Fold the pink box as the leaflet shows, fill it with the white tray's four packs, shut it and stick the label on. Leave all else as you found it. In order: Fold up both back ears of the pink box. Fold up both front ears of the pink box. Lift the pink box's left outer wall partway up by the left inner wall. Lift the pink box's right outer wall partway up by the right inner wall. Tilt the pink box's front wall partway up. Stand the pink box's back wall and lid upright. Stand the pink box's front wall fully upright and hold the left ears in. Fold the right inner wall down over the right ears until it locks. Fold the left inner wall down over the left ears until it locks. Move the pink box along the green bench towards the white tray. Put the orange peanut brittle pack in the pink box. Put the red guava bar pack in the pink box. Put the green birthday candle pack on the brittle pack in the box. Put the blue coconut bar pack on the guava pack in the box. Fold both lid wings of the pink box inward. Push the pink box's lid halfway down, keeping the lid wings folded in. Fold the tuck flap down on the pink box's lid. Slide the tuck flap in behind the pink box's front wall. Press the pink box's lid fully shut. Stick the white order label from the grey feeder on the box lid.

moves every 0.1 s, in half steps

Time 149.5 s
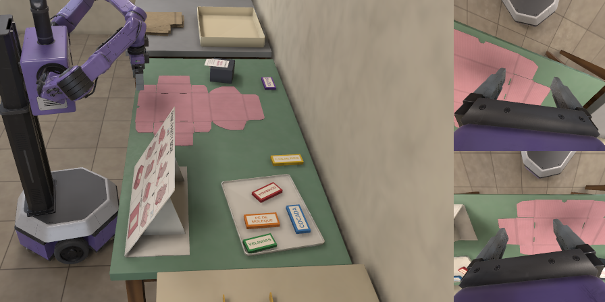C536 R422710649500600500474500597094e385672575 L411728725500600500474500597094e357663788

hold
B503500494
B510500479
R501500498 B518499459
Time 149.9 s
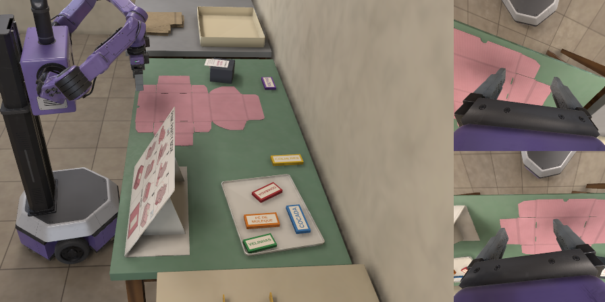C536 R422710646501600500477500597094e384672574 L414728722500600500478500597094e360663787

B524499444
L505502496 B526499441
B523499450
B516499466
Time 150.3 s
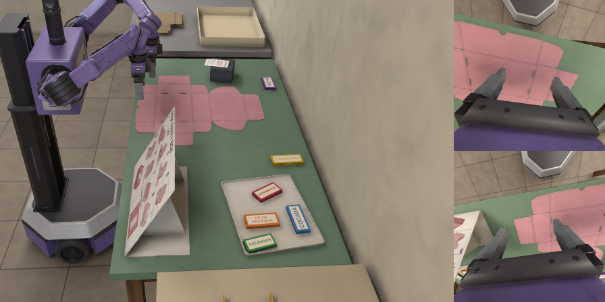C536 R426711632500600500491500600094e376672567 L428728709500600500491500600094e385663781

hold
R495498504 L495498504
hold
hold
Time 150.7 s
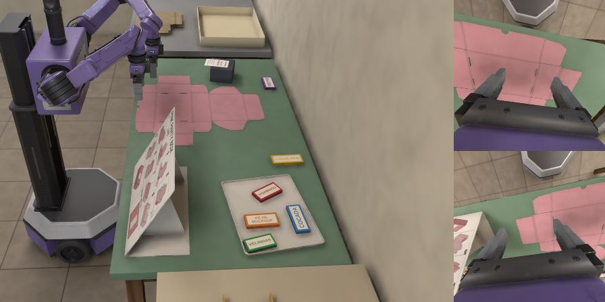C536 R426710631500600500493500600094e375672566 L430728707500600500493500600094e389663780

hold
hold
hold
hold
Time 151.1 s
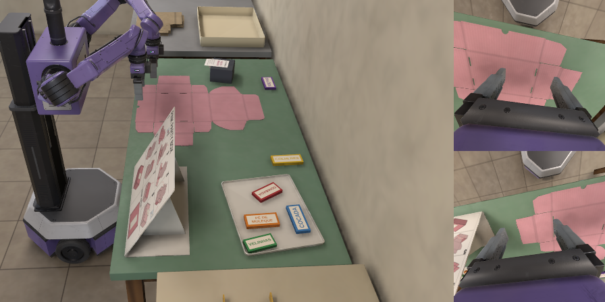C536 R426711631500600500493500600094e375672566 L430728707500600500493500600094e389663780

hold
L505500499499498497500
L516502500500494493500
L531502500498490487500
L547504500497484482500
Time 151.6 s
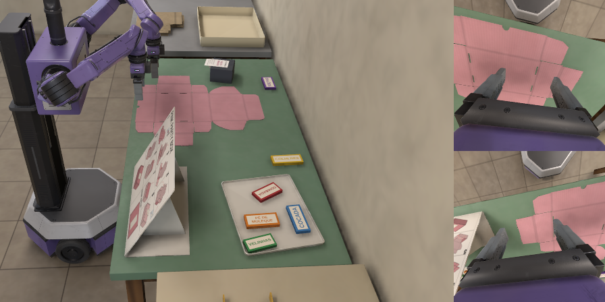C536 R426711631500600500493500600094e375672566 L432728707503600500491501600094e389663780

L562502497495480474500
L578502498492474467500
L593498497489472461500
L604492497486468457500e503500495
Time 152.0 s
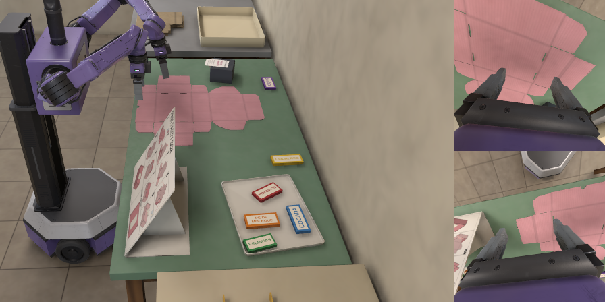C536 R426711631500600500493500600094e375672566 L444728707520598497478507597094e390664780

L612484495480466451500e501498494
L619474492475466448500e502498492
L624466488468466444500e505502496
L624456483464470443500e508504495
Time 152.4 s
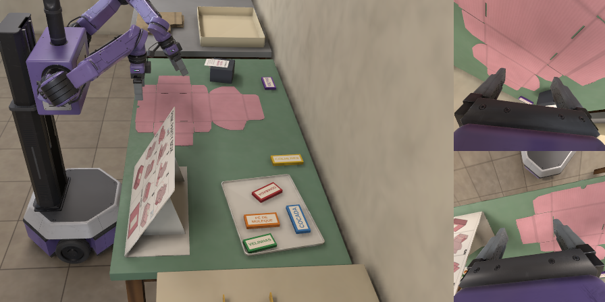C536 R426711631500600500493500600094e375672566 L464725706548587492464528589094e390664778

L622450480457474444500e508504495
L614442473451482445500e506504494
L602436466446490449500e505504496
L586434458443498454500e506504494
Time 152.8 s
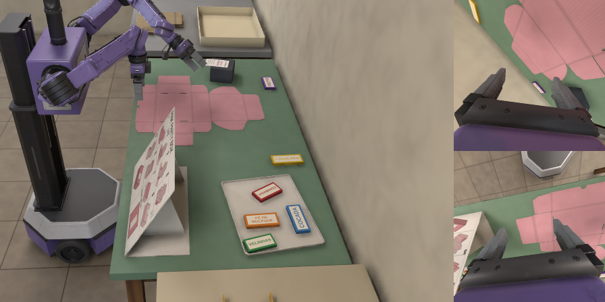C536 R426711631500600500493500600094e375672566 L484716701574564480467561572094e392665777

L568436452444508462500e508504495
L549446445443518471500e508506495
L530458441447526480500e508506495
L508472435452536490500e509508493
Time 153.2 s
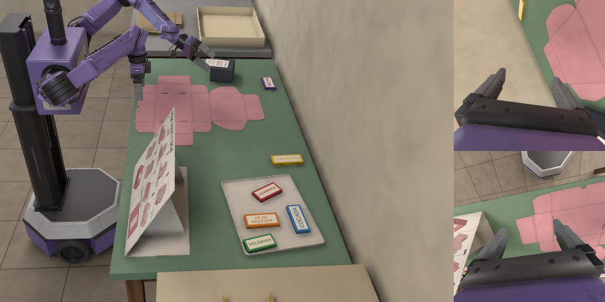C536 R426711631500600500493500600094e375672566 L494707693581539457485585550094e393666776

L488484430462548501500e511510493
L467502431476558509500e513512494
L452520441490564517500e514512492
L439548459506564525500e514514492
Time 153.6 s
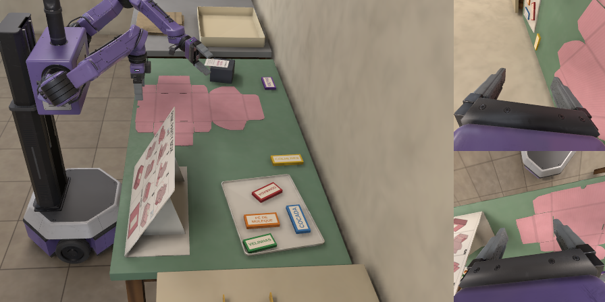C536 R426710631500600500493500600094e375672566 L491705682567531432495593537094e395667774

L432570481522558534500e515514490
L432582504536554533500e515514490
L440586527548548529500e514514488
L449584551556544524500e514514488
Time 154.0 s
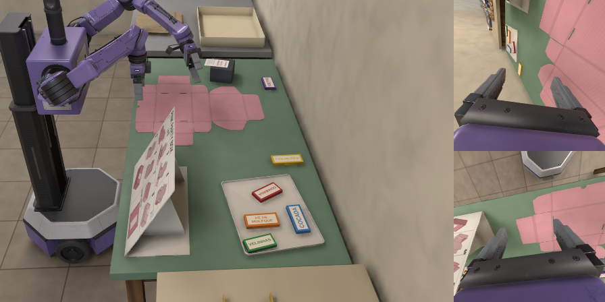C536 R426710631500600500493500600094e375672566 L479718680531552421494584553094e397669773

L460584571561536523500e514514488
L470578589564528522500e514512488
L481572603566520518500e512512488
L490562610565514516500e512512488
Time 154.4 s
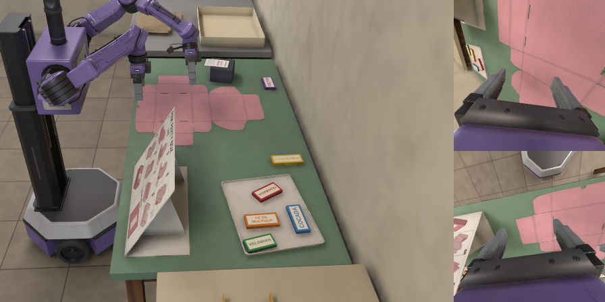C536 R426710631500600500493500600094e375672566 L473731693510580441497560580094e399671771

L497550615565508513500e511512490
L501538615561502511500e511510490
L503528609557498511500e508508491
L506518599550498506500e508506491
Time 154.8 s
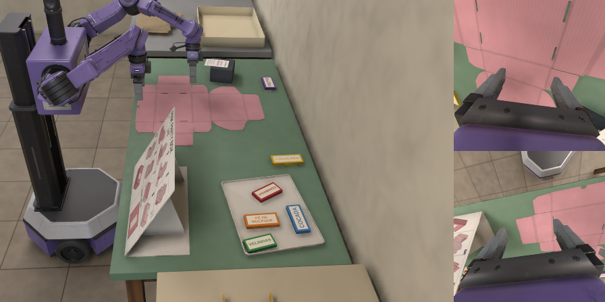C536 R426711631500600500493500600094e375672566 L473739712502596472496528596094e401673770

L507510586544496505500e508506491
L508504572536496503500e504504493
L506502557528496503500e504504493
L504500540521498501500e503504495
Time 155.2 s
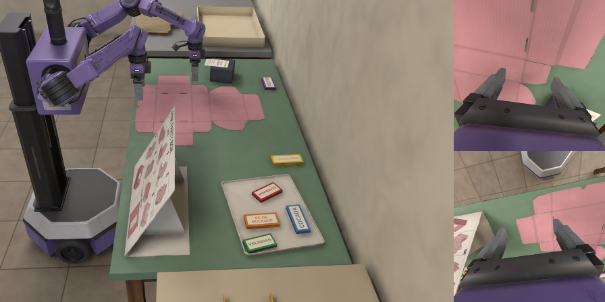C536 R426711631500600500493500600094e375672566 L475740726500600494493506600094e401674769

L501500522
hold
L501498503
hold
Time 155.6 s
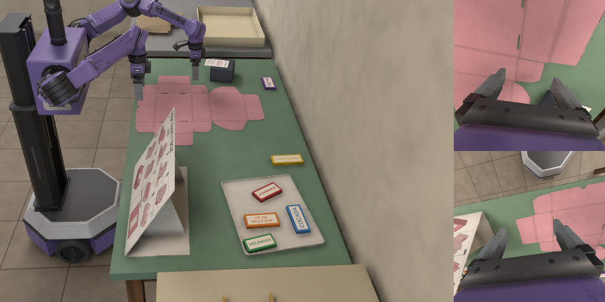C536 R426710631500600500493500600094e375672566 L475740729500600500493500600094e402674769

hold
hold
R551526505500500500476 L503522518502502501469
R603552508500500500460 L506544536502502501460
R647576511500500500460e590508549 L509564555502504501460
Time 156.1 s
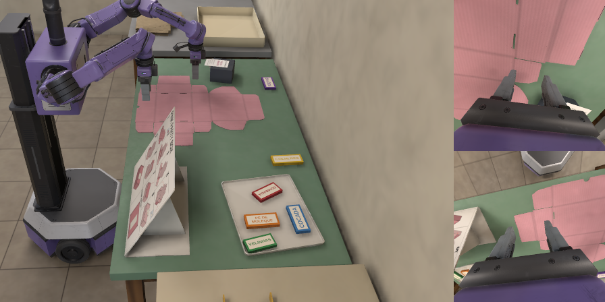C536 R435715631500600500493500600052e379672568 L475744732500600500494500600043e402676769

R660582514500500500462e596516557 L513570559500504500460
R660582514e599526564 L512570558500504500460
R655582513501500498477e595530571 L508564553500504500486
R646584513e590538575 L503552537
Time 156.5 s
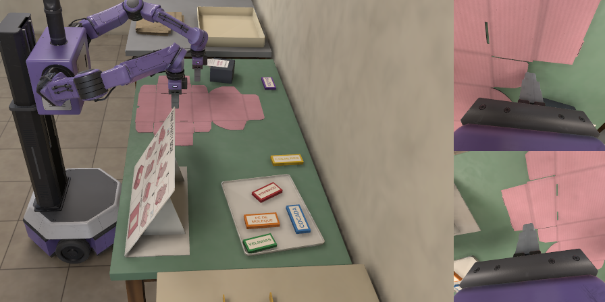C536 R462729633499600500493500600000e396675579 L477756741500600500497500600000e403681774

R636588511499498497500e581546574 L502540520
R611596508 L501526505
R587602506500494496500 L500518500
R563610503500494496500
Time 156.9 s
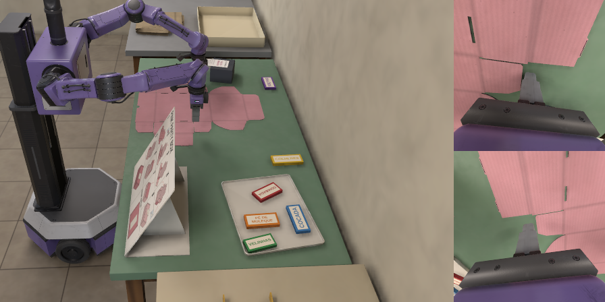C536 R479743635499600500492500600000e408683591 L477760743499600500497500600000e403684775

R547608503500494496500
R529586501499496497500e522544518
R513558501e512530507
R504532500501498498500e504520498
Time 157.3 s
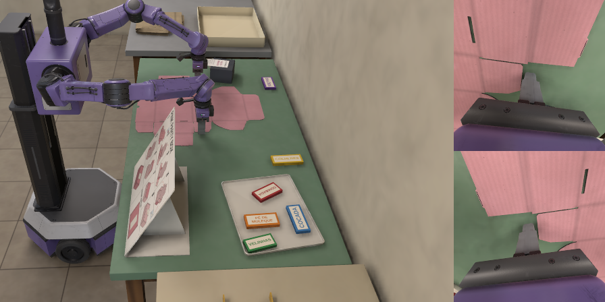C536 R485759635500600500489500599000e413690595 L477760743500600500497500600000e403684775

R500520500
R500512500
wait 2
R501504503 L501504498
R501504505 L501504494
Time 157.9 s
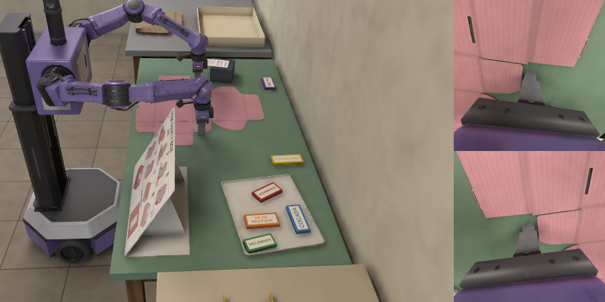C536 R485760635500600500489500599000e413692594 L477760743500600500497500600000e403684775

R501504510 L502502489
R501504514 L502502485
R501502514 L502502485
R501502514 L503502488
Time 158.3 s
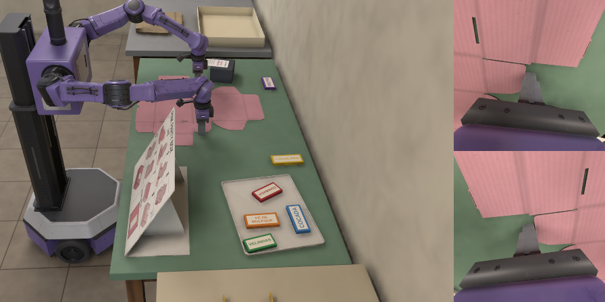C536 R485760636500600500489500599000e413691595 L478760741500600501497499600000e404684774

R501500510 L502500492
R500498507 L501498494499500497500
R500494507503500490500 L501494494499500490500
R500490507504500481500 L501488494500502481500e481484528
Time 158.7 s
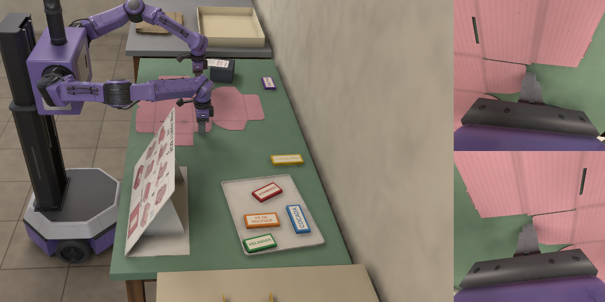C536 R485760637502600500489501599000e413691595 L478760741502600502497499600000e403683774

R499482509505500473500 L501482491499502474500
R498476511505500473500 L498476487499502471500
R497470512505498480500 L499470486
R499464518 L500464481497502489500
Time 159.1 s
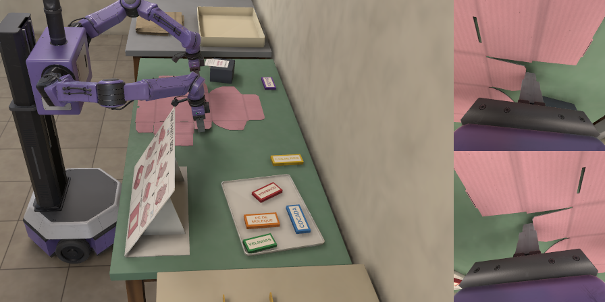C536 R485757637516599500490501599000e409688589 L478757741515599502497498600000e399679779

R497458524e497488501 L502458473498502496500
R497454533 L503452467
R496454542 L504454458
R497458547 L503458453
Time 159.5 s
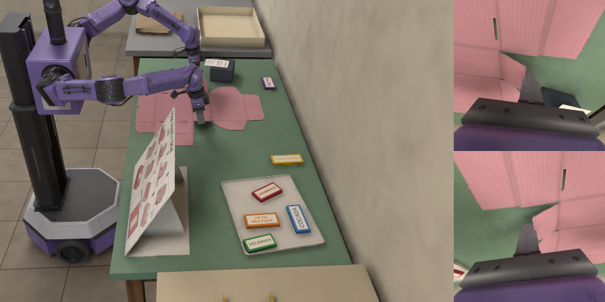C536 R485749641517598501489501599000e409685590 L478749737517598502497498600000e398675777

R496466554 L504468446
R496476558 L504476442e511496469
R496490561 L505488440
R497496559 L504496442499500502500
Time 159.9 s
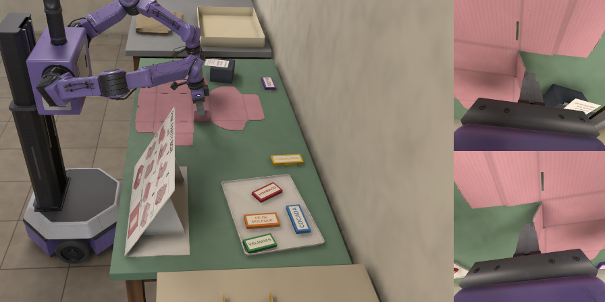C536 R484744650517599502489500599000e410682595 L479744728517599501497499600000e400674772

R495506560499502509500e521504550 L504506442499498509500
R496514558499506518500e527512565 L503516441499496518500
R497526556496508526500e532524580 L504526442499494525500
R498536555497508528500 L505536445498492527500
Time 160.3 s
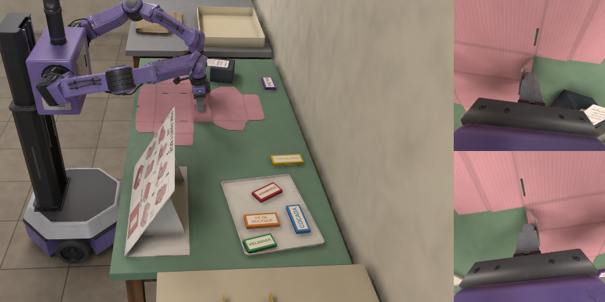C536 R483746660509600501491500600000e415683606 L479746718509600501495499600000e405677762

R496542549 L504544451498494520500
R496546542500502512500 L503548460498496511500
R496548530 L501548471
R498546522500500500500 L502544478
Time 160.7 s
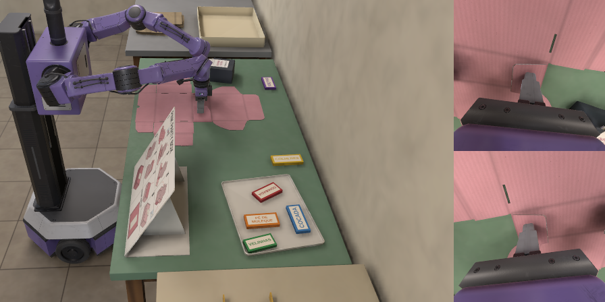C536 R483753667499600500493500600000e418688615 L480753711500600501493499600000e409684753

R499538513 L501536487
R500526507 L500526493
L499514497
R499508502
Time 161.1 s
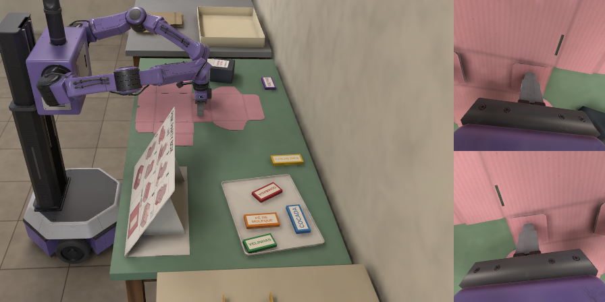C536 R483758669500600500493500600000e419690617 L480758709500600501493499600000e410686751

hold
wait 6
R500492500 L500492500
R498472496 L498472503
R486438485e489470472 L484438511e486464524
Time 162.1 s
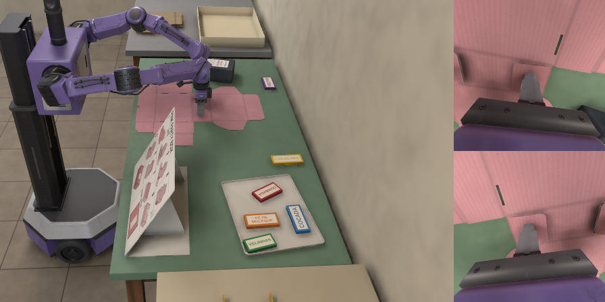C536 R483757669500600500493500600000e418689617 L480757709500600501493499600000e409685752

R465410470e478452447 L462410521e474440547
R421418457e463440410 L415418529e455420580
R383446446e448442385 L376446536e437416602
R360482430e435456368 L350482548e423426617
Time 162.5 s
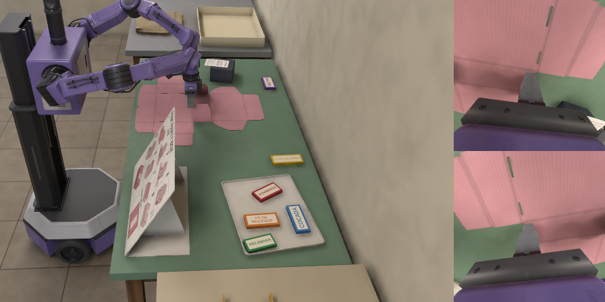C536 R470744662501600500493500600000e413680604 L466744714501600501493499600000e403673763

R355504416e426476363 L344502563e415446619
R359516401e416496364 L347516576e410464619
R362524396e409514368 L349522582e405482616
R367528395e402528376 L354528585e403496612
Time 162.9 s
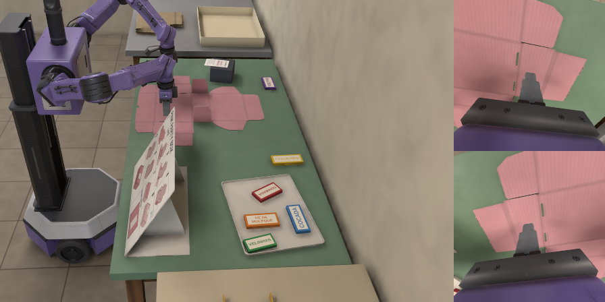C536 R446746645501600500493500600000e399678581 L441746727501600500493500600000e388666783

R375536402499502502500e400544387 L361536580e406510602
R397554420499506502500 L386554567501496503500e426522581
R422570439499508502500 L412568550501492503500e452530557
R456566464500508504500 L449566530
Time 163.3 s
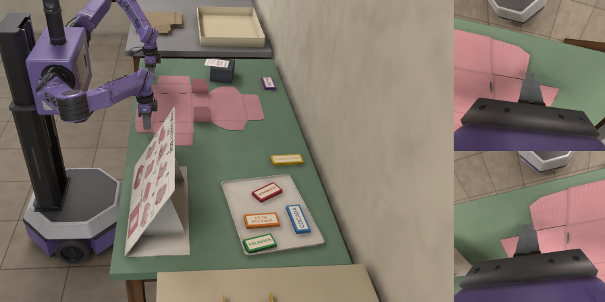C536 R429755632501600500496500600000e384686564 L422755738501600500490500599000e374669799

R480550483 L477550514
R494530494 L494530506
R498520499 L499520502
R498512499 L500512500
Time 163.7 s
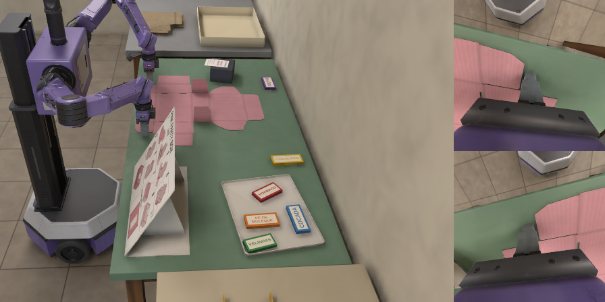C536 R428760631500600500498500600000e383689562 L420760739500600500489500599000e374671800

hold
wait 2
R499506502500500500500 L498504496
R497504505 L497502493
R497504510 L497502489
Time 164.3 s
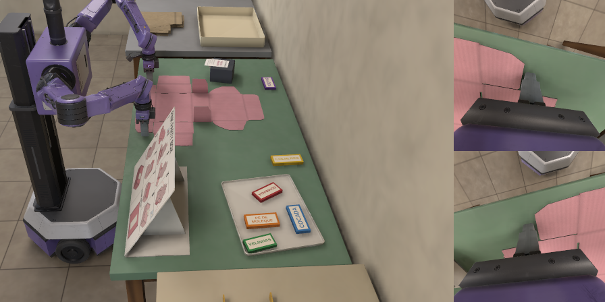C536 R428760631500600500498500600000e383689562 L420760739500600501489499599000e375671800

R496502514 L498502485
R496502514 L500502484
R499502513 L503500488
R499500509 L502500492
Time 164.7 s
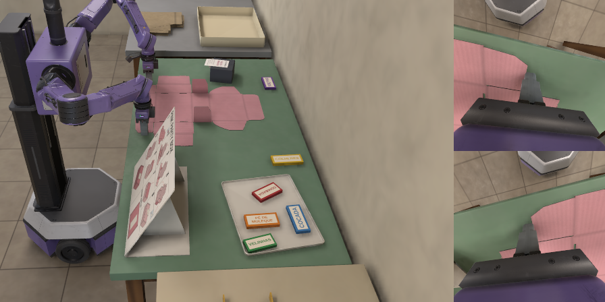C536 R427760633500600499498501600000e384688563 L420760737500600501489499599000e376670798

R500498507502500501500 L502496492499498502500
R500494507501500510500 L501492494497498510500
R500488507502500520500 L501488494495498520500
R499482509502502527500 L501484491494500526500e520506491
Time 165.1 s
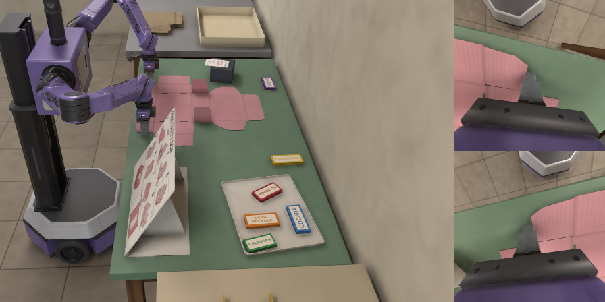C536 R427760633496600498497501600000e385687565 L420759737495600501489498599000e377669797

R498478511502502527500 L502480489494500526500
R499472513502502520500 L501472487493498519500
R497466517 L500464481
R496458526 L500456472495498504500
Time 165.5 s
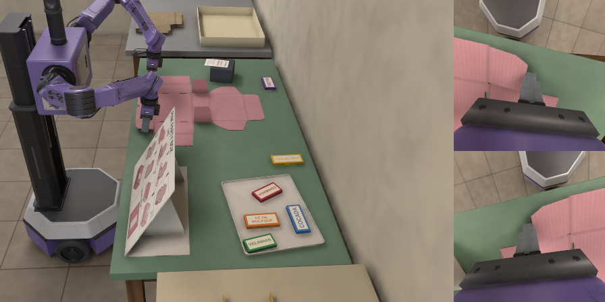C536 R427755633484599498497502600000e389683568 L420755736483599500489498599000e379669795

R496454535 L500452465
R496454542 L502454457
R496458549e516478524 L503460453e510482476
R496466554 L504468446e515484472
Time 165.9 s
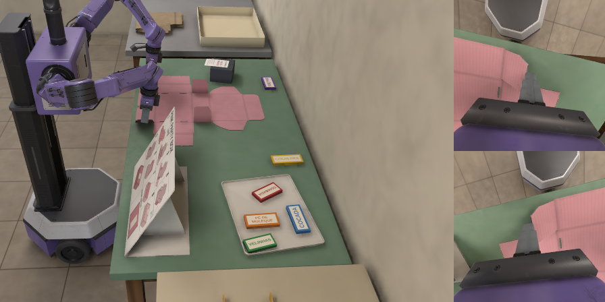C536 R427747639483599498497501600000e390678571 L420747731482598500489498599000e379664791

R497476556 L503476444e519486467
R498488557 L507488441e523488462
R497496559 L505496440499500497500e525490462
R495506560502498492500 L504508442501502491500
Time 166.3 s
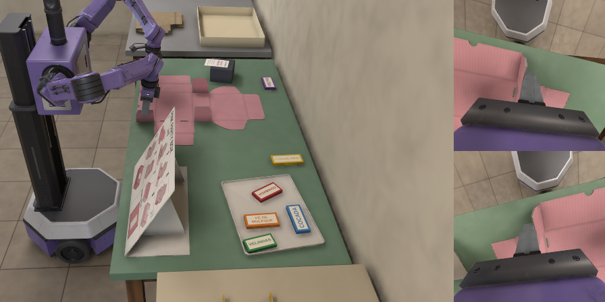C536 R426744648483599499498501600000e394675577 L421744721482598499489499599000e383662785

R495516560503496483500 L505516440501504482500
R496524558502494473500 L504526442501506475500
R495532555503492472500 L503532444501508471500
R496540549502494478500 L503540453
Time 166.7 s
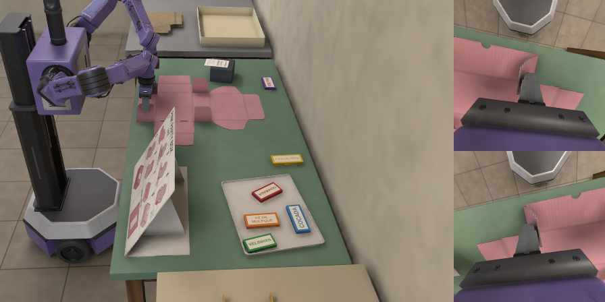C536 R426747658495600499495500600000e398673583 L422748711494600501492499600000e386660778

R497546540 L503546460500502488500e528506465
R499548529e529516526 L503548472
R499546521 L503546479
R501536514 L503536488
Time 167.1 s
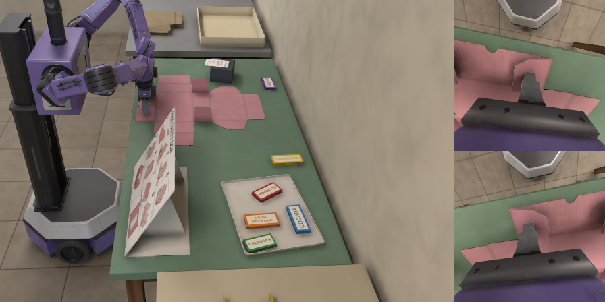C536 R425755664500600500493500600000e403675588 L422755706499600501493499600000e391661772

R500526507 L500526493
L499514497
R500508500
hold
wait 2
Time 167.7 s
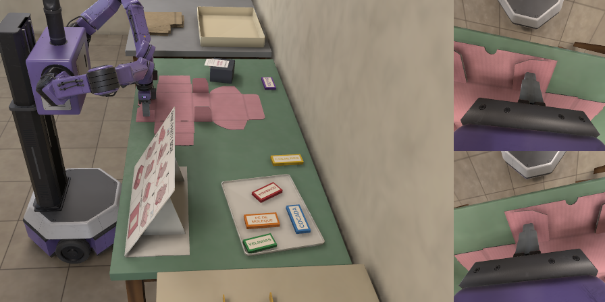C536 R425758665500600500493500600000e404676589 L423758705500600501493499600000e392662771

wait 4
R501490498 L499492502
R502470497 L500472504
R510436492502496501500e480482483 L508438514e473484526
R523412493505490499514e476482478 L520412526e465482535
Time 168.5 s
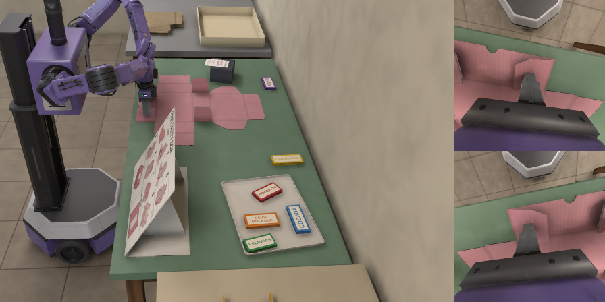C536 R426754664500600500493500600000e402674588 L423754706499600501493499600000e390660772

R556416508515464498500e492508479 L557420537e480496530
R588444529524436496519e515536490 L594448545e501512517
R602478556532412489500e536562503 L612480562e516528516
R594502577536400482520e544574512 L602500582e512534531
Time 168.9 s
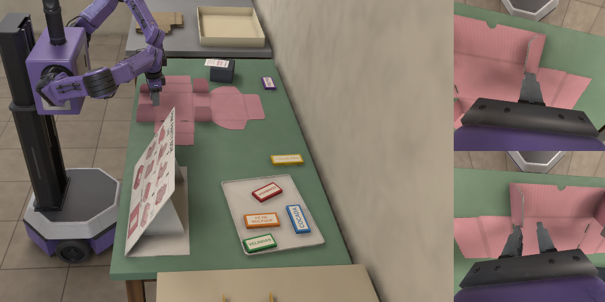C536 R437742668501599512464489593032e403678586 L435743713499600500493500600000e389661776

R568520597540398472500e544580519 L571512612e492534556
R545528611539398465520e544584524 L542516637e473534577
R531536619541400462500e541588529 L525520653e458536587
R528538621542400460521e538592537 L520524654e452538583
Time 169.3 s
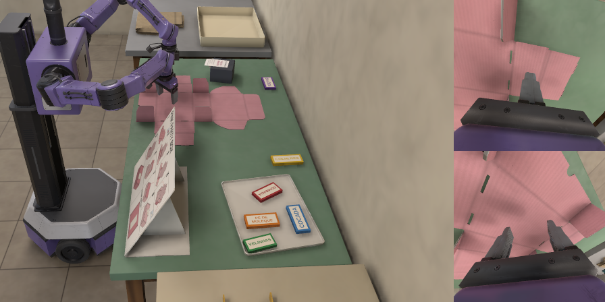C536 R447745682503595532421482559072e411691590 L445745730499600500493500600000e386667788

R528538621542400460500e535598547 L517530647e455542576
R523538614540404461500e533596554 L512536635
R515540581529432471500e520578545 L505546617
R507544544 L499554595
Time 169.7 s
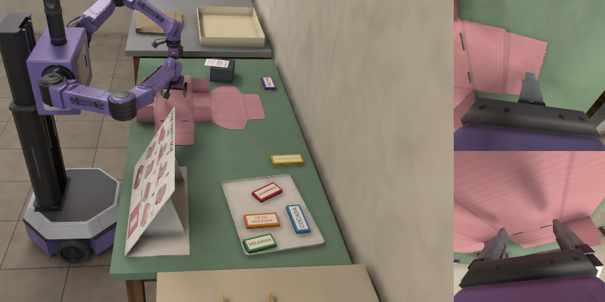C536 R452753704496584555400497498093e416707598 L448751757499600500493500600000e379675800

R501540514 L497542559
R499534502 L498524527
R500526500 L499506506
R500522500
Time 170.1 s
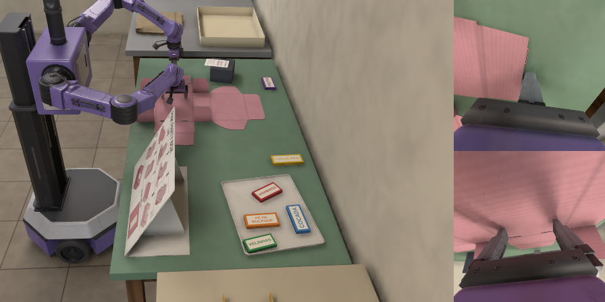C536 R452757705496582557400500493093e416710599 L447756765499600500493499600000e377678803

hold
hold
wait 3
L506502501
hold
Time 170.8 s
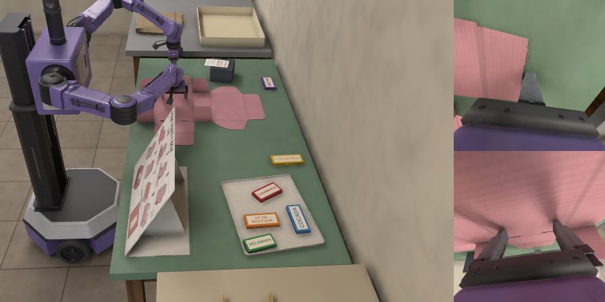C536 R452757705496581558400500493093e416710599 L447756765500600501493499600000e377678803

hold
hold
hold
L506514501498502499500
L509524501
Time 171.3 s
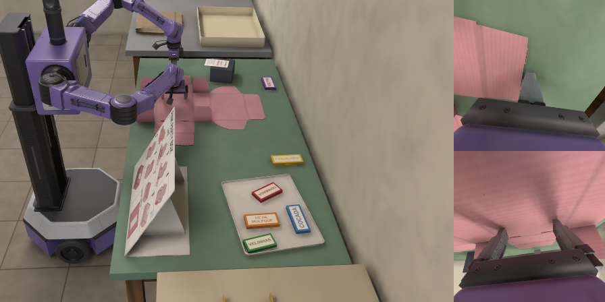C536 R452757705496581558400500493093e416710599 L448757765500600501493499600000e377678803

L508530502
L505522499
L504512493
L504504486
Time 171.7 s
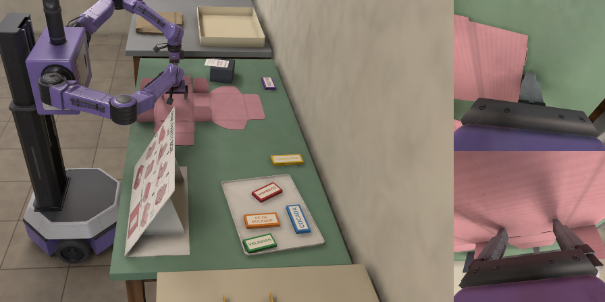C536 R452757705496581558400500493093e416710599 L448760765500600500494500600000e378679802

L503504483
L503504483
hold
R500522500 L503504490
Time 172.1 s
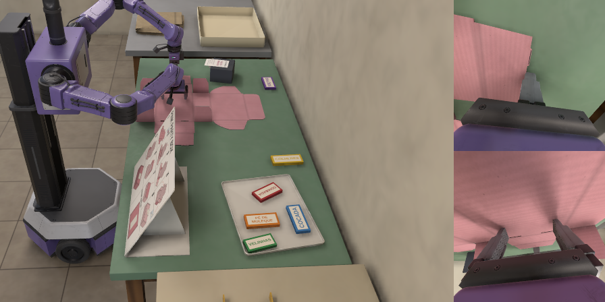C536 R452757705496582558400500493093e416710599 L448760763500600501494499600000e379679801

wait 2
L502498492
L503494495
L503486495497500505500
L503480495496500511500
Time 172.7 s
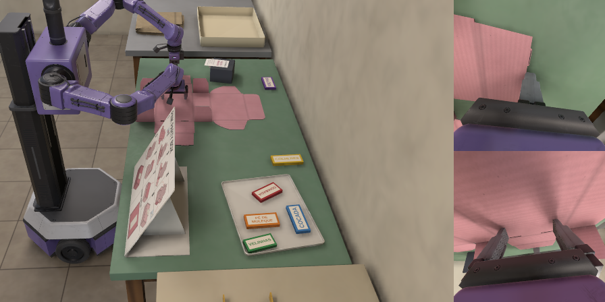C536 R452757705496582558400500493093e416710599 L448759763500600501493499600000e379678801

L502476492496500523500
L504472489496500530500
L504466486496500530500e536490463
L505458484497500524500e527490470
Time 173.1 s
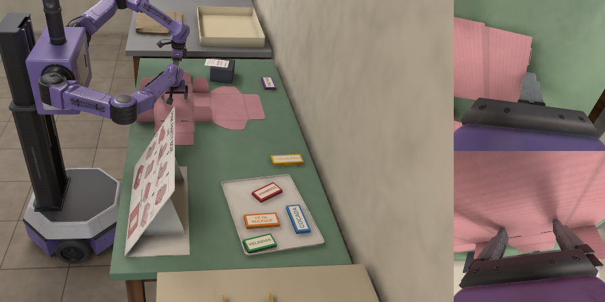C536 R452757705496582558400500493093e416710599 L448755763485599499493500600000e384676796

L504452481
L504446477
L506438471
L505432464
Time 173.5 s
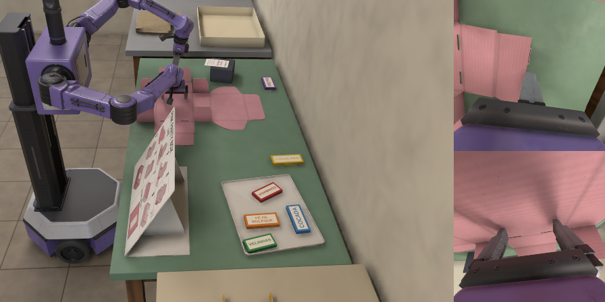C536 R452757705496582558400500493093e416710599 L449746760479598499493499600000e386673793

L506426455
L507422446e502468469
L508422432
L509422422
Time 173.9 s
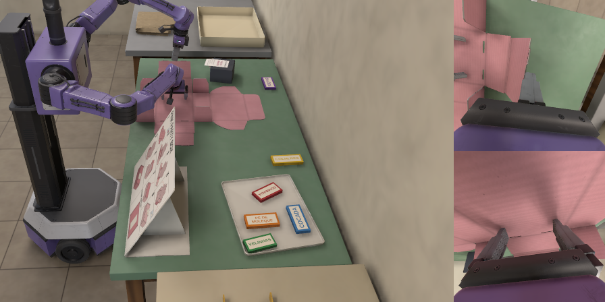C536 R452757705496582558400500493093e416710599 L449734753479598499493499600000e386667788

L510430406
L513440393
L512462382e530480427
L512484374e536492424
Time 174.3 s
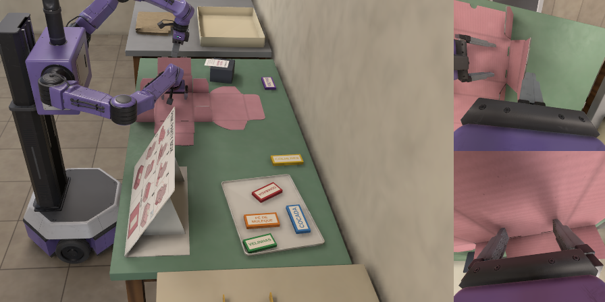C536 R452757705496582558400500493093e416710599 L450722737479598499493500600000e389661776

L512508374
L512522379
L510532390
L510530406498500499500
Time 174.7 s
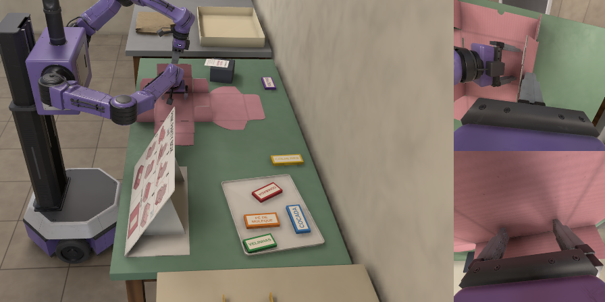C536 R452757705496581558400500493093e416710599 L452723714479598499493499600000e395661763

L508498440499500495500e509500466
L505456473498500487500e487482490
L503424499501500479500e468464511
L501420510500500477500
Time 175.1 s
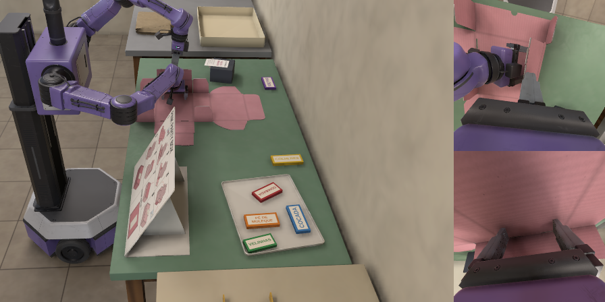C536 R452757705496581558400500493093e416710599 L452719706485599499493500600000e394660758

L502444508501500482500
hold
hold
L505502503
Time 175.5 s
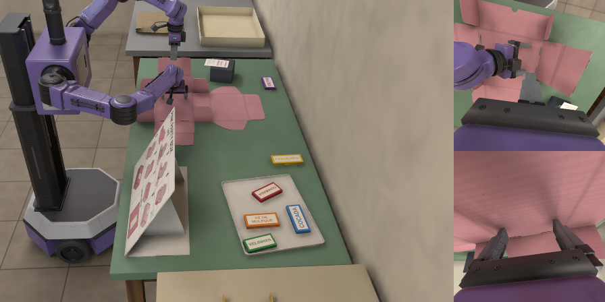C536 R452757705496581558400500493093e416710599 L452712707493600500493500600000e391656760

hold
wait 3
L503504502
hold
hold
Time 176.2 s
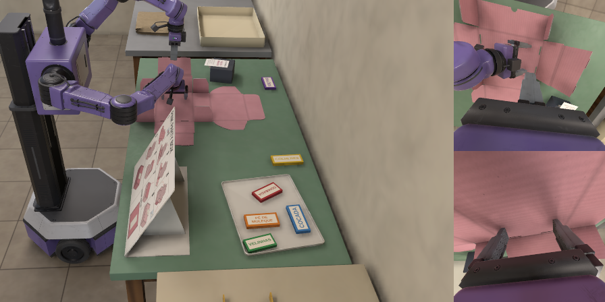C536 R452757705496582558400500493093e416710599 L452712708493600500493500600000e391656760

hold
R503486476 L507528488488536493521
R507456446496504502485e485476459 L509554473477572484540e518540555
R512438402487524511500e473454435 L509578458468602476527e529564576
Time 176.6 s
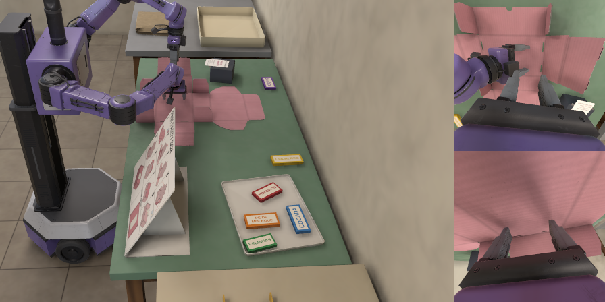C536 R452756702496582557400500494078e415709596 L453716706496600495510505599040e392658764

R512438374477544519483e465440430 L505580449464610471520
R510454350466564526500e457432428 L504584435463608469500
R510466338460574532483e455434436 L507592418462604463516
R512474332459580534500e452438441 L509602398461598460500
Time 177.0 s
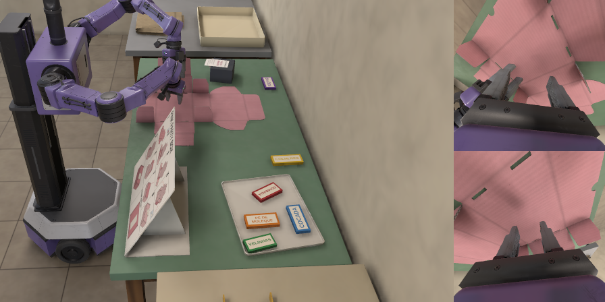C536 R454747679501590544404489525044e409699584 L454730696504597474568517571076e398672774

R511478330459584534484e454446452 L508608381458596457516
R511488330461590530500e452456452 L507610371458594454500
R511500330462594524484e451466454 L505608375458588457500
R513514331465600519500e449478453 L504590412470560468500
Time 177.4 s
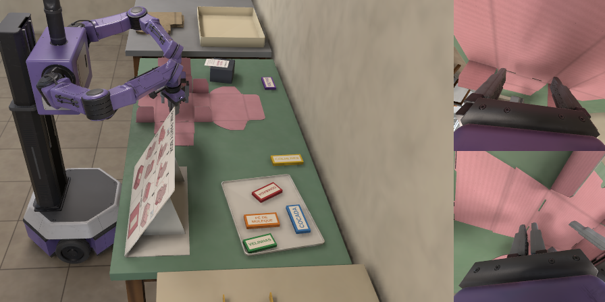C536 R457744647501598520437485576012e400691575 L455750673504585447599504515092e406693773

R512524332466602514489e451486457 L503570453484532484500
R510532338469594512500e455496462 L501548487
R506538350473582510500e463502469 L498536499
R506550373483554506500e467520469 L499526502
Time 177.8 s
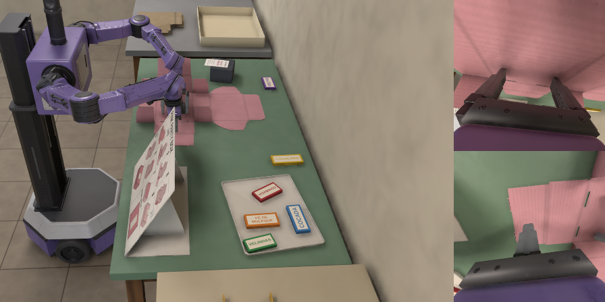C536 R458750621501600503485497599000e392690568 L455757670504582442600500506092e408702771

R505556398489530503500 L500522500
R505548438 L500524500
R504528470
hold
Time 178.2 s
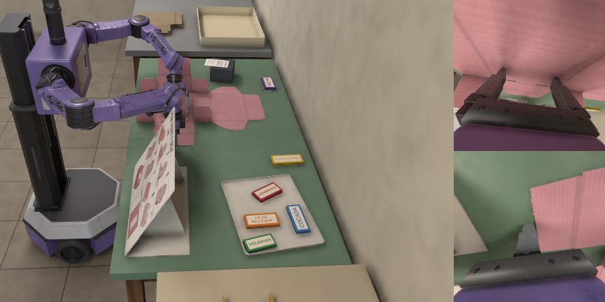C536 R458757610500600500493500600000e389694565 L455758670504581442600500506092e408702772

R504502498
hold
R503502499
R504512498
R507522497
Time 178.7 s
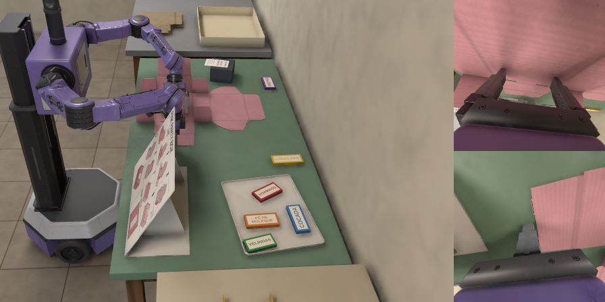C536 R458757610500600500493500600000e389694565 L455757670504581442600500506092e408702772

R507526497
R505522499
R503512507
R502506513
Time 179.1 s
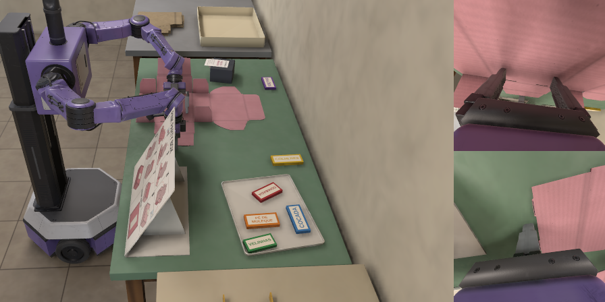C536 R459760610500600500493500600000e389694565 L455758670504581442600500506092e408702772

R501502517
R502502515
R503502511
hold
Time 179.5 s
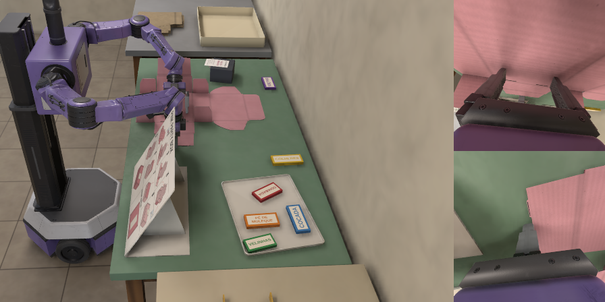C536 R459760612500600499493501600000e390694566 L455758670504581442600500506092e408702772

hold
R502498504
R502492504501500503500
R502486504501500505500
R504482505500500512500
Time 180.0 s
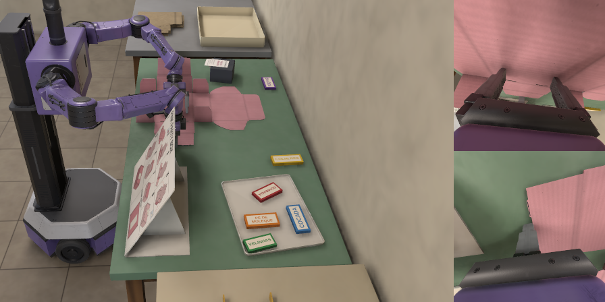C536 R459759612499600499493501600000e390693566 L455758670504581442600500506092e408702772

R503478507501500522500
R504472509500500531500
R503464514499500529500
R502458515500500523500
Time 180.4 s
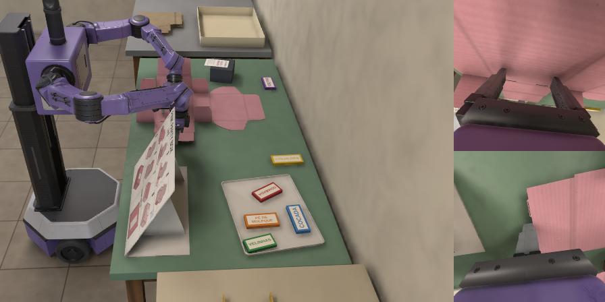C536 R459755613485599499493500600000e396690571 L455758670504581442600500506092e408702772

R503452518e518478525
R501446522501502505500e509478517
R502438527e505476515
R501430533e504470516
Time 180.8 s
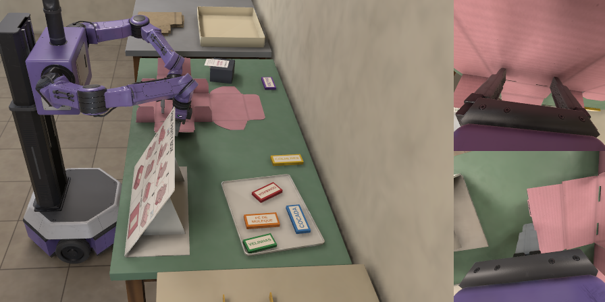C536 R458747615479598498493500600000e398686575 L455758670504581442600500506092e408702772

R502426543
R500422554
R499422567
R498422581
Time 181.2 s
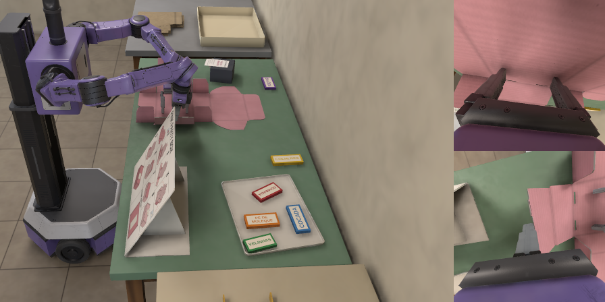C536 R458734622479598498493500600000e399679579 L455758670504581442600500506092e408702772

R497430594e518458555
R497440606e524462565
R496464616e528472570
R495486625e531478577
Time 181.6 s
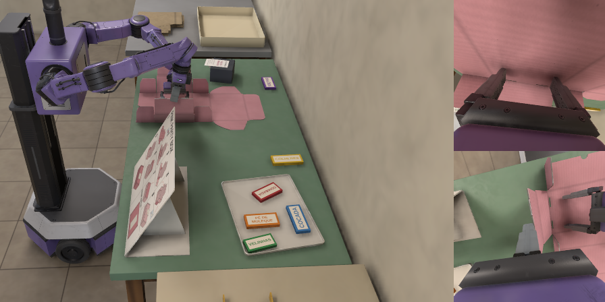C536 R457722640480598498494500600000e402672590 L455758670504581442600500506092e408702772

R495508625e532490575
R495522621e532498575
R495532609e530506567
R496530596
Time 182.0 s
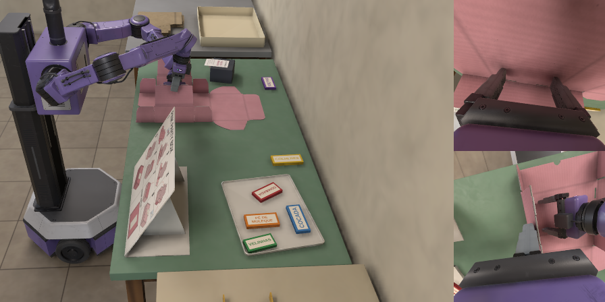C536 R455723661479598498494501600000e408671603 L455758670504581442600500506092e408702772

R499498560501500494500
R501456526502500489500
R503424499502500480500
R497420489503494476519e468466472
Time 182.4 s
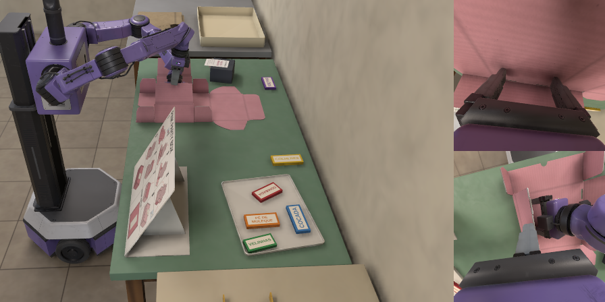C536 R455719669485599499494500600000e407667607 L455758670504581442600500506092e408702772

R467448481506464478500e468484441
R430482472505432484538e470506417
R406510467506404490500e473524405
R401528467504396493518e477538409
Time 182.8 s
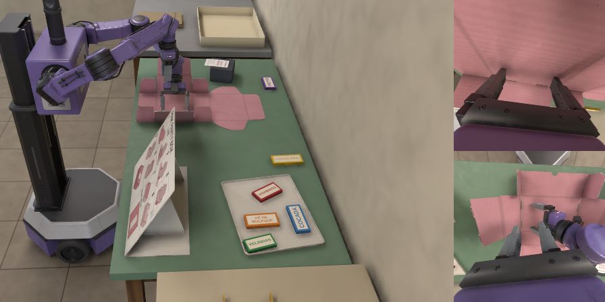C536 R448712666496600499471500596038e402666596 L455757670504581442600500506092e408702772

R415548468503392495500e485552419
R431570468502392497519e495568430
R447594468500392500500e504582439
R461608467501392503519e506592448
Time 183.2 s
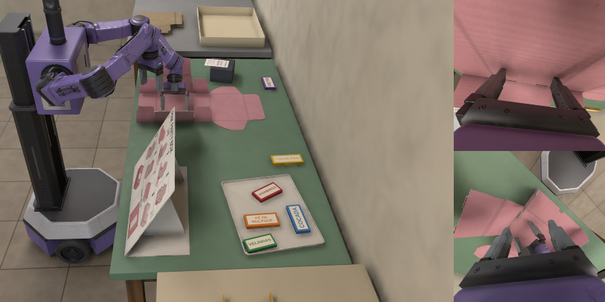C536 R432723660501600500416501554075e400677583 L455757670504581442600500506092e408702772

R467616469499394502500e503594453
R471612471499400502500e499588460
R480580479500428500500
R490542489
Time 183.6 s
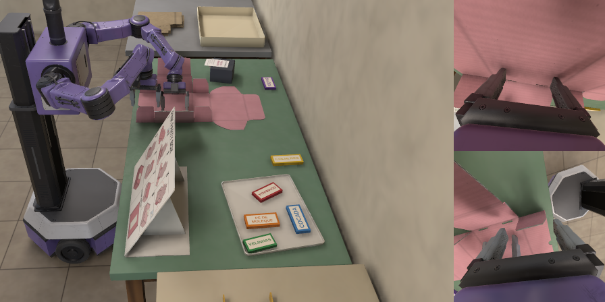C536 R426741655500600500400500498094e400692576 L455758670504581442600500506092e408702772

hold
hold
R503502499499500502500
R504504498
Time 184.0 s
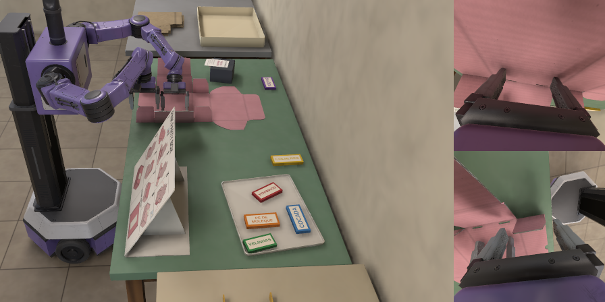C536 R426742655500600500400500493094e400693575 L455758670504581442600500506092e408702772

R504522498
R503538499
R503546499
R503538499
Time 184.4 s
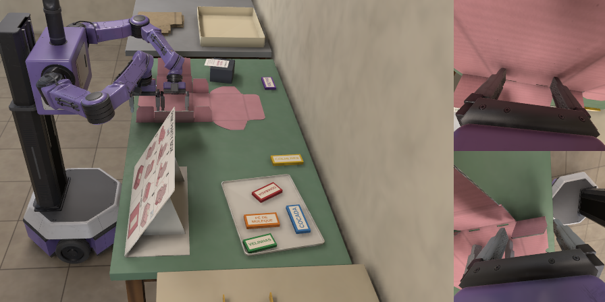C536 R426747655500600500400500493094e401695575 L455758670504581442600500506092e408702772

R507524500
R512512500
R516504500
R519502500
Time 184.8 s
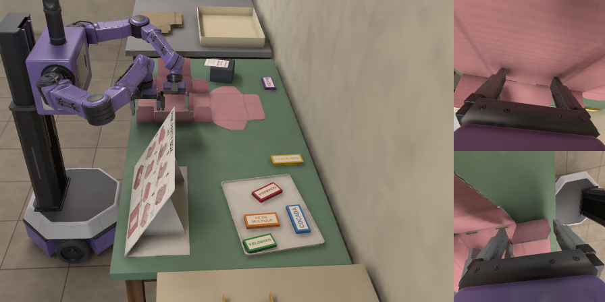C536 R427750655500600500400500493094e401696575 L455758670504581442600500506092e408702772

R521496501
R525490501
R531480502e508498510
R540472503
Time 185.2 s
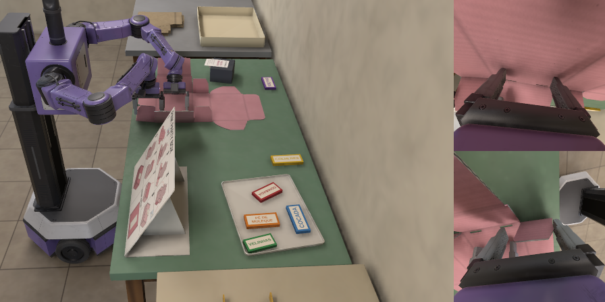C536 R430748655499600500400499493094e402695576 L455757670504581442600500506092e408702772

R550468502
R559468503
R566472502
R571478503
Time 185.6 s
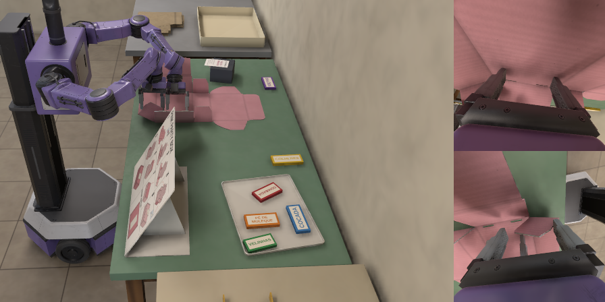C536 R437741655498600500400498493094e404693579 L455757670504581442600500506092e408702771

R575488503e520502526
R577496504
R577508504
R573516502
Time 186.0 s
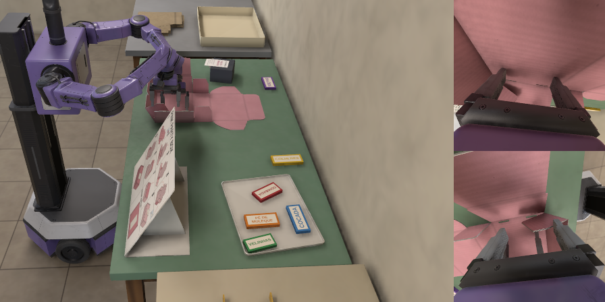C536 R448739656498600500400498493094e408692584 L455757670504581442600500506092e408702772

R566522502
R557520502
R546498502e512506519
R537470501e509492520
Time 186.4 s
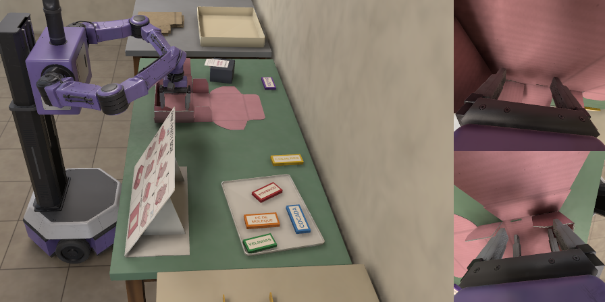C536 R458741657498600500400498493094e411694589 L455757670504581442600500506092e408702772

R543454502
R556460503
R583482505
R605504504e532514568
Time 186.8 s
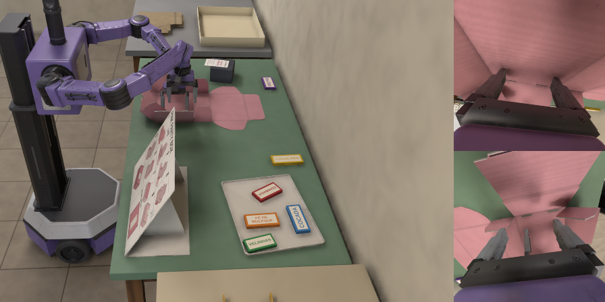C536 R466734657499600500400499493094e413691594 L455758670504581442600500506092e408702772

R615520506
R608532506
R577546504
R546558502
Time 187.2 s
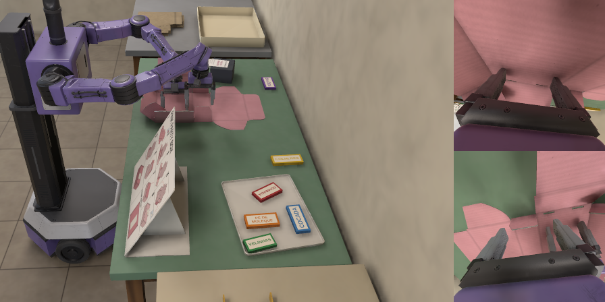C536 R483738658499600500400499493094e418695608 L455758670504581442600500506092e408702772

R522548499
R510530499
hold
hold
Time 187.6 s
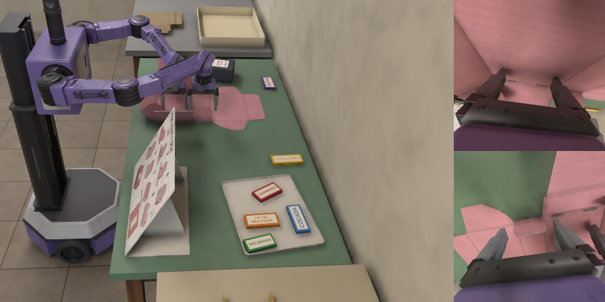C536 R485743658500600500400500493094e419697609 L455758670504581442600500506092e408702772

hold
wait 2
R504504500
R507504500
hold
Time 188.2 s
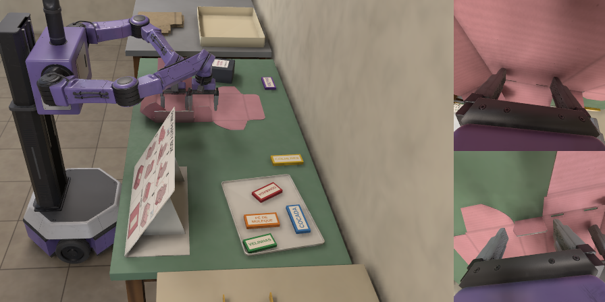C536 R486744658500600500400500493094e419697609 L455758670504581442600500506092e408702772

R505504499
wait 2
R500528500
R498548499e498528487
R496548500
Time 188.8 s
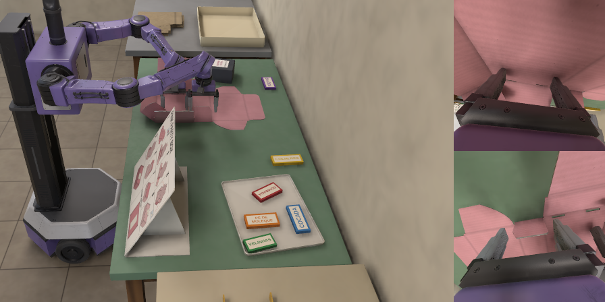C536 R486747658500600500400500493094e419699608 L455757670504581442600500506092e408702772

R494528499
R491508499
R487502499
R485496498
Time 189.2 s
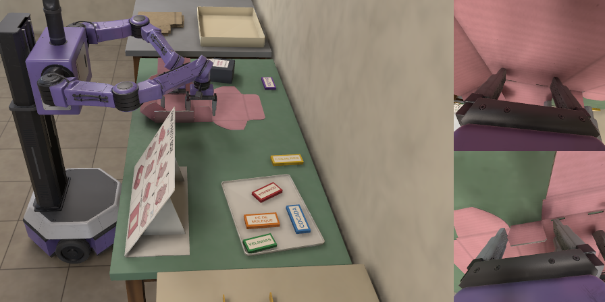C536 R484750658500600500400500493094e418701606 L455758670504581442600500506092e408702772

R480490498
R473482498
R464476497
R455474497
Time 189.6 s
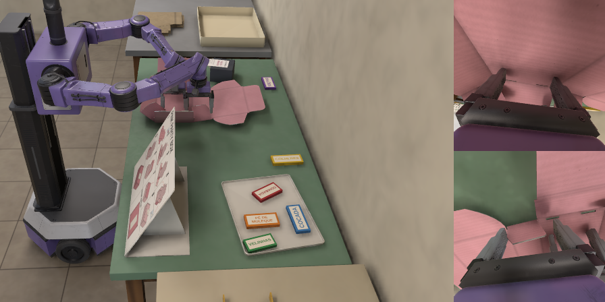C536 R480746658502600500400502494094e417699602 L455757670504581442600500506092e408702772

R448474497501498505494
R444478497e486484466
R442486496501498505468e483492462
R452494495500500500500e486498466
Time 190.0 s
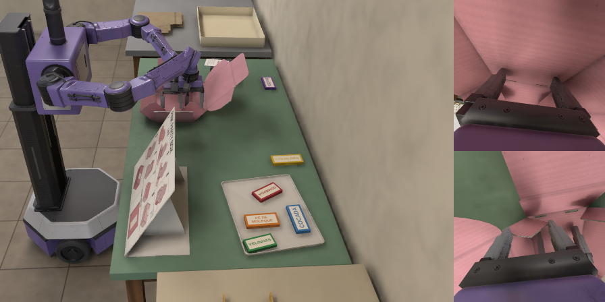C536 R474741657503600501400503493075e414695596 L455757670504581442600500506092e408702772

R461508495499500495473
R470514496500500484500
R474526496501500479478
R479530497501500475500
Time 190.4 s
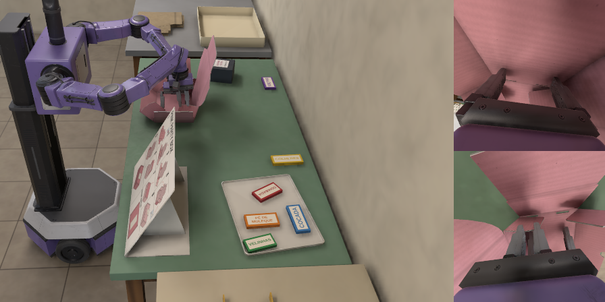C536 R466738657510599501401510493020e411695589 L455757670504581442600500506092e408702771

R486532496502500478494 L499518502504498500495
R492532498501500482500 L495484520520498502500
R498528496500500488500 L488448544536498503495
R502524497499500495500 L471414569551500505500
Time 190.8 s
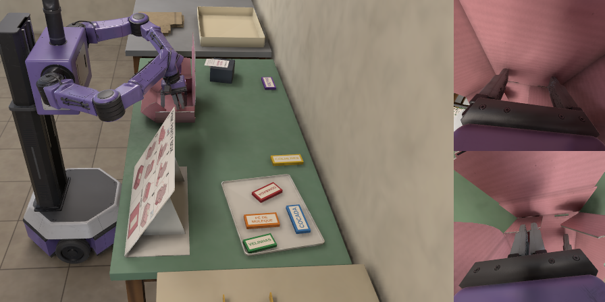C536 R463741657524597502403524494010e408697583 L454757671503584446600500507083e408698771

R500516500 L450400587556500503497
L430412602558500504500e459388515
L419428612555498505500e450404526
L422456623548498505500e447430543
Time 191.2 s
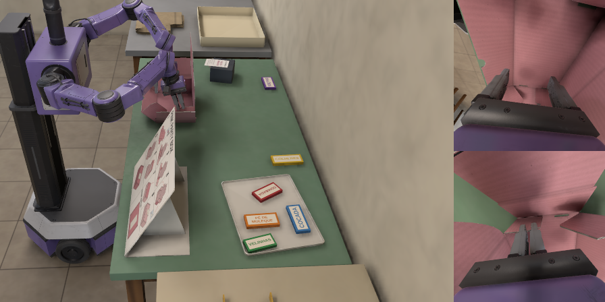C536 R463742656527596502404527494011e407697583 L446741686502596474600499507080e402679773

L434478630539500505500e445452558
L447500636530500504500e445478572
L459512631523500504500
L482518596
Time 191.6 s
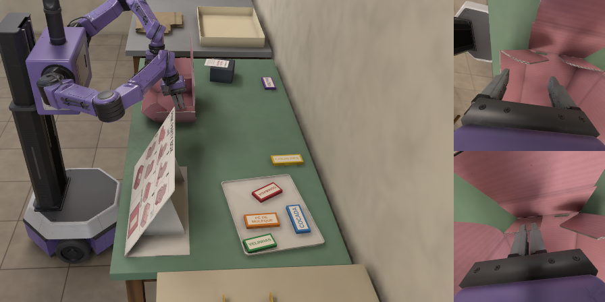C536 R463742657527596502404527494011e407697583 L434738710501600496600499507080e392673785

L509516555
L534508521
L547502507503500502500
L554500504503500499500
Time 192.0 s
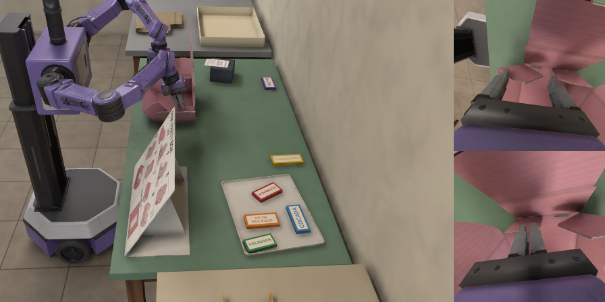C536 R463742657527596502404527494011e407697583 L437739717500600499600500507080e391674787

L555504505
L555510505500498496500e518514485
L554514504501500494500e519518488
L554520504
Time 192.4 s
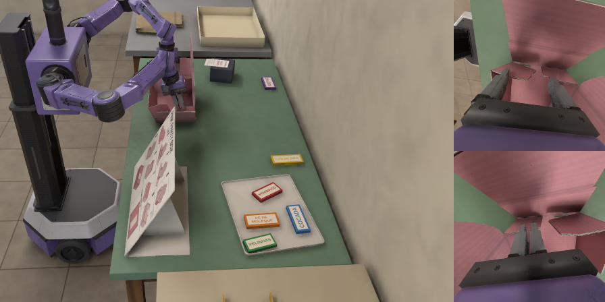C536 R463742657527596502404527494011e407697583 L445738717500600499600500507080e394675784

L551524505501500494500
L539530505501498498500
L526532504500498500500
L513528501501500503500
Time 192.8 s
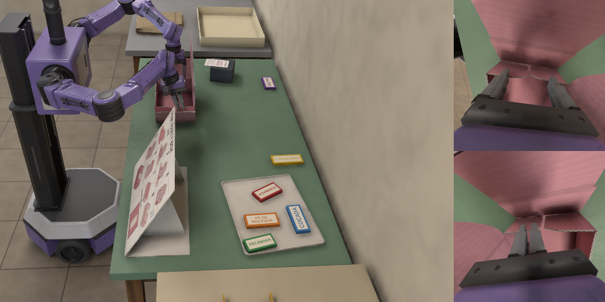C536 R463742657527596502404527494011e407697583 L452741718501600499600499507080e397677781

hold
L502522501
hold
hold
R493486496499500513500
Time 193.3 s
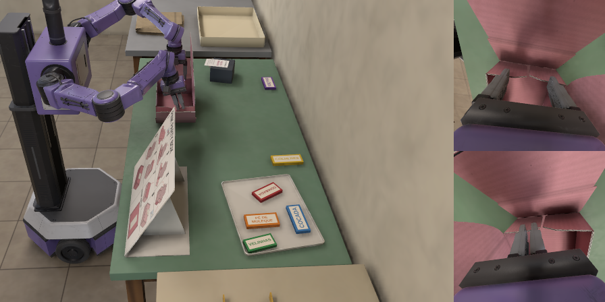C536 R463742657527596502404527494011e408697583 L452741718500600499600500507079e398678781

R485456491500502523503e500476507
R480434474503522530500e493460503
R483426457509548528509e485456494
R487434436511578528500e471452478
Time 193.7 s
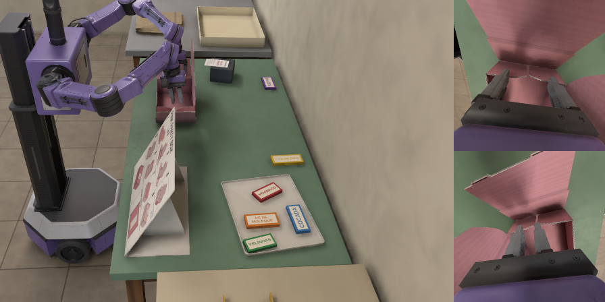C536 R459732652512599502401512510023e407692583 L453741718501600499600499507080e397678781

R490442424515598525506e463456469
R493452414517610526500e455464459 L500522500
R496466409518614525496e451476454
R501488401520614526500e446494447
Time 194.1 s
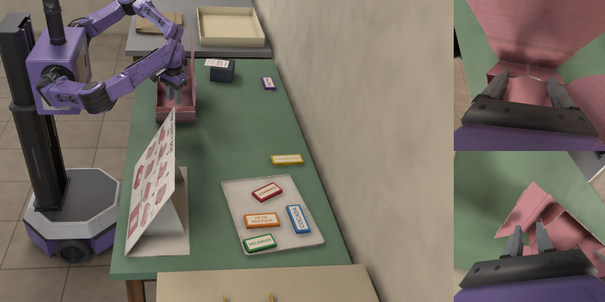C536 R457723637501600508426495567025e399685577 L453741718501600500600499507079e397678781

R506512392521614524491e441514439
R510530385522614522500e439526438
R512536391520608521500e441530444
R509528422514576515500
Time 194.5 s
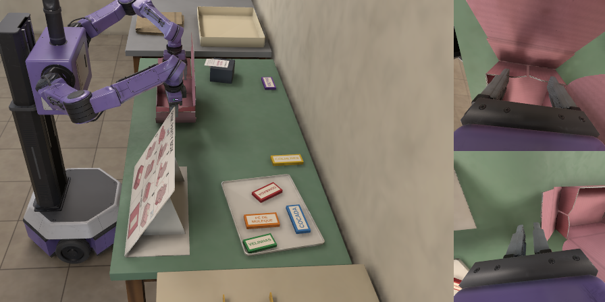C536 R458727621498598521476479595020e389689567 L453741718501600500600499507079e397678781

R506516459
hold
hold
hold
hold
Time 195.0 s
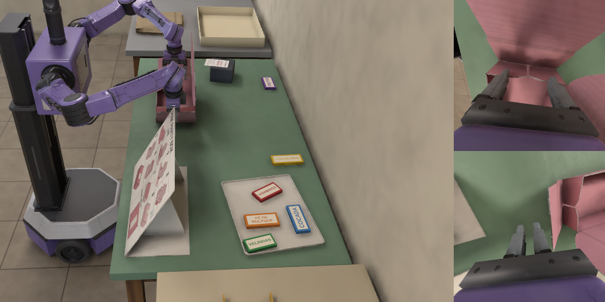C536 R458728615498597524493476597020e387690564 L453741718501600500600499507080e397678781

R503502502500500500500
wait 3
R510518515500498500500
R515534533500496500500
R512538549
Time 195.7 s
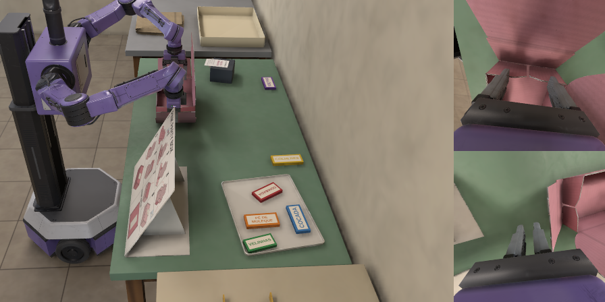C536 R459730617498597524493476597020e388690565 L453741718501600500600499507080e398678781

R506526560500498500510
R498494569
R496466577501500498510
R497452582501500491500e519478523
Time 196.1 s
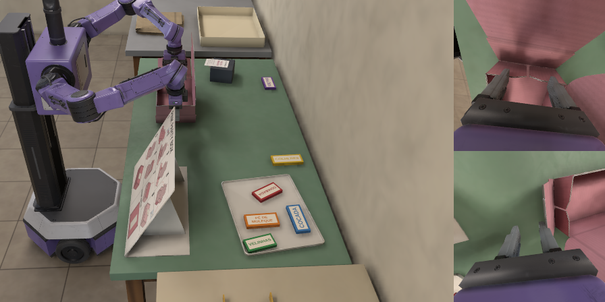C536 R460732627498597524492476597040e392688569 L453741718501600500600499507079e397678781

R496458584498500480510
R496466584481502473500
R496472581465504470510
R495482574460506474500
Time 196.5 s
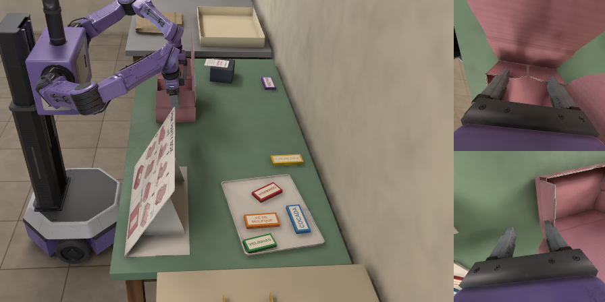C536 R458724642511598516490485598060e395682574 L453741718501600500600499507079e397678781

R497494563470504480514
R498512550484502488500e524482538
R498526546
R499542544
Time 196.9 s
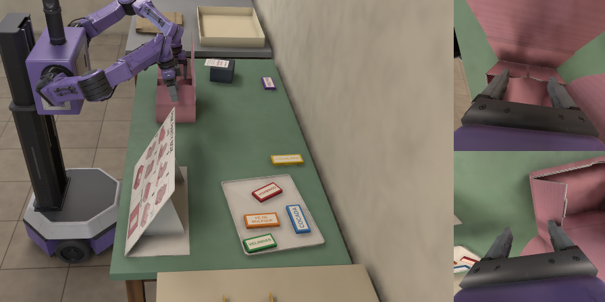C536 R457724651521598502491500600074e400677582 L453741718501600500600499507079e398678781

R499554544
R500564535
R501570526500500500503e521524512
R501568517501500494500
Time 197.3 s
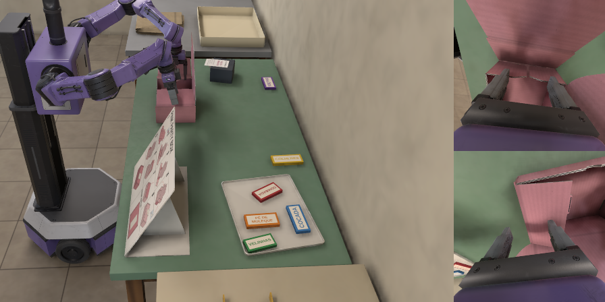C536 R457733659521598502491500600075e403678585 L453741718501600499600499507080e398678781

R501564510501500487497
R501558505502500480500
R502558504501500479492
R502560501501500482500e501528487
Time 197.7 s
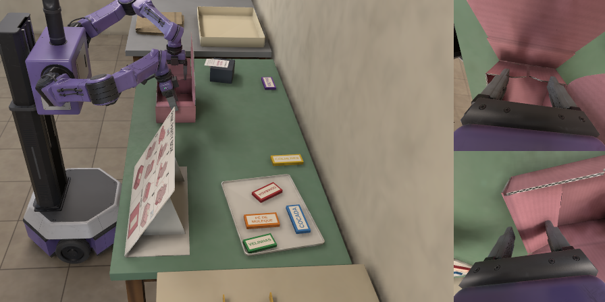C536 R457743660531595503492500600064e404682584 L452741718501600499600499507080e398678781

R503556499501498487488
R503550499501498491500
R504542498500500496492
R503534495
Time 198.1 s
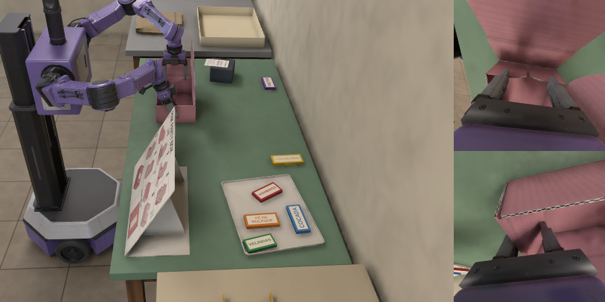C536 R457751660538593504491500600045e404686582 L452741718501600499600499507080e398678781

R504524493499500502486
R504514489495500501500
R503508490492500502490
R504504486487500499490
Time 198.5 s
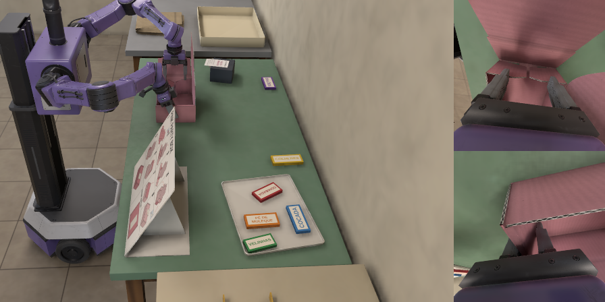C536 R457753659538593504491500600028e404687581 L453741718501600499600499507080e398678781

R505504484482500499490
R505504484481500500490
R505506484484500500490
R503506490490500501490
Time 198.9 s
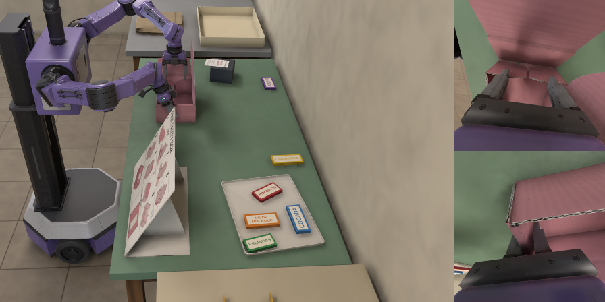C536 R457753658538592501491503600021e404686582 L453741718501600499600499507080e398678781

R504506493495500501490
R502502504500500500492 L504504500500500500500
R502502504499500502493 L504502500
R502502504497500501493
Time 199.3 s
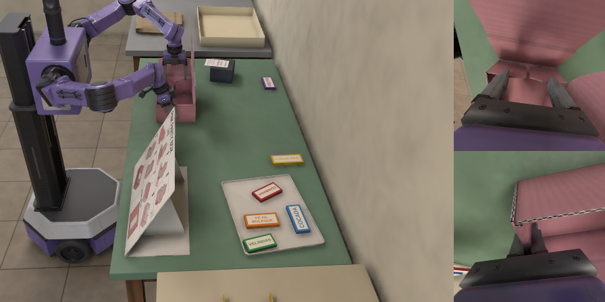C536 R457753657538592502491501600013e403687580 L453741718501600499600500506080e397677781

R503502502496500500494
hold
R501506503497500501508
R501514503
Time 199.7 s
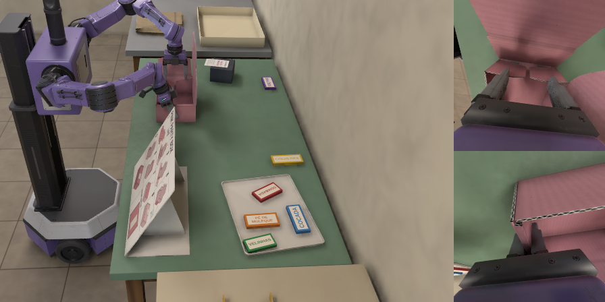C536 R457753657538593502491501600013e403686581 L453741717501600499600499506080e398677781

R501520503499502502500
R501526503
R501530503 L501504503
R501536503
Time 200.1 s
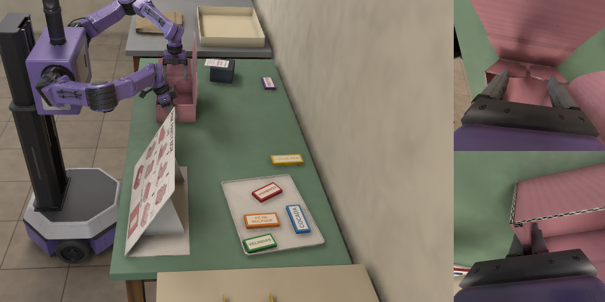C536 R457753657538593502491501600014e403686581 L453741717501600499600499506080e398677781

R502538501
R501538498 L503506499
R501536498
R501536498
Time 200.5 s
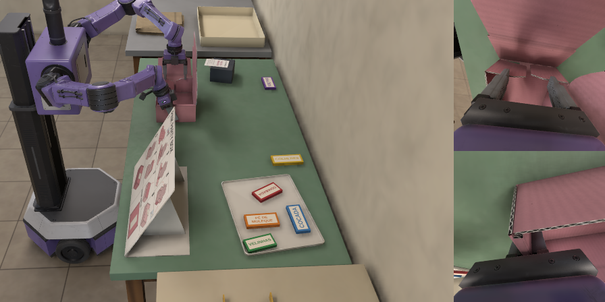C536 R457756658538593502491501600014e404687581 L453741718501600499600499506080e398677781

R503532499497500501490 L500492504500498500488
L493464512499492502500
L490442529495474504475
L491434550486444508500e455476543
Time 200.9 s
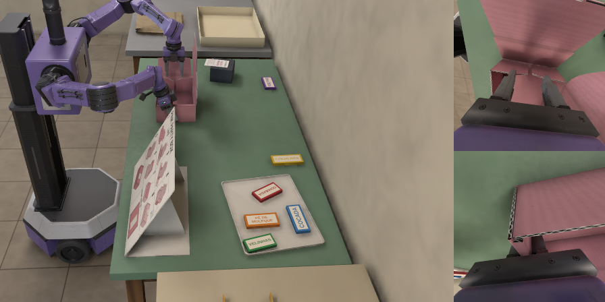C536 R457757658538593502491501600013e404687581 L451736719500600499599500511053e395675782

L494442569478416510485
L496448584472398511500
L499458588467392515490
L499474591462392521500e425520579
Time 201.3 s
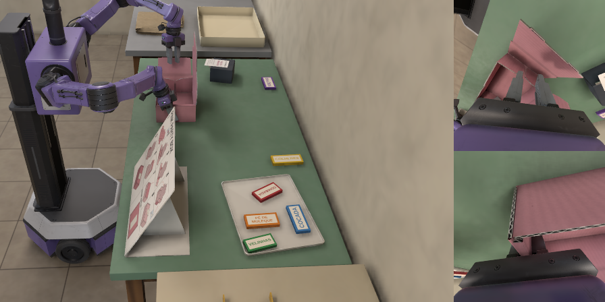C536 R457757658538593502491501600013e404687581 L450726732500599483580510559028e385672793

L497498591452398530496
L496522593443404536500
L496536596439410540496
L498544597435412543500
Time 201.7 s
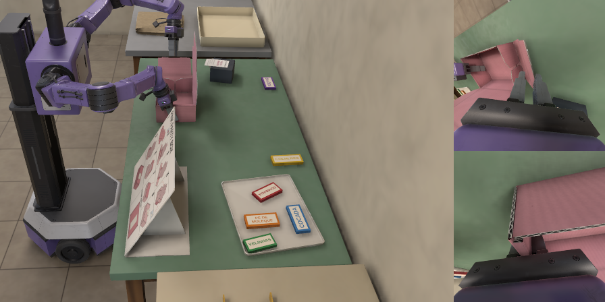C536 R457757658538593502491501600013e404688581 L448727748500589454530544584020e372681807

L499538583443426536500
L501526552463452522500
L504512521
hold
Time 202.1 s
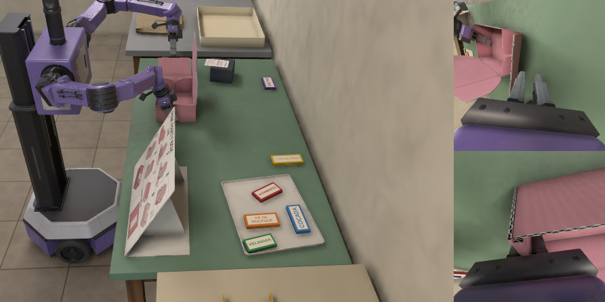C536 R457757658538593502491501600013e404688581 L448732759506574433494567574020e363690814

L505504499
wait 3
L505502499
hold
hold
L508522486
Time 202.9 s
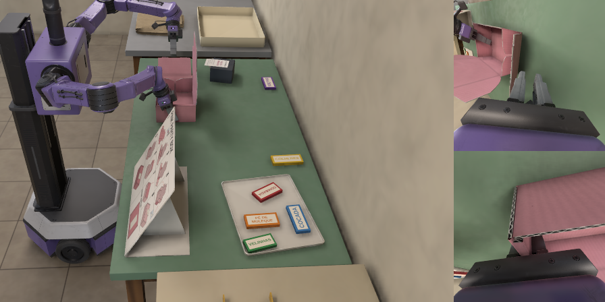C536 R457757658538593502491501600013e404688581 L448732759506574433494567574020e363690814

L511538474
L511542458
L510526448502500501508
L508496440512500503500e525480485
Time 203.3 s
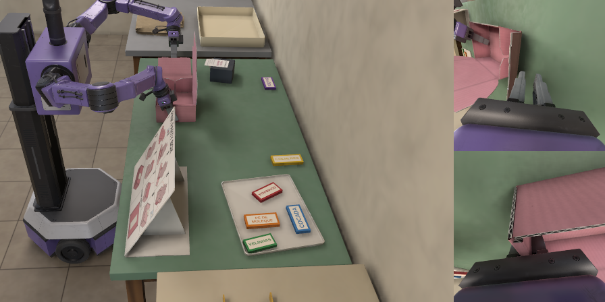C536 R457757658538593502491501600013e404688581 L449737753506574433494567574022e366690813

L509468438527500502513
L511454439544500501500
L512452442555498498508
L513460440563496491500
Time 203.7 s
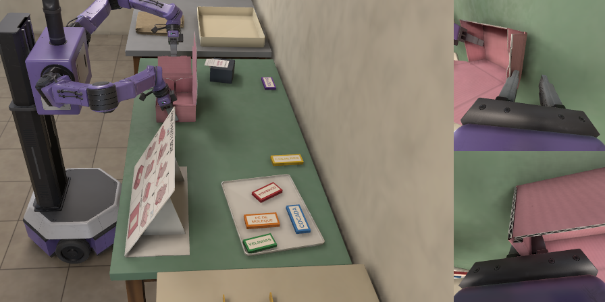C536 R457757658538593502491501600013e404687581 L450731743506587450494550586043e372680807

L511464439565494485507
L510470436564494482500e532402407
L510476436561494483510e532408396
L511486439549494488500e528428403
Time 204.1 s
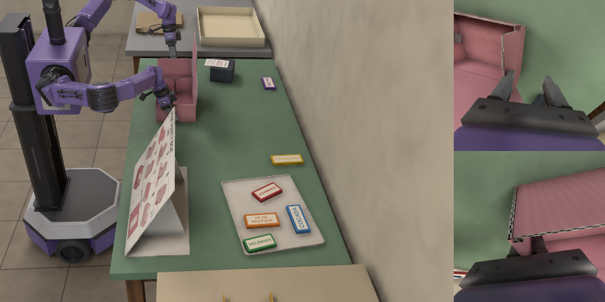C536 R457757658538593502491501600013e404687581 L451725732516598486493515599060e377663792

L510498445534496490514e523450418
L508514451516496493500e519476444
L509526454e521492461
L508542456501500498503e526502469
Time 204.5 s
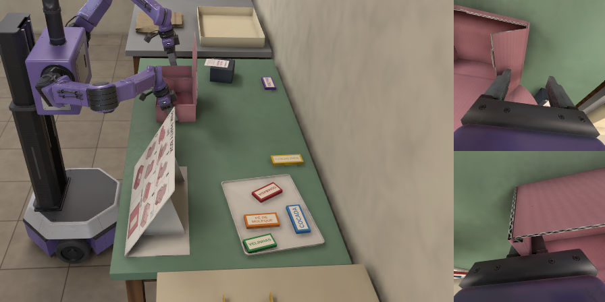C536 R457757658538593502491501600013e404688581 L451725723521598502491500600074e381656780

L509554458e531508472
L507564465
L506570474
L506568482500502496500
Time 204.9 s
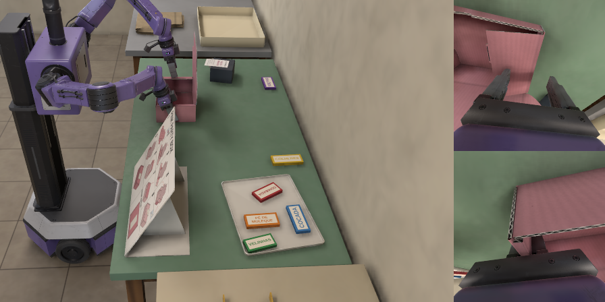C536 R457757658538593502491501600013e404687581 L452734717522598502491500600077e386658775

L505564491501500487495
L505560496502500480500e505502496
L504558498503500479492
L504558498501502482500
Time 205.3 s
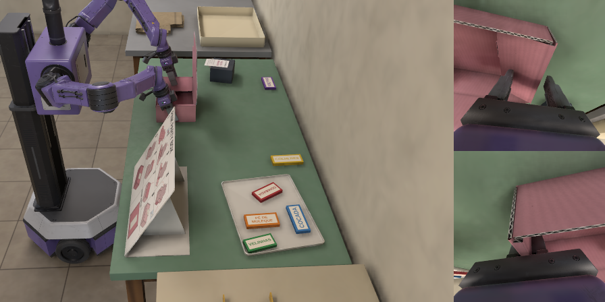C536 R457757658537593502491501600013e404687581 L452742715530595503491500600064e387658773

L503558499501502487488
L503552502
L504544505502500497492
L504532505
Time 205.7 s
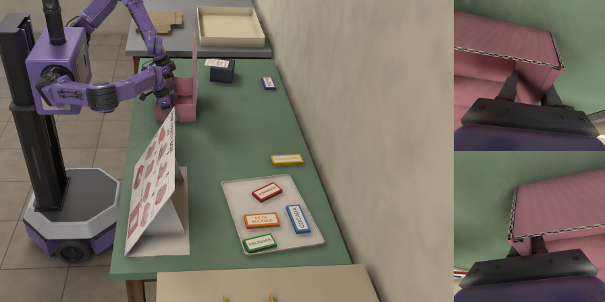C536 R457757658537593502491501600013e404687581 L452752715537593503492500600045e389658771

L505524508502500501486
L503514511504500500500
R503528499 L503510507506500501490
L503508511512500503490e503498490
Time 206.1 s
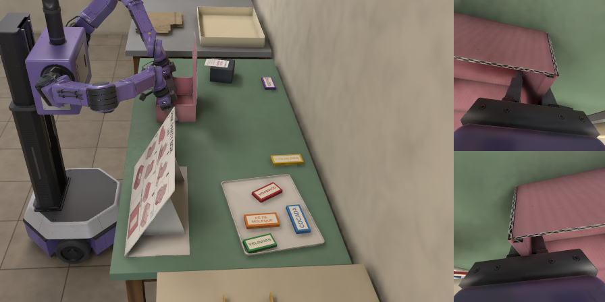C536 R457757658537593502491501600013e404687581 L452753717538593503491500600029e389659772

L503506514517500503490
L502506515520500502490
L503506514517500503490
L504508509512500503490
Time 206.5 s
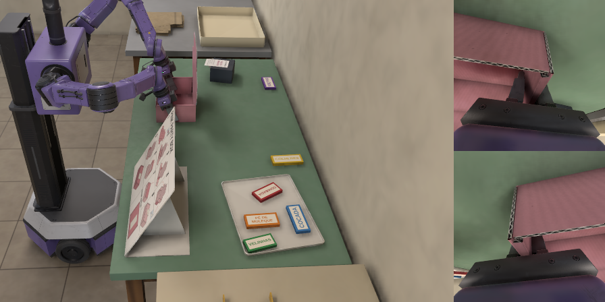C536 R457757658538593502491501600013e404687581 L452753718538592505492498600022e389659772

L503508507505500503490
L503508502501500503491
L504508500499500502492
L503508499499500502493
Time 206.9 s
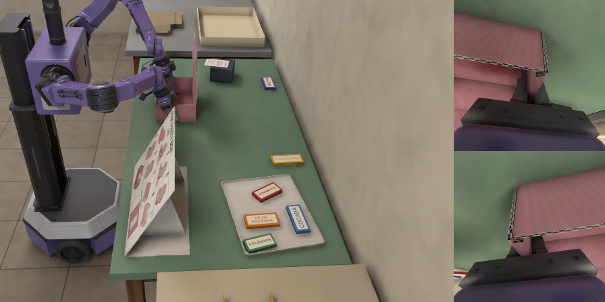C536 R457757658538593502491501600013e404687581 L452753719538592503492500600013e388659774

L504508498499500502493
L504508498499500502494
L504508498499500502494
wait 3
L504514498499500502508
L504518498
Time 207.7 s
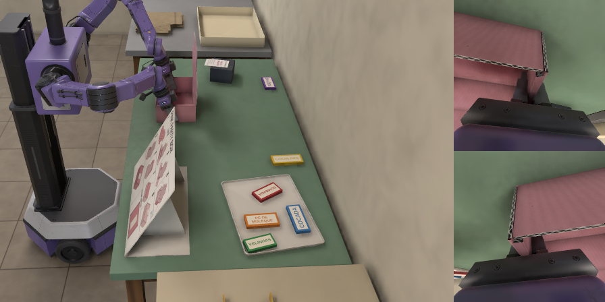C536 R457757658538593502491501600013e404687581 L452753719538592503491500600013e388659774

L504524498
L504528498
L504534498
L504538498
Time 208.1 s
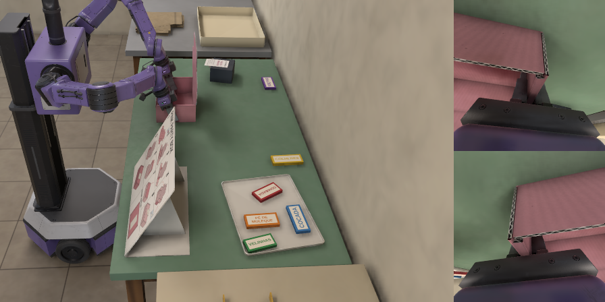C536 R457757658538593502491501600013e404687581 L452754719538593504491500600014e389659773

L504540498
L505538499499500502500e515516498
L505536499
L505534499
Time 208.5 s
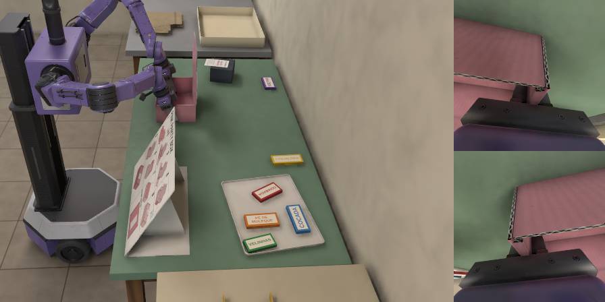C536 R457757658537593502491501600013e404687581 L451756719538593504491499600014e390660773

hold
hold
hold
R502522501e505510503 L508522498498500499490
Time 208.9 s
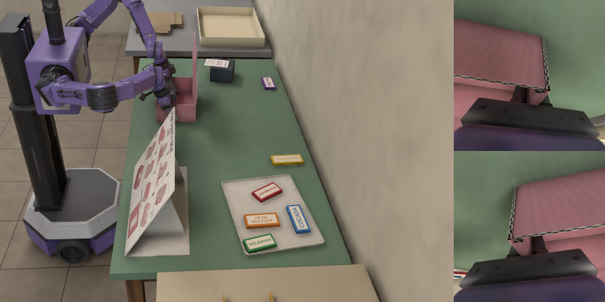C536 R457757658537593502491501600013e404687581 L451757718537593504491500600014e390660773

R502516504497502501500 L508516498
R502512504 L508512498
R502504504 L509504496
R502478504 L509478496
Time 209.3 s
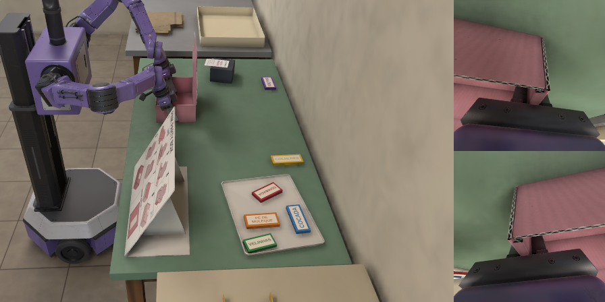C536 R457757658537593502492501600013e404688581 L451757719537593504492500600013e390660773

R502446504 L508446495e479484511
R501418505 L505416496e469476517
R496406507 L499402497e465474516
R496406507 L499402497e465474512
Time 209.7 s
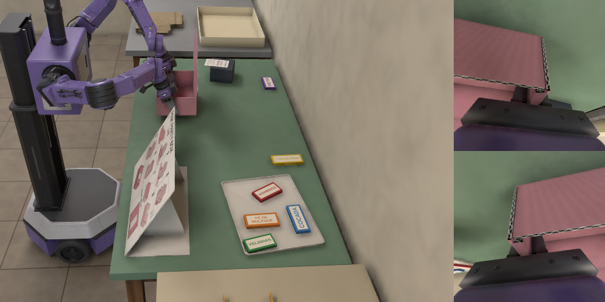C536 R458748658538593502492502600013e402683581 L452749719537593503492500600013e385657776

R500408507 L502404497e467476508
R501408505 L503406495e469478505
R499408506 L501404494e470480503
R497406505 L500402493e472480500
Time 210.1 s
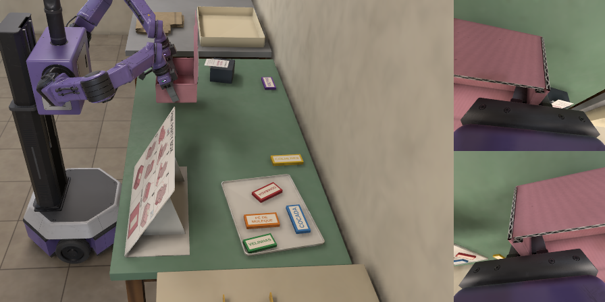C536 R458731658538593502492502600013e400677582 L452731719537593503492500600013e380654778

R496406507 L500402493e474480496
R499406506 L501404494e475480495
R498412508 L501410494e479482492
R498438508 L500434493
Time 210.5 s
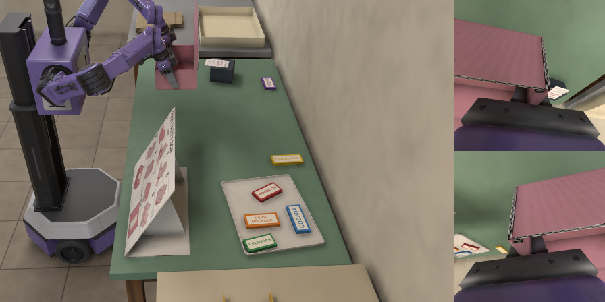C536 R458715658538593502492502600013e397671584 L452716719537593503492500600013e376651778

R496466507 L500462493
hold
hold
hold
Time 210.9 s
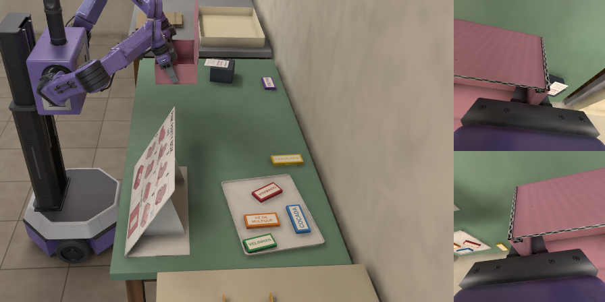C536 R458711658538593502492501600013e397670584 L453712719537593503492500600013e375650778

hold
R496492507e504492505 L500488493e500490496
R496478507e504478505 L500476493e500476496
R496460507e503460507 L500458493e500458496
R496444507e500444507 L498442492e499446495
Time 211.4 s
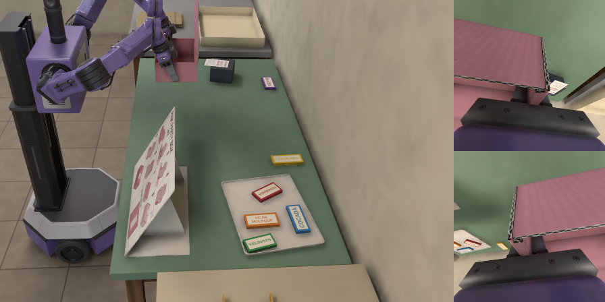C536 R458709658538593501492502600013e397667584 L453710719537593503492500600013e375648778

R496432507e499436509 L497428493e498440492
R496434507e500438507 L500430493e498440492
R498440508e500440507 L500436493e500442493
R498448508e503444507 L500444493e501444494
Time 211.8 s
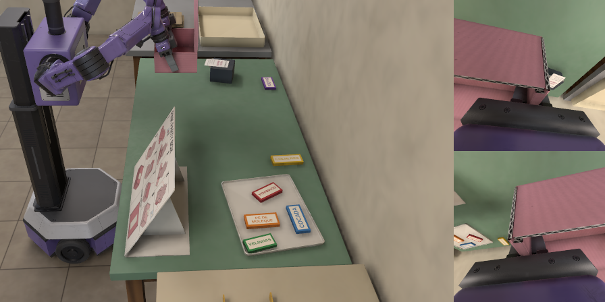C536 R458697658538593502492501600013e397657584 L452698719537593503492500600013e374638778

R498448508e501442505 L500444493e500444493
R496448507e501444505 L500444493e500444493
R496448507e501444505 L498444492e500444493
R496448507e501444505 L498446492e501446494
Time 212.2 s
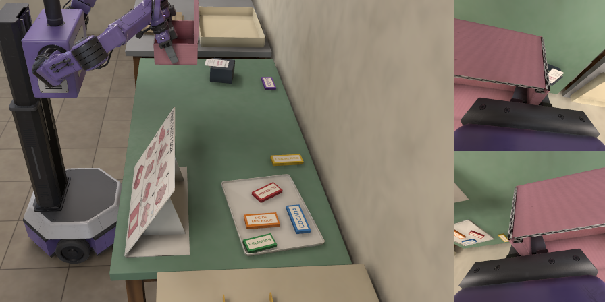C536 R458689658538593502492501600013e397649584 L453690719537593503492500600013e374629778

R496448507e501444505 L500446493e501446494
R496454507e503446507 L500452493e503448495
R498468508e504456505 L500464493e505454496
R498484508
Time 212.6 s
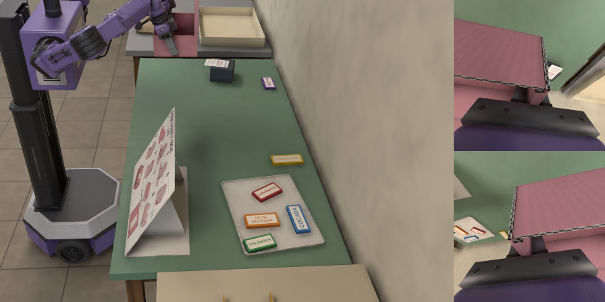C536 R458681658538593501492502600013e397640584 L452682719537593503492500600013e374621778

hold
hold
hold
hold
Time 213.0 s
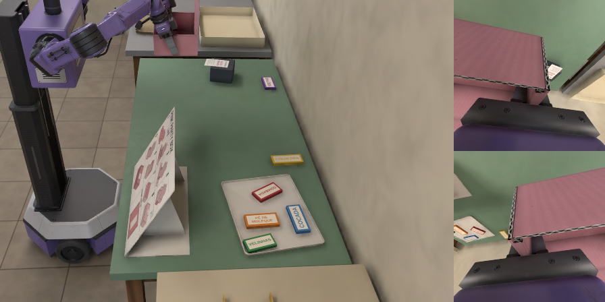C536 R458680658538593502492502600013e397639584 L453681719537593503492500600013e375619778

L498494492501500498500
B500500497
B500500490
B500500480
R495498504 B500500470
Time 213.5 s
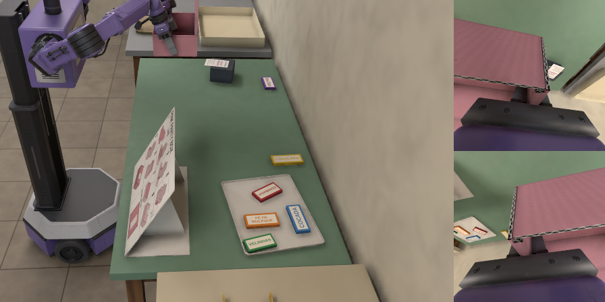C536 R457680656538593501493502600013e395639582 L453681717537593502493500600013e377619777

L500494488 B500500461
B500500452
B500500444
R497500505 L499496490 B500500437
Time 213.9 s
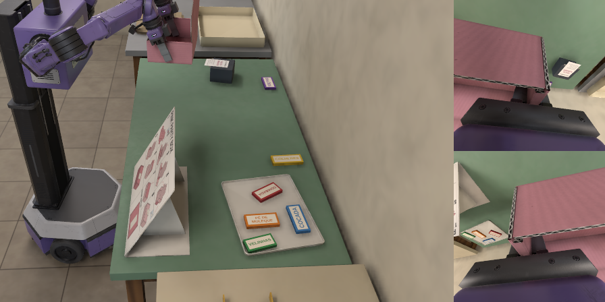C536 R453680639537593496507502600013e381639575 L457681700537593497507500600013e388619770

B499500431
R495498504 B499500426
L496494491 B499500420
B500500416
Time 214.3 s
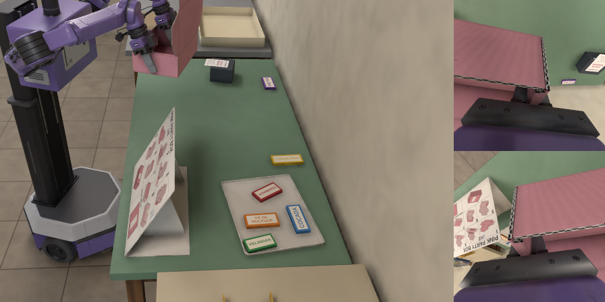C536 R443680618536593490524502597013e358639566 L457681677536593491524500597013e404619755

B499500413
R499500506 B499500411
L495496492 B499500410
B500500409
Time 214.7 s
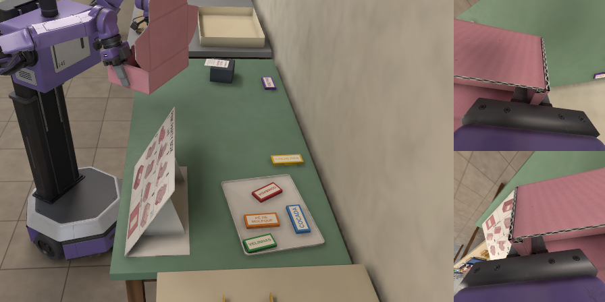C536 R420680589532593480550501587013e329639562 L451681642532593482550500587013e419619734

B499500411
B499500413
B499500416
B499500419
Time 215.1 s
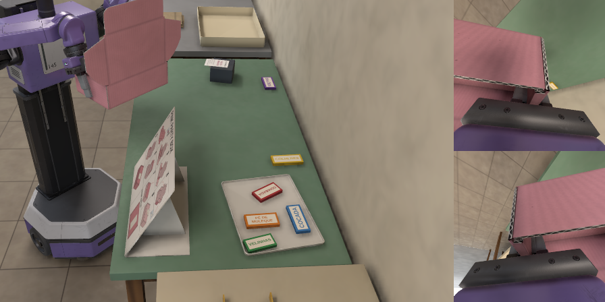C536 R395680569526593473569501572013e299639565 L437681613527593475569500572013e428619711

B499499425
B499499431
B500499437
R507498509 L496496500 B499499445
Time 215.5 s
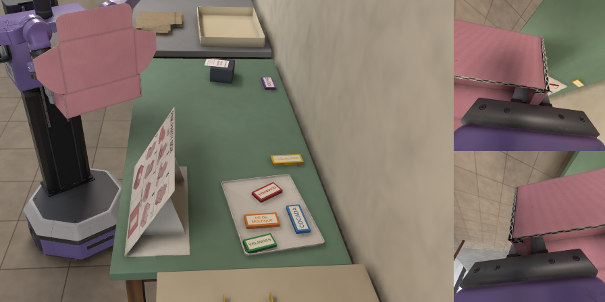C536 R371680558521593468582501557013e276639572 L420681593521593470582500558013e432619690

B499499453
B499499462
B500499470
R508498507 B500499480
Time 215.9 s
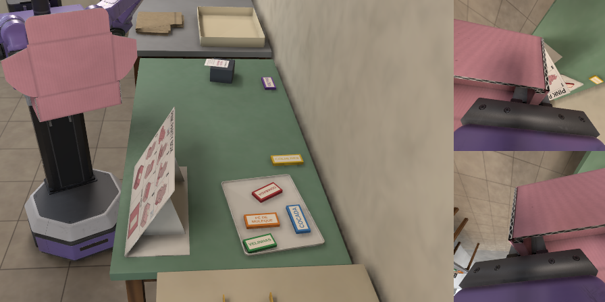C536 R357680554517593466587501549013e264639579 L410681584518593468587500549013e432619678

L497496498 B500499490
B502499497
B508499500
B518499501
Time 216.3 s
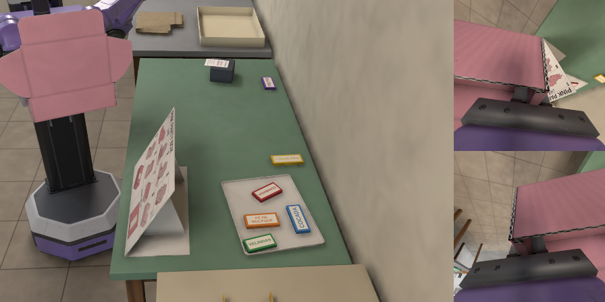C536 R354680553516593466589502546013e262639580 L408680581517593467589500546013e432619675

R506502501 B528500504
B538500509
B546501511
B554501510
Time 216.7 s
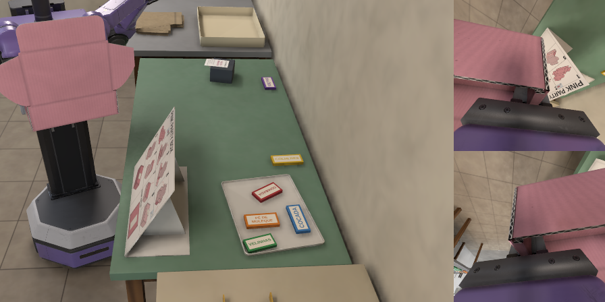C536 R358680539516593466589501545013e267639568 L413680567517593467589500545013e438619662

B560501510
B565502508
B570502508
B574502506
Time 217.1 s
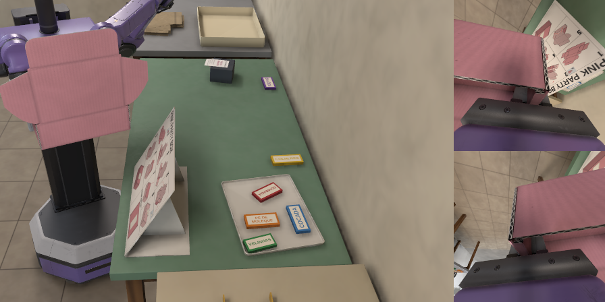C536 R371680517516593466589501546013e280639544 L425680546517593467589500546013e449619640

B576502503
B577502503
B576502502
B574502500
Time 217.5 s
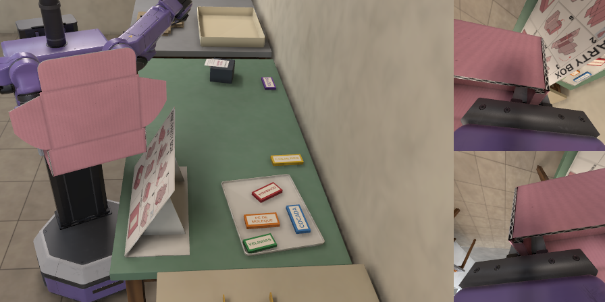C536 R386680490516593466588501547013e294639517 L440681519517593467588500547013e463619614

B571502499
B567501498
B562501497
B555501497
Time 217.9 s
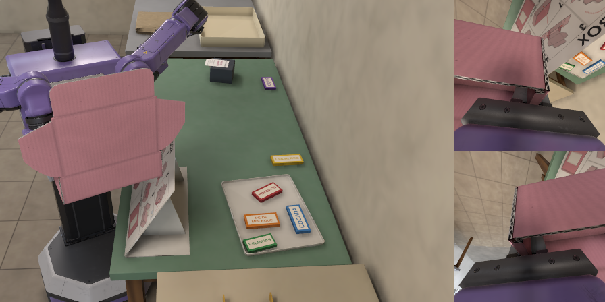C536 R398680469516593466588501547013e307639493 L452681498517593467588500547013e475619590

B548501498
B539501498
R503496511 B530501498
B521501498
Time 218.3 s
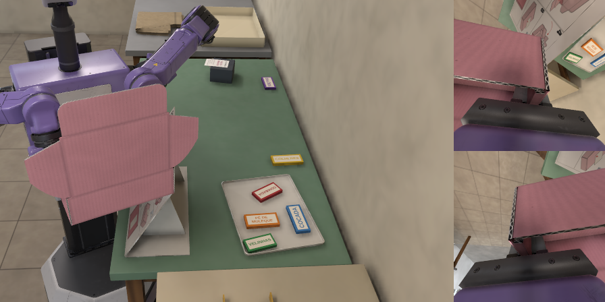C536 R407680451516593466588501547013e314639478 L461681480517593468588500547013e483619576

B511501498
B503501500
B499501507
B500501516
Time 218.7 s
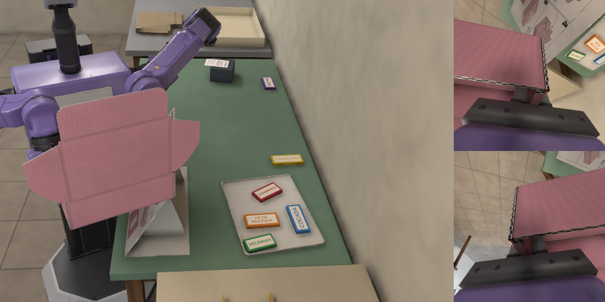C536 R407680449516593466588501547013e315639476 L461681478517593467588500547013e484619573

B500501525
R511500504 L498498496 B500501530
B500501536
L493494500 B500501543
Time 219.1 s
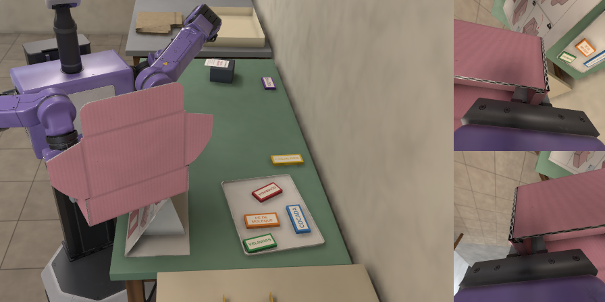C536 R417680451519593467585502553013e323639471 L469681484520593469585500553013e485619581

B500501549
B500501554
R507500509 L496496500 B500501560
B500501565
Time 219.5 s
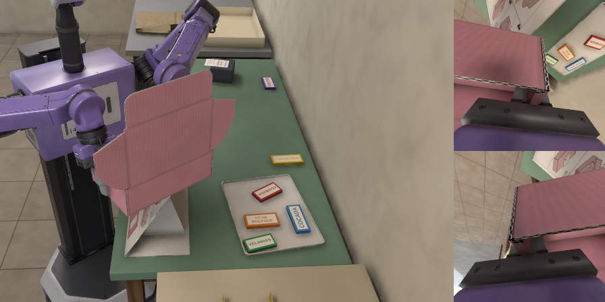C536 R433680457523593470577501563013e340639464 L480680496524593471577500564013e483619596

B499501570
R504498509 B499501575
B499501579
B500501584
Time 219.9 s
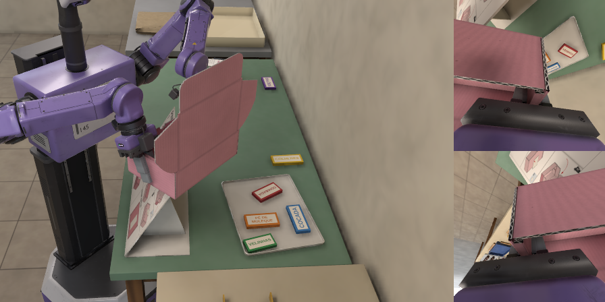C536 R459680472529593476561501579013e364639458 L496681521529593477561500579013e478619617

B500501586
L496496495 B500501588
R502498508499500502500 B499501590
B499501592
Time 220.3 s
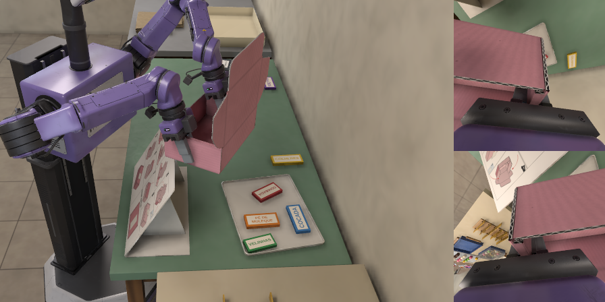C536 R480680491533593483543501590013e394639458 L506681547533593484543500590013e466619639

B499501593
B499501593
B499501593
B499501593
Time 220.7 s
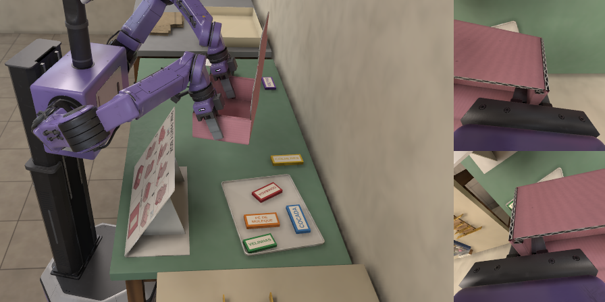C536 R500680520537593491519502598013e425639466 L511681580536593493519500598013e448619660

B499502592
B499502589
B499502587
B498502583
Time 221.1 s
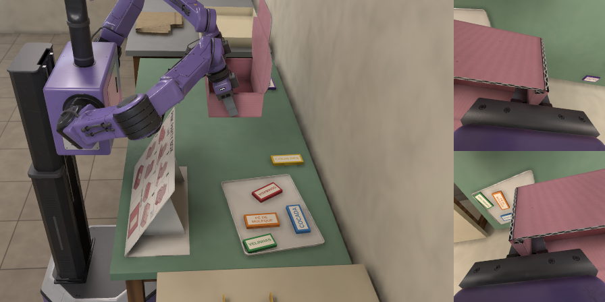C536 R511680552538593501494502600013e452639481 L506681613537593502493500600013e427619674

B498502580
B499502577
B499502573
B499502566
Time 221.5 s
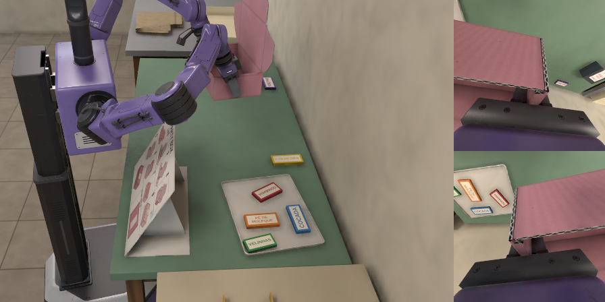C536 R514680581537593509472502596013e471639498 L496681640536593510472500596013e405619682

R495500504 B499502561
B499502557
L502494489 B499502550
B499502543
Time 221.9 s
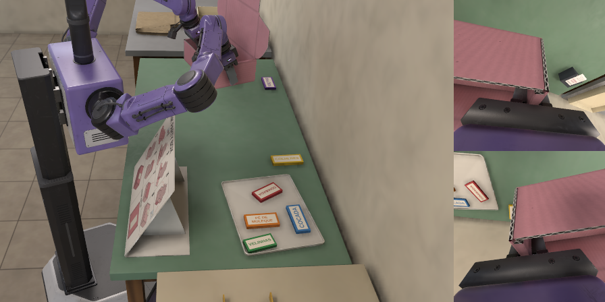C536 R511680605534593516455502589013e483639514 L483681660533593517455500589013e389619684

B500502537
B500502530
B500502523
R495500501 B500502515
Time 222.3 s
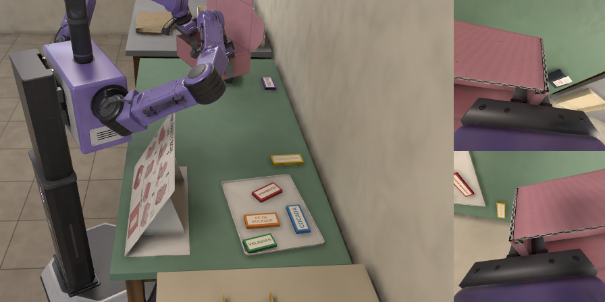C536 R508680617533593519447502585013e488639523 L476681669531593520447500585013e379619685

L504496489 B500502509
hold
hold
hold
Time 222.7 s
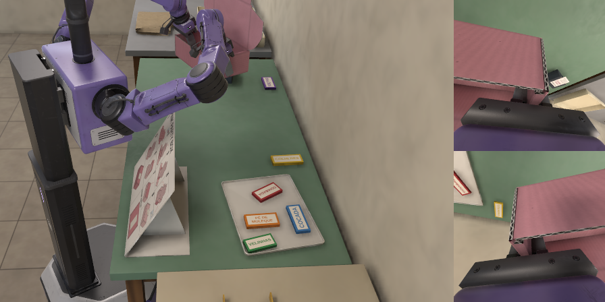C536 R508680618532593519446501584013e489639524 L474681670531593520446500584013e378619685

hold
R490532501499500502500 L503526488 B500500500
R485566498501500503500 L502558485
R482598499e517534494 L499590486e521512508
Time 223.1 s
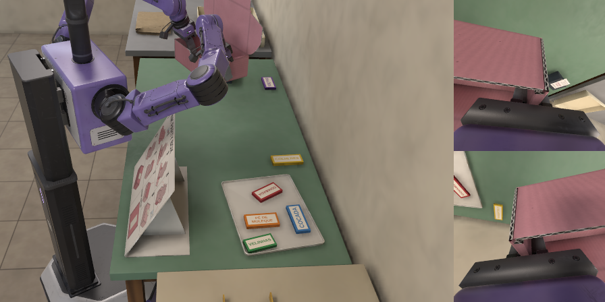C536 R507686618532593520446501584013e490641523 L474687669531593520446499584013e379620685

R479606504e519536504 L497600493e520518514
R475610511499500502500e520536514 L493606500499500497500
R472610516e518532520 L489606503
R472610516e520536526 L487606502
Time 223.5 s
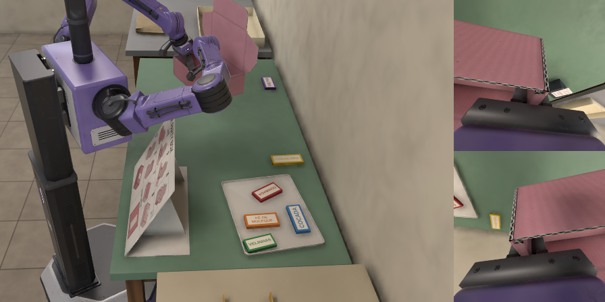C536 R505705619532593520447500585013e493647524 L472705670531593520447499585013e381624688

R474610512 L489606498
R479612508 L495606497
R481612508499500502500 L500606496e548524501
R486610508e516542528 L503606495e554530500
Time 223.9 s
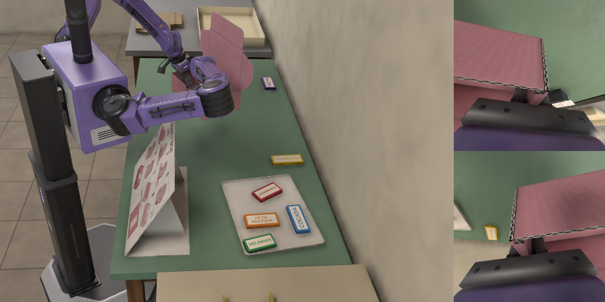C536 R503721619532593520447500585013e496653527 L470721671531593520447499585013e387627689

R487610506e516548528 L503606495499498497500e558536500
R490610506e514550527 L504606493e562538493
R491610504e513550529 L505606491e563542491
R491610504e510550529 L507606492e566548491
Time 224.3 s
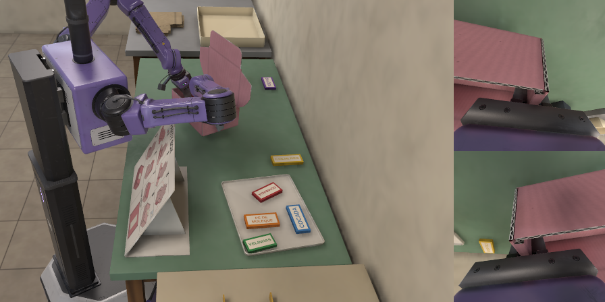C536 R503742619532593519448500585013e498662530 L470742671531593520447499585013e397634690

R491604504e509550531 L507602492e560552494
R492580505 L507578492
R492552505 L507548492
R491526507 L506522494
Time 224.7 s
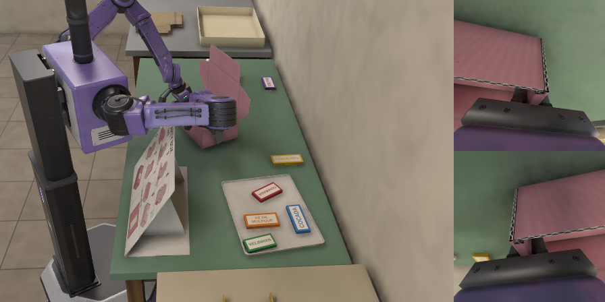C536 R503755619532593519447500585013e500669534 L470755671531593520447499585013e405642689

R490514506 L506510494
hold
hold
hold
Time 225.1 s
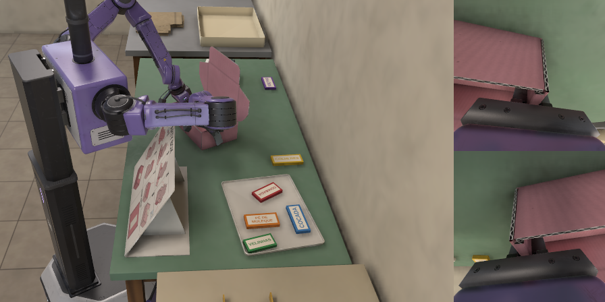C536 R502757619532593519448501585013e500669534 L470757671531593520448500585013e405643689

hold
R494500506499498502508 L509496493499498497508
hold
R495502504500498500515 L508496495501498498515
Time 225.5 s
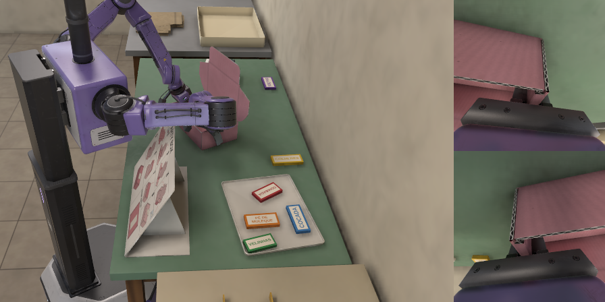C536 R502756620532593519447500585027e500669534 L470756671532593519448501585027e405643690

R495500504 L506494494
R502498501 L503498499
R500490500 L502488501
R500484500500500500500 L502482501
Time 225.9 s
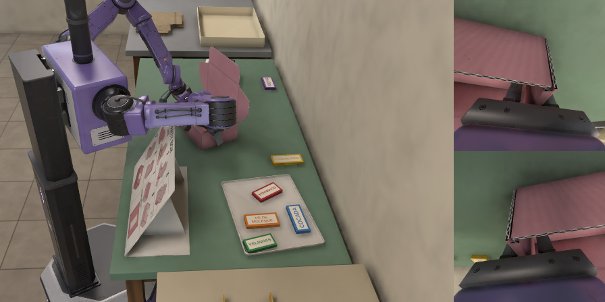C536 R502756620532593519447501585029e500669535 L471756670532593520447500585029e406642689

hold
R500490500 L500490500
hold
hold
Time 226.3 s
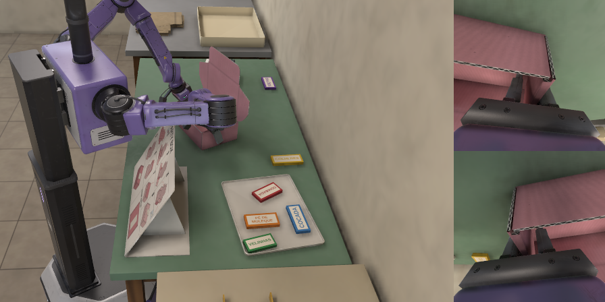C536 R501754620532593519447500585029e500668534 L471754670532593520447500585029e405641689

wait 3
L498500499
R499498497 L497498498
hold
hold
R498500499
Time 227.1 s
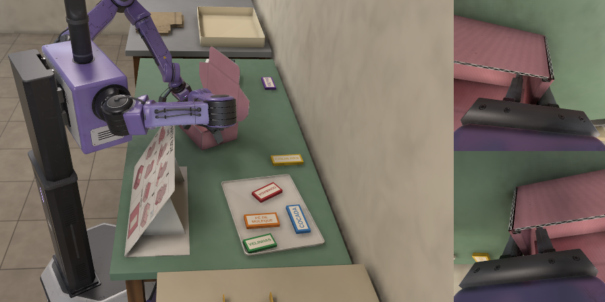C536 R501754619532593519447500585029e500668534 L470754670532593520447500585029e405641689

hold
hold
R500496500 L497496501
R500484500e501488498 L498486499e498488503
R500468500e501472498 L500468500e498470503
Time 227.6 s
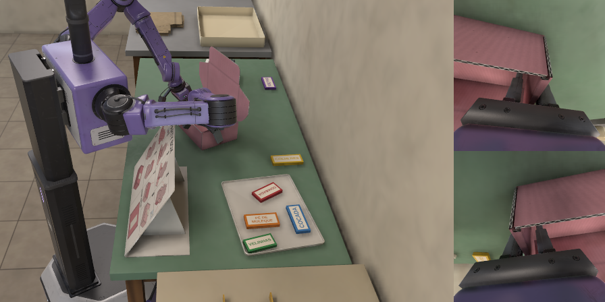C536 R501753619532593519447500585029e500667534 L470752670532593520447500585029e404640689

R500452500e501454498 L500452500e499454502
R500438500e499444497 L500438500e496442500
R500438500e498442499 L498440499e496442500
R500442500e500446500 L500442500e497444501
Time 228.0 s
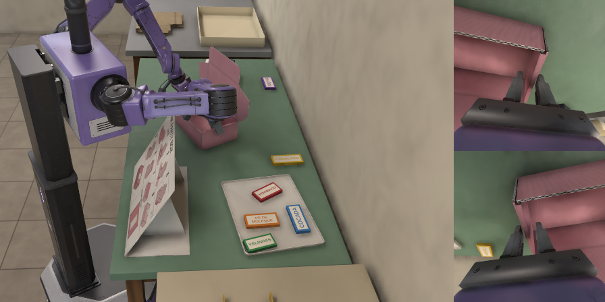C536 R501744619532593519447500585029e500659534 L470744670532593520447500585029e404632689

R498448499e500446500 L500446500e500446500
R500448500e500448500 L500446500e500446500
R500448500e500446500 L500446500e500446500
R500446500e500446500 L500446500e500446500
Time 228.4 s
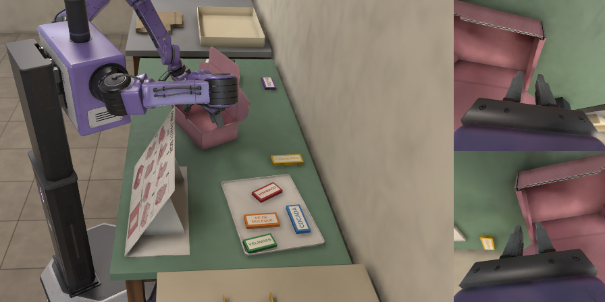C536 R501734619532593519447500585029e500650534 L470733670532593520447500585029e404622689

R500446500e500446500 L500446500e500446500
R500448500e500448500 L500450500e502448501
R500458500e501452503 L500458500e506454501
R500474500 L500474500e506468501
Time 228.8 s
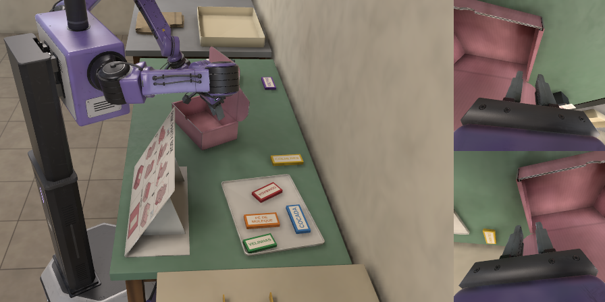C536 R501726619532593519447500585029e500641534 L470726670532593520447500585029e404614689

L500488500
hold
R500498500
hold
hold
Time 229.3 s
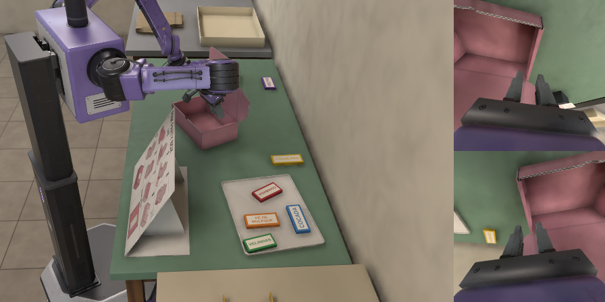C536 R501725619531593519447500585029e500639534 L470724670532593520447500585029e405612689

R502498492499502502514 L499496502500504500505
R518500446499508506500 L493480512500530504500
R536502393496514511517e488502395 L487460525498558511504e434492544
R550504350495518516500e475508355 L482444534495580516500e406502563
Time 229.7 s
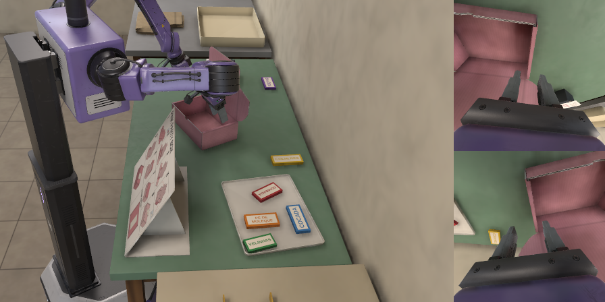C536 R503725615530594518449500586054e499639527 L470723671532593518454499589037e400611692

R551504337494520518512e460514345 L481436535495588516503e398520569
R554504336494520518500e445516351 L479436539497592517500e405534565
R554506336491522518505e436522362 L480438542497594517503e419540554
R555506337492520516500 L482440543497592517500e438542542
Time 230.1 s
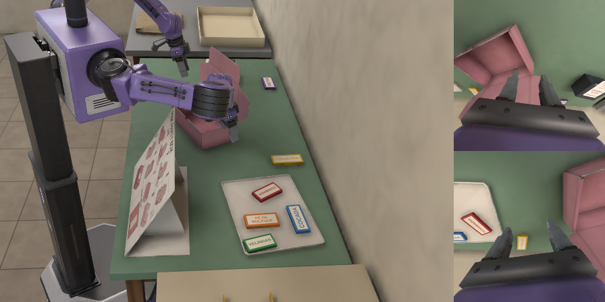C536 R513726585522597512460498592071e491641501 L466711678526597498509499600043e384615703

R555508335492520516500 L484444542495590516500
R555508335492520516500 L497448540495586509500
R557508334492520516500 L514454543495580501500
R556510336494518515500 L539462544491570492500
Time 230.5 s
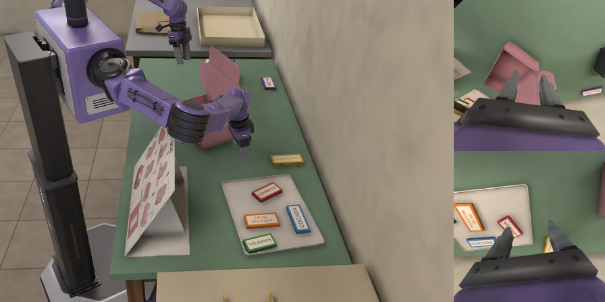C536 R521727561514599507470498595071e477646483 L465703685516598486552504585043e378621707

R555512337494516515500 L558472547489560484503
R552522347495516513500 L575478547487554478500
R547536358495516513500 L578484544487548476500
R540562379494514510500 L559488530490534482500
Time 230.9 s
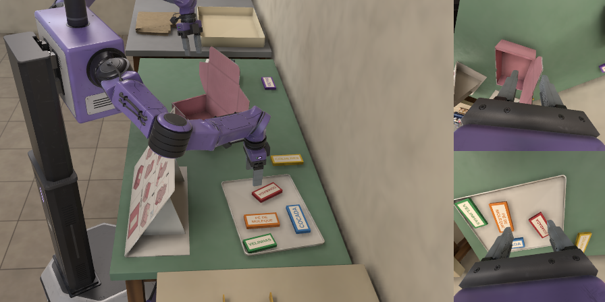C536 R530730531506600503481498598071e468650476 L476697693518594472581502558046e384627708

R531584397495510509500 L532496517
R523604418496508507500
R518608431497508505500
R512582456
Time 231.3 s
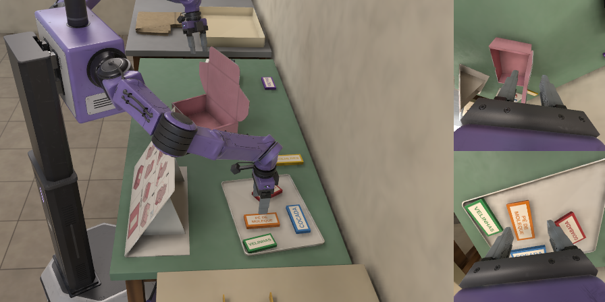C536 R535746516500600501486499599071e471650479 L480697695520593468585500552046e387630707

L500500500
R503512495498500499500
hold
hold
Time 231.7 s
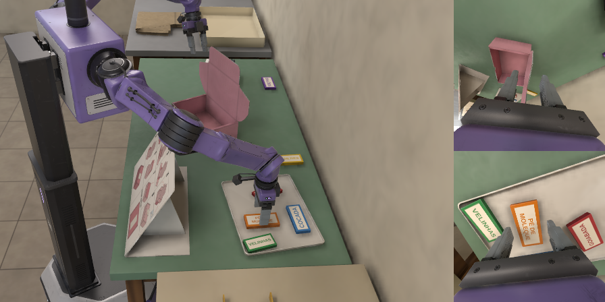C536 R536752513500600500488500599071e474649481 L480697695520593468585500552046e387629707

hold
R504504500
R508510498
R505516499
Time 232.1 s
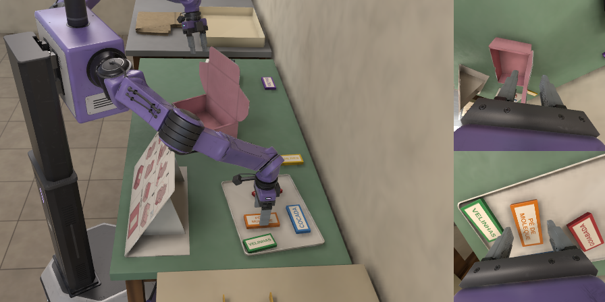C536 R536752513500600500488500599071e475649482 L480697695520593468585500552046e387629707

R503520499
R500522500
R500522500
R498522499
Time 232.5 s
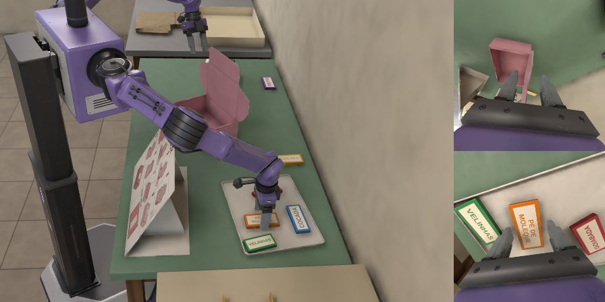C536 R537755513500600500487500599071e477649484 L480697695520593468585500552046e387629707

R500518500
R500514500
hold
hold
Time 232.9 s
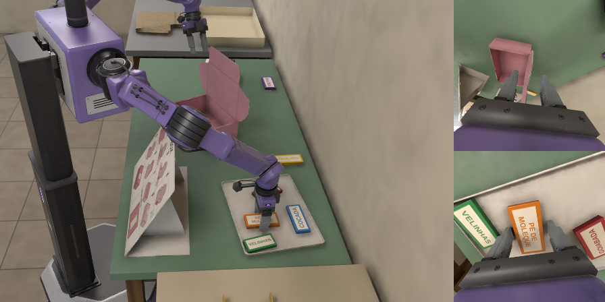C536 R537759512500600500487500599071e479649485 L480697695520593468585500552046e387629707

hold
R500500500500500500497
hold
R500500500500500500497
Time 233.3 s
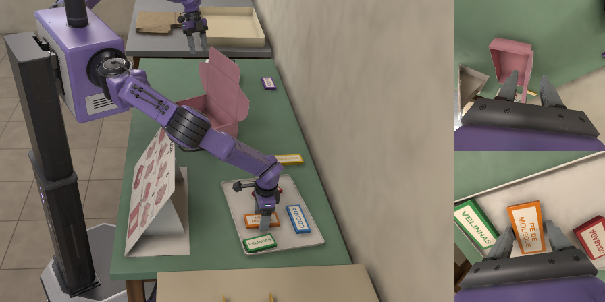C536 R537759512500600500488500599068e479649485 L480697695520593468585500552046e387629707

hold
R500498500500500500497
hold
R500500500500500500497
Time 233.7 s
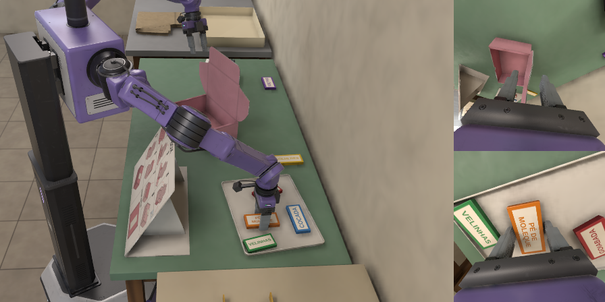C536 R537758512500600500487500599059e479649485 L480697695520593468585500552046e387629707

R500500500
R500500500500500500497
hold
R500500500501500498497
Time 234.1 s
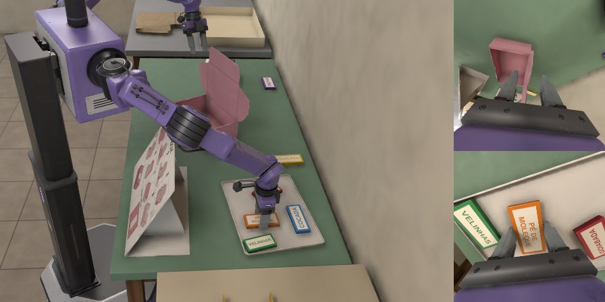C536 R537759512500600500488500599055e479649485 L480697695520593468585500552046e387629707

hold
R500500500
hold
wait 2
R498474503500498500500
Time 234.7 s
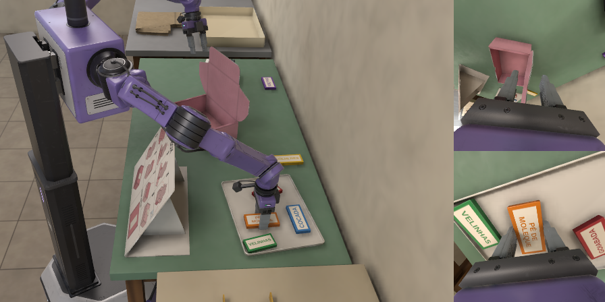C536 R537758512500600500488500599055e479649485 L480697695520593468585500552046e387629707

R497442510
R491398530500496500500
R485372552500494500500
R476368579500490500500
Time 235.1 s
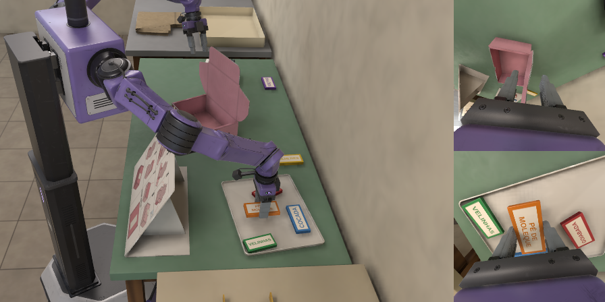C536 R536745516500600500486500599055e472649479 L480697695520593468585500552046e387629707

R469384598500488500500
R462418622499486502500
R458448640499484502500
R453470656499482502500
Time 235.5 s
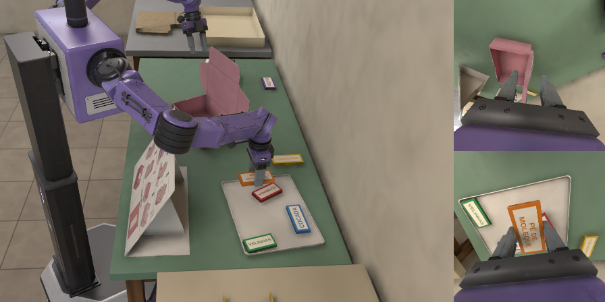C536 R530729535501600500478500598055e473648480 L480697695520593468585500552046e387629707

R449480663502482501500e575468570
R448484665502484501500e577468586
R447486666502484501500e575470596
R447486666502482501500e573464611
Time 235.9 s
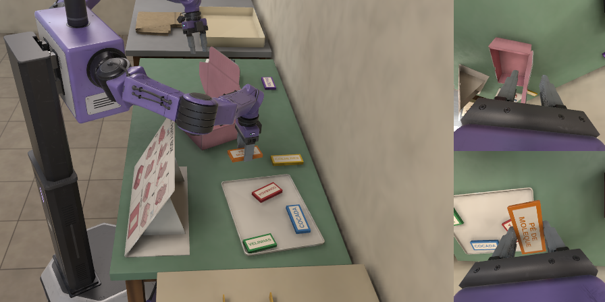C536 R522726562500600500469501595055e485642493 L480697695520593468585500552046e387629707

R447486666502482501500e568468624
R445488665502484501500e559470635
R441490665502486501500e549480641
R436494662501486498500e537484645
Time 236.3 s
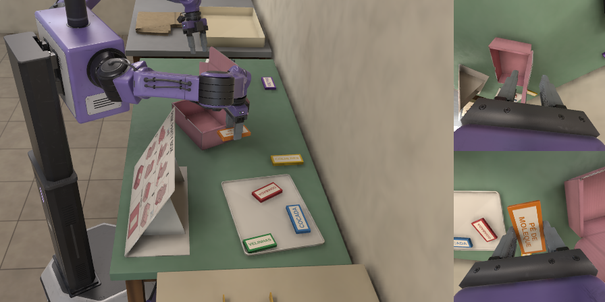C536 R513724590500600499460501591055e496637515 L480697695520593468585500552046e387630707

R430496661503486499500e524492643
R424502658503488499500e512498647
R419506654502490501500e500504649
R416508652e488512649
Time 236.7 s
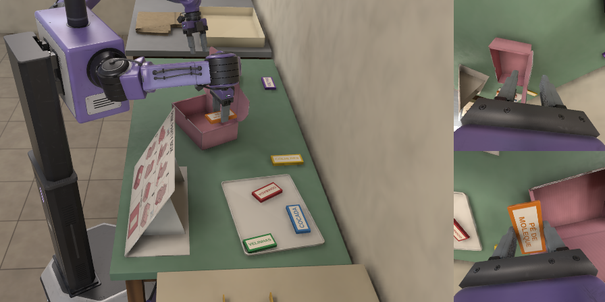C536 R501724617500600499453501588055e499636540 L480697695520593468585500552046e387629707

R411508652502494501500e475514648
R411510649503494499500e463522643
R414516644503492499500e452528639 Le496508502
R429532623e449540621
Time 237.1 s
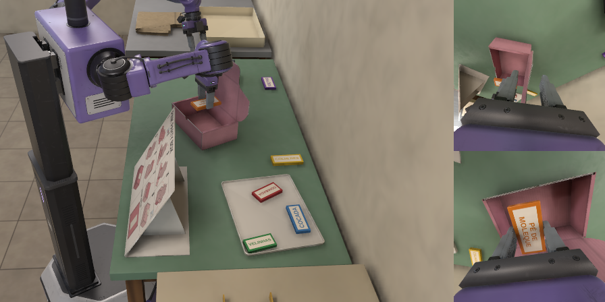C536 R487726642500600499450501586055e494639565 L480697695520593468585500552046e387630707

R447554596502496501500e451552597
R474584559e462562564
R495606532e470574543
R507620511e476578525
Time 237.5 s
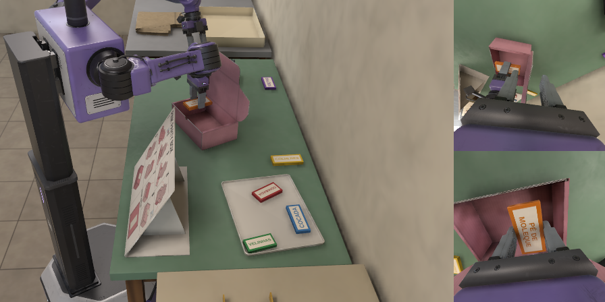C536 R480735654500600499448501585055e487649579 L480697696520593468585500552046e387630708

R510618506e474580520
R508600502
R505574503
R503546502
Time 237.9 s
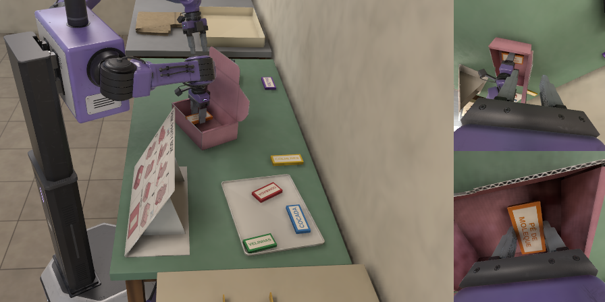C536 R481755656500600499448500585055e482660582 L480697695520593468585500552046e387630708

R502526501
hold
R501504498
hold
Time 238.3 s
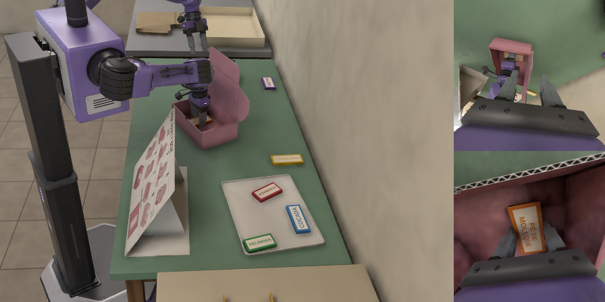C536 R481759656500600500448500585055e481662583 L480697695520593468585500552046e387630708

hold
R500500500500500500514
hold
hold
hold
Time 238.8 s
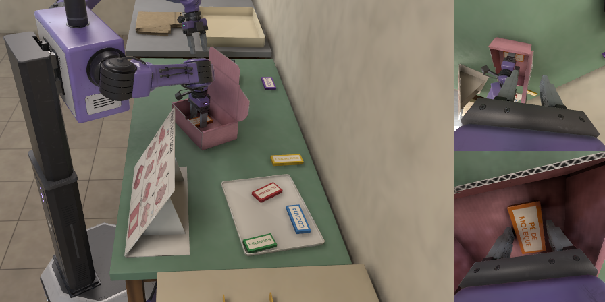C536 R481759656500600500448500585069e481663583 L480697695520593468585500552046e387630708

R501486498
R499460497
R499418495e528446480
R494378494e534422474
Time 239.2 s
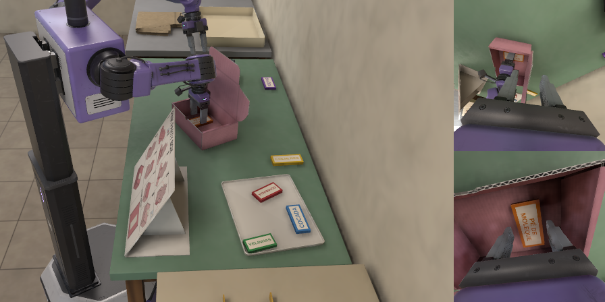C536 R481751655500600500448500585069e483658581 L480697695520593468585500552046e387630708

R496358484e539406463
R502360469e538406448
R523388439e543420428
R545424408500498500500e549438403
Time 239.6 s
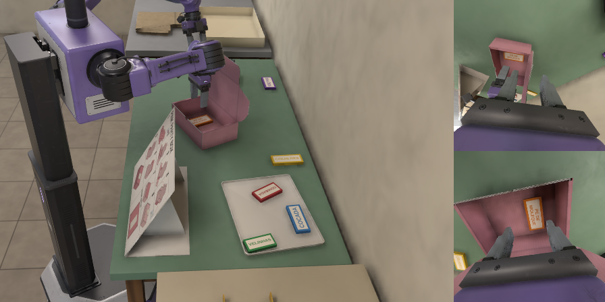C536 R482731651500600501448500585069e490643573 L480697696520593468585500552046e387631708

R569458381e551458379
R582480363e546470364
R587488354e537482357
R587490351e525490357
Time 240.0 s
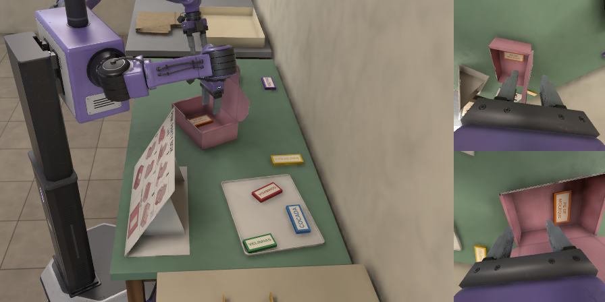C536 R494725630501600501447499585069e498637552 L480697695520593468585500552046e387630708

R587494351e513494354
R588496352497498501500e502506357
R590502353
R590506353
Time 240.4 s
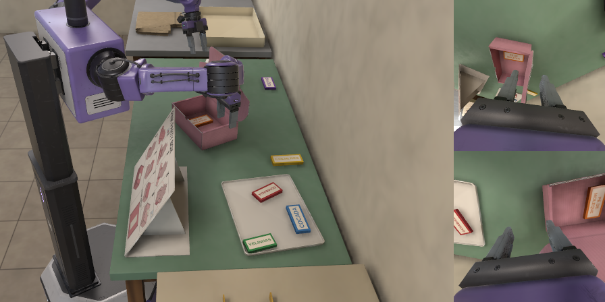C536 R508724605500600501447499585069e499637527 L480697695520593468585500552046e387630708

R590510353497498501500e474518380
R590514353498496499500
R590516353
R590520353498496499500
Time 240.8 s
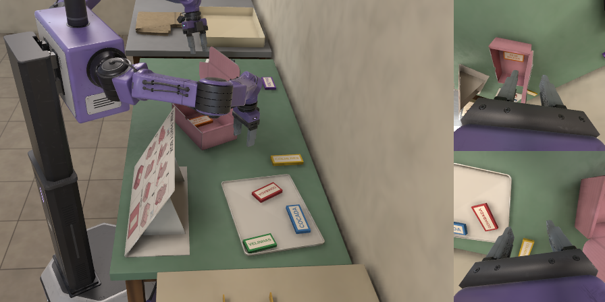C536 R525726578500600501445499583069e494640508 L480697695520593468585500552046e387630708

R588524361
R582534370499496502500e472526446
R572552387
R558576407
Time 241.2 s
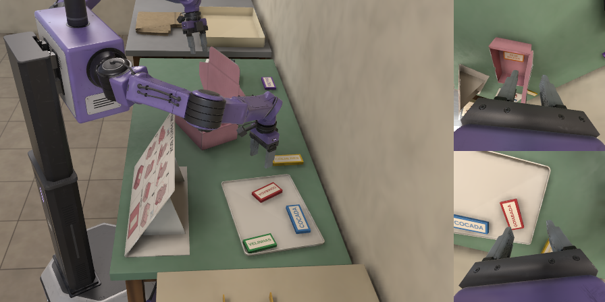C536 R538731558499600501443499582069e489644498 L480697695520593468585500552046e387630708

R545598429498498499500
R534618448
R523604465499498497500
R511568481
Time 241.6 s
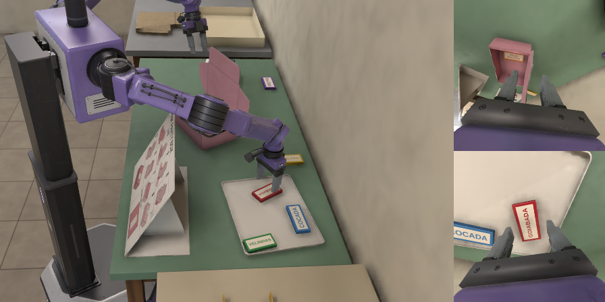C536 R545750547499600500443499582069e491649501 L480697695520593468585500552046e387630708

hold
hold
hold
hold
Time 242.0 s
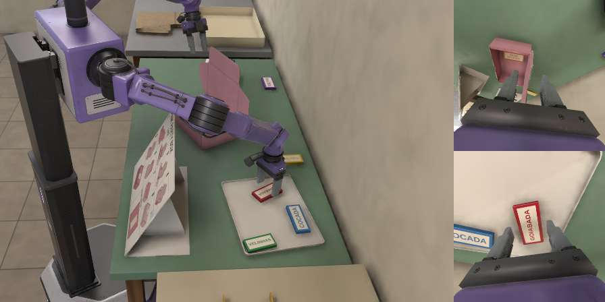C536 R545752546500600500442500582069e491650502 L480697695520593468585500552046e387630708

hold
hold
R501500503
hold
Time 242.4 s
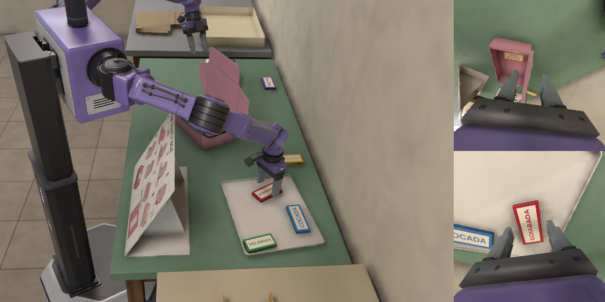C536 R545752547500600500442500582069e491650502 L480697695520593468585500552046e387630708

hold
hold
R498510499
R498520499499500502500
R497526498
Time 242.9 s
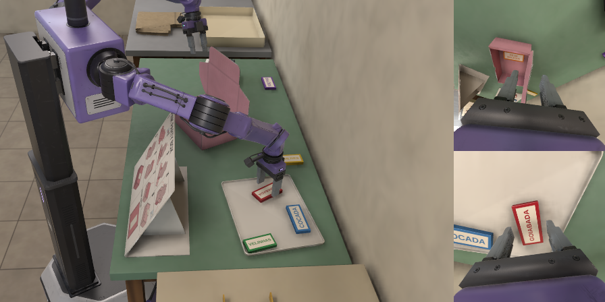C536 R545754547500600500442500582069e491651502 L480697695520593468585500552046e387630708

R500524500
R500522500
R500520500
R498514499
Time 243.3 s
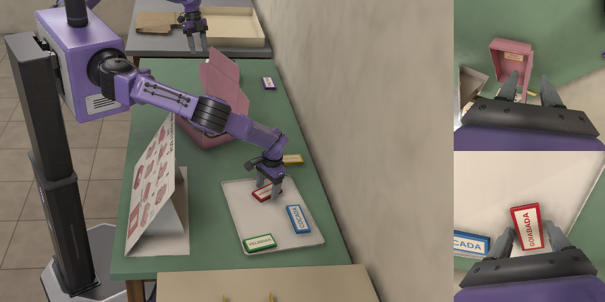C536 R544758547499600500442500582069e492652505 L480697695520593468585500552046e387630708

R500508500
hold
hold
hold
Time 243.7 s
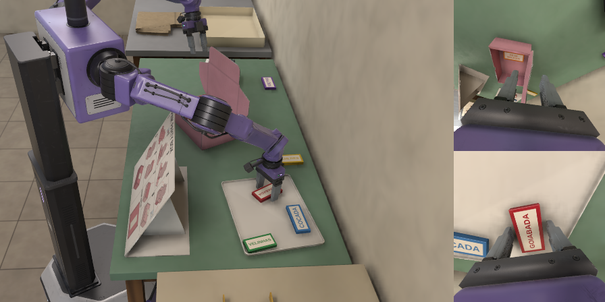C536 R545759547500600500442500582069e493653505 L480697695520593468585500552046e387630708

R500500500500500500497
hold
R500500500500500500497
hold
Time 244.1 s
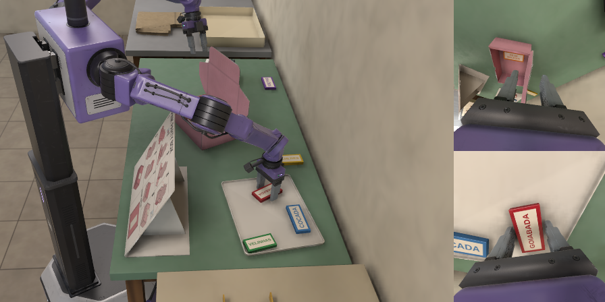C536 R545759547500600500442500582062e493653505 L480697695520593468585500552046e387630708

R498500499500500500497
hold
R498498499500500500497
R500498500
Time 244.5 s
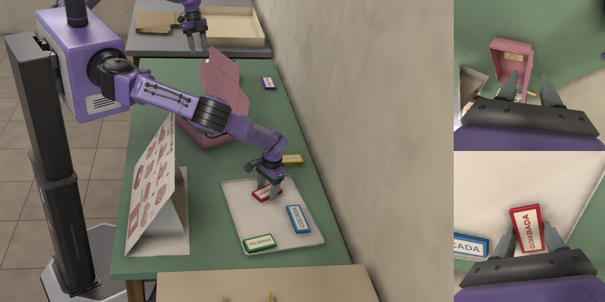C536 R544759547500600500442500582056e493653505 L480697695520593468585500552046e387630708

R500498500500500500497
R500500500
R500500500500500500497
hold
R500500500500500500497
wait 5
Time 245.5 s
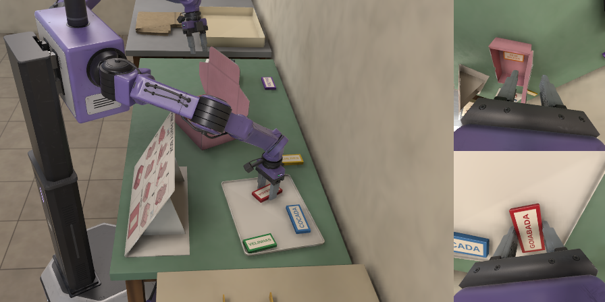C536 R544759547499600500442500582051e493653505 L480697695520593468585500552046e387630708

R499474502e491494483
R496444507
R489398519
R479370534500502500500
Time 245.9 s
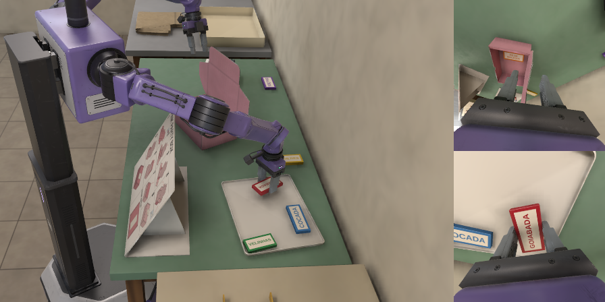C536 R544748548500600500442500582051e491650501 L480697695520593468585500552046e387630708

R465366554
R453382575500502500500e492470486
R439414599500502500500
R426442619500504500500
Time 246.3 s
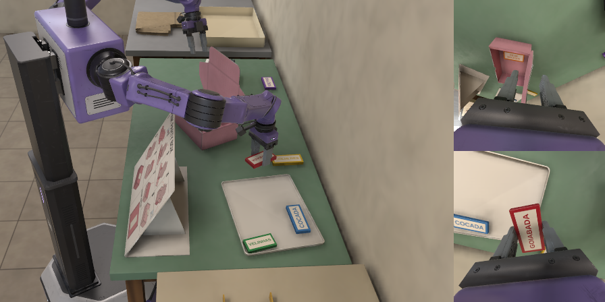C536 R536730561500600500444500583051e489644498 L480697695520593468585500552046e387630708

R417464632
R411476640499504502500e537476578
R410480642e537480590
R408482643e534478602
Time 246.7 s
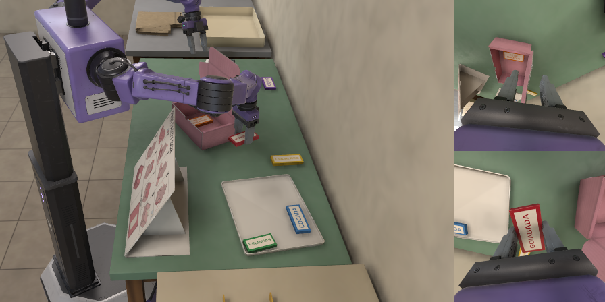C536 R521725585500600499446501584051e495640509 L480697695520593468585500552046e387630708

R410488642502502501500e529480611
R412492643e524486619
R412500643502504501500e517492631
R412504643e508498635
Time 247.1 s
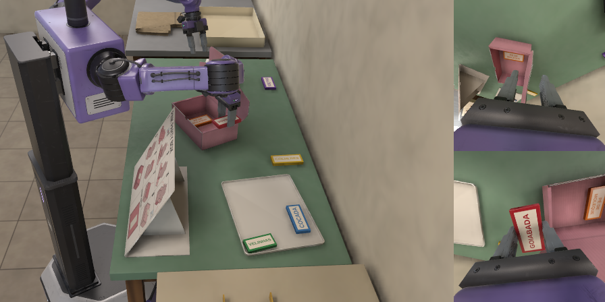C536 R508724606500600499446500584051e499637529 L480697695520593468585500552046e387630708

R415512642e497506641
R421520637e487512634
R437540614e483530618
R456562585501502498500e481542594
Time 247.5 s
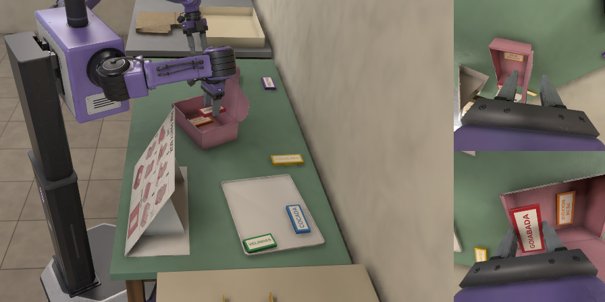C536 R493729631499600499447501585051e498638552 L480697696520593468585500552046e387630708

R481588551e485558563
R498606527e487566541
R508618510e488576528
R511614504
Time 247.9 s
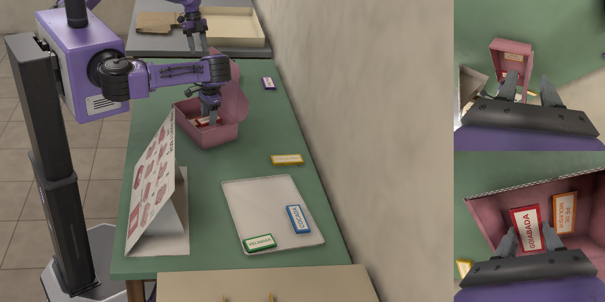C536 R492746636500600499448501586051e495649562 L480697695520593468585500552046e387631708

R509594501
R505572499
R504544498
R504526498
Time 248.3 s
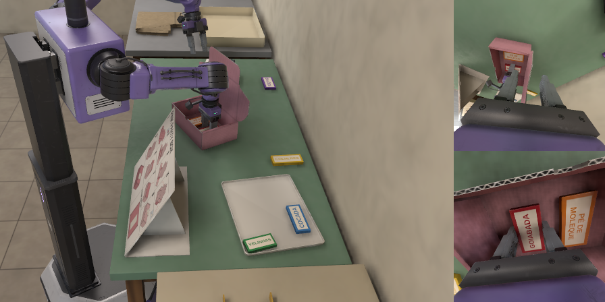C536 R493758636500600499448500586051e493657566 L480697695520593468585500552046e387631708

hold
hold
R500500500
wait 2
R500500500500500500514
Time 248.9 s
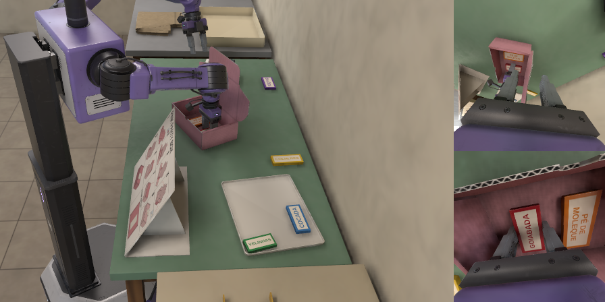C536 R493759636500600500448500585051e493658566 L480697695520593468585500552046e387631708

hold
hold
hold
R500486500
R498460499
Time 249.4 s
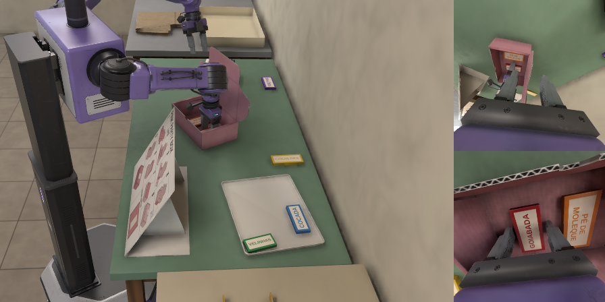C536 R493759636500600500448500585065e493658566 L480697695520593468585500552046e387631708

R497422498e515454479
R493382496e518428469
R495360485e519418456 Le500498500
R503358472e518412446
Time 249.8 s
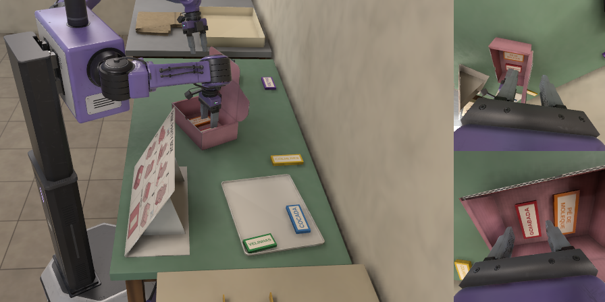C536 R492742636500600500448500585065e496648561 L480697695520593468585500552046e387630708

R519386444499502502500e519430425
R542418413e519448402
R563452384499504502503e517466382
R574472365499506502500e511482364
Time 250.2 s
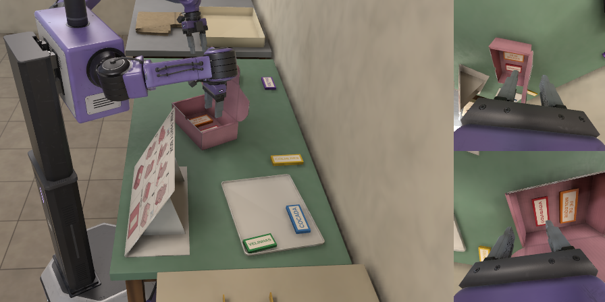C536 R498726624500600500449500586067e499637546 L480697696520593468585500552046e387630708

R576484354e501492361
R570492348499506502500e490500357
R560498345498506499500e478506354
R552502340498508499500e464512353
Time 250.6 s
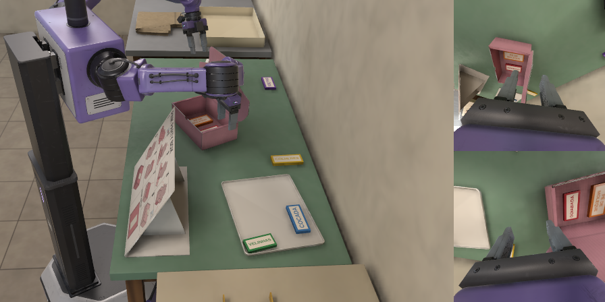C536 R510723599500600501452499588068e498636522 L480697695520593468585500552046e387630708

R544506337498508499500e452518355
R540510335497508501500e442528363
R536512335497506501500e428532366
R534512334497506501500e420538377
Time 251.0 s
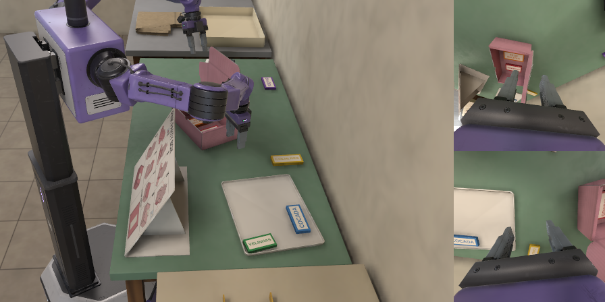C536 R517724572500600500456500590068e489640498 L480697695520593468585500552046e387630708

R534514334499506502500
R534512334499508502500
R535514332497508501500
R535512332498508499500
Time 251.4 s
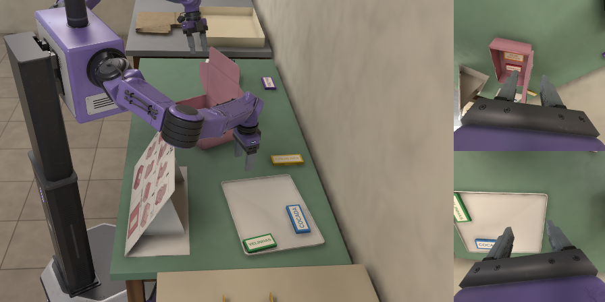C536 R522726544500600501459499591068e473648480 L480697695520593468585500552046e387630708

R532514333498508499500
R534514334498508499500
R533522340497508501500
R529536350497506501500
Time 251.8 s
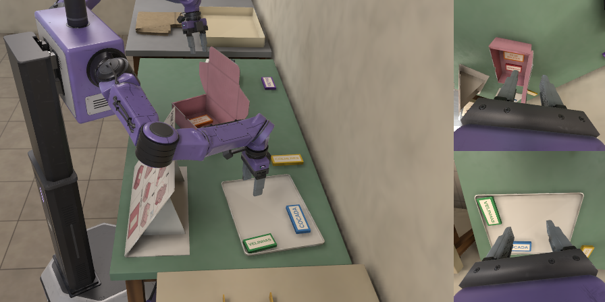C536 R528728517500600501463499593068e459654472 L480697695520593468585500552046e387630708

R525556368497506501500
R521576387
R520596405498506499500
R517608417
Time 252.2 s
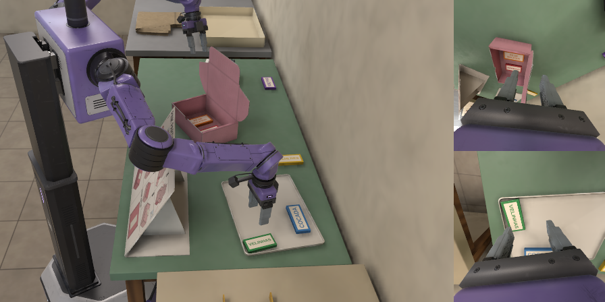C536 R532740497499600501466499594068e458656471 L480697695520593468585500552046e387630708

R514594434498504499500
R507560457
hold
hold
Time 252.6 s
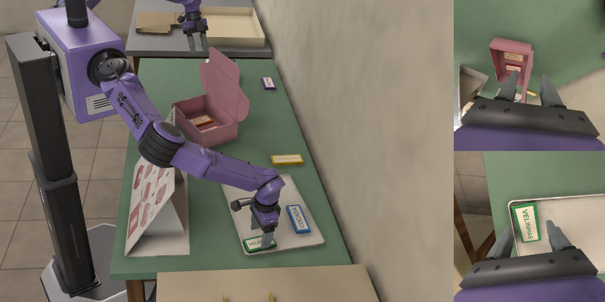C536 R534752489500600500468500595068e463654474 L480697695520593468585500552046e387630708

hold
hold
hold
R501510498500500500497
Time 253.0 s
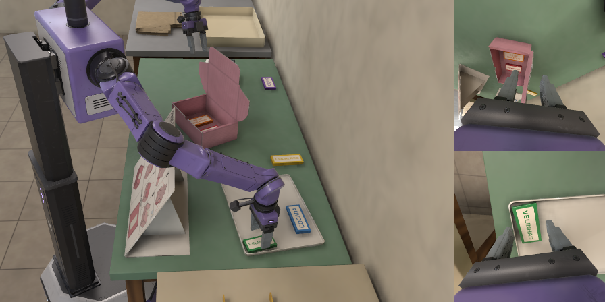C536 R533752489500600500468500595068e463654473 L480697695520593468585500552046e387630708

R500520496
R500526496500500500497
R499524497
R500516500
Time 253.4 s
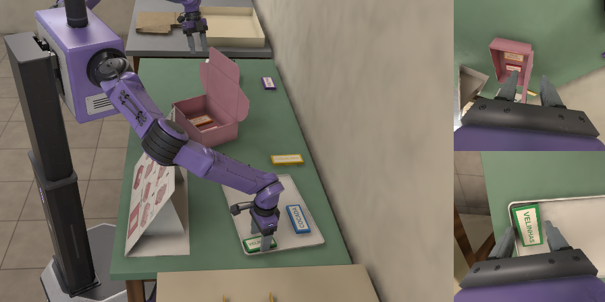C536 R533756488500600500468500595062e466653475 L480697695520593468585500552046e387630708

R499508502
R497502505
R495500509
R495500513
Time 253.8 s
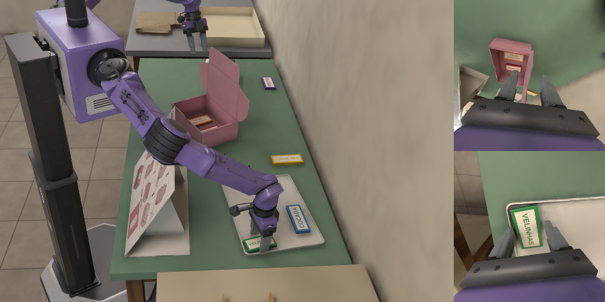C536 R533757489500600500468500595062e466653475 L480697695520593468585500552046e387630708

R495500516
R496500514
hold
R499502502
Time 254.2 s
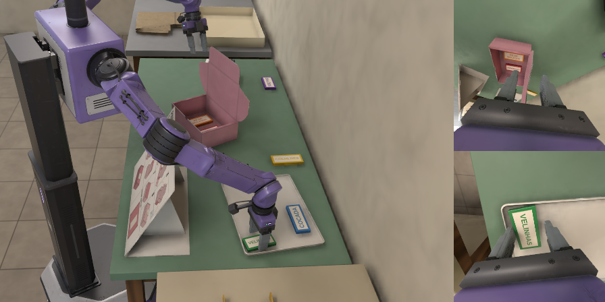C536 R532757491500600500468500595062e466653475 L480697695520593468585500552046e387630708

R500504496
R501508494
R501508494
R500508496
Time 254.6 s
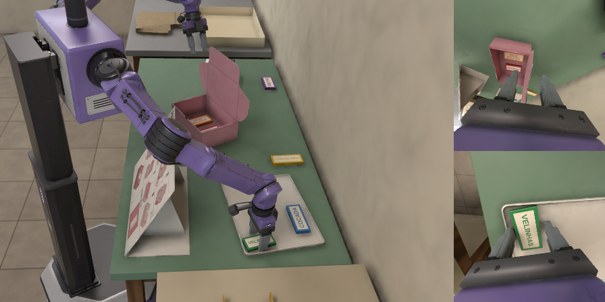C536 R533758490500600500468500595062e467653476 L480697695520593468585500552046e387630708

R501506498
hold
hold
hold
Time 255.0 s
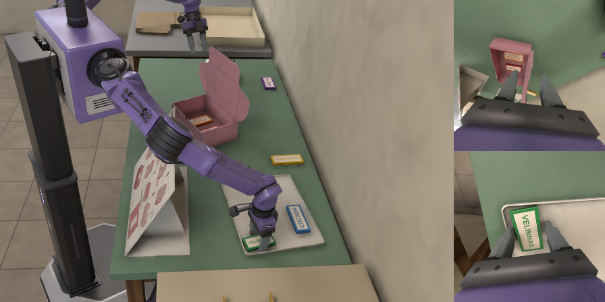C536 R533759490500600500468500595062e468652476 L480697695520593468585500552046e387630708

R500500500500500500497
hold
R500500500500500500497
hold
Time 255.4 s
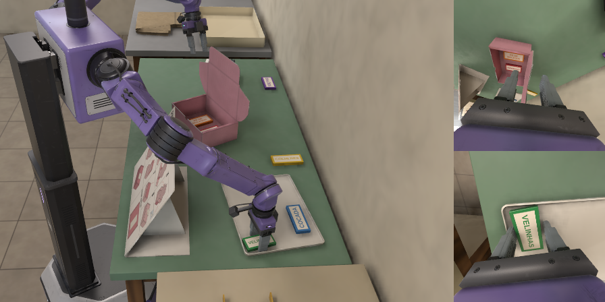C536 R533759490500600500468500595056e468652476 L480697695520593468585500552046e387630708

R500498500500500500497
hold
R500498500500500500497
hold
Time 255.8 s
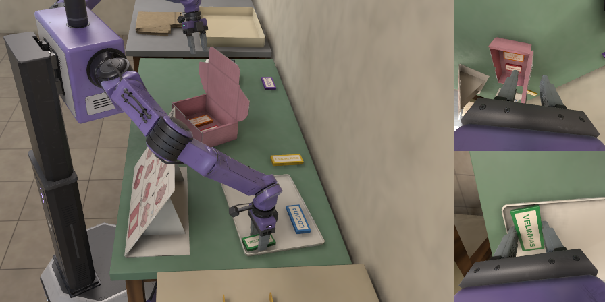C536 R533758490500600500468500595050e468652476 L480697695520593468585500552046e387630708

R500500500500500500497
hold
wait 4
R497474505
R496444514
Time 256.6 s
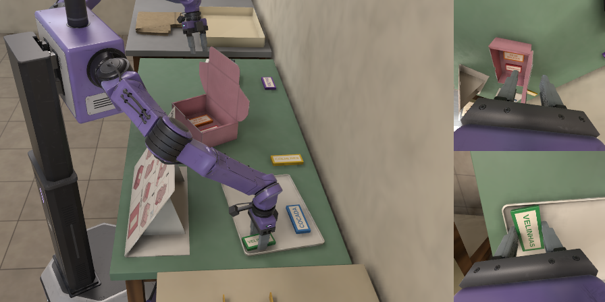C536 R533757490500600500468500595049e467652476 L480697695520593468585500552046e387630708

R494402538500498500500
R487376560
R483370587500496500500
R478386603500494500500
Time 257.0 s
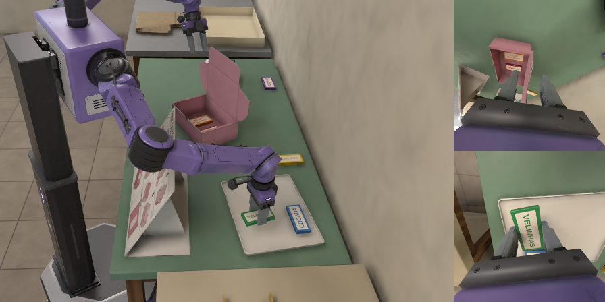C536 R531737501500600500466500594049e457656471 L480697695520593468585500552046e387630707

R473418626499494502500
R470446643499492502500
R467470660499492502500
R465482668502492501500
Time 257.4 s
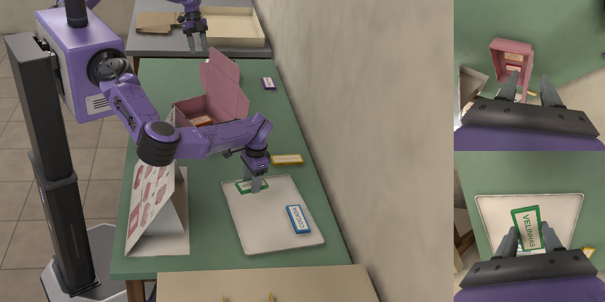C536 R527728521500600499463501593049e461653473 L480697695520593468585500552046e387630707

R465488672502492501500
R463488671502492501500
R463488671502492501500
R463488671502492501500
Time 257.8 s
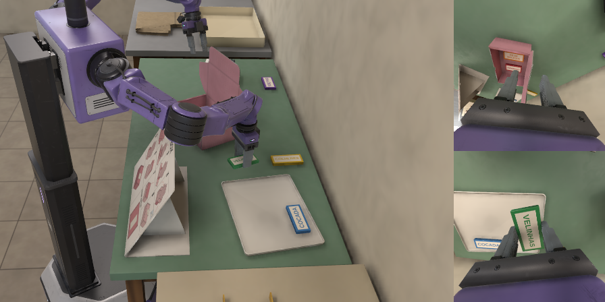C536 R520726553500600499458501591049e477646483 L480697695520593468585500552046e387630707

R463488671502492501500
R463490671e585460630
R461490670502494501500e573466639
R457492670503494499500e560474645
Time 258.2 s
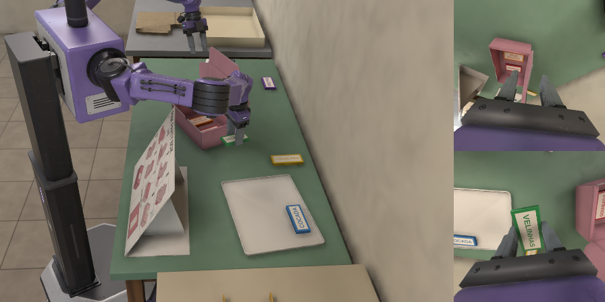C536 R514724582500600499455501589049e492638504 L480697695520593468585500552046e387630707

R449494667503492499500e547480652
R442496663e534488651
R434500661502494501500e520494650
R426504659502494501500e507502651
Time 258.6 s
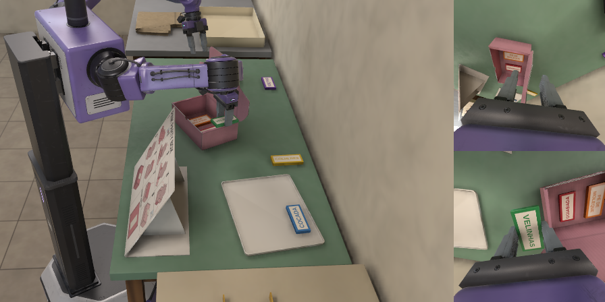C536 R506724606500600499452501588049e499635530 L480697695520593468585500552046e387630708

R419506654e495508649
R415508654503496499500e482514650
R411508652503496499500e469516649
R411512649e457524647
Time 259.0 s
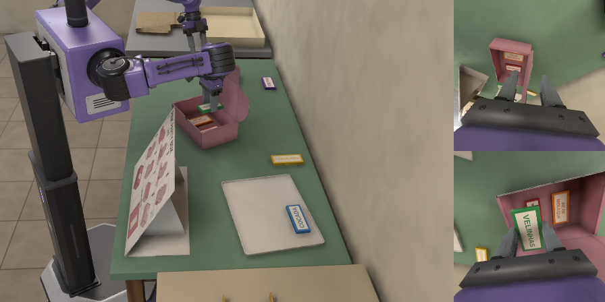C536 R491725635500600499449501586049e497637555 L480697695520593468585500552046e387630708

R421522637503496499500e451534629
R434540614
R462568580
R483594548502498501500
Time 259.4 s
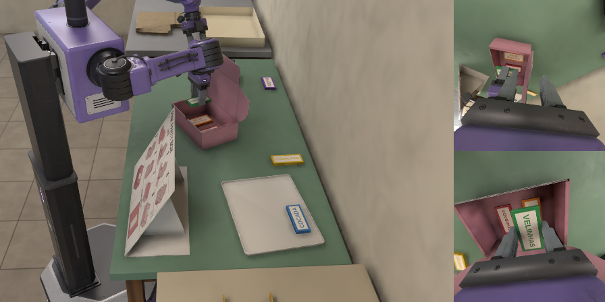C536 R480733653500600499448501586049e489643575 L480697696520593468585500552046e387630708

R501612522e473578537
R507616511e475582527
R509598505e479568515
R505574503e482550510
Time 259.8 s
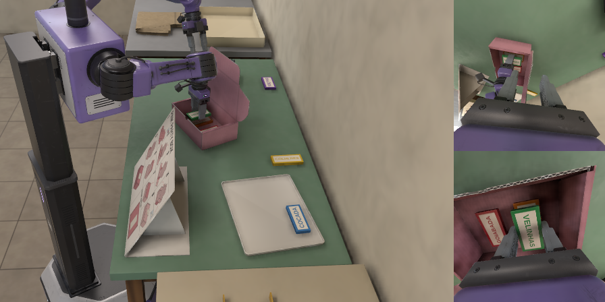C536 R481751655499600499448500585049e484656581 L480697695520593468585500552046e387630708

R503546502
R502526501
R500512500
R501504498
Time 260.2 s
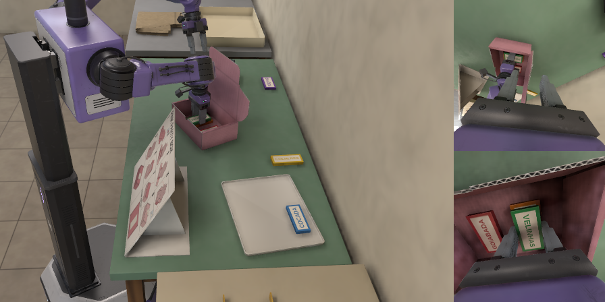C536 R481755656500600500448500585049e482660582 L480697695520593468585500552046e387630708

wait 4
R501500498
hold
hold
R501500498500500500514
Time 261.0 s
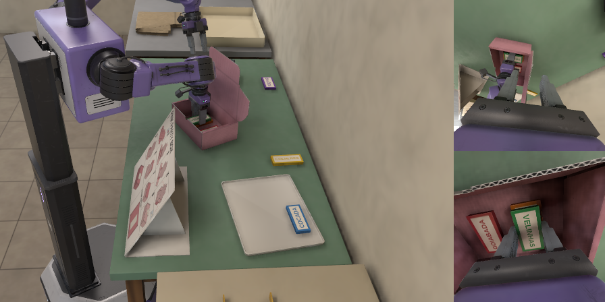C536 R481755655500600500448500585049e483660582 L480697695520593468585500552046e387630708

hold
hold
hold
R497484501
R497458501
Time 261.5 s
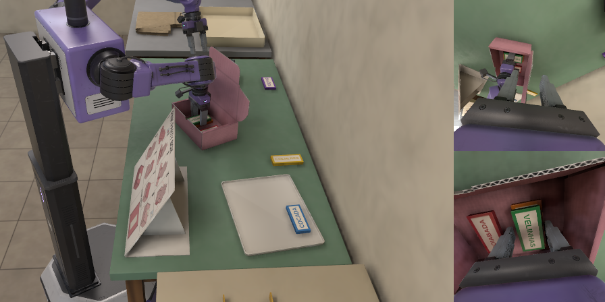C536 R482755655500600500448500585063e483660582 L480697695520593468585500552046e387630708

R497418498e522448487
R492378493e529418475
R498362476500504500500e535410458
R512372453500510500500
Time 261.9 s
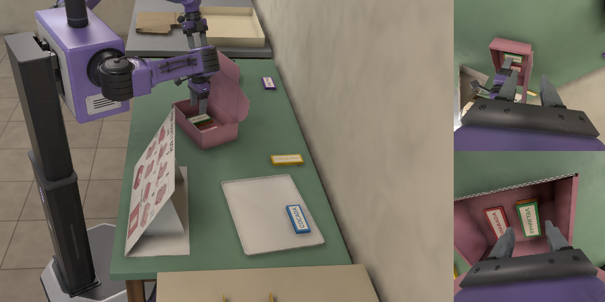C536 R481738654500600500448500585063e487648578 L480697695520593468585500552046e387631707

R536406421499516502500
R559444389499522502500e549440392
R578470365499528502503e548458373
R586484353497532501500e542472360
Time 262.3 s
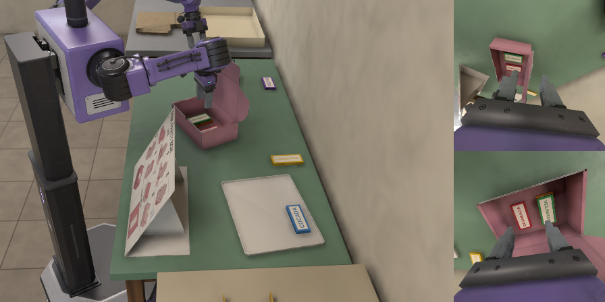C536 R489726638500600501458499591066e495636561 L480697696520593468585500552046e387630708

R589488351497534501500e530476357
R589492348497536501500e518484357
R590496349497540501500e506488357
R590498349499544502500e496494362
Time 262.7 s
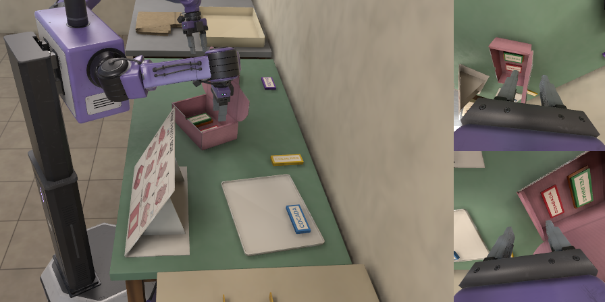C536 R502724616500600500474500597066e499633537 L480697695520593468585500552046e387630708

R592500350498550499500e487504366
R592504350498556499500
R594508351498562499500
R594510354499566502500e471516401
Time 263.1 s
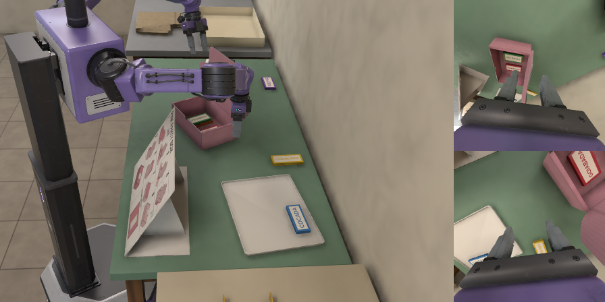C536 R517724591500600500503500600066e496634515 L480697695520593468585500552046e387630708

R594512354499570502500e467520408
R597514353497572501500e467524419
R595516352498574499500
R595514352498574499500
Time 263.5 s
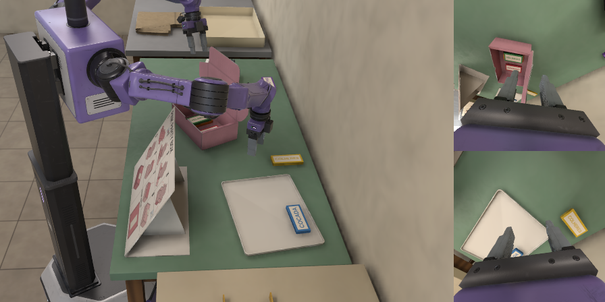C536 R535726564499600500547500588066e490637501 L480697695520593468585500552046e387630708

R594514354498574499500
R596512355498572499500
R593520360498570499500e496518491
R586530367498568499500e505524503
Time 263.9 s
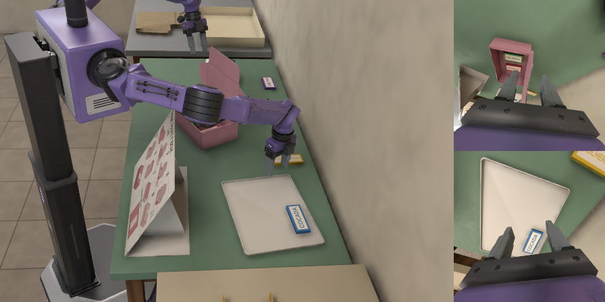C536 R551728539499600500580500560066e488640496 L480697695520593468585500552046e387630708

R576550385498562499500
R564574401498554499500
R555596419498546499500
R547612433498542499500
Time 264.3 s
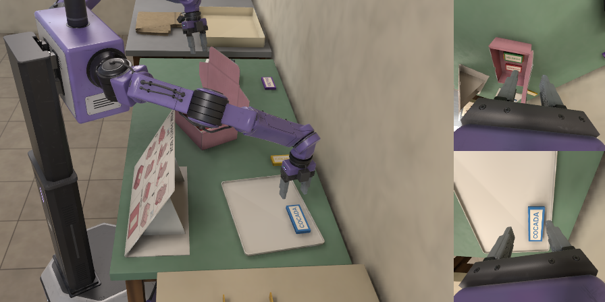C536 R562739521499600500595501530066e491645502 L480697695520593468585500552046e387630708

R536600452499532497500
R521566473499520497500
hold
hold
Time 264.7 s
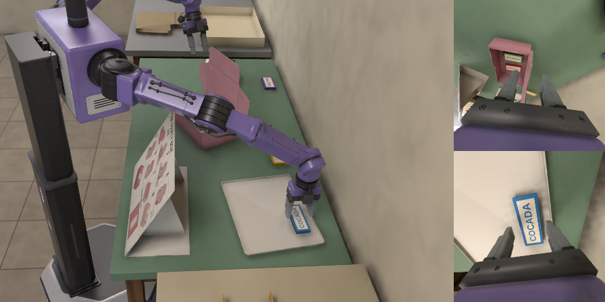C536 R567752514499600500599501516066e495655510 L480697695520593468585500552046e387630708

R499498502
hold
hold
R502504504
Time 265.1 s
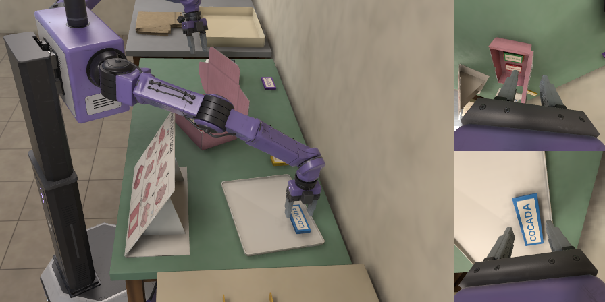C536 R567752515500600500599500516066e495655510 L480697695520593468585500552046e387630708

R505508508501498498500
R503514507
R502520504
R500522500
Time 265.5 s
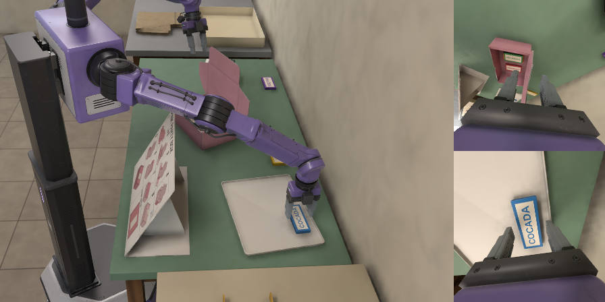C536 R568754515500600500599500517066e495657512 L480697695520593468585500552046e387630708

R500524500
R500522500
R500520500
R500512500
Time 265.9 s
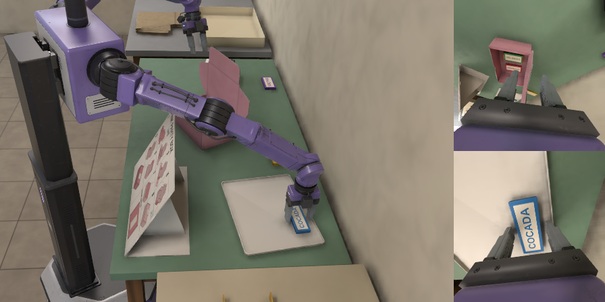C536 R568757515500600500599500517066e495660514 L480697695520593468585500552046e387630708

R500508500
hold
hold
hold
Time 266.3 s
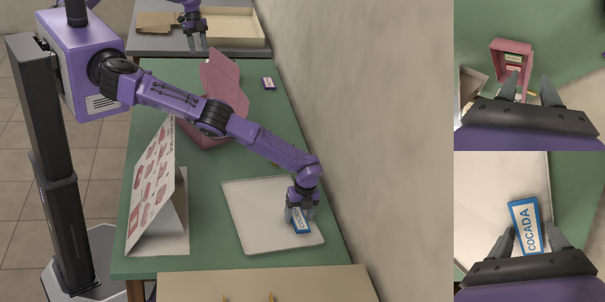C536 R568759515500600500599500517066e495661515 L480697695520593468585500552046e387630708

R499500502500500500497
hold
R500500500500500500497
hold
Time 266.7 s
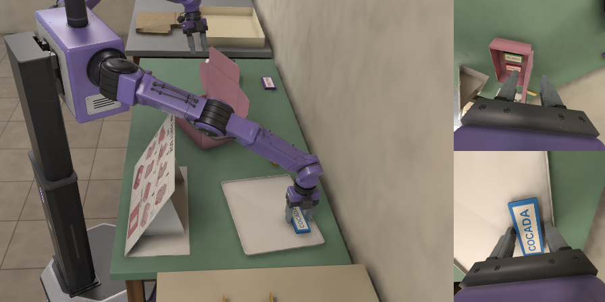C536 R568759516500600500599500517060e495661515 L480697695520593468585500552046e387630708

R500498500500500500497
hold
R500498500500500500497
hold
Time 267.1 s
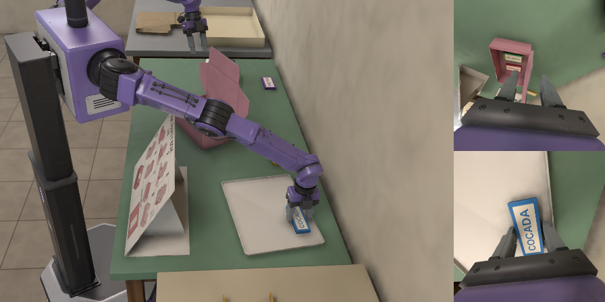C536 R568759516500600500599500517054e495661515 L480697695520593468585500552046e387630708

R500500500500500500497
hold
R500500500500500500497
hold
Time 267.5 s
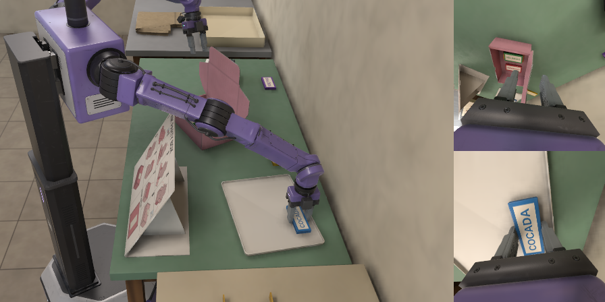C536 R568759516500600500599500517048e495661515 L480697695520593468585500552046e387630708

R498500499500500500497
hold
hold
R500500500
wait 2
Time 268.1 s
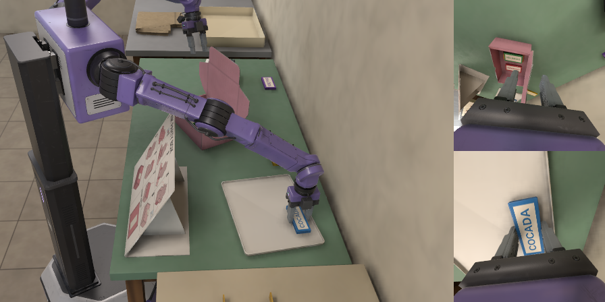C536 R568759515500600500599500517047e495661515 L480697695520593468585500552046e387630708

R498474503500498500500
R495444509500494500500
R482400526500484500500e486412433
R465374547500470500500e473408421 Le500500500
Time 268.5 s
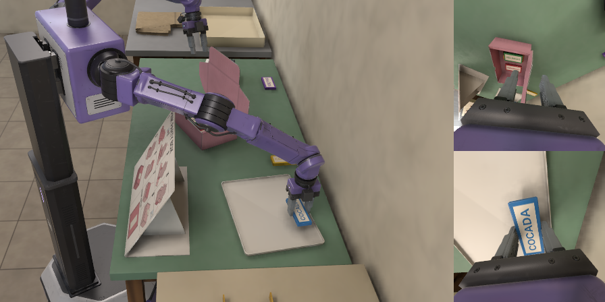C536 R566749518500600500598500522047e495653510 L480697695520593468585500552046e387630708

R451370571500458500500e462416419
R441384586500450500500e463440434
R428416604499442502500
R419444619499436502500
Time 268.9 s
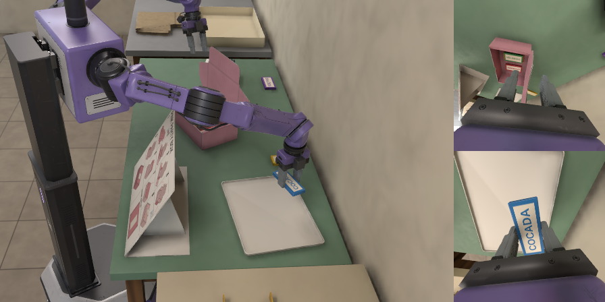C536 R556730533501600500587499549047e489641497 L480697695520593468585500552046e387630707

R409468632499432502500
R404480638499428502500
R401486641499428502500e513488524
R401488641499426502500
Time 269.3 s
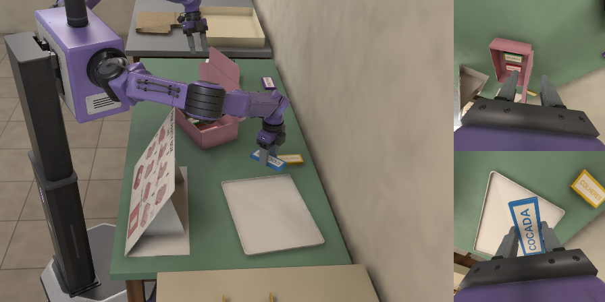C536 R541727556501600500560500580047e489638498 L480697695520593468585500552046e387630707

R403488643501428503500
R403488643501428503500
R403488643502428501500e531480577
R401488641502428501500e530484586
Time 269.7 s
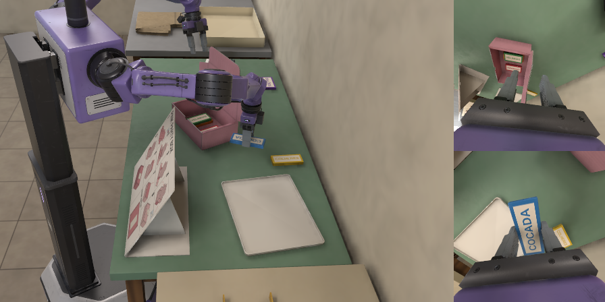C536 R527725577500600500527500596047e493634509 L480697695520593468585500552046e387630707

R403490643502430501500e529490596
R405494644500434500500e526488613
R407500645500438500500e520496622
R408504646500440500500e514504629
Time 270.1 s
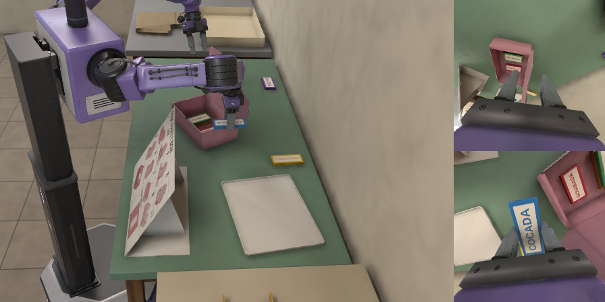C536 R509724604501600499483501599047e498632527 L480697695520593468585500552046e387630707

R410508647502444501500e504510633
R414514644502448501500e495520637
R425528630502456501500e488532626
R439546610502464501500e483544611
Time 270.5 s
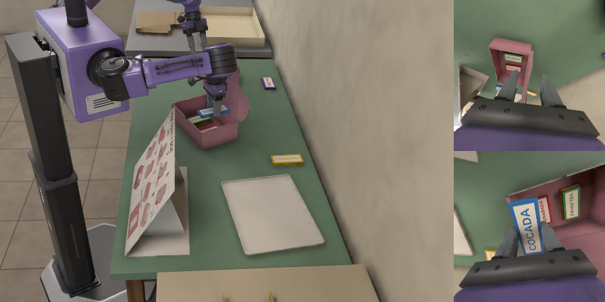C536 R495727628500600499455501589047e498635550 L480697695520593468585500552046e387630707

R464572576502476501500e484554581
R485596545e487564557
R504610521e488572539 Le500500500
R509614508e489578531
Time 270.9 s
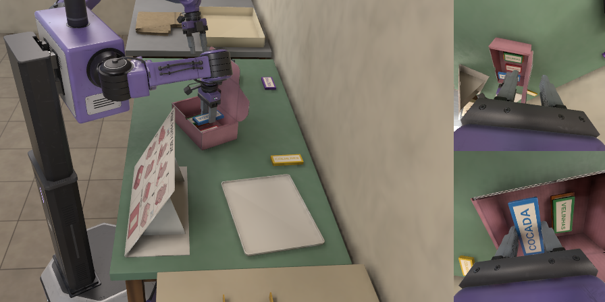C536 R491740636500600500447500585047e495645562 L480697695520593468585500552046e387630707

R510596503
R506574501
R505544499
R503526499
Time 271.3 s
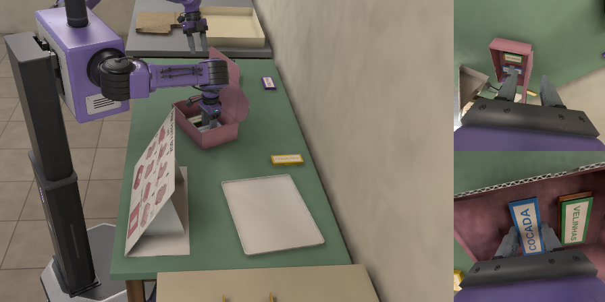C536 R493755636500600500448500585047e494654565 L480697695520593468585500552046e387630708

hold
hold
hold
hold
R501500498500500500514
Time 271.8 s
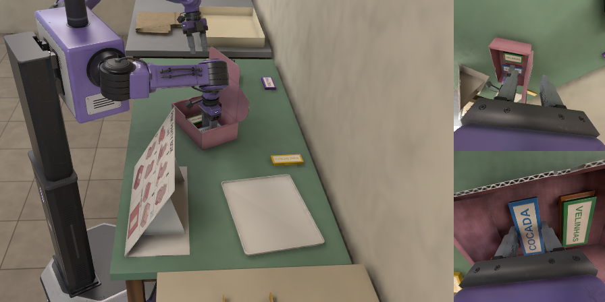C536 R493756636500600500448500585047e493655566 L480697695520593468585500552046e387630708

hold
hold
hold
R500486500
R501464498
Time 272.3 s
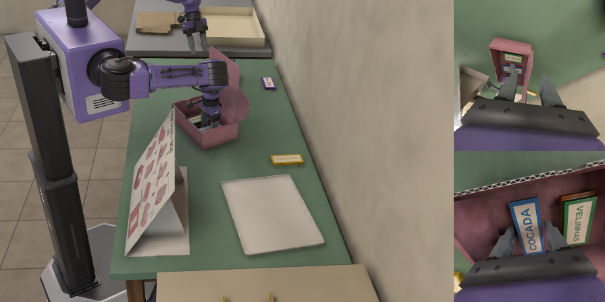C536 R493755636500600500448500585061e494655565 L480697695520593468585500552046e387630708

R503428488500500500497e514450476
R505392468e522428448 Le500500500
R506368450500494500500e526416422
R513364440503480499497e522418408
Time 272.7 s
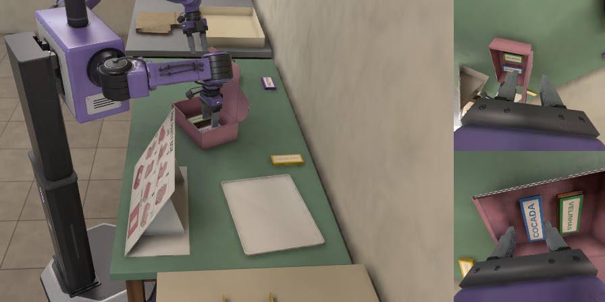C536 R494740632500600501447500585058e497644558 L480697696520593468585500552046e387630708

R524378437505458499500e517438401
R535396437509432501497e513460393
R547410437512414500500e509486384
R550418436512404500497e502496387
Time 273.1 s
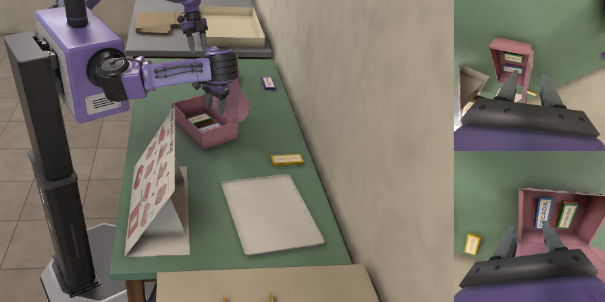C536 R498721622500600506423496564052e499636540 L480697695520593468585500552046e387630708

R552420436513402498500e496502393
R551420437514400499497e490502403
R555424447514404499500e489510417
R559430460519410500500
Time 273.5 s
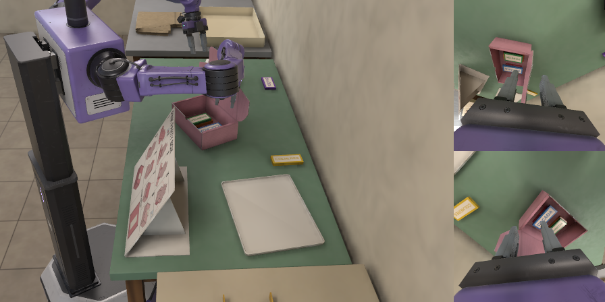C536 R506709612496599512402494518046e498636523 L480697695520593468585500552046e387630708

R566444483522420499500
R574458509526428499500
R580468534529436501500
R583476552531442502500
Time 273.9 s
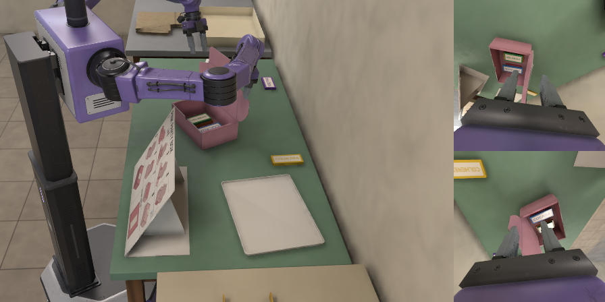C536 R517700610488597522405495471046e498639519 L480697695520593468585500552046e387630708

R569484548528456503500e512530547
R543492533519474500500e508522533
hold
hold
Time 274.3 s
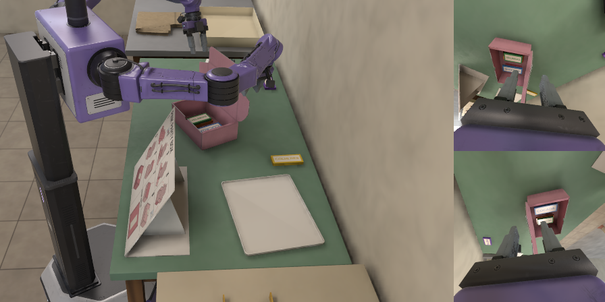C536 R528697617480593531415499448046e499643525 L480697696520593468585500552046e387630708

hold
R498500499500500500500
hold
hold
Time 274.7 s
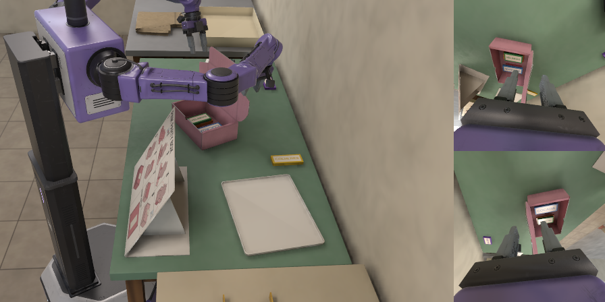C536 R528697617481593532415500448046e499643525 L480697695520593468585500552046e387630708

hold
R495522509500500500491 L505520491500500500491
R491544515500500500484 L511544486500500500485
R486566524 L517566480
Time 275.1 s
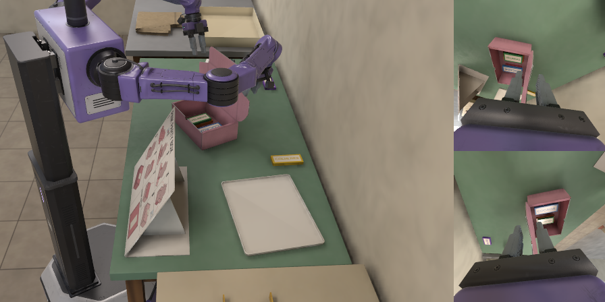C536 R528698617481593532415500448030e499644526 L480698695520593468585500552031e388631707

R487570525500500500494 L520572479500500500493
R485572526 L517572475
R484568523 L514568476
R488548516e501526517 L509548482
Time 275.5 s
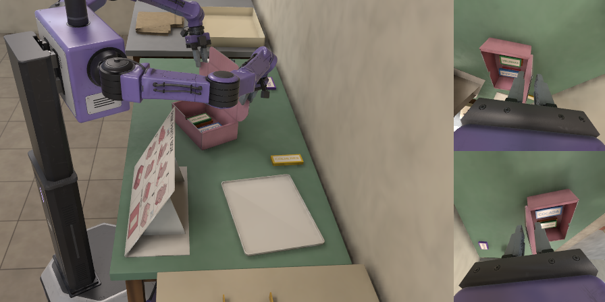C536 R525712622480593532415500448024e500648530 L484712690519593468585500552024e393635706

R495524509500500500476 L505524491501500498476
R499506502
L501500498500500500500
hold
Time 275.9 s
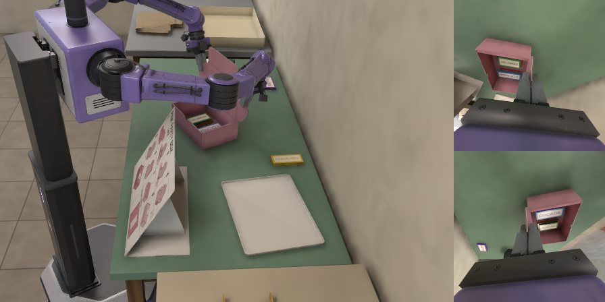C536 R524715623481593532415500448006e500650531 L484715689520593468585499552006e394637706

R498502499500502500500 L501500498
R497502498500510500500 L498500496500490500500
R493502496500520500500 L494500494500478500500e481496508
R487502495500538500500 L489500491500462500500e473486510
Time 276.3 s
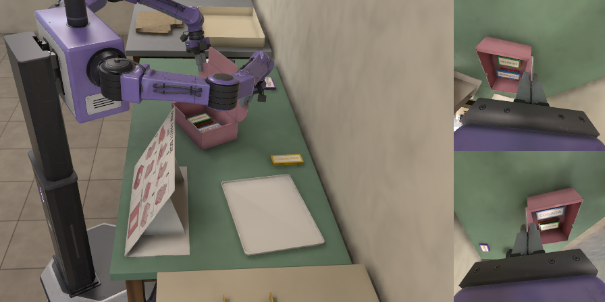C536 R524715623482593533412500452006e500649530 L484715689521593469583499556006e393636706

R481502493500552500500 L487500487497448501500
R476502493500568500500 L485500482497434501500
R473502495499576502500 L483500478499424502500
R471502499499582502500e496476479 L485500475499418502500
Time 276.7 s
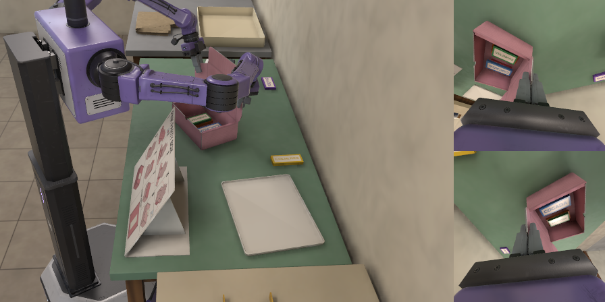C536 R521715622493593537402501479006e499646523 L482715687530592476564499577006e388630707

R471502501499582502500e498476492 L489500472499416502500
R472502504499582502500e500476504 L491500472499416502500e532416454
R472502509499582502500e502474520 L495500469499418502500e551410435
R472502511499582502500e505474535 L499500471501418503500e565412415
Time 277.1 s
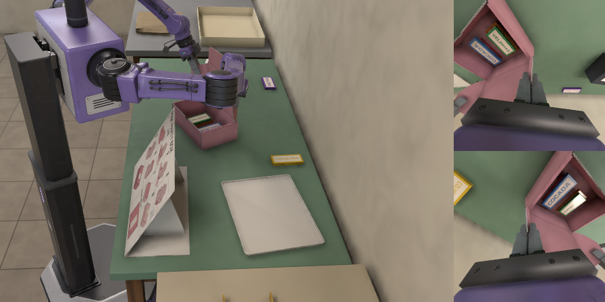C536 R516715622513592536406500533006e499642522 L480715682539592495513500599006e391616701

R475502515499582502500e505474550 L501500471500418504500e575416398
R477502519499582502500e504474563 L505500473500418504500e579430387
R479502520500582500500e504476572 L507500472498420503500e573448385
R482502522500576500500e500478574 L510502476499424502500e564468396
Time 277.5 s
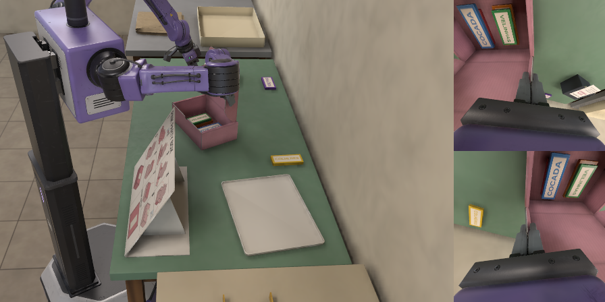C536 R512715625526593527428500570006e499637532 L480715678537592511471500596006e404603682

R486502520500568500500e497482571 L511502478499430502500
R490502517500556500500e495484562 L510502483499442502500
R494502515500544500500e495492551 L510502487499458502500
R498502508500522500500 L504500493499480502500
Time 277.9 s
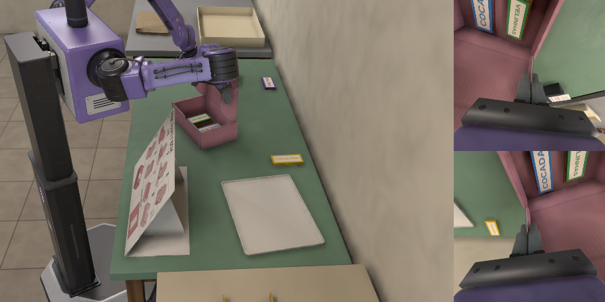C536 R510715628535593514463500593006e499634542 L482715674529592525434500575006e412601668

R500500500500498500518 L498498499499502502518
R500486488500470500500 L488484504497530501500
R498466476500446500528 L478466510497554501522
R500436461500420500500e497498391 L463438520500582500500
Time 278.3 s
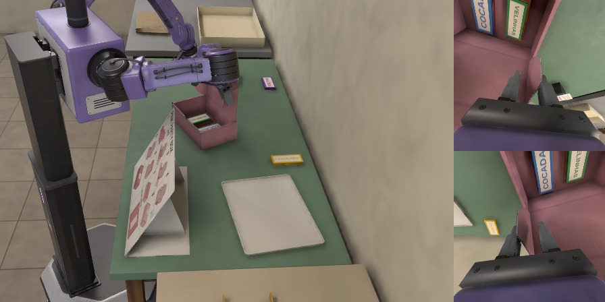C536 R510713627533593517454500589040e499634538 L481713675531593521442500582040e408599672

R505420449503400499503e489506363 L455422529499600497500
R518442457518396497500e481534356 L469440537495604481500
R534474474537402497500e474556368 L494474541487598464505
R546504490549414496500e471568392 L513504545480586455500e365674643
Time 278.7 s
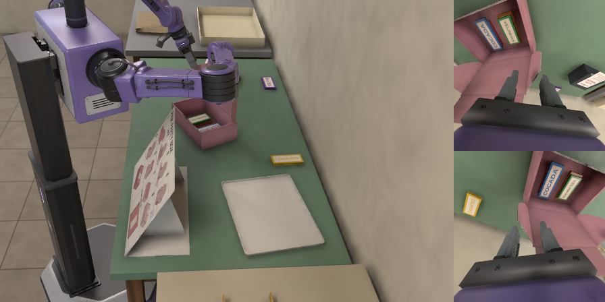C536 R511703620520591536417497555043e496638516 L475703679542591501490503599045e384607698

R551512496550422498500e476566420 L521514547479578453500
R550512495550426498505e480570448 L515514549481574454500e430628558
R546510490550426498500e486572473 L508512549481572454500e445654537
R543508486553424497500e494574499 L507508546480574451505
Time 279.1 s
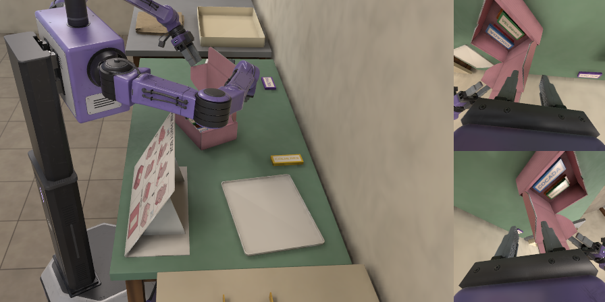C536 R520705619493574567401488504048e493650505 L478705687557574464542512590045e369632712

R545508483556420496500e504574528 L507510551477580449500
R546508486560414496500e516576568 L505510559476588443500
R538506490553426497500 L504508544476576451500
R525502494536454498503 L503504525486548466500
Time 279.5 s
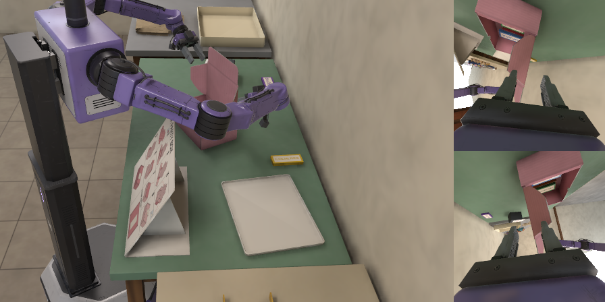C536 R527706616460551576411496455048e494662513 L479706696550551429580504559050e375654712

L501500505493520484500
hold
hold
hold
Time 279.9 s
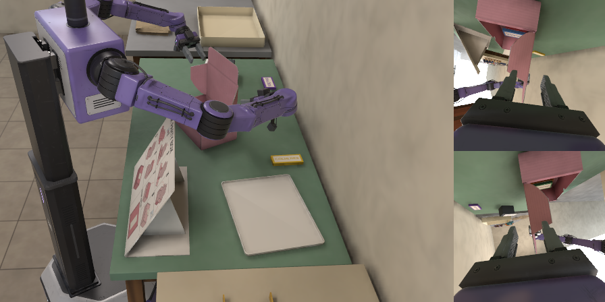C536 R528706615454545576415500448051e495664516 L479706696547545424585500552050e378656711

hold
hold
hold
hold
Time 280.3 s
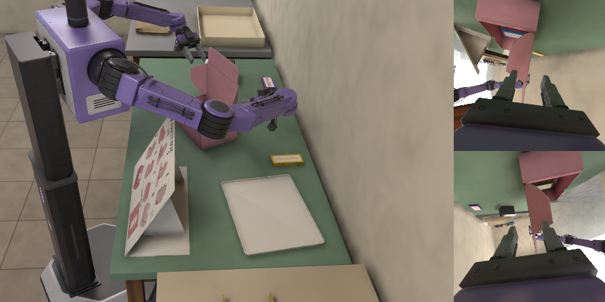C536 R529707616454546576415500448051e495664516 L479706697546545424585500552050e378656711

hold
hold
R493508512502500501508 L507510488498500499509
R485518521503500499500 L513518478499500497500
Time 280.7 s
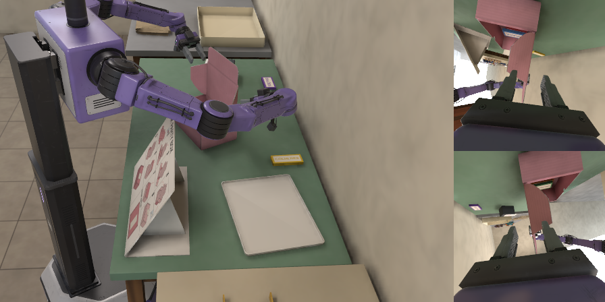C536 R528706615454546576415500448051e495664516 L479706696546545424585500552050e378656711

R475524530504500500500 L518526466498502496500
R474526531505500499509 L521526466499500495509
R476526532 L521526466
R475526534504502500509 L520524463498500496509
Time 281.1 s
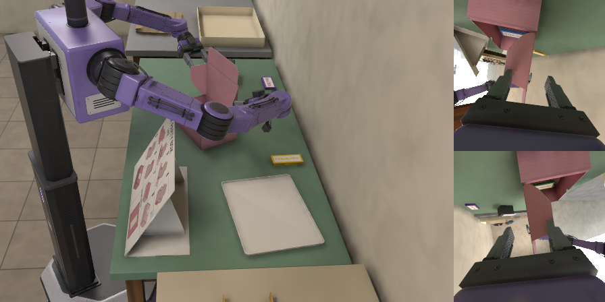C536 R524711621454544577415502448068e495666518 L483711690547543423586498552068e381659710

R470518535 L517518456
R460510539503500499505 L516510449499500497505
R457502542 L518502443
R455500543501500498504 L519500441501500498504
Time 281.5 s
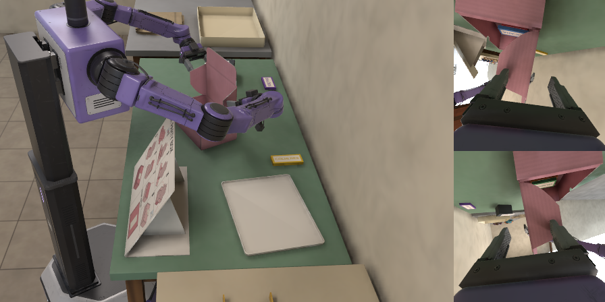C536 R519713627454542578415503448082e495668520 L486713683548542423586497551082e382660709

R461500546 L522500443500500500500
R467500548500500500485e501510522 L526500448500500500485
R474500547 L529500455
R479500543500502500478 L530498462500500500479
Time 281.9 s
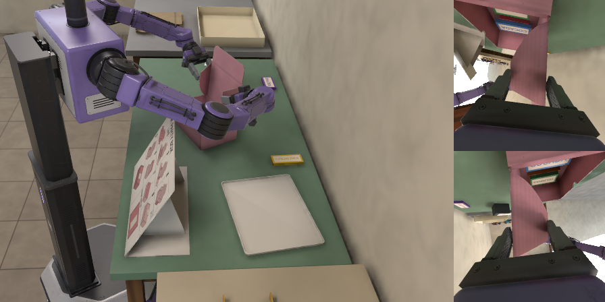C536 R513713635454542578415503448071e495669523 L489713673547542423586497551071e385660708

R484500539 L527498470
R488500535500502500478 L525498473500500500477
R494500529 L522500483
R500500523500500500482 L521500489500498500490
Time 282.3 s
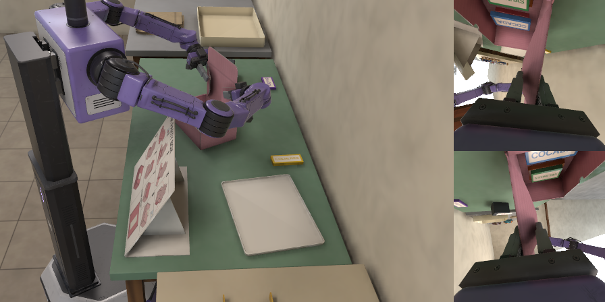C536 R510713641454542578414503448028e496669527 L493713669547542422586497551028e389661707

L515500495500498500483
hold
R499500506
R497500505500502500494 L505500496500498500494
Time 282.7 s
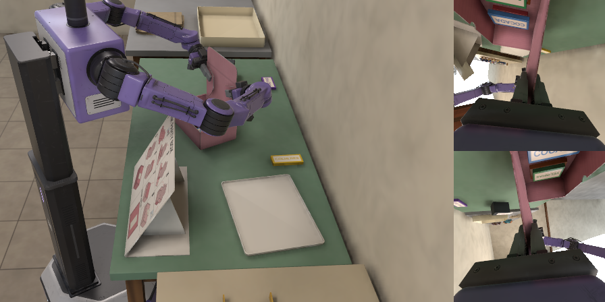C536 R511713642454542578415503448012e496670529 L495713669547542422586498551013e391661706

R497500505500502500494 L503500495500498500494
R497500505500504500494 L503500495500496500494
R493500503503504495500 L500500493503494495500
R488500500506504490500 L494500490506494490500
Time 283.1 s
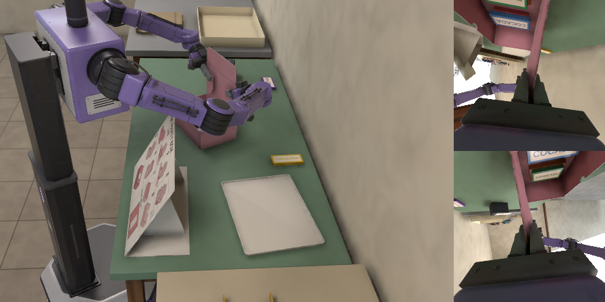C536 R511713642453542577416503446011e496669529 L495713668546542422587497549012e391661706

R478502494512506479500 L486502485512494479500
R469504489520506470500 L476506478518494469500e440514518
R461510484526506460500 L467510473523494458500
R456514481529506455500 L464514471526494453500
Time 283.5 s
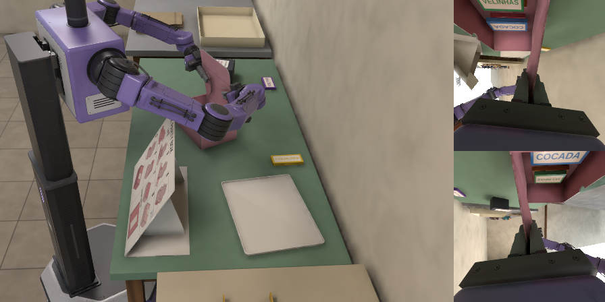C536 R507714640459542581418521447011e494670521 L491714666552542426585479548012e383662709

R456518481533504452500 L462518470528494449500
R456522481532504454500 L464522471525494450500
R459526483532504454500 L465526472525494450500
R462526482532504458500 L469526474522494452500
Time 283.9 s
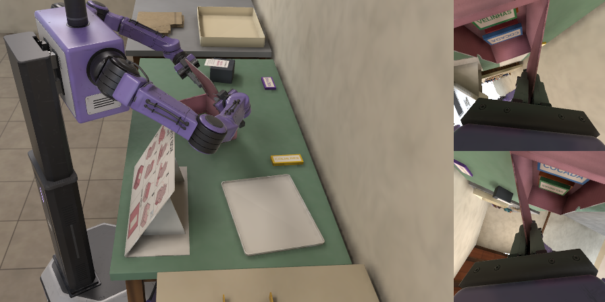C536 R501717636470539587427549453011e490674511 L485717663562539432576451542012e371667710

R467526485529504464500e457550463 L474526477518496457500
R474522489525504470500e459550471 L481522482514496464500
L490514489507496476500
R490506501
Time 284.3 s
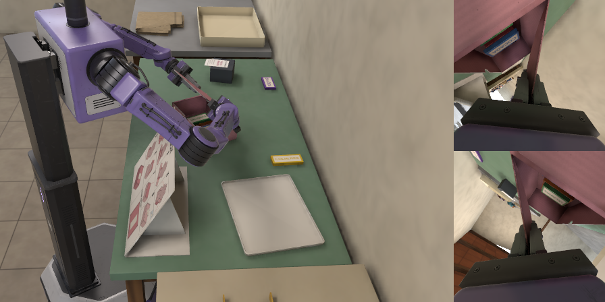C536 R496722633479533592442571461010e484680505 L480722659571532437562429533011e364673709

R495500504508502502500
L502498497
hold
hold
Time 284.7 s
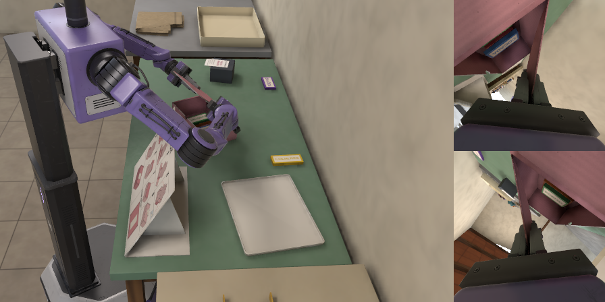C536 R495722633479532592442572462010e484680505 L480722659571532437561428533011e364674708

R500500500506504501512
R503500495507504500524
R509500485507504500500
R516500473504502500510
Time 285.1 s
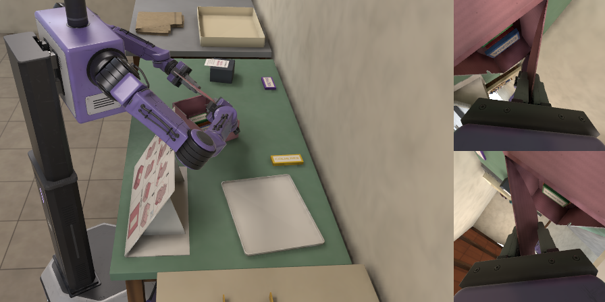C536 R496722633480530593442573464035e482681504 L480721659572531438560428534011e363674708

R530500450
R544500431502502501506
R550500416
R548494417497502501500
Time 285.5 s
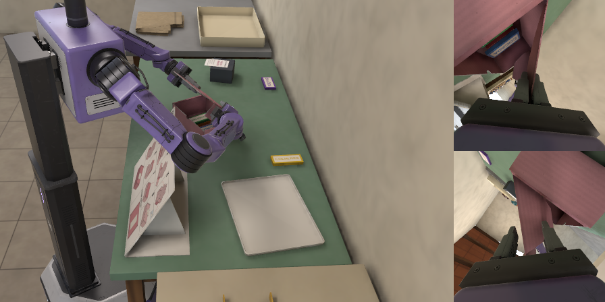C536 R502722622481529594441573466051e480679498 L480721659573531439560428534011e363674708

R529474440478506501500
R506450466459512503500
R488432486445518502500
R483426490442522503500
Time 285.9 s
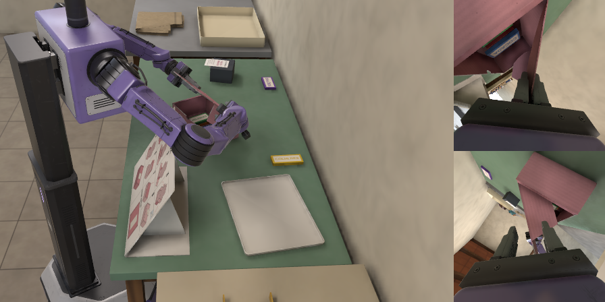C536 R505717614484542590439567458051e482665492 L480722659572531438560428534011e363674708

R481426493440522504500
R479428499436524506500
R468436523427528505500
R450444552418532505500
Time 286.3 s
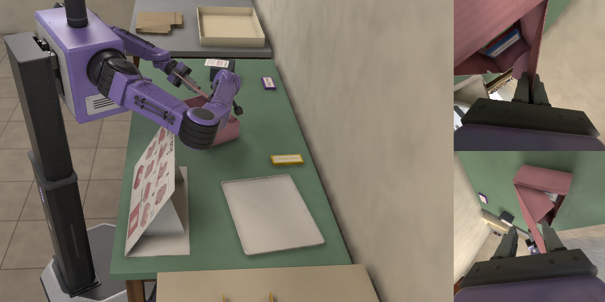C536 R501705613493570571431548445051e487655495 L480722659572531438560428534011e363674708

R435452582411532505500
R423456601406534505500
R418464607412530503500
R418476607425526501500e493412757
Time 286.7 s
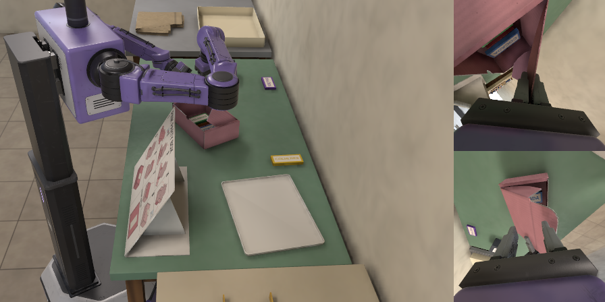C536 R489696629499597522418512444051e500644533 L480722659572531438560428534011e363674708

R425502602449518500500e468450702
R435530594e462490650
R446544563495504497500e473510589
R457546525503500495500e489516533
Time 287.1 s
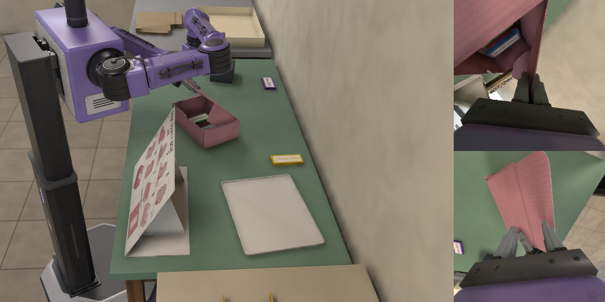C536 R478698643501600499414500449051e495638563 L480721659572530438560428535011e363674708

R469540498507500492500e501516503
R475536487508500491506e505516491
R482536491510500487500
R485540494513500482508
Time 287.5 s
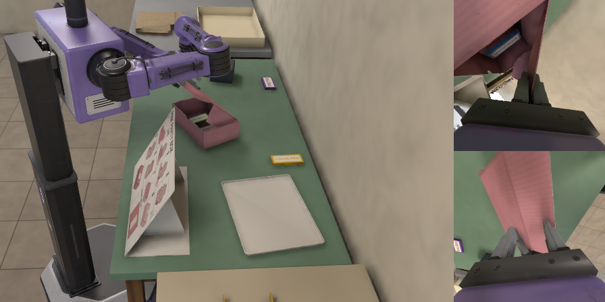C536 R473705644507600503414508450056e495640563 L479722659572531438560427534011e363674708

R490544497516498477500
R492546498518500474500
R497548498516500473500e501520503
R499550502515500474500
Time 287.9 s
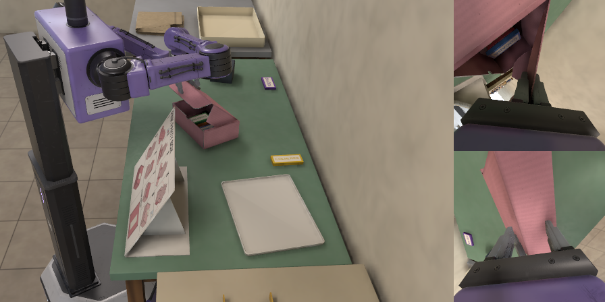C536 R472712644522597512416525451064e495642563 L480722659572531438560427533011e363674708

R508550507511498481500
R519550511506498490495
R527542516
R534538518500500500491
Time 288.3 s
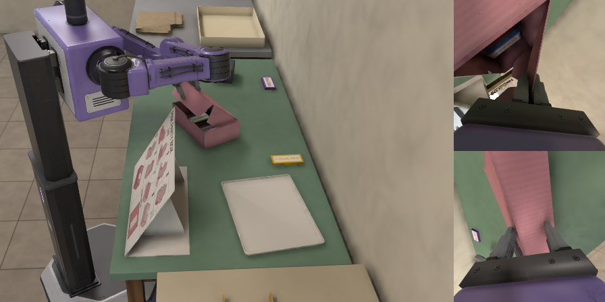C536 R474718645530594517420535452060e495645564 L480722659573532439560427533011e364673708

R535536519
R532534517e499528502
R525528513e499524502
R516522508501500503506e500520500
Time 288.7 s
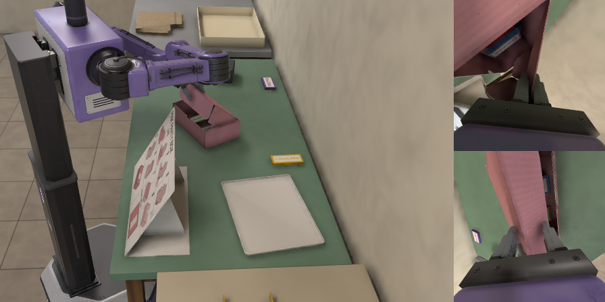C536 R479722648531594517420535452052e494648564 L480722659573531439559427534011e364674708

R504512500e501508498 L499492497
R492504493502500501503e500504496
R484494488e502496497
R477488484e501490498
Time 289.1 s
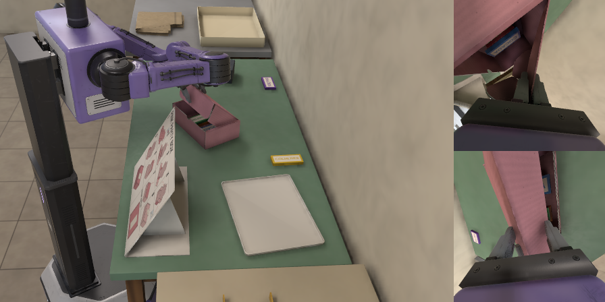C536 R479722648530594518420535452062e495648564 L480722659572530437560428534011e364674708

R479490488e499492497
R486492492e500494500
hold
hold
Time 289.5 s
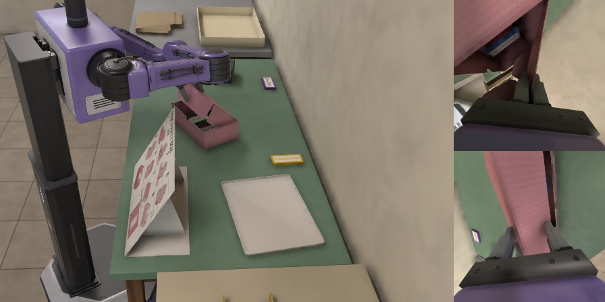C536 R477721646531594518420535452062e495647564 L480722658571530437561428534011e364674708

hold
L504498505497492498511
R496502500499502502500 L502498508497488498523
L491498518
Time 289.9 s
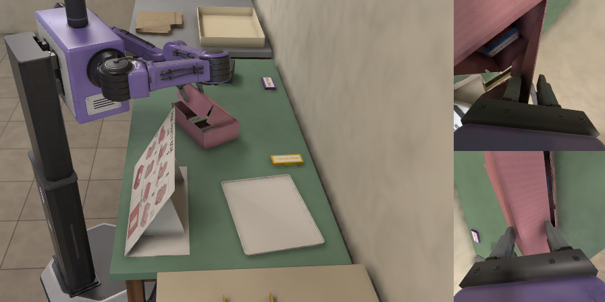C536 R476721646530594518420535452061e495647563 L480721659573530439559428536034e363675708

L479500534498492499510
R498500499 L463500557
L452500572500498500506
L445500584
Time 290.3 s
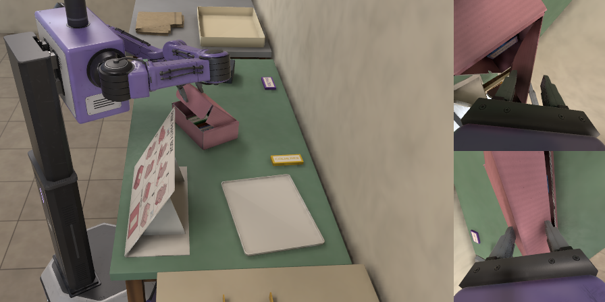C536 R476721646530594517419535452061e495647564 L475721667575529441558428538050e357673708

L446502582499500506508
L457514560498492531500
L470526535496482561508
L481536512498474581500
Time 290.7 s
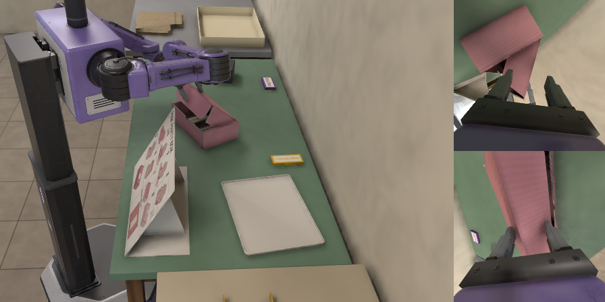C536 R476721646530594517419534452061e495647564 L467723678572539443566438541066e351666710

L488540504500472589507
L497546493504476586500e577440516
L505550484506482580507e600454508
L511546481506488564500
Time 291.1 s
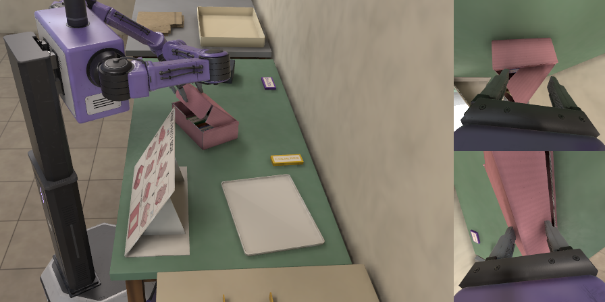C536 R476721646530594517419534452061e495647564 L466730678555568452581470550080e362655713

R501502498500500500500 L509528485504492540500
hold
hold
R500500500 L498500499
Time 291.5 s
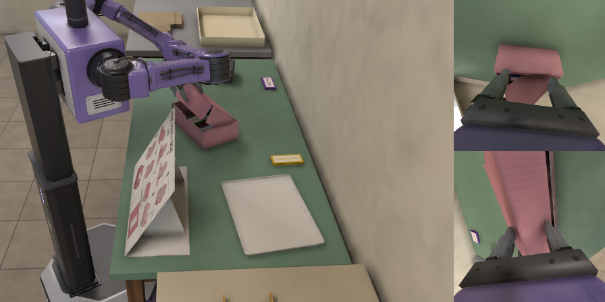C536 R476721646530594517419534452061e495647564 L467734675540580456583488554080e371653713

hold
hold
L506516490503498518500
L511530481504496533500
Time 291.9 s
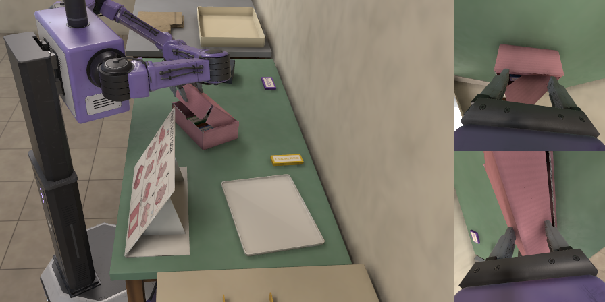C536 R476721646530594517419534452061e495647564 L467735675539581456583489554080e372653713

L511536481505498531500
L508532491503498518500
L502526497
R500502500 L498520499
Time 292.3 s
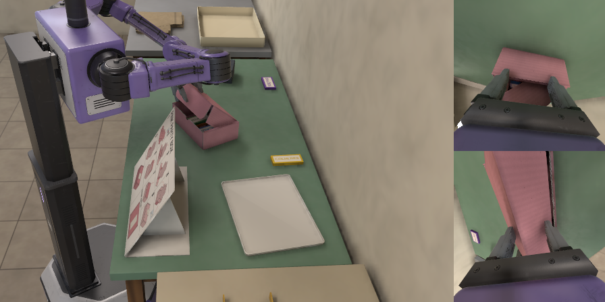C536 R476721646530594517419534452061e495647564 L469740673528586458584500555080e381652711

L497518501
hold
hold
R511512502500498500500
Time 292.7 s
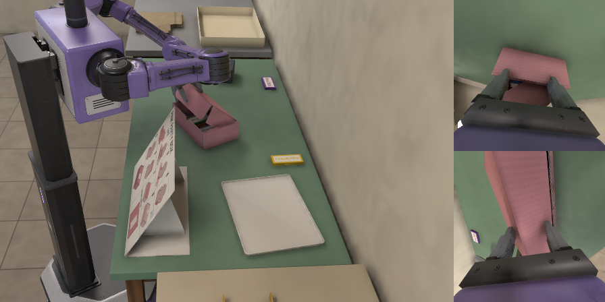C536 R476721646530594517419534452061e495647564 L469740673527586457583501555080e382653711

R518520501500494500496
R521530503501494498500
R520532505503498495497
R514536504506500490500
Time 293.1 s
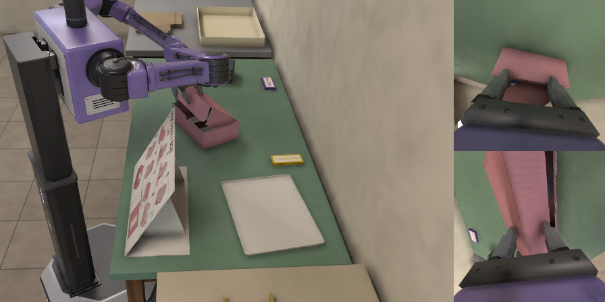C536 R478724646530594519421535450055e495649563 L469740673527586457583501555080e382653711

R508536502508500486500
R504536500510500483500e497520505
R501534498511500481503e496520507
R499534497510500483500e496522507
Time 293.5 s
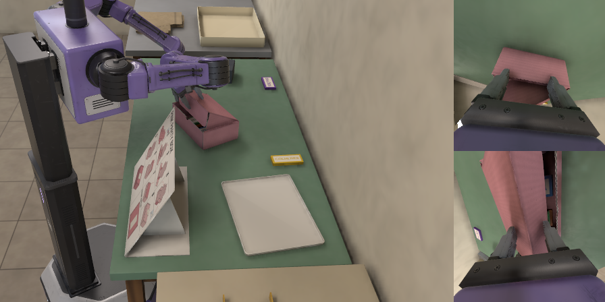C536 R478728646537590523424543452055e495651564 L469740673528586457583501555080e382653711

R499534497508500486503e495520509
R499530497506500490500e496522502
R499526497505500491500e495520504
R500518500e496514502
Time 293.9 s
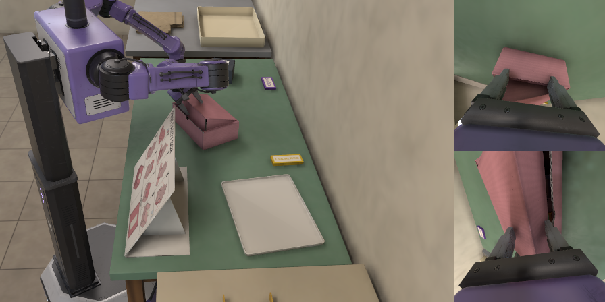C536 R477734645543586527427551454062e494655564 L469740673527586457583501555080e382653711

Re498504503
hold
hold
hold
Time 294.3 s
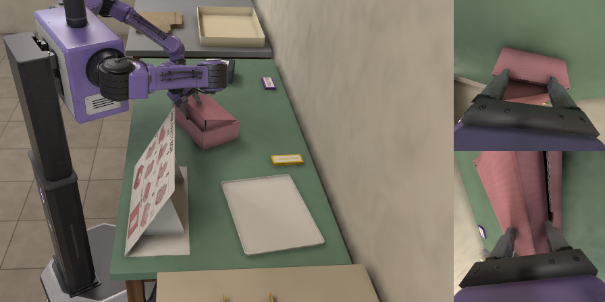C536 R476735645545585528428553455062e494655565 L469740673527586457583501555080e382653711

R502504501490500513496
R498506499482500526500
R497508498476500537500
R494508499475500541507e502506492
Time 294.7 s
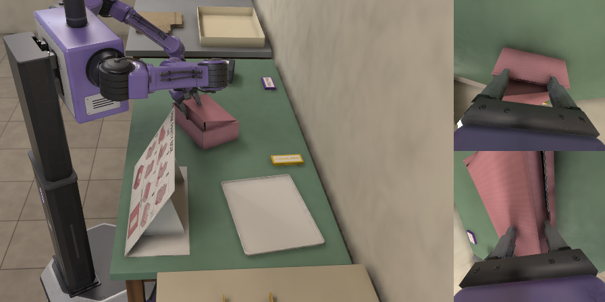C536 R476735645535591522423541451059e494654565 L469740673527586457583501555080e382653711

R493508496475500541500e500512496
R490506497475500541514e498516499
R486510492475500538500
R484510492479500534500
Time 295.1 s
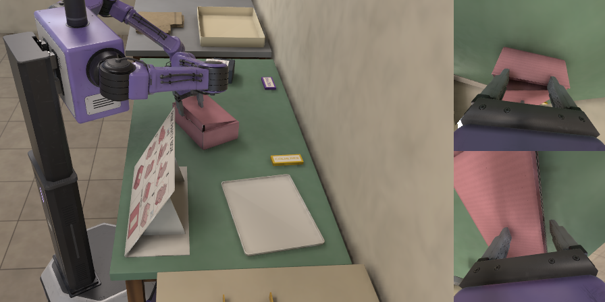C536 R474736643510599506416512447080e494656564 L469740673527586457583501555080e382653711

R485514494484500527500
R491516495489500519500
R497516498
R500516500
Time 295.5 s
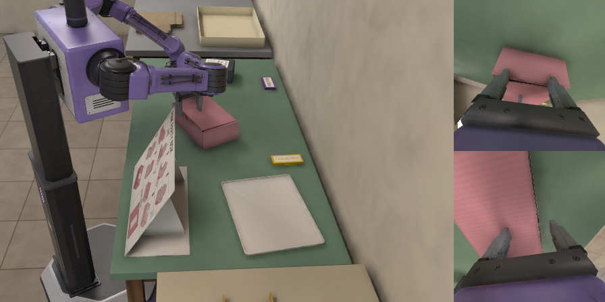C536 R472739643500600500415500447080e493658565 L469740673527586457583501555080e382653711

R502516501
R502514501
hold
R502508501
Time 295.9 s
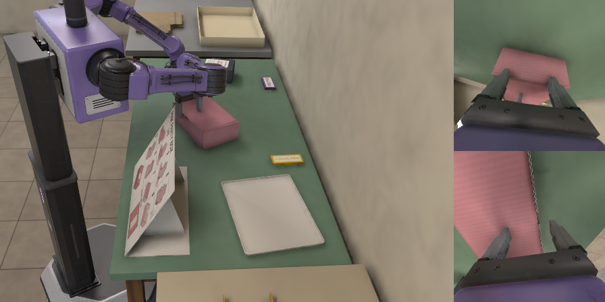C536 R472740643500600501415501447080e493658566 L469740673527586457583501555080e382653711

hold
hold
R503480499e504494493 L497494501
R508452495499500502487e510476487 L495474504505500499481
R529434475501500503500e522466459 L481454516510496492500
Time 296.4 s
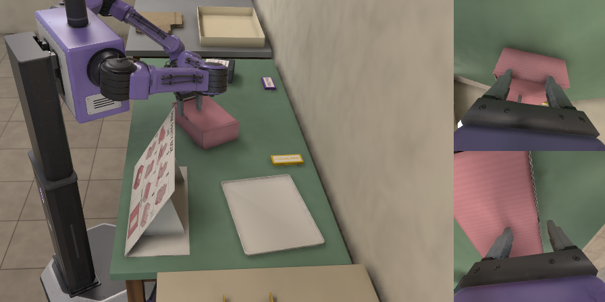C536 R473736642500600500415500447067e493658565 L468738673527586458583501555061e381652711

R551432449504500505479e530464430 L463438531514490480462
R572442422506500506500e535470395 L435438547519484472500
R584448410509500505483e530478380 L426440554519482467500
R593452407509500505500e521478371 L443460541515486474500
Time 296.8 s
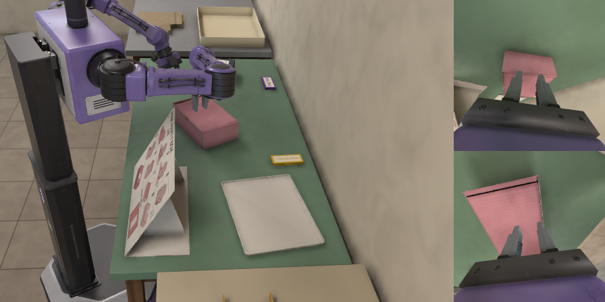C536 R485726630497600504415500447033e499652550 L458728681544585470577482562031e363646714

R596456406507500504483e511484376 L471480522
R599456405506500506500e502484380
R600456403506500506484e493488386
R598456402508500507500e487486390
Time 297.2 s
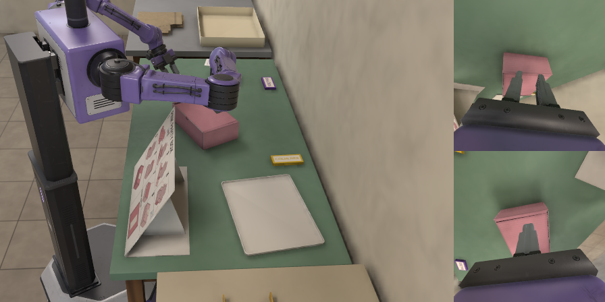C536 R499719616495600508415500447000e500649529 L456726683548583473575477563031e355646713

R589456409507500504500e481490403
R562468435505500503500
hold
hold
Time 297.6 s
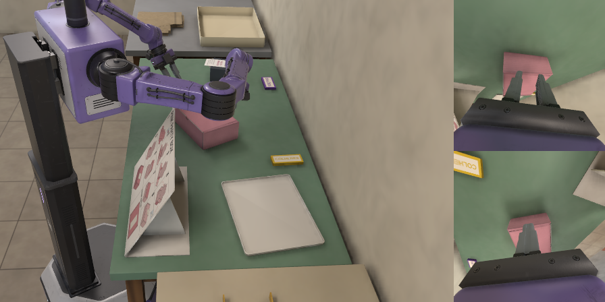C536 R511713603492599512415500447000e497648516 L456726682548584473575477562031e355646713

hold
hold
hold
hold
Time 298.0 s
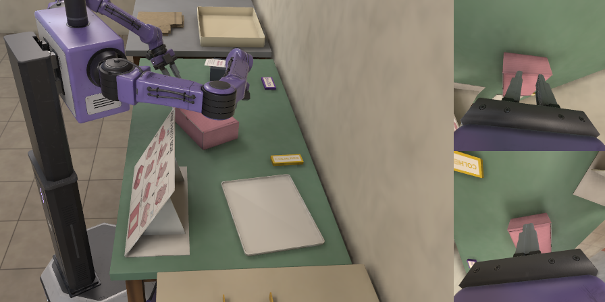C536 R511713604492599512415500447000e497648516 L456727683548584473575478563031e355646713

hold
L501500498
hold
hold
hold
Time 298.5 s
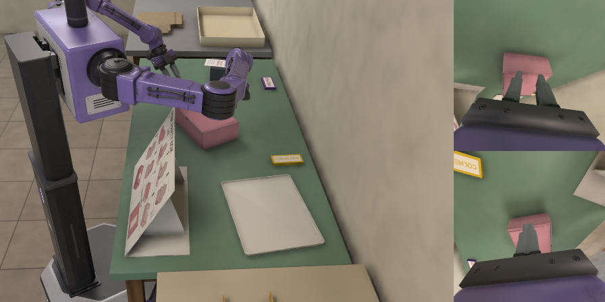C536 R511713604492599512415500447000e497648516 L456726682548584473575478563031e355646713

B499500501
B495500509
B486500523
L496498500 B476499541
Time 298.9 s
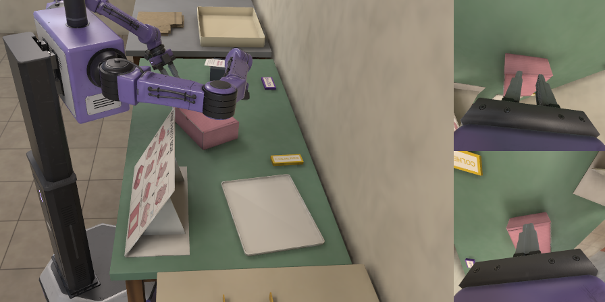C536 R510714606492599512417499445000e497648517 L453727683548584474573478564031e351646712

R493496500 L491496499 B467498556
L488496500 B460498568
B455497574
R498500499 B454497577
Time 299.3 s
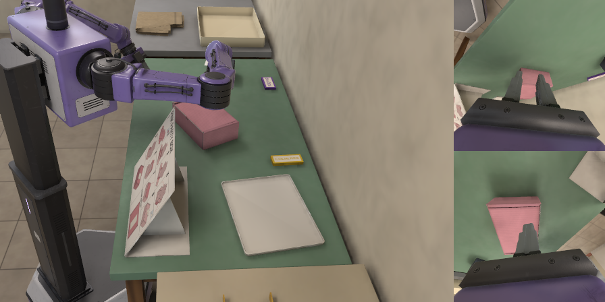C536 R490713619490599510427500431000e494648530 L421727685552583482561478576031e316646696

B456497575
B460497566
B466498556
B474499542
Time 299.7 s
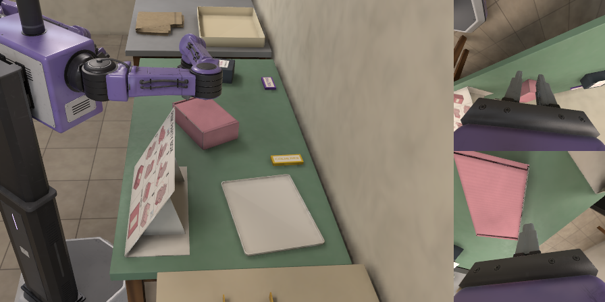C536 R467713629489599508442500419000e488648543 L386726681555583493545477586031e281646671

R504502500 L504500500 B484499525
B495500512
R509502501 L508502502 B509500510
B523500518
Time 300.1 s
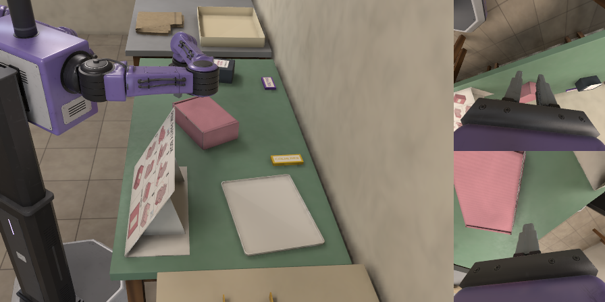C536 R462713631488599508446500416000e487648547 L378726679555583496541477588031e274646665

R504502505 B536501533
R499504509 L500504507 B547502546
B556503555
L495502504 B564503559
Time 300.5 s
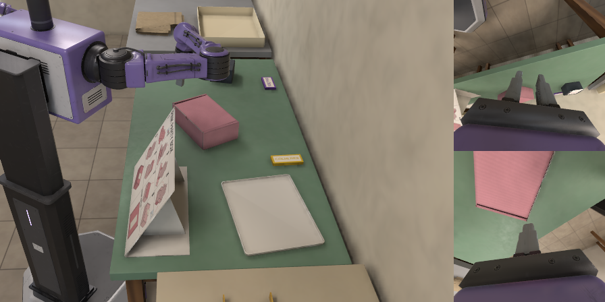C536 R462713654487599507454500411000e496648577 L375726694555584501533477592031e271646670

B569504562
B571504564
B569504564
B565503560
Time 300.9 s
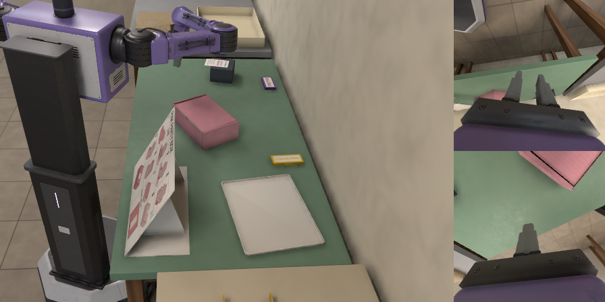C536 R455713700486599504472500404000e502648625 L361726723554584511514478596031e265646678

B559503555
B551502547
B540502537
L502498497 B527501524
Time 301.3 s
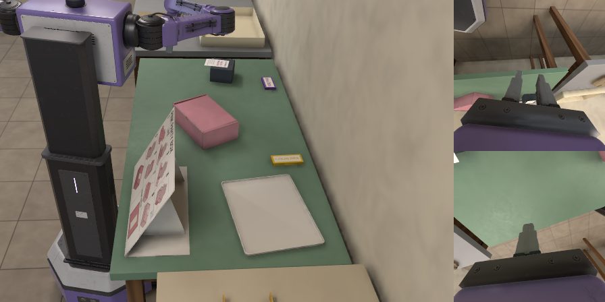C536 R444713731486599501485499401000e502648663 L348727741552584518501478598031e259646683

B513501512
R502496492 L503496495 B503500498
B499500488
L503496495 B499500478
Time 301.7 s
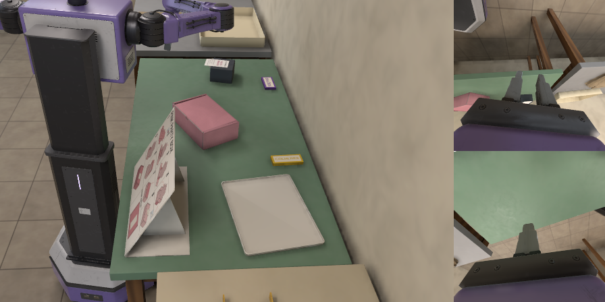C536 R443713735486599501487499401000e502648668 L347727743552584519500478598031e259646686

B500500469
R502502504 L502502504 B500500460
B500500451
R502500497 L503498499 B500500443
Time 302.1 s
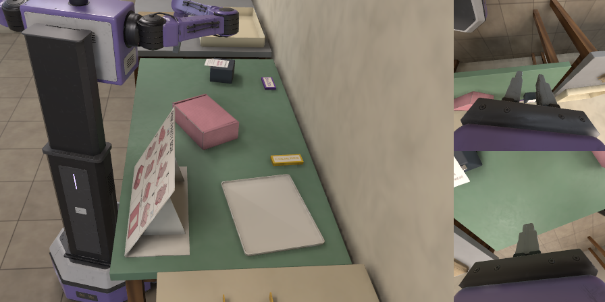C536 R453713729486599503478500402000e506648654 L358727745553584515508478597031e267645697

B500500436
R502500497 B500500429
R503500499500502500500 L502500501 B500500423
B500500419
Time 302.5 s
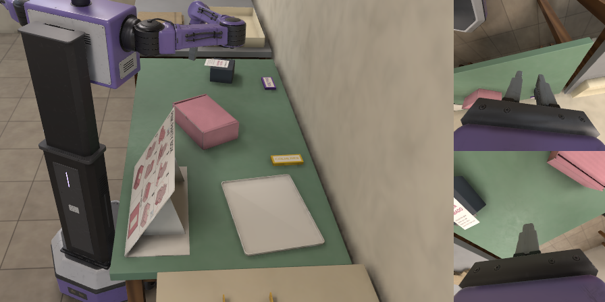C536 R472713713487599505461500408000e511648629 L382726747555584505526478594031e284645717

L503500499500502500500 B500500415
B500500412
B500500410
B500500410
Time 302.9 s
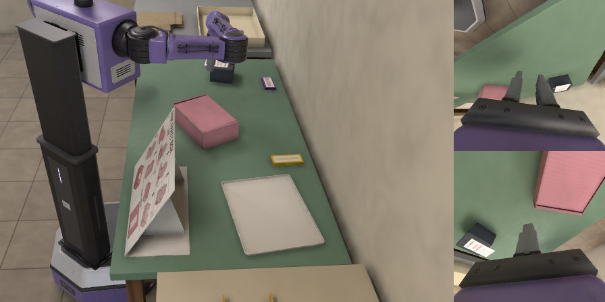C536 R494713684489599509437500422000e509648597 L416726741554584490551478583031e310645737

B500500411
B500500412
B500500415
B500500418
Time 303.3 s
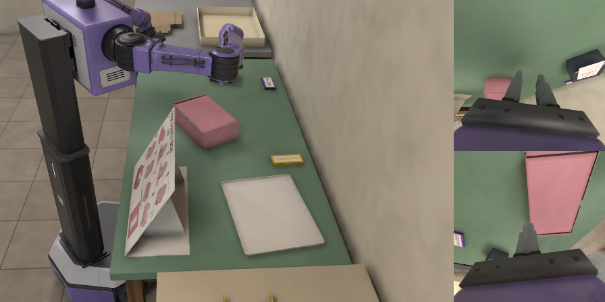C536 R506713654491599511420500440000e500648566 L444726728550584477569478569031e341645750

B500500423
B500500429
L497500501 B500500436
B500500444
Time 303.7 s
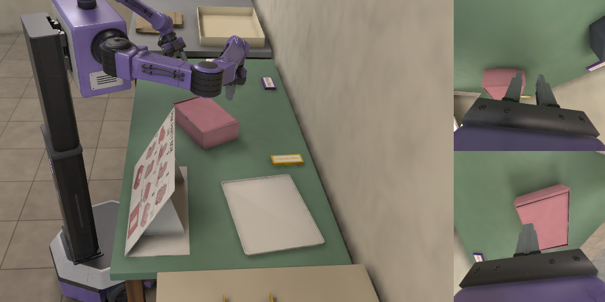C536 R511713628494599513410500457000e487648542 L465726712544584467582478553031e368645754

R499500502 B500500452
B500500460
L499500502 B500500469
R499500502 L499500502500498500500 B500500479
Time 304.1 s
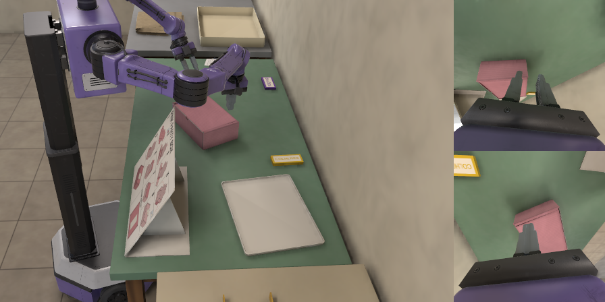C536 R511713614495599513406500467000e477648530 L474726702540584463587478544031e384645754

L498500503 B500500489
R500498504500498500500
hold
hold
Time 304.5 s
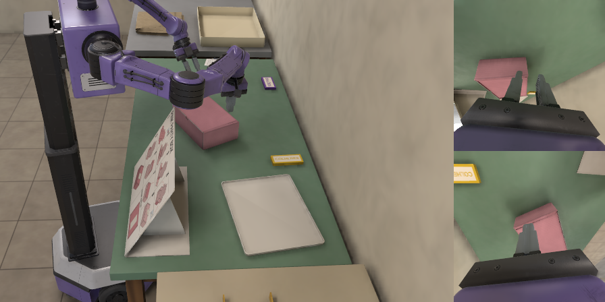C536 R511713610495599513405500469000e476648528 L477726700540584462588478543031e386645754

R500500500
hold
hold
hold
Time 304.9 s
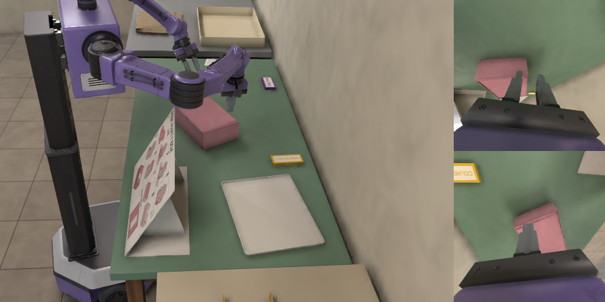C536 R511713610495599513405500469000e476648528 L476726700540584462588478543031e386645754

L502500504498496499500
L509500508496488500500
L519502518491476499500
Re499500502 L529502529484462500500e493512500
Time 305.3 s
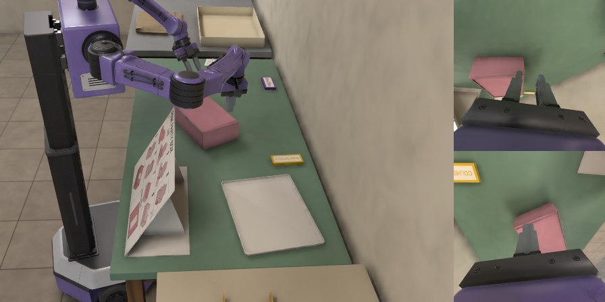C536 R511713610495599513405500469000e476648528 L478727702543582463584479550031e386646754

L538504541476448497500e488516500
L543502553467436497500e483518501
L546502567461426495500e478520501
L548500580453418493500e476520502
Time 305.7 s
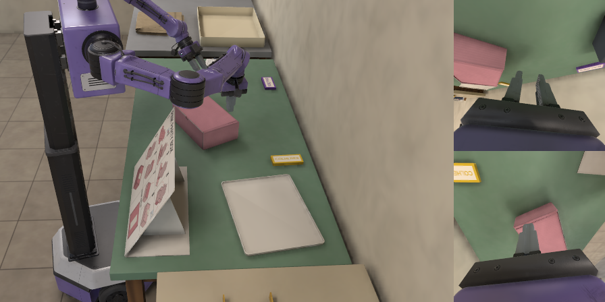C536 R511713610495599513405500469000e476647528 L486727711558575467559491581031e384648755

R500500500 L544498589447414492500e474524501
L540496601439412489500e469524500
L531492607431414487500e469522500
L521490613424418483500
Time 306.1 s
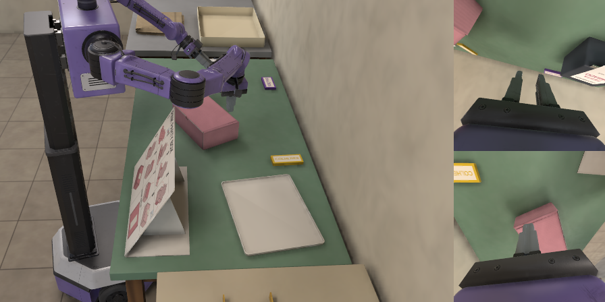C536 R511713610495599513405500469000e476647528 L493726727576560477512522597031e379652755

L509488613421424481500
L498486613419430480500e469508498
L486486608418440481500e463514496
L475486600418450481500e464514497
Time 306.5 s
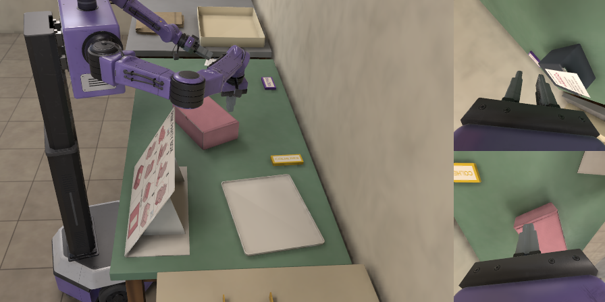C536 R511713610495599513405500469000e476648528 L493724744589544485483560579031e374654755

L468486588419460484500e465514496
L463486578423466484500e473504498
L460488567428474487500e476504497
L460488555436480490500e476500497
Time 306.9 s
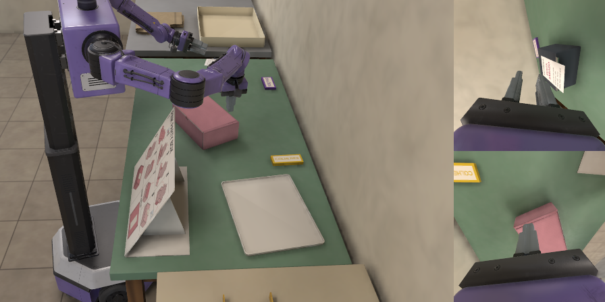C536 R511713610495599513405500469000e476647528 L486722759595528488477591534031e369655754

L463490546444486492500e480502498
L468492534453490493500
L473494526464494495500
L481496516474498496500
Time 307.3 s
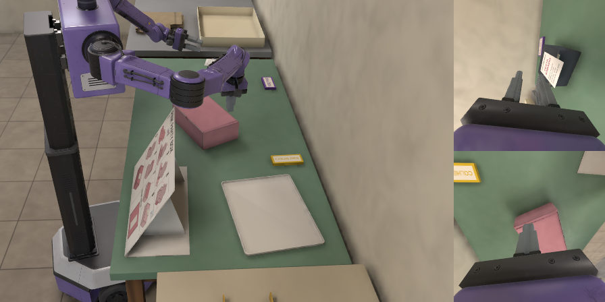C536 R511713610495599513405500469000e476647528 L481721765597522487479598507031e366655754

L489498510
L495498504493500500500
hold
hold
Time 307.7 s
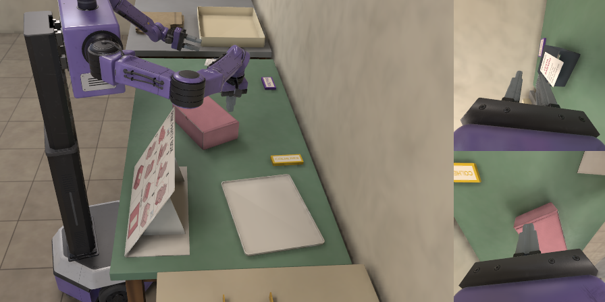C536 R511713610495599513405500469000e476647528 L480720766597521486479598503031e365655754

L500500500
hold
L499514502500500496500
L499550502499500486500
L502586501497500477500e561570492
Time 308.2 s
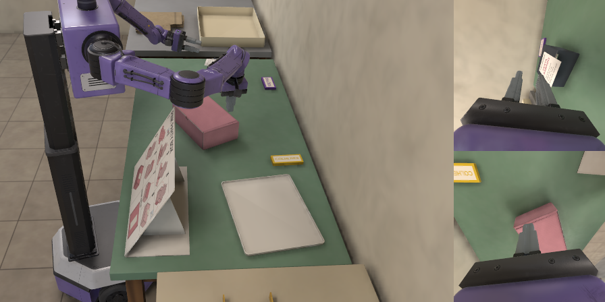C536 R511713610495599513405500469000e476647528 L480724766598517486484599502031e367656754

L506606501496498472500
L516600500498498473500
L530574497499498478500
L546544493499498486500
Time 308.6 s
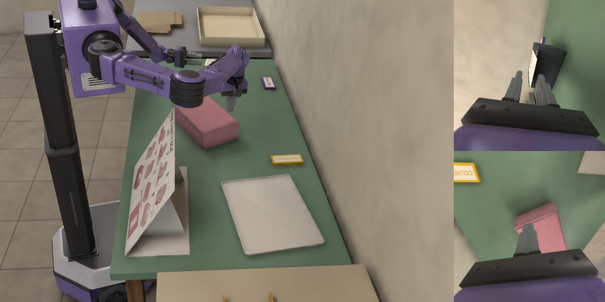C536 R511713610495599513405500469000e476647528 L483740766599502486498600501031e380672750

L552518491
L544506493
L527500498
hold
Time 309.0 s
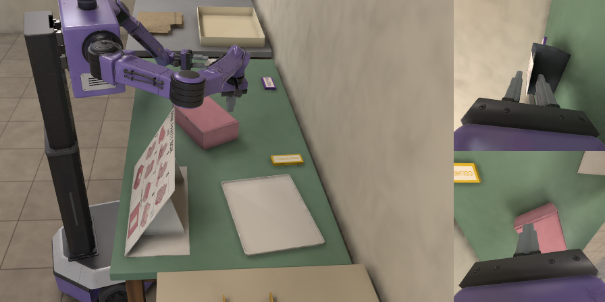C536 R511713610495599513405500469000e476647528 L489741765599500486500600500031e387677747

hold
hold
hold
L500500500500500500470
hold
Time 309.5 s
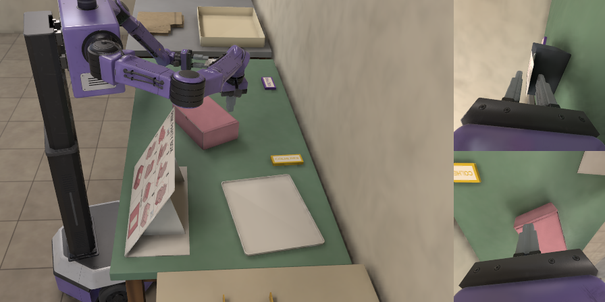C536 R511713610495599513405500469000e476647528 L490741765599500486500600500031e388677747

hold
hold
hold
hold
hold
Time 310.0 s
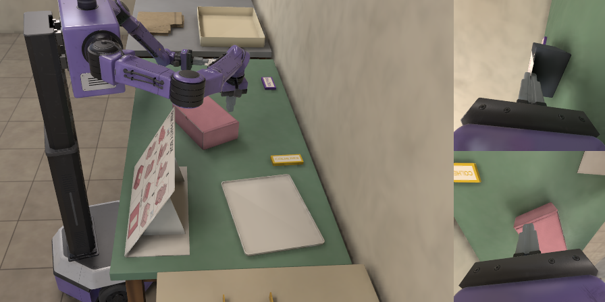C536 R511713610495599513405500469000e476647528 L490741765599500486500600500000e388677747

hold
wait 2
L500502500
hold
hold
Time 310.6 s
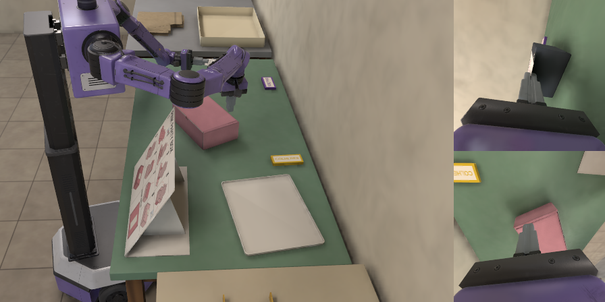C536 R511713610495599513405500469000e476647528 L490741765599500486500600500000e388677747

L500482500
L498460499501500503500
L493428496501500505500
L489412487501498510500e433430534
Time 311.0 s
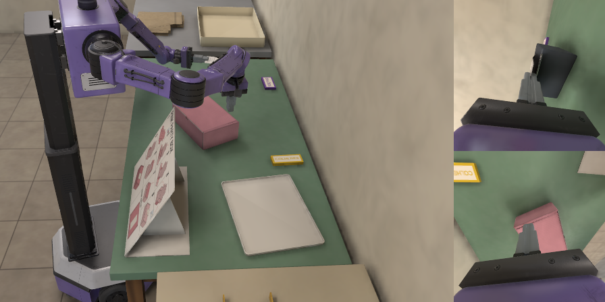C536 R511713610495599513405500469000e476647528 L490738765599501486499600500000e384673749

L506424455501494510500e439444524
L533452417500490507500e466476510
L559480386500488504500e501508498
L571494373501486503500e525532489
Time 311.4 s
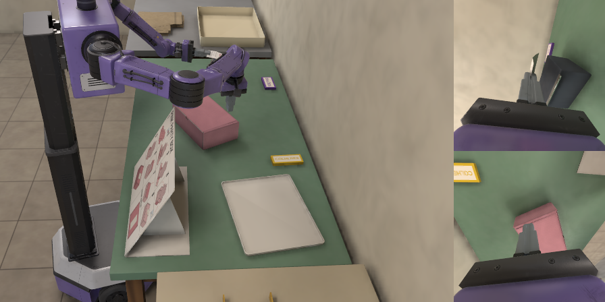C536 R511713610495599513405500469000e476647528 L493726754599506492494600501000e377666752

L573500366498484503500
L568502363498484503500
L555502365498482503500
L542502364501482503500
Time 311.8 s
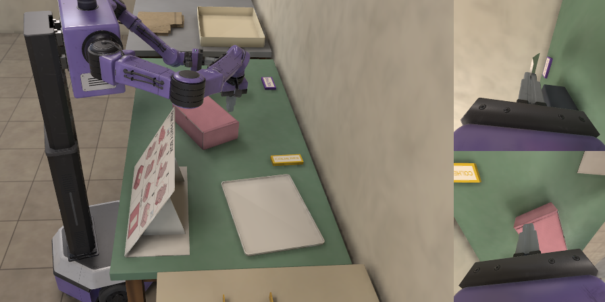C536 R511713610495599513405500469000e476647528 L505726731600507501493600499000e384674749

L525500364500478504500
L509502363500478504500e546554462
L492500362500478504500e540558456
L475500362501478505500e537564450
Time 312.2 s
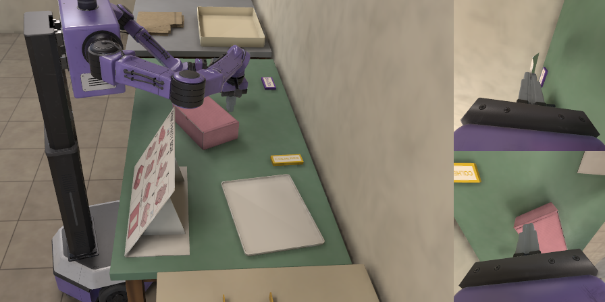C536 R511713610495599513405500469000e476647528 L508727708599510513491600497000e392682743

L460498360500476504500e537566443
L451498359500476504500e535570430
L447498359500476504500e534574416
L445498358500476504500e531578402
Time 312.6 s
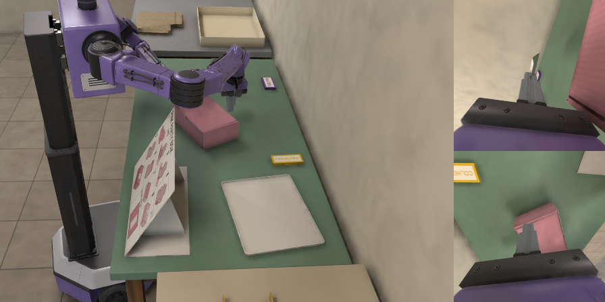C536 R511713610495599513405500469000e476647528 L502726687596512525489599496000e398694732

L444498359500474504500e530580387
L444498359500474504500e523578372
L444498359500474504500e517570359
L444500359498476503500e505560347
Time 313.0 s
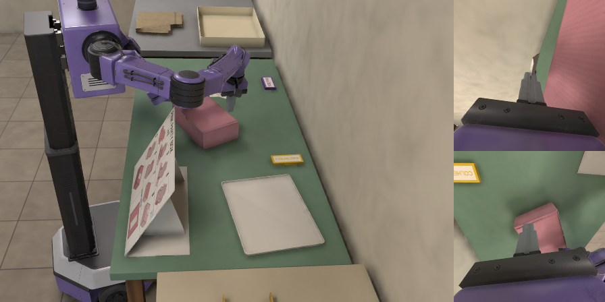C536 R511713610495599513405500469000e476647528 L491726660590515540486599494000e402707712

L444500357498476503500e497550337
L446498365498478503500e489536339
L460498404501484503500
L479498450
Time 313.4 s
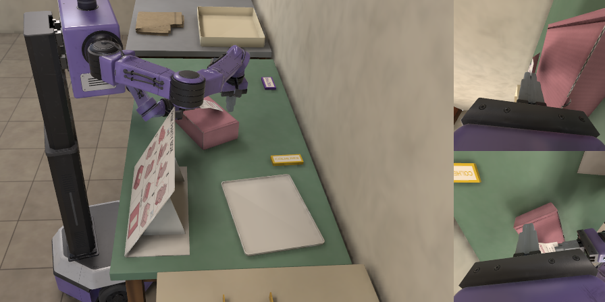C536 R511713610495599513405500469000e476647529 L483726640585517551486599491000e401714686

hold
hold
hold
hold
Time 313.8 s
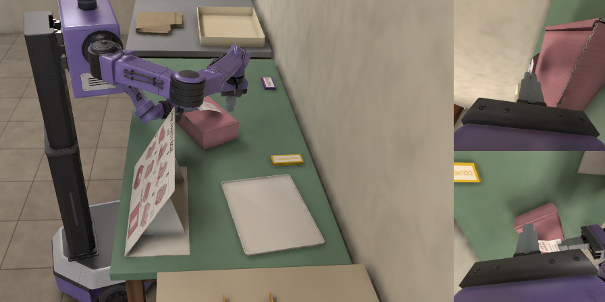C536 R511713610495599513405500469000e476647528 L481726636583517553485599492000e401714683

hold
R495516548500484500500 L502510501
R486534597500468500500e538522581 L504524505
R477548633500460500500e547530612 L503538507
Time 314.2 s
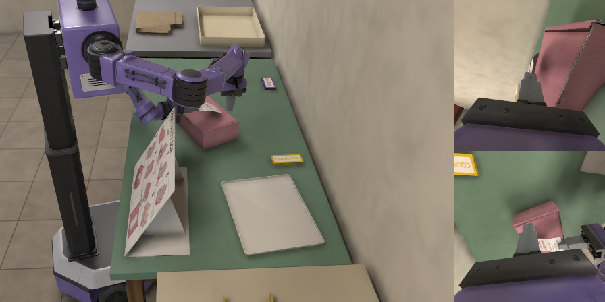C536 R510715616494599513408500462000e479648534 L481727636583517552486599492000e401714684

R471550634501464498500e539532614 L503546507
R462548617501476498500e526528597 L501542503
R453546598e517526585 L499534497
R452546581e509528571 L498524496
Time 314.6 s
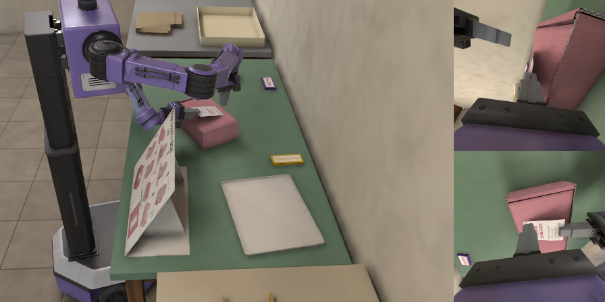C536 R505723637492599512415500447000e484653551 L482734637583517553486599492000e402714683

R456550569 L498516499
R470558550
R483564529
R494556510
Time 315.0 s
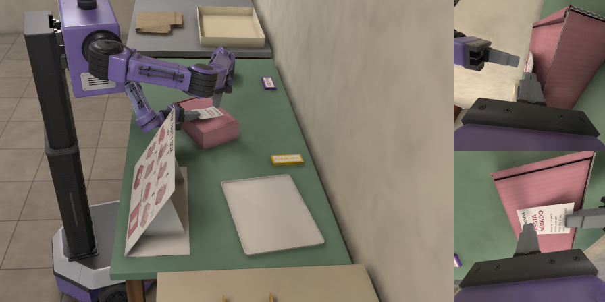C536 R499733647492599512415500447000e485658560 L482736637583517552486599492000e402714683

R497540501
R500526500
R499518502
R499516502e497514501
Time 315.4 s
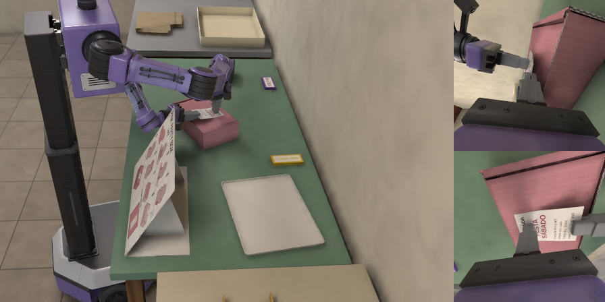C536 R498739647492599512415500447000e484660562 L482736636583517552485599492000e402714683

R500514500
hold
hold
hold
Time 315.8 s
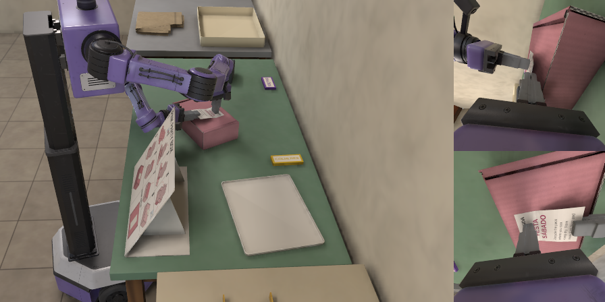C536 R498739647493599512415501447000e484661562 L482736636584517552486599492000e402714683

L500500500499500502510
L498498499499500502509
L497496498
L491496495
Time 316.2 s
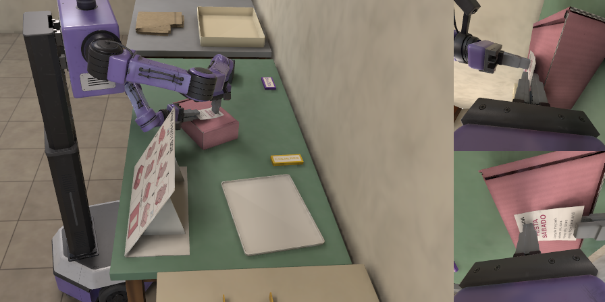C536 R498739647493599512415501447000e484661562 L481736636583517552485598491009e402714683

L486496489
R500512500 L476496486500500500504
R498502499 L462494494
R495490497 L452488511501498498505
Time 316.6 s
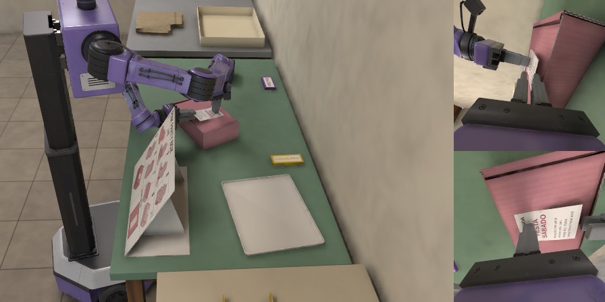C536 R498739647493599512415501447000e484661562 L477735634583517552485598491013e399715683

R479482488 L449484542
R464478478 L451478571501498498505
R455488473e498494464 L455476592501500498500
R459504475 L456476602501500498507
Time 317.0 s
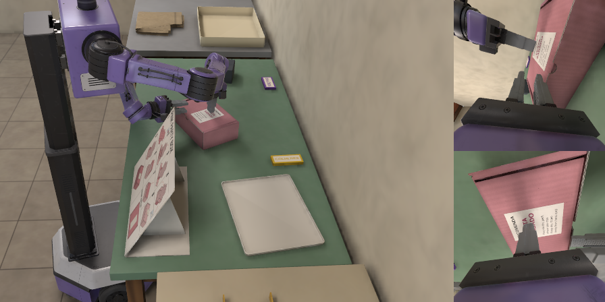C536 R494736644493599512415501447000e484659558 L469732644583517552486599491023e393716693

R474518482 L462478606
R489524491 L469480610501498498510e457474603
R498522496 L475482616
R500518500 L479484620501498498510
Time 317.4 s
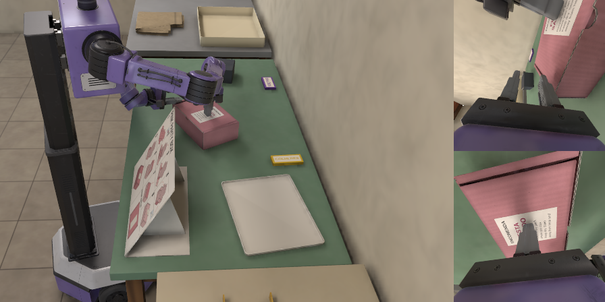C536 R490739642493599512415500447000e484660555 L463728662584517552486599491040e386712711

L483484622
L484486624501500498510
R498500499 L487486623
R493488496 L487486616e466424589
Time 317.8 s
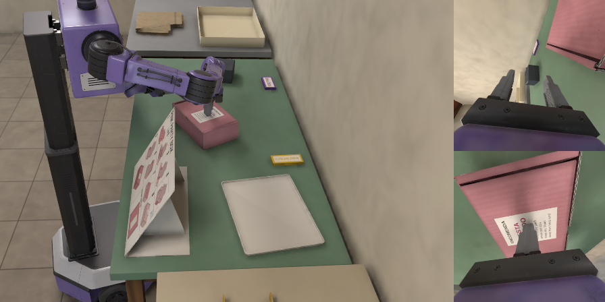C536 R490739642493599512415501447000e484660555 L460726682584516552487599492060e382701730

R479480488 L490490583500498500500
R466476479 L493494543
R456488472e495496469
R460504474
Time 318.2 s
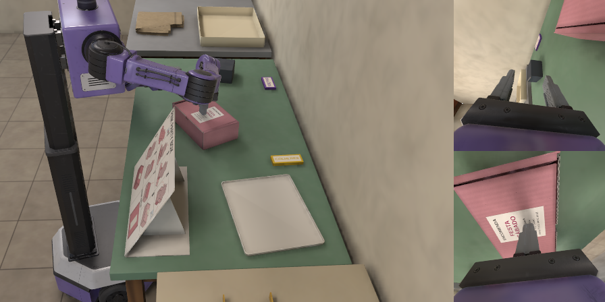C536 R486736639493599512415501447000e484658552 L459724693584516552487599492060e378694738

R472518481
R486524492
R497522498
R500518500
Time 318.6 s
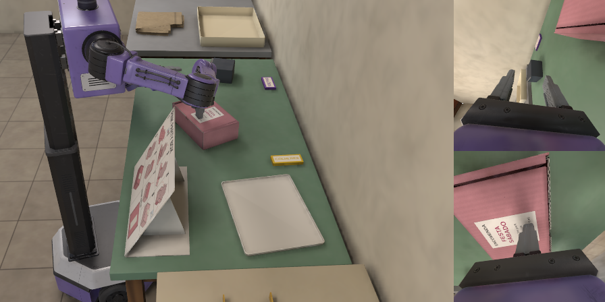C536 R482739637493599512415500447000e483660550 L459724693584516553487599492060e378694737

R500512500
hold
hold
hold
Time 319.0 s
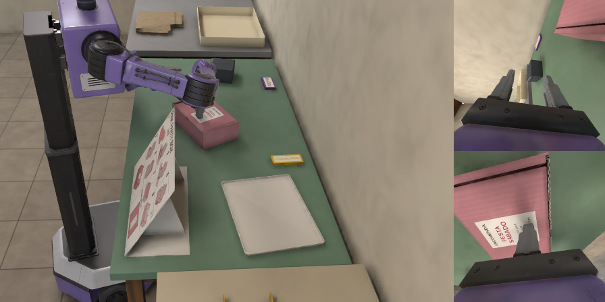C536 R482739637493599512415501447000e483660550 L459724693584515553487599492060e378694737

hold
hold
L504500500
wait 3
L502502501
hold
R500496500
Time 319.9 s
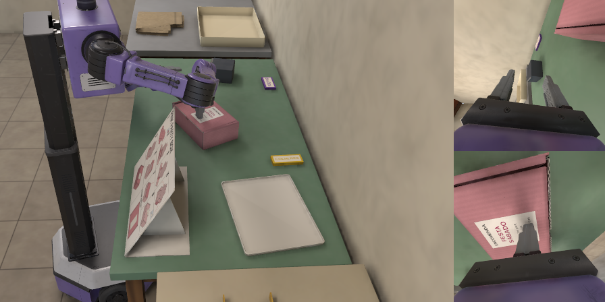C536 R482739637493599512415501447000e483660550 L459724693584515553487599492060e378694737

R501468498e501486491 L502500501
R515442479502500501519e496474467
R542426446503500502500e486468433
R563430410505500503530e473468405
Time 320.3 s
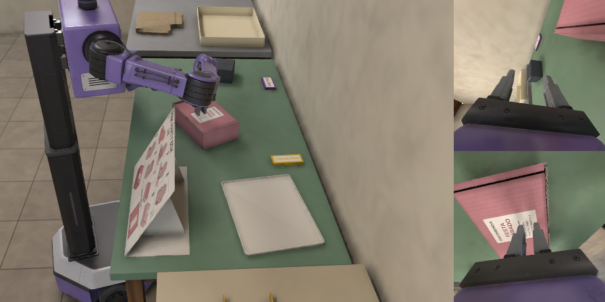C536 R484732634493599513415501447019e483657546 L459724693584516553487599492060e378694737

R579436387506500506500e463466394
R587440377506500506520e454470393
R590440377506500506500e451472406
R574450400505500503500e459482431
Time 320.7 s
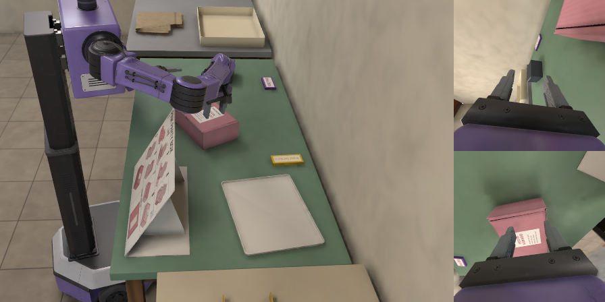C536 R496723617490598516415500447060e475651528 L459724693584516553487599492060e378694737

R544468438
hold
hold
R502500501
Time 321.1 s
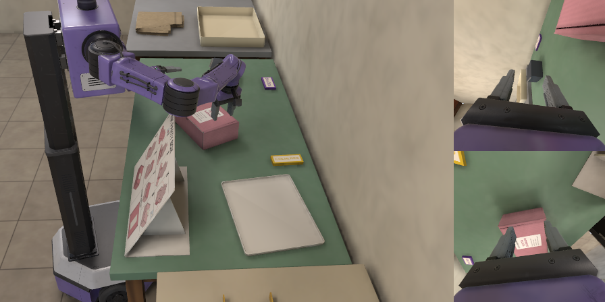C536 R504718606489598518415500447060e472650522 L459724693584515553487599492060e378694737

hold
hold
hold
hold
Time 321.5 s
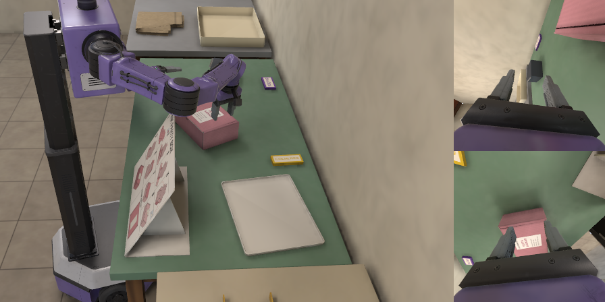C536 R504718606489598518415500447060e472650523 L459724693584516553487599492060e378694737

hold
hold
hold
hold
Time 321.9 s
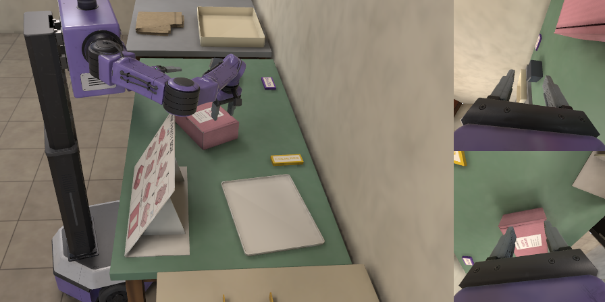C536 R504718606489598518415500447060e472650523 L459724693584516553487599492060e378694737

hold
hold
hold
hold
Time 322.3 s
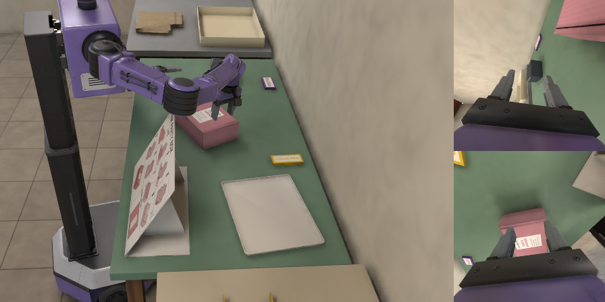C536 R504718606489598518415500447060e472650523 L459724693584516553487599492060e378694737

done
